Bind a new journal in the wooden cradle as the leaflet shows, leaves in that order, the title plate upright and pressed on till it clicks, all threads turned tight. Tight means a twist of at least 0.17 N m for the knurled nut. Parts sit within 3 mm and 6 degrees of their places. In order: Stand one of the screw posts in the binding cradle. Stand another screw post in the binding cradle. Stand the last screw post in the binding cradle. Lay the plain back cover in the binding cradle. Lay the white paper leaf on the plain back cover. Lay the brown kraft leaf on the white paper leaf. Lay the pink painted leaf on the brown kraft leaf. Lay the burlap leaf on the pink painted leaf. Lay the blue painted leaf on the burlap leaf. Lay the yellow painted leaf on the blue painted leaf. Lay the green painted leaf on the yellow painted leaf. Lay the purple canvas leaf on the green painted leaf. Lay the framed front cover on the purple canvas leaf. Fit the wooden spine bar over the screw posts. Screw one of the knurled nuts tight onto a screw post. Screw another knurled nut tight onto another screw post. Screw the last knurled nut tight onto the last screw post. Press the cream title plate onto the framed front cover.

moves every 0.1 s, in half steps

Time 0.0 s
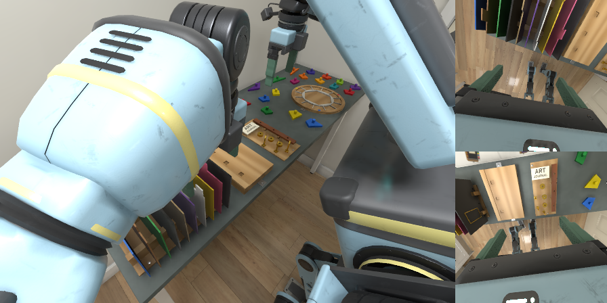C545 R538568395500600499563501578110e608534421 L494575311501600500562500578110e471539240

hold
B496500506
B486501520
B474502537
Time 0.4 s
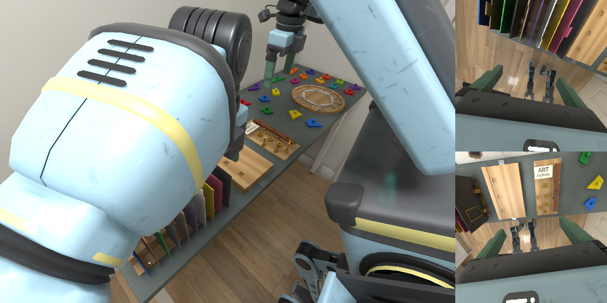C545 R536569391500600499560501580110e606534420 L496576306501600500559500581110e474539236

B463503552
B456503560
B456503561
B461502555
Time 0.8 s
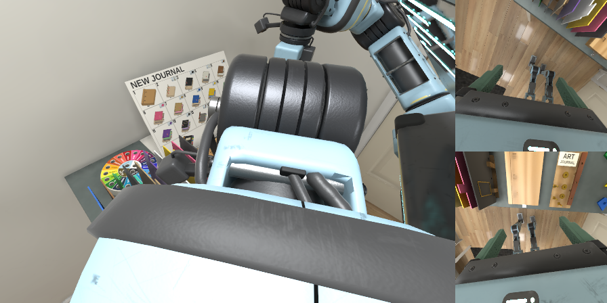C545 R534568365500600499544501590110e598534407 L509575274501600500544499590110e498539204

B471501543
B483501525
hold
hold
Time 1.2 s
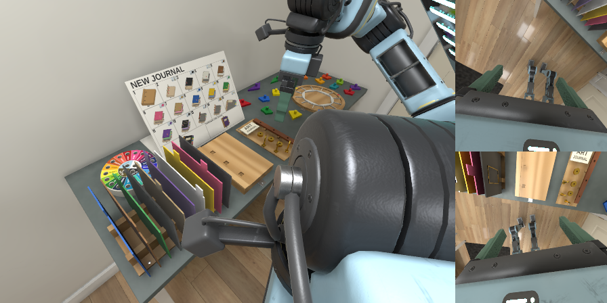C545 R534568356500600499539501592110e594534401 L515575264500600500538499592110e512539189

hold
hold
hold
hold
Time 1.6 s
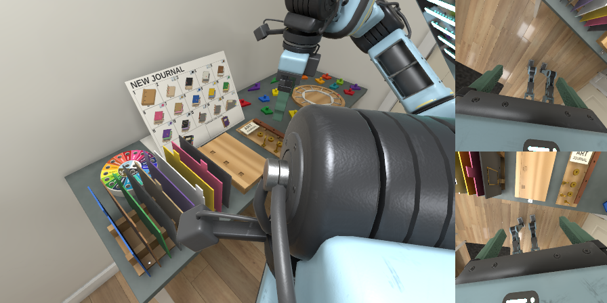C545 R534568357500600499539501592110e594534401 L515575265501600500538500592110e511539190

hold
hold
hold
E499500
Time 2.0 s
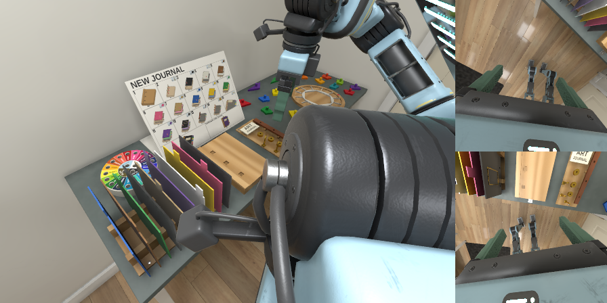C545 R534568357500600499539501592110e594534401 L515575265501600500538500592110e512539190

E484499
E456497
E428495
E413493
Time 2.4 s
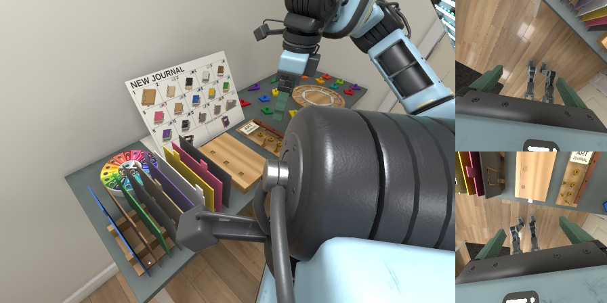C545 R534568357500600499539501592110e594534401 L515575265501600500538500592110e512539190

E420494
E446496
hold
hold
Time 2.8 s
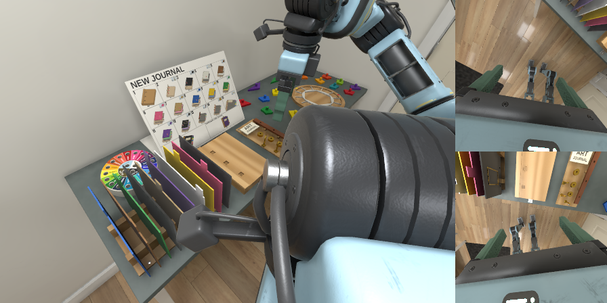C545 R534568357500600499539501592110e594534401 L515575265501600500538500592110e512539190

hold
hold
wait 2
R515530518500500500460 L485514510512506511460
R529560538500502500460 L468528521525512523460
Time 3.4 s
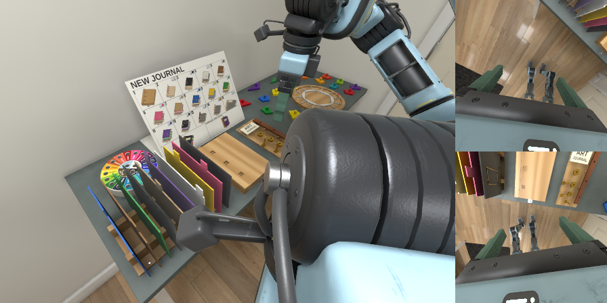C545 R535570358500600499539501592109e595535403 L513576265498600504540498592110e512540189

R541584555500502500460 L455538530535516533460
R546594561500502500460e565554550 L447542537542518541460
R548598564500502500460e573556546 L441546539547520547460
R550596562500502500460e572558539 L440546540550522550460
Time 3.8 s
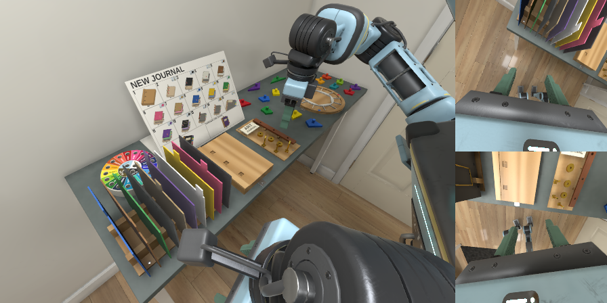C545 R544590371499600499540501591051e608547413 L503586273472590534554485583052e513551179

R547592559500502500473 L443542538548522548467
R544586555500502500500 L450538534544520546500
R538576549502502499500 L458534528539514543500
R533566543502502499500 L467528523533510540500
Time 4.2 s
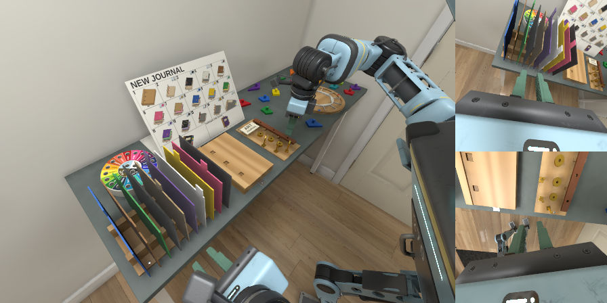C545 R554609383499600499542501591024e622559419 L492594280453561564571482568019e517566168

R529558538 L473526520531508537500
R526550533500502500500 L479524518530504535500e510570487
R520540527 L484520516527500535500e506576498
R516532523 L486518512527498535500e510580499
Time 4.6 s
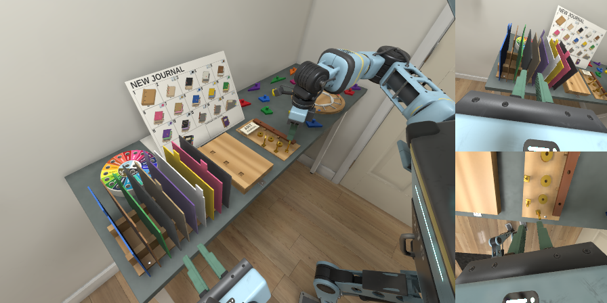C545 R559620390499600499543501590024e631565420 L487599284443532576577488563019e519580165

R515528518 L488516513527496535500e509582505
R512520514 L492518512527492535500e512590514
R508514509 L497516513527490535500e515600521
R506510508 L499516511527488535500e523606525
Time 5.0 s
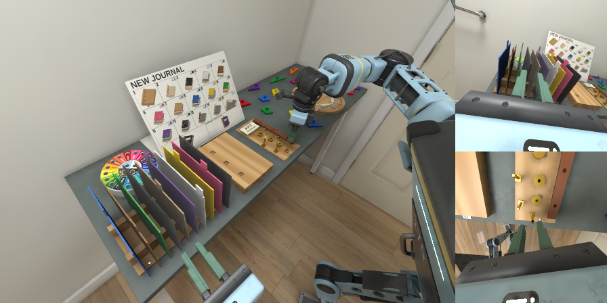C545 R562624393499600500543501590024e635568420 L486603287436501576576495564019e521599168

R505506506 L501516510530488535500e534610531
L502514509530488535500e537602534
R500502500 L502514506522488529500
L502510506515492521500
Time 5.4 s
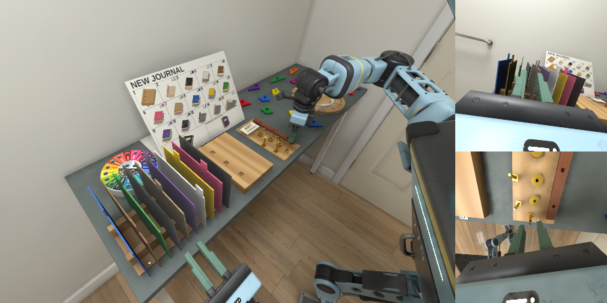C545 R562625394499600500543501590024e636568420 L486606289432472568571499570019e528619175

L503504503510496512500
L501502502504498505500
hold
L500500500
hold
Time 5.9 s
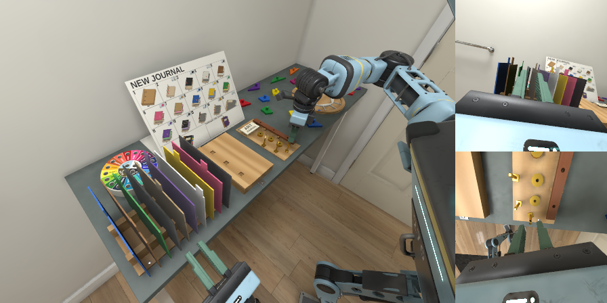C545 R562625394499600500543501590024e636568420 L486607289433465565570500572019e529622177

R498508501
R497520503
R496526501
R497526500
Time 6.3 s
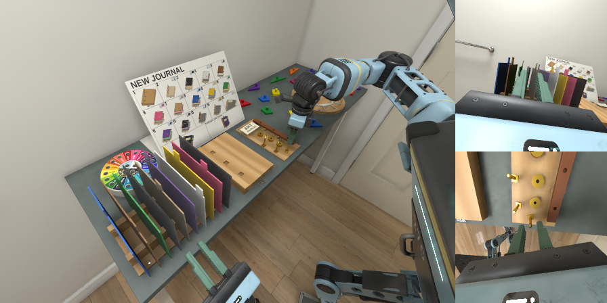C545 R562629394500600500543501590024e635569420 L486607289433465565570500572019e529622177

R500520500
R498512501
hold
R500502500
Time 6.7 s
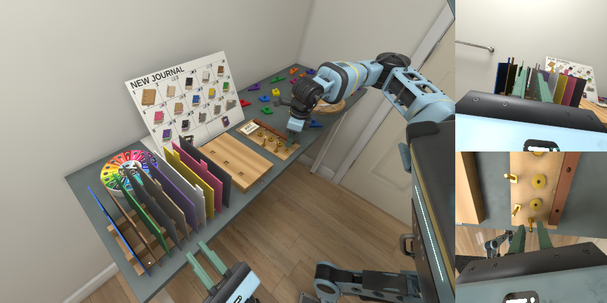C545 R562632394499600500543501590024e634570420 L486607289433465565570500572019e529622177

R500500500500500500476
hold
hold
hold
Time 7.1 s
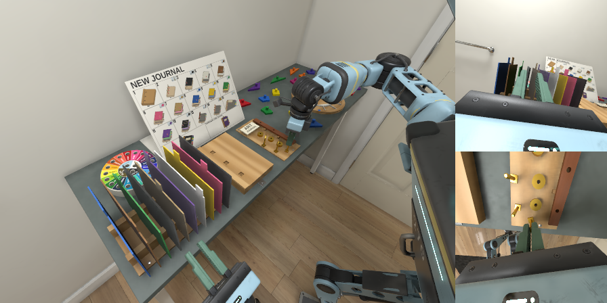C545 R562632394500600500543501590004e634570420 L486607289433465565570500572019e529622177

hold
R499482498
R496458495501502502500e497482497
R479450484503504500500
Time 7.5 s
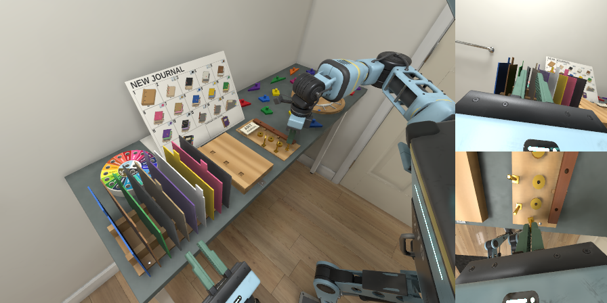C545 R561628394499600500544501590004e634568420 L486607289433465565570500572019e529622177

R455458468506508500500
R432476453507514499500
R415490443508516501500
R409500435508516504500e383472476
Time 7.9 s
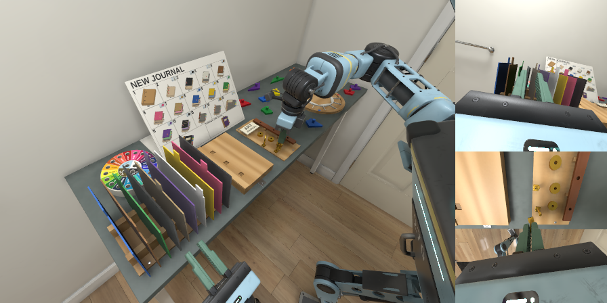C545 R548622385500600505551496586004e616562419 L486607289433465565570500572019e529622177

R408500434508518504500e381472464
R410500437508518504500e387476456
R414502439508516504500
R427504444510516502500
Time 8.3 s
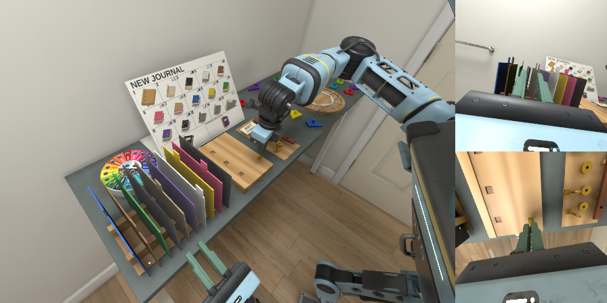C545 R529622371499599511562492578004e591557410 L486607289433465565570500572019e529622177

R440506451510516502500
R456508464507514502500
R471506475504510502500
R486504486503506503500
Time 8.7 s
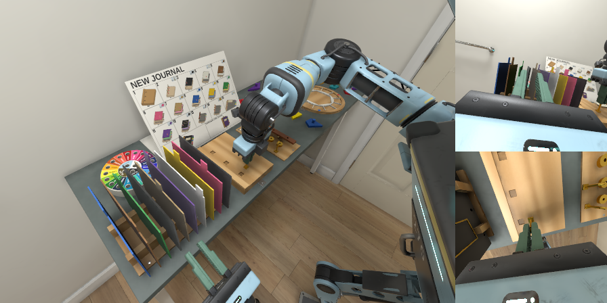C545 R519623362500599517570488571004e578557401 L486607289433465565570500572019e529622177

hold
R500500500
hold
hold
hold
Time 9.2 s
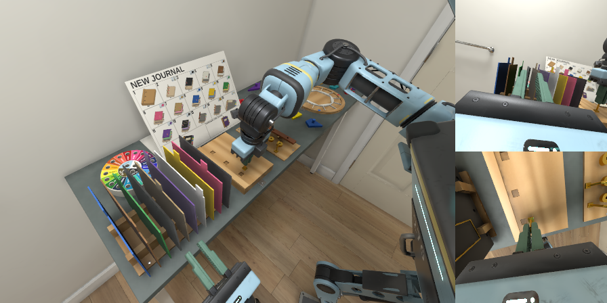C545 R518624361499598517571488570004e577557400 L486607289433465565570500572019e529622177

R494502492499502498500
R487506485
R486508483
R487508488
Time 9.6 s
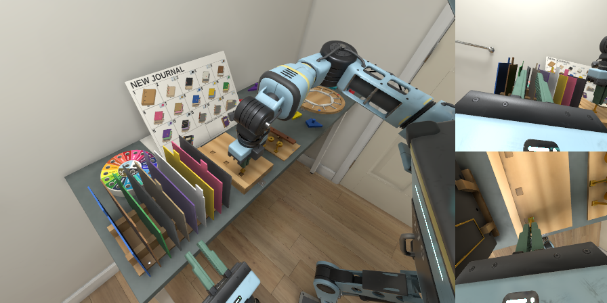C545 R516625359500599517571488569004e575558398 L486607289433465565570500572019e529622177

R492508494
R499506498
R500504497
R500502494
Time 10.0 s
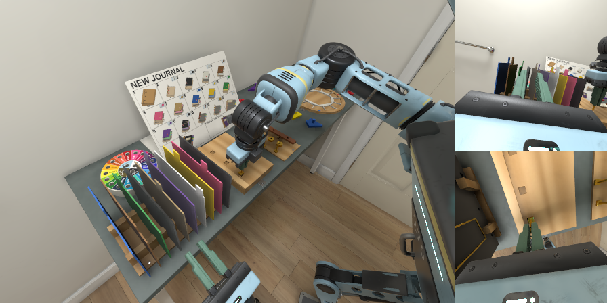C545 R515626358500599517571488569004e574558397 L486607289433465565570500572019e529622177

R501500492
R500500494
R500502497493500501500
R498502501484500500500
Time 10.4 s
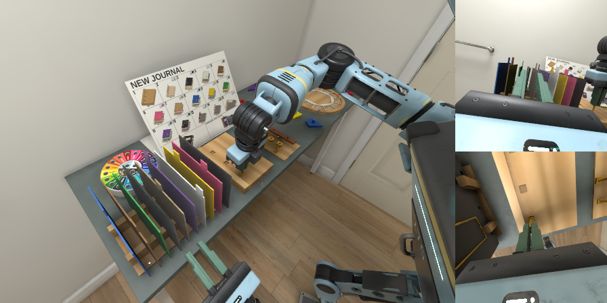C545 R515626357500599516571489569004e574559397 L486607289433465565570500572019e529622177

R501504504479500500500
R500506506479500500500
R501508507483500499500
R500506506489500499500
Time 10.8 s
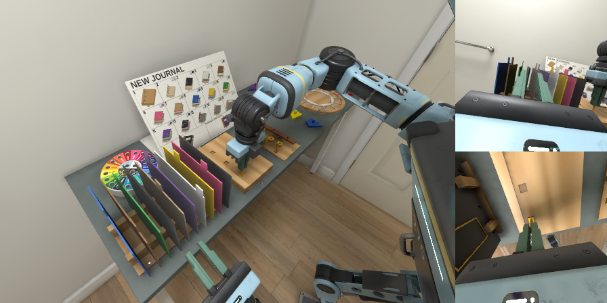C545 R515627359500600502571499570004e578562402 L486607289433465565570500572019e529622177

hold
R500502503
hold
hold
R501502502500500500518
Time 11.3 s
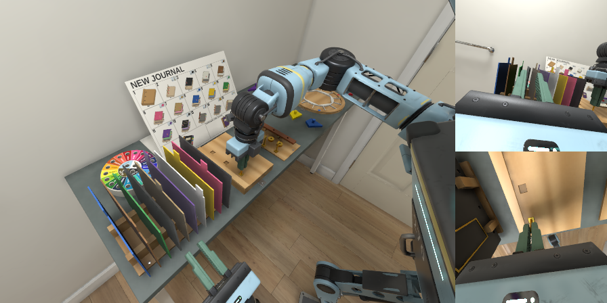C545 R515627359500600499571500570004e578563402 L486607289433465565570500572019e529622177

hold
hold
hold
R500490500
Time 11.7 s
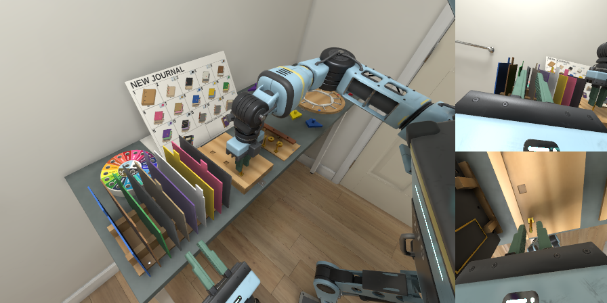C545 R515628359500600499571500570022e579563402 L486607289433465565570500572019e529622177

R500476500
R511468509501502502500e512480505
R528468527e531478518
R550478547500504500500e557490536
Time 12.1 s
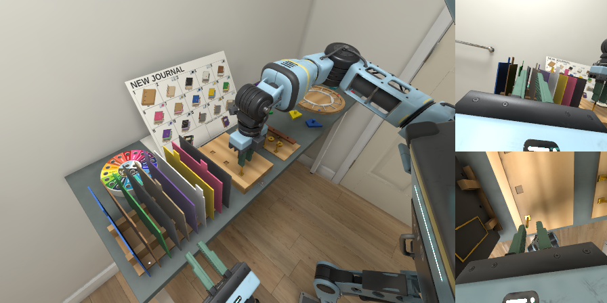C545 R518622362500600500572500570022e582559404 L486607289433465565570500572019e529622177

R570492564e580500548
R579502575500504500500e595506551
R581504578500506500500e601510546
R582506575e599514537
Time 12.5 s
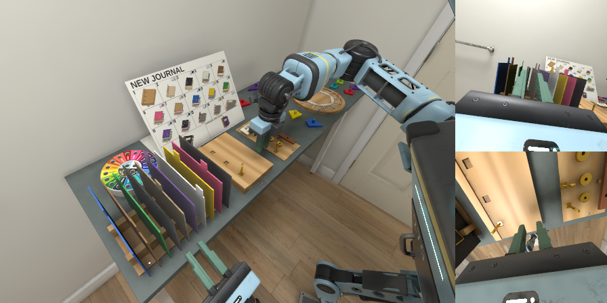C545 R534621377499600500574501567022e601560415 L486607289433465565570500572019e529622177

R579506572500504500500e601516530
R567510564500504500500
R552516550
R535516533
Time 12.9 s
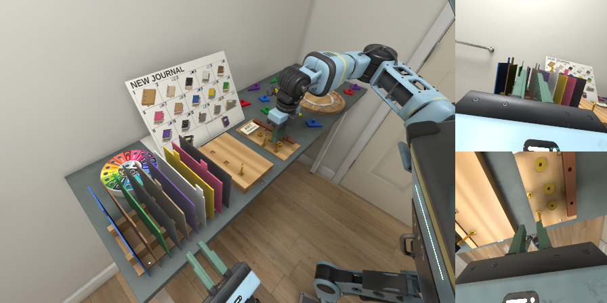C545 R548623391499600500576501565022e620564420 L486607289433465565570500572019e529622177

R521514519
R509510508
R503504503
hold
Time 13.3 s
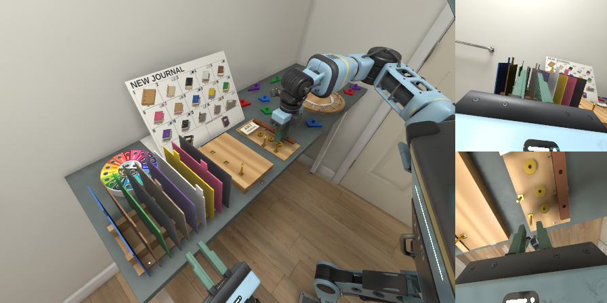C545 R551625393499600500576501565022e624566420 L486607289433465565570500572019e529622177

hold
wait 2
R500512500500498500500
R500524500499496498500
R500528500
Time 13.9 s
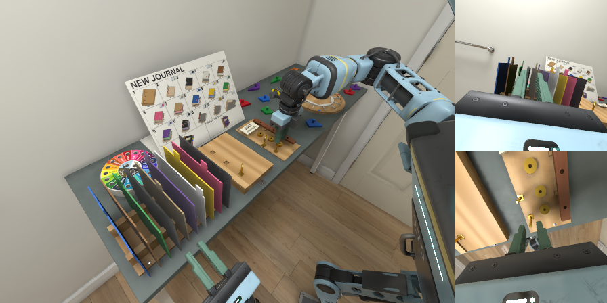C545 R551628393500600500575500566022e624567420 L486607289433465565570500572019e529622177

R500524500
R500518500
R500510500
hold
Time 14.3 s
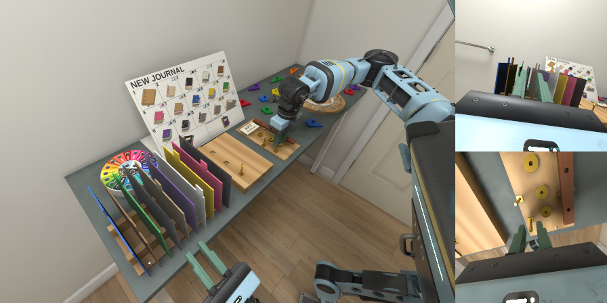C545 R551632393500600500575500567022e623568420 L486607289433465565570500572019e529622177

hold
R500500500500500500478
hold
hold
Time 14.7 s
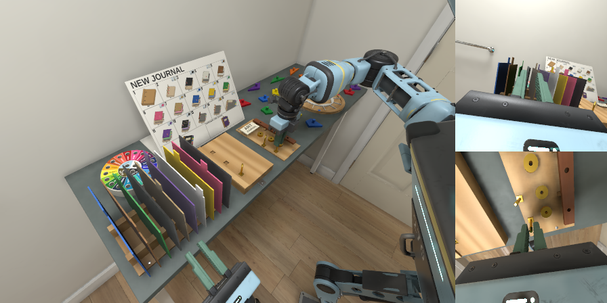C545 R551632393500600500575500567005e623568420 L486607289433465565570500572019e529622177

hold
R500496500
R499476498
R493456498
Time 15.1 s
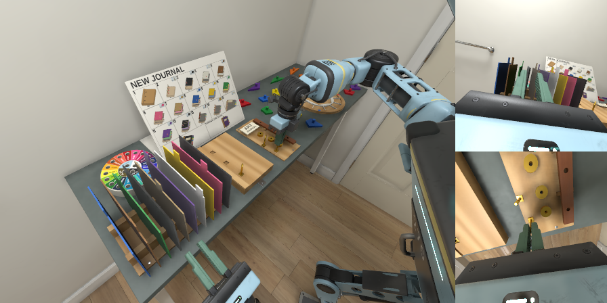C545 R551630393500600499575500567004e623567420 L486607289433465565570500572019e529622177

R472452492504498499500
R446460483507498499500e438470489
R420478473507498499500e415472483
R405492468508498501500e399478473
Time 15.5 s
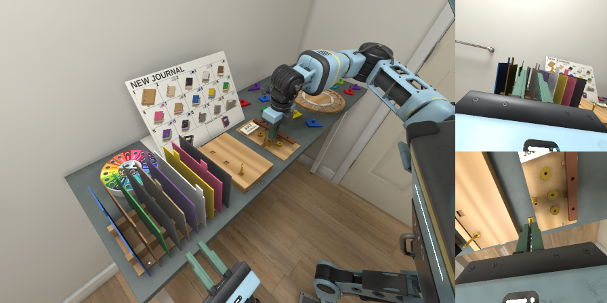C545 R540622390500600503574498567004e611562418 L486607289433465565570500572019e529622177

R401500466508496501500e394482464
R401500466510496499500
R405500465510498499500
R412504464510498502500
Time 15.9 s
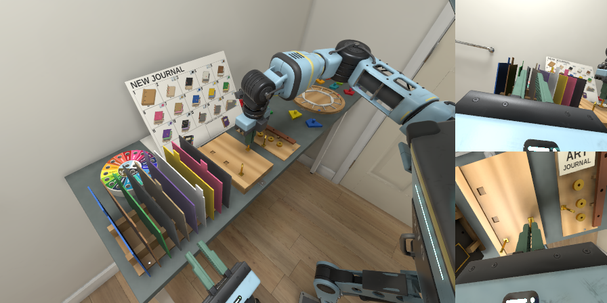C545 R519622382501599510572492569004e589559409 L486607289433465565570500572019e529622177

R429506463510496502500
R448510463508496501500
R466508471507498502500
R479506481504498502500
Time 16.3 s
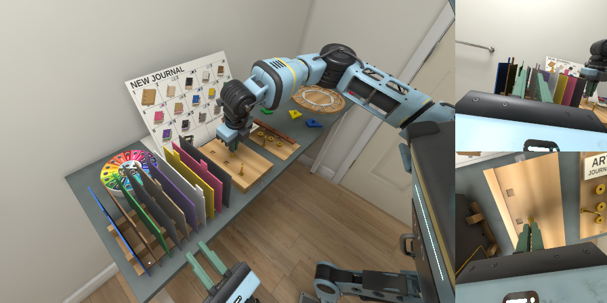C545 R507623375500599516571488570004e576560400 L486607289433465565570500572019e529622177

R491502492
R497502497
hold
hold
hold
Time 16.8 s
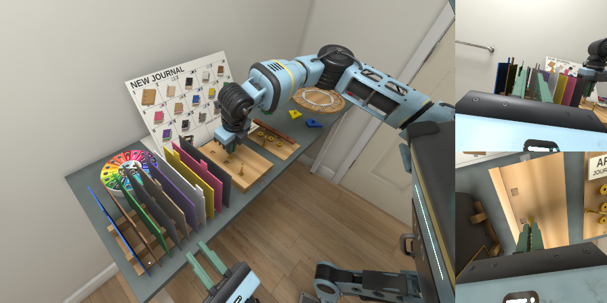C545 R506624373500599517570488570004e575560399 L486607289433465565570500572019e529622177

R492502494502502499500
R486506486
R484508484501502502500
R487506488
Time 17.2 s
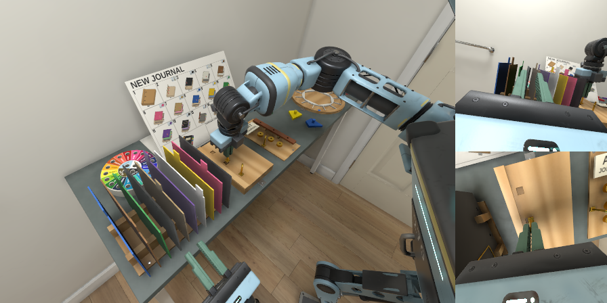C545 R503625371500598518571488569004e572561396 L486607289433465565570500572019e529622177

R492506494
R497506497
R500504497
R500502494
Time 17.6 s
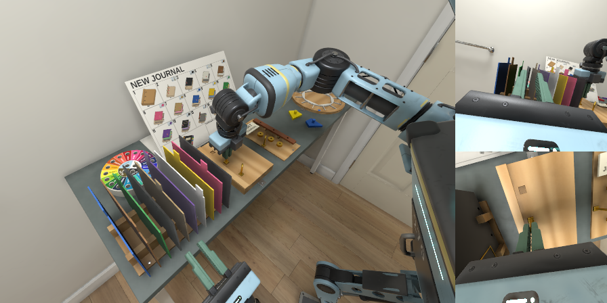C545 R503626370500598518571488569004e571561395 L486607289433465565570500572019e529622177

R499502493
R499502493499500498500
R500502497492500499500
R500504500483500501500
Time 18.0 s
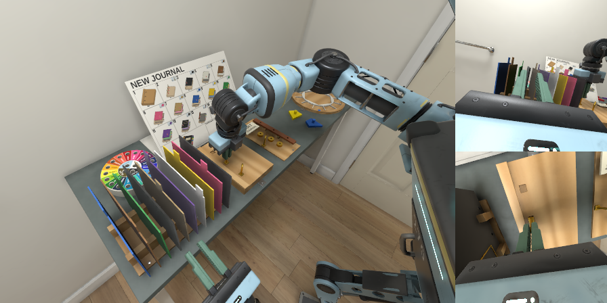C545 R502626370500599515572490569004e571562395 L486607289433465565570500572019e529622177

R501506504477500501500
R501506504479500500500
R500506506483500499500
R500504506489500499500
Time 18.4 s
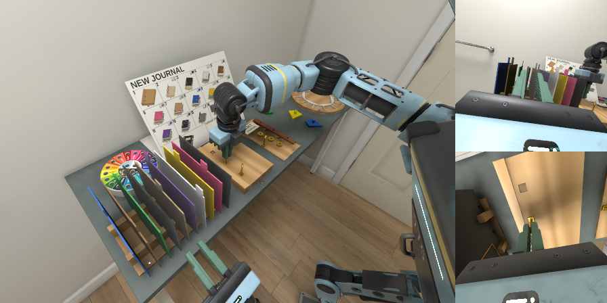C545 R502627371500600501572499570004e574565399 L486607289433465565570500572019e529622177

hold
R500504503
hold
hold
R500504503500500500518
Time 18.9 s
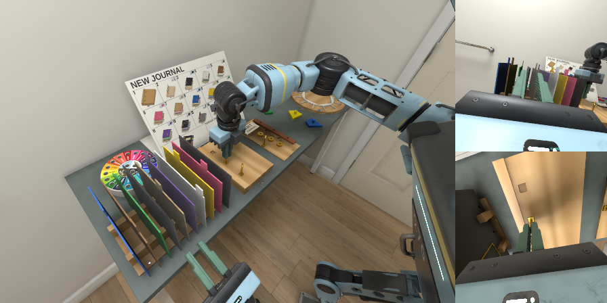C545 R502627371500600500571500570005e574565399 L486607289433465565570500572019e529622177

hold
R500502500
hold
R501488502
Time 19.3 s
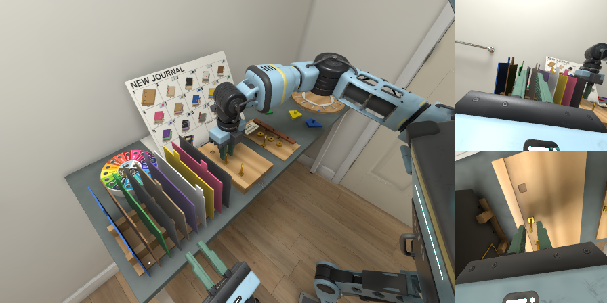C545 R503628371500600500572500570022e574566399 L486607289433465565570500572019e529622177

R503472503
R519464516501502502500e520476515
R545470535500504500500e544476531
R572484557500508500500
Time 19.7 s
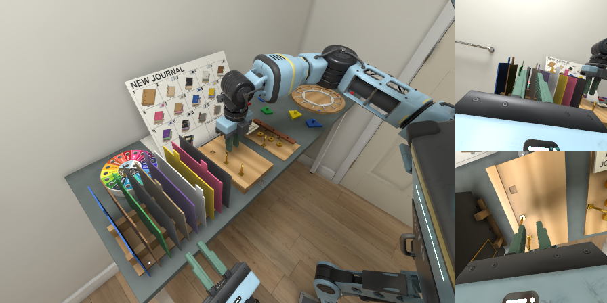C545 R509621376500600500573500568022e579561403 L486607289433465565570500572019e529622177

R590498570500510500500
R598502579500510500500
R601506580499510498500
R590508570499510498500
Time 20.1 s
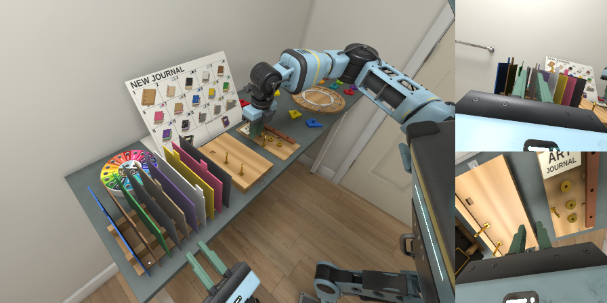C545 R530622393499600500578501562022e601563415 L486607289433465565570500572019e529622177

R573514559
R552516543502504499500e556504513
R531516524
R513510510
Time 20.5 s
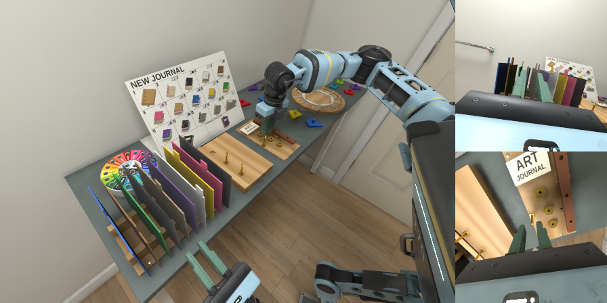C545 R540625401500600500580500560022e615565419 L486607289433465565570500572019e529622177

R505506503
hold
hold
R500500500
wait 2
R500512500500496500500
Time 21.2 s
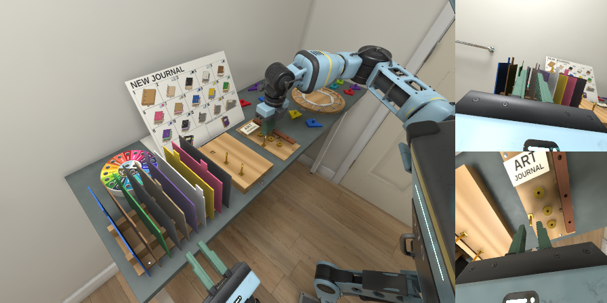C545 R540625401500600500580500560022e615565419 L486607289433465565570500572019e529622177

R500522500498492501500
R500528500498492501500
R500526500500494500500
R500518500
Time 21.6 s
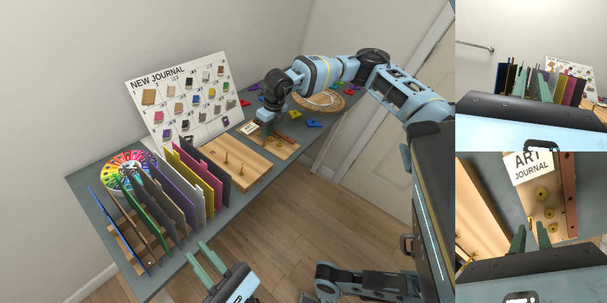C545 R540631401500600500576500564022e615567419 L486607289433465565570500572019e529622177

R499508498
R499504498
R500502500
hold
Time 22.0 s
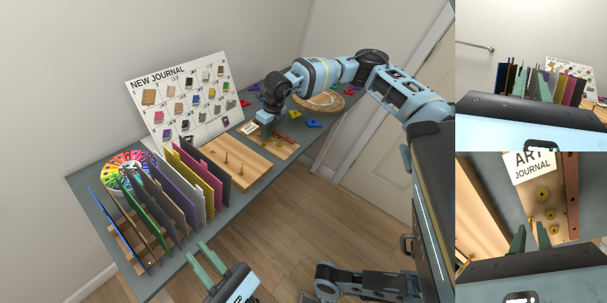C545 R540632401500600500576500565022e615568419 L486607289433465565570500572019e529622177

R500500500500500500478
hold
R500500500
hold
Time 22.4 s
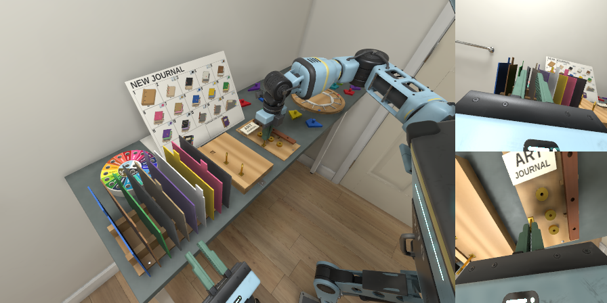C545 R540632401500600500576500565004e615568419 L486607289433465565570500572019e529622177

R500496500
R497476500
R492456499
R471452493503500500500
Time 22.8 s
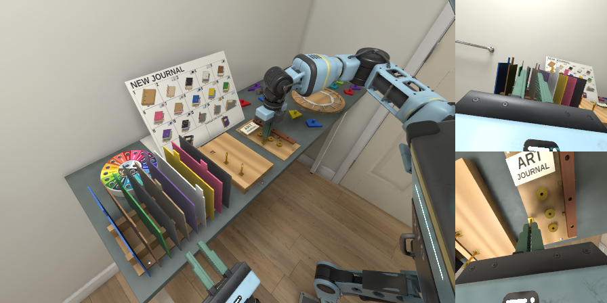C545 R539627401500600500576500565004e615566419 L486607289433465565570500572019e529622177

R446462488504498499500
R419478482507496499500
R401492479510496499500e401480463
R395500478510496499500
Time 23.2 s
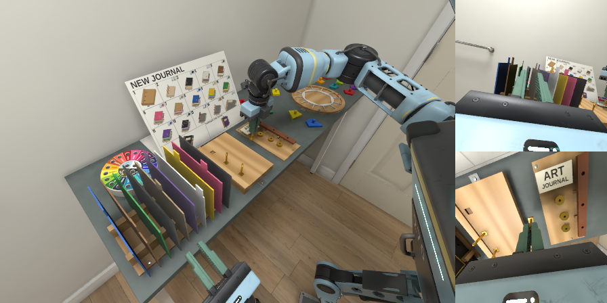C545 R523622398500600505575497566004e598562414 L486607289433465565570500572019e529622177

R397500477510496499500
R403502475511496501500
R410502471510496502500
R426506468510494502500
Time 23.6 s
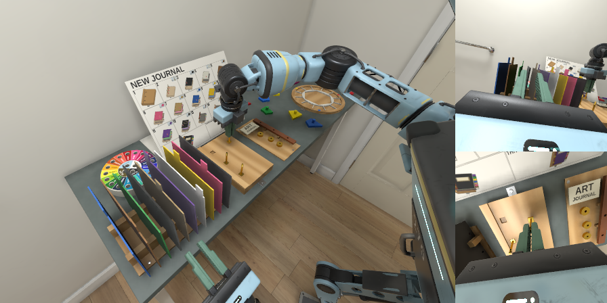C545 R502622392501599512573492568004e578562402 L486607289433465565570500572019e529622177

R446510467510494499500
R466510471507496499500
R479506481504498502500
R491502492
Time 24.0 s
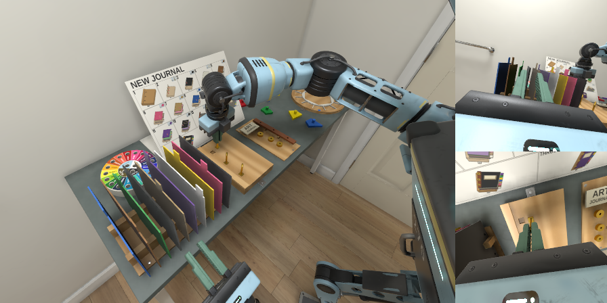C545 R494624386500599517571488570004e569563394 L486607289433465565570500572019e529622177

hold
hold
hold
hold
R491502492
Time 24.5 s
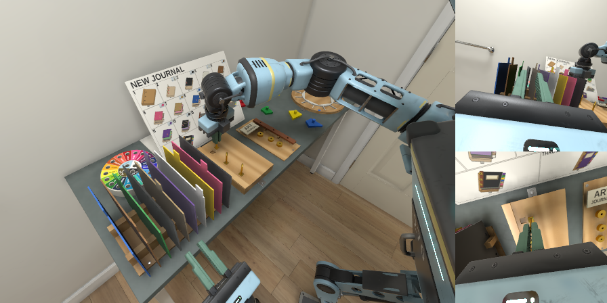C545 R493624386500599517571488570004e569563393 L486607289433465565570500572019e529622177

R483506486
R484508484
R488506489
R493506495501500502500
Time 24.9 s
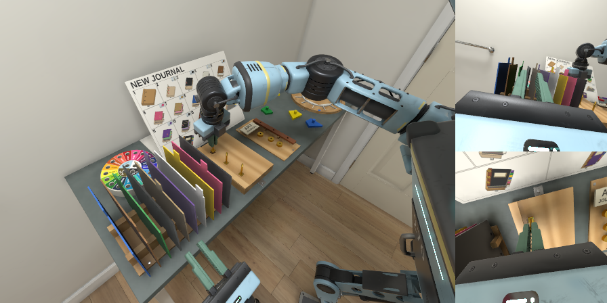C545 R490625383500599517571488570004e566564390 L486607289433465565570500572019e529622177

R497506497
R500504497
R500502494
R499502493
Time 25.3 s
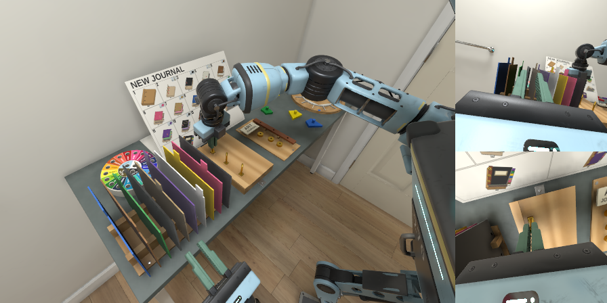C545 R490626382499598518571488570004e565565390 L486607289433465565570500572019e529622177

R499502493499500498500
R500502497492500499500
R501502502484500500500
R501504504479500500500
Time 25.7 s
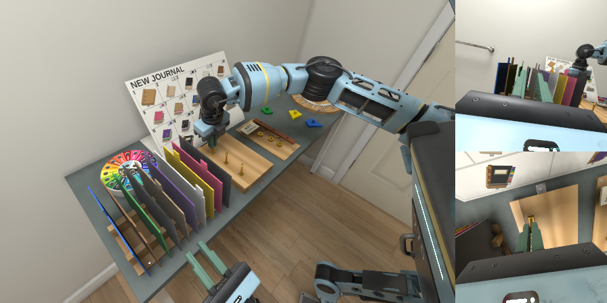C545 R490626382499599511571493570004e566565391 L486607289433465565570500572019e529622177

R501506504479500500500
R500506506483500499500
R500506506489500499500
hold
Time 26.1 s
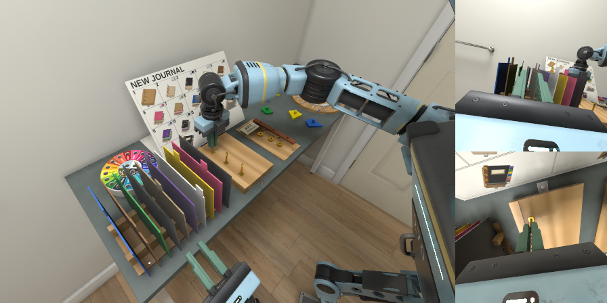C545 R490627383500600500571500571004e567568392 L486607289433465565570500572019e529622177

hold
hold
hold
R501502502500500500518 L486498509
R501498502 L473496520
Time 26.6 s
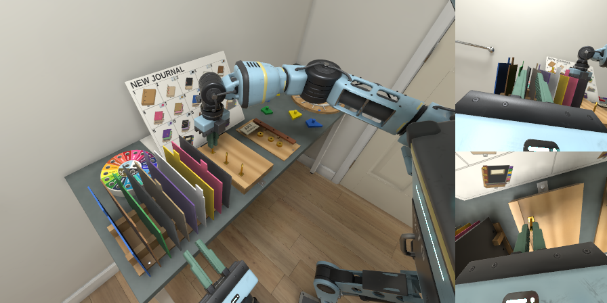C545 R490627383500600500571500571016e567568392 L484606290433465565570500572019e529622177

R501484502 L471496527
R508464501 L473500528
R534452500 L481502521
R562448503 L490502513
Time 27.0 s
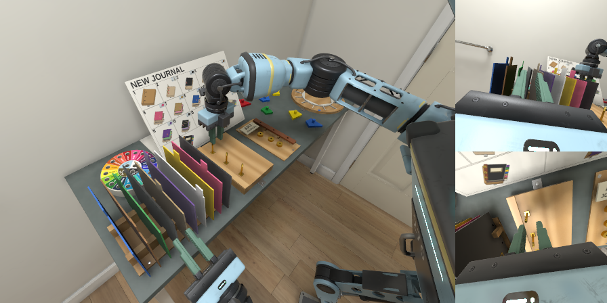C545 R495620383500600500571500571022e570565395 L479607296433465565570500572019e526624183

R592450504e578464562 L498502507
R613454504500500500500e595464566 L500500503
R623456504
R622456502 L500500500
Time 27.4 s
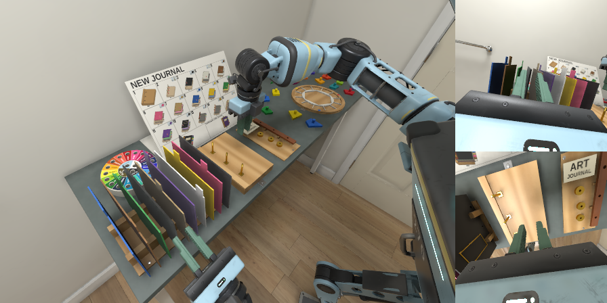C545 R519609384499600500571500571022e589558409 L479607296433465565570500572019e526625184

R618456503
R612458505
R594462510
R574470513
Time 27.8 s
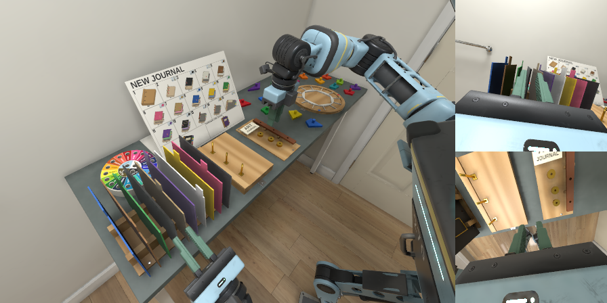C545 R541601386499600500571500571022e609557416 L479607296433465565570500572019e526625184

R549478511
R529486510
R514494504e514494501
hold
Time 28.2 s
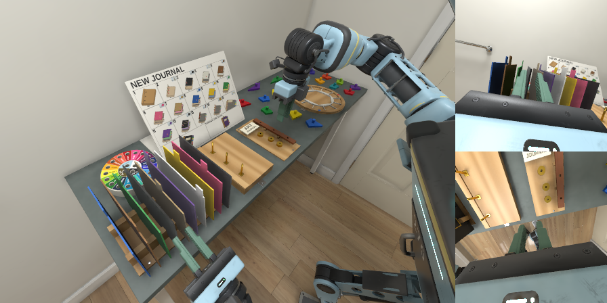C545 R547598388499600500571500571022e617557418 L479607296433465565570500572019e526625184

R500500500
hold
hold
hold
L491502511
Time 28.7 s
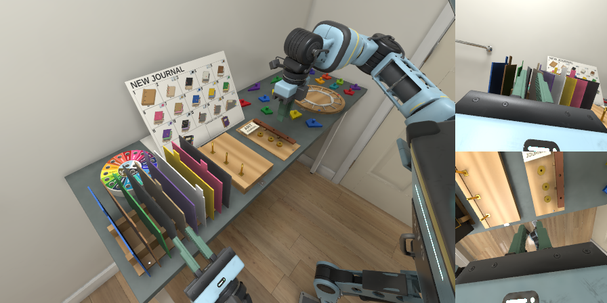C545 R546598388500600500571500571022e617556418 L479607296433465565570500572019e526625184

L480502520
L472502526e483500527
L471502527500502497500
L475502523
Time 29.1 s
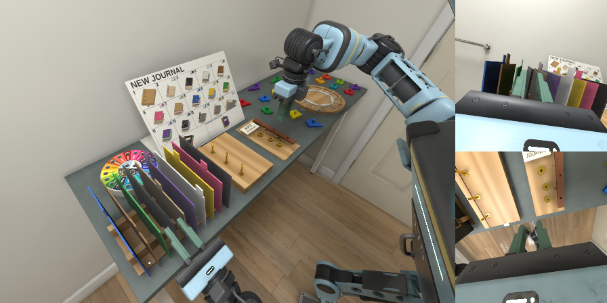C545 R546598388500600500571500571022e617556418 L473607302433466566570499571019e523625189

L484502516500502500481
L494502508500500500500
L497500503
hold
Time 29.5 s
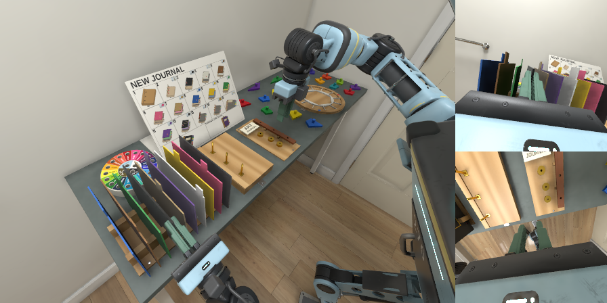C545 R546598388500600500571500571022e616556418 L471607304433466566570499571003e522626192

L500494500
L500466500
L500432500e476470497
L500400500e466454497
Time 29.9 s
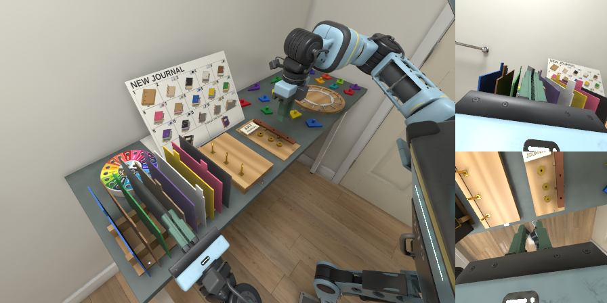C545 R546598388500600500571500571022e616556418 L471598304433466566570499571003e520623191

L500384500e462446501
L502376499e459438504
L505378503500500503500e458436509
L518390519495500507500e460438523
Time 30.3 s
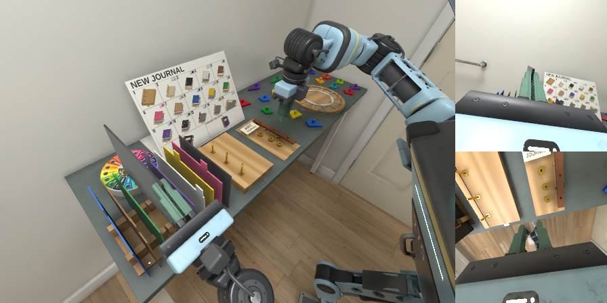C545 R546598388500600500571500571022e616556418 L472572304433466566570501571003e511610192

L538410542490500513500e461446543
L575444580478500524500e462462579
L609480617467500533500e463472615
L631506640460500539500e472476641
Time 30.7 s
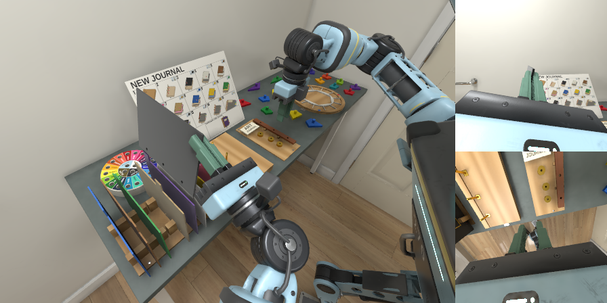C545 R546598388500600500571500571022e616556418 L490562324440467573567528569003e503600209

L636524647456502545500e487472652
L634540644455502546500e503470652
L627558636454500544500e517470648
L613584622455500543500e530482629
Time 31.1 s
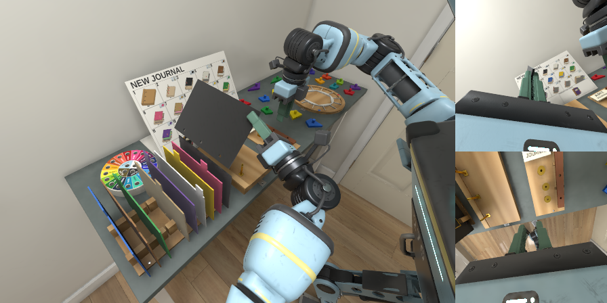C545 R546598388500600500571500571022e616556418 L518572354449475583551569552003e502594241

L599610608456502545500e538498607
L583632592456502545500e543508592
L570638580458500540500e547514581
L554618561466500531500e544520562
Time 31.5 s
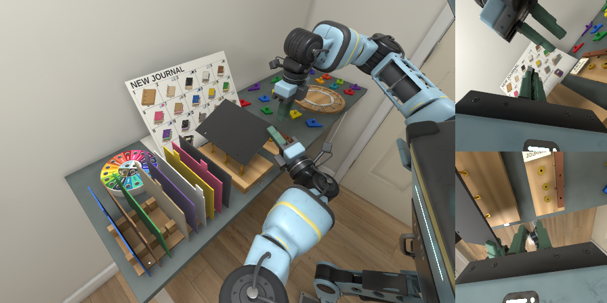C545 R546598388500600500571500571022e616556418 L535600373456487589525593526003e512595263

L540590545477500522500e538518549
L525554526488500510500
L512524514
L504506505
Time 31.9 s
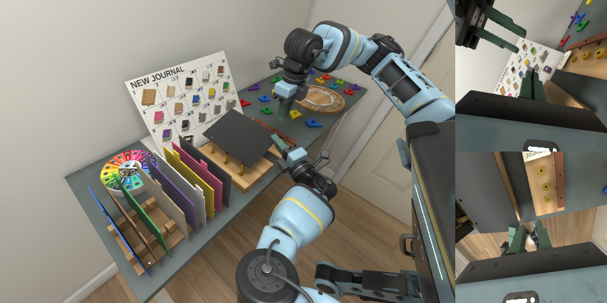C545 R546598388500600500571500571022e616556418 L540610379457491590519596519003e518599270

hold
L500500500
hold
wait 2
L499508498
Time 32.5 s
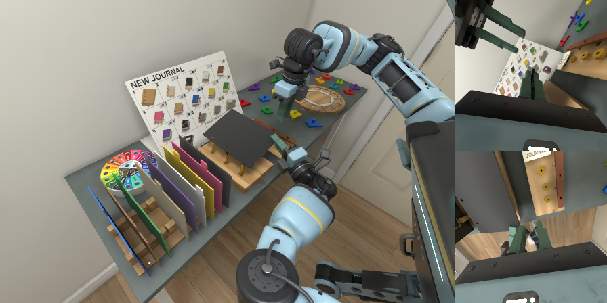C545 R546598388500600500571500571022e616556418 L540611379457491590519596519003e518599270

L497518497
L497518497
L499514498
L500510500
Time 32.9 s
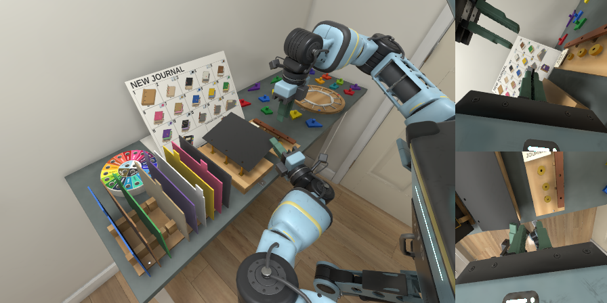C545 R546598388500600500571500571022e616557418 L540614378457491590519596519003e518601269

L500510500
L500512500
L500512500
L499510498
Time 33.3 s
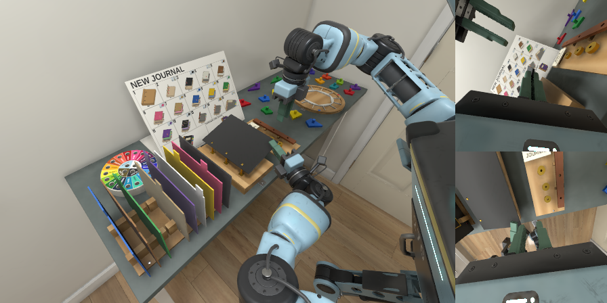C545 R546598388500600500571500571022e617557418 L540617378457491590519596519003e519603269

L497510497
L496512498
L499512498e503500503
L500514500
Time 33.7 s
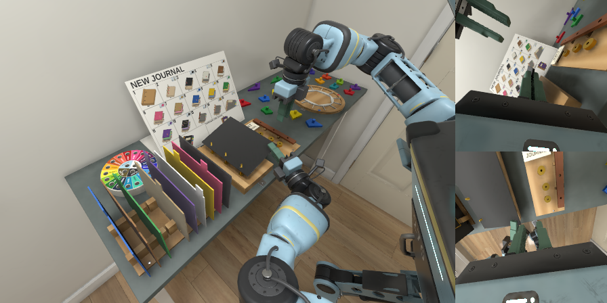C545 R546598388500600500571500571022e617556418 L539619378457491590519596519003e519603269

L503512503
L501508502
hold
hold
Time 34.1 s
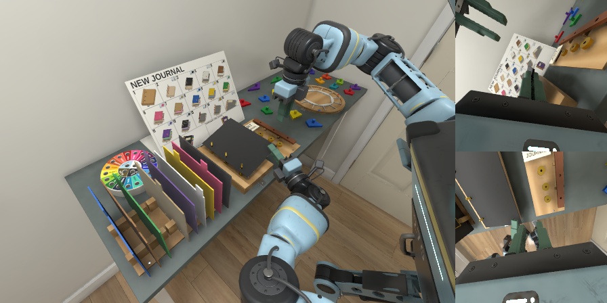C545 R546598388500600500571500571022e617556418 L540621378457491590519596519003e520604269

L500500500
L500502500500500503500
L501512502498500504500
L501522502495500507500
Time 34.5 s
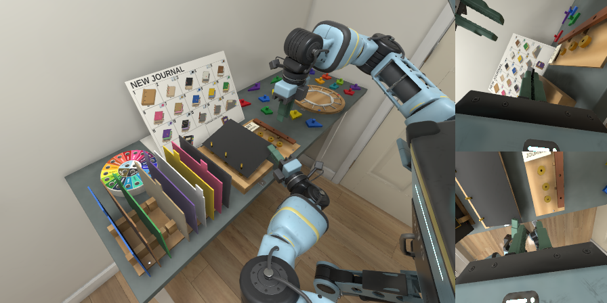C545 R546598388500600500571500571022e617556418 L540623378457491590517597518003e520605269

L503532503494500508500
L503536503492500506500
L503530503494498505500
L503522500495500504510e505500506
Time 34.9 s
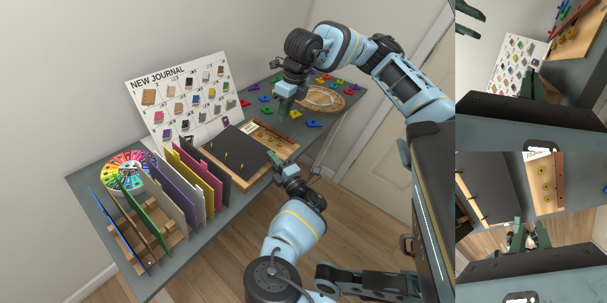C545 R546598388500600500571500571022e617556418 L540629379457494590513598513003e522607270

hold
L500502500
hold
L504502502
L520502512
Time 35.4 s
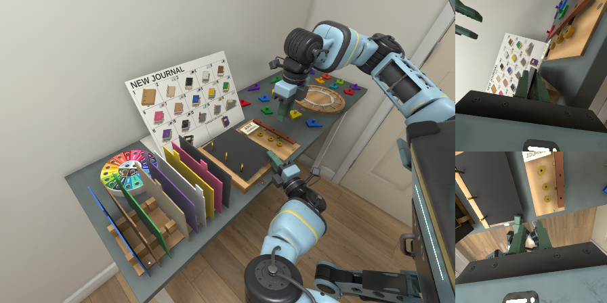C545 R546598388500600500571500571022e616556418 L540630379457494590512598513013e522607270

L541500521
L555498519503500497500
L558494506509500492506e537540510
L541484474520500480500e517550480
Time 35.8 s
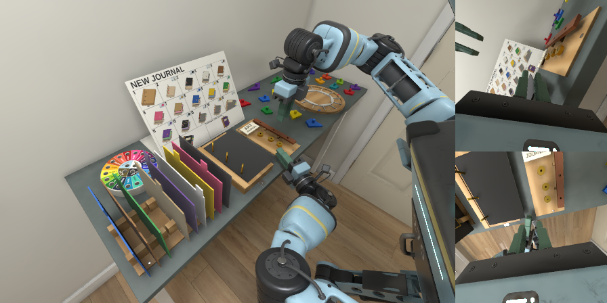C545 R547598388500600500571500571022e617556418 L551630382457492590515598515019e529611274

L511476438528500471500e490542457
L470472418534500466500e462528433
L437470409537500463500e450520416
L416470406539500462500e447514403
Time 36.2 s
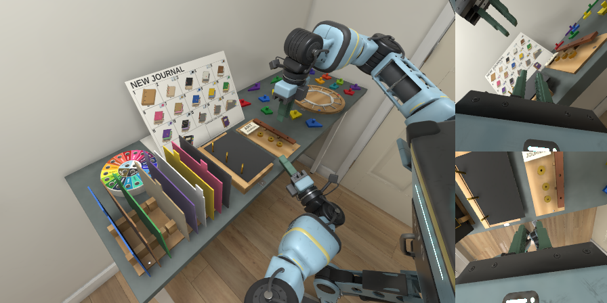C545 R546598388500600500571500571022e617556418 L546624366454483587537585537019e523618261

L409468407540500464500e451508398
L409468407539500465500e458504397
L409468407539500465500e465502396
L407470405539500462500e472498398
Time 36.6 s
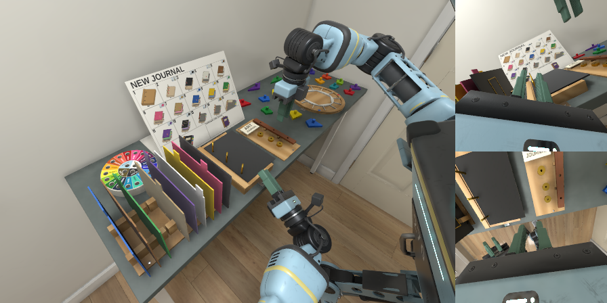C545 R546598388500600500571500571022e617556418 L527617346447472580558558558019e513619238

L407470405539500462500e479494397
L407470405538500465500e486490399
L409472407539500465500e491486403
L412476414534500466500e495482410
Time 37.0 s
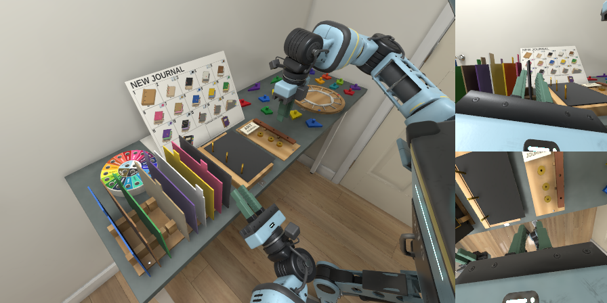C545 R546598388500600500571500571022e617556418 L507611325439467572569522569019e510617216

L420478424530500470500e500480422
L444486445520500480500e501484445
L467492470511500491500e501490470
L485496489e501496489
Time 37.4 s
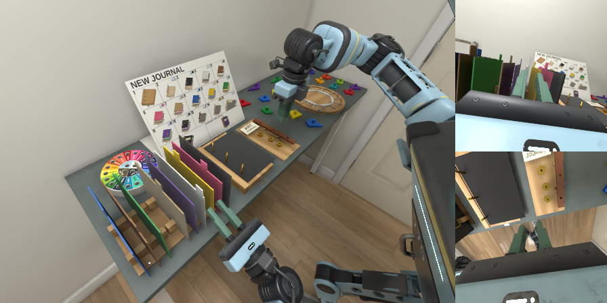C545 R546598388500600500571500571022e617557418 L494608313434466567571500571019e509614203

Le500498497
hold
hold
L489500509
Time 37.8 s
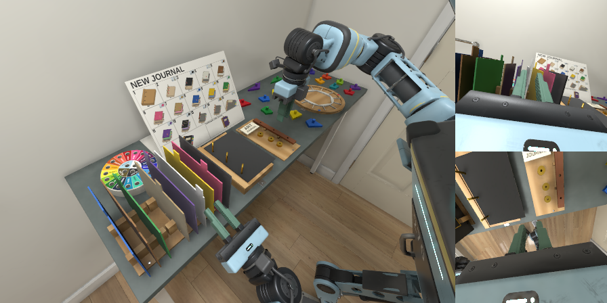C545 R546598388500600500571500571022e617556418 L493607313433466566571500571019e509613203

L480500520
L472500526
L472500529
L477500522e492494522
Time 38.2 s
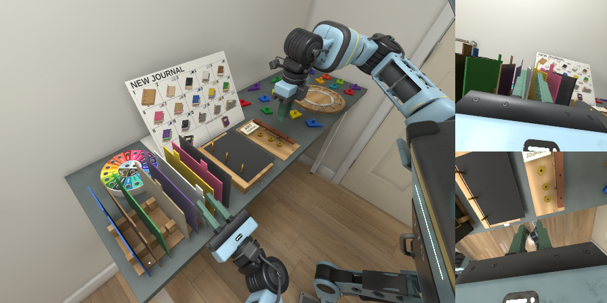C545 R546598388500600500571500571022e616556418 L487607318433466566570500571019e509613207

L486500514500500500481
L492500506
hold
hold
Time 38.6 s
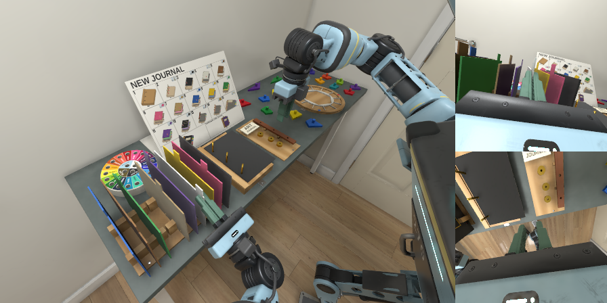C545 R546598388500600500571500571022e616556418 L486607320433466566571500571002e508612209

L500494500
L500466500
L500432500e486470499
L500404500e479452500
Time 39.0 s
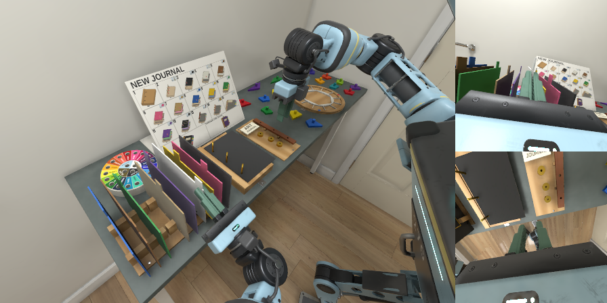C545 R546598388500600500571500571022e616556418 L486598320433466566571500571002e506609208

L500384500e476442502
L500378500e477438504
L504378502e478436508
L516390516497500505500e479436525
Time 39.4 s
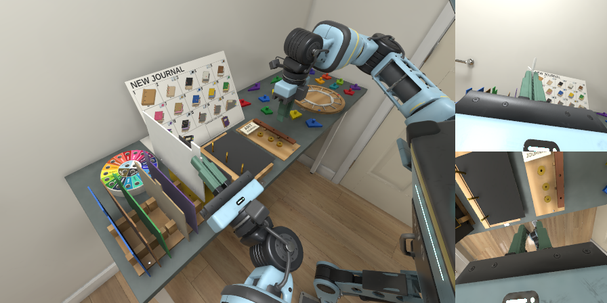C545 R546598388500600500571500571022e617556418 L486572320433466566571500571002e501596209

L532410535489500512500e481440542
L562446568478500524500e486450577
L590480597466500534500e494456607
L605510616461500541500e503460625
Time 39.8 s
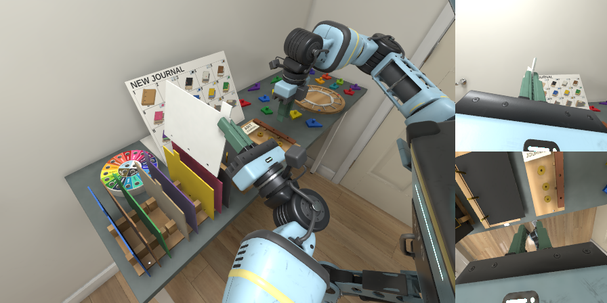C545 R546598388500600500571500571022e616556418 L501562337440467573568528568002e498585225

L609532620458500543500e513464625
L601562611454500544500e524474616
L590586597454500544500e530484600
L578608586455502543500e535494591
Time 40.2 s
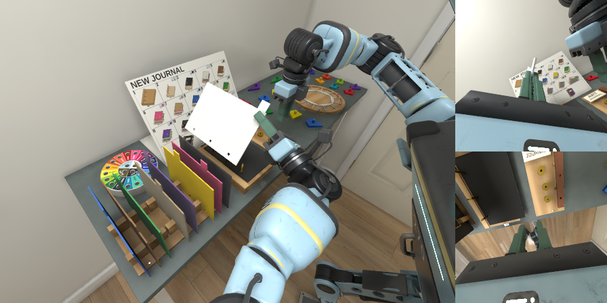C545 R546598388500600500571500571022e616556418 L522577360450475583551568552002e503579251

L570620577456502545500e538504583
L562628568456500545500e544512580
L557626562458500540500e547516575
L545604551468500530500e543522558
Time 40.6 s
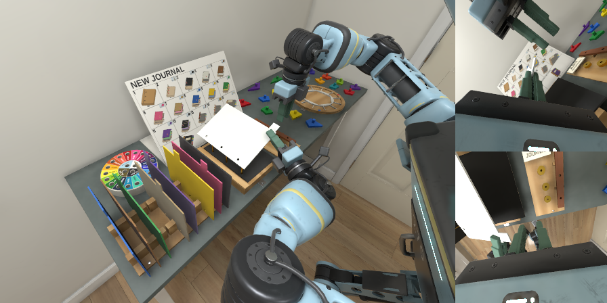C545 R546598388500600500571500571022e616557418 L535604374457487589526593526002e512581268

L534578537477500519500e536522543
L521550522488500510500e525516526
L512524511
L505506503
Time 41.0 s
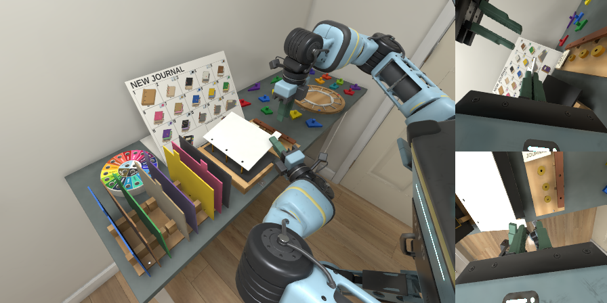C545 R546598388500600500571500571022e617556418 L539613378457491590519596519002e518585275

hold
hold
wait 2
L500498500498500501500
L500500500
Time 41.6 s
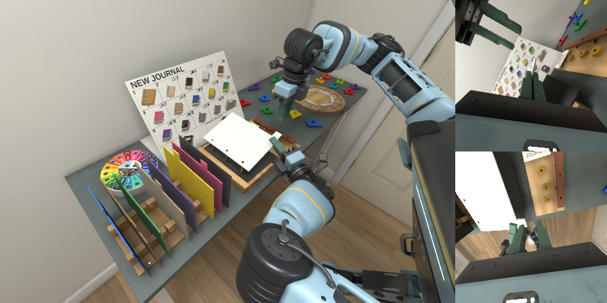C545 R546598388500600500571500571022e617556418 L540613378458491590519596519002e518585275

L500504500
L500508500e499520496
L501508502e499528493
L498508501e499526493
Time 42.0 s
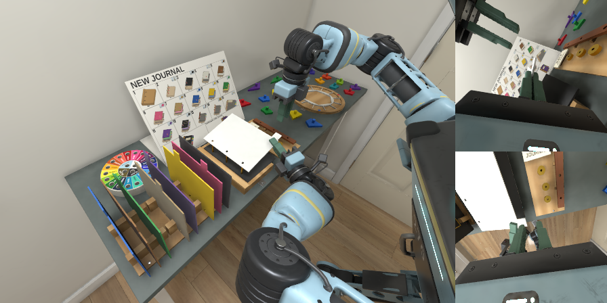C545 R546598388500600500571500571022e617556418 L540614378457491590519596518002e518588274

L500510500
L499514498
L499512498
L497510497
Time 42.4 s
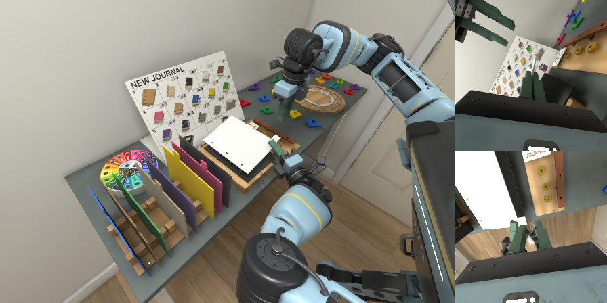C545 R546598388500600500571500571022e617556418 L539617378458491590519596519002e518591273

L497510497
L499512498
L501514502
L503514503
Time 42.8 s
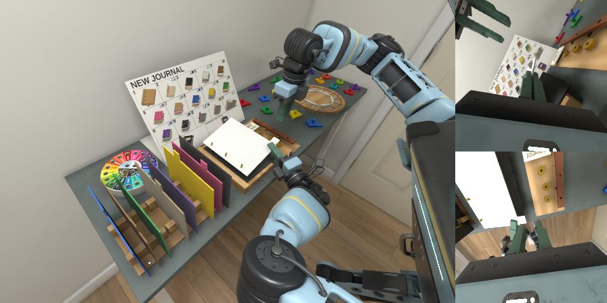C545 R546598388500600500571500571022e617556418 L539619378458491590519596519002e519593273

L501510502
hold
hold
hold
L501510502497500503500
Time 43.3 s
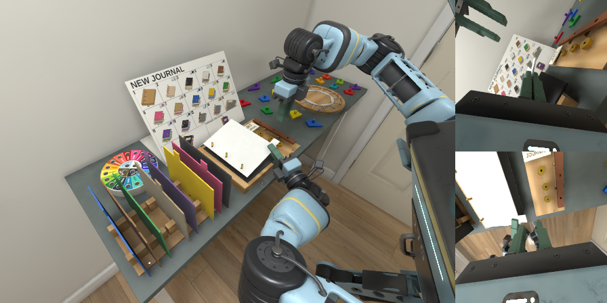C545 R546598388500600500571500571022e616556418 L539621378458491590519596518002e519594273

L501524502495500507500e504516499
L503534503492500509500e507530496
L503538503489500509500e508538491
L501530502491500508500e506532492
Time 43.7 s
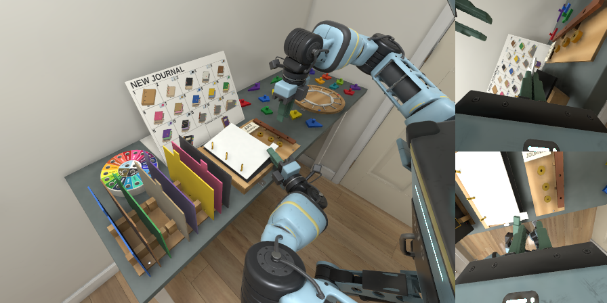C545 R546598388500600500571500571022e617556418 L540627379458494591514598513002e520599273

L501522502495500507511e505524493
Le503512497
L500502500498500501500
hold
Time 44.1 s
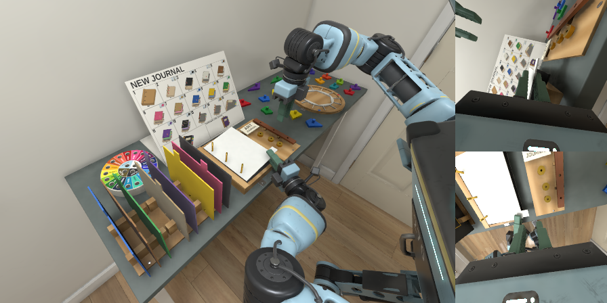C545 R546598388500600500571500571022e617556418 L540630379458495591510599510012e521602272

L504504499
L521504503
L542504506e522524510
L559502505502500496500e531542508
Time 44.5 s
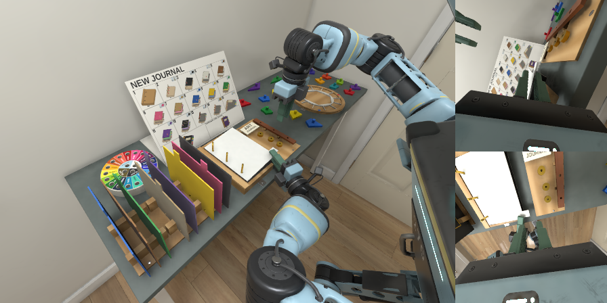C545 R546598388500600500571500571022e616556418 L544630380458495591510599510013e523604273

L557494496506500495506
L536486472511500488500
L506480445519500482500
L465478425525500477500e457514437
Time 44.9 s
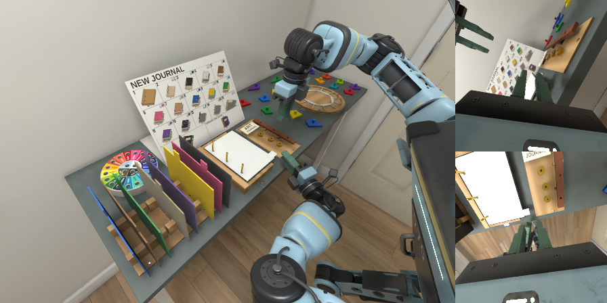C545 R547598388500600500571500571022e617556418 L552627374458492590519597518019e524611270

L435476416528500474500e445506419
L419476414528500474500e443504407
L414478413528500474500e448502400
L414480413529500473500e455498397
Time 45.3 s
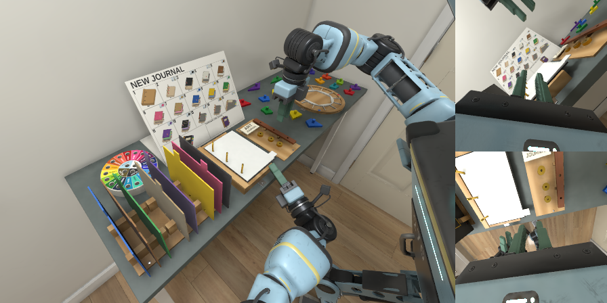C545 R546598388500600500571500571022e617557418 L536623356455482587537585536019e513612251

L414478413529500473500e464496395
L414480413527500472500e471494394
L413480412527500472500e478490396
L414480410528500474500e485486398
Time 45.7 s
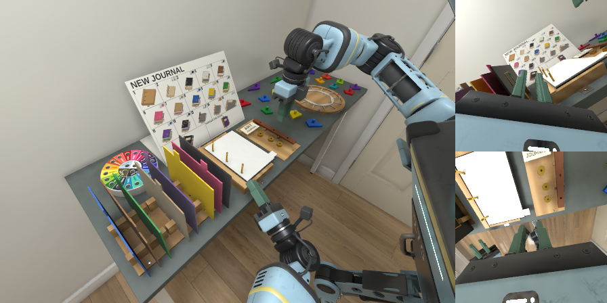C545 R546598388500600500571500571022e617557418 L517618336450475583553567552019e506610228

L415478412528500474500e492482400
L414478413529498473500e497480403
L413480412529500473500e504478405
L413482412528500474500e508476407
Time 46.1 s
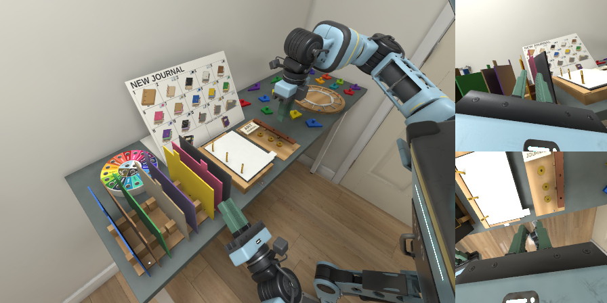C545 R546598388500600500571500571022e617556418 L499614317444469577564542564019e505606206

L413480412527500472500e513474413
L413480412528500471500e517474418
L414480413528500474500e519472426
L419486419525500477500e520474436
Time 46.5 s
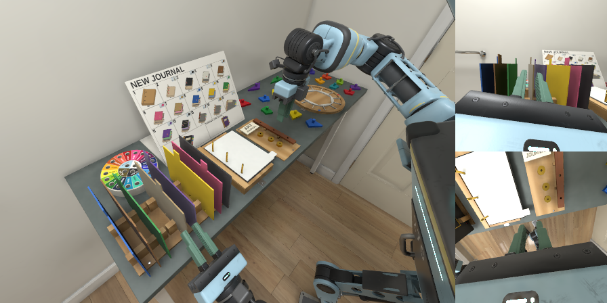C545 R546598388500600500571500571022e617557418 L480610298437466570570515570019e509600188

L428486430522500479500e519476448
L450492453512500487500
L471496475506498495500
L487500490503498497500
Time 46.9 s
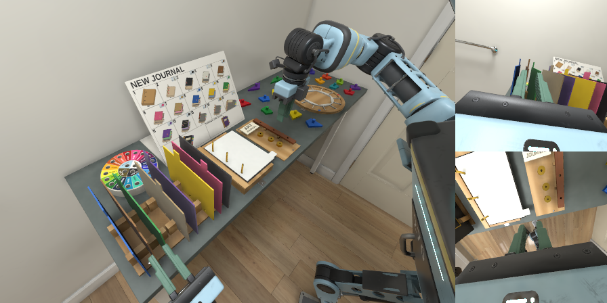C545 R546598388500600500571500571022e617556418 L468607287434465566571500571019e512596180

hold
L500500500
hold
L498500501
L491500511
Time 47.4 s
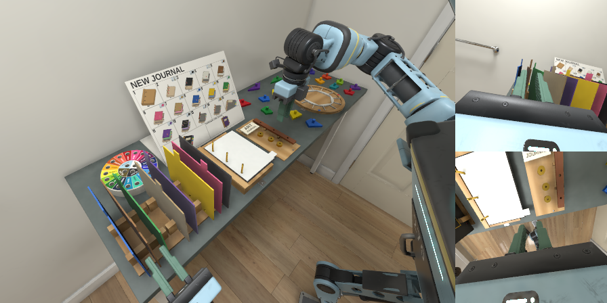C545 R546598388500600500571500571022e617556418 L467608287433466566570499571019e512596180

L481500518
L474500525
L471500527
L477500522
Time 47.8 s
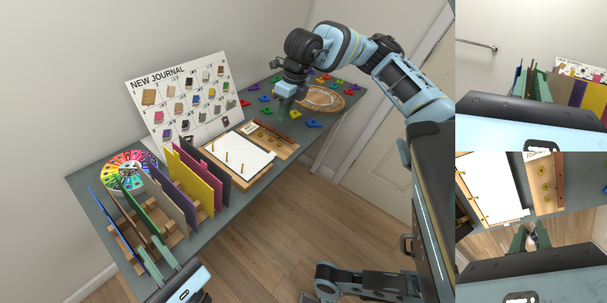C545 R546598388500600500571500571022e616556418 L462607292433465566570499571019e509597185

L484500516500500500481e490496516
hold
hold
hold
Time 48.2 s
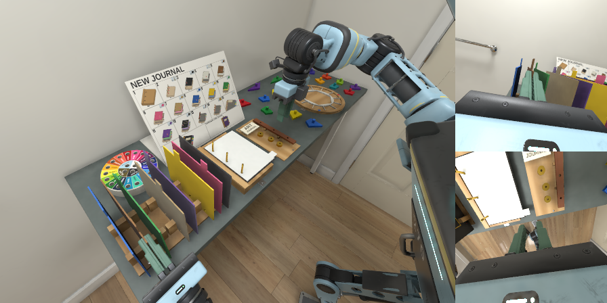C545 R546598388500600500571500571022e616557418 L461607294433465566570499571002e508597187

L500496500
L500470500
L500438500
L500410500e497456484
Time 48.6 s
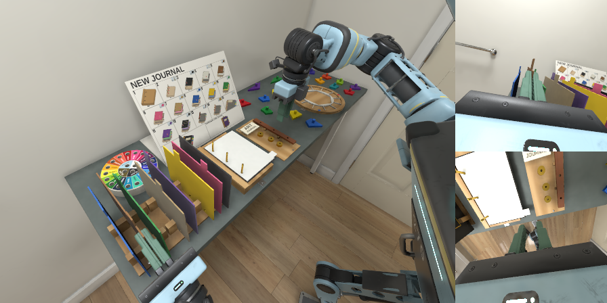C545 R546598388500600500571500571022e616557418 L460599294433466566570499571002e508595185

L500392500e496446483
L500384500e497444484
L501388502e498448486
L511390509498500504500e496448493
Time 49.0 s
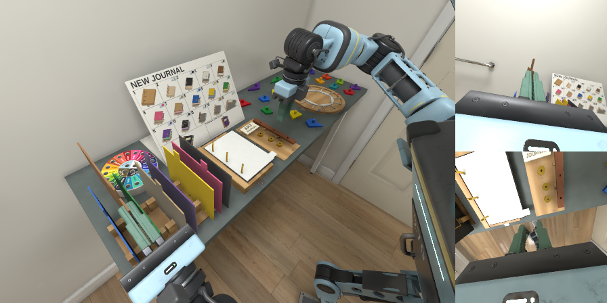C545 R546598388500600500571500571022e617556418 L461574294433466566570500571002e507583182

L524404522495500507500e491450511
L549430553488500513500e480456535
L579462585478500521500e470466570
L604488611472500529500e463472596
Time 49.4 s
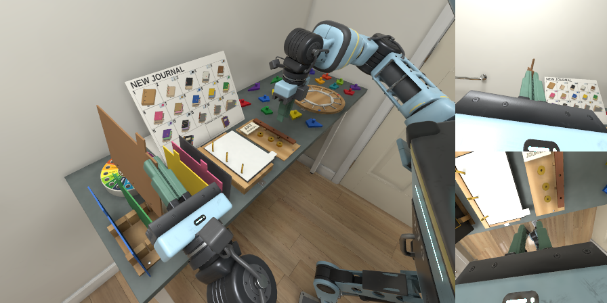C545 R546598388500600500571500571022e616556418 L474562308437466570569517570002e503573190

L618506625467500533500e465472626
L624520631466500534500e473472645
L624524631466502534500e487468652
L621528628466502534500e504468656
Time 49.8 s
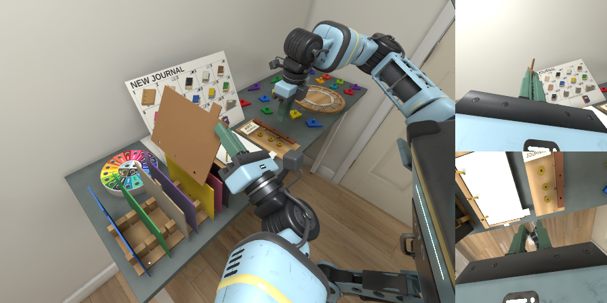C545 R546599388500600500571500571022e616556418 L500566336446470579561551561002e498567220

L619534622466500534500e520472658
L609550614466500534500e533486648
L599572605464500535500e541498633
L584598591464502535500e548514619
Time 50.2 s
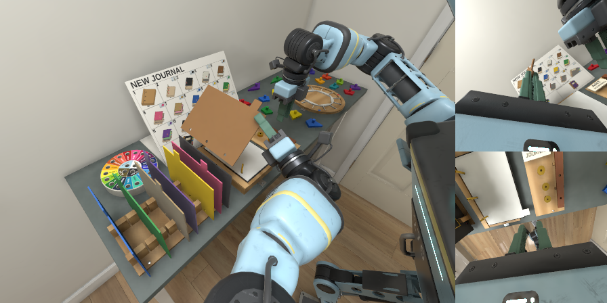C545 R546598388500600500571500571022e616557418 L523579360453478585544578544002e504564252

L573616580466502534500e549526602
L564626569466500531500e553538594
L556622560469500529500e549554577
L546602548477500522500e534576547
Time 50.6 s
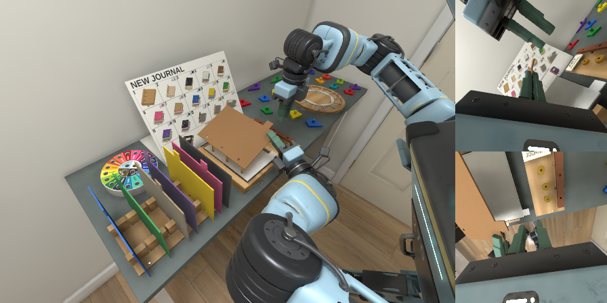C545 R547599388500600500571500571022e616557418 L536605374457489589524594523002e515572272

L532570535486500514500e522576523
L520544520492500506500e512556508
L509520511e506536500
L504506505e500514497
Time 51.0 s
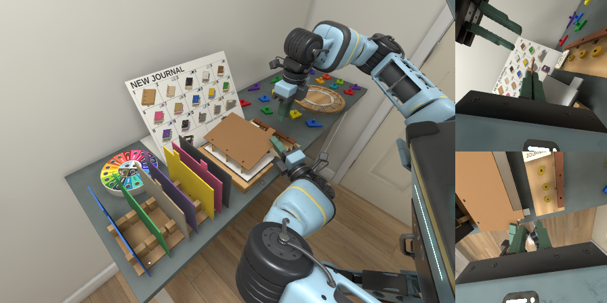C545 R546598388500600500571500571022e616556418 L540613379457491590519596519002e518585275

Le500506497
hold
hold
hold
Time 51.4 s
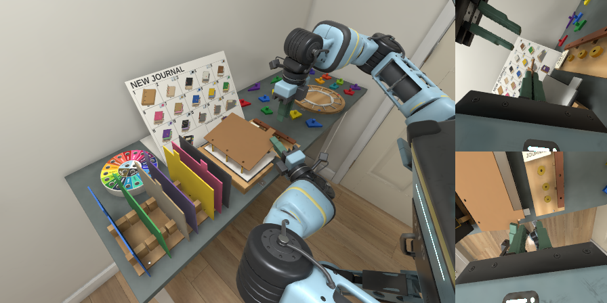C545 R546598388500600500571500571022e617556418 L540613379457491590520596519002e519586275

hold
L500502500498500501500e497508497
L500506500e498518494
L500508500e499522493
L500510500e500522494
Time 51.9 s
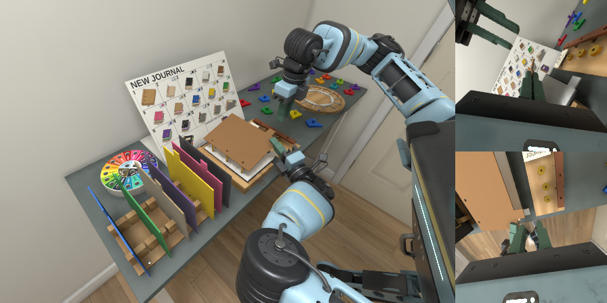C545 R546598388500600500571500571022e617556418 L540614379457492590519596518002e518589274

L500512500
L500512500
L497510497
L497512497
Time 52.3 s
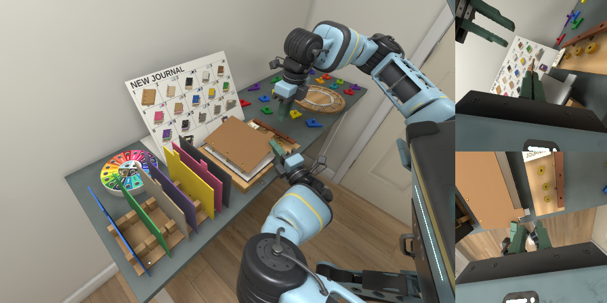C545 R546598388500600500571500571022e617557418 L540617378458491590519596518002e518591273

L497512497
L499512498
L500514500
L501514502
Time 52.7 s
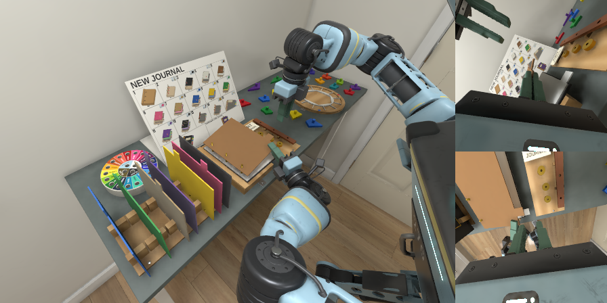C545 R546598388500600500571500571022e616556418 L539619378458491590519596518002e519593273

L501508502
L501502502
hold
hold
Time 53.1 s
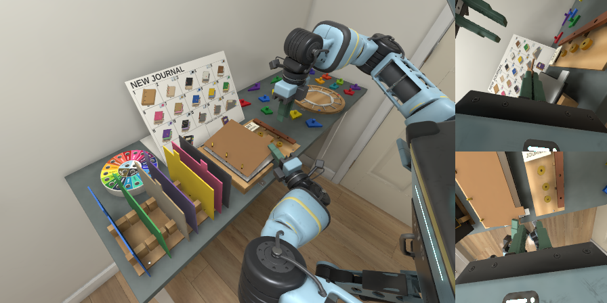C545 R546598388500600500571500571022e616556418 L540621378457492590519596518002e519594273

L500510500498500504500
L501524502494500508500e504516499
L503534503491500511500e507528496
L503536503488500510500e509524498
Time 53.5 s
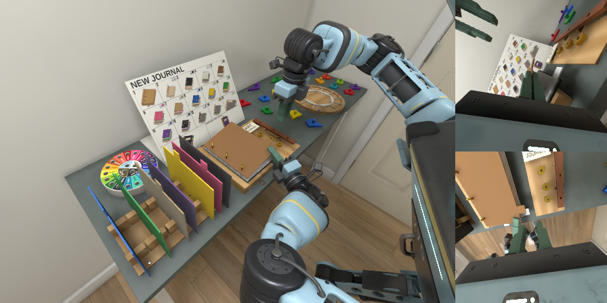C545 R546598388500600500571500571022e616556418 L540625379458493590515598514002e520597273

L501530504489500509500e507518499
L501520502494500505511e504516499
L501510502497500503500e502508499
L500502500e502504499
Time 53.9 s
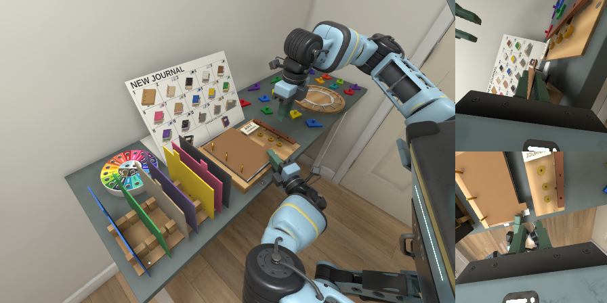C545 R546598388500600500571500571022e616557418 L540630379458496591510599509013e521600273

hold
L503500500
L520500512e515518508
L541500521e528532515
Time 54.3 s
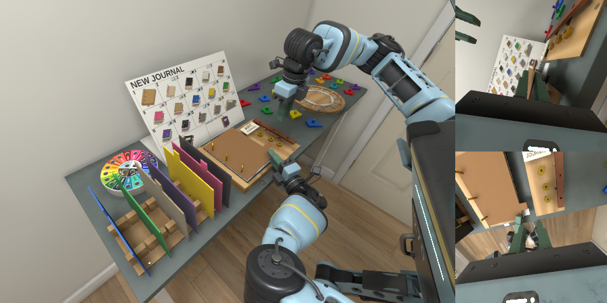C545 R546598388500600500571500571022e617556418 L542630380458496591510599509013e522602273

L555498519505500496500e537546513
L556492505512500490506e537554503
L541484471525500477500e516554479
L514476436536500465500e491546455
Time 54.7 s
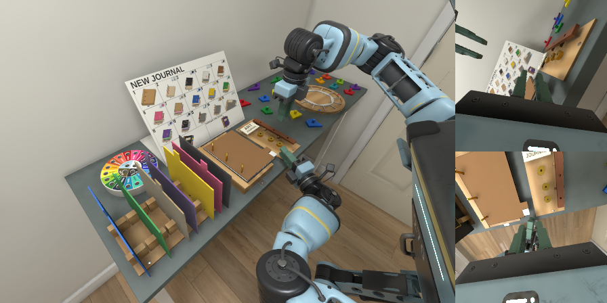C545 R547598388500600500571500571022e617556418 L553628380458491590519597518019e529613273

L470470415542500460500e466536432
L435466411545500457500e455528415
L414464407545500457500e451522405
L410464406546500456500e456516401
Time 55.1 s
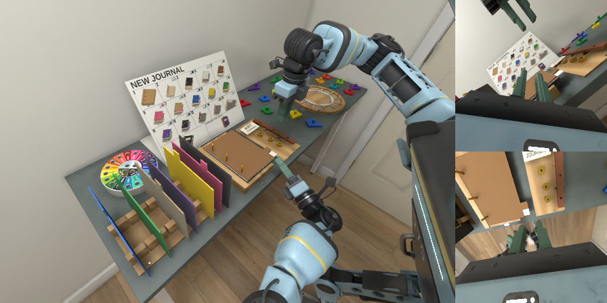C545 R546598388500600500571500571022e617556418 L542621361452478585547576546019e520619256

L409464407546500456500e463512400
L409466407545500457500e472508401
L407466405545500457500e477504402
L407466405545500457500e483500405
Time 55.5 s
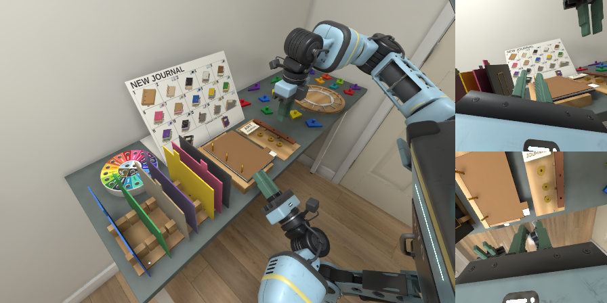C545 R546598388500600500571500571022e617556418 L522613341443468576566537565019e513621234

L411470413542498460500e488498411
L420476424536498465500e492494423
L442484444525500477500e495492444
L466492469512500490500
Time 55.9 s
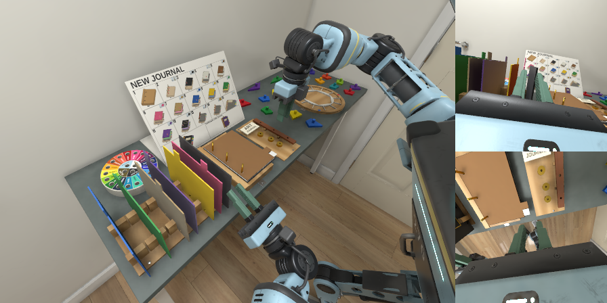C545 R546598388500600500571500571022e617556418 L505608324434466567571502571019e511619217

L484496487505500496500
hold
hold
hold
hold
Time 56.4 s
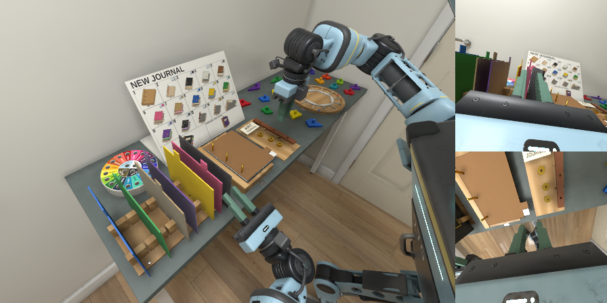C545 R546598388500600500571500571022e617556418 L503607323433466566571499571019e511619215

L491500511
L480500520
L475500526
L473500528e495492522
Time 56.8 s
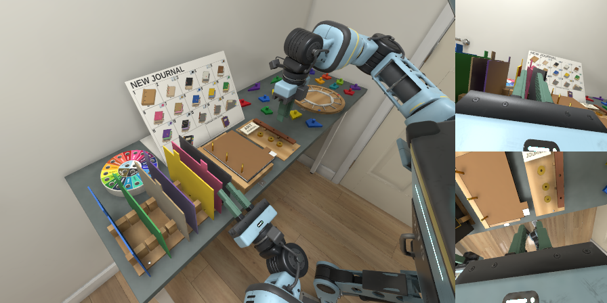C545 R546598388500600500571500571022e616556418 L500607326433466566571499571019e510619218

L477500522e494490518
L484500516500500500481
L494500508
hold
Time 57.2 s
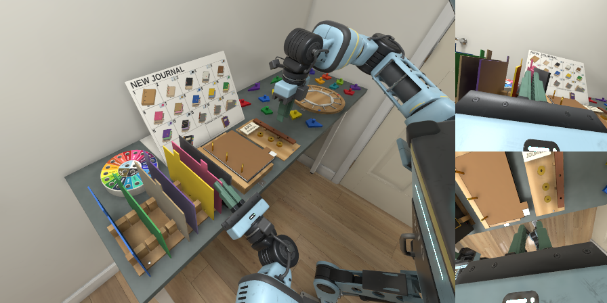C545 R546598388500600500571500571022e616556418 L496607330433465566571499571002e510617221

hold
L500496500
L500468500
L500436500e484472503
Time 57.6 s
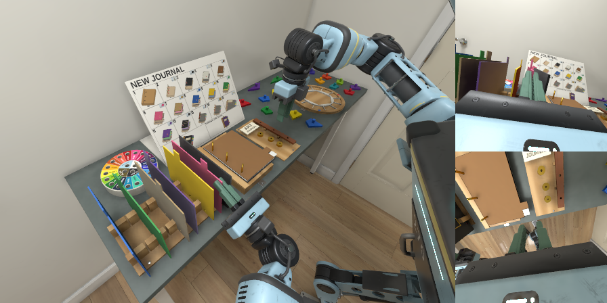C545 R546598388500600500571500571022e617556418 L496605330433466566571499571002e509617221

L500408500e477458507
L500390500e474450509
L500382500e475444513
L505384503500500503500e477440519
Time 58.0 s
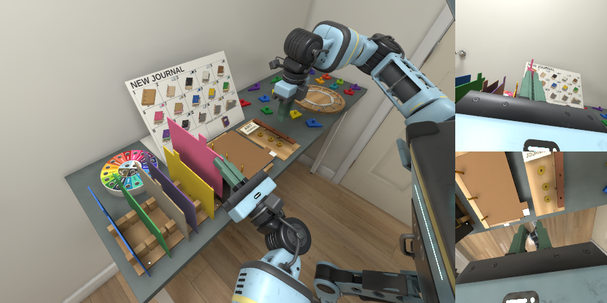C545 R546598388500600500571500571022e617557418 L496583330433466566571500571002e504606222

L520404520492500509500e481442534
L536430543483500517500e487446553
L557468567473500528500e495454572
L575504586463500537500e504460583
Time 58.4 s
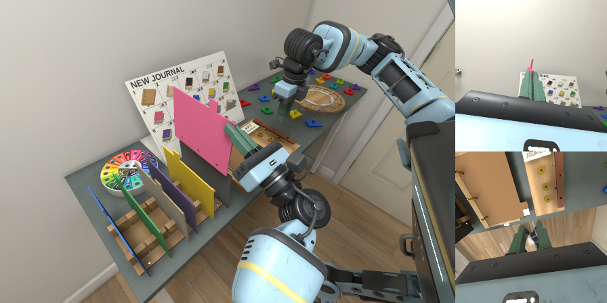C545 R546598388500600500571500571022e616557418 L503567339438466570570517570002e501594233

L580532589459500542500e511466585
L576554585458500543500e516472578
L571572579457500542500e519478573
L566580572457500542500e524484569
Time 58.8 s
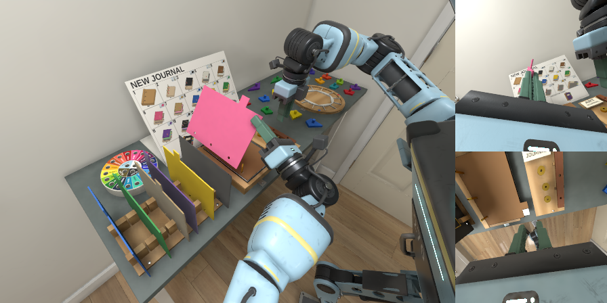C545 R546598388500600500571500571022e616556418 L520578357447472580557558558002e504588251

L562590568457500542500e528488568
L557596565457500542500e533490567
L552598558457500542500
L547596552461500538500
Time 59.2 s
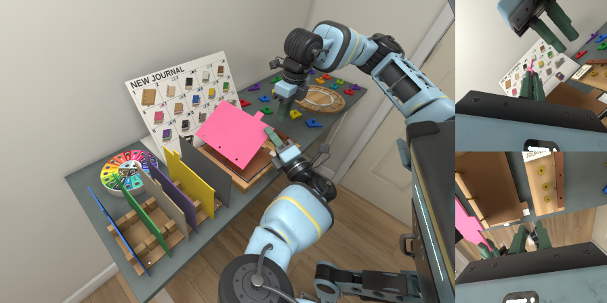C545 R546598388500600500571500571022e616556418 L533598371455483587533588534002e511587265

L539582540469500529500e534506547
L530562530479500518500e528504536
L518536519489500509500
L509518511
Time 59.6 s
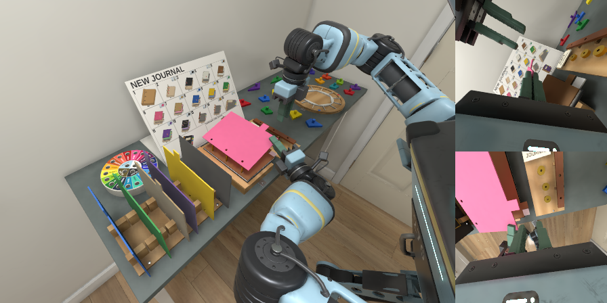C545 R546598388500600500571500571022e616557418 L539612378457491590519596519002e517589273

L504506505
hold
hold
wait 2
L499504498
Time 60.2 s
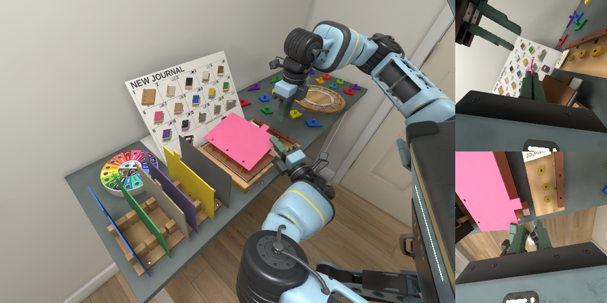C545 R546598388500600500571500571022e616556418 L540613379457491590519596519002e518589274

L500508500
L500510500
L500510500
L499512498498500501500
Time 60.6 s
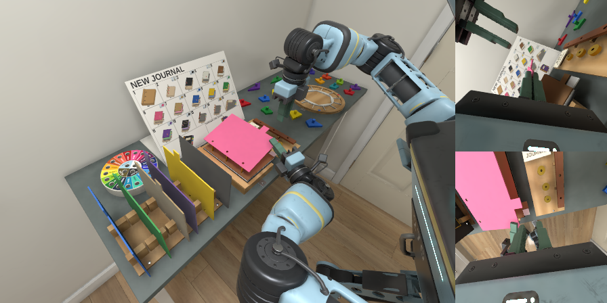C545 R546598388500600500571500571022e616556418 L540615379457491590519596519002e518591274

L499512498
L499510498
L497510497
L497512497
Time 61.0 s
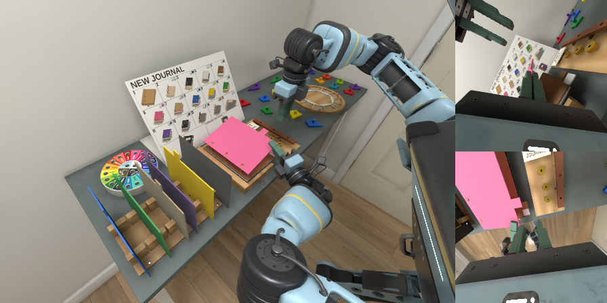C545 R546598388500600500571500571022e617556418 L540617378457491590519596518002e518592273

L499514498
L501514502
L503512503e505504503
L501508502e504498505
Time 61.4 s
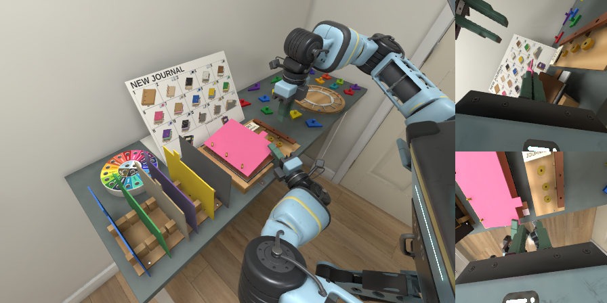C545 R546598388500600500571500571022e617556418 L540620378457491590519597518002e519594274

hold
hold
hold
L500510500497500503500
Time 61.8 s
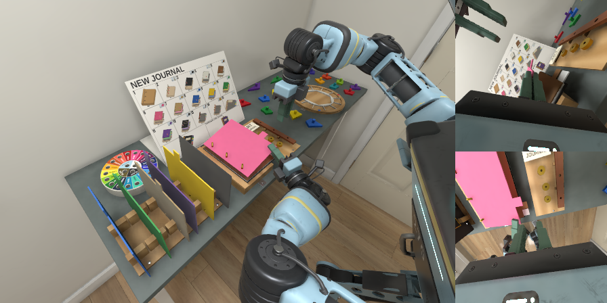C545 R546598388500600500571500571022e617556418 L540621378457492590519597518002e519594274

L500522503494500508500e503518497
L501530504491500511500e506530495
L503532503489500512500e506526495
L503526503491500511500e507516499
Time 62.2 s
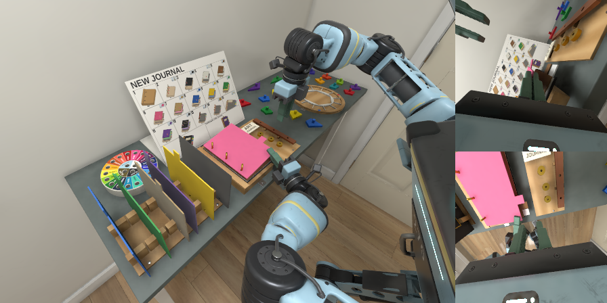C545 R546598388500600500571500571022e617556418 L540627379458495590511599511002e520598273

L503520503494500505511e504514499
L501510502497500503500e502510499
hold
hold
L503500500
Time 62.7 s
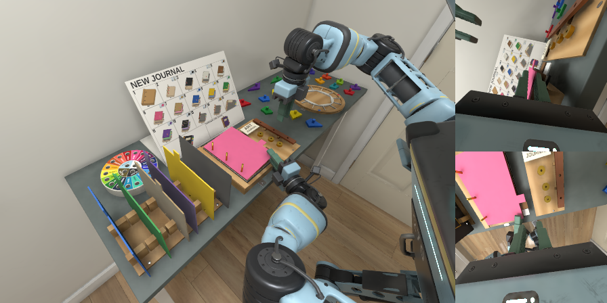C545 R546598388500600500571500571022e616557418 L540629379458496591509599509013e521600273

L520500512e515518506
L541500521e529538510
L555496519505500496500e536552509
L556494505508500491506e534550506
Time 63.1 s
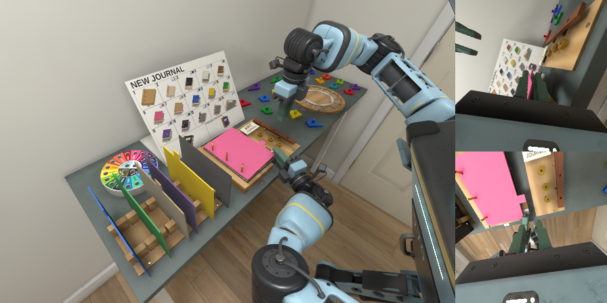C545 R546598388500600500571500571022e616556418 L548629383458495591510599510013e526607275

L539486472517500483500
L515478437526500475500
L473476415531500469500e462526433
L437476409534500466500e446516414
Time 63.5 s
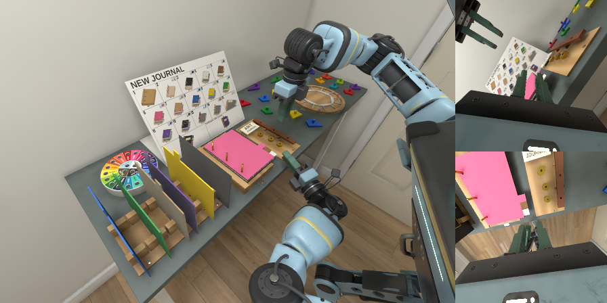C545 R546598388500600500571500571022e617556418 L551625371456488589527593526019e524615267

L414474407535500468500e443510401
L409476407535500468500e448508395
L407474405535500468500e454504392
L407476405534500466500e463500390
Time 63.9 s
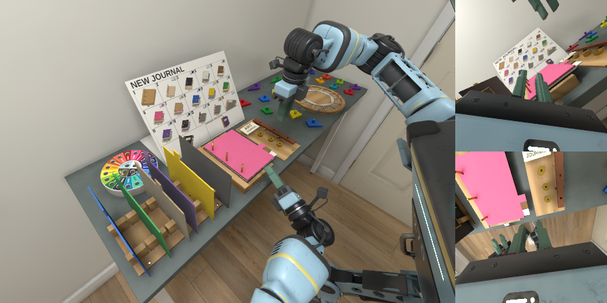C545 R546598388500600500571500571022e617556418 L532619351451477584548573548019e513616245

L407474405535500468500e471496391
L407474405535500468500e480492392
L407476405534500466500e485488392
L407476405534500466500e491484396
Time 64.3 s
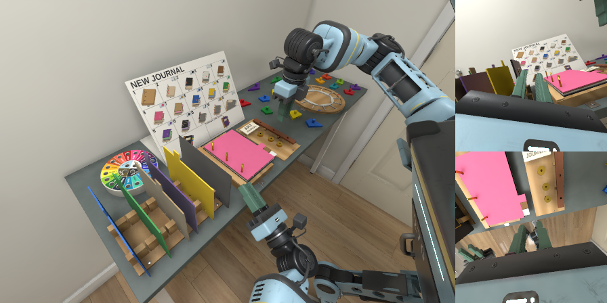C545 R546598388500600500571500571022e617556418 L512614331444470577564544563019e508614221

L406476404534500469500e499480399
L407478405534498469500e503476404
L413480412531500469500e508474413
L420482424528500474500e509476427
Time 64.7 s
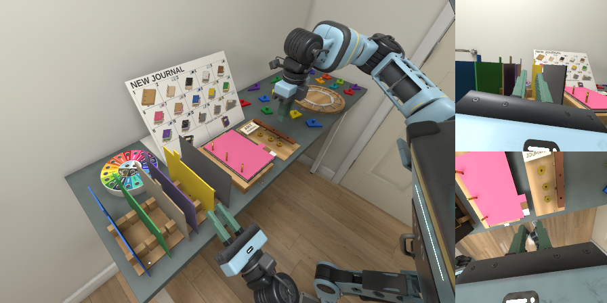C545 R546598388500600500571500571022e617556418 L492609310436466569570512570019e508609200

L442488447517500483500
L464494470509500492500
L484498487
L496500498502498499500
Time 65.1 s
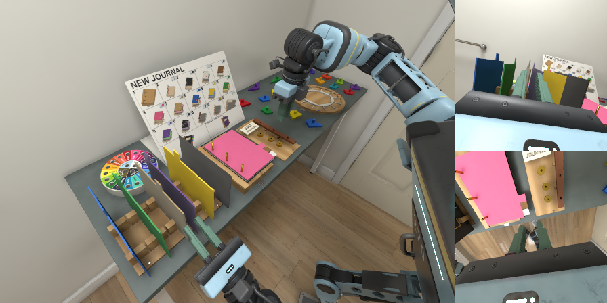C545 R546598388500600500571500571022e617556418 L483607302434465566571500571019e510607192

hold
hold
L491500508
L481500518
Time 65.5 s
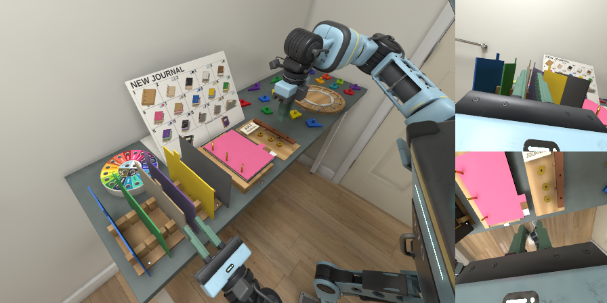C545 R546598388500600500571500571022e617556418 L482607303433466566570499571019e509607193

L472500526
L471500527e488494526
L477500522
L484500516500500500481
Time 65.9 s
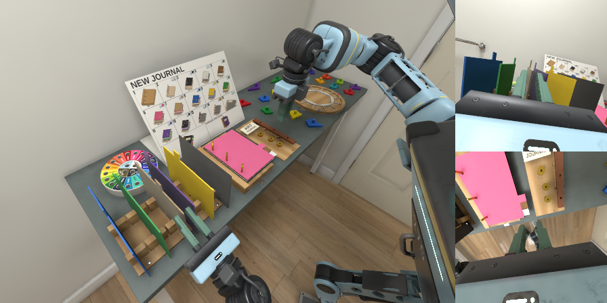C545 R546598388500600500571500571022e616556418 L477608308433465566570499571019e507606198

hold
hold
hold
L500494500
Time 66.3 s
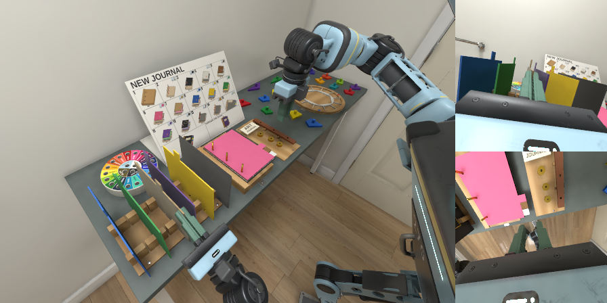C545 R546598388500600500571500571022e616556418 L476607309433465566570499571002e507607199

L500466500
L500432500
L500404500e484450490
L500384500e481438493
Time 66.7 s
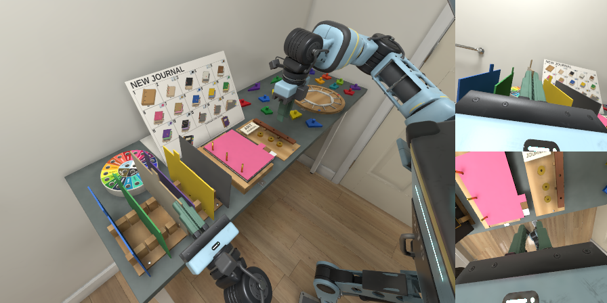C545 R546598388500600500571500571022e616556418 L476595309433466566570499571002e505601197

L500376500e482434494
L504380502e484436500
L517392517495500507500e483440514
L536410540488500513500e481444540
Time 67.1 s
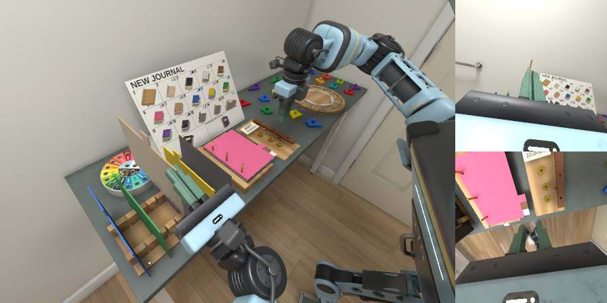C545 R546598388500600500571500571022e616556418 L477569311434466566570502571002e502587198

L574444579477500522500e476452580
L604478611467500533500e478460620
L623508634461500541500e486464645
L630524639456502545500e504462656
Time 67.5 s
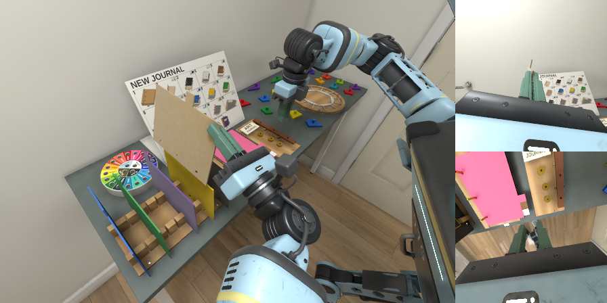C545 R546598388500600500571500571022e616556418 L497563332441467574566533567002e497577222

L626546634454502544500e519468654
L616568622455500543500e533478645
L601600608455500543500e542496627
L587622594455500546500e548506613
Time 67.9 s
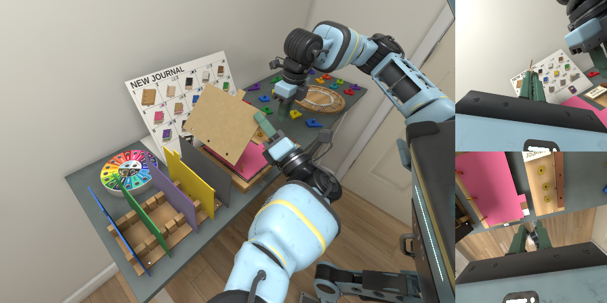C545 R546598388500600500571500571022e616556418 L522577359451477584549573549002e504573253

L574638582456502545500e551520598
L565640571458502540500e555528587
L550616557468500530500e552530571
L538588542477500519500e540542547
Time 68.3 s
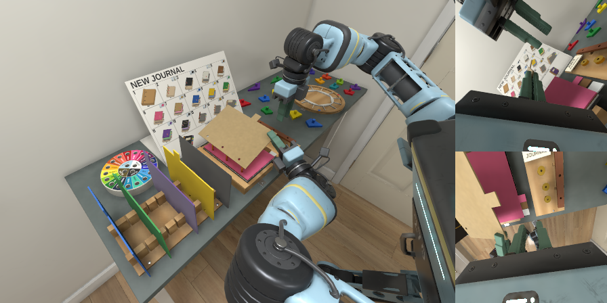C545 R546598388500600500571500571022e617556418 L536605375457488589523594524002e515578272

L523552525488500510500e521542522
L512524511495500504500e508528506
L505508503e503516500
L501500502
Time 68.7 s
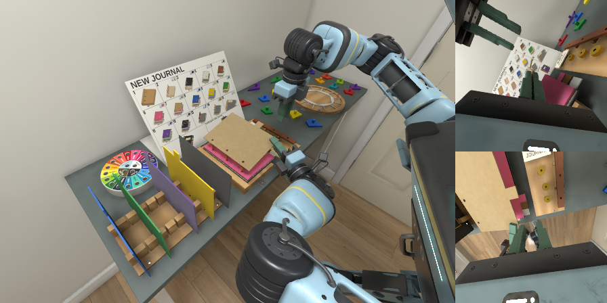C545 R546598388500600500571500571022e616557418 L540613378457491590519596518002e518585275

hold
hold
hold
L500504500e499510496
L500508500e499522493
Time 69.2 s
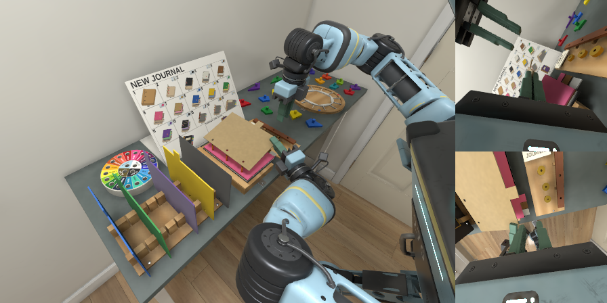C545 R546598388500600500571500571022e617556418 L540613379457491590519596518002e518586275

L497510500e499524493
L497512500e499522493
L500512500e500514497
L502512499e502510499
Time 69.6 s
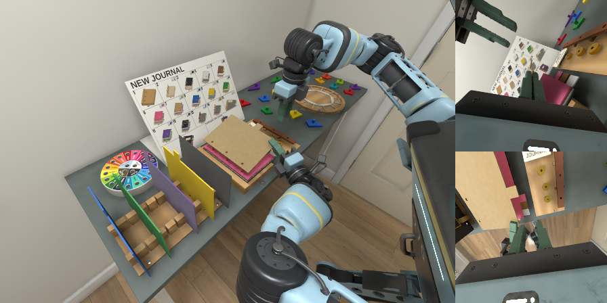C545 R546598388500600500571500571022e617556418 L539616379457491590519596519002e518590274

L499510498
L496510498
L497512497
L499512498
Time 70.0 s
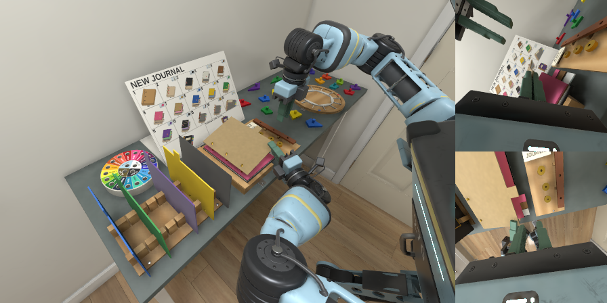C545 R546598388500600500571500571022e617556418 L539618378458491590519596519002e518592273

L500514500
L501514502
L501508502
L500502500
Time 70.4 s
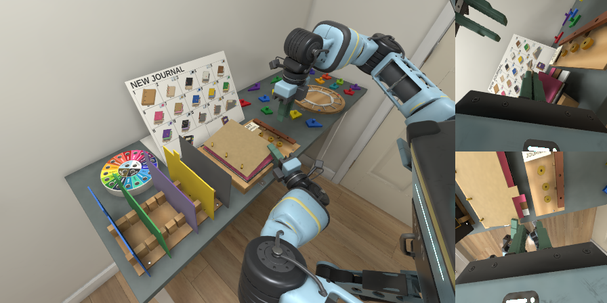C545 R546598388500600500571500571022e617556418 L539621378458491590519596519002e519594273

hold
hold
L501510502495498504500
L501520502491498508500e504514499
L503528503491500511500e505526496
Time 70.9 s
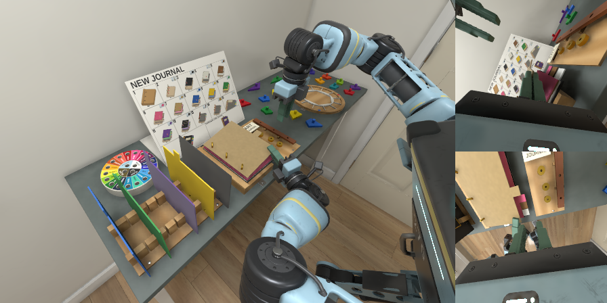C545 R546598388500600500571500571022e617556418 L540624379458493590516598515002e520595273

L501530504491500511500e506522498
L503524503492500509500e506516500
L501516502492500506511e503514497
L500510500
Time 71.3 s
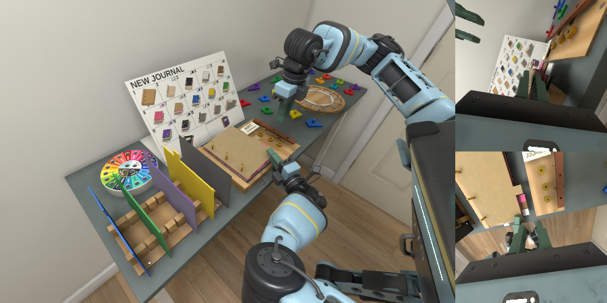C545 R546598388500600500571500571022e616557418 L540628379458496591510599509013e521599273

hold
hold
L504500502
L520500512e515518508
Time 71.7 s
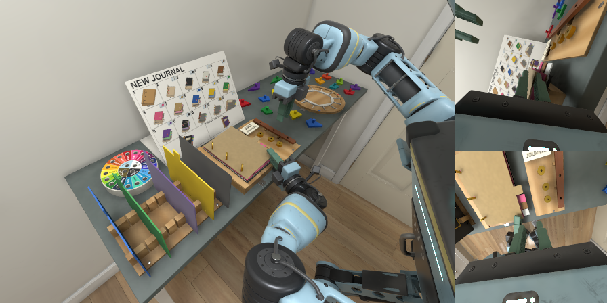C545 R546598388500600500571500571022e616556418 L540628380458496591509599509013e521600273

L541500521e530534514
L555498519503500497500e536540514
L558492506508500494506e534548506
L539488472514500486500e511546483
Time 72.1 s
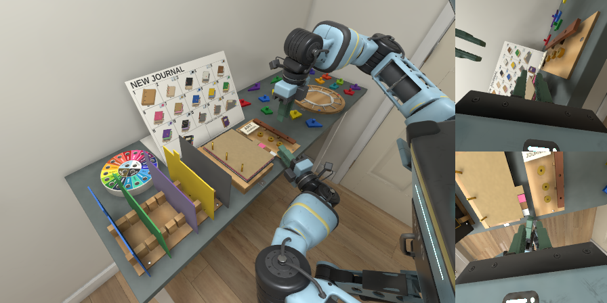C545 R547598388500600500571500571022e617556418 L552627382458494591513598512019e527608275

L514482439520500480500e484534459
L472480417525500477500e457522434
L437478409528500474500e444514414
L416480406529500473500e439508400
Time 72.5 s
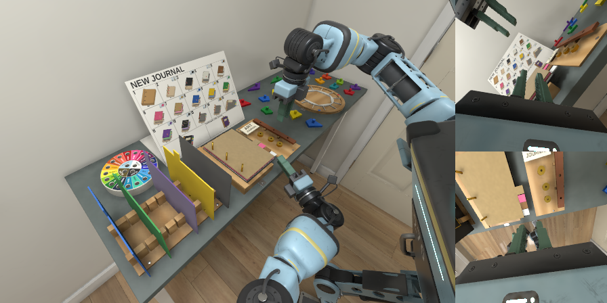C545 R546598388500600500571500571022e617556418 L544623364456486589531590530019e520614262

L409480404529500473500e444502393
L406480404528500474500e451498389
L406480407528500474500e460494387
L406482407528500474500e470492387
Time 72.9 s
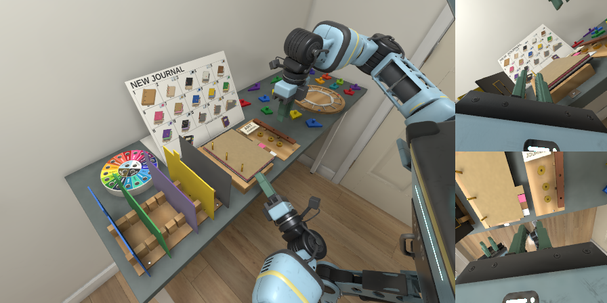C545 R546598388500600500571500571022e617557418 L524619343452477585548574547019e509613238

L407480405528500474500e478486387
L407482405527500472500e487482388
L407482405527500472500e494480390
L407482405528500474500e501478395
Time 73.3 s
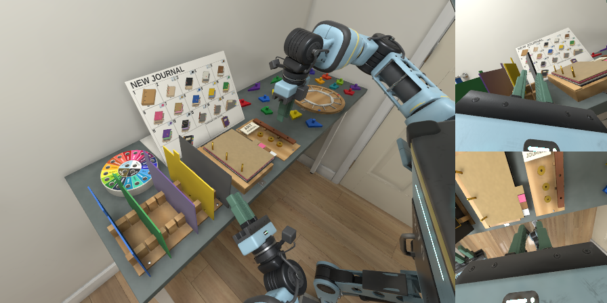C545 R546598388500600500571500571022e617556418 L504615323446471580561552560019e506609213

L407482405528500474500e506474401
L407482405528500474500e512472406
L406482404528500474500e518470412
L406482404529498473500e520468418
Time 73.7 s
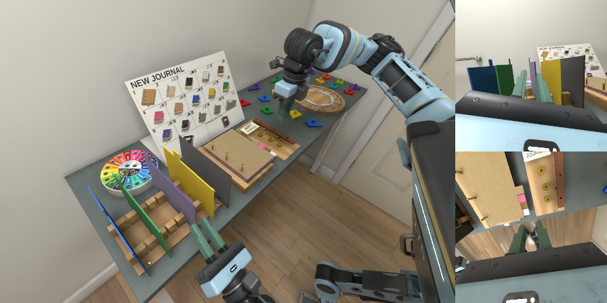C545 R546598388500600500571500571022e617556418 L484611302440467573568526568019e508603192

L409482407527500472500e522470427
L411484413523500475500e522472437
L420488421522500479500e520474449
L442492444517500486500
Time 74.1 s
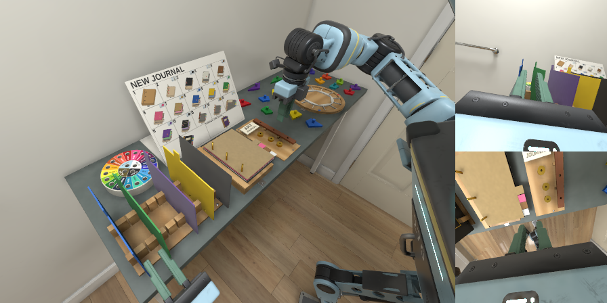C545 R546598388500600500571500571022e617556418 L466608284434466567571502571019e513597178

L466496471
L484498490503500497500
hold
hold
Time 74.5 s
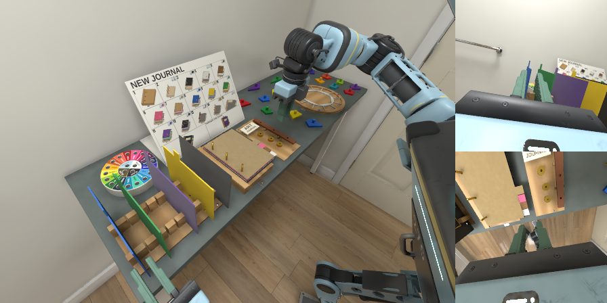C545 R546598388500600500571500571022e617556418 L463608282434465566571499571019e514596176

L491500508
L481500518
L473500528
L472500529
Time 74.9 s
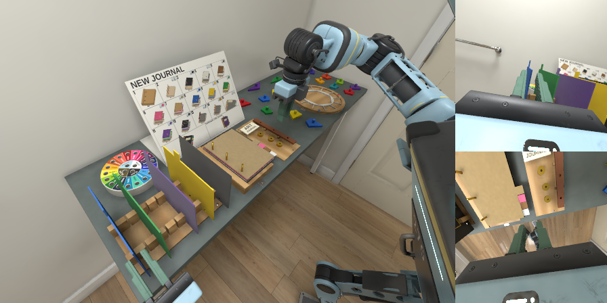C545 R546598388500600500571500571022e616556418 L458608286434465566571499571019e512597179

L477498522
L483498514499498498481
L492500506
L498500501500500500500
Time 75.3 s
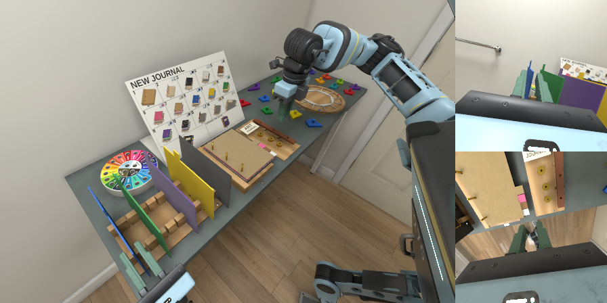C545 R546598388500600500571500571022e616556418 L455607289433466566570499571019e510598183

L500502500
hold
hold
L500494500
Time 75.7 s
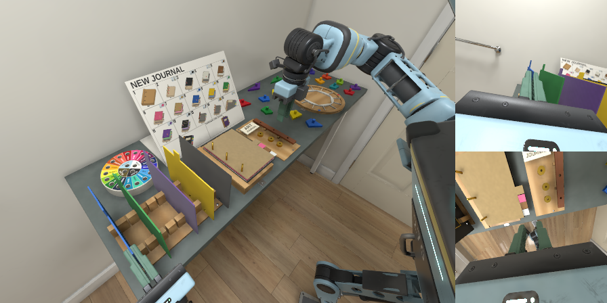C545 R546598388500600500571500571022e616556418 L455607289433466566570499571002e510598183

L500468500e498480494
L500434500e497464487
L500404500e497454481
L500388500e499452480
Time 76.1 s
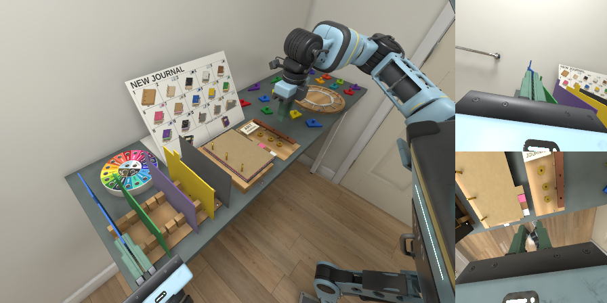C545 R546599388500600500571500571022e617556418 L455592289433466566570499571002e510591181

L502380499e500450482
L504380502e498448491
L514390514498500504500e494450500
L529406531492500509500e489454512
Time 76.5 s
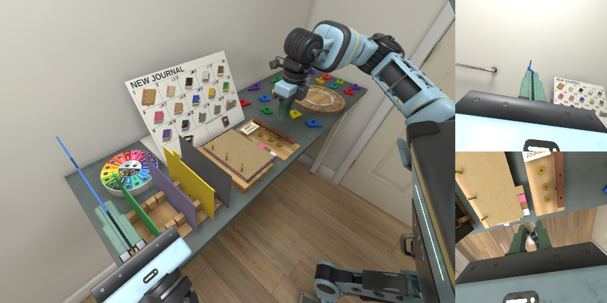C545 R546598388500600500571500571022e617556418 L457567291434466567571502571002e509580178

L560440565484500516500e477464538
L592470597478500524500e464472569
L615496621472500529500e457474604
L624510631467500533500e458474624
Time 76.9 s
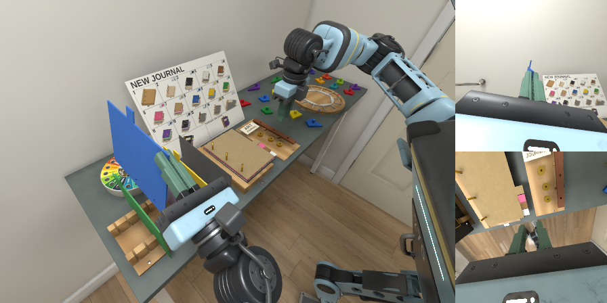C545 R546599388500600500571500571022e616556418 L478562312440467573568527568002e502573193

L625518633466500534500e467472640
L625522630466502534500e480470647
L624528628466502534500e498472659
L621534628467500533500e512470660
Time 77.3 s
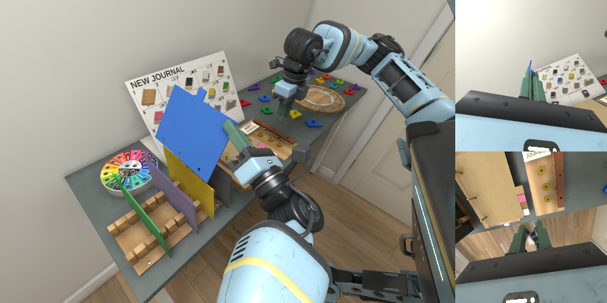C545 R546598388500600500571500571022e616556418 L504567340448472581557559557002e498567225

L615548621467500533500e528478654
L607564611466502534500e539490640
L591590596466502534500e546512626
L578616583466500531500e549528611
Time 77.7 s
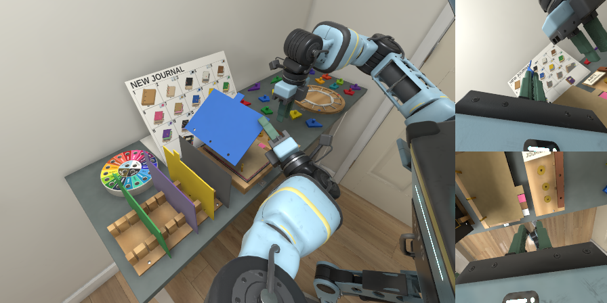C545 R547599388500600500571500571022e616557418 L526585363454481587539584538002e505565256

L566624572467500533500e553536597
L558622563470502530500e554542583
L547608549477502522500e540564557
L535580539483500514500e527574532
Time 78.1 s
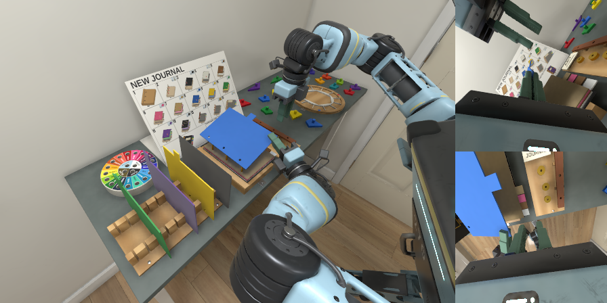C545 R547599388500600500571500571022e617556418 L537609376458490590521596521002e516575273

L522548523491500508500e516562513
L512520511497500503500e508536504
L504508505e503516500
hold
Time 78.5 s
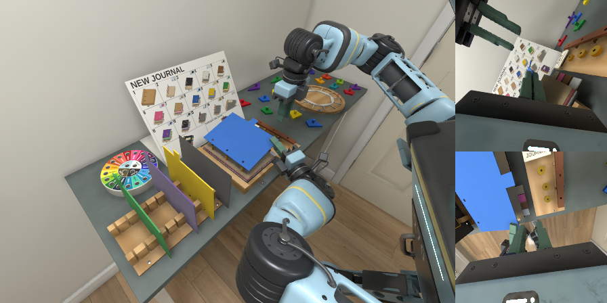C545 R546598388500600500571500571022e616556418 L540613379458491590519596518002e518585275

hold
hold
hold
L499504498e499512496
L499510498e498518494
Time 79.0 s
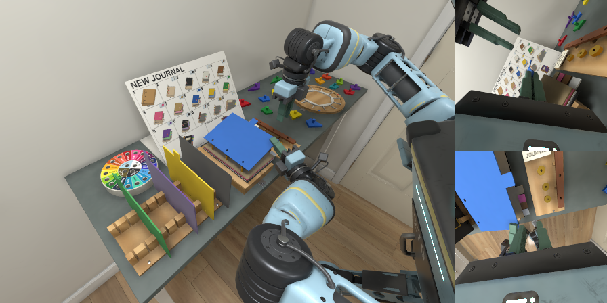C545 R546598388500600500571500571022e617556418 L540614378458492590519596518002e518586275

L499512498e498526491
L500510500e499524493
L500510500
L500512500
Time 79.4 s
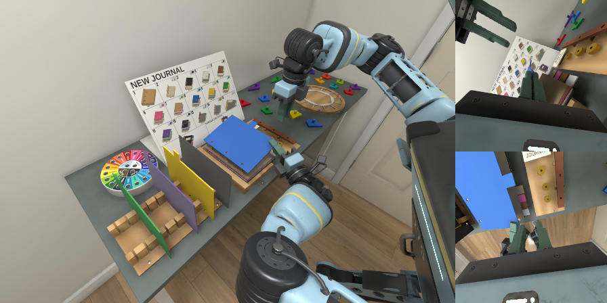C545 R546598388500600500571500571022e617556418 L540616378458491590519596518002e518590274

L499512498
L497512497
L497512497
L499512498
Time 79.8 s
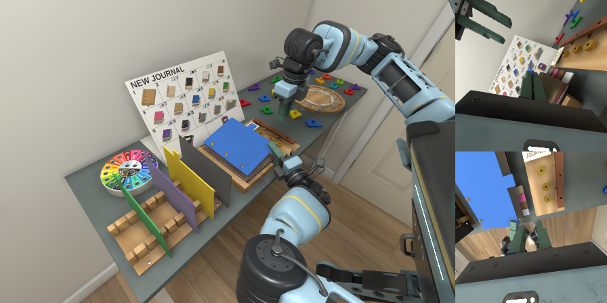C545 R546598388500600500571500571022e617556418 L539619378458491590519596518002e518592273

L500512500
L501514502
hold
hold
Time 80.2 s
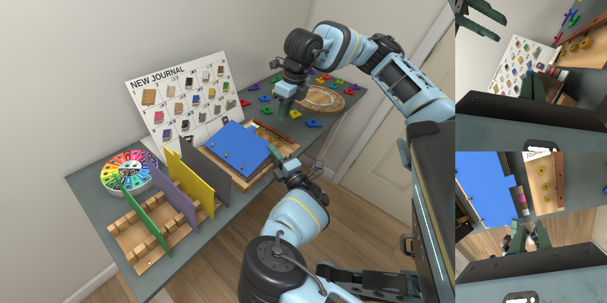C545 R546598388500600500571500571022e617556418 L539621378458491590519596518002e519594273

hold
L501508502495498504500
L501518502492498509500e504514499
L503526503491500511500e504518499
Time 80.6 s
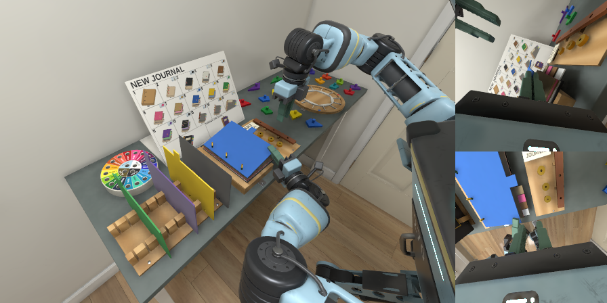C545 R546598388500600500571500571022e617556418 L540623379458493590515598515002e519595274

L503528503489500512500e504518499
L503522503489500509500e505520496
L501514502494500505511e503516495
hold
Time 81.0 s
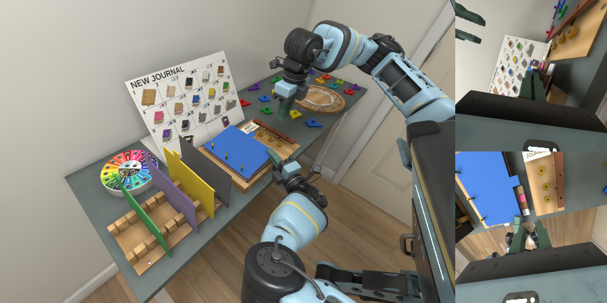C545 R546598388500600500571500571022e617556418 L540628379458496591510599509011e520598273

hold
hold
L504500502
L519500510e514518507
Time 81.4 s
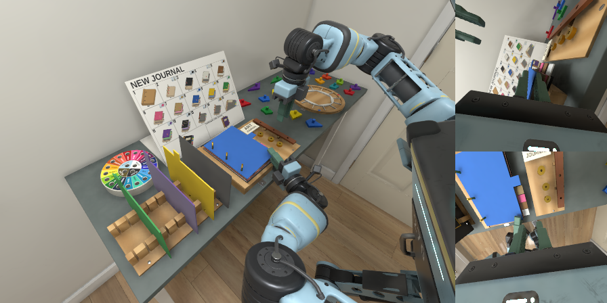C545 R546598388500600500571500571022e617556418 L541628379458496591510599509013e520599273

L538500520e526534512
L551498520503500497500e534542516
L553496510508500494506e535550507
L543488480519500482500e520552486
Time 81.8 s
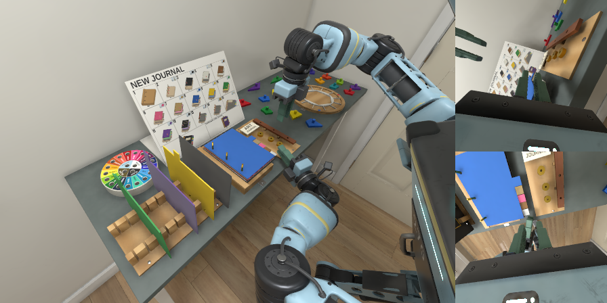C545 R546598388500600500571500571022e617556418 L551627382458494591514598513019e527607275

L523480447528500471500e497544466
L485476426536500465500e472536442
L450472416539500462500e460530424
L425472411540500461500e452522409
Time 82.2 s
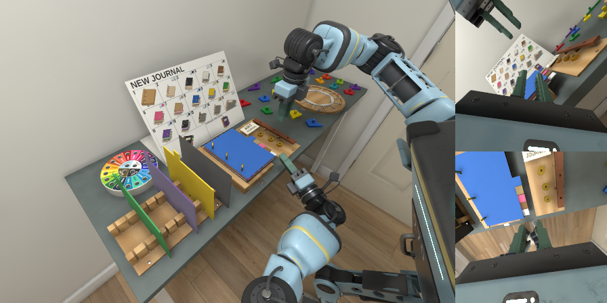C545 R546598388500600500571500571022e617556418 L546621366455482587539584537019e522616264

L417472411540500461500e454516405
L414474410540500461500e460514403
L411472410540498461500e467510402
L411472410542498462500e474506404
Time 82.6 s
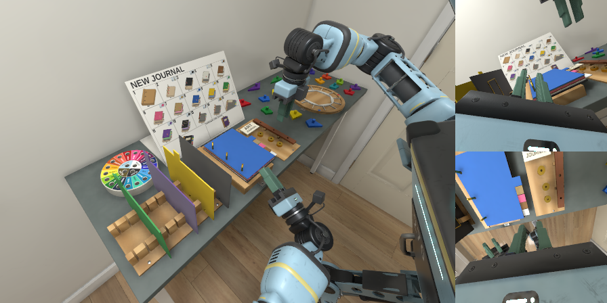C545 R546598388500600500571500571022e617556418 L527615346447472580559555559019e514618242

L411472410542500462500e480504405
L411474410540500461500e484500404
L413476412539500462500e491496408
L418478418536500465500e496492414
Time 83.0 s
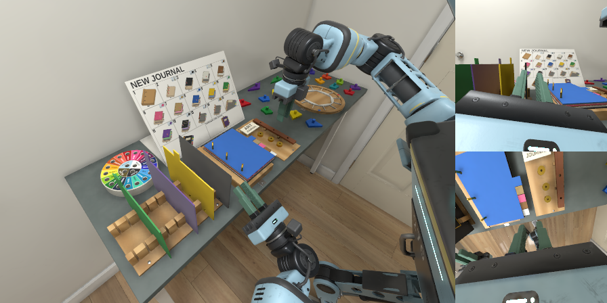C545 R546598388500600500571500571022e617557418 L508610327438466571570517569019e510618221

L427482428530500470500e498488426
L446488451520498480500e498488452
L468494475511498491500
L487498490
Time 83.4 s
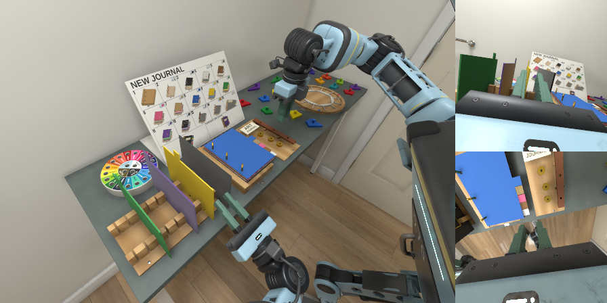C545 R546598388500600500571500571022e617556418 L498607318433466566571499571019e510616210

hold
hold
hold
L491500511
L480500520
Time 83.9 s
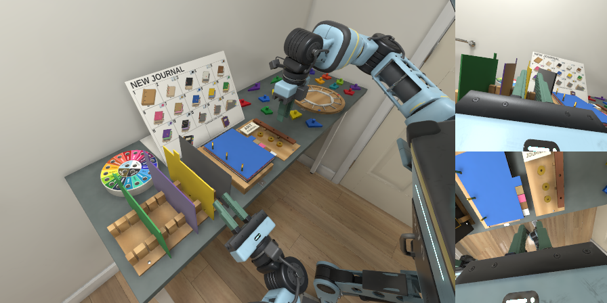C545 R546598388500600500571500571022e617556418 L498607318433466566570499571019e510616210

L474500525
L472500526
L478500524e493492519
L484500516500500500481
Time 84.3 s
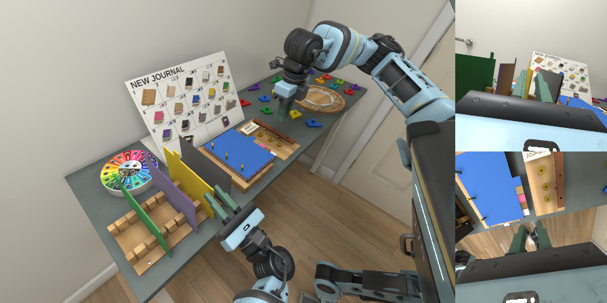C545 R546598388500600500571500571022e617556418 L492607324433466566570499571019e509615214

L492500506
hold
hold
L500494500
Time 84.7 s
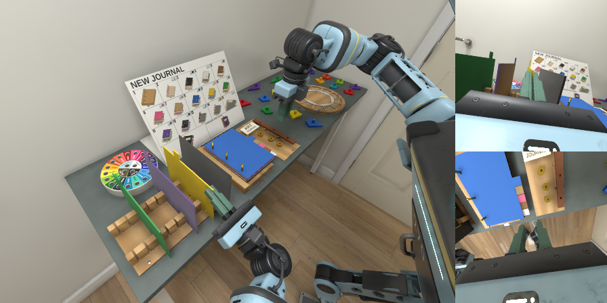C545 R546598388500600500571500571022e617556418 L491607325433466566570499571002e508615215

L500468500
L500436500e484472500
L500406500e477456501
L500390500e475446505
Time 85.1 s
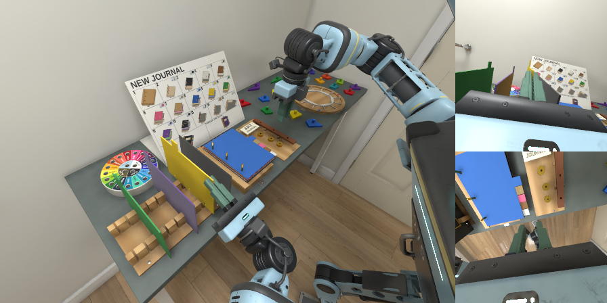C545 R546598388500600500571500571022e616557418 L491595325433466566570499571002e505609215

L501382502e475440508
L505386503500500503500e478440514
L521404522492500509500e482444531
L540430545483500517500e485448554
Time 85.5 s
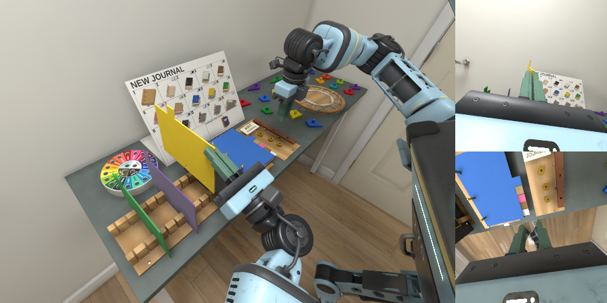C545 R546598388500600500571500571022e616556418 L493572327434466567570503571002e501596218

L567464574472500529500e490454579
L585498595463500537500e500460599
L591524601459500542500e509462604
L588544598458502543500e517470598
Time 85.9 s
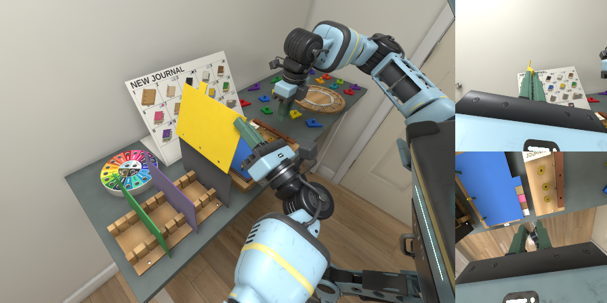C545 R546598388500600500571500571022e616556418 L509569345443468575565538566002e500587238

L582564591457502542500e522480588
L575582580457502542500e528484583
L569594573457500542500e532488578
L564600569457500542500e536496574
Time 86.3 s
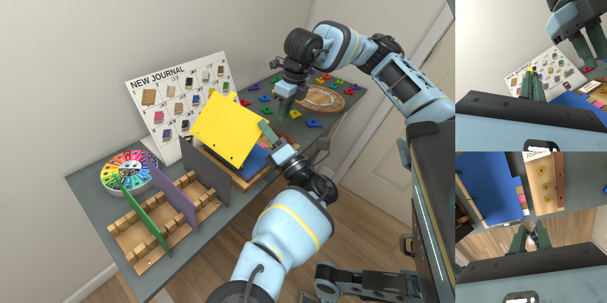C545 R546598388500600500571500571022e616556418 L526586363452477585547575547002e506584257

L557604565457500542500e538504567
L549602555461502538500e540506563
L542588543469502529500e537506553
L531566531480500520500
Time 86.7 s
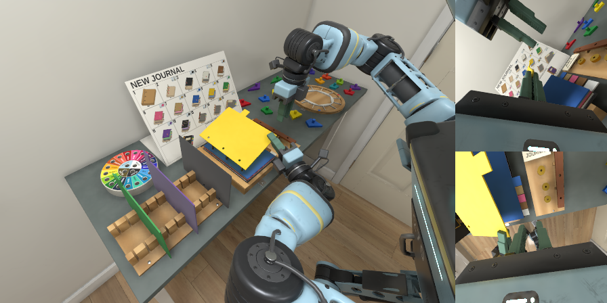C545 R546599388500600500571500571022e616557418 L537607375458489590523595523002e515585271

L520538520489500509500
L509520511
L504506505
hold
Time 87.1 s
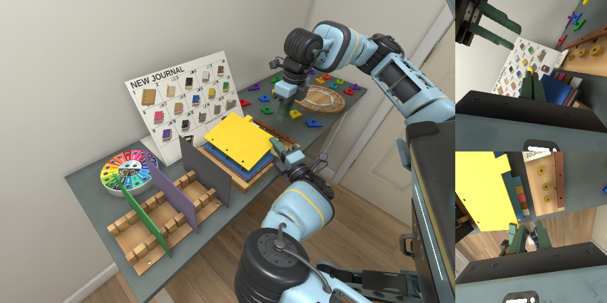C545 R546598388500600500571500571022e616557418 L540613378458492590519596518002e518587274

hold
hold
hold
L499504498
L499508496
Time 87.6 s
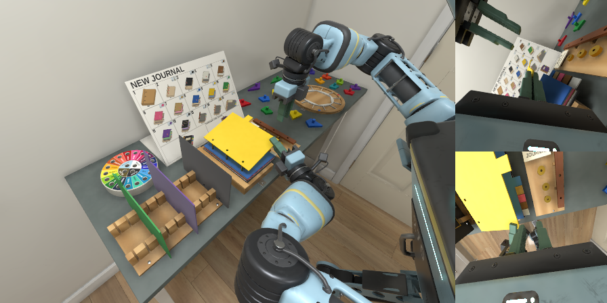C545 R546598388500600500571500571022e616557418 L540614378458492590520596518002e518587274

L499510496
L500510497
L500512500
L500512500
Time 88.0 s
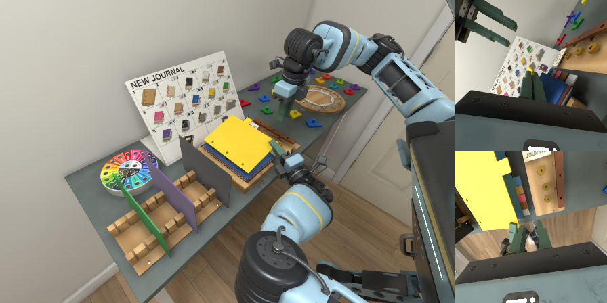C545 R546598388500600500571500571022e616557418 L540616378458492590520596518002e518589274

L499512498
L497510497
L497512497498498501500
L497512500
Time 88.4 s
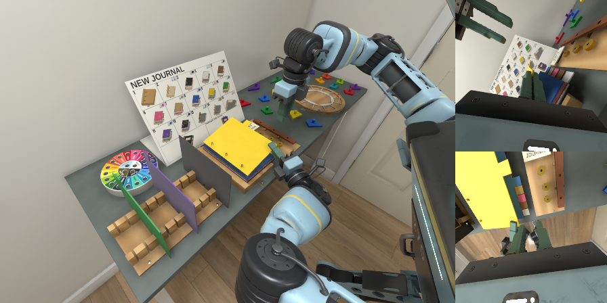C545 R546598388500600500571500571022e617557418 L539618377458492590519597518002e518591273

L500514500
L501514502
hold
hold
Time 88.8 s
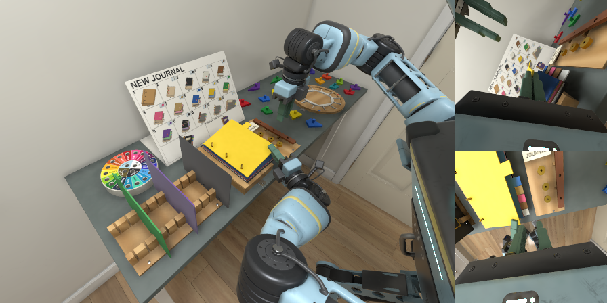C545 R546598388500600500571500571022e616557418 L539621378458492590519597518002e519593274

hold
L501514502495500507500e502520493
L503528503488500513500e504532492
L503530503488500513500
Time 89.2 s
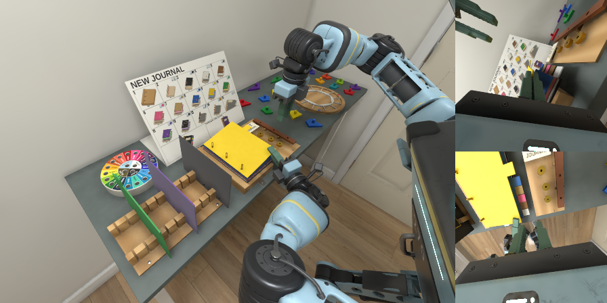C545 R546598388500600500571500571022e617556418 L540624378458495591513598512002e519596273

L501524504491500511511
L503512503494500505500
hold
L500500500
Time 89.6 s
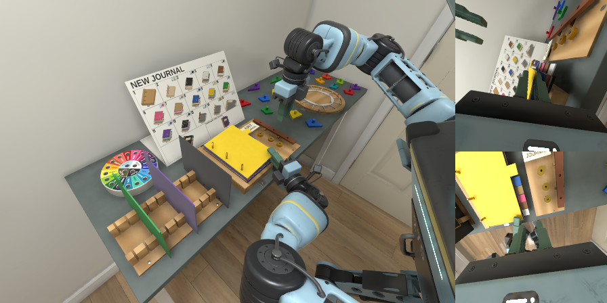C545 R546598388500600500571500571022e616557418 L540627379459496591510599508013e520597273

L501500502
L519500510e514518507
L541500521e529538512
L555498519503500497500e535554510
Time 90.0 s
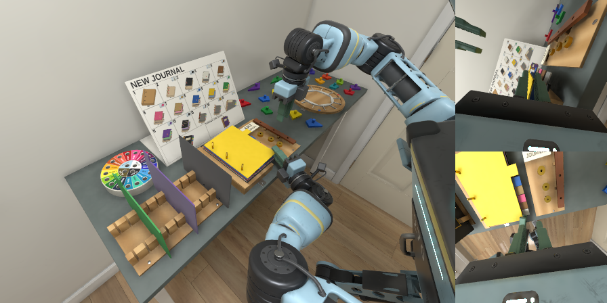C545 R546598388500600500571500571022e617556418 L546627382459496591510599509013e523601274

L555494506508500494506e532550507
L538486473514500486500
L512480440523500478500
L472480417529500473500
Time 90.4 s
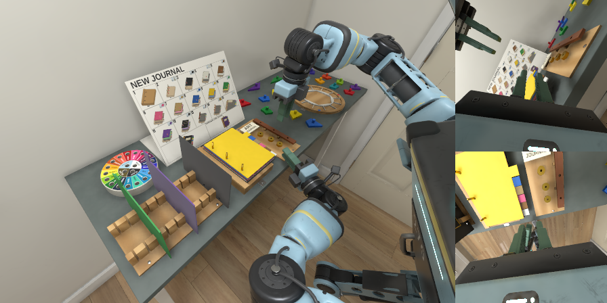C545 R546598388500600500571500571022e617556418 L552624374458490590523595521019e525610271

L437480409531500471500e445516413
L416480406530500470500e442506403
L409480407530500470500e445504395
L407480405532500470500e454504390
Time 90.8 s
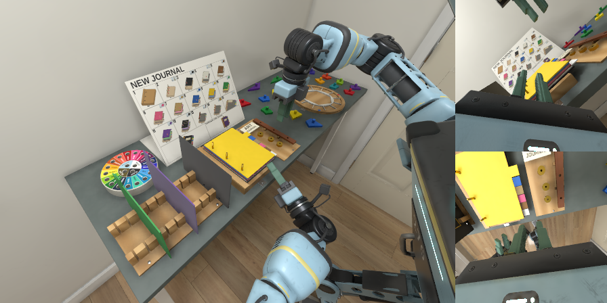C545 R546599388500600500571500571022e617556418 L534619353454481587543581541019e513612251

L407480405532500470500e464498389
L407480405531498471500e471494388
L407480405531498471500e480492389
L407482405531500471500e485488389
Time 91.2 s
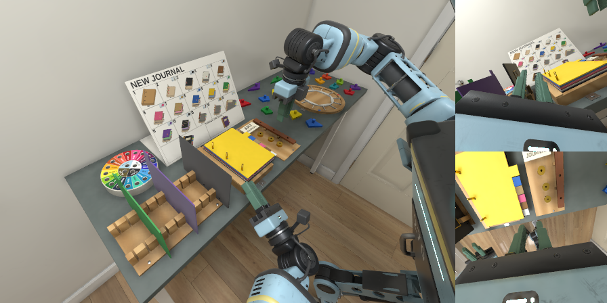C545 R546598388500600500571500571022e617556418 L514615333448472581558558558019e506611226

L406482407531500471500e494484393
L406480407531500469500e501480395
L407482405531500469500e507476400
L407482405531500471500e511474407
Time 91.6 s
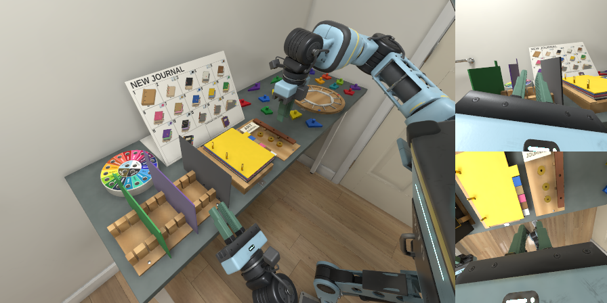C545 R546598388500600500571500571022e617556418 L494611312441467574568529567019e506607203

L409482407531500471500e516474413
L413484412527500472500e518474422
L422486422525500477500e517474436
L442492447516500484500
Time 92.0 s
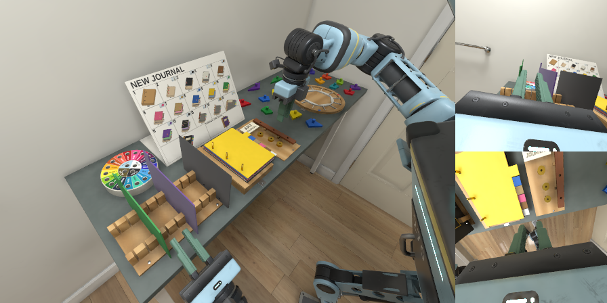C545 R546598388500600500571500571022e617557418 L476608294434465567571503571019e510601186

L464496470508498491500
L484500487503498497500
hold
L500500500500500500500
hold
L500500503
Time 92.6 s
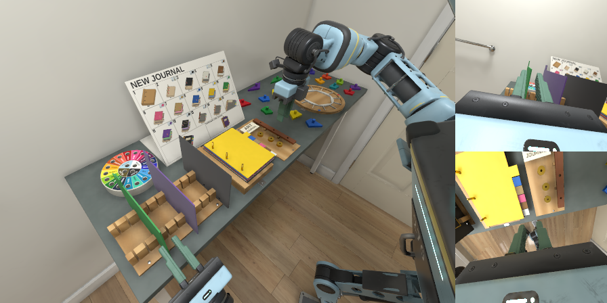C545 R546598388500600500571500571022e617556418 L473608292433466566571499571019e511600183

L491500511
L481500518
L475500526
L472500526
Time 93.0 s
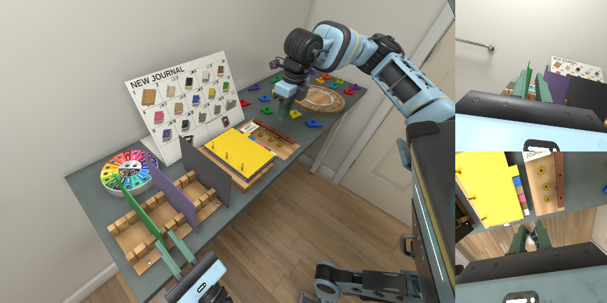C545 R546598388500600500571500571022e616556418 L469608295433466566570499571019e509600187

L477500522
L484500516500500500481e491496518
L494500508
hold
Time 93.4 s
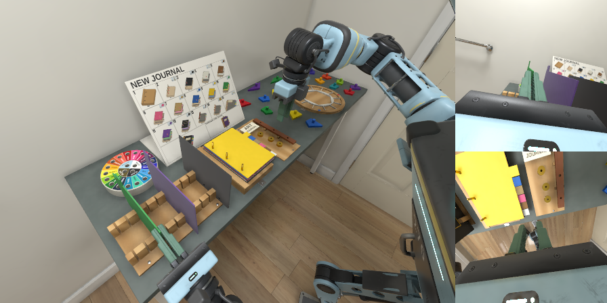C545 R546598388500600500571500571022e617556418 L466607299433465566570499571002e508600190

hold
L500496500
L500470500
L500434500
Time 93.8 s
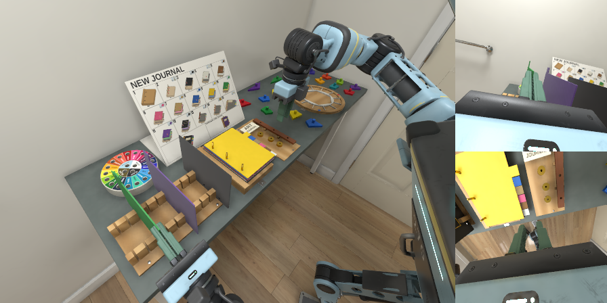C545 R546598388500600500571500571022e617556418 L465603299433466566570499571002e508599190

L502404499e491450484
L502386499e491444484
L500380500e493442488
L503382503e492440494
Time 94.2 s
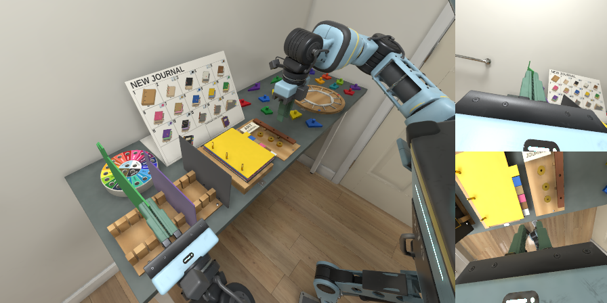C545 R546598388500600500571500571022e617556418 L466579299433466566571499571002e506588187

L513390512497500505500e491446502
L531406531492500509500e485448520
L562438568483500517500e474458553
L593472602473500528500e467466591
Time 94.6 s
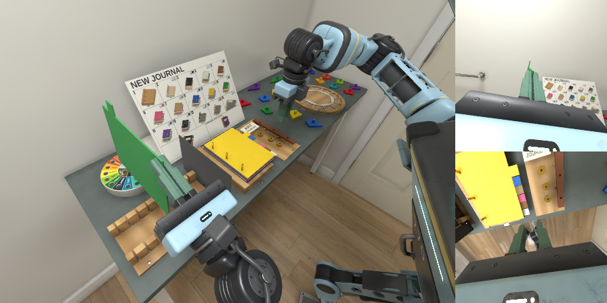C545 R546598388500600500571500571022e616557418 L475562309437466570570513570002e503577192

L618498625467500535500e467470625
L627514636463500537500e475468647
L632524638461500538500e490466662
L629534635460500539500e510464667
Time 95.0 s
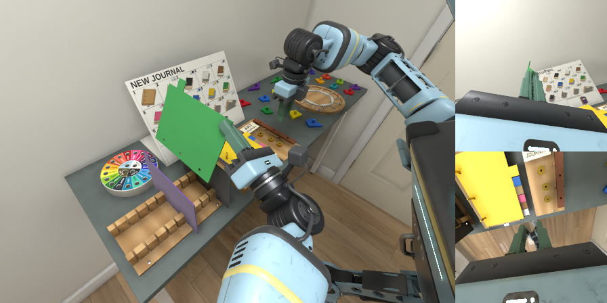C545 R546598388500600500571500571022e616557418 L503566338446470579561550561002e497570223

L621548628460502539500e526474658
L610568619461502538500e537484644
L598594604461500538500e544504627
L583616589461500538500e551522617
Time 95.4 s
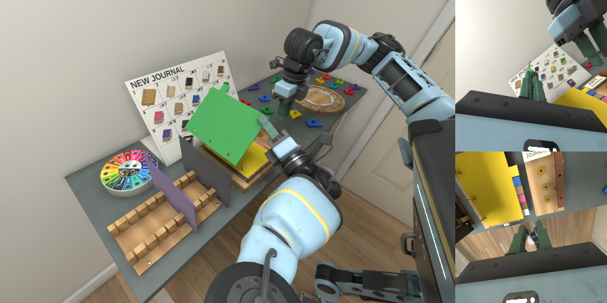C545 R546598388500600500571500571022e617556418 L525582363453480586541581542002e505567255

L570634577463502537500e554532601
L561634566464502535500e554540586
L549606553473500528500e545556559
L538584539480500517500e530574532
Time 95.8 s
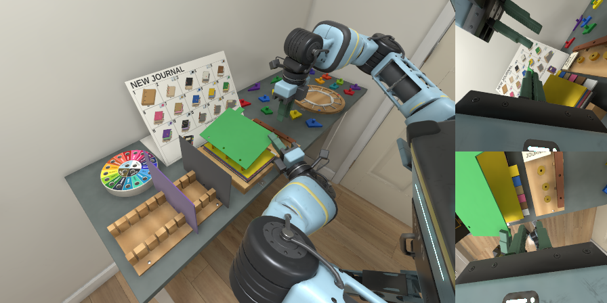C545 R546598388500600500571500571022e616556418 L538608376457489590521595521002e516577273

L522548523489500509500e516556513
L512522511e508536504
L504508505
hold
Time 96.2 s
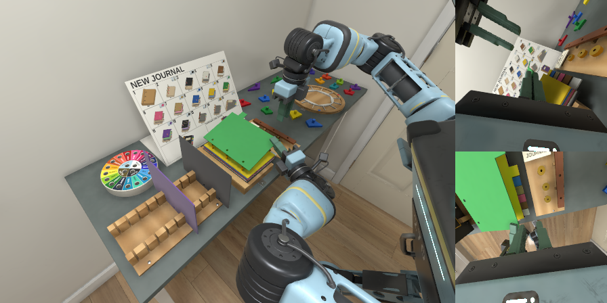C545 R546598388500600500571500571022e617556418 L540613378458491590519597518002e518585275

hold
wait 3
L502504499e497508497
L502508499e498520494
L502510499e498526491
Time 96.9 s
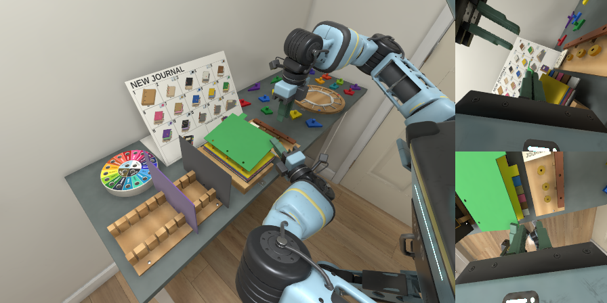C545 R546599388500600500571500571022e617557418 L540614378458491590519597518002e518588274

L499510498e500522494
L499512498e500518494
L500512500
L499512498
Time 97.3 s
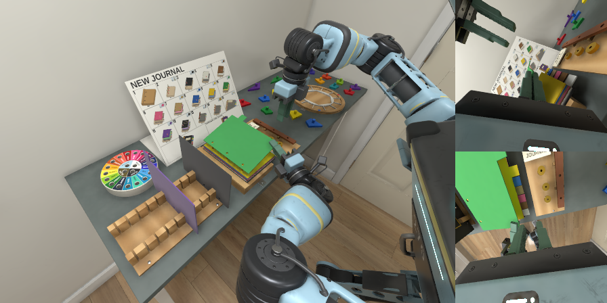C545 R546598388500600500571500571022e617556418 L540616378458491590519596518002e518591273

L497512497
L497512497
L499514498499498498500
L500514500
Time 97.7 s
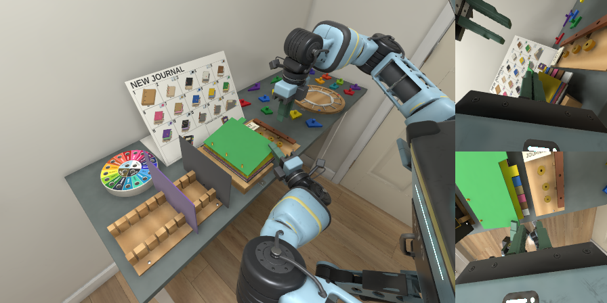C545 R546598388500600500571500571022e617556418 L540619378458491590519597518002e518593273

L501514502
hold
L500504500
hold
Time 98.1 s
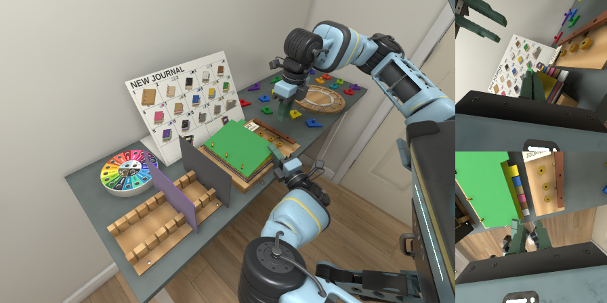C545 R546598388500600500571500571022e617556418 L540621378458492590519596518002e519594273

hold
L501512502494500508500e502508499
L503524503488500513500e503518497
L501524504488500513500e504514499
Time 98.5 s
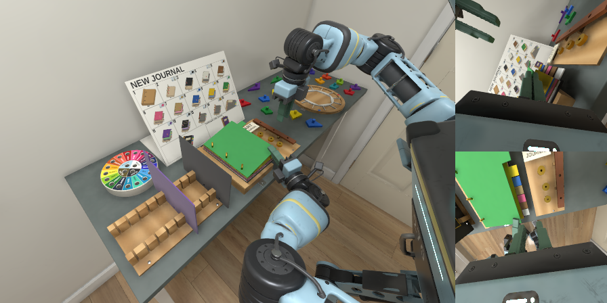C545 R546598388500600500571500571022e616557418 L540624378458494591514598514002e519596273

L501518504491500511511
L503510503492500506500
hold
L500500500500500500500
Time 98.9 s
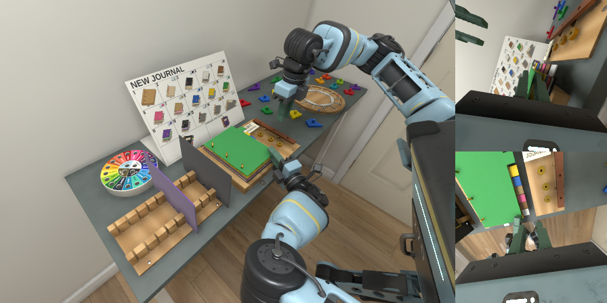C545 R546598388500600500571500571022e617556418 L540626379458497591509599508013e520597273

L503500500
L519502510e514518507
L537500519e526538512
L551498520503500497500e533554509
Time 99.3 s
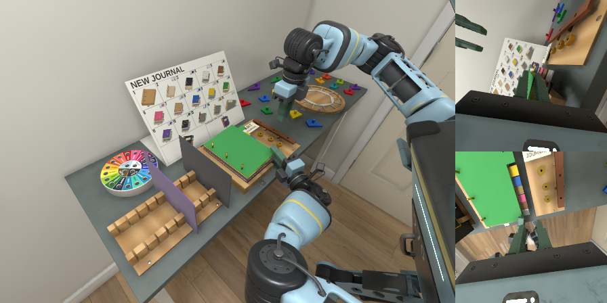C545 R546598388500600500571500571022e617556418 L544626381458496591510599509013e523601275

L556494510508500494506e533550509
L543488480516500484500
L522482448523500475500
L481478425531500469500
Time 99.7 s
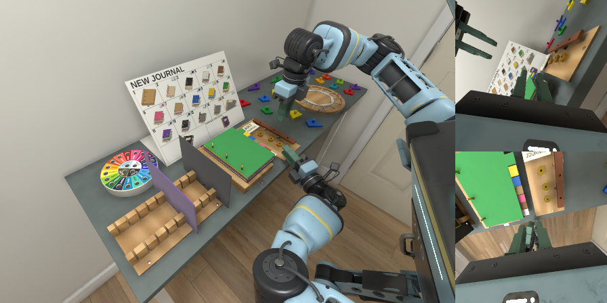C545 R547598388500600500571500571022e617557418 L553624377457491590521596519019e526610273

L448478413535500468500e454524424
L425478411535500468500e448514410
L415476412534500466500e452512402
L411478410536500465500e456510398
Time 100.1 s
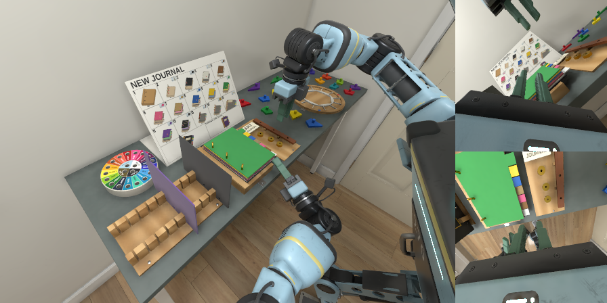C545 R546598388500600500571500571022e617556418 L539619359453480586543580542019e515614254

L411480410537500466500e463508397
L411478410535500468500e471504397
L411478410534498466500e478500396
L410480408536498465500e485496398
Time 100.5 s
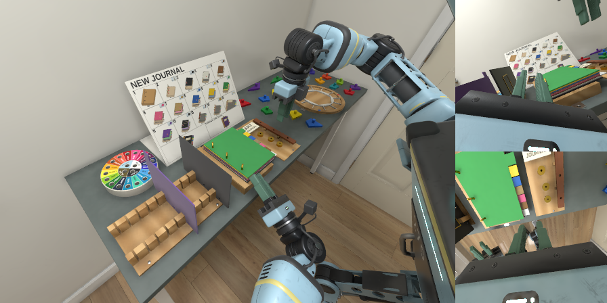C545 R546598388500600500571500571022e617556418 L520614339447471580560553560019e509615231

L410480408537500466500e490490401
L411480410535500468500e496488402
L413480412534500466500e500484406
L418482418531500469500e504482415
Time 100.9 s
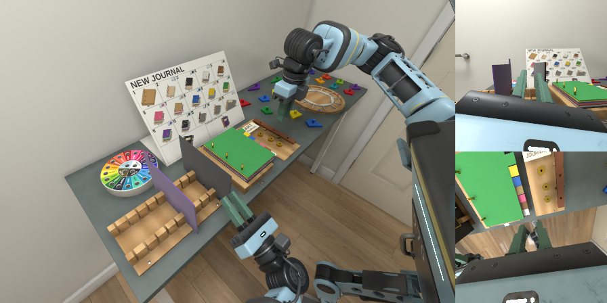C545 R546598388500600500571500571022e617556418 L500610319438467571570519569019e508612210

L425484427526500475500e505480428
L448490450517500483500e504484452
L470496473509498492500
L487498490
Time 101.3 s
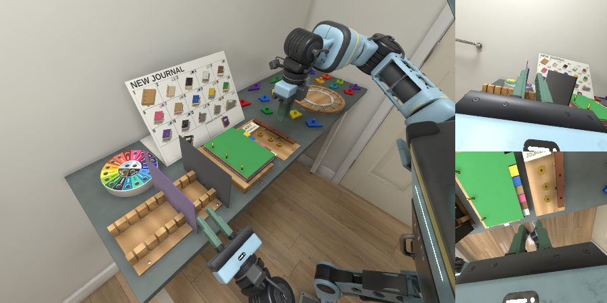C545 R546598388500600500571500571022e617557418 L489607308433466566571500571019e508609198

hold
hold
hold
L491500511
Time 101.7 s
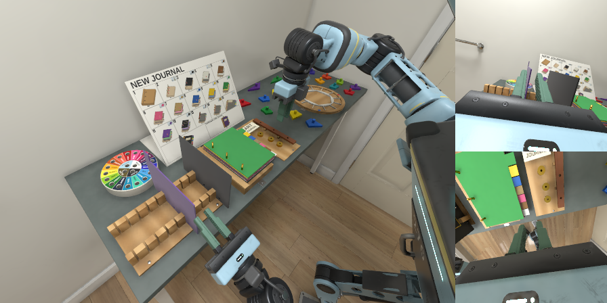C545 R546598388500600500571500571022e616556418 L488608308433465566570500571019e509609198

L480500520
L472500526
L472500526
L477500522e493492519
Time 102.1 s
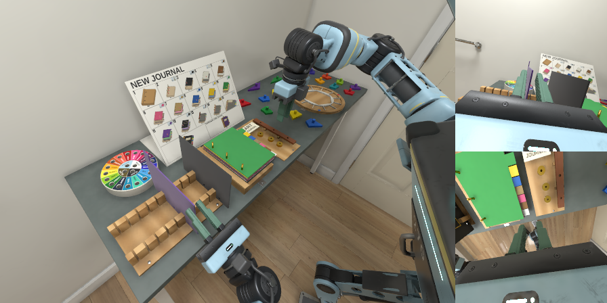C545 R546598388500600500571500571022e616556418 L482608313433465566570500571019e507609202

L484500516499500498481
L492500506
hold
hold
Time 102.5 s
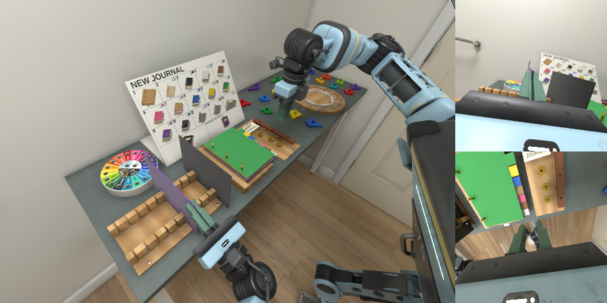C545 R546598388500600500571500571022e617556418 L481608314433466566570500571002e507608204

L500494500
L500468500
L500436500e488470495
L500406500e482454494
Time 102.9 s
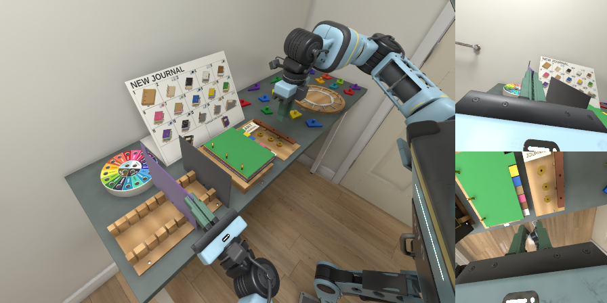C545 R546598388500600500571500571022e617556418 L481598314433466566570499571002e505605203

L500390500501500502500e481446495
L501382502e480440498
L505386506500500503500e481440503
L525404526492500509500e481444524
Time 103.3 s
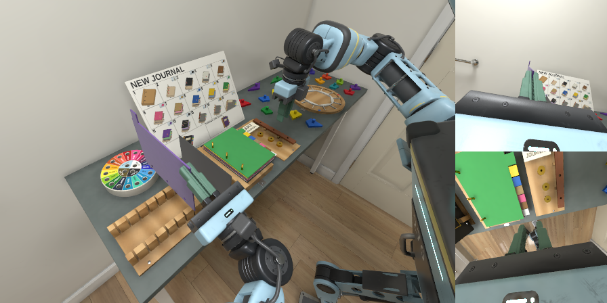C545 R546598388500600500571500571022e616556418 L481574315433466566570501571002e501592203

L548430551483500517500e481452552
L578464583472500529500e482460588
L600496609464500538500e489466617
L612518620459500542500e499470632
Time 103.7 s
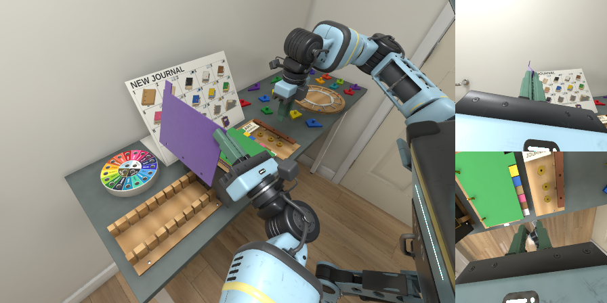C545 R546598388500600500571500571022e616556418 L499568335441467574566533567002e498583221

L613530622457502542500e512468636
L607550614457502542500e522472625
L598568603457500542500e532480619
L584592591457500542500e539490608
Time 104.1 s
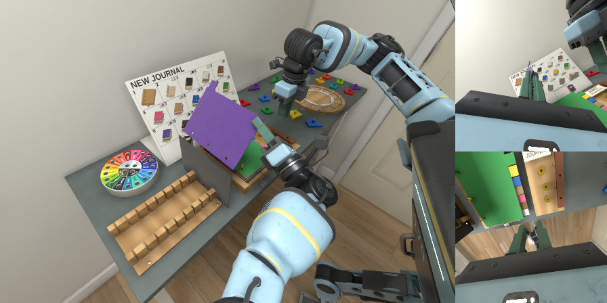C545 R546599388500600500571500571022e616556418 L522580359451476584550571550002e502578249

L575608583457500542500e542504593
L566614572458500540500e547514584
L560614565461500538500e550514578
L547598552469502529500e546516564
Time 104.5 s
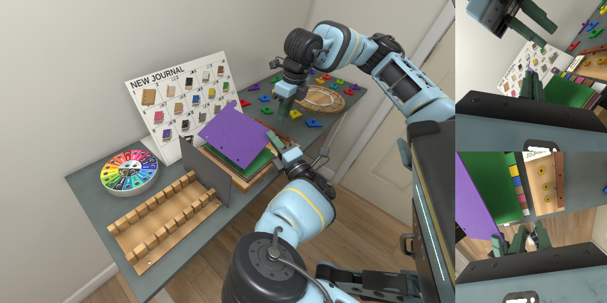C545 R546599388500600500571500571022e617556418 L535605374457488589525593525002e513580269

L535574539480500520500
L521542522488500510500
L512520511e508520506
hold
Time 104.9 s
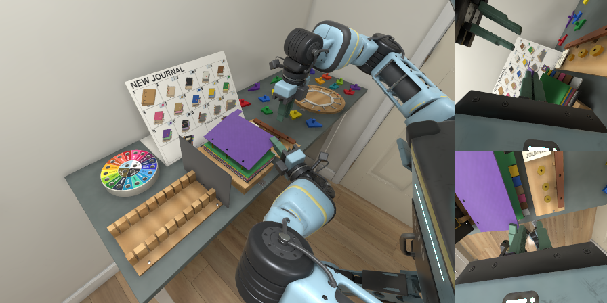C545 R546598388500600500571500571022e616556418 L540613378458492590519597517002e518584275

L500502500
hold
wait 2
L499504498
L499510498
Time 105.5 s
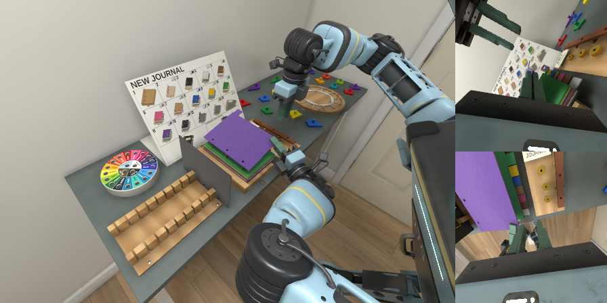C545 R546598388500600500571500571022e617556418 L540613378458492590519597518002e518585275

L499512498
L500510500e500522494
L500510500e498526491
L499512498e498526491
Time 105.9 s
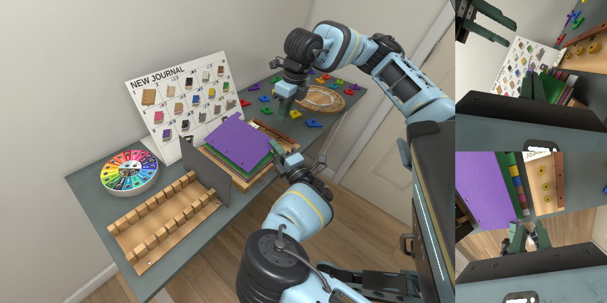C545 R546598388500600500571500571022e617556418 L539616378457492590519597518002e518589274

L499512498
L497512497
L497512497
L499512498
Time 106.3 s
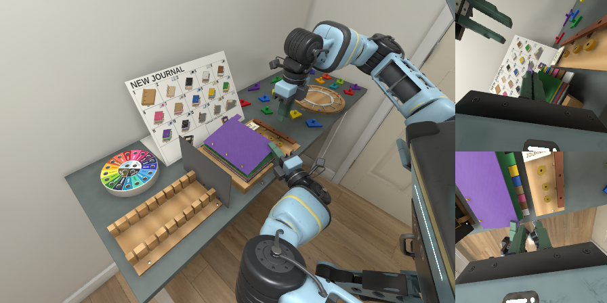C545 R546598388500600500571500571022e617557418 L539618378458492590519597518002e518592273

L498512501
L501512502
L500508500
L500504500
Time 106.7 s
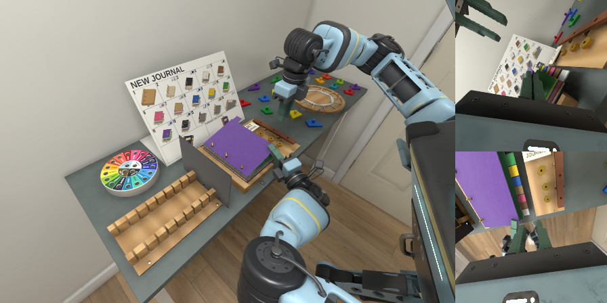C545 R546598388500600500571500571022e616557418 L539621378458492590519597518002e519594273

hold
hold
R480498488500528500504 L501510502494500508500
R461498475500558500500 L504520505488500513500e505506503
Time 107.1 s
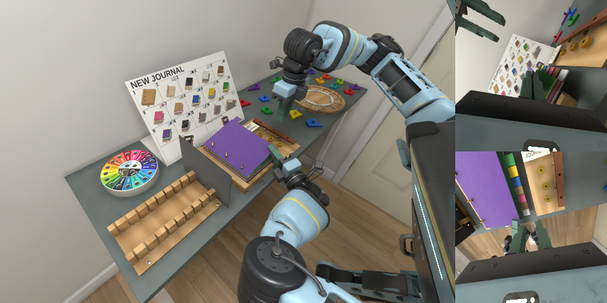C545 R545598387500600500576500565026e615556417 L540622378458492590517597516002e519594273

R443496464500580500500 L501522504488498513500e506514500
R435496460501594502500 L503518503489500509511e504514499
R433496457501600502500 L503510503494500505500e502508499
R433496457500600503500 L504504502e503506500
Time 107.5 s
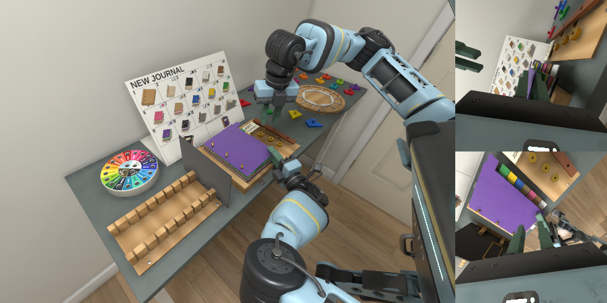C545 R532597378500600500600500504026e601551412 L540625379458496591510599509013e520596273

R433496457500600503500 L519500510e512518505
R434496459501600502500 L537500519e525534511
R434496459501600502500 L551498520503500497500e531538515
R435498460500600503500 L556492510508500494506e532546510
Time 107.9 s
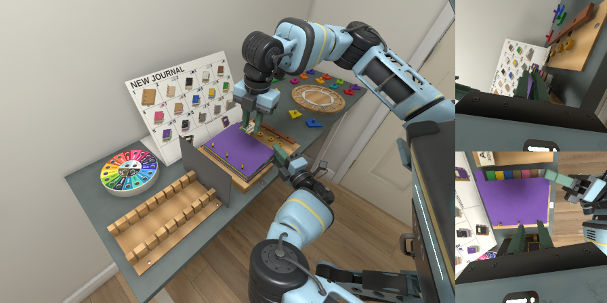C545 R517597369501600500576500435026e586546403 L547625382458496591510599510013e524602276

R435502460500600503500e445482450 L548482483516500484500e519548492
R437504462501600502500e445484447 L536472456525500474500e502540475
R435504460501600502500e445488444 L512460440533500467500e488532463
R437506462500600503500e447494443 L490454435537500466500e478528456
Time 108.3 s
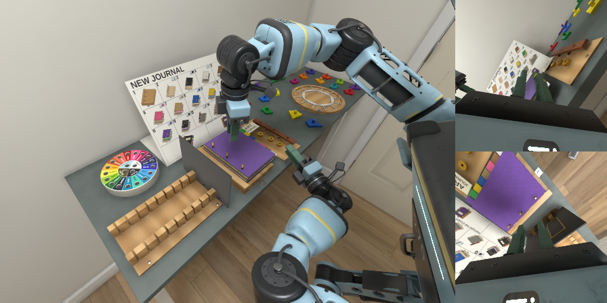C545 R503597361501600500512500401026e574543392 L554619375456488589527593526019e526611271

R437506462500600503500e449498439 L468450440539500465500e472522451
R438506463501598502500e450502435 L455446446539500462500e472516451
R443506464501586502500e454504436 L448446447539500462500e475514448
R452504467501568502500 L448446447537500463500e477514448
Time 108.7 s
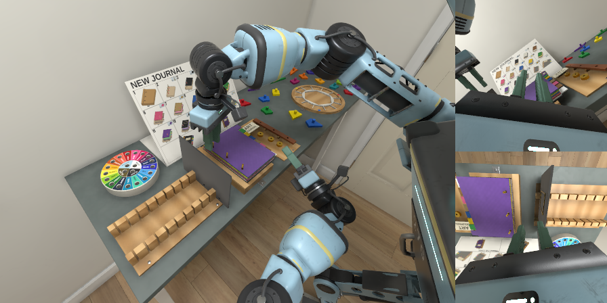C545 R490599353500600500444500417026e563544378 L546608362451476584550571549019e520615260

R468504477501542502500 L449446446537500463500e480514451
R483506486500518500500 L449448446537500463500e485516455
R492502494 L448448447539498465500e490514457
L448448447539498465500e492512460
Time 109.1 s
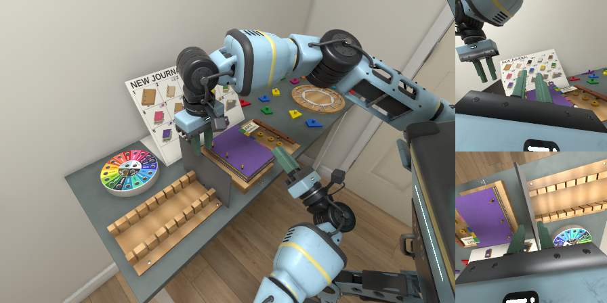C545 R485600349501600500429501429026e559545371 L534596351443469576566538565019e516618250

L449448449536500465500e492512462
L452452452534500466500e493512467
L462464461528500474500
L475476474517500483500
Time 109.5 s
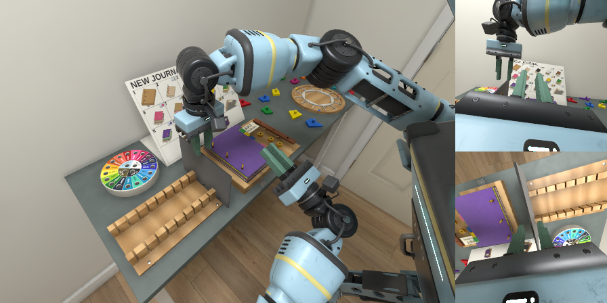C545 R485599349500600500429500429026e559545371 L524586341435466568571505570019e515620243

L487488488509498492500
hold
hold
hold
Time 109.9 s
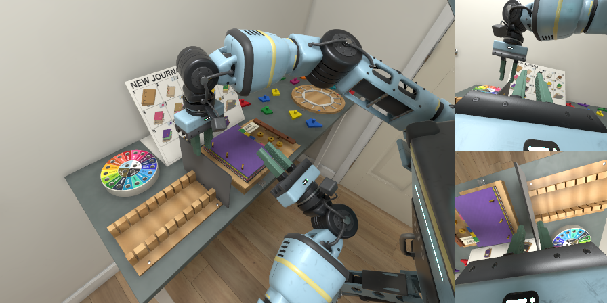C545 R485599349500600500429500429026e559545371 L523585339433465566570499571019e515621242

R499512498
R497524500
R497534500
R496538498
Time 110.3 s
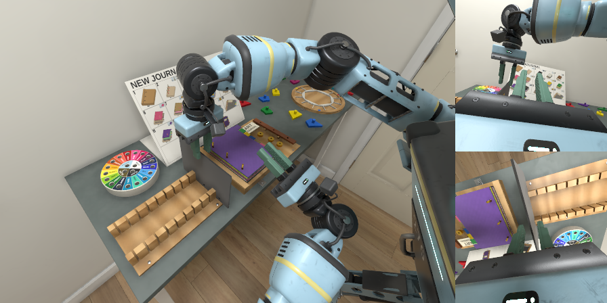C545 R485604349500600500429500429026e558547372 L523585339433465566570499571019e515621242

R497532497
R499520498500500500474
hold
R500504500
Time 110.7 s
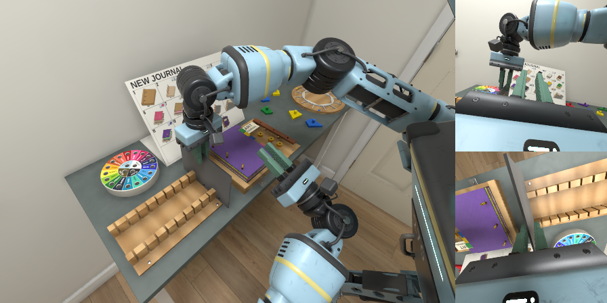C545 R484609348500600500429500429006e558549372 L523585339433465566570499571019e515621242

hold
R499496498
R499472498
R499442498
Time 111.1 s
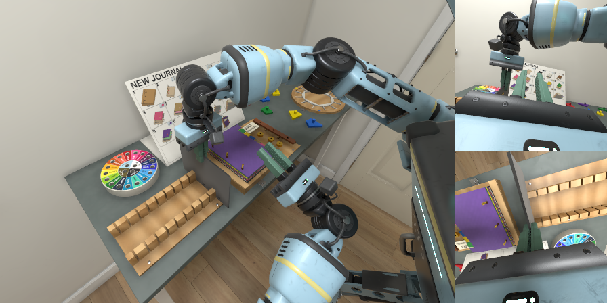C545 R484607349501600501430501429003e558549372 L523585339433465566570499571019e515621242

R500422500498494501500
R501418502498482501500
R507436505498458501500
R511462509500432500500
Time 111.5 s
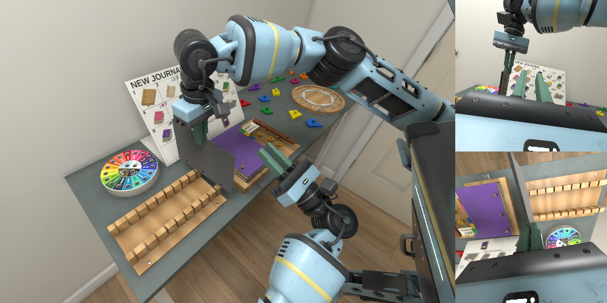C545 R485591349500600500442500419003e559543370 L523585339433465566570499571019e515621242

R512482514500414500500
R512488514499404498500
R514492514500400497500
R514492514502400499500e513496518
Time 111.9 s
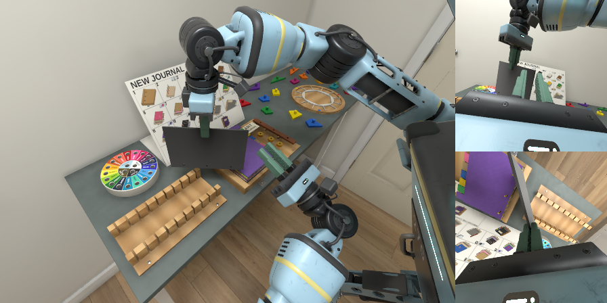C545 R488588352500600500507500400003e561543374 L523585339433465566570499571019e515621242

R514492514499400498500
R514492514499400498500
R514494514499400498500
R513496515499400498500
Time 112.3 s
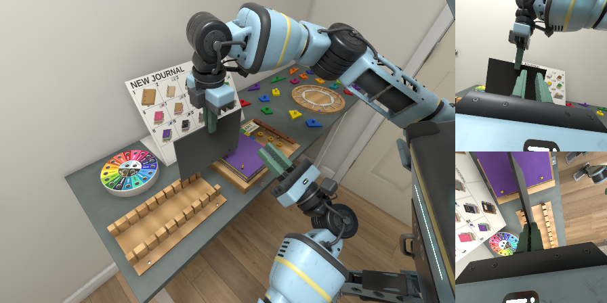C545 R491586355500600500573500432003e564543378 L523585339433465566570499571019e515621242

R513500515499400498500
R514500514500398500500
R514498514500398500500e511502519
R514500514500400497500e510502515
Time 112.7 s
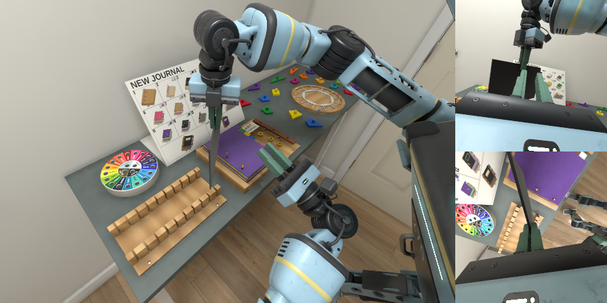C545 R494586358500600500600500501003e566545383 L523585339433465566570499571019e515621242

R513500512500402497500e507508515
R512500511499406498500e509510516
R509500511500426500500e509504514
R506498508500450500500
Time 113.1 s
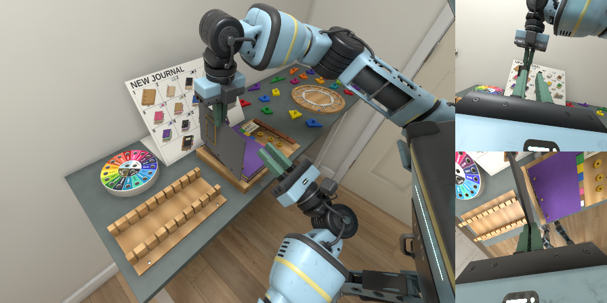C545 R496586361500600500579500562003e568546386 L523585339433465566570499571019e515621242

R504498502500474500500
R503500500
hold
hold
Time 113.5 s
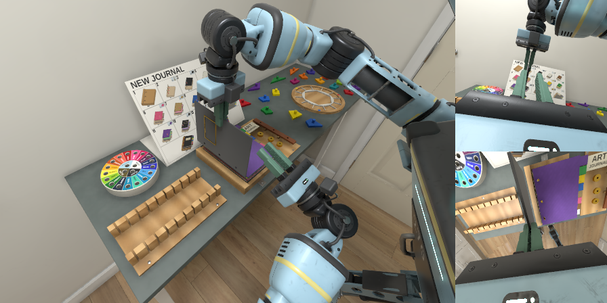C545 R497586361500600500571500571003e568547387 L523585339433465566570499571019e515621242

hold
L489500509
L476500518
L465500527500502500500e490484503
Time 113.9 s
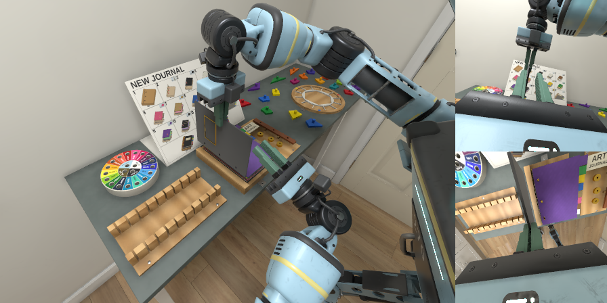C545 R497586361500600500571500570003e568547387 L519585342433465566570499571019e515620242

L461500528e490482503
L468500521e493488504
L480500514499500498481e497492503
L491500508
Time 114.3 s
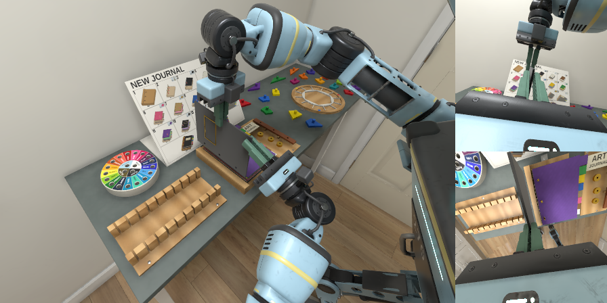C545 R497586361500600500571500570003e568547387 L514585346433466566571499571004e513618243

hold
hold
R500500500500500500523
hold
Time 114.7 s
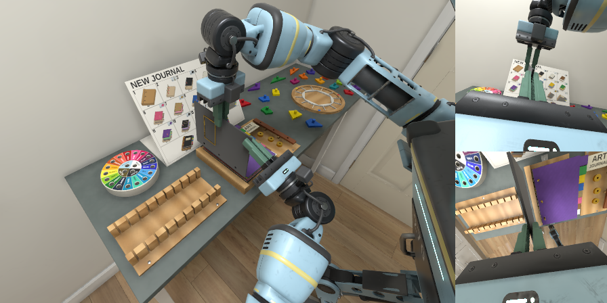C545 R497586361500600500571500571016e568546387 L513585346433466566571499571003e513617243

hold
L500498500501500502500
R500496500
R503480500 L500500500
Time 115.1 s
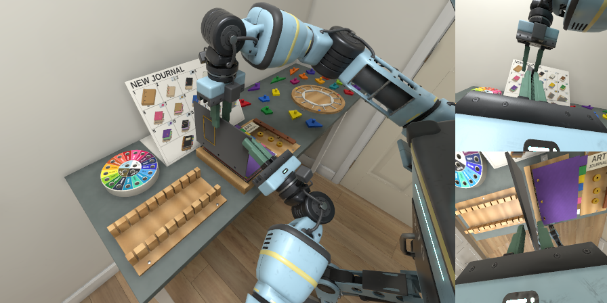C545 R497585361500600500571500570026e568546387 L513585346433466566571499571003e513617243

R508462504 L503500503498500501500
R526460512 L516500516489500512500
R547472525 L530502532478500524500
R569488539 L540508547467500533500e494470534
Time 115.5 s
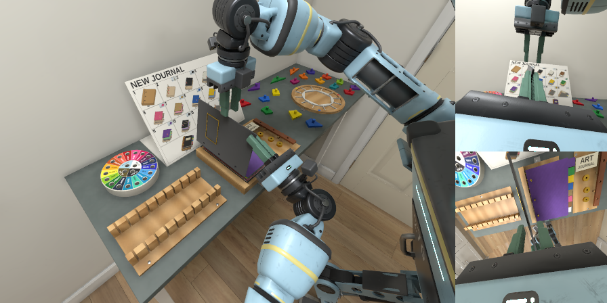C545 R504578365499600500571500571026e573543390 L517586351437467570570516570003e513616246

R585504546 L546514555463500539500e492462540
R590514547 L548522557459502542500e495460541
R587520544 L549530555458502540500e501464541
R579530541 L545536554458500540500e504464541
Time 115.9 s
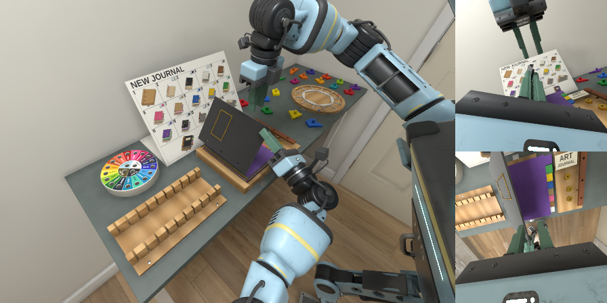C545 R523581375499600500571501571026e589546405 L528591363447472580559556558003e512608255

R571542537 L542544550459500542500e505466540
R566548536 L539548546458500543500e505464537
R565548534 L533554540457500542500e508468535
R564546532 L528556536460500539500e510472533
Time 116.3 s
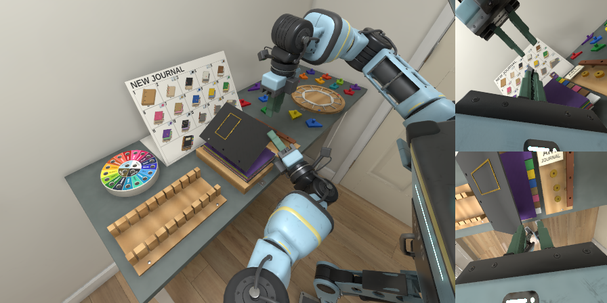C545 R537592383499600500571500570026e604552414 L536602372454483587536586536003e514600263

R560544531 L524558532463500537500e511474532
R547534525 L521548524472500529500
R530522517 L514536517481502518500
R514512507 L509524511491502508500
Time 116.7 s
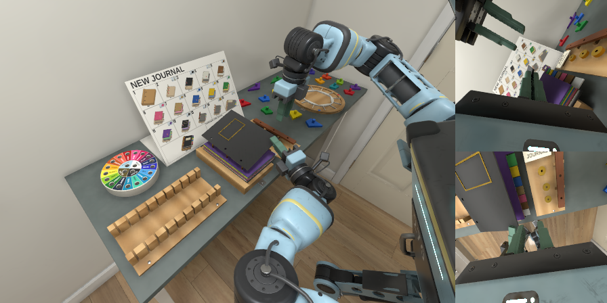C545 R546598388499600500571500570026e616558418 L540612377458492590520596518003e516597269

R504504502 L504510505498500504500
L504504502
R500500500
hold
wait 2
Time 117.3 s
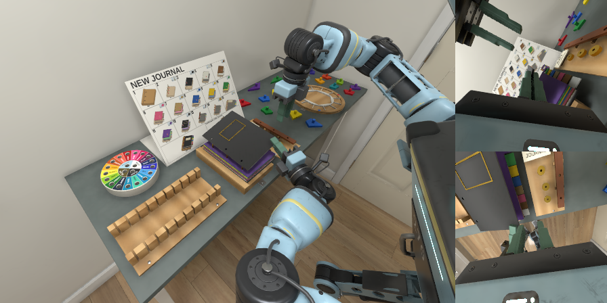C545 R546598388500600500571500570026e616558418 L540613378458491590519596518003e517598270

L502504499500498500500
L503510497500496500500
L503512497
L502510499
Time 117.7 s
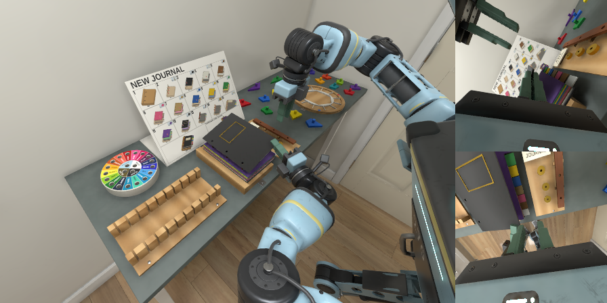C545 R546598388500600500571500570026e616558418 L541615377456492589519596518003e518599270

L500512500
L499512498
L497512497
L497510497
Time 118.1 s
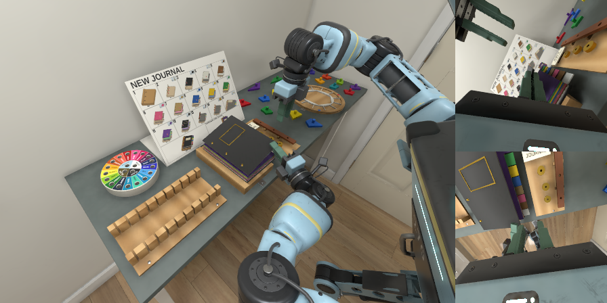C545 R546598388500600500571500570026e616558418 L540617377456492590519596518003e518601270

L497510497
L497512500
L498512501
L501510502e504500505
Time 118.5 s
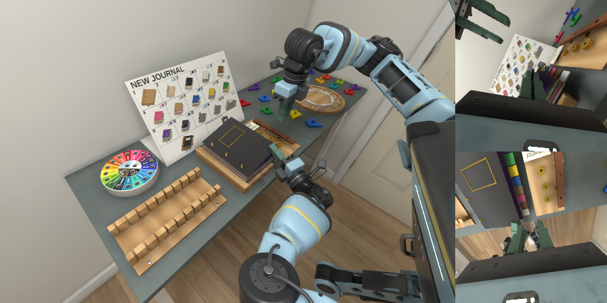C545 R547598388500600500571500570026e616558418 L540620377456491589519596518003e519602269

hold
hold
R506518513500498500516 L501510502494500505500
R514536530 L504520505488500513500
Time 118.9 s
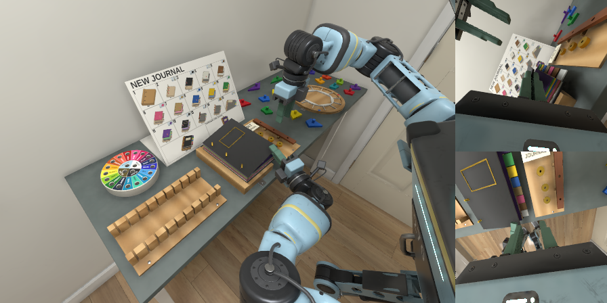C545 R547601390500600500570500571041e617559418 L541622377457493590516598515003e519602270

R520550543 L502522506488498513500
R521556547 L502518506491500511510
R521560547
R523560549 L504502502498500501500
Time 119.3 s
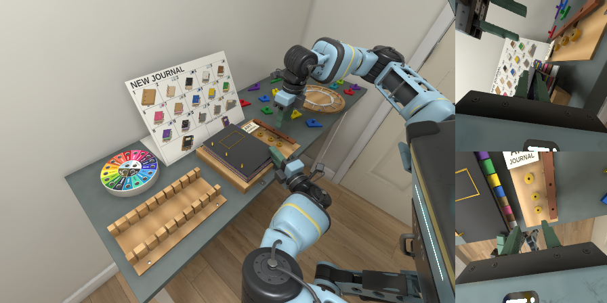C545 R552613400500600500570500571042e625565420 L541625378457496590510599509013e520601271

R523560549e535520502 L519500510
R523560549499502498500e533516501 L537500519
R521556547e528514500 L551500520
R520554543 L556498513e534530519
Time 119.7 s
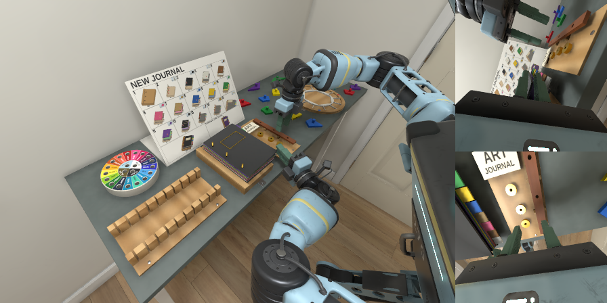C545 R557626410500600499571500570042e632569421 L549625382457496590510599509013e525602276

R516546534 L552494487e520532502
R511538525 L545494457500500500532e501520489
R506528516 L537492438e489510483
R505520512 L533492433e486508480
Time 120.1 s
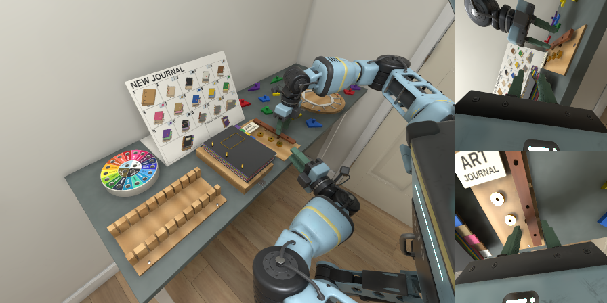C545 R559634415500600499571500570042e635571420 L559623372457496590510599509036e526607274

L525494445
L517496465
L509498482
hold
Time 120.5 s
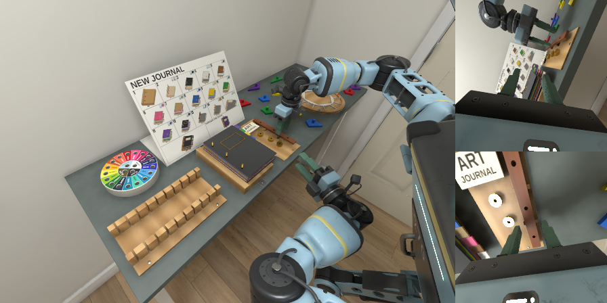C545 R559634416500600500571500570042e636572420 L562622365457496590510599509045e525609272

R500500500
hold
hold
R500514500500498500492
R498528501
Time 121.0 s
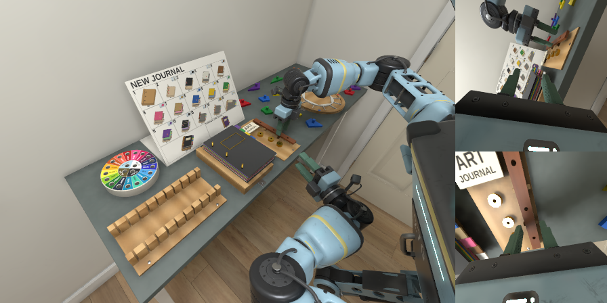C545 R559636416500600500570500571034e636572420 L562622365457496590510599509045e525609272

R498526501
R498514501501500502466
R500506500
R502502499500500500500
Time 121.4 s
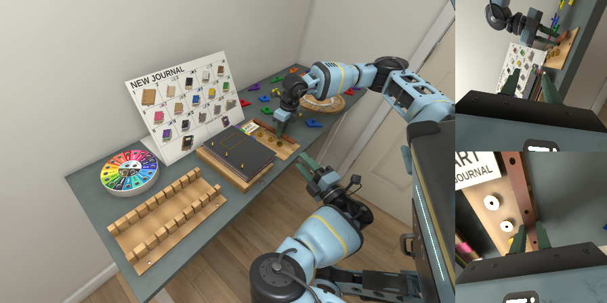C545 R559639416500600500570500571020e635573420 L562622366457496590510599509045e525609272

hold
R499498498
R497476497
R491448492
R478432477502500499500 L499500498
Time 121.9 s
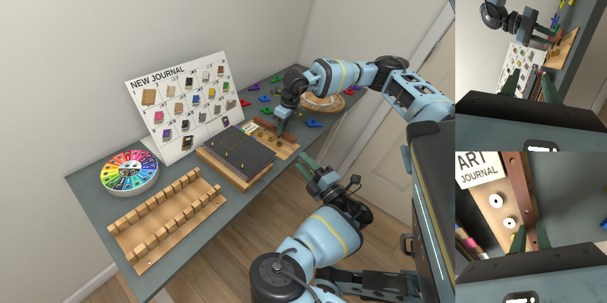C545 R558633415500600500570500571020e635572421 L562622366457496590510599509045e525609272

R462430461505500496500
R444442445506500495500
R429460431505500493500e406472490
R424482423506500492500e392470484
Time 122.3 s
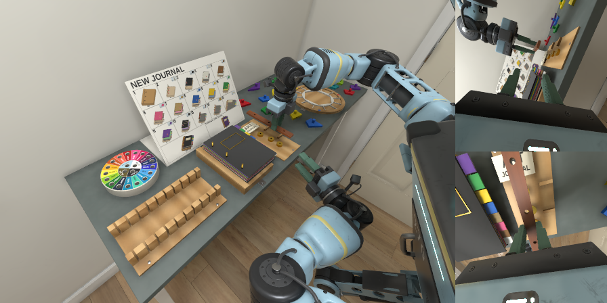C545 R547621404503600503570495571020e620567420 L562622365457496590510599509045e524609272

R423494421508500494500
R420498421506500495500
R420502421506500495500
R420502421506500495500
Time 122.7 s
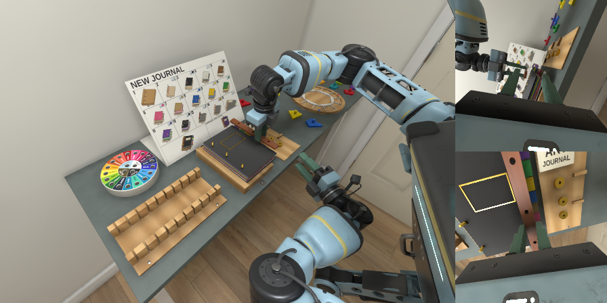C545 R530621386509599508570488570020e596563413 L562622365457496590510599509045e524609272

R424502423506500495500
R435502432505500496500e417492445
R446502446503500497500e435492450
R463502466
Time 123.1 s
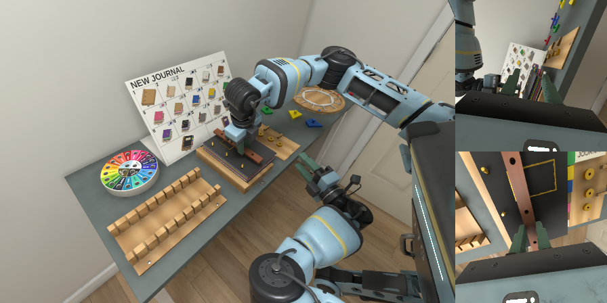C545 R515621371512599512569483570020e577562401 L562622365457496590510599509045e524609272

R482502481
hold
R499500498
hold
hold
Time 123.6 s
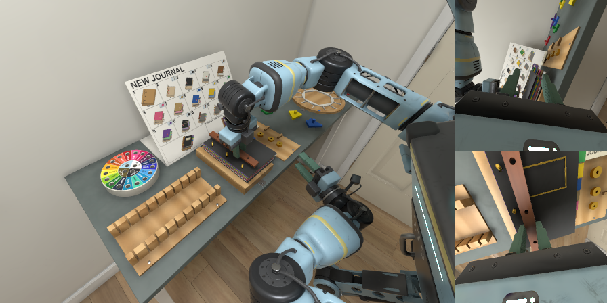C545 R513621369512599512569483570020e574562399 L562622365457496590510599509045e524609272

hold
R488500492
R479500484
R477502482 L500500500
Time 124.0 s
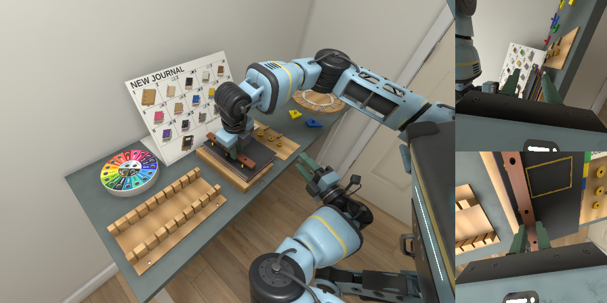C545 R510621367512599512569483570020e572562397 L562622365457496590510599509045e524609272

R483502486501500502500
R491504492
R497504497
R500506500
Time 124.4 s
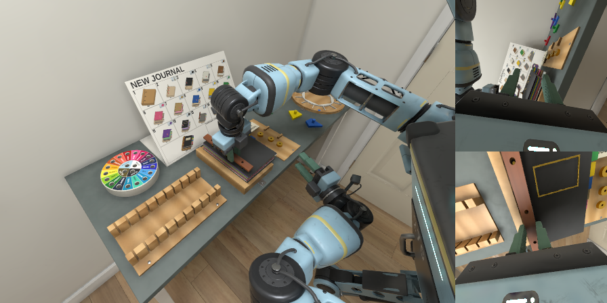C545 R508622365512599512570483570020e570563395 L562622365457496590510599509045e524609272

R500508500
R500510500
R500510500
R499510498
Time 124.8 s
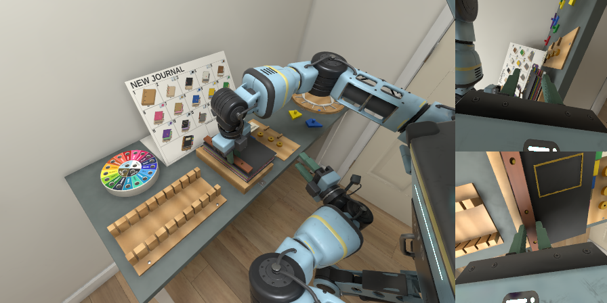C545 R508624365512599512570483570020e570564395 L562622365457496590510599509045e524609272

R497510497
R497510497
R499510498
R500508500
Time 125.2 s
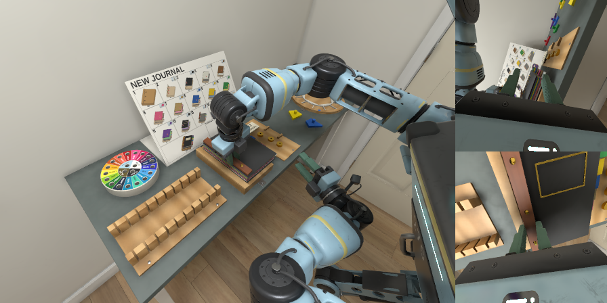C545 R508627365512598512570483570020e569565394 L562622366457496590510599509045e524609272

R500508500
hold
hold
hold
R501502502495500504500
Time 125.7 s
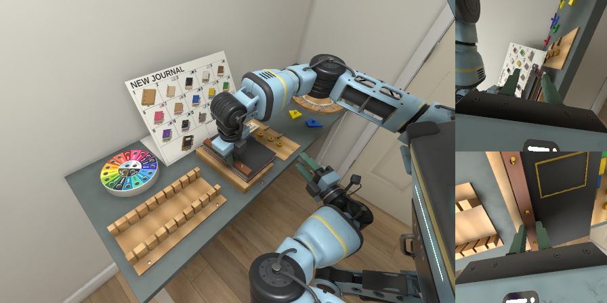C545 R508627365512599512570483570020e569565395 L562622365457496590510599509045e524609272

R500502503492500509500
R501504504488500513500
R501504504486500514500
R501504504489500512500
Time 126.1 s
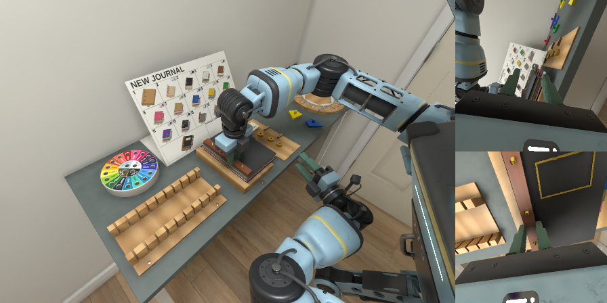C545 R508627365503600504571495571020e574567400 L562622365457496590510599509045e524609272

R500504503494500508500
R500504500497500503500
R500504500498500501513
R500504500500500500500
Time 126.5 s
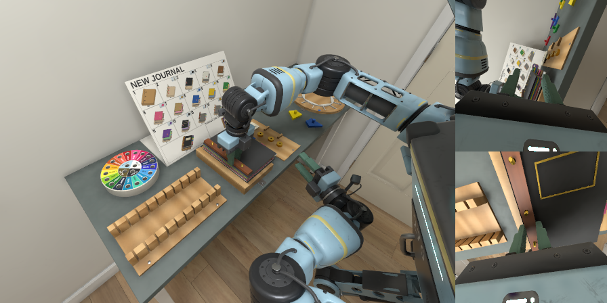C545 R508627365500600500571500571020e577567402 L562622365457496590510599509045e524609272

hold
hold
R500496500
R503482503
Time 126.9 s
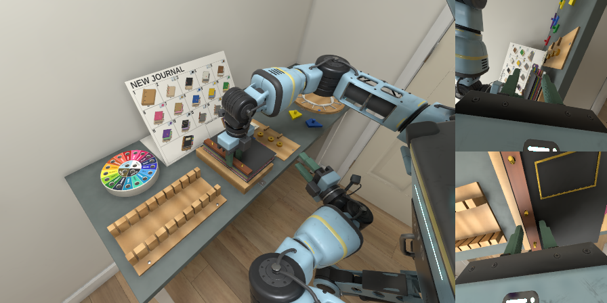C545 R508628365500600500571500571033e577567402 L562622365457496590510599509045e524609272

R506470510500500500504
R520470533
R534480555
R547492578e563490541
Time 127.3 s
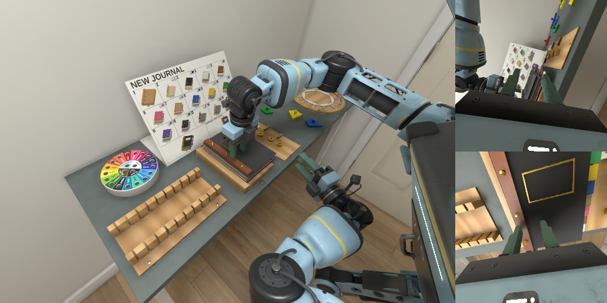C545 R512622372500600500571500571037e582565406 L562622365457496590510599509045e524609272

R556502591
R558506597
R560510596
R556514594499488498500
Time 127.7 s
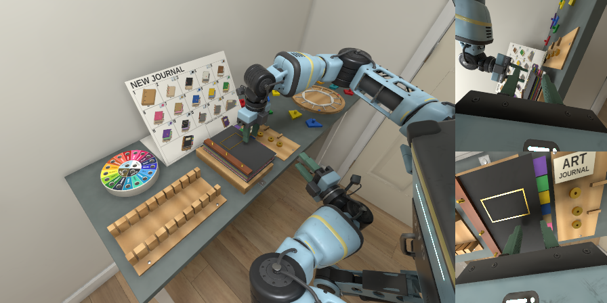C545 R525623393499600500571500571037e599566415 L562622365457496590510599509045e525609272

R550522591499474498500
R545532585502458499500
R537540576502448499500
R530544558500456500500
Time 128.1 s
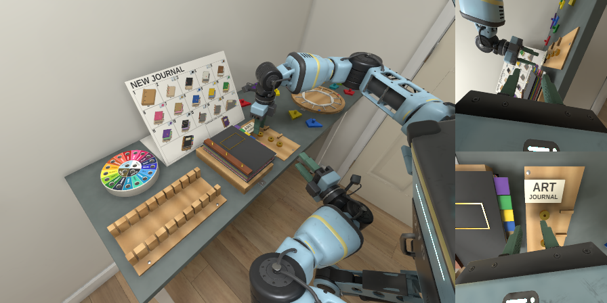C545 R535630411500600500548500588037e611570419 L562622365457496590510599509045e525609272

R522540539500472500500
R515528521
R508518509
R503508503500500500500
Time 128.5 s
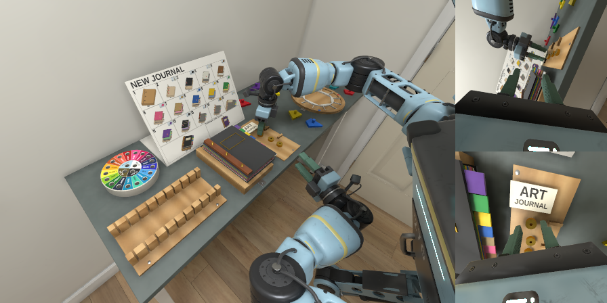C545 R538636417500600500537500593037e615573419 L562622365457496590510599509045e525609272

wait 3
R500500500
hold
hold
R500514500e497496500
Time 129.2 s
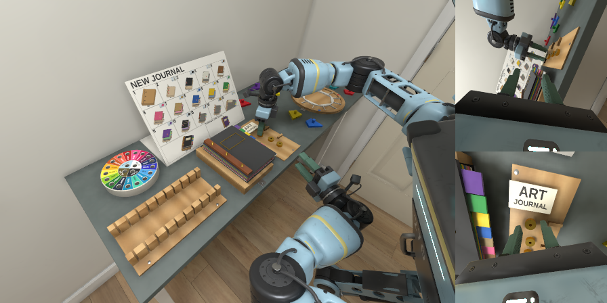C545 R538636417500600500537500593037e615573419 L562622365457496590510599509045e525609272

R499528498
R499524498
R500516500500500500462
hold
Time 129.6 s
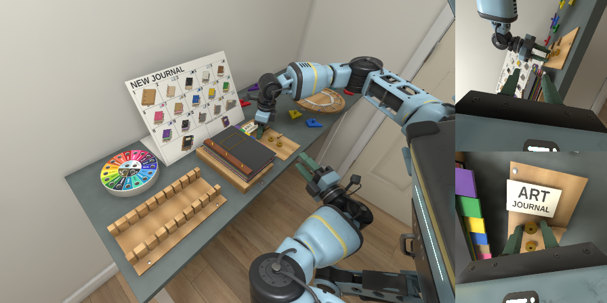C545 R538641417500600500537500593030e614573419 L562622366457496590510599509045e525609272

hold
hold
R500496500
R499470498
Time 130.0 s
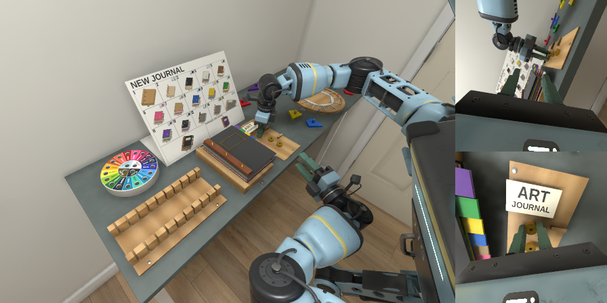C545 R538641417500600500537500593022e614574419 L562622366457496590510599509045e525609272

R493442495
R477426485500496500500
R455424475500492500500
R429438463500488500500
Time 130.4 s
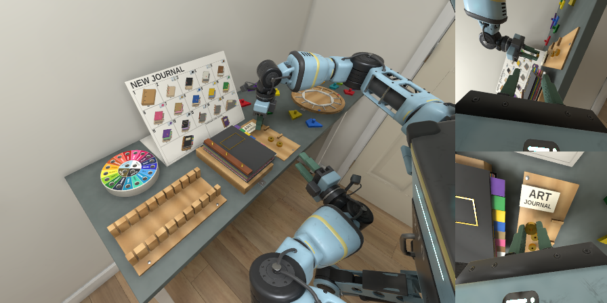C545 R533627414500600500534500594022e610569418 L562622366457496590510599509045e525609272

R410456453500486500500
R398476447502486499500e397480458
R394490448503486500500
R391498448501484502500
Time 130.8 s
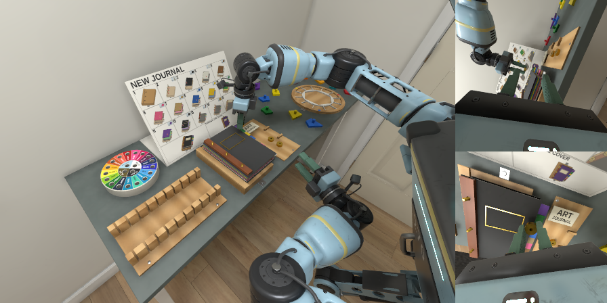C545 R512620403500600500524500597022e589565410 L562622365457496590510599509045e525609272

R395502450500486500500
R408502452500488500500
R426502458501490502500
R453502472
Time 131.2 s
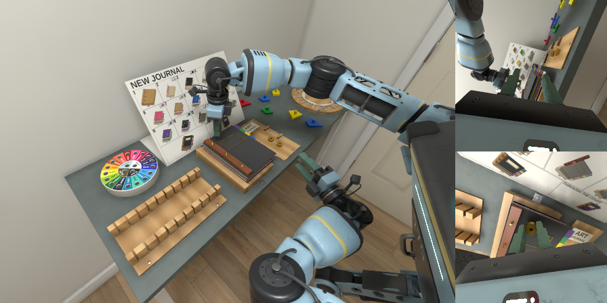C545 R492621393501600500515500599022e569567395 L562622365457496590510599509045e525609272

R477502485
R493502495
R499500498498500501500
hold
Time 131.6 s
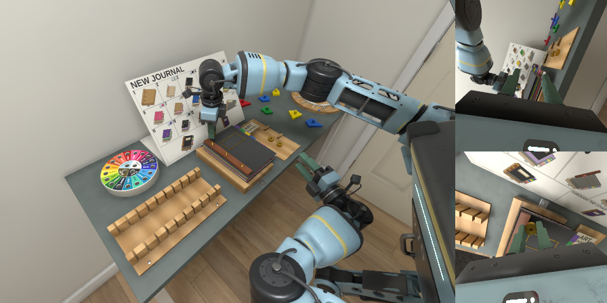C545 R489621390500600500514500599022e567567392 L562622366457496590510599509045e525609272

hold
hold
R503498485
R504496471
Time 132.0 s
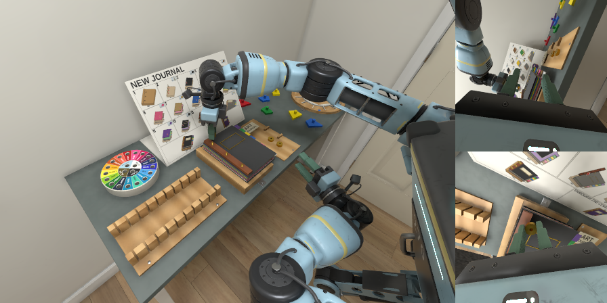C545 R490621388500600500514500599022e567567392 L562622366457496590510599509045e525609272

R504496468
R505500472
R503504485
R500508494
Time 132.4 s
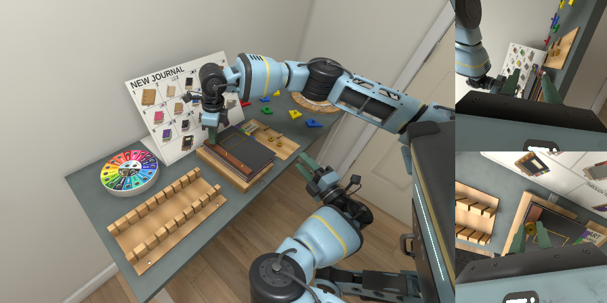C545 R490621384500600500514500599022e567566392 L562622365457496590510599509045e525609272

R500510500
R500512500
R500514500
R500514500
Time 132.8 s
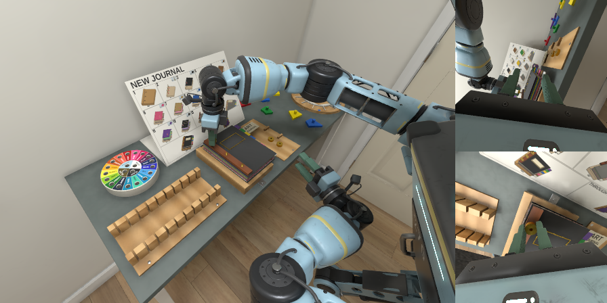C545 R490623383499600500514500599022e567567392 L562622365457496590510599509045e525609272

hold
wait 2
R501504502
R501496502
R501490507
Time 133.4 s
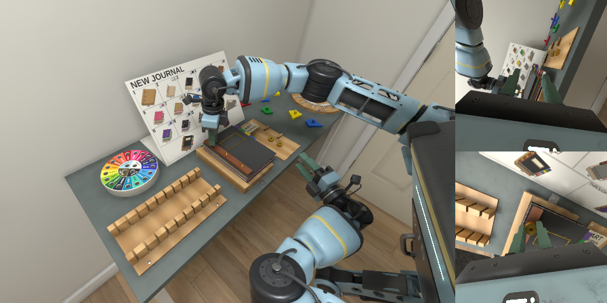C545 R490623383500600500514500599022e567567392 L562622365457496590510599509045e525609272

R499484514
R498488523
R495494528
R496498527
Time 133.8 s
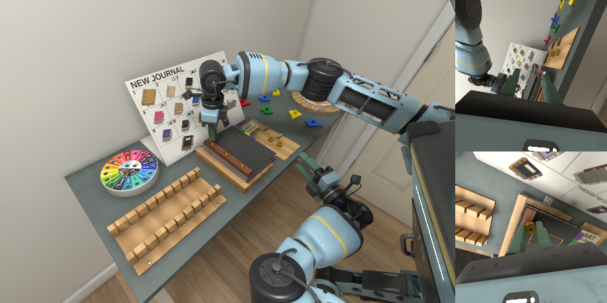C545 R490620388500600500514500599022e567567392 L562622365457496590510599509045e525609272

R497500518
R499500508
hold
hold
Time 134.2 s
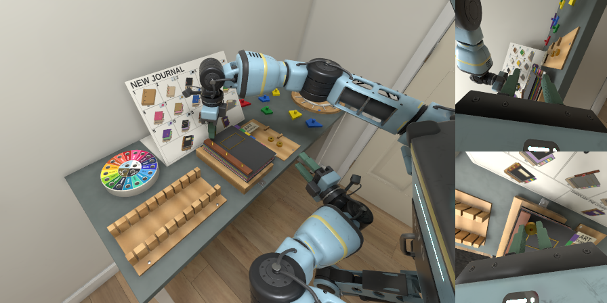C545 R489620390500600500514500599022e567567392 L562622365457496590510599509045e525609272

hold
hold
R501500486
R504502471
R504502468
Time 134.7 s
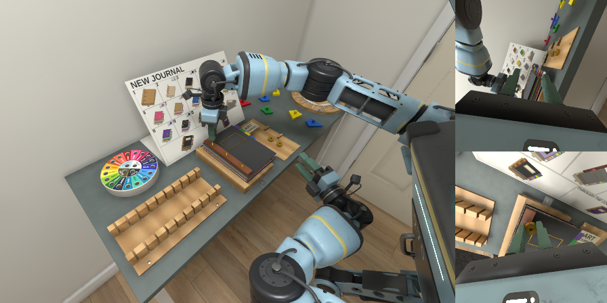C545 R490621386500600500514500599022e567567392 L562622365457496590510599509045e525609272

R504504473
R501506483
R500508494
R500510500
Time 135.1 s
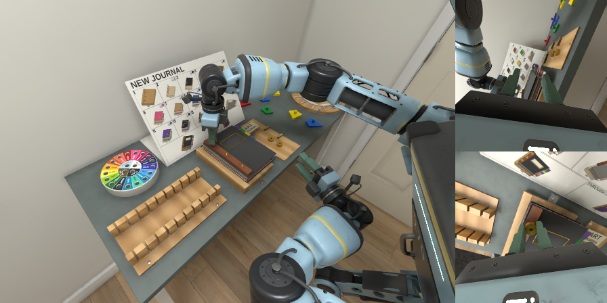C545 R490622384500600500514500599022e567567392 L562622365457496590510599509045e525609272

R500512500
R500514500
R500516500
R501516502
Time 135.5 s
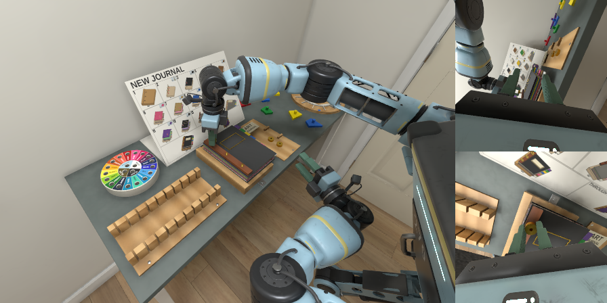C545 R490623383499600500514500599022e567568393 L562622365457496590510599509045e525609272

hold
hold
R501508502
R501500502
R501492507
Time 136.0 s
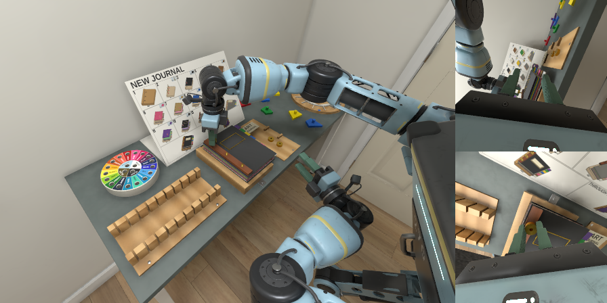C545 R490623384500600500514500599022e567568393 L562622365457496590510599509045e525609272

R499486514
R498488523
R496494527
R496498527
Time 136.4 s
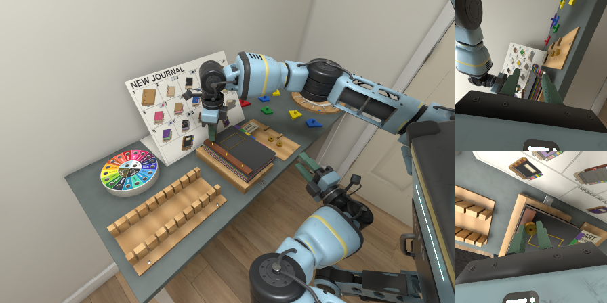C545 R490621388500600500514500599022e567567392 L562622365457496590510599509045e525609272

R497500518
R499500508
R500500503
hold
hold
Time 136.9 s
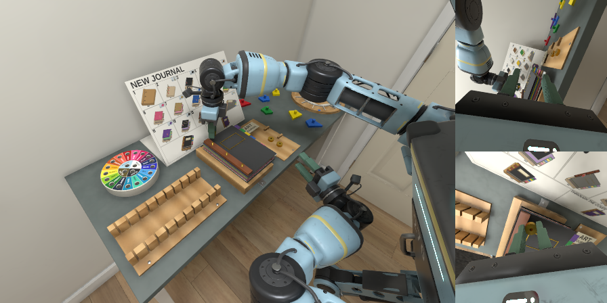C545 R489621391500600500514500599022e567567392 L562622365457496590510599509045e525609272

hold
R501500486
R502500472
R501500467e499492498
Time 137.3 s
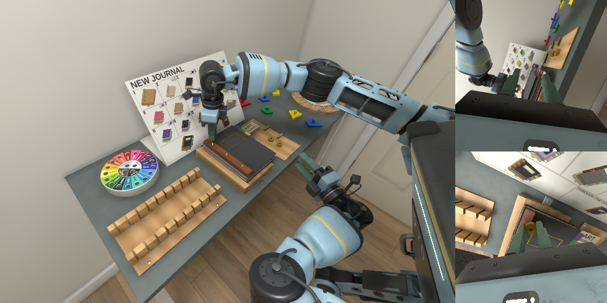C545 R490621387500600500514500599022e567567392 L562622365457496590510599509045e525609272

R502502472
R501506483
R500508494
R500510500
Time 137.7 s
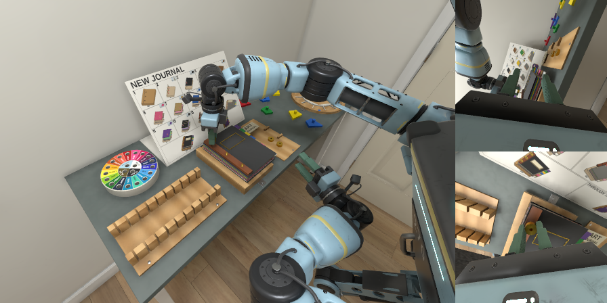C545 R490622384500600500514500599022e567567392 L562622366457496590510599509045e525609272

R500512500
R500514500
R500514500
hold
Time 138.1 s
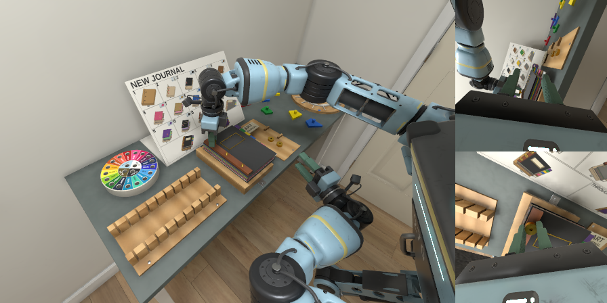C545 R490625384500600500514500599022e567568392 L562622365457496590510599509045e525609272

hold
hold
R501500502500546500500
R500500500501592502500
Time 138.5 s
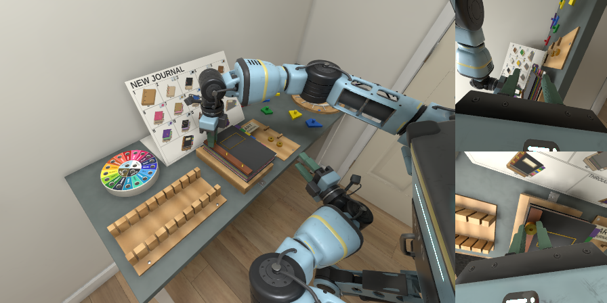C545 R490625384499600500536500593022e567568392 L562622365457496590510599509045e525609272

R501500502503610500500
R501500502500610500500
R501500502500610500500
R501500502500610500500e497488497
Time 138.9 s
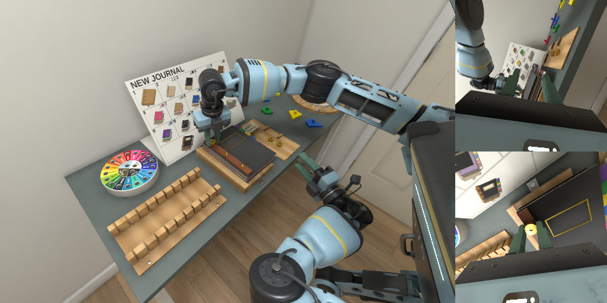C545 R490625384500600500593500537022e567568392 L562622365457496590510599509045e525609272

R501500502501610502500
R501500502501612502500
R500500500501612502500
R500500500500612500500
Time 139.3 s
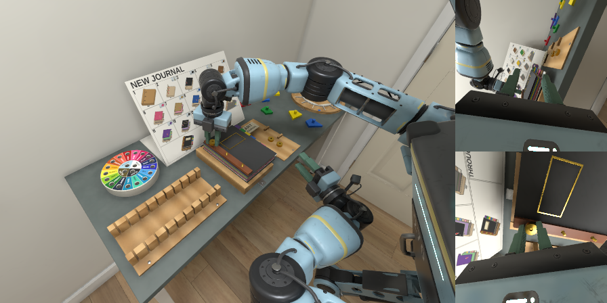C545 R490625384499600500590500457022e567566392 L562622365457496590510599509045e525609272

R500498500500610500500
R501498502501610502500
R501498502503610500500
R501498502503612500500
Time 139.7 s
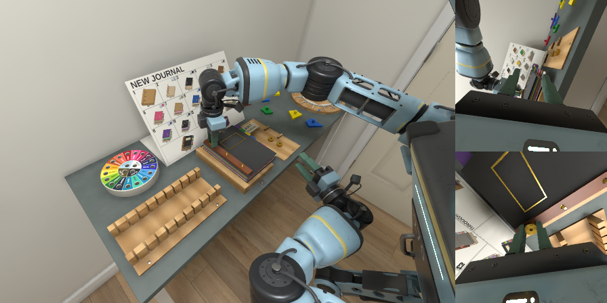C545 R490625384500600500530500404022e567566392 L562622365457496590510599509045e525609272

R500500500501612502500
R501500502501610502500e499490498
R500500503500610500500
R500498503500612500500
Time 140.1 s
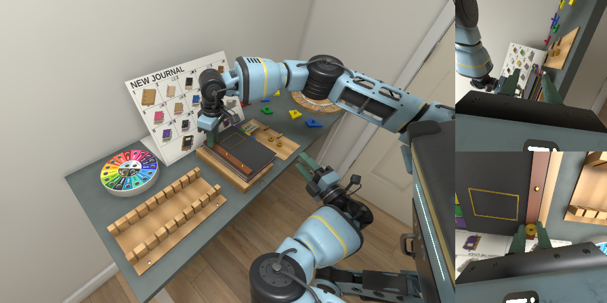C545 R490625384500600499450499414022e567565392 L562622365457496590510599509045e525609272

R501500502503612500500
R501500502503610500500
R501498502503610500500
R501498502503612500500
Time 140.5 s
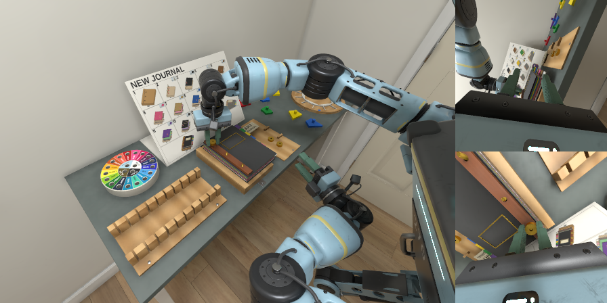C545 R490625384499600500402499479022e567564392 L562622365457496590510599509045e525609272

R501498502501612502500e499488496 Le498500501
R501498502500610500500
R501498502500610500500
R501498502502612499500
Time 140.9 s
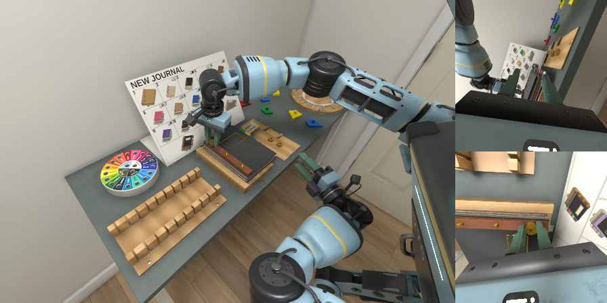C545 R490625384499600500418500557022e567562391 L562622365457496590510599509045e524609272

R501498502503612500500
R501498502503602500500
R501498502500564500500
R501498502500524500500
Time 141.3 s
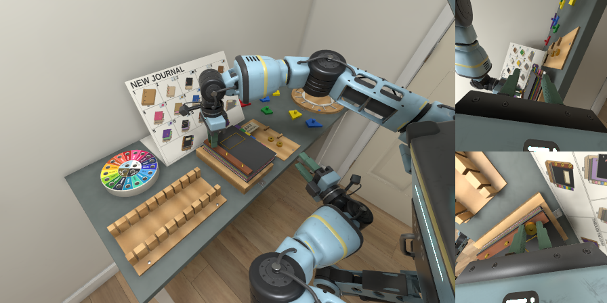C545 R490625384500600500464500593022e567562391 L562622365457496590510599509045e524609272

hold
hold
R501498502502454499510
R501498502502408499500
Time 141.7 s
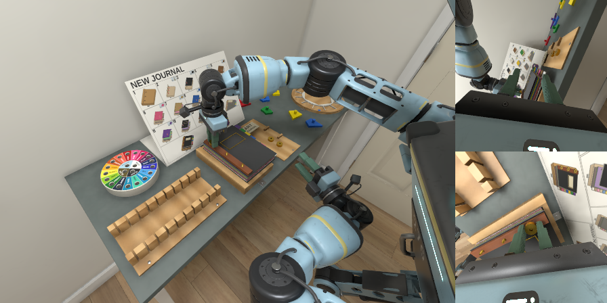C545 R490625384500600500444500583030e567562391 L562622365457496590510599509045e524609272

R500498500502390499500e500500500
R499502498500388497500
R499502498499388498500
R500502500499388498500
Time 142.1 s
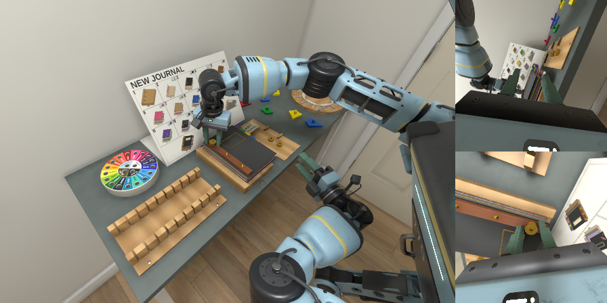C545 R490625384500600500401500515032e567563391 L562622365457496590510599509045e524609272

R500500500500388500500
R500500500500388500500
R500500500499388498500
R500500500500388497500
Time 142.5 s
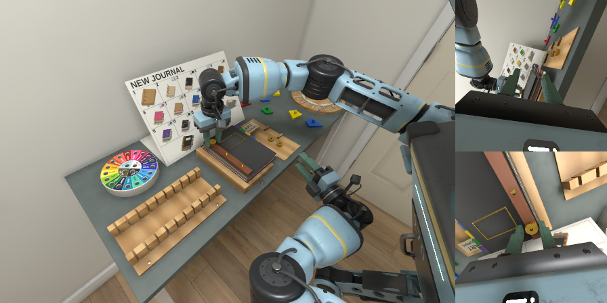C545 R490625384500600500423500437032e567565392 L562622365457496590510599509045e524609272

R499500498500388500500
R500500500500388500500e501496502
R501500502500388500500
R500498500499388498500
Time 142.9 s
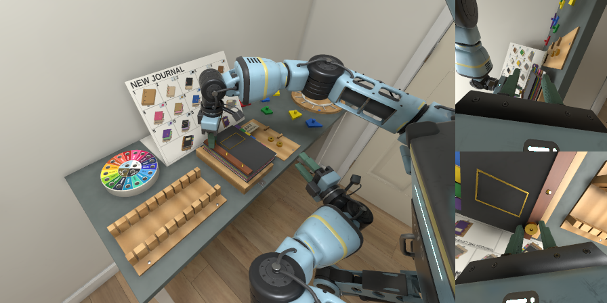C545 R490625384499600500495500400032e567565392 L562622365457496590510599509045e524609272

R500500500500388497500
R499500498502388499500
R499500498500388500500
R500500500499388498500
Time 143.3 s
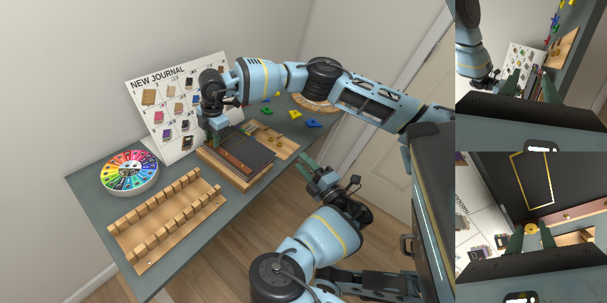C545 R490625384500600500571501429032e567566392 L562622365457496590510599509045e524609272

R501502502499388498500
R500500500499388498500
R500500500500388497500
R500500500500388500500
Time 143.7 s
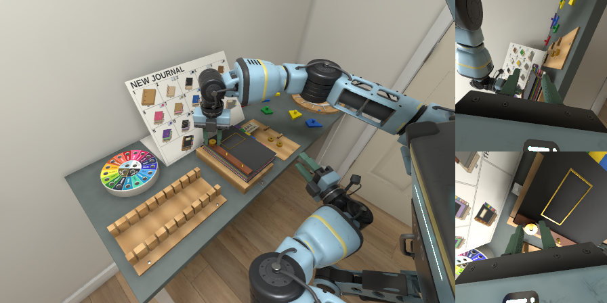C545 R490625384500600500600500505032e567568392 L562622365457496590510599509045e524609272

R500500500499388498500e503498500
R501500502500388497500
R500500500502388499500
R499500498499388498500
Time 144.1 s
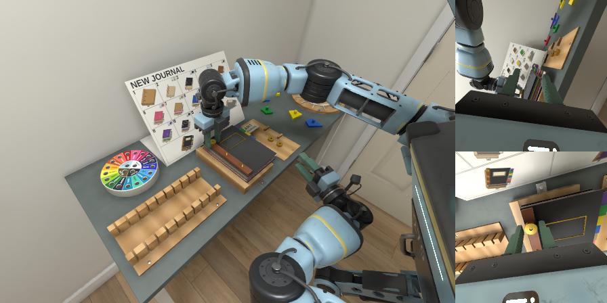C545 R490625384500600501563500578032e567568392 L562622365457496590510599509045e524609272

R500500500499388498500
R500500500499396498500
R500500500500436500500
R500500500500476500500
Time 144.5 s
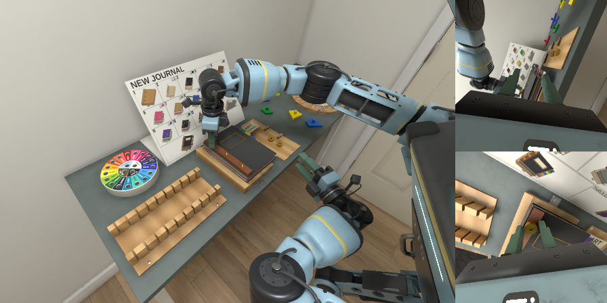C545 R490625384500600500508500600032e567569392 L562622365457496590510599509045e524609272

hold
hold
R500500500500548500468
R500500500501594502500
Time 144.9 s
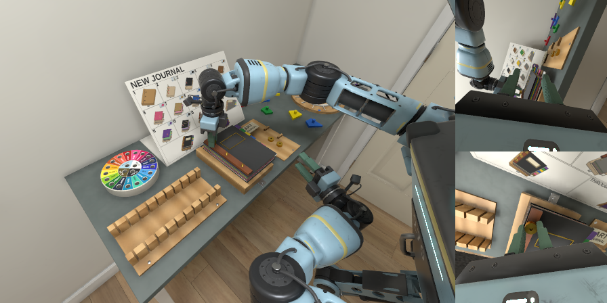C545 R490625384500600500531500595022e567569392 L562622365457496590510599509045e524609272

R500500500501610502500e499488498
R498500501501612502500
R498500501501612502500
R498500501501612502500
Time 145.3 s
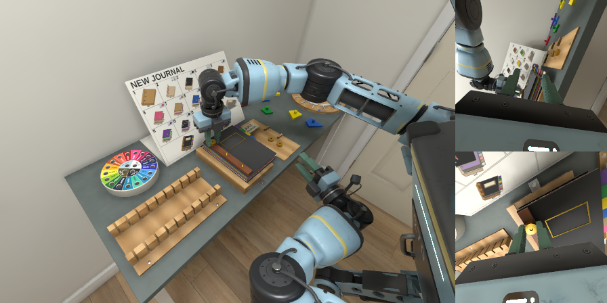C545 R490625384500600500591500542022e567567392 L562622365457496590510599509045e524609272

R500500503501612502500
R500500503501612502500
R501500502501612502500
R501500502501612502500
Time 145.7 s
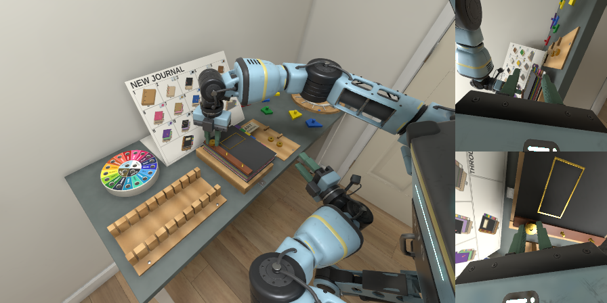C545 R490625383500600500592500461022e567567392 L562622365457496590510599509045e524609272

R500500503501612502500
R500500503503612500500
R500500503503612500500e500488497
R501500502503612500500
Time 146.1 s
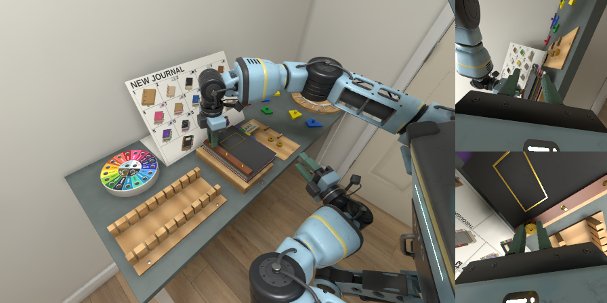C545 R490625384500600499533499406022e567566392 L562622365457496590510599509045e524609272

R501500502501614502500
R501500502503612500500
R500500503503612500500
R500500503503612500500
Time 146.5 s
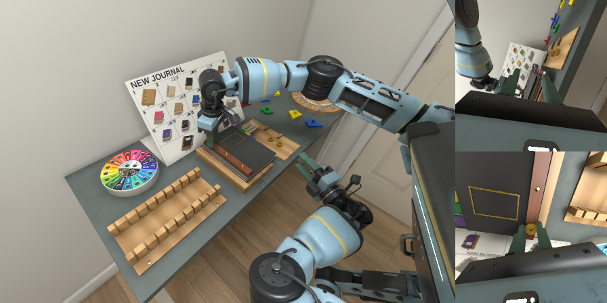C545 R490625383500600500452500412022e567565392 L562622365457496590510599509045e524609272

R501500502501612502500
R501500502501612502500
R501498502502612499500e498488494
R501498502502612499500
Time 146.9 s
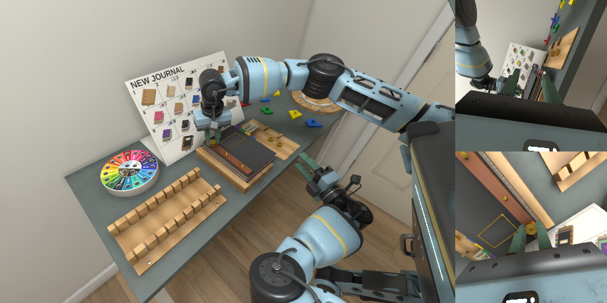C545 R490625384500600500403499477022e567564392 L562622365457496590510599509045e524609272

R501500502502612499500
R501500502501612502500
R501500502501612502500
R501500502500614500500
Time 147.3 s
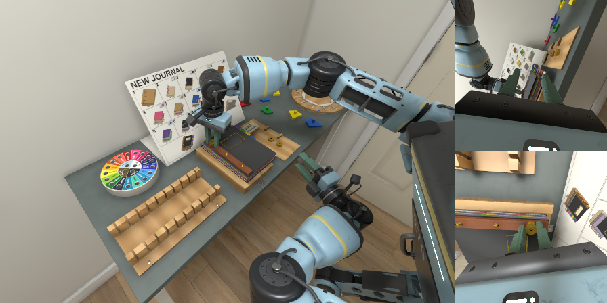C545 R490625384499600500418499557022e567563392 L562622365457496590510599509045e525608272

R501500502502614499500
R501498502502604499500e496488495
R501498502500566500500
hold
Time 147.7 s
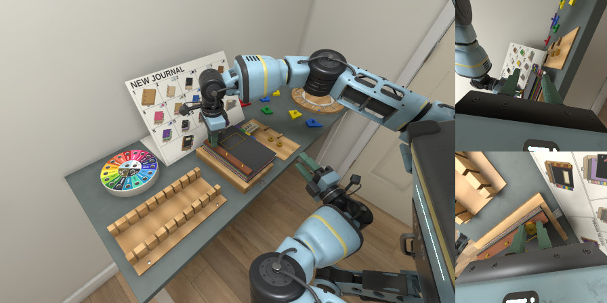C545 R490625384499600500465500594022e567561391 L562622365457496590510599509045e525608272

hold
R501498502502500499500
R501498502502492499510
R501498502502454499500
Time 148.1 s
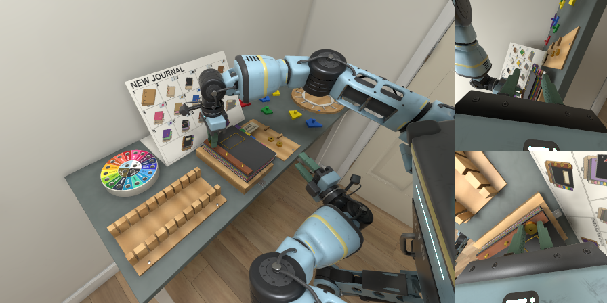C545 R490625384499600500459500591031e567561391 L562622365457496590510599509045e525608272

R500500500502412499500
R500502497500392497500
R500502500500388497500
R500500500499388498500
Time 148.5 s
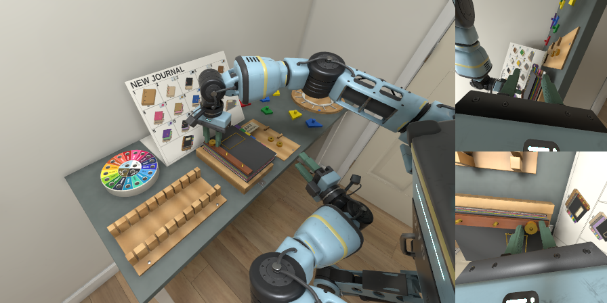C545 R490625384500600500406500535032e567563391 L562622365457496590510599509045e525608272

R500500500499388498500
R500500500500388500500
R499500498500388500500
R500500500500388500500e501496502
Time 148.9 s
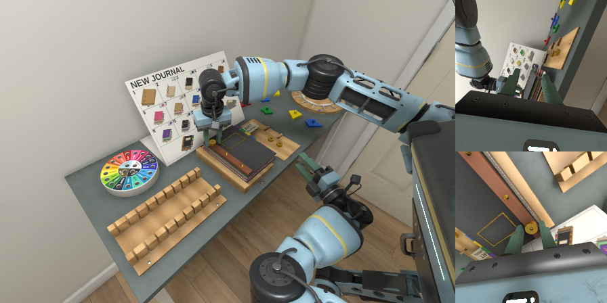C545 R490625384500600500411500454032e567564392 L562622365457496590510599509045e525608272

R500500500499388498500
R500498500500388497500
R500500500500388497500
R500500500500388500500
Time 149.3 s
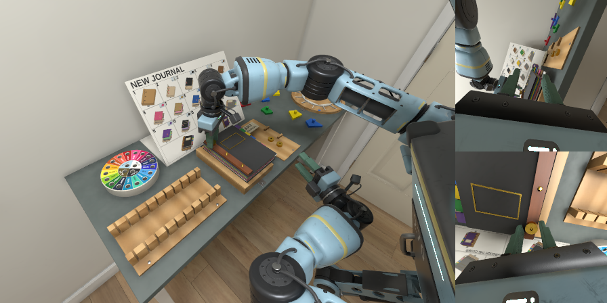C545 R490625384500600500475501403032e567565391 L562622365457496590510599509045e524609272

R500500500500388500500
R500500500499388498500
R500500500499388498500
R500502500499388498500
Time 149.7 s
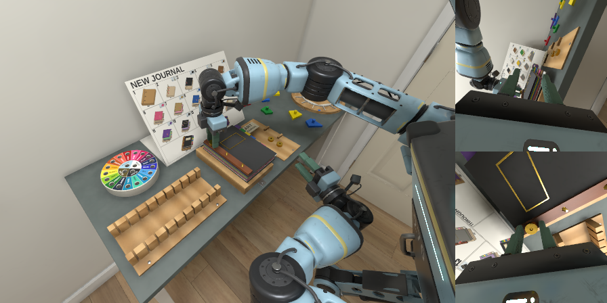C545 R490625384500600500555500416032e567566392 L562622365457496590510599509045e524609272

R500500500499388498500
R500500500500388500500
R500500500500388500500
R500500500500388497500
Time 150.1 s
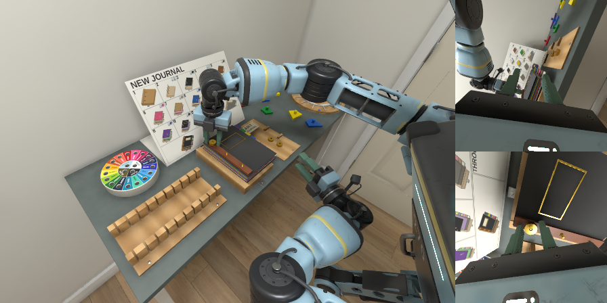C545 R490625384499600500599501485032e567567392 L562622365457496590510599509045e524609272

R500500500500388497500e497498497
R500500500499388498500
R500500500500388500500
R500500500500390500500
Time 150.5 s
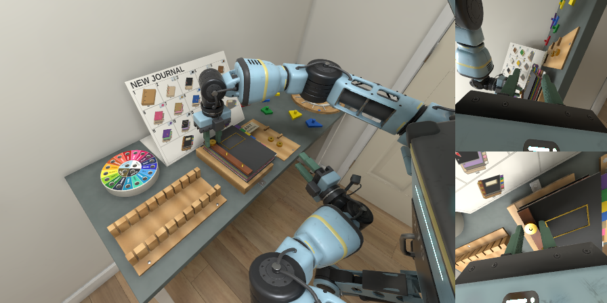C545 R490625384499600500578500563032e567568392 L562622365457496590510599509045e524609272

R500500500500390497500
R500500500500388497500
R499500498499394498500
R500500500500434500500
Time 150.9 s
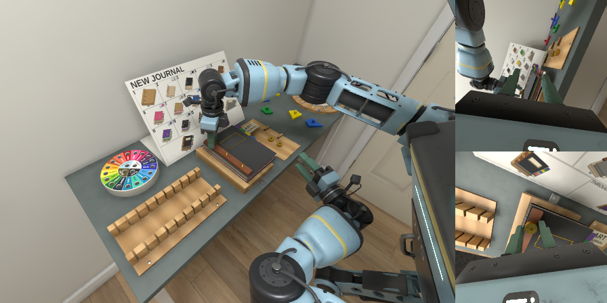C545 R490625384500600500512500599032e567569392 L562622365457496590510599509045e524609272

R500500500500476500500
hold
hold
R500500500500548500468
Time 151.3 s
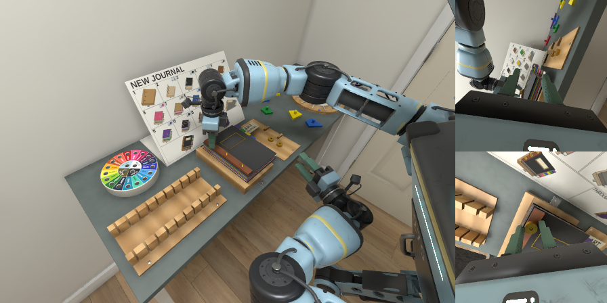C545 R490625384500600500511500599032e567569392 L562622365457496590510599509045e524609272

R500500500501594502500e503492500
R500500500501610502500
R500500500501612502500
R498500501498612501500
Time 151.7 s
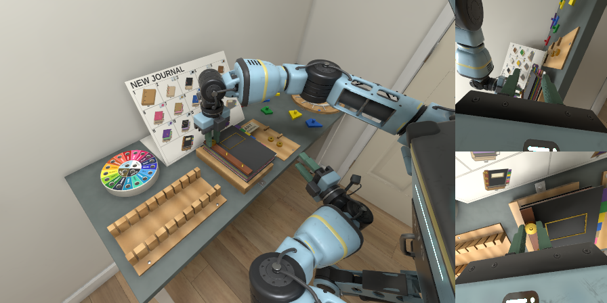C545 R490625384500600501580500559022e567568392 L562622365457496590510599509045e524609272

R500500503500612503500
R500500500501612502500
R500500500501612502500e499488498
R500500500501612502500
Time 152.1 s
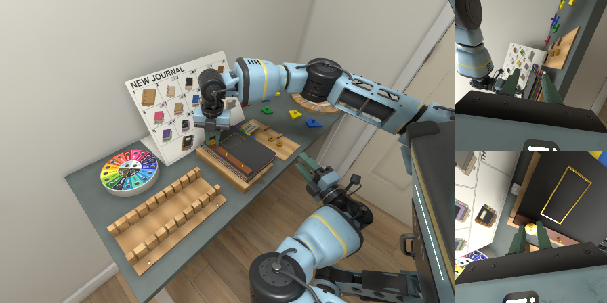C545 R490625384500600500598500480022e567567392 L562622365457496590510599509045e524609272

R500500500501612502500
R498500501501612502500
R500500503501612502500
R500500503501612502500
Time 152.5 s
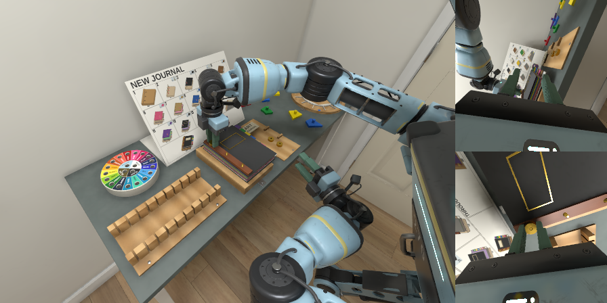C545 R490625384500600500551500414022e567566392 L562622365457496590510599509045e524609272

R500500503501612502500
R500500503501612502500
R501500502501612502500
R501500502503612500500e502490499
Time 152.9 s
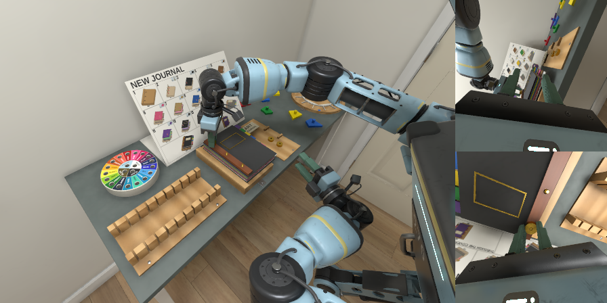C545 R490625383499600499471499404022e567566392 L562622365457496590510599509045e524609272

R500500503503612500500
R500500503503612500500
R501500502503614500500
R501500502501614502500
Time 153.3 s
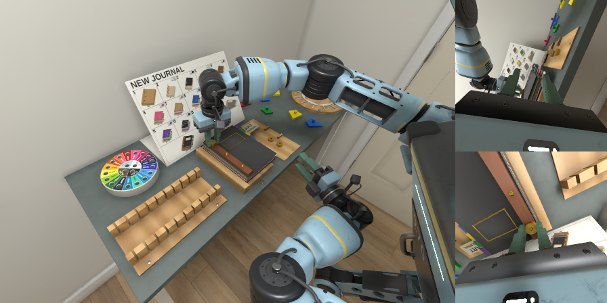C545 R490625383499600500409499458022e567564392 L562622365457496590510599509045e525608272

R501500502500612500500
R501500502500612500500e496488495
R501500502502612499500
R501500502502612499500
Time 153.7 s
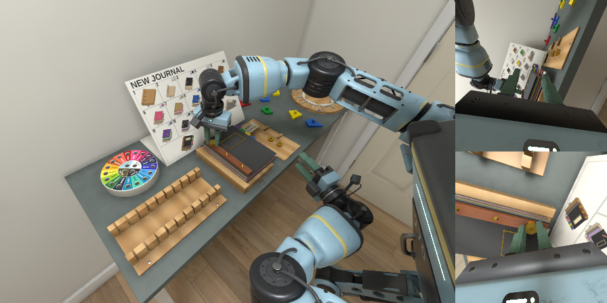C545 R490625384500600500408500539022e567563391 L562622365457496590510599509045e525608272

R501500502501612502500
R501500502501612502500
R501500502500604500500
R500500500502566499500
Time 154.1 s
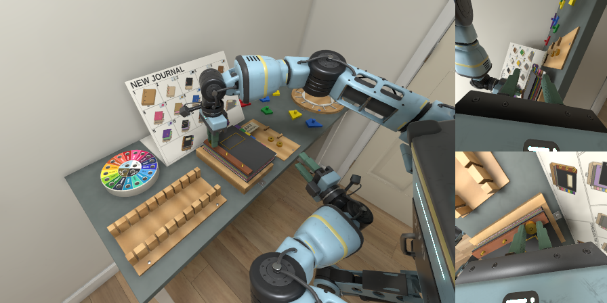C545 R490625384499600499461500592022e567562391 L562622365457496590510599509045e525608272

hold
hold
hold
R501500502500454500510
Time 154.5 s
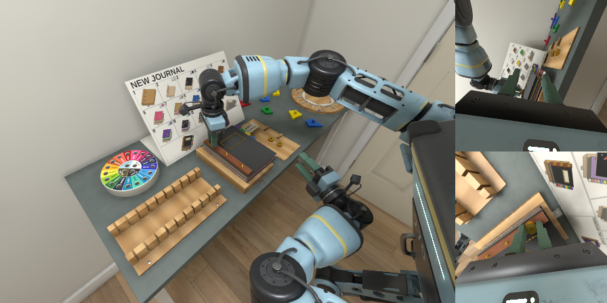C545 R490625384500600500461500592023e567562391 L562622365457496590510599509045e525608272

R501500502502408499500
R500500500502390499500
R499498498499388498500
R500498500499388498500
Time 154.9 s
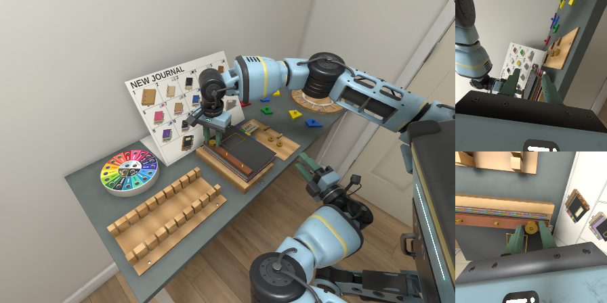C545 R490625384500600500406500535032e567563391 L562622365457496590510599509045e525608272

R500500500500388500500
R499502498500388500500e500498500
R500502500502388499500
R500500500502388499500
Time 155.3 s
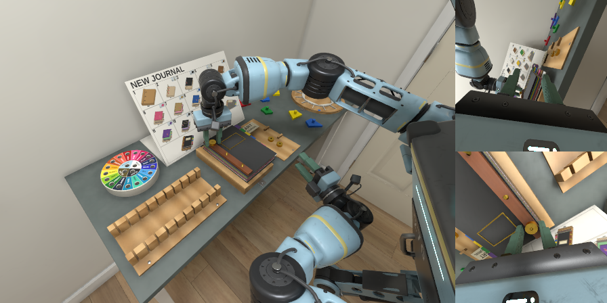C545 R490625384500600501411500454032e567564391 L562622365457496590510599509045e525608272

R500500500499388498500
R500500500499388498500
R500500500499388498500
R500500500499388498500
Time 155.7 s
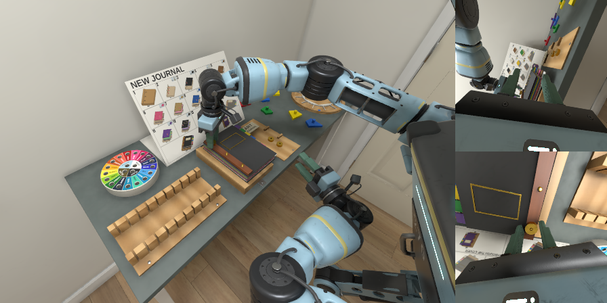C545 R490625384500600500475500403032e567565392 L562622365457496590510599509045e525608272

R500500500500388500500
R500500500500388500500
R500500500500388497500
R500500500500388497500
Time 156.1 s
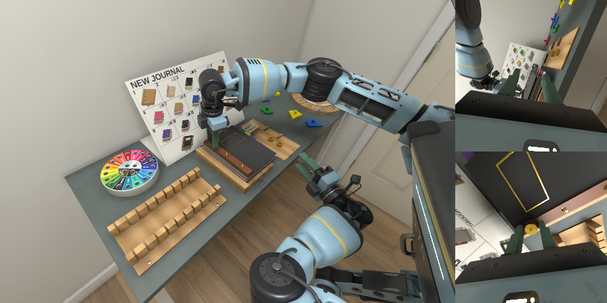C545 R490625384500600500555500416032e567567392 L562622366457496590510599509045e525608272

R499500498500388500500
R500500500500388500500
R500500500499388498500e499494498
R500500500499388498500
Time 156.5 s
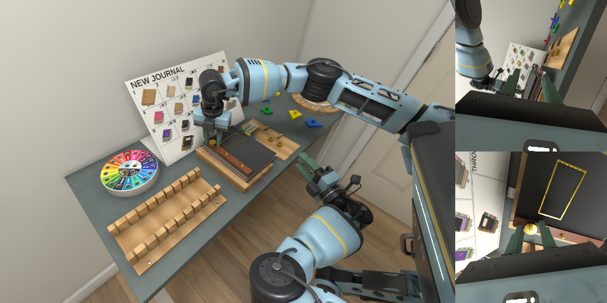C545 R490625384500600500599500485032e567567392 L562622366457496590510599509045e525609272

R500498500499390498500
R501500502500390497500
R498500501502388499500
R499500498499388498500
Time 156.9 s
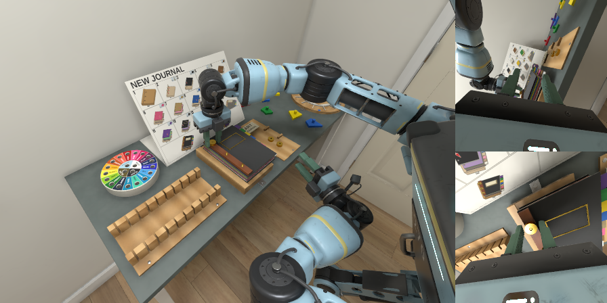C545 R490625384500600501578500563032e567567392 L562622365457496590510599509045e524609272

R500500500499388498500
R500502500499388498500
R500500500500396500500
R500500500500434500500
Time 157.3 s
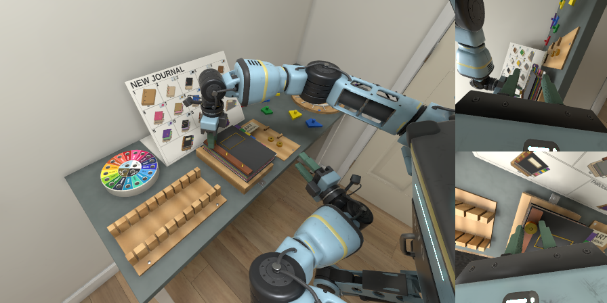C545 R490625384499600500512500599032e567569392 L562622365457496590510599509045e524609272

hold
R500500500500496500500
hold
hold
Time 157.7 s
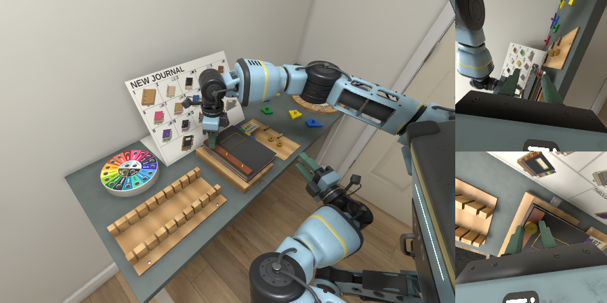C545 R490625384499600500507500600032e567569392 L562622365457496590510599509045e524609272

R500500500500548500468
R500500500500594500500
R500500500500610500500
R500500500501612502500e499488498
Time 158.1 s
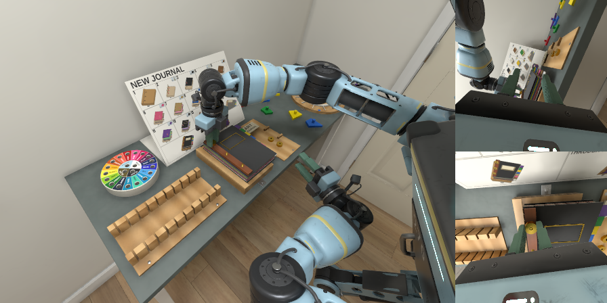C545 R490625384500600500566500575022e567569392 L562622365457496590510599509045e524609272

R500500500501612502500
R500500500501612502500
R500500500500612500500
R500500500501612502500
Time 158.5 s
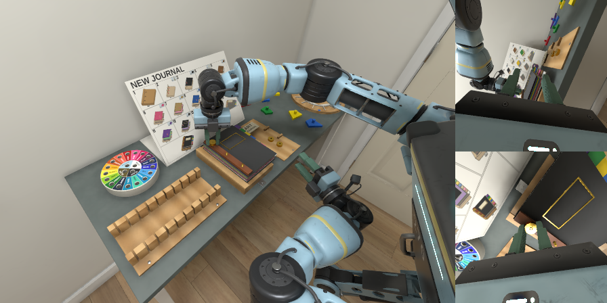C545 R490625384500600500600500501022e567567392 L562622365457496590510599509045e524609272

R501500502501612502500
R501500502500612503500
R500500500501612502500
R500500500501612502500
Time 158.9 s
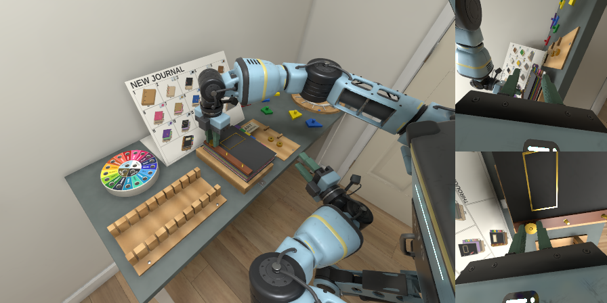C545 R490625384500600500568500427022e567567392 L562622366457496590510599509045e524609272

R500500500501612502500e503492500
R501500502501612502500
R501500502501612502500
R501500502503614500500
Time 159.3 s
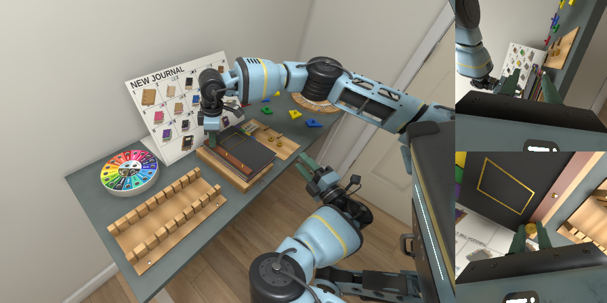C545 R490625384500600499492499400022e567566392 L562622365457496590510599509045e524609272

R500500500503614500500
R500500500503612500500
R501500502501612502500e503486500
R501500502501612502500
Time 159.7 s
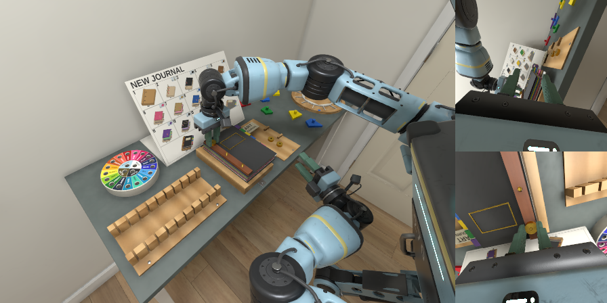C545 R490625384500600500420499439022e567565392 L562622365457496590510599509045e525608272

R502500499503612500500
R500500500501612502500
R500500500501614502500
R500498500501614502500
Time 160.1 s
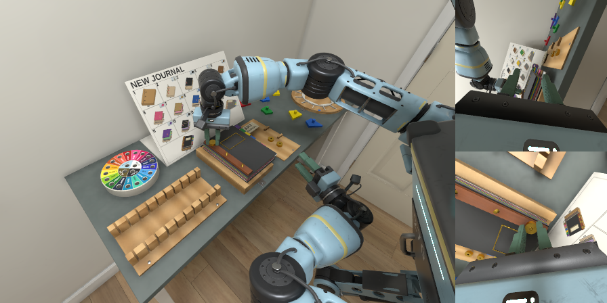C545 R490625384500600500402500519022e566563391 L562622366457496590510599509045e525608272

R500498500500612503500
R500498500500612503500
R500498500501612502500
R500498500501606502500
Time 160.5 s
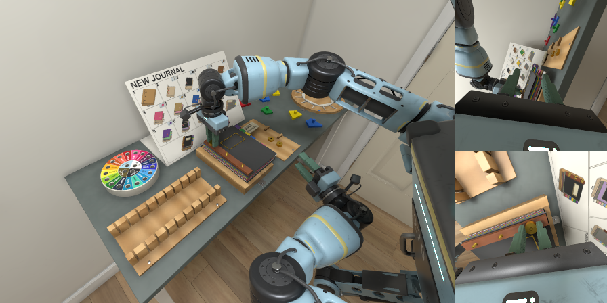C545 R490625384501600500447501585022e566563391 L562622366457496590510599509045e525608272

R500498500501568502500
hold
R500498500501504502500
hold
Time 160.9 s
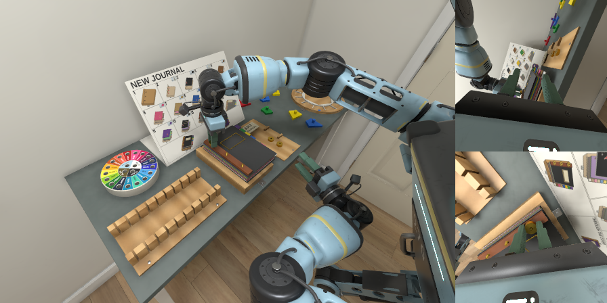C545 R490625384500600500465500594022e567562391 L562622366457496590510599509045e525608272

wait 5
R500496500
hold
hold
hold
R500498500500454500510e500494500
R500498500500408500500
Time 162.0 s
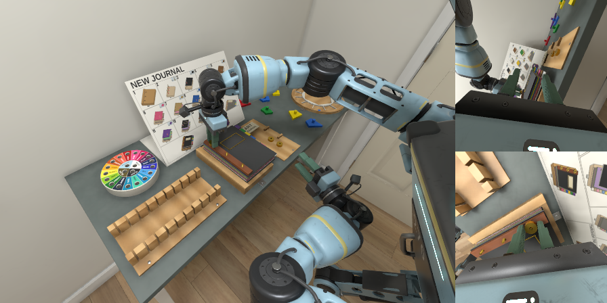C545 R490625384500600500444500583032e567562391 L562622366457496590510599509045e525608272

R500498500502390499500
R500502500502388499500
R500502500500388500500
R500500500499388498500
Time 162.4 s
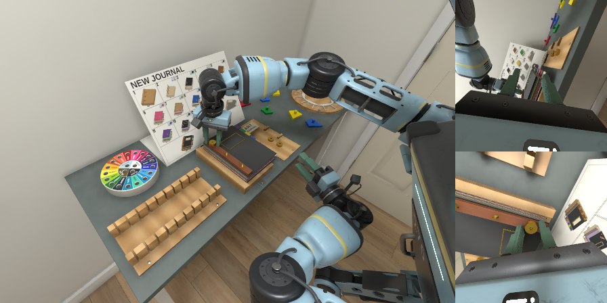C545 R490625384499600500401499515032e567563391 L562622365457496590510599509045e524609272

R501500502500388497500
R500500500500388497500
R500502500500388500500
R500500500500388500500
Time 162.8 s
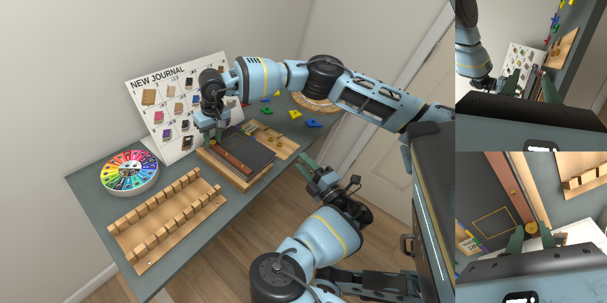C545 R490625384500600500423500437032e567565392 L562622365457496590510599509045e524608272

R500500500499388498500
R499500498499388498500
R499500498499388498500e499500498
R502500499500388500500
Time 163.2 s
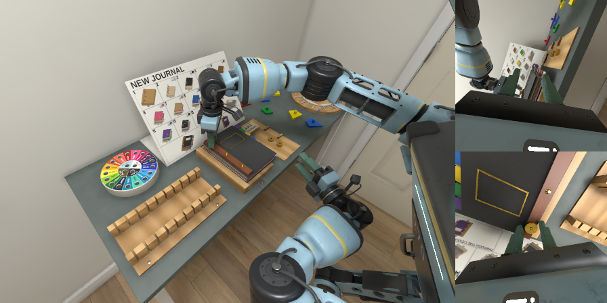C545 R490625384500600500495500400032e567566392 L562622365457496590510599509045e524609272

R500500500500388500500
R501500502500388497500
R500500500500388497500
R499500498500388500500
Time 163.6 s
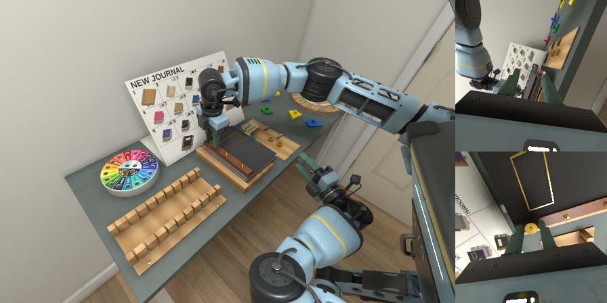C545 R490625384500600500571500430032e567567392 L562622365457496590510599509045e524609272

R500500500499388498500
R501500502499388498500
R500500500499388498500
R500500500500388500500e501496502
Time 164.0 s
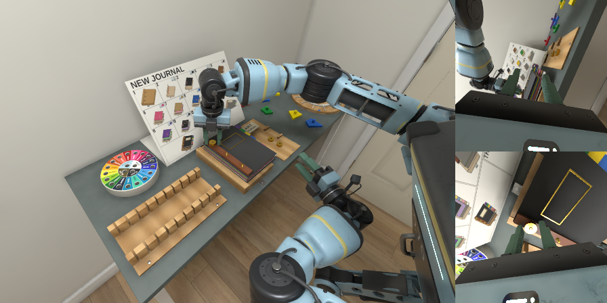C545 R490625384500600500600500505032e567568392 L562622366457496590510599509045e524609272

R500500500500390500500
R500500500500390497500
R500500500500388497500
R500500500499388498500
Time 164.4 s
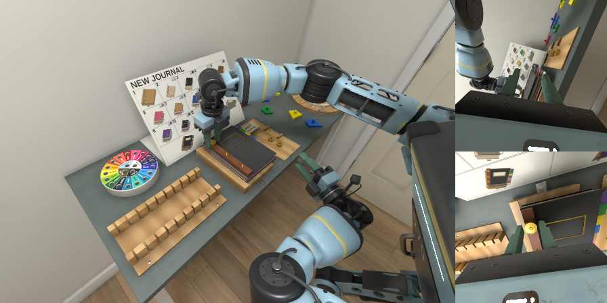C545 R490625384500600500563500577032e567568392 L562622365457496590510599509045e524609272

R500500500499388498500
R500500500500396500500
R500500500500434500500
R500500500500476500500
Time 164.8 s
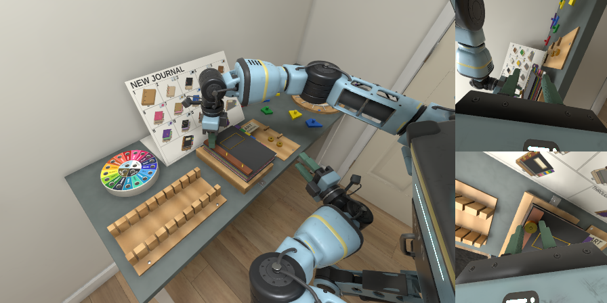C545 R490625384500600500508500600032e567569392 L562622365457496590510599509045e524609272

hold
hold
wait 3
R498502501
hold
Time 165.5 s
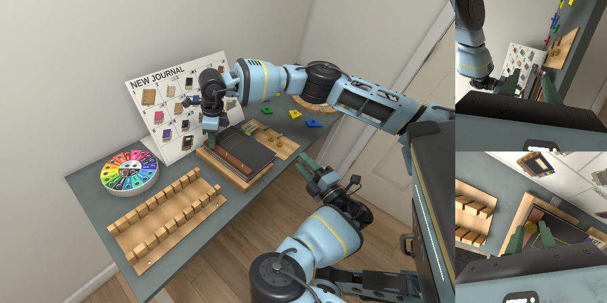C545 R490625384500600500508500600032e567569392 L562622365457496590510599509045e524608272

hold
hold
R500500500500540500468
R500500500500582500500
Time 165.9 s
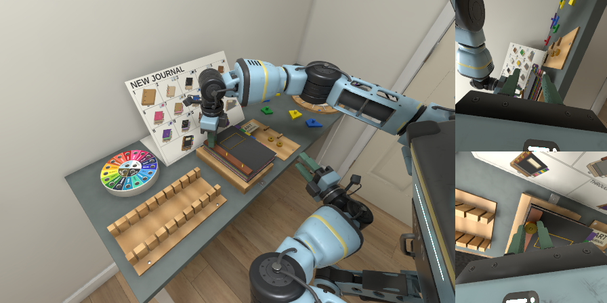C545 R490625384500600500528500596023e567569392 L562622365457496590510599509045e524608272

R500500500501600502500
R500500500501602502500e503490500
R500500500501602502500
R500500500500600500500
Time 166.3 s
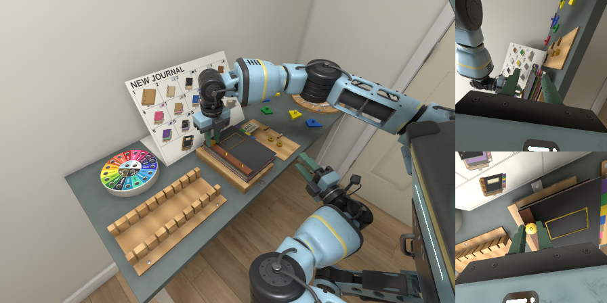C545 R490625384500600501586500551022e567568392 L562622365457496590510599509045e524609272

R500500500500600503500
R500500500500602503500
R500500500500602503500
R500500500500602503500
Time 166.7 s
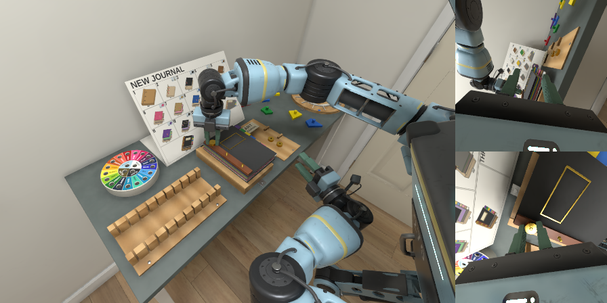C545 R490625384500600500598500479022e567567392 L562622365457496590510599509045e524609272

R500500500501602502500
R500500500501602502500
R500500500501602502500e503490500
R500500500503602503500
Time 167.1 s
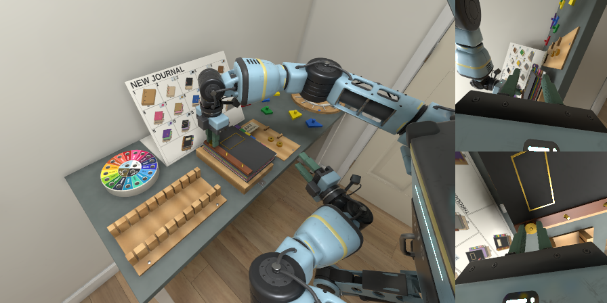C545 R490625384501600500557499418022e566567392 L562622366457496590510599509045e524609272

R500500500503600503500
R500500500501600502500
R500500500501602502500
R500500500501596502500
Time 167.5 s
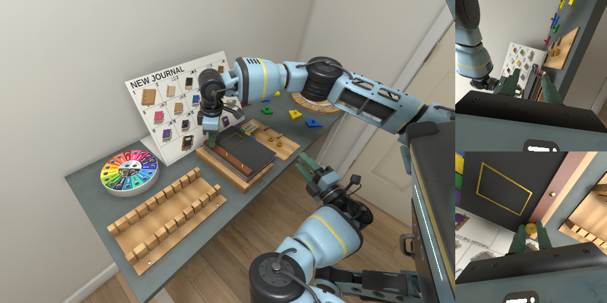C545 R490625384500600500486500401022e567566392 L562622365457496590510599509045e524609272

R500498500501560502500
R500498500501524502500
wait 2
R500498500500504500500
hold
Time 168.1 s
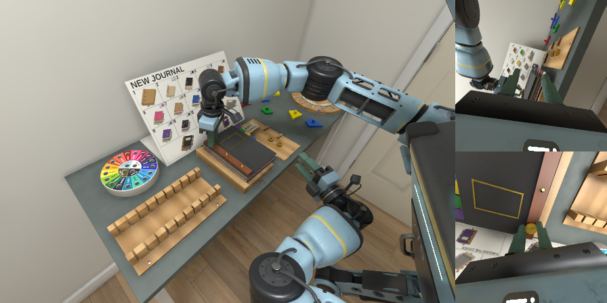C545 R490625384500600500470500405022e567566392 L562622366457496590510599509045e524609272

R500498500500528500500
R500498500500568500500
R500500500501574502500
R498500501501542502500
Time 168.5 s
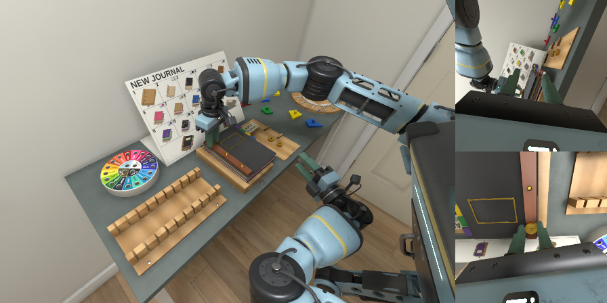C545 R490625384500600500439500420024e567565392 L562622365457496590510599509045e524609272

R501500502500514500500
hold
hold
R500500500500500500511
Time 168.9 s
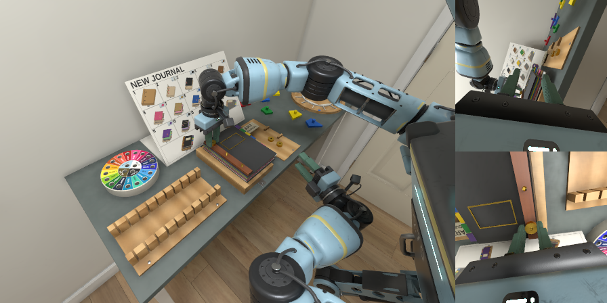C545 R490625384500600500435500424023e567565392 L562622365457496590510599509045e524609272

hold
hold
R500500500
R504494502500496500500
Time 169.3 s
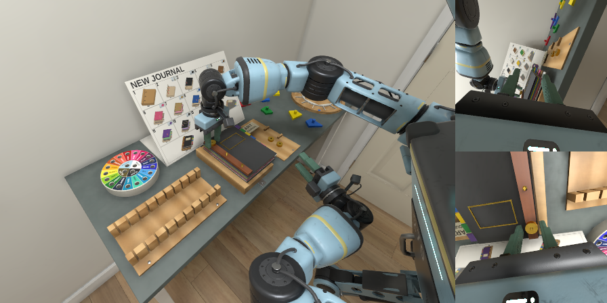C545 R490625384500600500435500424034e567565392 L562622366457496590510599509045e524609272

R510482502500488500500
R525478508500468500504e522480520 Le500498500
R547484515500442497500
R564494520500422497500
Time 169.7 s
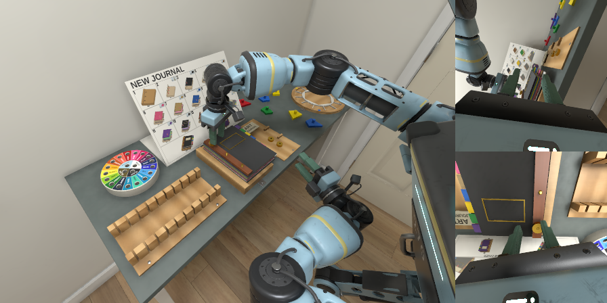C545 R496621386500600501455500411038e572562397 L562622365457496590510599509045e524608272

R573502522499410498500
R577504524499404498500
R579504522499404498500
R579504522499404498500
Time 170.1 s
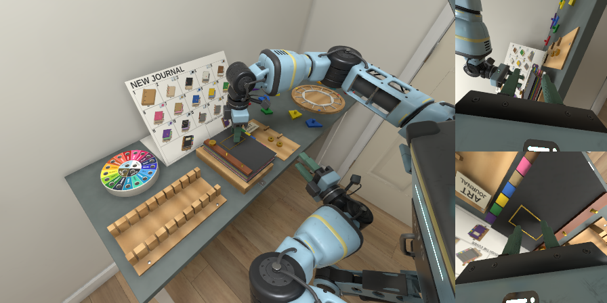C545 R512622390500600501523501403038e587563408 L562622366457496590510599509045e524608272

R577504524500404497500e572502536
R576506522500402497500e571502532
R576504522500402497500e570504527
R569506520499404498500e566506523
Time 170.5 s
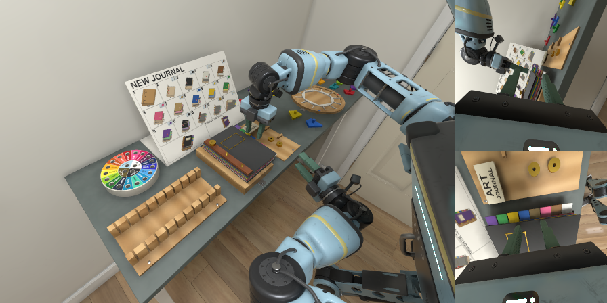C545 R529623396500600501582501443038e603564416 L562622365457496590510599509045e524609272

R560510515497404497500
R549514511500404497500
R540516508500402497500
R536514506499402498500
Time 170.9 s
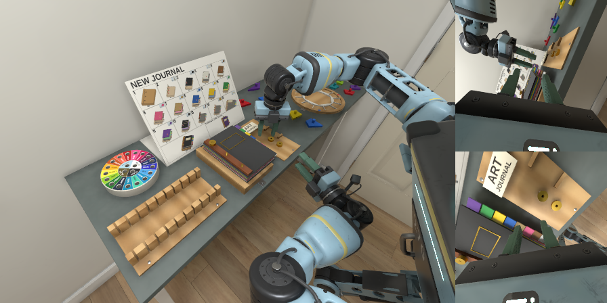C545 R540625398500600501599500511038e614567419 L562622365457496590510599509045e524608272

R536516506499404498500
R536516506499404498500e534504506
R534516506499402498500e535500504
R534516506500406500500
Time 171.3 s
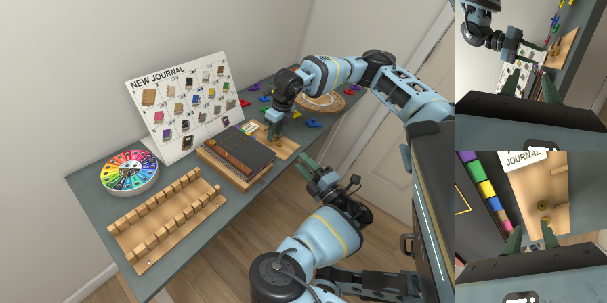C545 R548629400499600500567500574038e622568420 L562622365457496590510599509045e524608272

R534518506500410500500
R532522507499428498500
R525526511500452497500
R517526511502476499500
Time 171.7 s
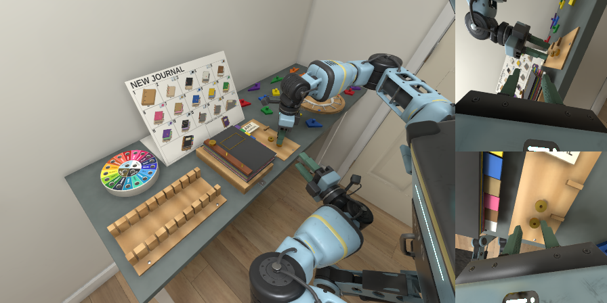C545 R554633401499600500520500598038e629571421 L562622365457496590510599509045e524608272

R512520508500490500500
R507512505
hold
R500502500
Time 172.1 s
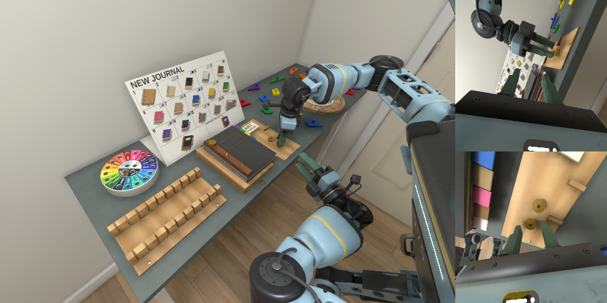C545 R556636402499600500516500599038e631572421 L562622365457496590510599509045e524608272

hold
hold
hold
R500514500
R499526498
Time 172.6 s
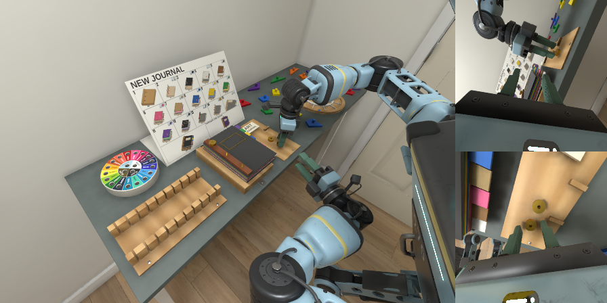C545 R556638402500600500516500599038e631572421 L562622365457496590510599509045e524608272

R499524498
R500514500500500500462
R500506500
R500502500
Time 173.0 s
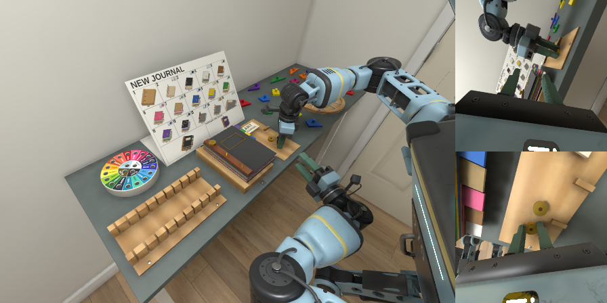C545 R556641402500600500516500599024e630573421 L562622365457496590510599509045e524608272

hold
R500496500
R499470498
R493440495
R476424481500492500500e477472501
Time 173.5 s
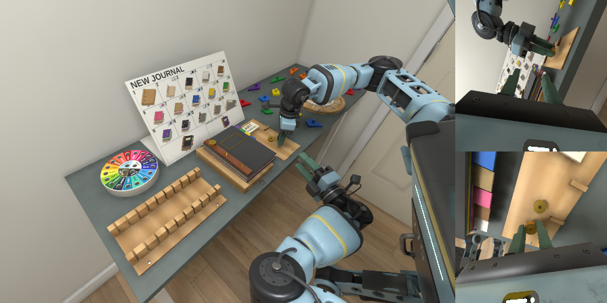C545 R555635402499600500516500599023e630572421 L562622366457496590510599509045e524608272

R456424464500484500500
R434438446502476499500
R418458433500470500500
R408480425500468500500
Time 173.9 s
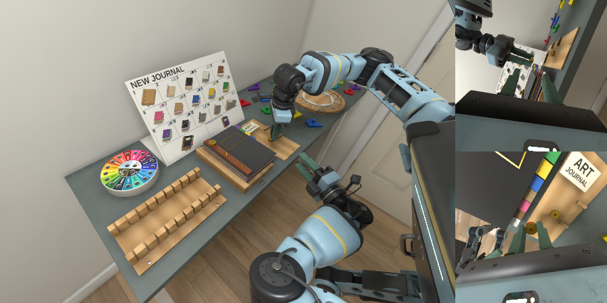C545 R542621391500600500499500600023e614566419 L562622365457496590510599509045e524609272

R404494424500468500500e385484466
R403500422500466500500e385484456
R406500425500468500500e394490451
R416502432500474500500e409498451
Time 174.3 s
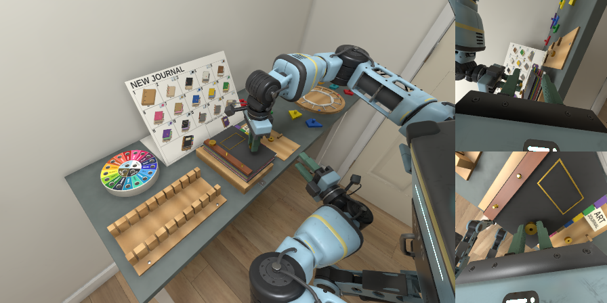C545 R522621374501600500475500597023e590563410 L562622365457496590510599509045e525608272

R433502442500480500500e427500454
R457502461498488501500
R476500478
R491500492
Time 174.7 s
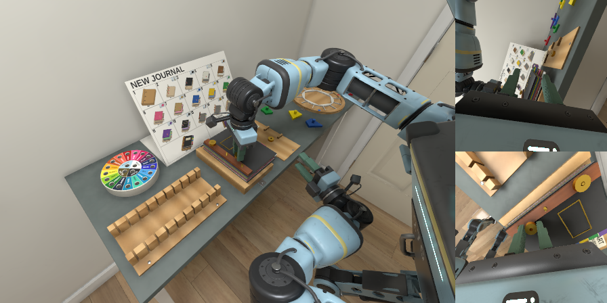C545 R511621365500600500465501594023e579563403 L562622365457496590510599509045e524609272

R499500498501500502500
hold
hold
hold
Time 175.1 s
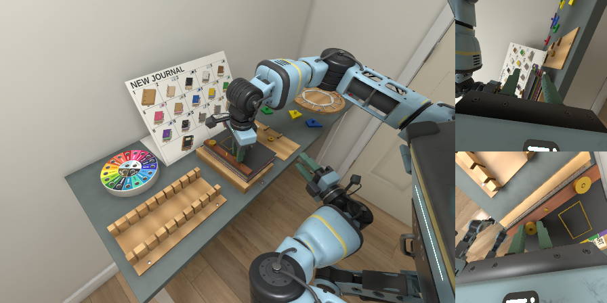C545 R511621365500600500465500594023e579563402 L562622365457496590510599509045e524609272

R508500488
R516500476
R518500472
R516502476
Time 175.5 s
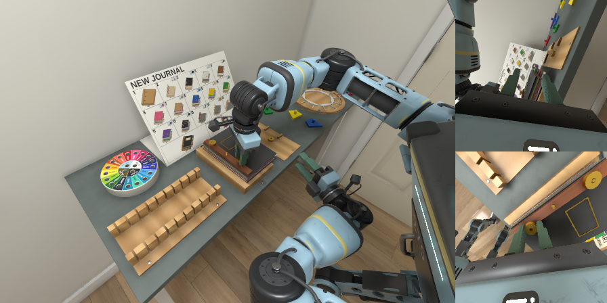C545 R514621361500600500465500594023e579563403 L562622365457496590510599509045e524609272

R508504485
R503508495
R502512499
R500512500
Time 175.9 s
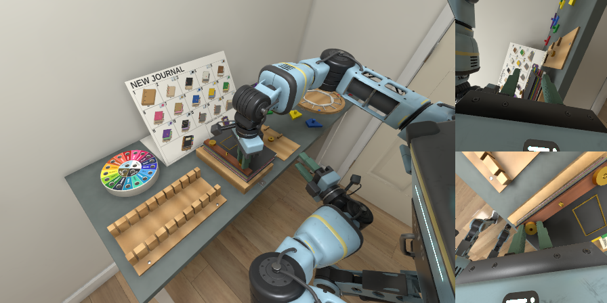C545 R515623359500600500465500594023e579564403 L562622365457496590510599509045e524609272

R498512501
R500512500
R500510500
R500504500
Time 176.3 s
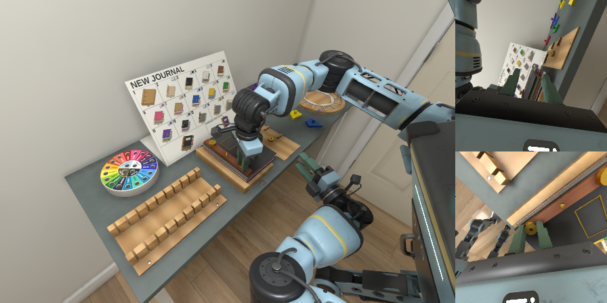C545 R515625359500600500465500594023e578565403 L562622365457496590510599509045e524609272

hold
hold
R500504500500544500500
R500504500500590500500e497490497
R500504500500610500500
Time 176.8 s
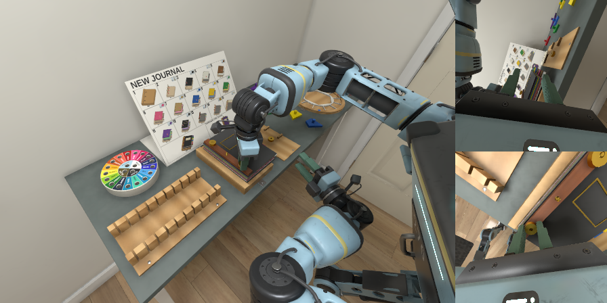C545 R515625359500600500497500600023e578564402 L562622365457496590510599509045e524608272

R500504500500612500500
R500504500500612503500
R500504500500612503500e500494500
R500504500498612501500
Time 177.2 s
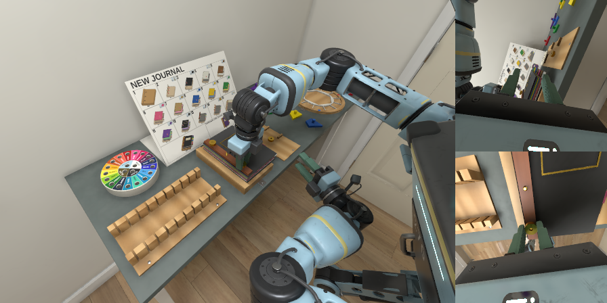C545 R515625359500600500571500570023e579563402 L562622365457496590510599509045e524608272

R499504498500612500500
R499504498500612500500e499492496
R500504500500612503500
R500504500500612503500
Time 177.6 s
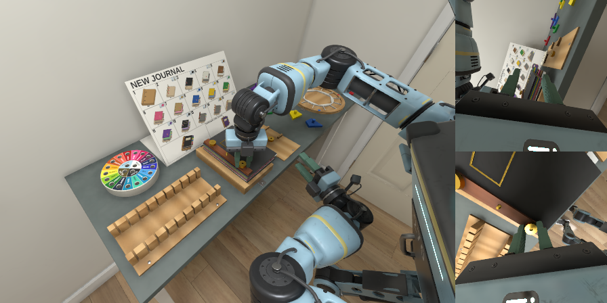C545 R515625359500600500600500495023e578561402 L562622365457496590510599509045e524609272

R499504498500612503500e502490499
R499504498501612502500
R499504498500612503500
R500504500498612501500
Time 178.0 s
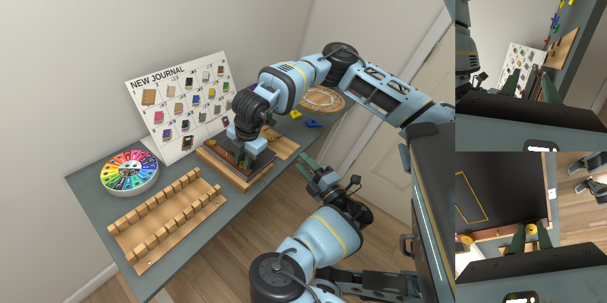C545 R515625359500600501564500423023e578559401 L562622365457496590510599509045e524609272

R498504501498612501500e502488499
R500504500501612502500
R500504500501612502500
R500504500500612503500
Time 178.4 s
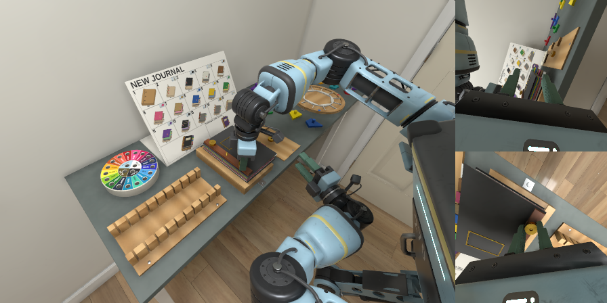C545 R515625359500600500487500401023e578557401 L562622365457496590510599509045e525608272

R500504500498612501500e500490497
R500504500500610500500
R500504500500610500500
R500502500501610502500
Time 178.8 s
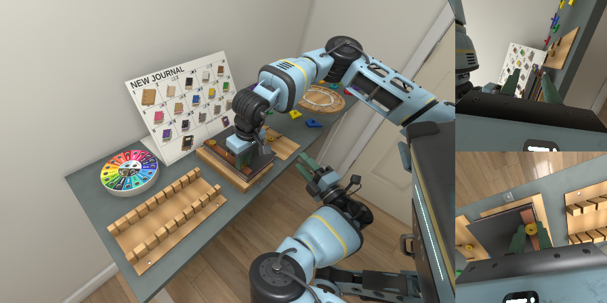C545 R515625359500600500418500443023e578555401 L562622365457496590510599509045e524609272

R500502500501612502500e498486494
R499502498500612500500
R500502500498610501500
R500502500500610503500e500484494
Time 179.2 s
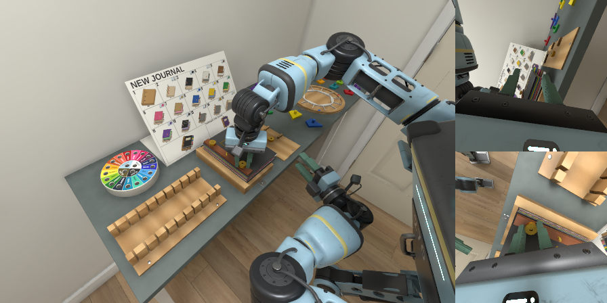C545 R515625359500600500402500521023e578553400 L562622365457496590510599509045e525608272

R500502500501604502500
R499502498500566500500
hold
hold
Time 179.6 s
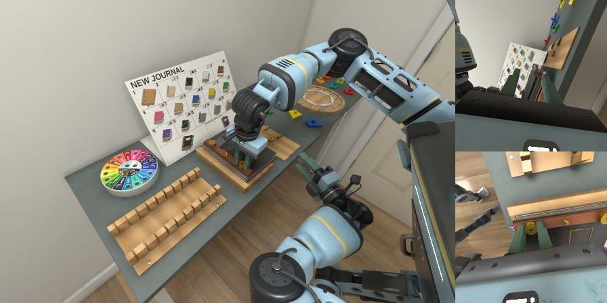C545 R515625359500600500424500566023e578550399 L562622365457496590510599509045e524609272

hold
R500502500500454500510
R500502500500408500508
R498502501499388498500
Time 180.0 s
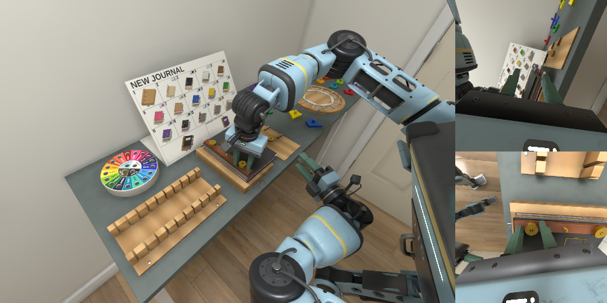C545 R515625359500600500407500538031e578552399 L562622365457496590510599509045e524609272

R498500501499388498500e501510504
R500500500499388498500
R500498500500388500500
R500500500500388500500
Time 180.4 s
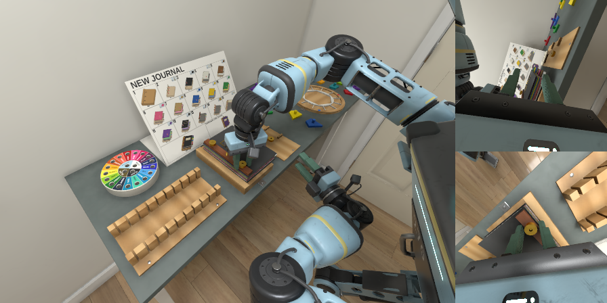C545 R515625359500600500410500456031e578555400 L562622365457496590510599509045e524609272

R500500500500388500500e500510503
R500500500499388498500
R500500500499388498500
R500502500500388500500e497506500
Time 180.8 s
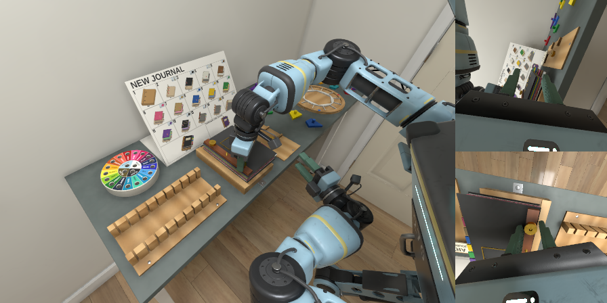C545 R515625359500600500472500404031e578558401 L562622365457496590510599509045e524609272

R500500500500388500500
R500500500502388499500
R500500500500388497500
R500500500499388498500
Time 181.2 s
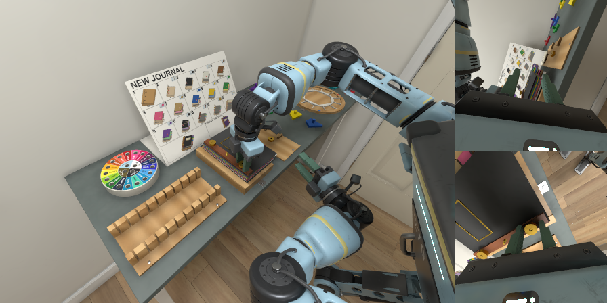C545 R515625359500600500553500415031e578559401 L562622365457496590510599509045e524608272

R500500500499388498500e503506503
R500500500500388500500
R499500498500388500500
R500502500500388497500
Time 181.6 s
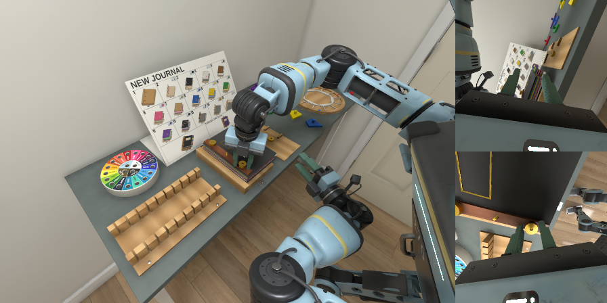C545 R515625359500600500598500482031e578561402 L562622365457496590510599509045e524608272

R500500500500388497500e500504500
R500500500499388498500
R500500500499388498500
R500500500499390498500e503504503
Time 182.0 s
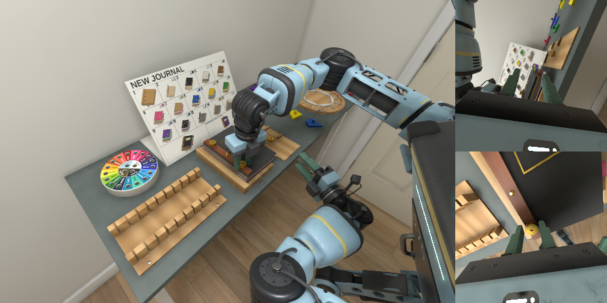C545 R515625359500600500579500561031e578563402 L562622365457496590510599509045e524608272

R500500500500390500500
R500500500500388500500
R500500500502388499500
R500500500502388499500e500500500
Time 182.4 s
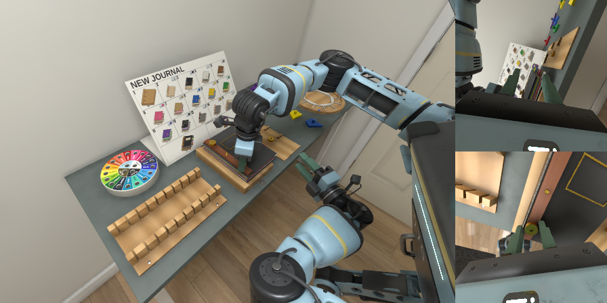C545 R515625359500600500509500600031e578565403 L562622365457496590510599509045e524608272

R502500499499394498500
R500500500499434498500
hold
R499500498500496500500
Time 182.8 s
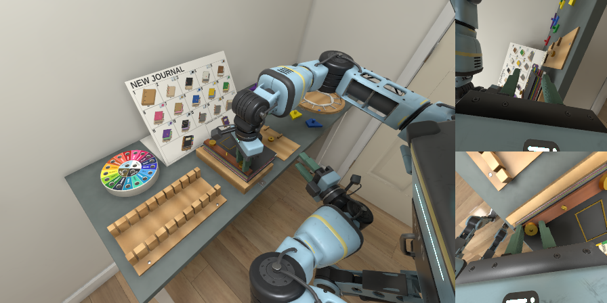C545 R515625359500600500460500591031e578565403 L562622366457496590510599509045e524608272

hold
hold
R500500500501548502468
R500500500501594502500
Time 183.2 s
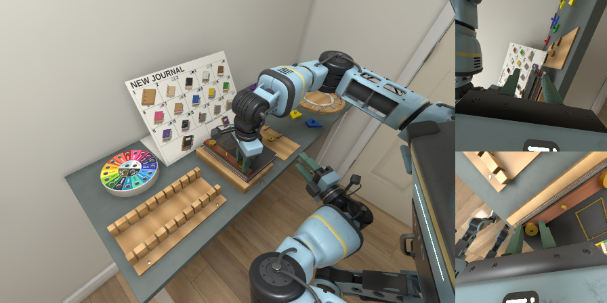C545 R515625359500600500472500596029e578565403 L562622365457496590510599509045e524608272

R500500500500610500500e499492498
R500500500500612500500
R500500500501612502500
R500498500500612503500e499490498
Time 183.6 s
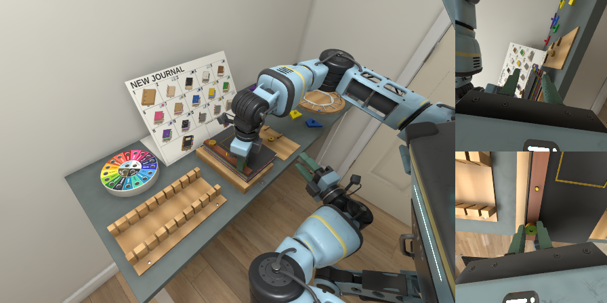C545 R515625359500600501552499586023e578564402 L562622366457496590510599509045e524609272

R502498499498612501500
R502498499498612501500
R502498499498612501500e502492499
R500498497498612501500
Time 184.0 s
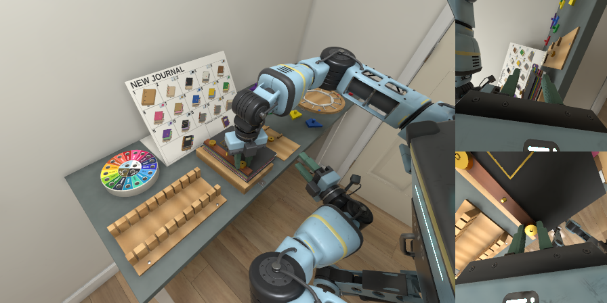C545 R515625359500600500598500519023e579562402 L562622366457496590510599509045e524609272

R500498497500612500500
R499498498501612502500e502490499
R499498498500612503500
R499498498500612503500
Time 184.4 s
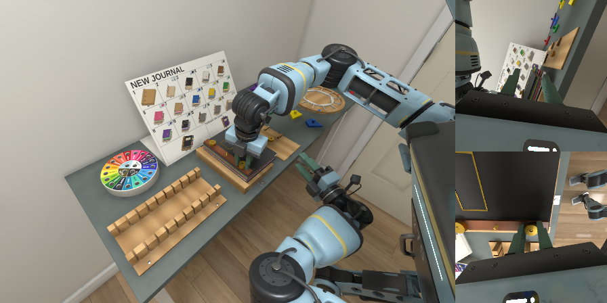C545 R515625359500600501580500440023e578560402 L562622366457496590510599509045e524609272

R499498498498612501500e500486497
R499498498498612501500
R499498498500612503500
R499498498500612503500
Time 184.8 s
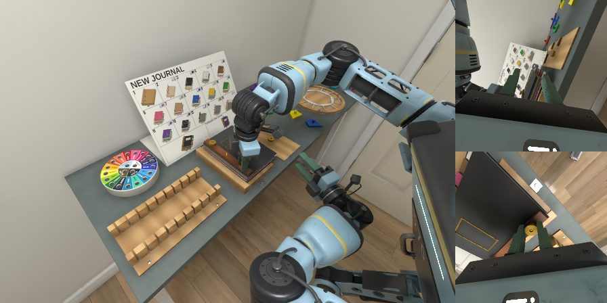C545 R515625359500600500510500400023e578558401 L562622366457496590510599509045e525608272

R497498500500612503500e500488497
R497498500500612503500
R497498500500612503500
R497498500500612503500
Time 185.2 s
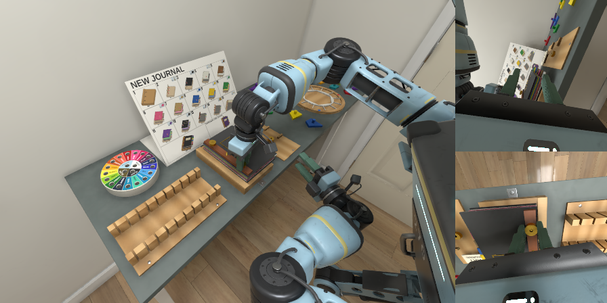C545 R515626359500600500433500426023e578556401 L562622365457496590510599509045e525608272

R497498500500612503500e502482496
R497498500501612502500
R497498500501612502500
R498498501500612503500
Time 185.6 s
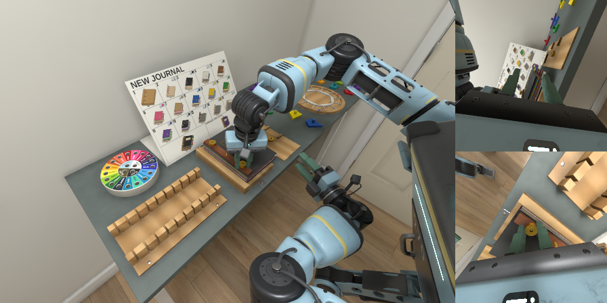C545 R515626359501600500400501500023e578553400 L562622365457496590510599509045e524608272

R498498501500612503500
R498498501501606502500e499482493
R498498501501566502500
R500498500501524502500
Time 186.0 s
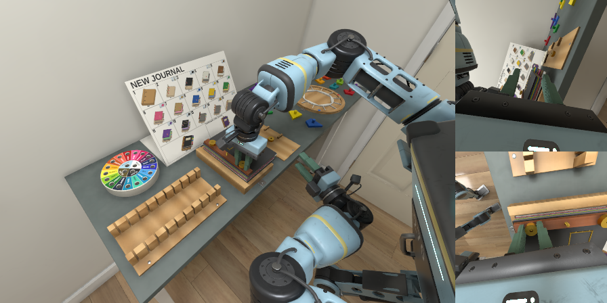C545 R515626359501600500423500564023e578551399 L562622365457496590510599509045e524608272

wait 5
R500496500
hold
hold
R500496500500454500510
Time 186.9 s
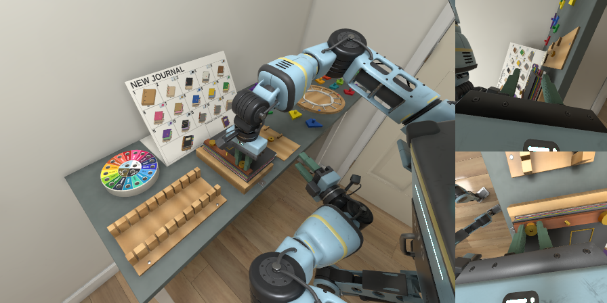C545 R515625359500600500424500566023e578551399 L562622366457496590510599509045e524608272

R500496500500408500508
R498498501500390500500
R501502502500388497500
R500502500500388497500e500510503
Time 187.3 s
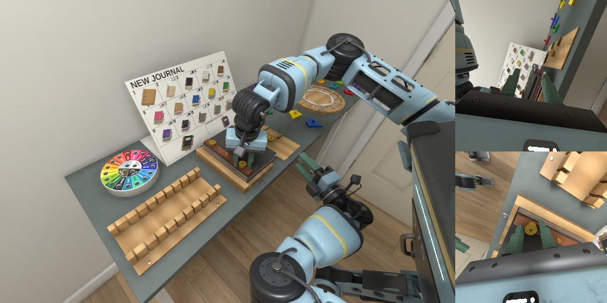C545 R515625359500600500400500497031e578554400 L562622365457496590510599509045e524608272

R500502500499388498500
R500500500499388498500
R500500500500388500500e500510503
R500500500500388500500
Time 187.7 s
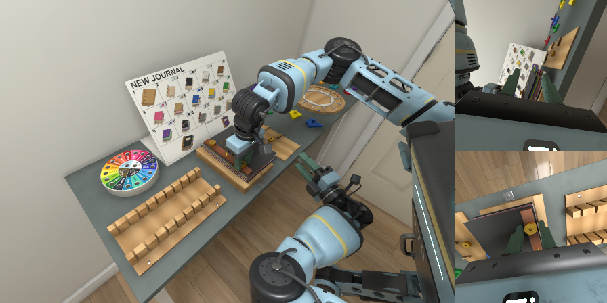C545 R515625359500600500435500424031e578556401 L562622366457496590510599509045e524608272

R502500499500388500500
R500500500499388498500e498510501
R500500500499388498500
R500500500502388499500
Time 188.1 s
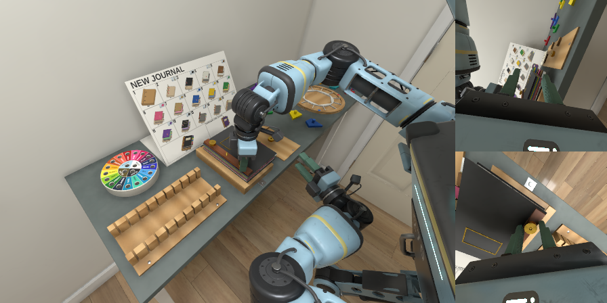C545 R515625359500600500513500401031e578559401 L562622365457496590510599509045e524609272

R500500500502388499500e503506503
R500500500499388498500
R500500500499388498500
R500500500500388500500e503504503
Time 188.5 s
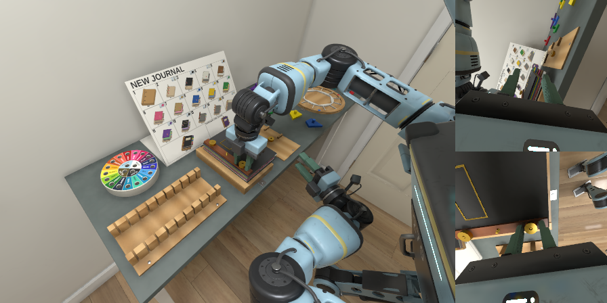C545 R515625359500600500583500444031e578561402 L562622365457496590510599509045e524609272

R500500500500388500500
R500500500500388497500
R500502500500388497500
R499500498499388498500e498506501
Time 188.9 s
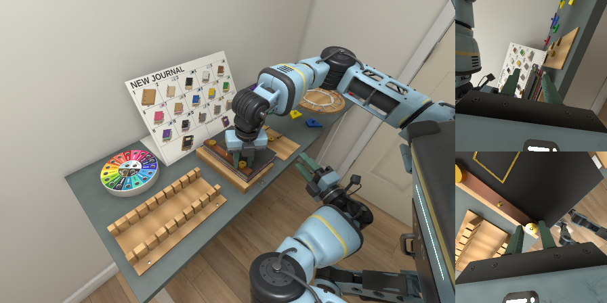C545 R515625359500600500597500523031e578562402 L562622365457496590510599509045e525608272

R501500502499388498500
R500500500500388500500
R500500500500388500500e501502502
R500500500502388499500
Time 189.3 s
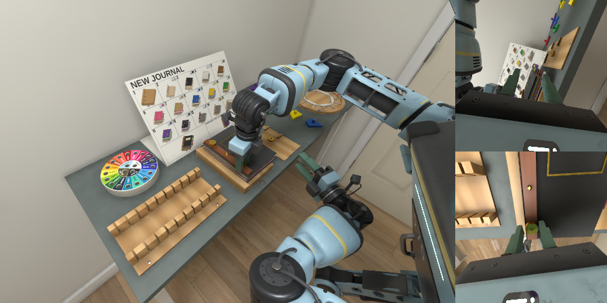C545 R515625359500600500548500588031e579564403 L562622366457496590510599509045e524608272

R500500500500388497500
R500502500499388498500
R500500500499396498500
R500500500500436500500e500498500
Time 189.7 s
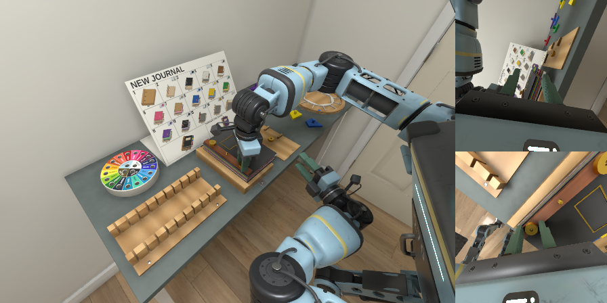C545 R515625359500600500469500595031e578566403 L562622366457496590510599509045e524608272

R500500500500476500500
hold
hold
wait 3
R499502498
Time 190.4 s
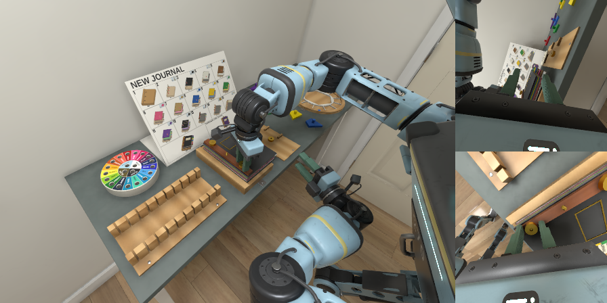C545 R515625359500600500459500591031e579565403 L562622365457496590510599509045e524609272

hold
hold
hold
R500500500501546502468
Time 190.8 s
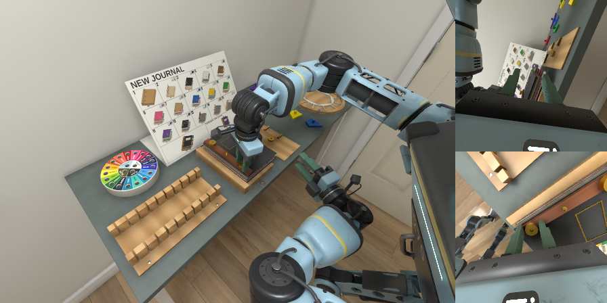C545 R515625359500600500463500593031e578565403 L562622365457496590510599509045e524609272

R500500500501592502500
R500500500500610500500e499494498
R500500500500612500500
R502500499501612502500
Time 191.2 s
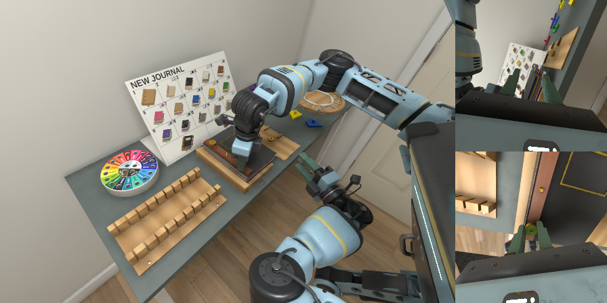C545 R515625359500600500542499591023e578564402 L562622366457496590510599509045e524609272

R502500499500612503500e501488502
R502500499498612501500
R502500499498612501500
R500500497498612501500
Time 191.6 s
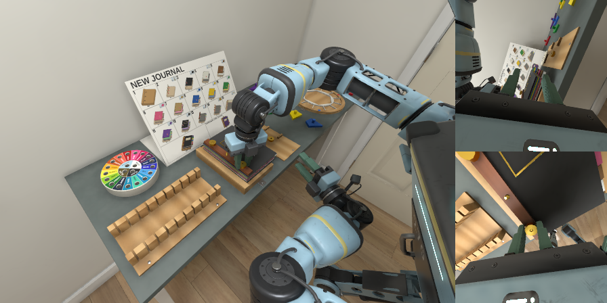C545 R515625359500600501595500530023e578562402 L562622366457496590510599509045e524608272

R500500497498612501500e502492499
R500500497498612501500
R499500498500612503500
R499500498500612503500e502488499
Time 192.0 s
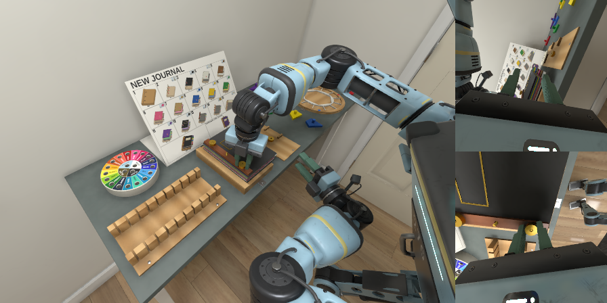C545 R515625359500600501586500449023e578561402 L562622366457496590510599509045e524609272

R499500498498612501500
R497500497498612501500
R497500497500612503500
R497500497500612503500e500488497
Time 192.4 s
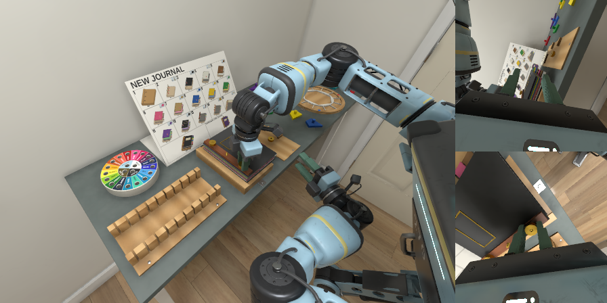C545 R515625359500600500520500402023e578559402 L562622366457496590510599509045e525608272

R497500500500612503500
R497500500500612503500
R497498500500614503500
R497498500500614503500e499486496
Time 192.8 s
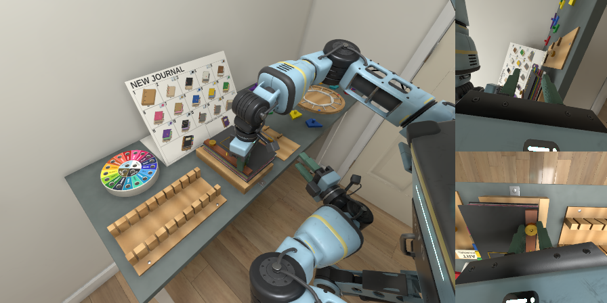C545 R515625359500600500441501420023e578557401 L562622365457496590510599509045e524608272

R497498500500612503500
R497498500500612503500
R498498501500612503500e499488496
R498498501500612503500
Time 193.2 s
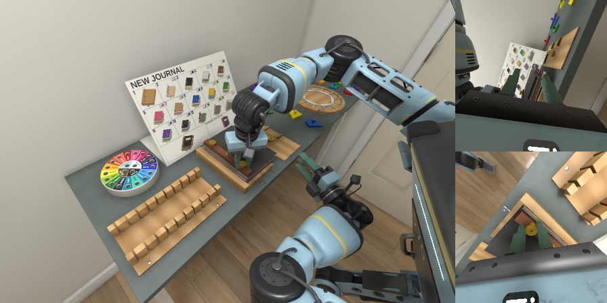C545 R515626359500600500401500490023e578555400 L562622365457496590510599509045e525608272

R498498501501612502500
R498498501501612502500e499482493
R498498501501604502500
R500498500501566502500
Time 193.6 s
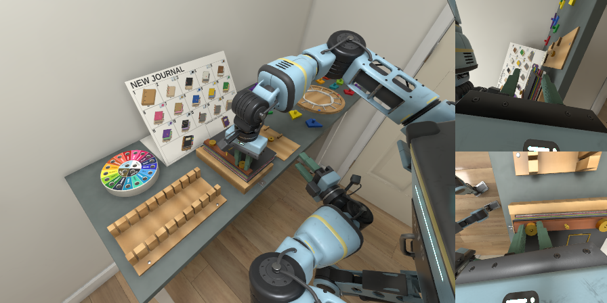C545 R515625359500600500422500562023e578552399 L562622365457496590510599509045e524609272

hold
R500498500500504500500
hold
R500498500500492500510
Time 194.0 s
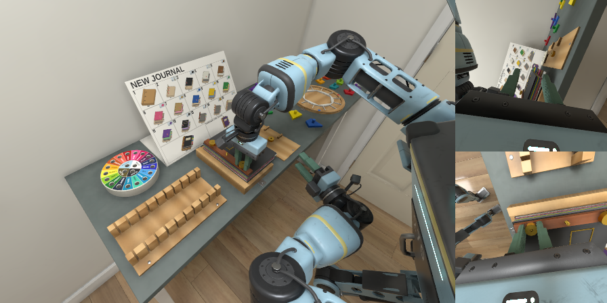C545 R515626359500600500424500565023e578551399 L562622366457496590510599509045e524609272

R500498500500454500509
R500498500500412500500
R501502502499392498500
R500502500499388498500e501510504
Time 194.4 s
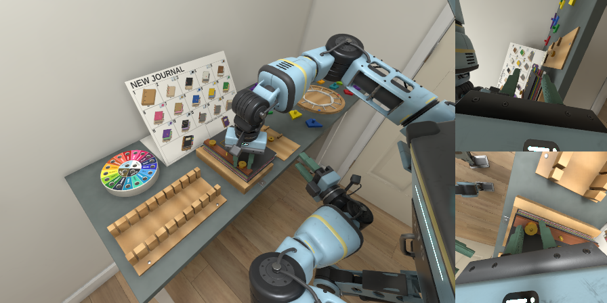C545 R515625359500600500400500507032e578554400 L562622365457496590510599509045e524609272

R500502500500388500500
R500500500500388500500
R500500500500388497500
R500500500502388499500e498510501
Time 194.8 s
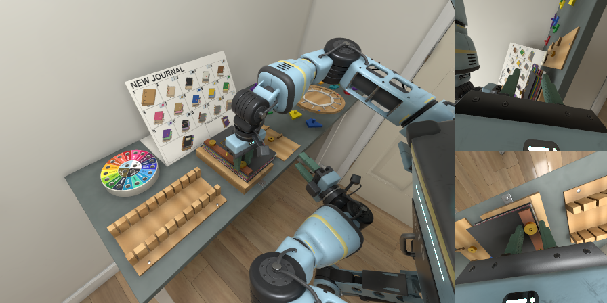C545 R515625359500600500428500431032e578556401 L562622366457496590510599509045e524608272

R500502500500388500500
R500500500499388498500e503504503
R500498500499388498500
R500500500500388500500
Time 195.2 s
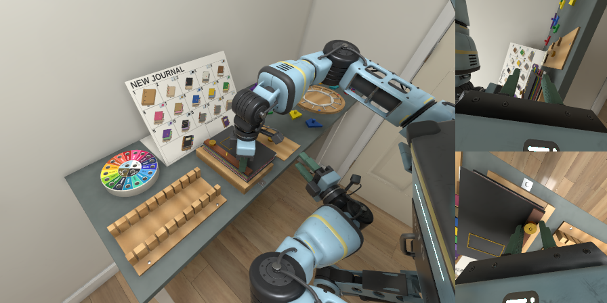C545 R515625359500600500503500400032e578558401 L562622365457496590510599509045e524608272

R500502500500388500500
R500500500499388498500
R500500500500388497500e501504502
R500500500502388499500
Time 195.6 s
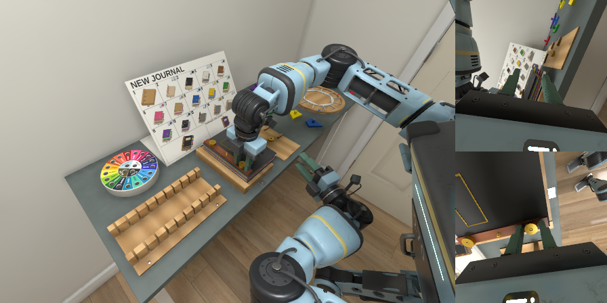C545 R515625359500600500576500435032e578560402 L562622366457496590510599509045e524608272

R500500500500388500500
R500500500499390498500
R500500500499388498500e500504500
R499500498499388498500
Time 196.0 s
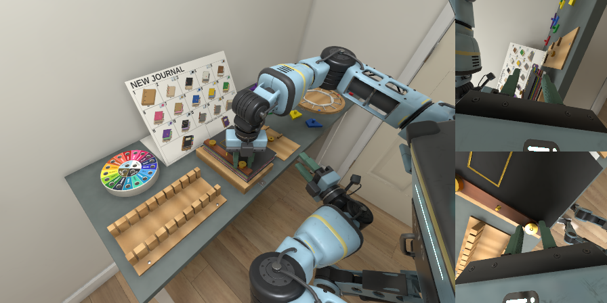C545 R515625359500600500599500513032e578562402 L562622366457496590510599509045e524608272

R500500500502388499500
R500500500502388499500
R500500500499388498500e501502502
R500500500499388498500
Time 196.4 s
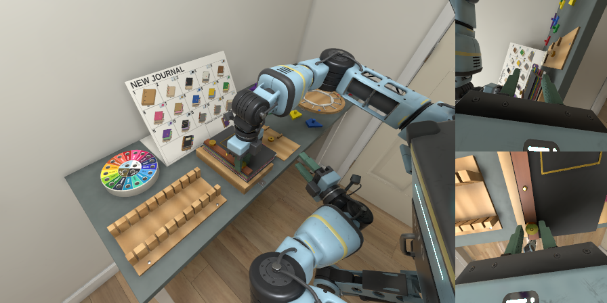C545 R515625359500600500557500582032e578563402 L562622366457496590510599509045e524608272

R500500500500388500500
R500500500502388499500
R500500500500388497500
R500500500499396498500e500498500
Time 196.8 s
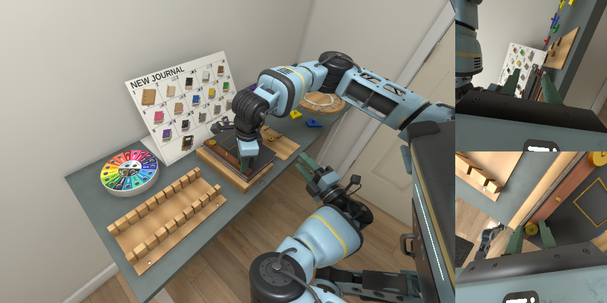C545 R515625359500600500478500597032e578565403 L562622365457496590510599509045e524608272

R500500500500434500500
hold
hold
hold
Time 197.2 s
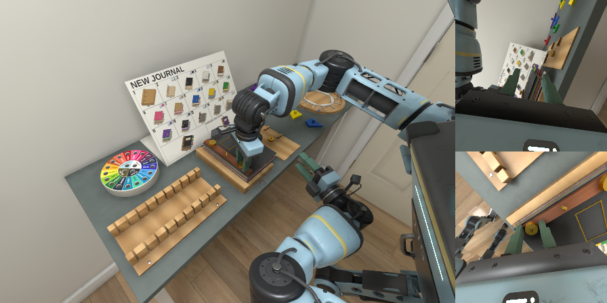C545 R515625359500600500459500591032e578564403 L562622365457496590510599509045e524609272

R500502500500546500468
R500500500500592500500
R500500500500610500500
R502500499501612502500
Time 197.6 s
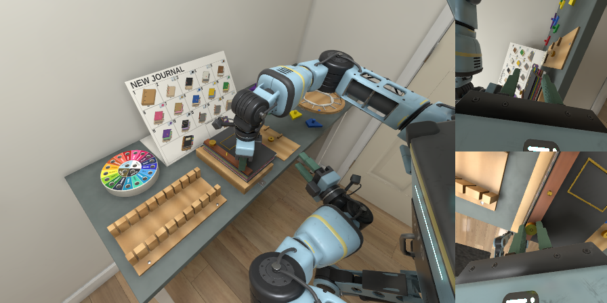C545 R515625359500600500522500597022e578565402 L562622366457496590510599509045e524609272

R502500499500612503500e499490498
R502500499498612501500
R500500497498612501500
R500500497500612500500
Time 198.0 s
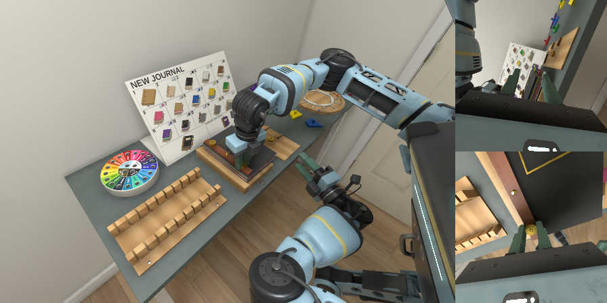C545 R515625359500600500587500549022e579563403 L562622366457496590510599509045e524609272

R500500497500612500500e496490498
R500500497500612503500
R500500497500612503500
R497500497500612503500e500490497
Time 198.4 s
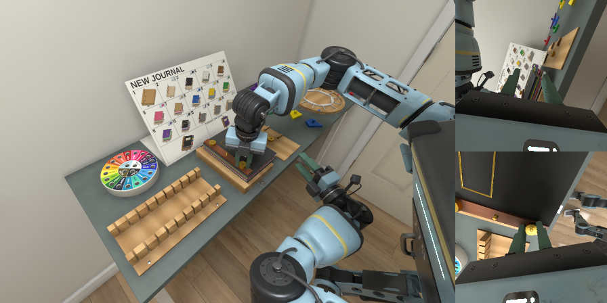C545 R515625359500600500595500468022e579562402 L562622366457496590510599509045e525608272

R497500497500612500500
R497500497501612502500
R497500497501614502500e500486497
R497500497500614503500
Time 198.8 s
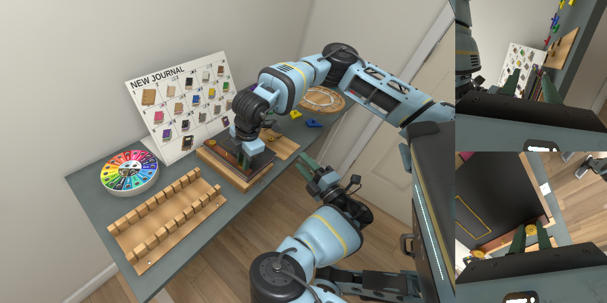C545 R515625359501600500540500408022e578560402 L562622366457496590510599509045e524608272

R496500498500612503500
R496500498501612502500
R497500500501612502500e499488496
R497500500501612502500
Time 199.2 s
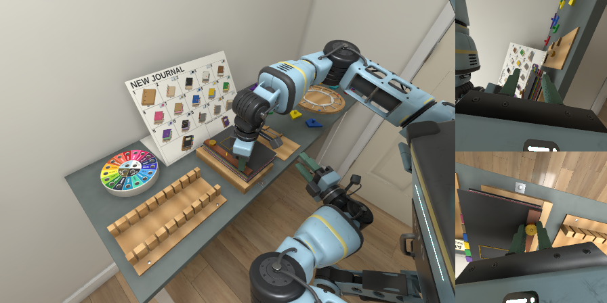C545 R515625359500600500459500409022e578558401 L562622365457496590510599509045e524609272

R497500500501612502500
R497500500501612502500e498484494
R497500500501612502500
R497500500501614502500
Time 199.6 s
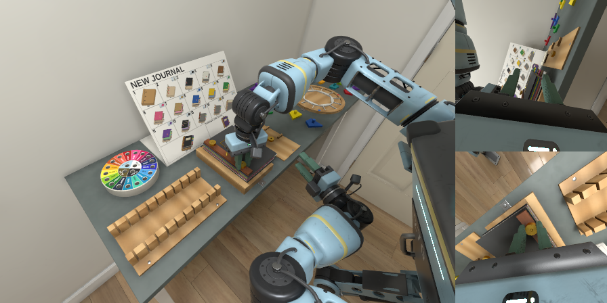C545 R515625359500600500405500469022e578555401 L562622365457496590510599509045e524608272

R498498501501614502500
R498498501501612502500e500482494
R498498501501612502500
R498498501501604502500
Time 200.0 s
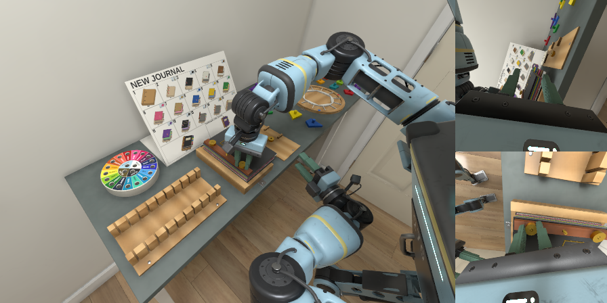C545 R515626359500600500413501549022e578553400 L562622365457496590510599509045e524609272

R500498500501566502500
R500498500501526502500
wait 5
R500496500
hold
hold
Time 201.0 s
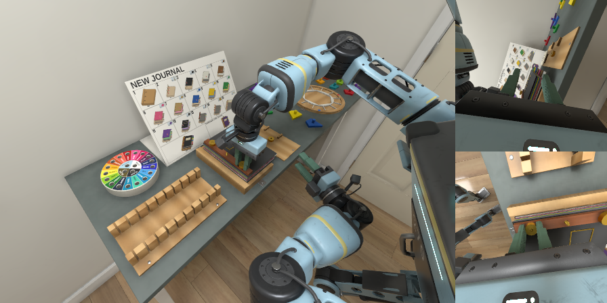C545 R515626359500600500425501566022e578552399 L562622366457496590510599509045e524609272

R500496500500454500510
R500496500500408500500
R503500500500390500500e500508503
R500502500500388500500
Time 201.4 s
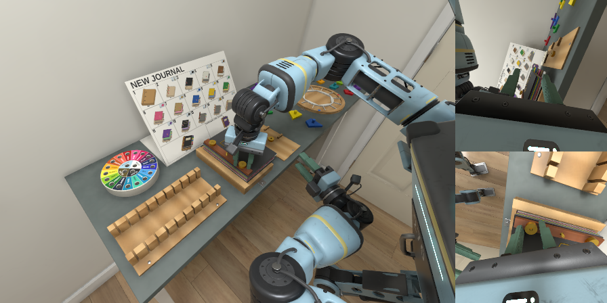C545 R515625359500600500402500518032e578554400 L562622365457496590510599509045e524608272

R500502500500388500500
R500502500502388499500
R500500500502388499500e498508501
R500500500499388498500
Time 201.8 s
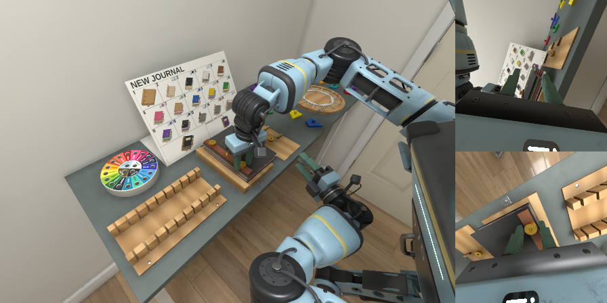C545 R515625359500600500421500439032e578556401 L562622366457496590510599509045e524608272

R500500500499388498500
R500500500500388500500
R500500500500388500500e503506503
R501500502500388497500
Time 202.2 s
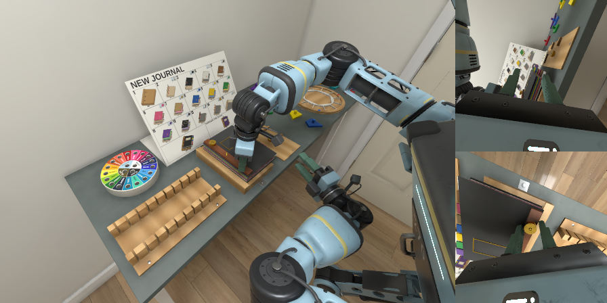C545 R515625359500600500493500400032e578559402 L562622366457496590510599509045e524609272

R500498500500388497500
R499500498499388498500e503506503
R500502500499388498500
R500500500500388500500
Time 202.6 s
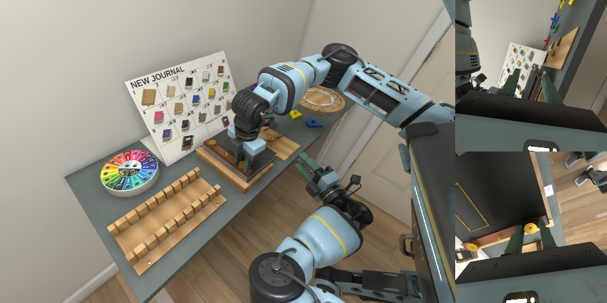C545 R515625359500600500569500428032e578560402 L562622365457496590510599509045e524609272

R500500500500388500500
R500500500499388498500e501502502
R500500500499388498500
R500500500500388500500
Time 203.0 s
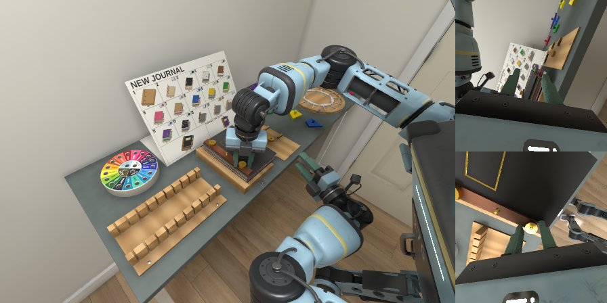C545 R515625359500600500600500503032e579562402 L562622366457496590510599509045e524608272

R500502500502388499500
R500500500500388497500
R500500500499388498500e501500502
R500500500499388498500
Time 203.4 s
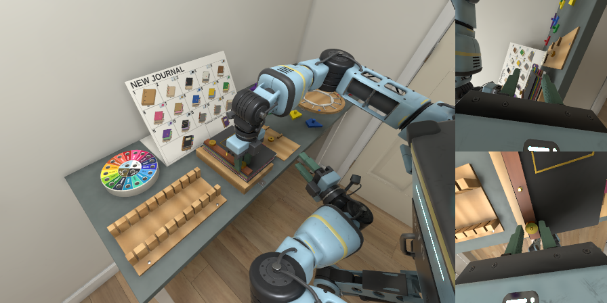C545 R515625359500600500565500576032e579563403 L562622365457496590510599509045e524608272

R500498500500388500500
R500500500500388500500
R500502500502388499500
R500500500500396497500
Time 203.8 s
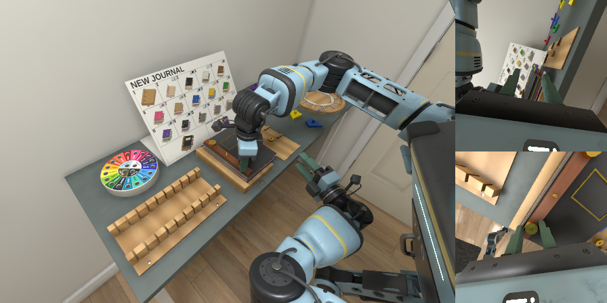C545 R515625359500600500487500599032e579565403 L562622366457496590510599509045e524608272

R500500500499436498500e500498500
R500500500500476500500
hold
hold
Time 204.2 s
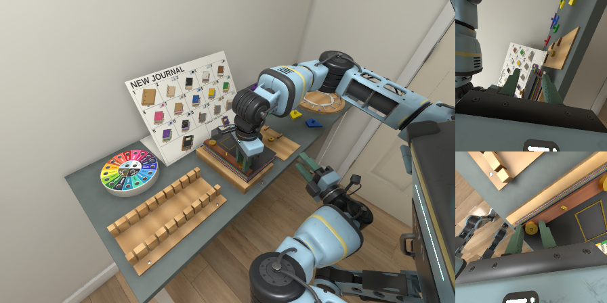C545 R515625359500600500459500591032e578565403 L562622365457496590510599509045e524608272

hold
hold
hold
R500502500
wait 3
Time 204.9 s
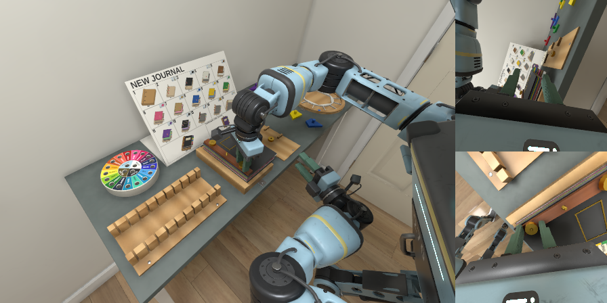C545 R515625359500600500459500591032e578565403 L562622365457496590510599509045e524608272

R500500500500542500468
R500500500500584500500
R500500500501600502500
R499500498500600503500e499494498
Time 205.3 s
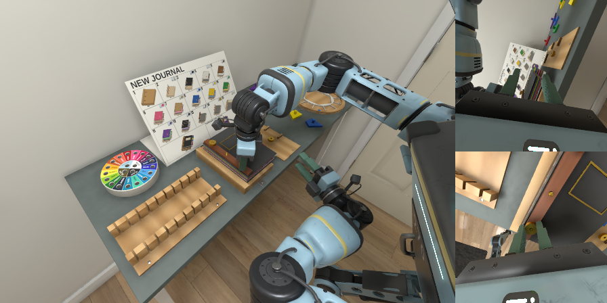C545 R515625359500600500516500599022e578565403 L562622366457496590510599509045e524608272

R499500498500600503500
R500500497501602502500
R500500497500602500500e497488497
R499500498498600501500
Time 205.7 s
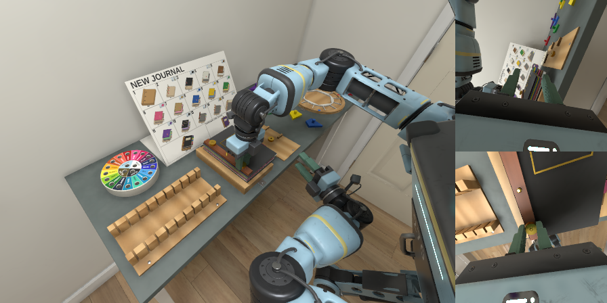C545 R515625359501600500579499561022e578563402 L562622366457496590510599509045e524608272

R499500498500600503500
R499500498500602503500
R500500497500602503500
R499500498500602503500e500490497
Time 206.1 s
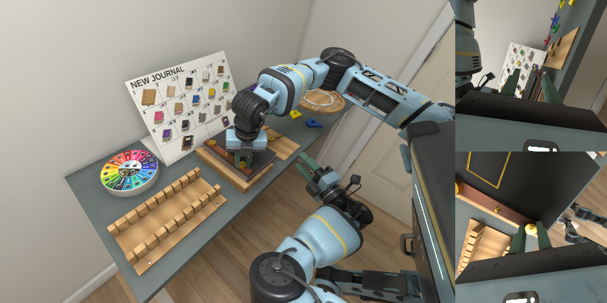C545 R515625359501600500600499491022e578563402 L562622366457496590510599509045e524608272

R499500498500602503500
R499500498500602503500
R499500498500600503500
R499500498500600503500e500488497
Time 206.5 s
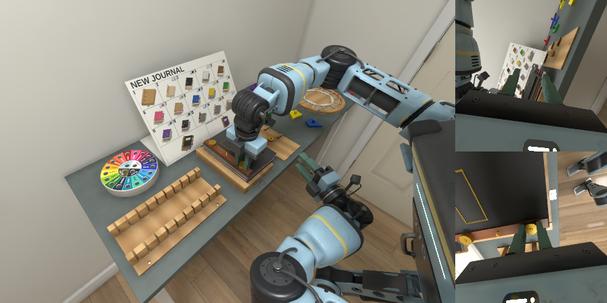C545 R515625359501600500567499426022e578561402 L562622366457496590510599509045e525608272

R499500498500602503500
R499498498501598502500
R500498500500564500500
R502500499500526500500
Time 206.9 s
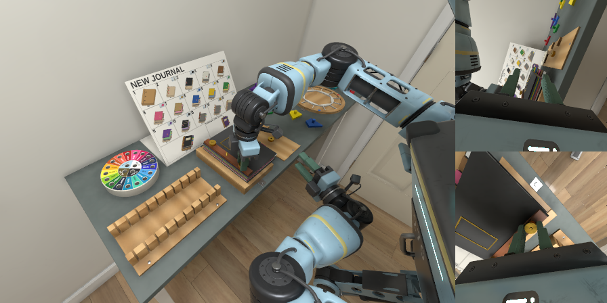C545 R515625359500600500519500402023e578559402 L562622366457496590510599509045e524608272

hold
hold
R502500499500544500500
R502500499500580500500
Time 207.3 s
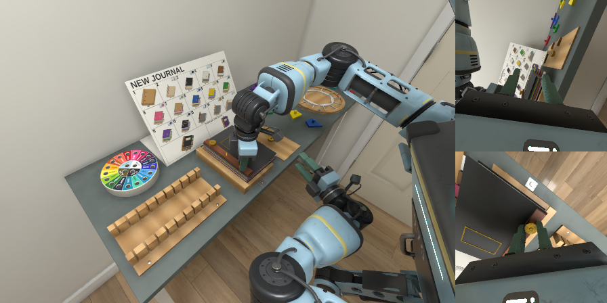C545 R515625359500600500496500400022e578559402 L562622366457496590510599509045e524608272

R502500499500560500500e500488497
hold
hold
hold
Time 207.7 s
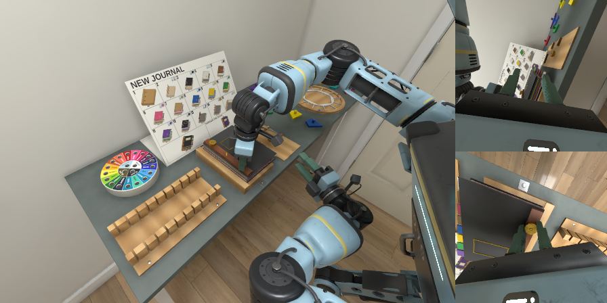C545 R515625359500600500481500402022e578558401 L562622366457496590510599509045e524609272

R499500498500546500500
R499500498501580502500
R499500498501562502500
hold
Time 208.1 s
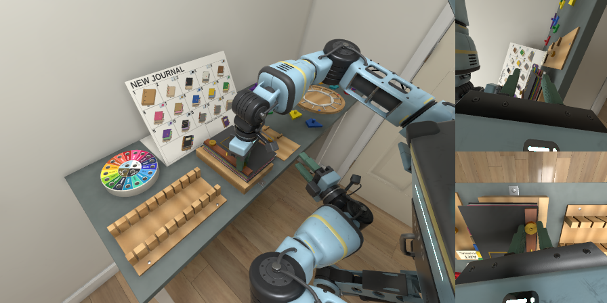C545 R515625359500600500446500416023e578557401 L562622366457496590510599509045e524609272

hold
hold
R500498497500502500511
hold
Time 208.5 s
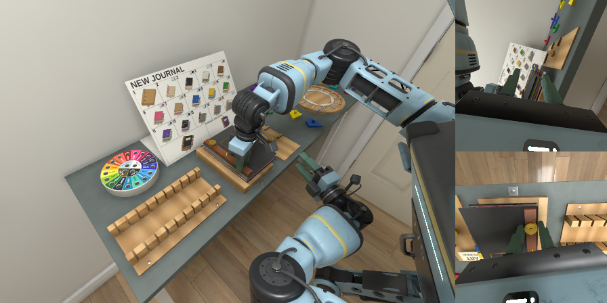C545 R515625359500600500445500417034e578557401 L562622366457496590510599509045e524609272

hold
hold
R502494506500494500500
R507482512500486500500
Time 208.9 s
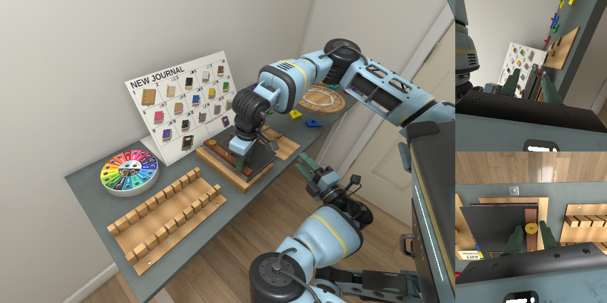C545 R515624359500600501447500415034e578557401 L562622365457496590510599509045e524609272

R518478527499466498503
R533486548499440498500
R545498566499418498500
R552504577500406500500e570510543
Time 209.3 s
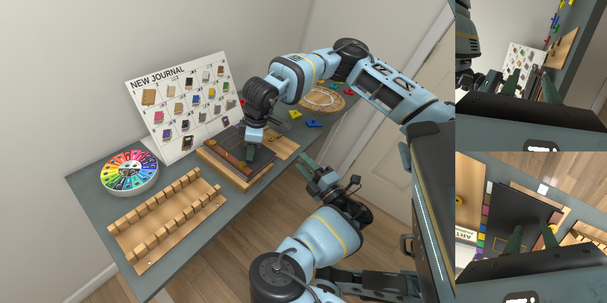C545 R523622371500600500493500400037e588558408 L562622366457496590510599509045e524609272

R552504577500402500500
R550504575500402497500
R551506572500404497500
R548508569500404500500
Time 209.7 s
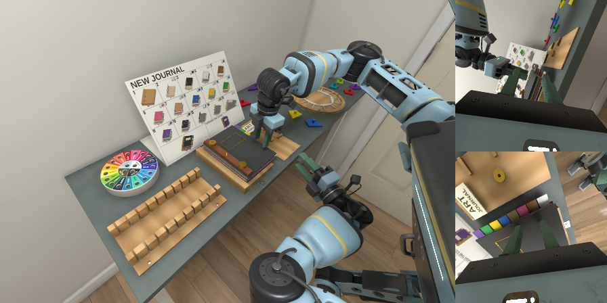C545 R534623387500600500561500420037e603561415 L562622365457496590510599509045e524608272

R542508562500404500500e559508518
R531510550500402497500
R521510537500400497500
R517514530500400497500
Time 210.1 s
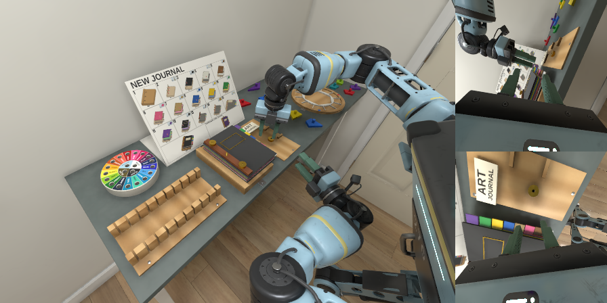C545 R540625397500600500598500482037e613564419 L562622365457496590510599509045e525608272

R516514526500400500500
R515516524500400500500e521508503
R515514524500400500500e518504503
R512512524500398500500e518506503
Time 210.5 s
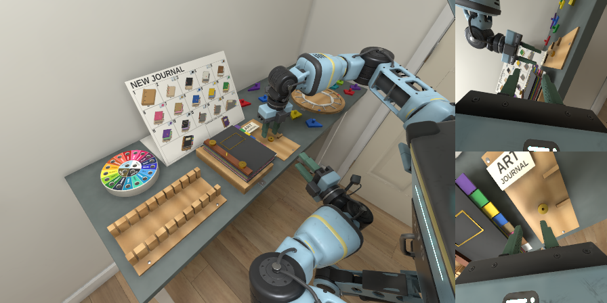C545 R543628402499600500585501553037e618566420 L562622365457496590510599509045e524609272

R515516524499400498500e518508503
R515518524500406497500
R514518522500418500500
R514524520500442500500
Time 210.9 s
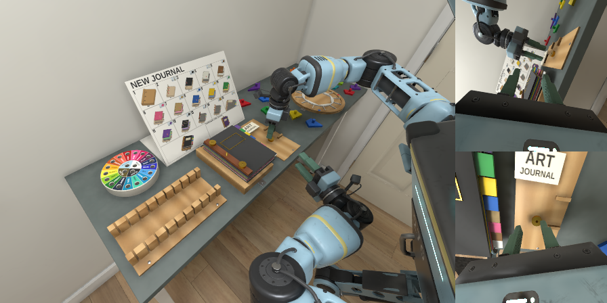C545 R546632407499600500535501594037e622568420 L562622365457496590510599509045e524609272

R514526517500468500500
R510522512500486500500
R506516508
hold
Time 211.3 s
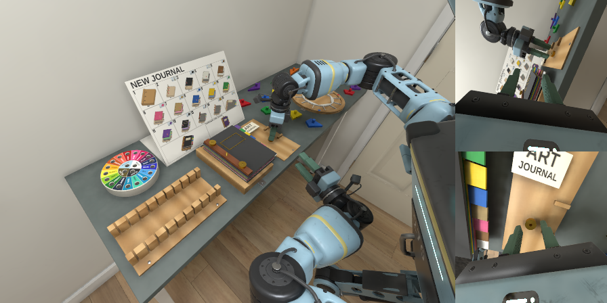C545 R548636410499600500526501597037e624570420 L562622366457496590510599509045e524609272

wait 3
R500500500
hold
hold
R500514500
R500526500
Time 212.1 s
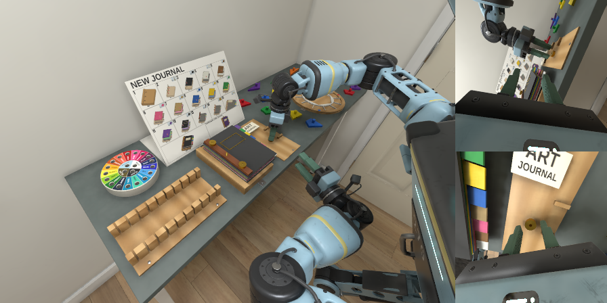C545 R548637410499600500526501597037e624570420 L562622365457496590510599509045e524609272

R500526500
R499516498500500500463
hold
hold
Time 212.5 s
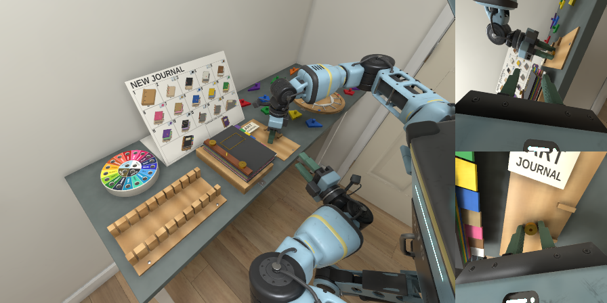C545 R548641410499600500526500597023e624572420 L562622365457496590510599509045e524609272

hold
R502494499
R499470498
R493442495e497478500
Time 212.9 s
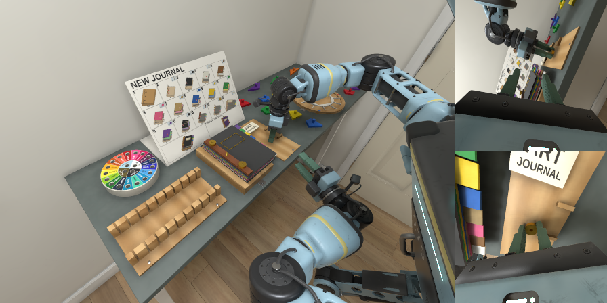C545 R548639410499600500526500597022e624571420 L562622366457496590510599509045e524609272

R476424484500494500500e478472495
R454424471502488499500e455470493
R430438454502482499500e426470487
R411456444500478500500e403472477
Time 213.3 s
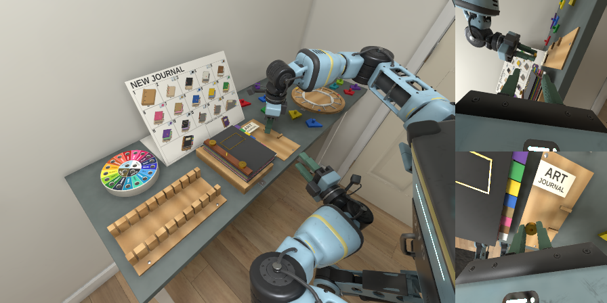C545 R539623403499600500518500598022e615565419 L562622366457496590510599509045e525608272

R400478437500476500500e396480470
R396492436500476500500e391490461
R396500436500474500500e392496452
R398502437500476500500e396498444
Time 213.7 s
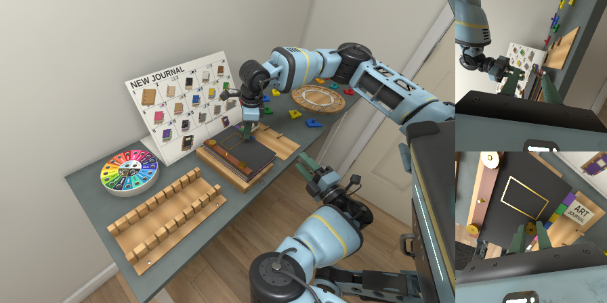C545 R517621390500600500499500600022e591562410 L562622366457496590510599509045e524609272

R410502443501480502500
R426502450501484502500
R452502467
R475500482
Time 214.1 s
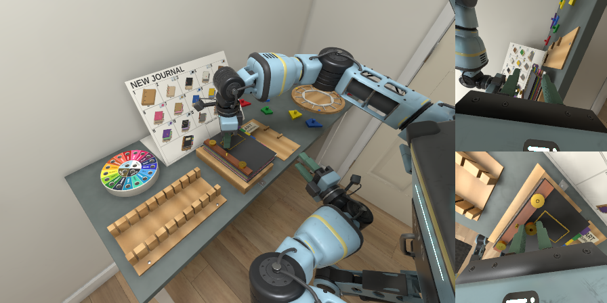C545 R501621379500600501488500599022e575562400 L562622365457496590510599509045e525608272

R492500494
hold
R500500500
hold
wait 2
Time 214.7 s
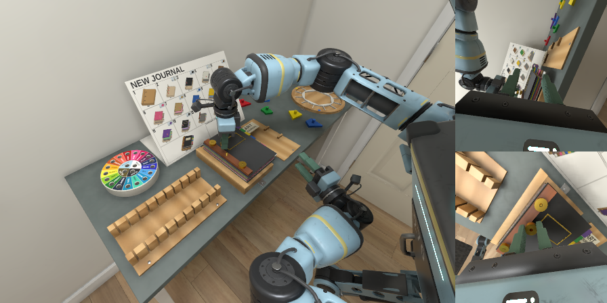C545 R500621378500600501488499599022e574562399 L562622365457496590510599509045e524608272

R506500485
R511502473
R510502468500498500500
R509502474
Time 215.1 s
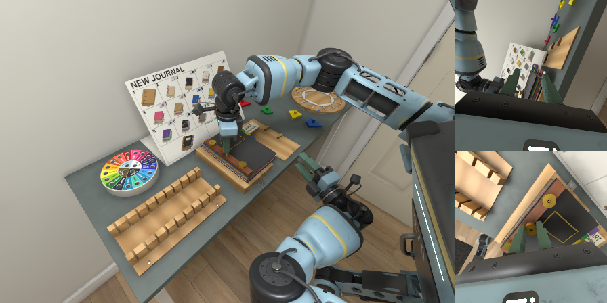C545 R501621373500600501488499599022e574562399 L562622365457496590510599509045e524608272

R507504484
R503508495
R500510500
R500512500
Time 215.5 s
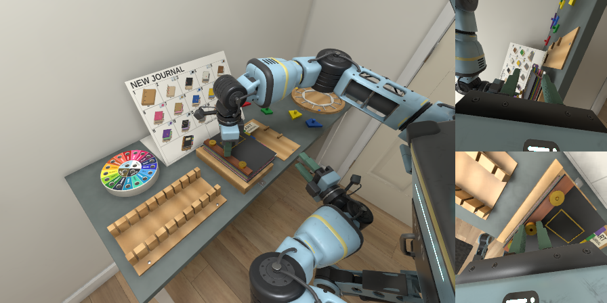C545 R502623371500600500487500599022e574563399 L562622366457496590510599509045e524608272

R500512500
R500512500
R500508500
hold
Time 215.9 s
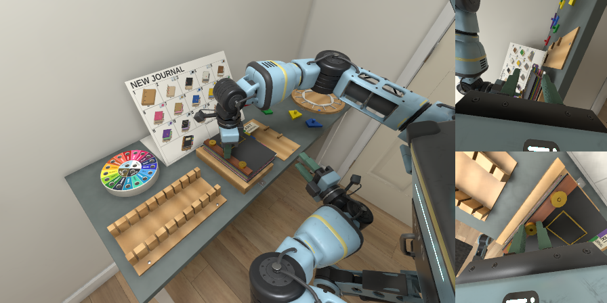C545 R502625371500600500487500599022e574564399 L562622365457496590510599509045e524608272

hold
R500504500500546500500
R500504500500592503500e500492500
R500504500501610502500
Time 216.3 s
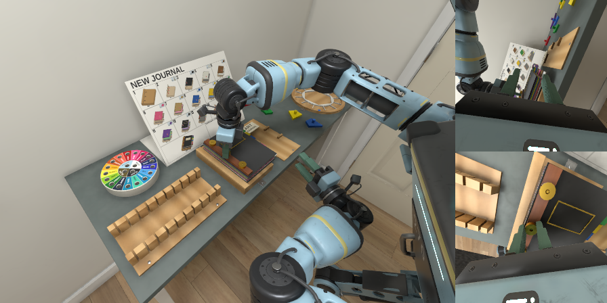C545 R502625371499600500530500595022e574563399 L562622365457496590510599509045e524608272

R500504500500612500500
R500504500498612501500e497494500
R500504500500612503500
R500504500500612503500
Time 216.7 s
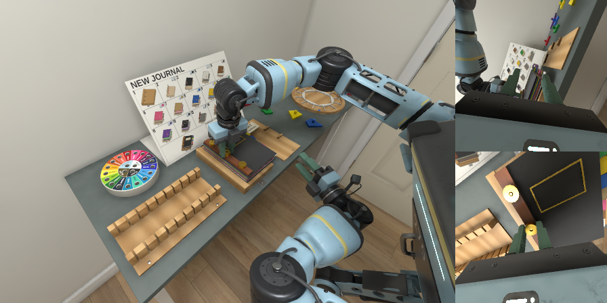C545 R502625371500600501590500543022e574561399 L562622365457496590510599509045e525608272

R500504500498612501500e500490497
R499504498498612501500
R499502498500612500500
R499502498500612503500
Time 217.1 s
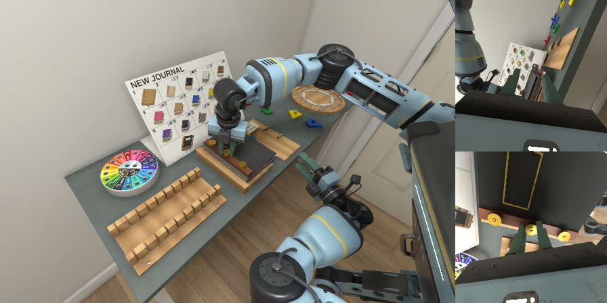C545 R502625371500600501593500462022e574560398 L562622365457496590510599509045e524609272

R499502498500612503500
R499502498500612503500e499486496
R499502498500612503500
R497502500500612503500
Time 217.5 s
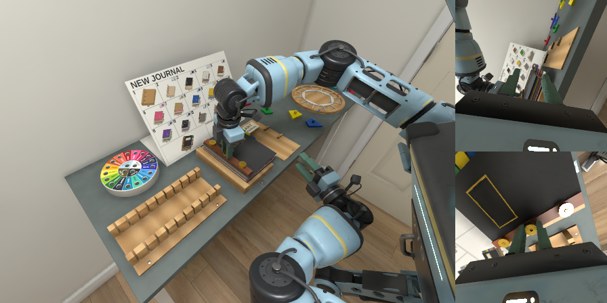C545 R503625371500600501535500406022e574557397 L562622365457496590510599509045e524609272

R497502500500612503500
R497502500500612503500
R497502500500612503500e498484494
R497502500501612502500
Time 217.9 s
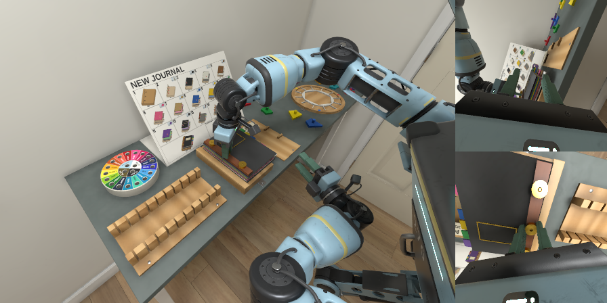C545 R503625371500600500455500411022e574555397 L562622365457496590510599509045e524609272

R497502500501612502500
R497502500500612503500
R497502500500612503500
R497502500501612502500e497482490
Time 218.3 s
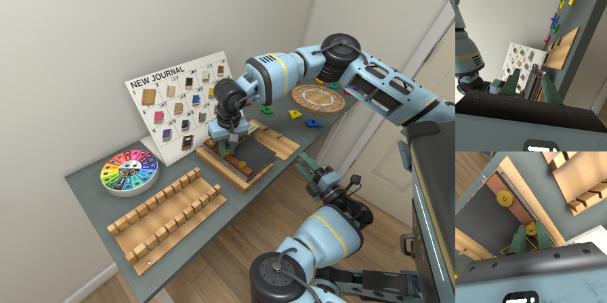C545 R502625371500600500404500473022e574553396 L562622365457496590510599509045e524608272

R498502501501612502500
R498502501501612502500
R498502501500612503500
R498502501501612502500
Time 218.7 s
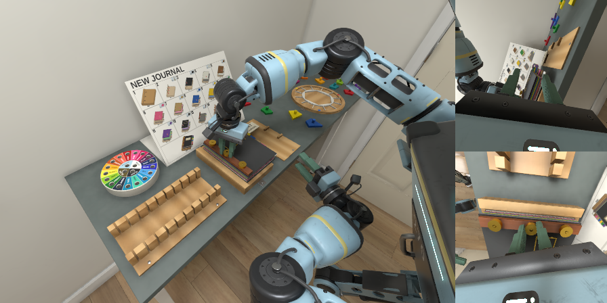C545 R502625371500600500415500553022e573549394 L562622365457496590510599509045e524609272

R498502501501604502500e498480488
R498502501501564502500
R498502501501524502500
hold
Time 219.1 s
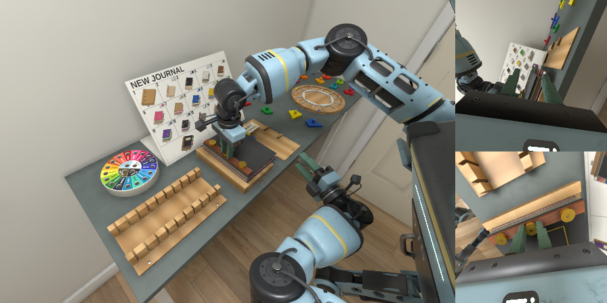C545 R502625371500600500443500582022e573547392 L562622365457496590510599509045e524609272

hold
R498502501500452500510
R498502501500406500500
R498502501500388500500
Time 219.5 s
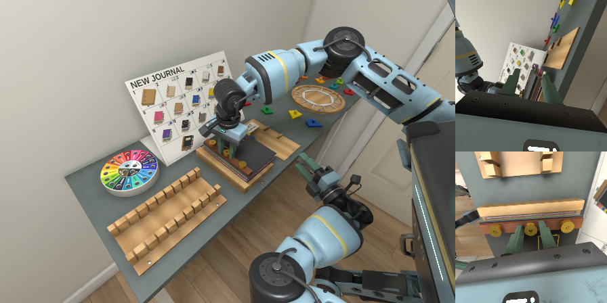C545 R502626371500600500413500549032e573549393 L562622366457496590510599509045e524609272

R500500500502388499500
R502500499502388499500
R500500500499388498500e502510506
R500500500499388498500
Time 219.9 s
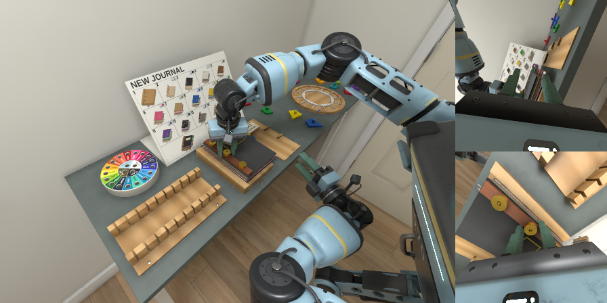C545 R502625371500600500405500469032e573552395 L562622365457496590510599509045e524608272

R500500500500388500500
R500500500500388500500
R500500500500390497500
R500500500500390497500
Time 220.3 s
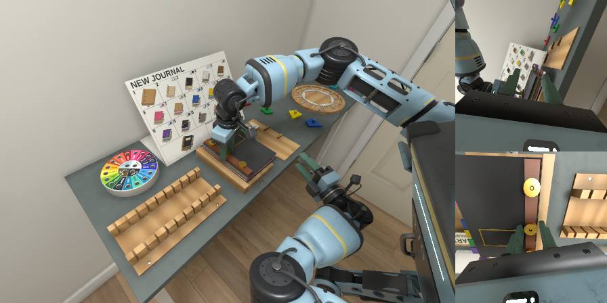C545 R502625371500600500459501409032e574555396 L562622366457496590510599509045e524608272

R500500500500388500500e500506503
R500500500500388500500
R500500500499388498500
R500500500499388498500
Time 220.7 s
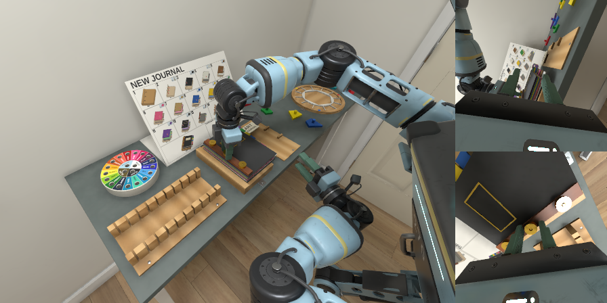C545 R502625371500600500540500408032e574557397 L562622365457496590510599509045e524608272

R500500500499388498500
R500500500502388499500e497506500
R500500500502388499500
R500500500499388498500
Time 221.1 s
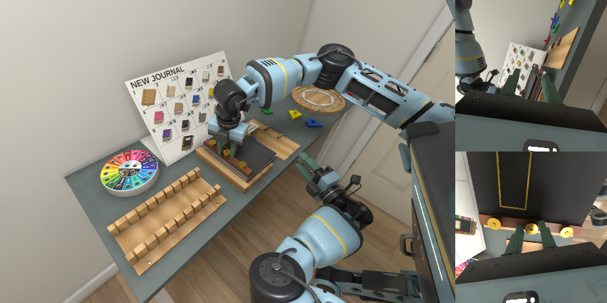C545 R502625371500600501595500469032e574559398 L562622365457496590510599509045e524609272

R500500500499388498500
R500500500499388498500e501504502
R500500500500388497500
R500500500502388499500
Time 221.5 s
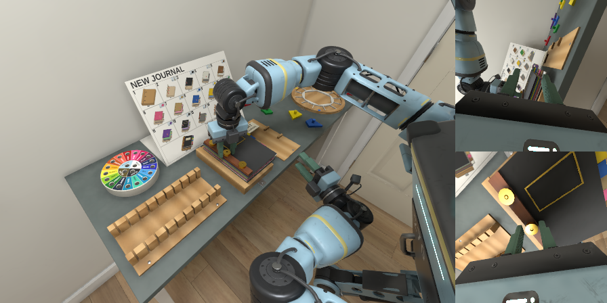C545 R502625371500600500587500549032e574561398 L562622365457496590510599509045e524608272

R500502500500388500500
R500500500499390498500
R500500500500390497500e500502500
R500500500500388497500
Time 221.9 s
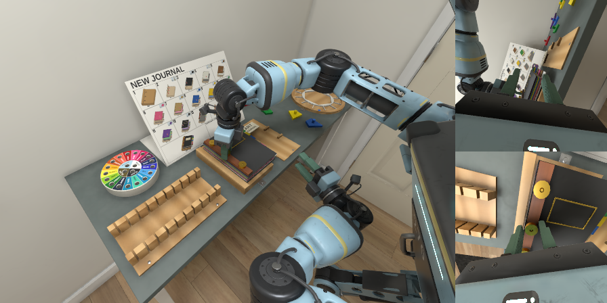C545 R502625371500600500522500597032e574563399 L562622366457496590510599509045e524608272

R500500500499394498500
R500500500500434500500
hold
R500500500500496500500
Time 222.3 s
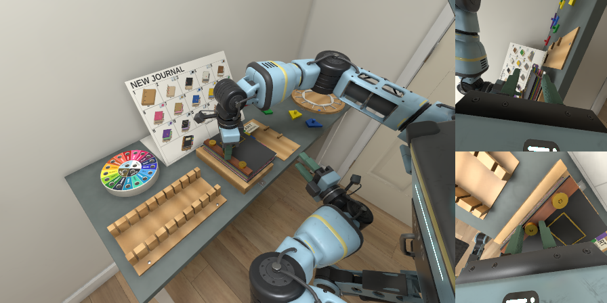C545 R502625371500600500483500598032e574564399 L562622366457496590510599509045e524608272

hold
hold
R500500500500548500468
R500500500501594502500e497488497
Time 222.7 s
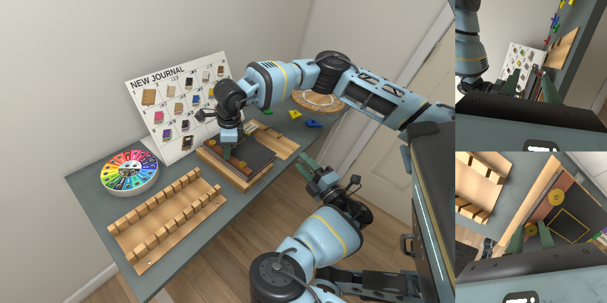C545 R502625371500600500506500600023e574564399 L562622366457496590510599509045e524608272

R499500498501610502500
R500500500500612503500
R500500500498612501500
R499500498498612501500
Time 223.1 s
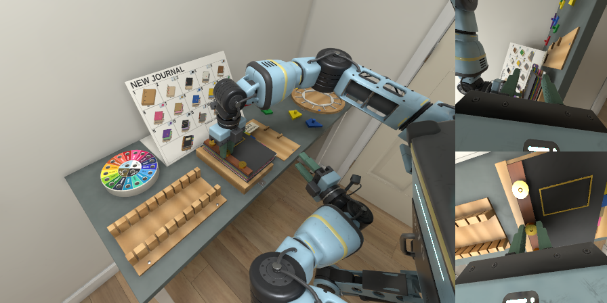C545 R502625371500600500578500563022e574562399 L562622366457496590510599509045e524608272

R499500498501612502500e499488496 Le500502500
R499500498500612503500
R499500498500612503500
R499500498500612503500
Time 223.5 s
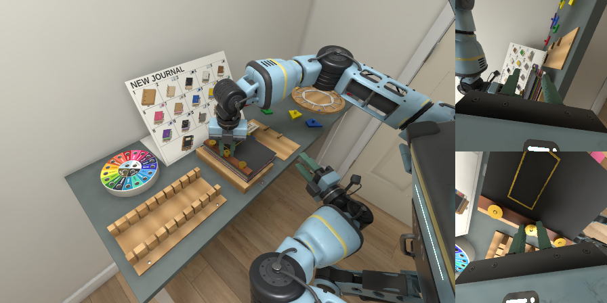C545 R502625371501600501599500485022e574561398 L562622366457496590510599509045e524609272

R499500498500612503500e500486497
R499500498500612503500
R497500500500612503500
R497500500500612503500
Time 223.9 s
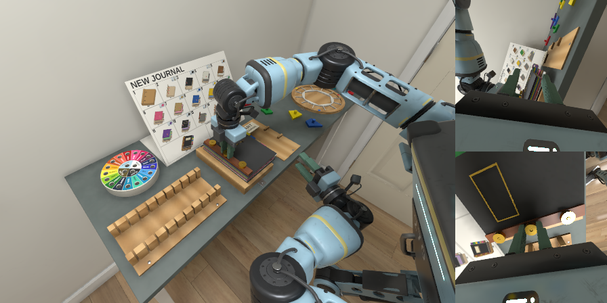C545 R503625371501600500555500417022e574558398 L562622365457496590510599509045e525608272

R497500500501612504500e500488497
R497500500501612504500
R497500500500612503500
R497500500501612502500
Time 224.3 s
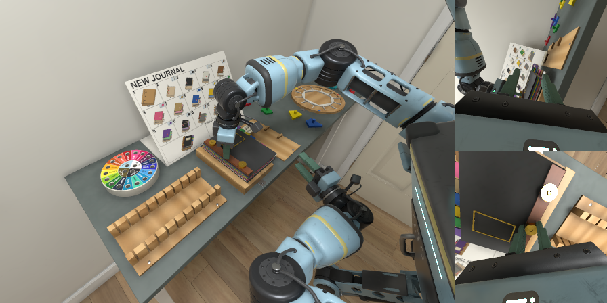C545 R503625371500600500475500403022e574557397 L562622365457496590510599509045e524609272

R497500500501612502500e496484493
R497500500500612503500
R498500501500612503500
R498500501501612502500
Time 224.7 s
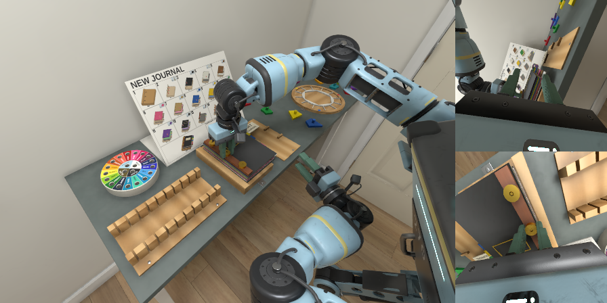C545 R502625371500600500412500453022e574554396 L562622365457496590510599509045e525608272

R498500501501612502500e498482491
R498498501501612502500
R498498501501612502500
R498498501501612502500
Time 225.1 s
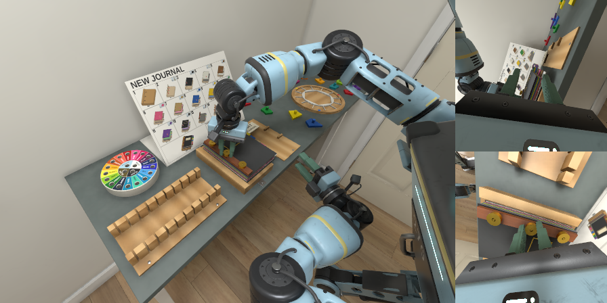C545 R502626371500600500406500534022e573551394 L562622365457496590510599509045e524609272

R498498501501612502500
R500498500501604502500e499480490
R500498500501566502500
hold
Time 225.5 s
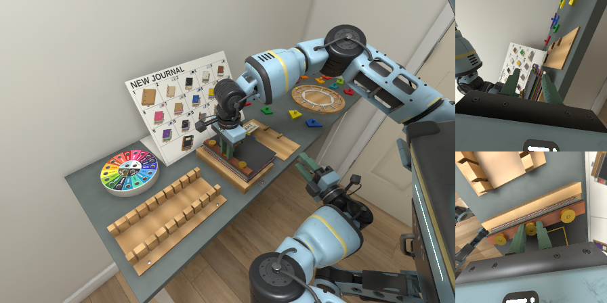C545 R502625371500600500442500582022e573547393 L562622365457496590510599509045e524609272

R500500500500504500500
hold
R500500500500492500510
R500500500500454500500
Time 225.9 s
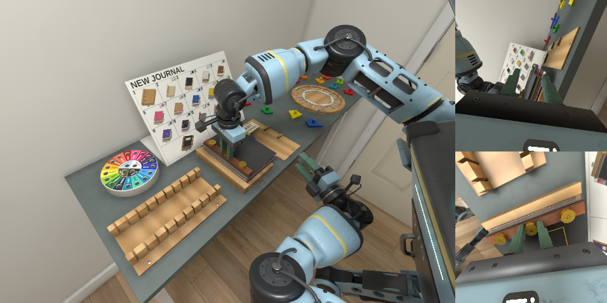C545 R502625371500600500437500578031e573547393 L562622365457496590510599509045e524609272

R500500500500412500500
R500500500499392498500
R500500500500388497500
R500500500502388499500e502510506
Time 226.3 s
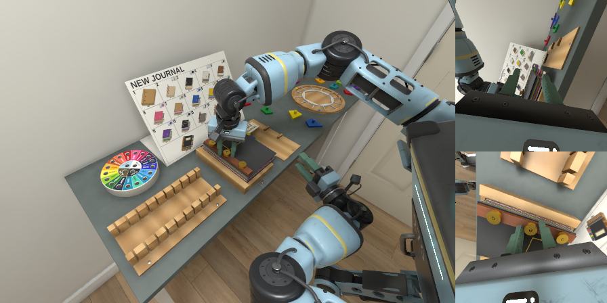C545 R502625371500600500401500510032e573551395 L562622366457496590510599509045e524609272

R500500500500388500500
R500500500499388498500
R500502500499388498500
R498500501500388500500
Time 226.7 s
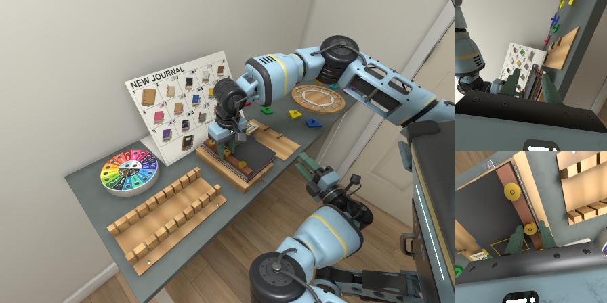C545 R502625371500600500426500433032e574554396 L562622365457496590510599509045e525608272

R500500500502388499500e500510503
R500500500502388499500
R502500499499388498500
R500500500499390498500e500508503
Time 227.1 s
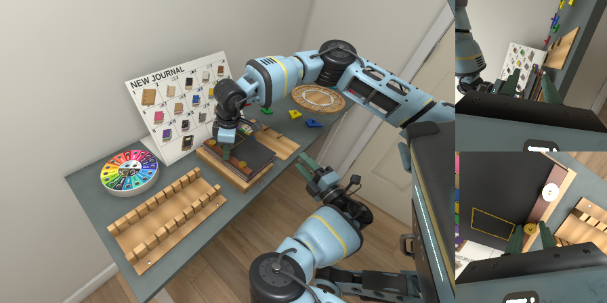C545 R502625371500600500500500400032e574557397 L562622365457496590510599509045e524609272

R500500500500390497500
R500500500500388500500
R500502500499388498500
R500500500499388498500e501504502
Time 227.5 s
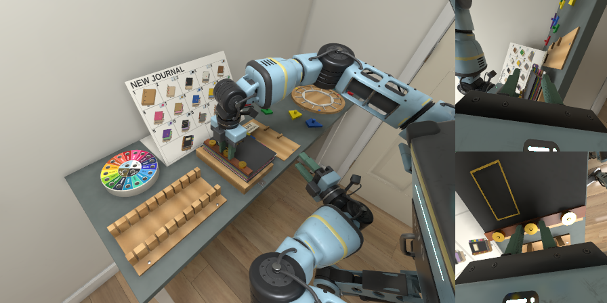C545 R502626371500600500574500432032e574559398 L562622366457496590510599509045e524609272

R500500500499388498500
R500500500502388499500
R500500500502388499500
R500500500499388498500
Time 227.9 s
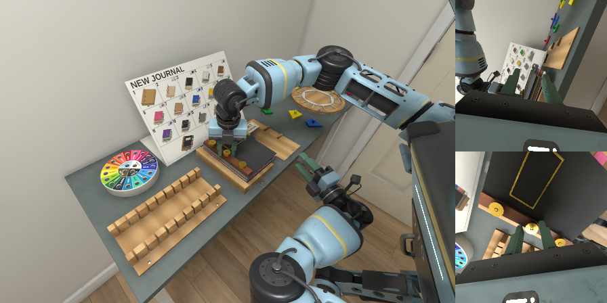C545 R502625371500600501600500510032e574561398 L562622365457496590510599509045e524609272

R501500502499388498500
R500500500499388498500e498504501
R500500500502388499500
R499500498502388499500
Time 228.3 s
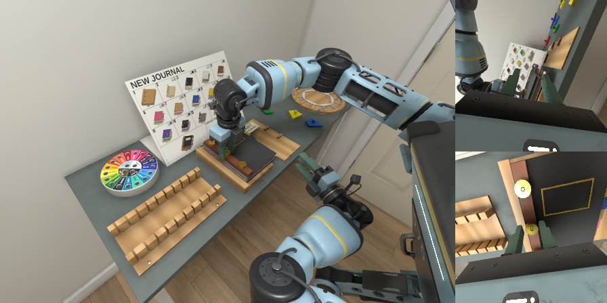C545 R502625371500600501560500580032e574562399 L562622365457496590510599509045e524608272

R500500500499388498500
R500500500499388498500
R500500500500396500500e501500502
R500502500502434499500
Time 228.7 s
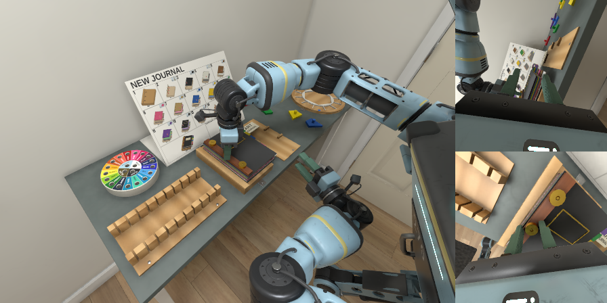C545 R502625371499600500487500599032e574564399 L562622366457496590510599509045e524609272

hold
hold
R500500500500500500500
hold
R500500500500508500468
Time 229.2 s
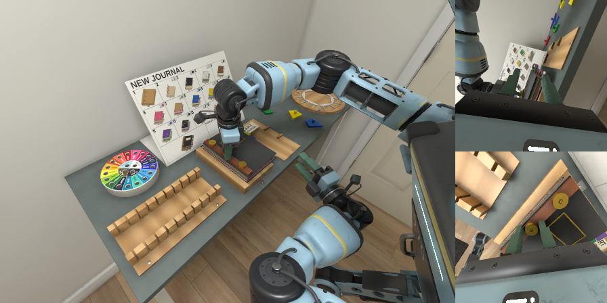C545 R502625371500600501483499599032e574564399 L562622365457496590510599509045e524609272

R500500500500546500500
R500500500498588501500
R500500500500608503500
R500500500501612502500e499488498
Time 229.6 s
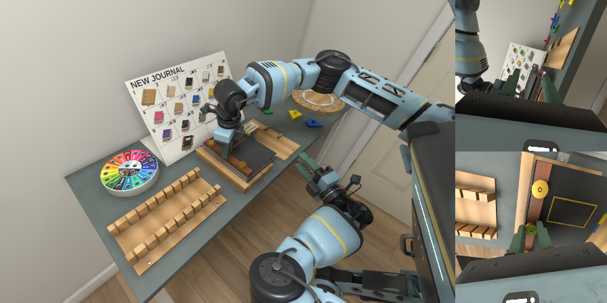C545 R502625371500600501545500589023e574564399 L562622366457496590510599509045e524609272

R499500498500612500500
R499500498498612501500
R499500498500612503500
R499500498500612503500e502492499
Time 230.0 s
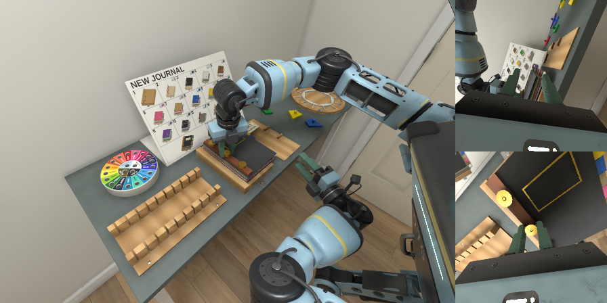C545 R502625371501600501596499526023e574562398 L562622366457496590510599509045e524609272

R499500498500612503500
R499500498500612503500
R499500498500612503500e500486497
R499500498500612503500
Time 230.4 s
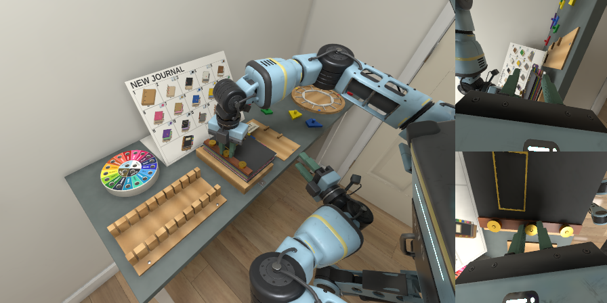C545 R503625371501600500584500446023e574560398 L562622366457496590510599509045e524609272

R497500500501612504500
R497498500501612504500
R497498500500612503500
R497498500500612503500e499486496
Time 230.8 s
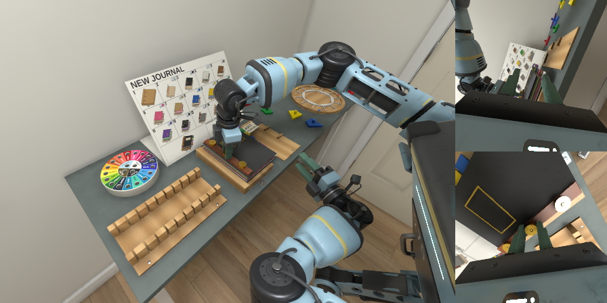C545 R503625371501600500517500401023e574558398 L562622366457496590510599509045e525608272

R497498500501612502500
R497498500503612503500
R497498500503612503500
R497498500500612503500e502484496
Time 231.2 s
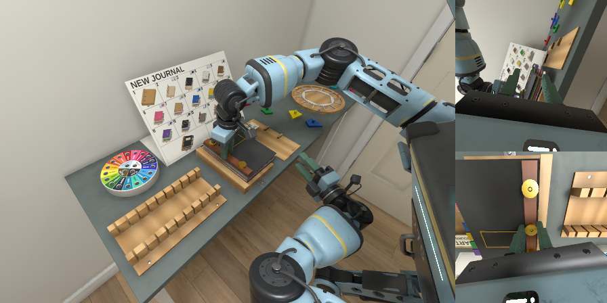C545 R502626371500600500438500421023e574556397 L562622365457496590510599509045e524609272

R497498503500612503500
R498498501501612502500
R498498501501612502500
R498498501501612502500e499484493
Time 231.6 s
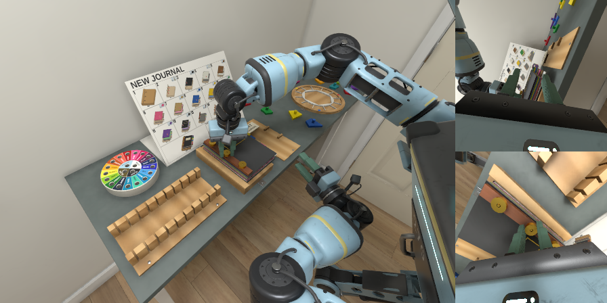C545 R502626371500600500400500493023e573553395 L562622365457496590510599509045e524609272

R498498501500612503500
R498498501501612502500
R498498501501612502500e499480490
R500498500501604502500
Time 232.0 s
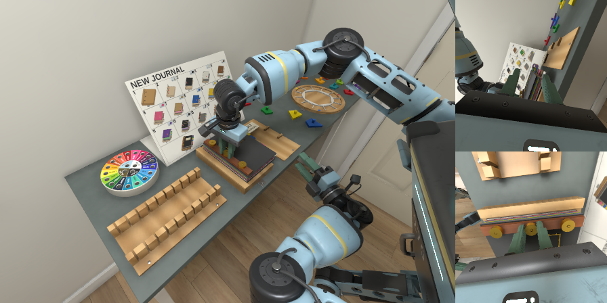C545 R502626371500600500427500569023e573549394 L562622366457496590510599509045e524609272

R500498500501564502500
R500498500500524500500
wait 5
R500496500
hold
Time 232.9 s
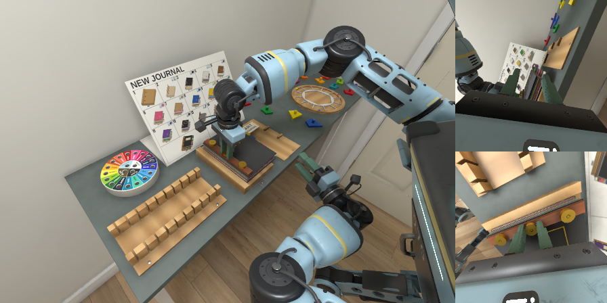C545 R502626371500600500442500581023e573548393 L562622366457496590510599509045e524609272

hold
R500496500500454500510
R500496500500406500509
R500496500500388500500
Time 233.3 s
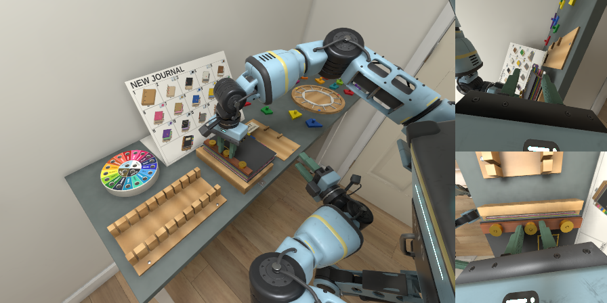C545 R502625371499600500413499549032e573549394 L562622365457496590510599509045e524609272

R503502500500388497500e504512507
R501502502500388497500
R499500498499388498500
R500502500499390498500
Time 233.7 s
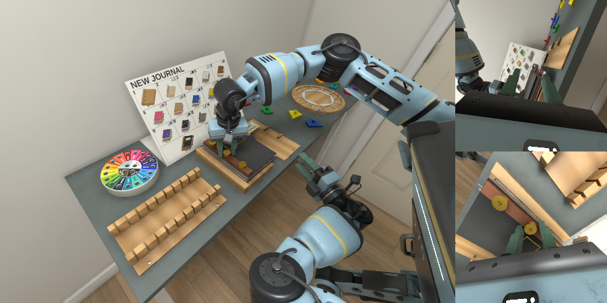C545 R502625371500600500405500468032e574553396 L562622365457496590510599509045e524609272

R500502500500390500500e502512506
R500500500500388500500
R500500500502388499500
R500500500500388497500
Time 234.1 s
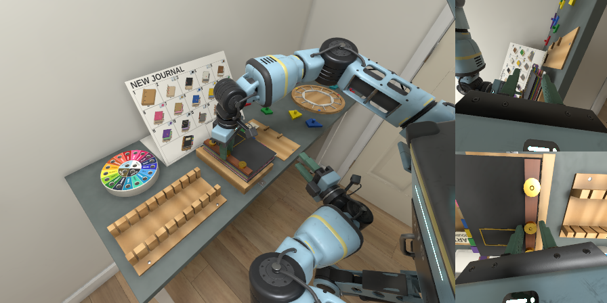C545 R502625371500600501460501409032e574556397 L562622365457496590510599509045e524609272

R500500500499388498500e500508503
R500500500499388498500
R500500500500388500500
R500502500500388500500
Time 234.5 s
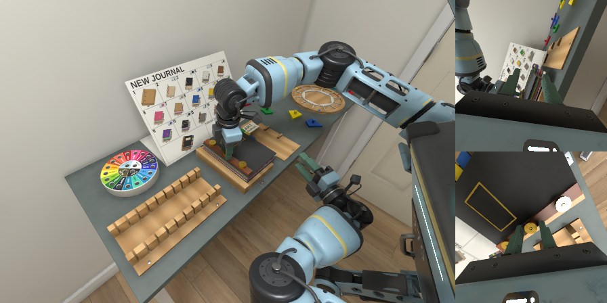C545 R502625371499600500541501409032e574558398 L562622365457496590510599509045e524609272

R500500500499388498500e503506503
R500500500500388497500
R500500500502388499500
R500502500499388498500
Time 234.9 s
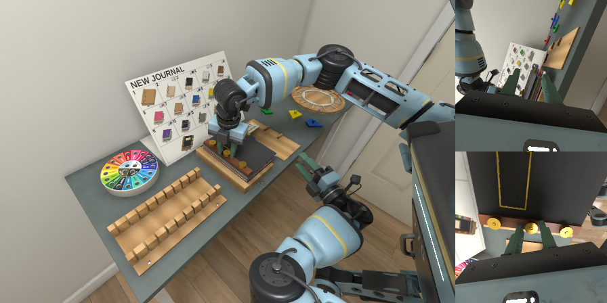C545 R502625371500600501595501469032e574560398 L562622365457496590510599509045e524609272

R500500500499388498500
R500500500500388497500e500506500
R500500500502388499500
R500500500500388500500
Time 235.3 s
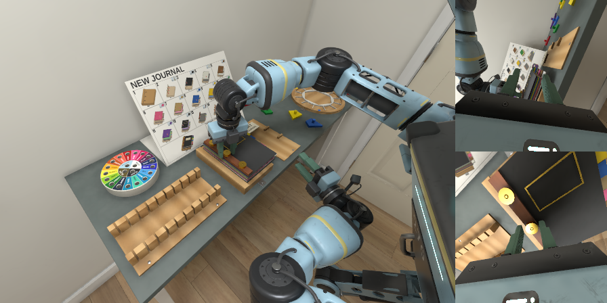C545 R502625371500600501587500550032e574562398 L562622365457496590510599509045e524609272

R500500500499388498500e503502503
R500500500500388497500
R499500498500388497500
R500500500499388498500
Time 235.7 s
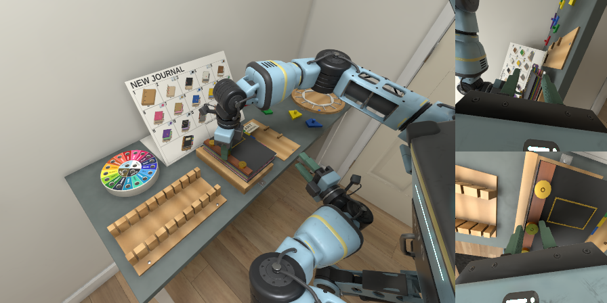C545 R502625371500600500521500598032e574563399 L562622365457496590510599509045e524609272

R500500500499396498500
R500500500500436500500
R500500500500476500500
hold
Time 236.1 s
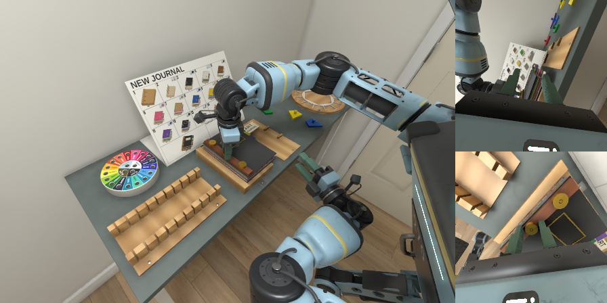C545 R502625371500600500481500598032e574565399 L562622365457496590510599509045e524609272

R500500500
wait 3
R499502498
hold
hold
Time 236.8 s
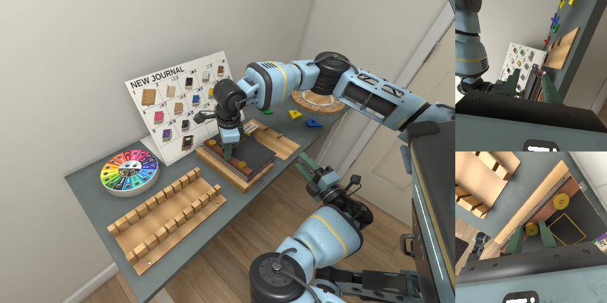C545 R502625371500600500482500598032e574565399 L562622365457496590510599509045e524609272

hold
R500500500501546502468e503490500
R500500500501592502500
R500500500500610500500
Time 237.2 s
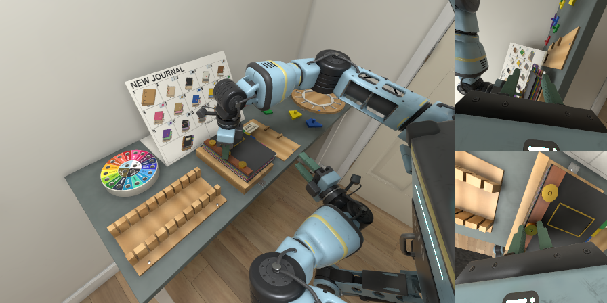C545 R502625371500600501525500597023e574563399 L562622366457496590510599509045e524609272

R502500499500612500500
R502500499500612503500e500490500
R502500499500612503500
R500500497498612501500
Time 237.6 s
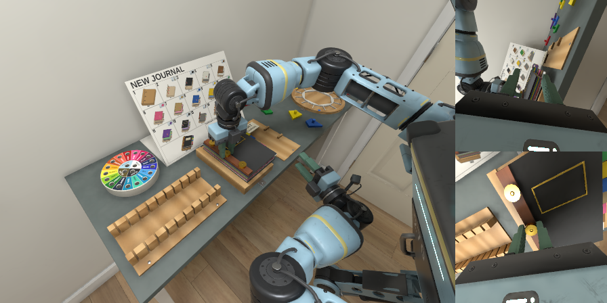C545 R502625371500600501589500546023e574562399 L562622366457496590510599509045e525608272

R500500497498612501500
R500500497498612501500e499488496
R499500496498612501500
R497500497498612501500
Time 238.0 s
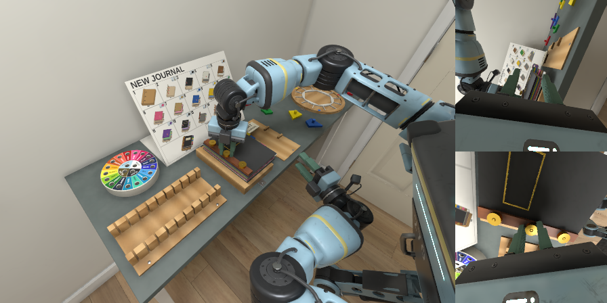C545 R502625371500600501594500465023e574560398 L562622366457496590510599509045e525608272

R497500497500612503500
R497500497500612503500e499486496
R497500497500612503500
R497500497500612503500
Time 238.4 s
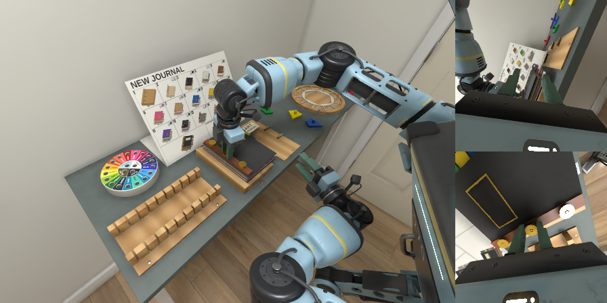C545 R503626371500600501537500407023e574558398 L562622365457496590510599509045e524609272

R496500498500612503500
R496498498500612503500
R496498498500612503500e499488496
R494498500500612503500
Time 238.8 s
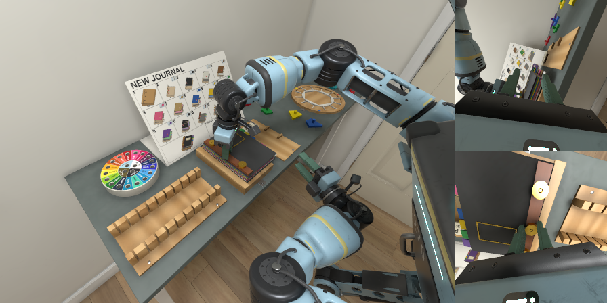C545 R503626371501600501456501410023e574556397 L562622366457496590510599509045e524609272

R496498501500612503500
R496498501501612504500e500482494
R496498501501612504500
R496498501501612504500
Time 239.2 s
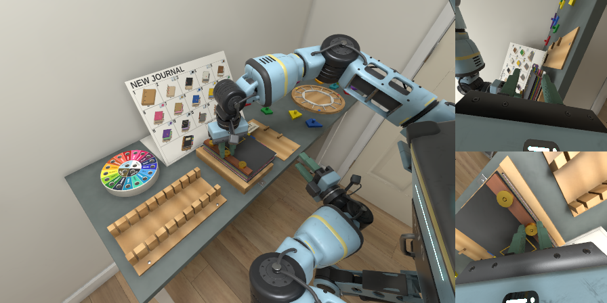C545 R502626371501600500404501472023e573553396 L562622365457496590510599509045e524609272

R497498503500612503500
R497498503500612503500e499482493
R498498501501612502500
R498498501501612502500
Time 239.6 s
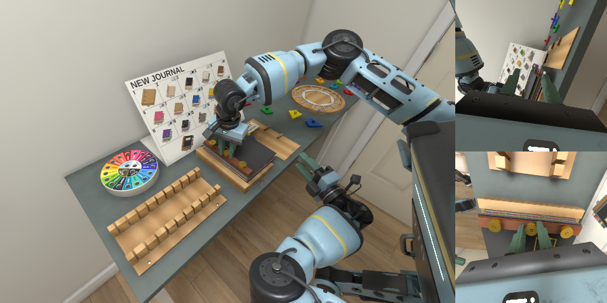C545 R502626371500600500415500552023e573550394 L562622365457496590510599509045e524608272

R498498501501606502500
R498498501501566502500
R500498500501524502500
hold
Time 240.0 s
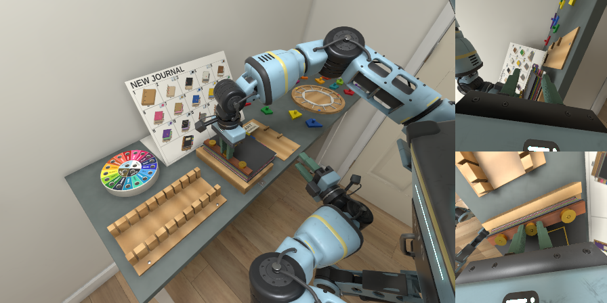C545 R502626371500600500442500581023e573549393 L562622365457496590510599509045e524609272

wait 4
R500496503
hold
hold
R500496500500454500510
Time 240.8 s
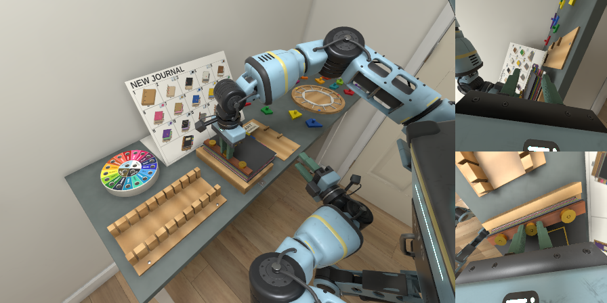C545 R502626371500600500442500581023e573549393 L562622365457496590510599509045e524609272

R500496500502408499509
R501498502502390499500e502510506
R501502502500388500500
R500502500499388498500
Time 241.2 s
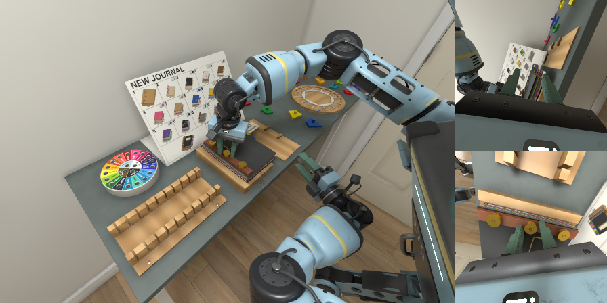C545 R502625371500600500402500520032e574551395 L562622365457496590510599509045e524609272

R500500500500388497500
R500500500502388499500
R500500500500388500500e501508504
R500502500499388498500
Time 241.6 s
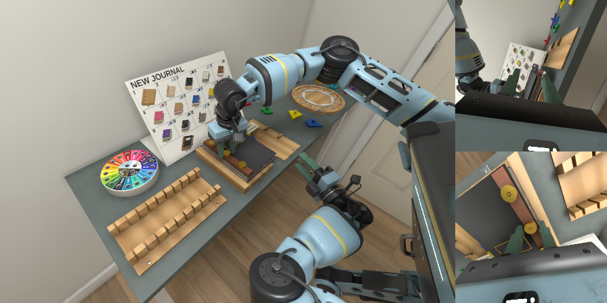C545 R502625371500600500420500441032e574554396 L562622365457496590510599509045e524609272

R500500500499388498500
R500500500499388498500
R500500500500388500500
R500500500502388499500e498508501
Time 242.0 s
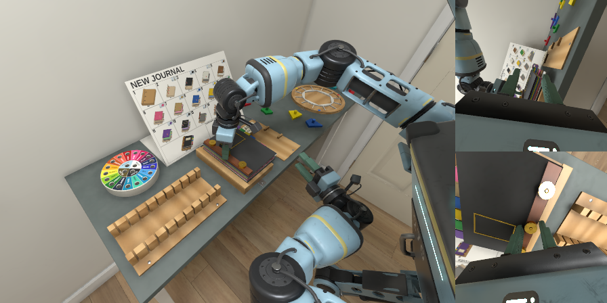C545 R502625371500600500490500400032e574558397 L562622365457496590510599509045e524609272

R499500498502388499500
R499502498499388498500
R500502500499388498500e503506503
R501500502499390498500
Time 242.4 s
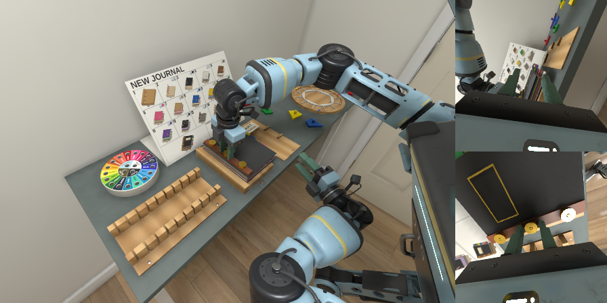C545 R502625371500600500567500426032e574559398 L562622366457496590510599509045e524609272

R500498500500388497500
R500500500502388499500
R500500500500388500500
R501500502499388498500e503504503
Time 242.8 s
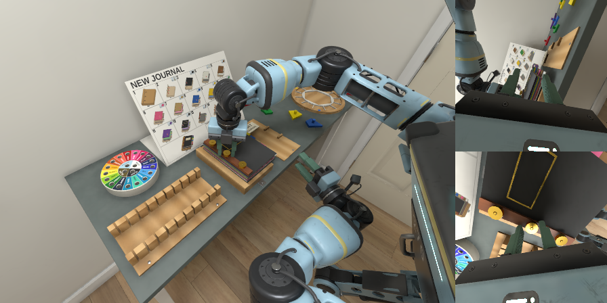C545 R502625371500600501600500500032e574561399 L562622365457496590510599509045e524609272

R500500500499388498500
R499500498500388497500
R500502500500388497500
R500500500499388498500
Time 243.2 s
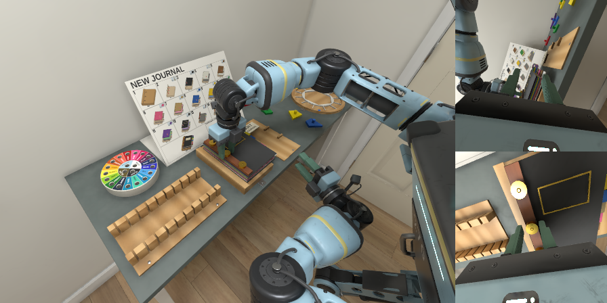C545 R502625371500600500567500574032e574563399 L562622365457496590510599509045e525608272

R500500500500390500500e501500502
R500500500500388500500
R500500500502396499500
R500500500500434497500
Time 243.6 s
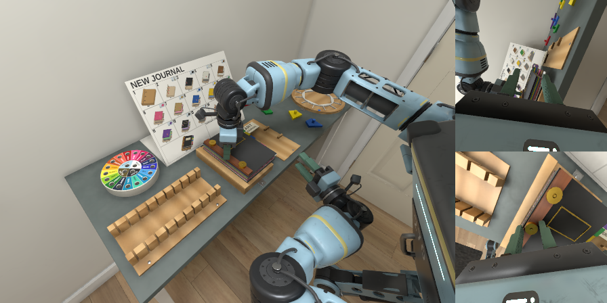C545 R502625371499600500492500600032e574564399 L562622365457496590510599509045e525608272

hold
R500500500500496500500
R500500500
R500500500500508500468
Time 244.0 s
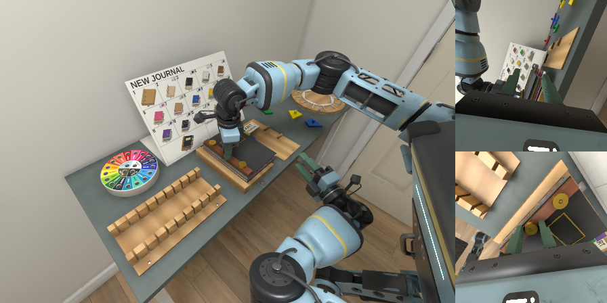C545 R502625371500600500481500598032e574564399 L562622365457496590510599509045e525608272

R500500500498548501500
R500500500500588503500
R500500500501608502500e499488498
R500500500500612500500
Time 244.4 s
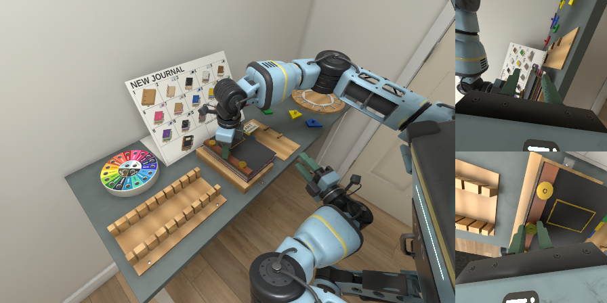C545 R502625371500600500535500594023e574563399 L562622366457496590510599509045e524609272

R500500500500612500500
R499500498500612503500
R499500498500612503500
R499500498500612503500e502490499
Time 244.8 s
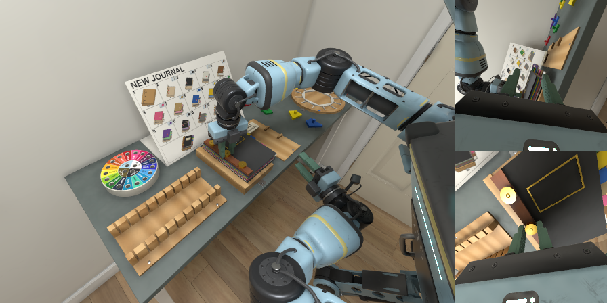C545 R502625371500600500593500537023e574562399 L562622366457496590510599509045e524609272

R499500498500612503500
R499500498500612503500
R497500497500612503500e500488497
R497500497501612502500
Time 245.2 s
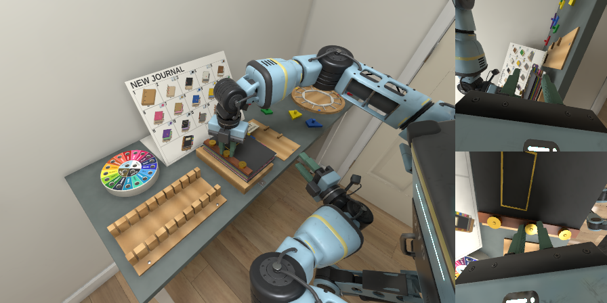C545 R503625371500600500590500456023e574560398 L562622366457496590510599509045e525608272

R497500497501612502500
R496500498501612504500
R496500498501612504500e500488497
R496500498501612504500
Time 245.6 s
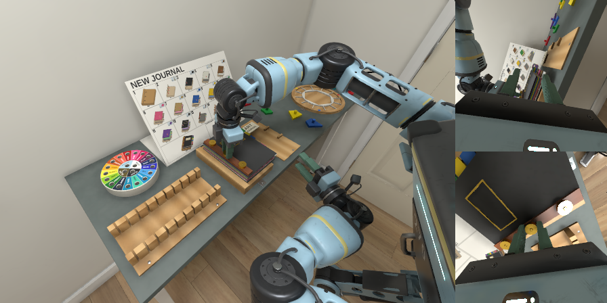C545 R503625371500600500528500404023e574558398 L562622366457496590510599509045e525608272

R496500498503612503500
R496500498501614502500
R494500500500614503500e496484493
R496500501500614503500
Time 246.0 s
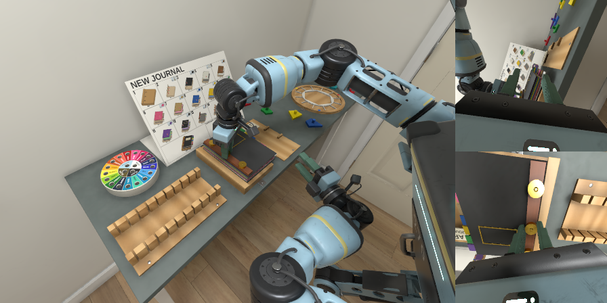C545 R503625371501600500448500415023e574556397 L562622366457496590510599509045e524609272

R496500501503614503500
R496500501503614503500
R496500501500614503500
R498500501500614503500e499482493
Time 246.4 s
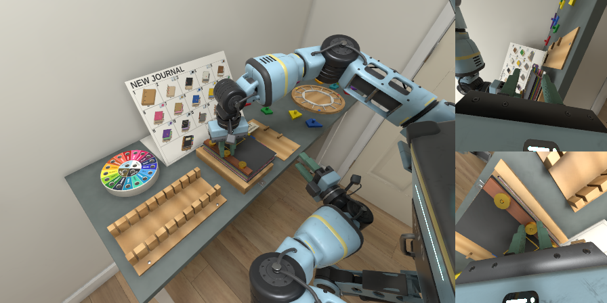C545 R502625371500600500402500482023e574553396 L562622365457496590510599509045e524609272

R498500501501614502500
R498500501501614502500
R498498501500612503500
R498498501500604503500
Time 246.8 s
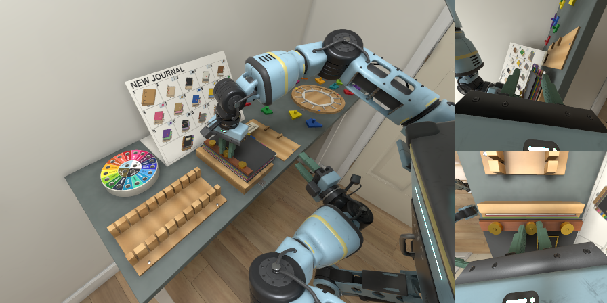C545 R502625371500600500420500560022e573550394 L562622365457496590510599509045e524609272

R500498500500568500500
R500498500500526500500
hold
hold
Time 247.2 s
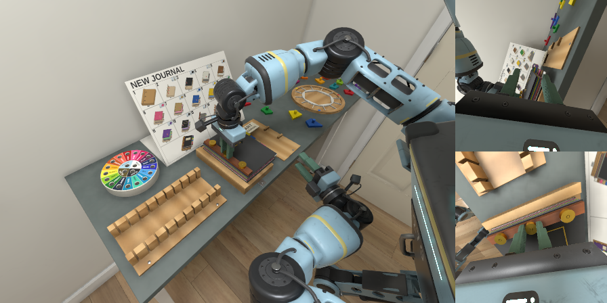C545 R502625371500600500441500581022e573549394 L562622366457496590510599509045e524609272

R500498500500456500510
R500498500500410500500e501506504
R500500500500390500500
R500502500500388497500
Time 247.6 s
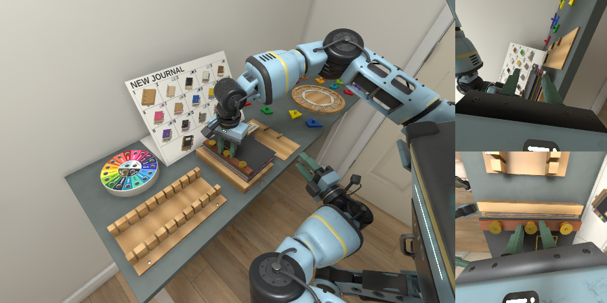C545 R502625371499600500408499540032e574550395 L562622365457496590510599509045e524609272

R500502500500388497500
R500500500500388500500
R500500500500388500500
R500500500499388498500e500508503
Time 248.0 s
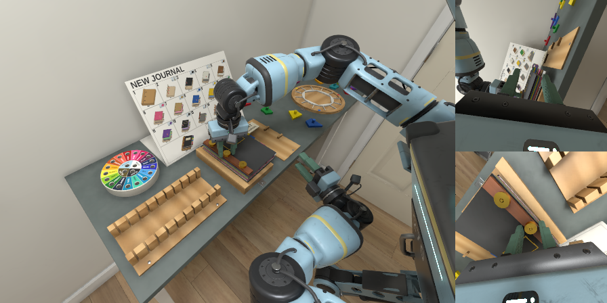C545 R502625371499600500409500458032e574554396 L562622366457496590510599509045e524609272

R500502500500390497500
R500500500502390499500
R500500500500388500500
R500500500499388498500
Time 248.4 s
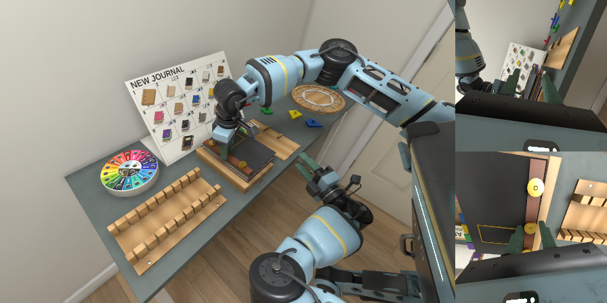C545 R502625371500600500469500405032e574557397 L562622365457496590510599509045e524609272

R500502500499388498500
R500500500499388498500e498506501
R500500500502388499500
R500498500500388500500
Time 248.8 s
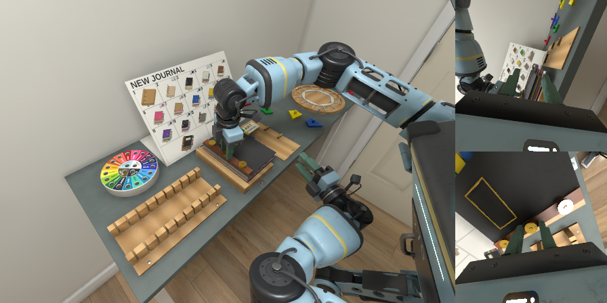C545 R502625371500600501550501413032e574559398 L562622366457496590510599509045e525608272

R500500500499388498500
R500500500499388498500
R500502500500388497500e500506500
R500500500502388499500
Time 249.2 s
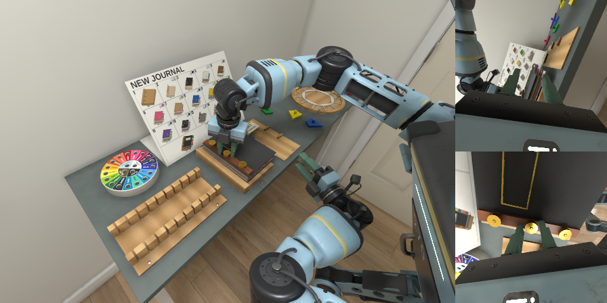C545 R502625371500600500598500479032e574561398 L562622366457496590510599509045e525609272

R500498500500388500500
R500500500499390498500
R500502500500390497500e498502501
R500502500500388497500
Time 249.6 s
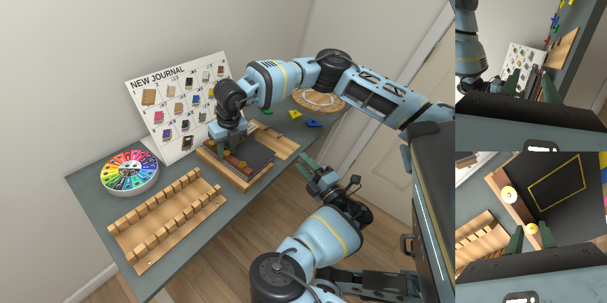C545 R502625371500600500582500558032e574562399 L562622366457496590510599509045e524609272

R500498500499388498500
R500500500499388498500
R500500500500388500500
R500500500500396500500e501500502
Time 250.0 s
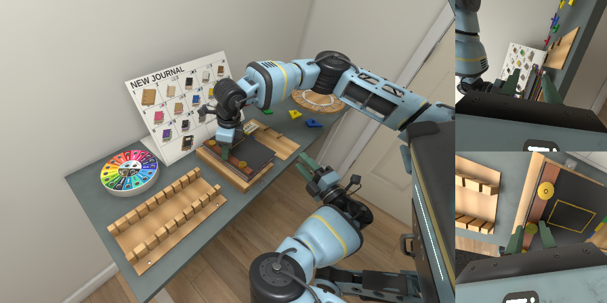C545 R502625371500600500512500599032e574564399 L562622366457496590510599509045e524609272

R500500500502434499500
R499500498502476499500
R500500500500496500500
hold
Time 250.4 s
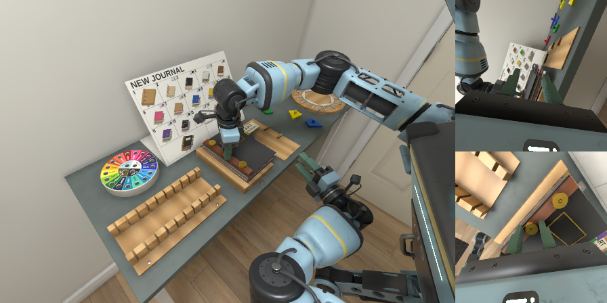C545 R502625371500600500482500598032e574564399 L562622365457496590510599509045e524609272

R500500500500508500468
R500500500500540500500
R500500500500574500500
R500500500501590502500
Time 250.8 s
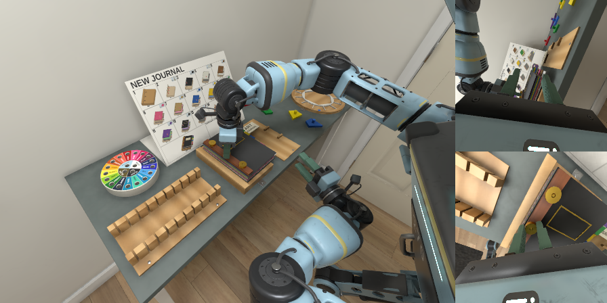C545 R502625371500600500510500599022e574564399 L562622366457496590510599509045e524609272

R500500500501592502500
R499500498500594503500e499492498
R499500498498594501500
R499500498498594501500
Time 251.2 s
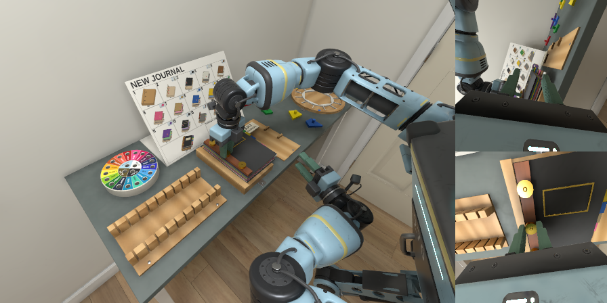C545 R502625371500600501571499571022e574563399 L562622366457496590510599509045e524608272

R499500498500596503500
R499500498500596503500e501490502
R499500498500590503500
R499500498498560501500
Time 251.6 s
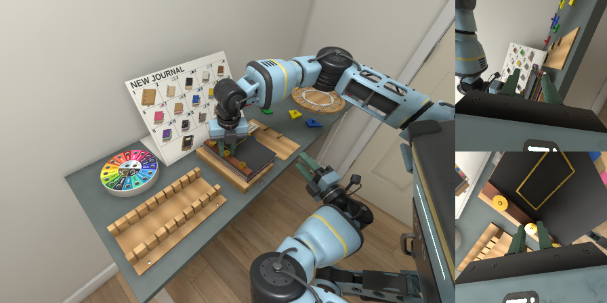C545 R502625371500600501599500512024e574561398 L562622366457496590510599509045e525608272

hold
R497500500500506500500
hold
R498500501501508502500
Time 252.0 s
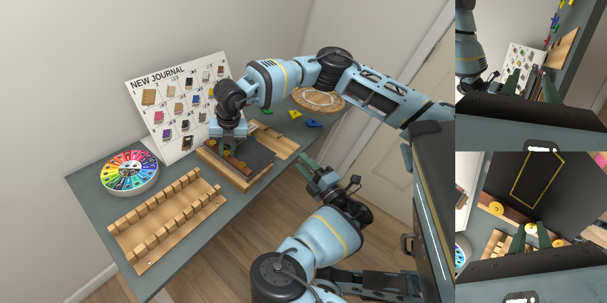C545 R502625371500600500600500501023e574561398 L562622366457496590510599509045e525608272

R498500501501544502500
R498500501500576503500
R499500498498556501500
R498500501500524500500
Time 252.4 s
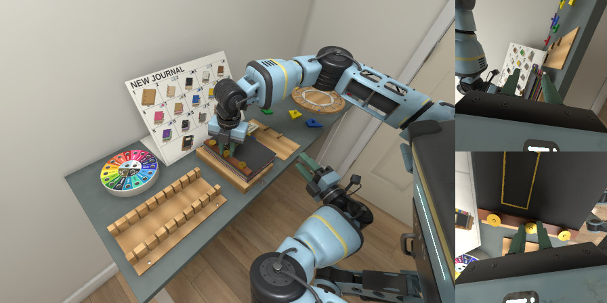C545 R502625371500600500594500467022e574561398 L562622365457496590510599509045e525608272

R498500501
hold
R498500501498510501500
R498500501500546503500e502490499
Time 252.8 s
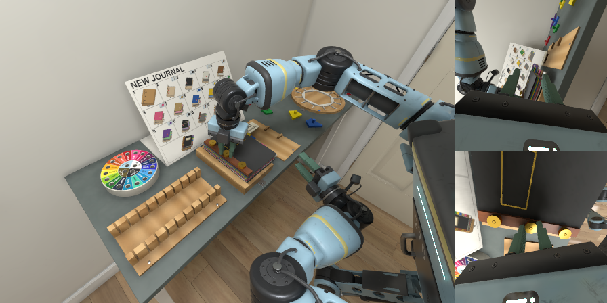C545 R502625371500600500593500463022e574561398 L562622365457496590510599509045e525608272

R498500501501576502500
R500500500501558502500
R500500500500524500500
R500500500500506500500
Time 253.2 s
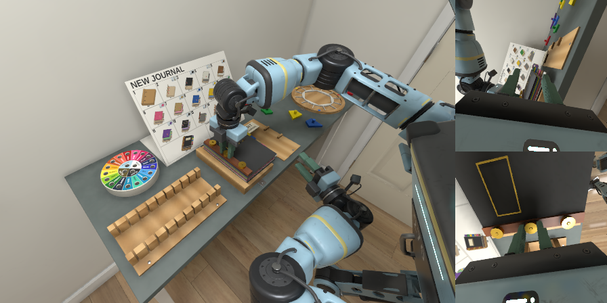C545 R502625371500600500574500432023e574560398 L562622365457496590510599509045e524609272

hold
R500500500500500500510
hold
hold
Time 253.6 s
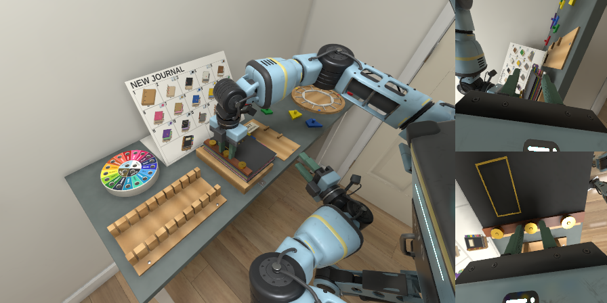C545 R502625371500600500573500432033e574560398 L562622365457496590510599509045e524609272

hold
R500498503
R503488510
R512478524500500500525
R529482554
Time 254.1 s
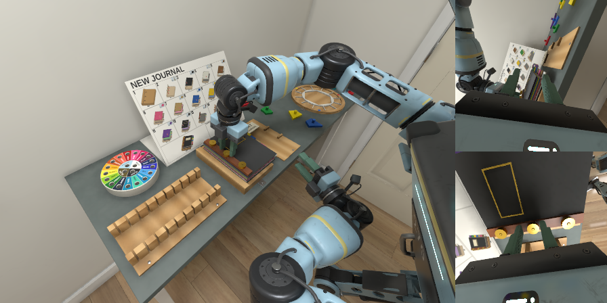C545 R503623374500600500573500432042e576559399 L562622365457496590510599509045e524609272

R544492583500502500500
R552502602e568500547
R556506607
R556508607
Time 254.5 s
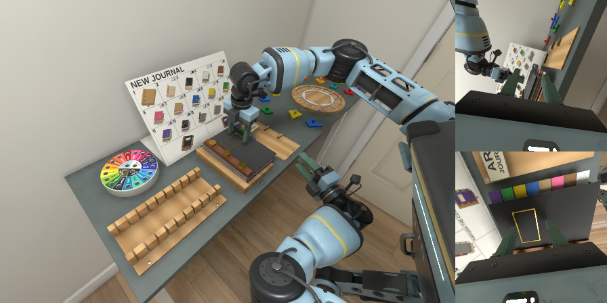C545 R514622394500600500573500431058e589559409 L562622366457496590510599509045e524608272

R553512607500502500500
R545524603
R539536596499504498500
R530544576
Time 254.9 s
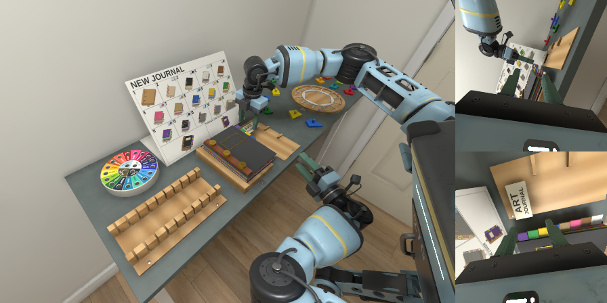C545 R524627416500600500571500430058e601564415 L562622365457496590510599509045e525608272

R524542556500502500500e516514510
R514534532
R507520515
R504510505
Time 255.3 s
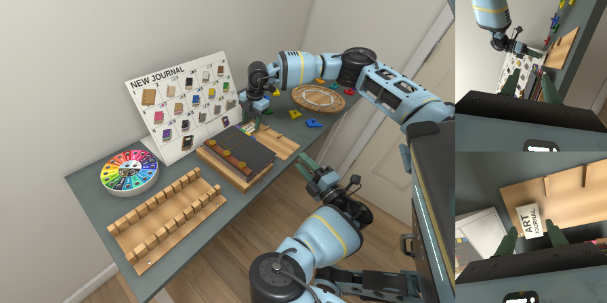C545 R527635425500600500571500429058e603566416 L562622365457496590510599509045e524609272

hold
hold
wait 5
R499502498
hold
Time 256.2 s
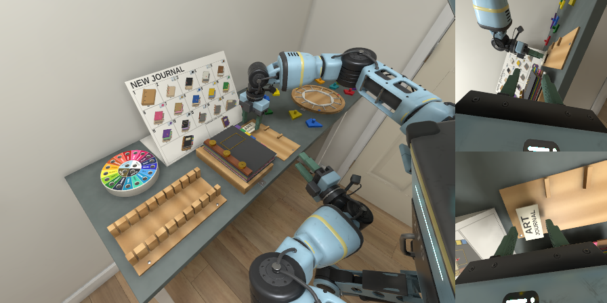C545 R528635425500600500571500429058e603567416 L562622365457496590510599509045e524609272

hold
hold
R499510498
R499520498
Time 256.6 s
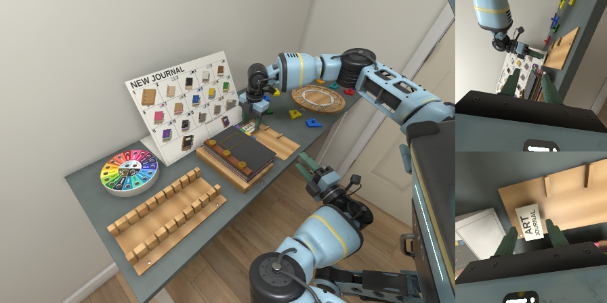C545 R527637424500600500571500429058e603567416 L562622365457496590510599509045e524609272

R499520498
R500512500
hold
R500502500
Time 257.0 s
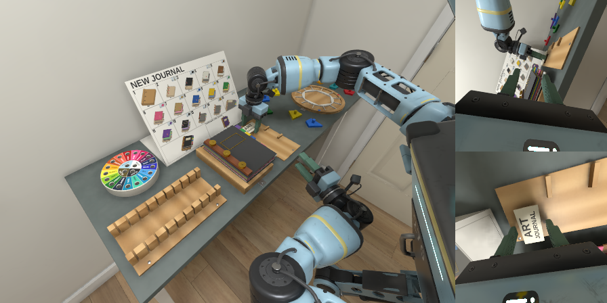C545 R527639424500600500571500429058e603568416 L562622365457496590510599509045e524609272

R500500500500500500460
R500500500500500500460
R500500500500500500460
R500500500500500500490
R500494500500500500490
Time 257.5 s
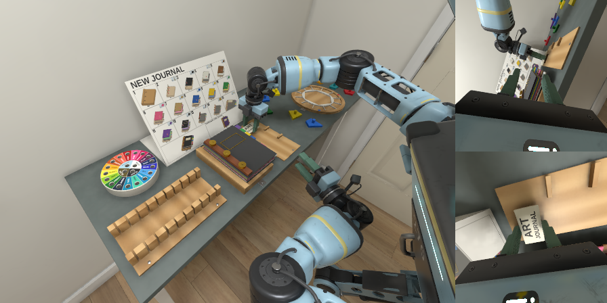C545 R527639424500600500571500429042e603568416 L562622365457496590510599509045e524609272

R500468500500500500490
R497440497
R488426479
R478430458
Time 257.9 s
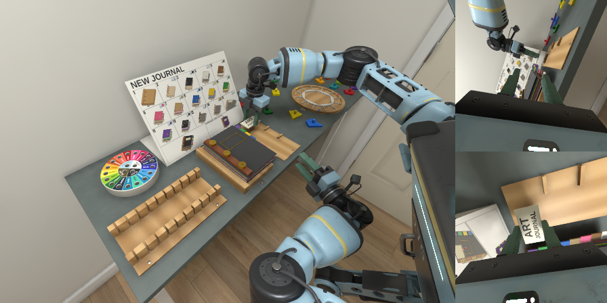C545 R526628423499600500571500429042e603564416 L562622366457496590510599509045e524609272

R466450432e469470485
R457474411e456476479
R452494399e448488476
R453504401e446492473
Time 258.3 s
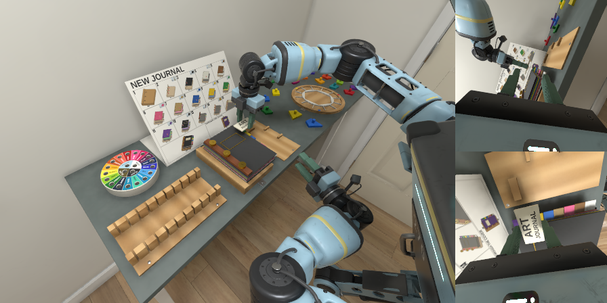C545 R518621405500600500571500429042e594560412 L562622365457496590510599509045e525609272

R460510419
R465510440
R475508464
R483506480
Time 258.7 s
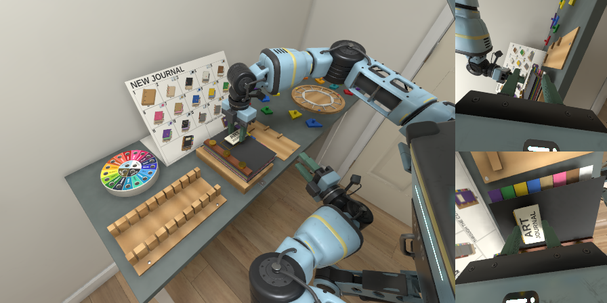C545 R510623391500600500571500429042e586559407 L562622365457496590510599509045e524609272

R492504491
hold
hold
R501500502
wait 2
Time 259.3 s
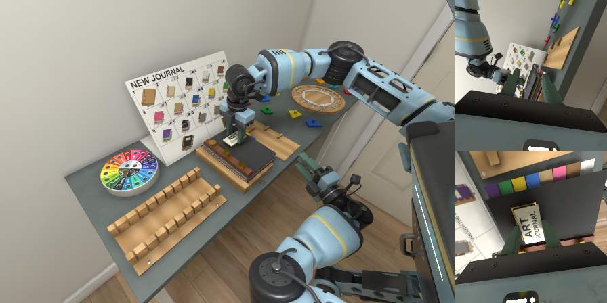C545 R509624390500600499571500429042e585560406 L562622365457496590510599509045e524609272

R494506502500502500500
R490512506502502499500
R491514505
R496510501
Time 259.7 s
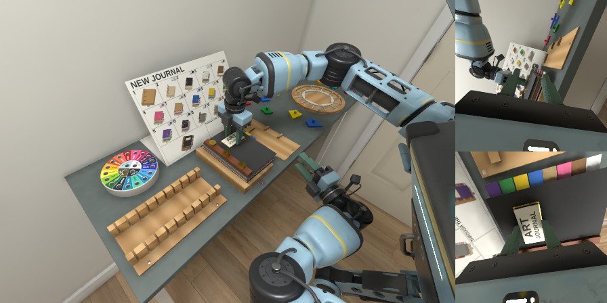C545 R508626391501600500570499429042e583561405 L562622365457496590510599509045e524609272

R500508500
R500506500
R500508500
R500510500
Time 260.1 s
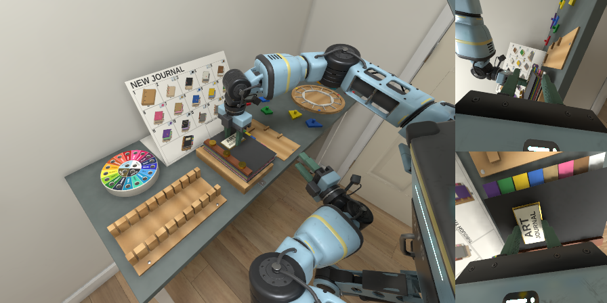C545 R508627391501600500570500429042e583561405 L562622365457496590510599509045e524609272

R500512500
R500518500
R500524500
R500528500
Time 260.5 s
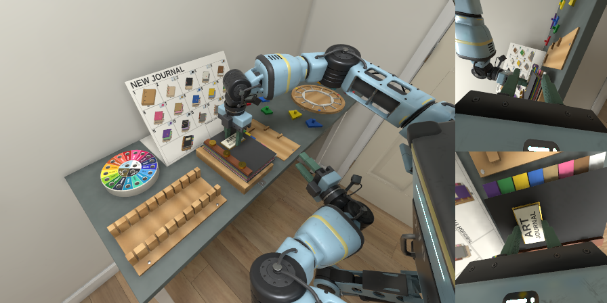C545 R508628391500600500570500429042e583562405 L562622365457496590510599509045e524609272

R500530500500500500500
hold
hold
R500520500
R500512500
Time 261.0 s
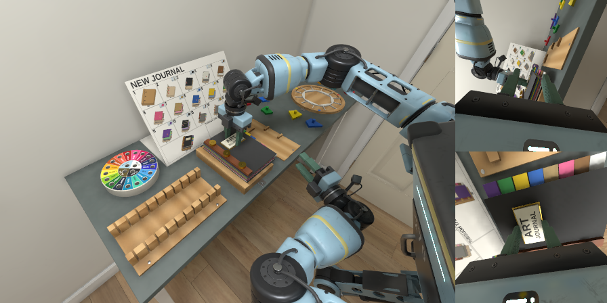C545 R508627391500600500570500429042e583562405 L562622365457496590510599509045e524609272

R500506500
R500500500
R500498500
R500496500
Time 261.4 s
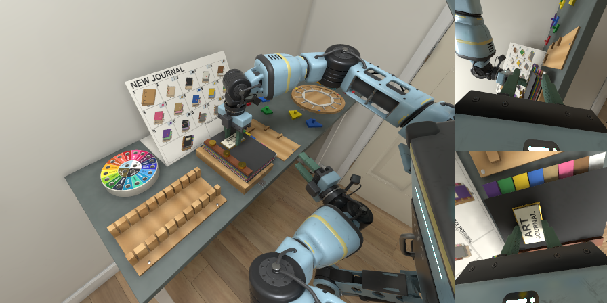C545 R508627391500600500570500429042e583562405 L562622365457496590510599509045e524609272

hold
hold
hold
R502492499
R503484497498498501500
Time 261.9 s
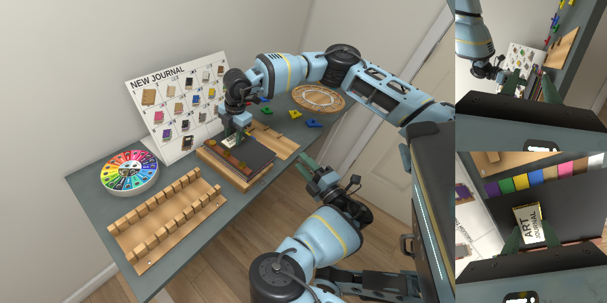C545 R508626391500600500570500429042e583561405 L562622366457496590510599509045e524609272

R505484496
R506490495
R505494496
hold
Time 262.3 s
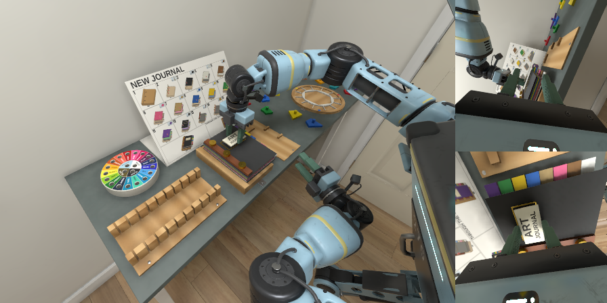C545 R509624390500600499571500429042e584560406 L562622365457496590510599509045e524609272

hold
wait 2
R495506504502500499500
R491512508
R491514505502502499500
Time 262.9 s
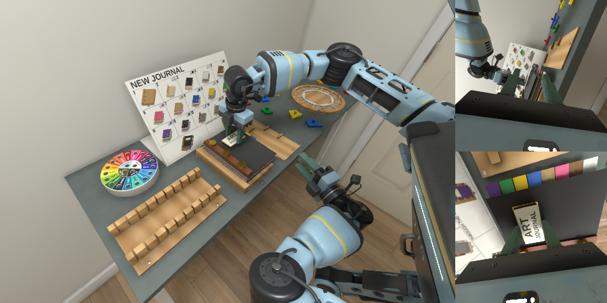C545 R508625391500600500571500429042e583561406 L562622365457496590510599509045e524609272

R496512501
R500508500
R503506500
R502508499
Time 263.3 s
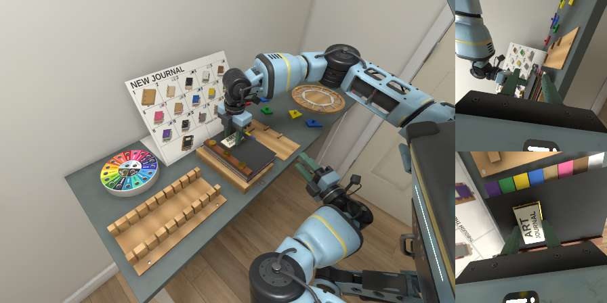C545 R508627391500600501570500429042e583562405 L562622365457496590510599509045e524609272

R500510500
R500512500
R500518500
R500524500
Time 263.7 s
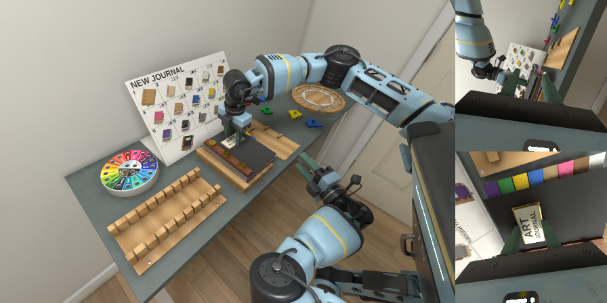C545 R508627391500600500570500429042e583562405 L562622365457496590510599509045e524609272

R500528500
R500530500
hold
hold
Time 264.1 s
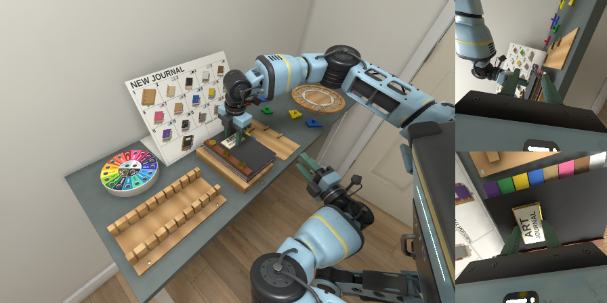C545 R508628391500600501570500429042e583562405 L562622365457496590510599509045e524609272

R499520498
R499512498
R499504498
R499498498
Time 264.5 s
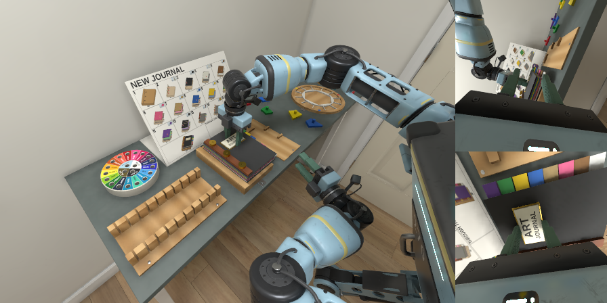C545 R508628391501600501570500429042e583562405 L562622365457496590510599509045e524609272

R499496498
R499494498
hold
hold
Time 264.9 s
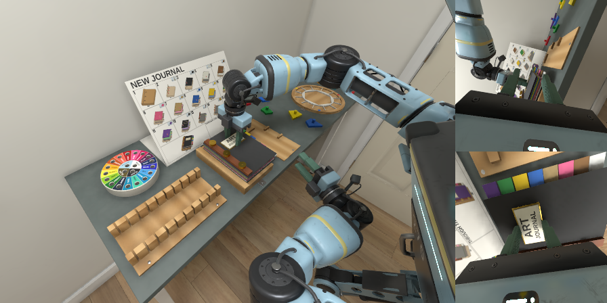C545 R508628391501600501570500429042e583562405 L562622366457496590510599509045e524609272

R499496498
hold
R500498500
R500498500498500501513
hold
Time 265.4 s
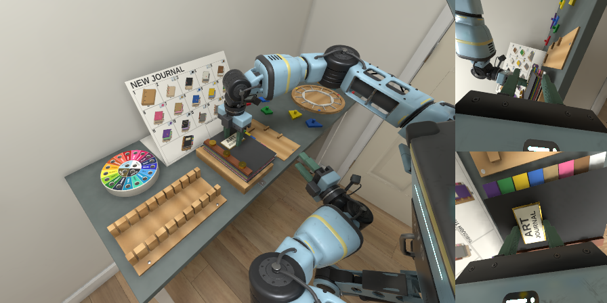C545 R508627391500600500570500429055e583562405 L562622365457496590510599509045e524609272

R500500500
hold
R502498499e499494498
R504478499e504480499
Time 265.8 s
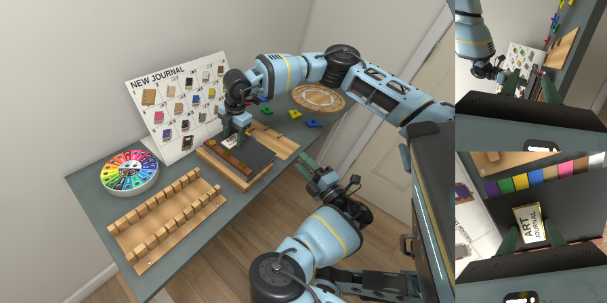C545 R508627391500600500570500429055e583562405 L562622366457496590510599509045e524609272

R510456499500500500534e510476502
R529440504e529470512
R549432506e546470521
R566426507e562470527
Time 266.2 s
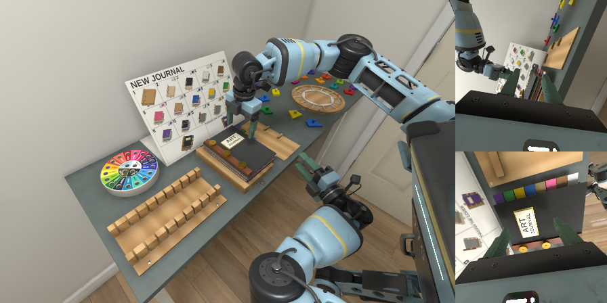C545 R515613391500600500570500429089e589555408 L562622365457496590510599509045e524608272

R575434508e567476527
R560444507
R542464504
R520482502
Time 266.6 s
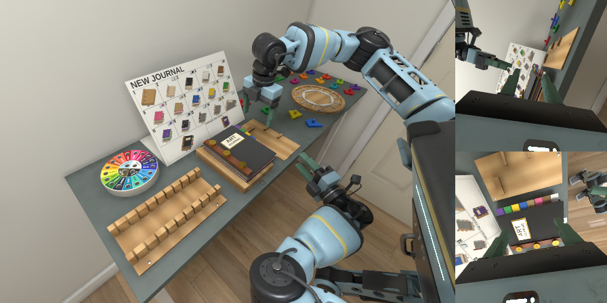C545 R527603393500600500570500429089e601551413 L562622365457496590510599509045e524608272

hold
hold
R500502500
hold
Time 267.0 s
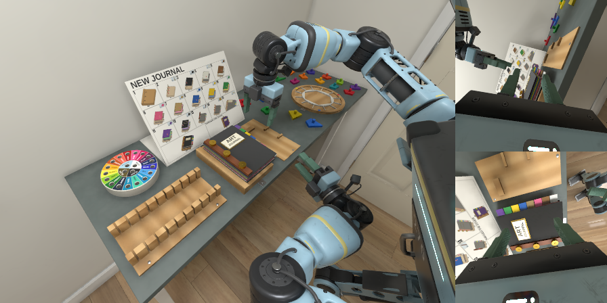C545 R527603393500600500570500429089e602551413 L562622365457496590510599509045e524609272

hold
hold
hold
hold
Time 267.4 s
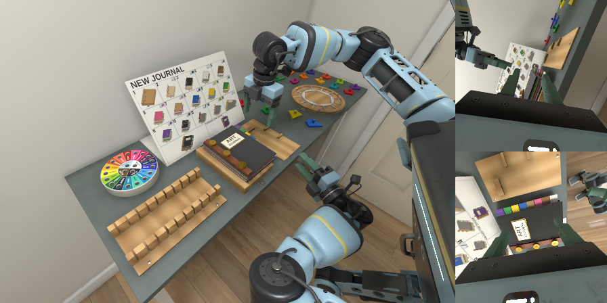C545 R527603393500600500570500429089e602551413 L562622365457496590510599509045e524608272

done
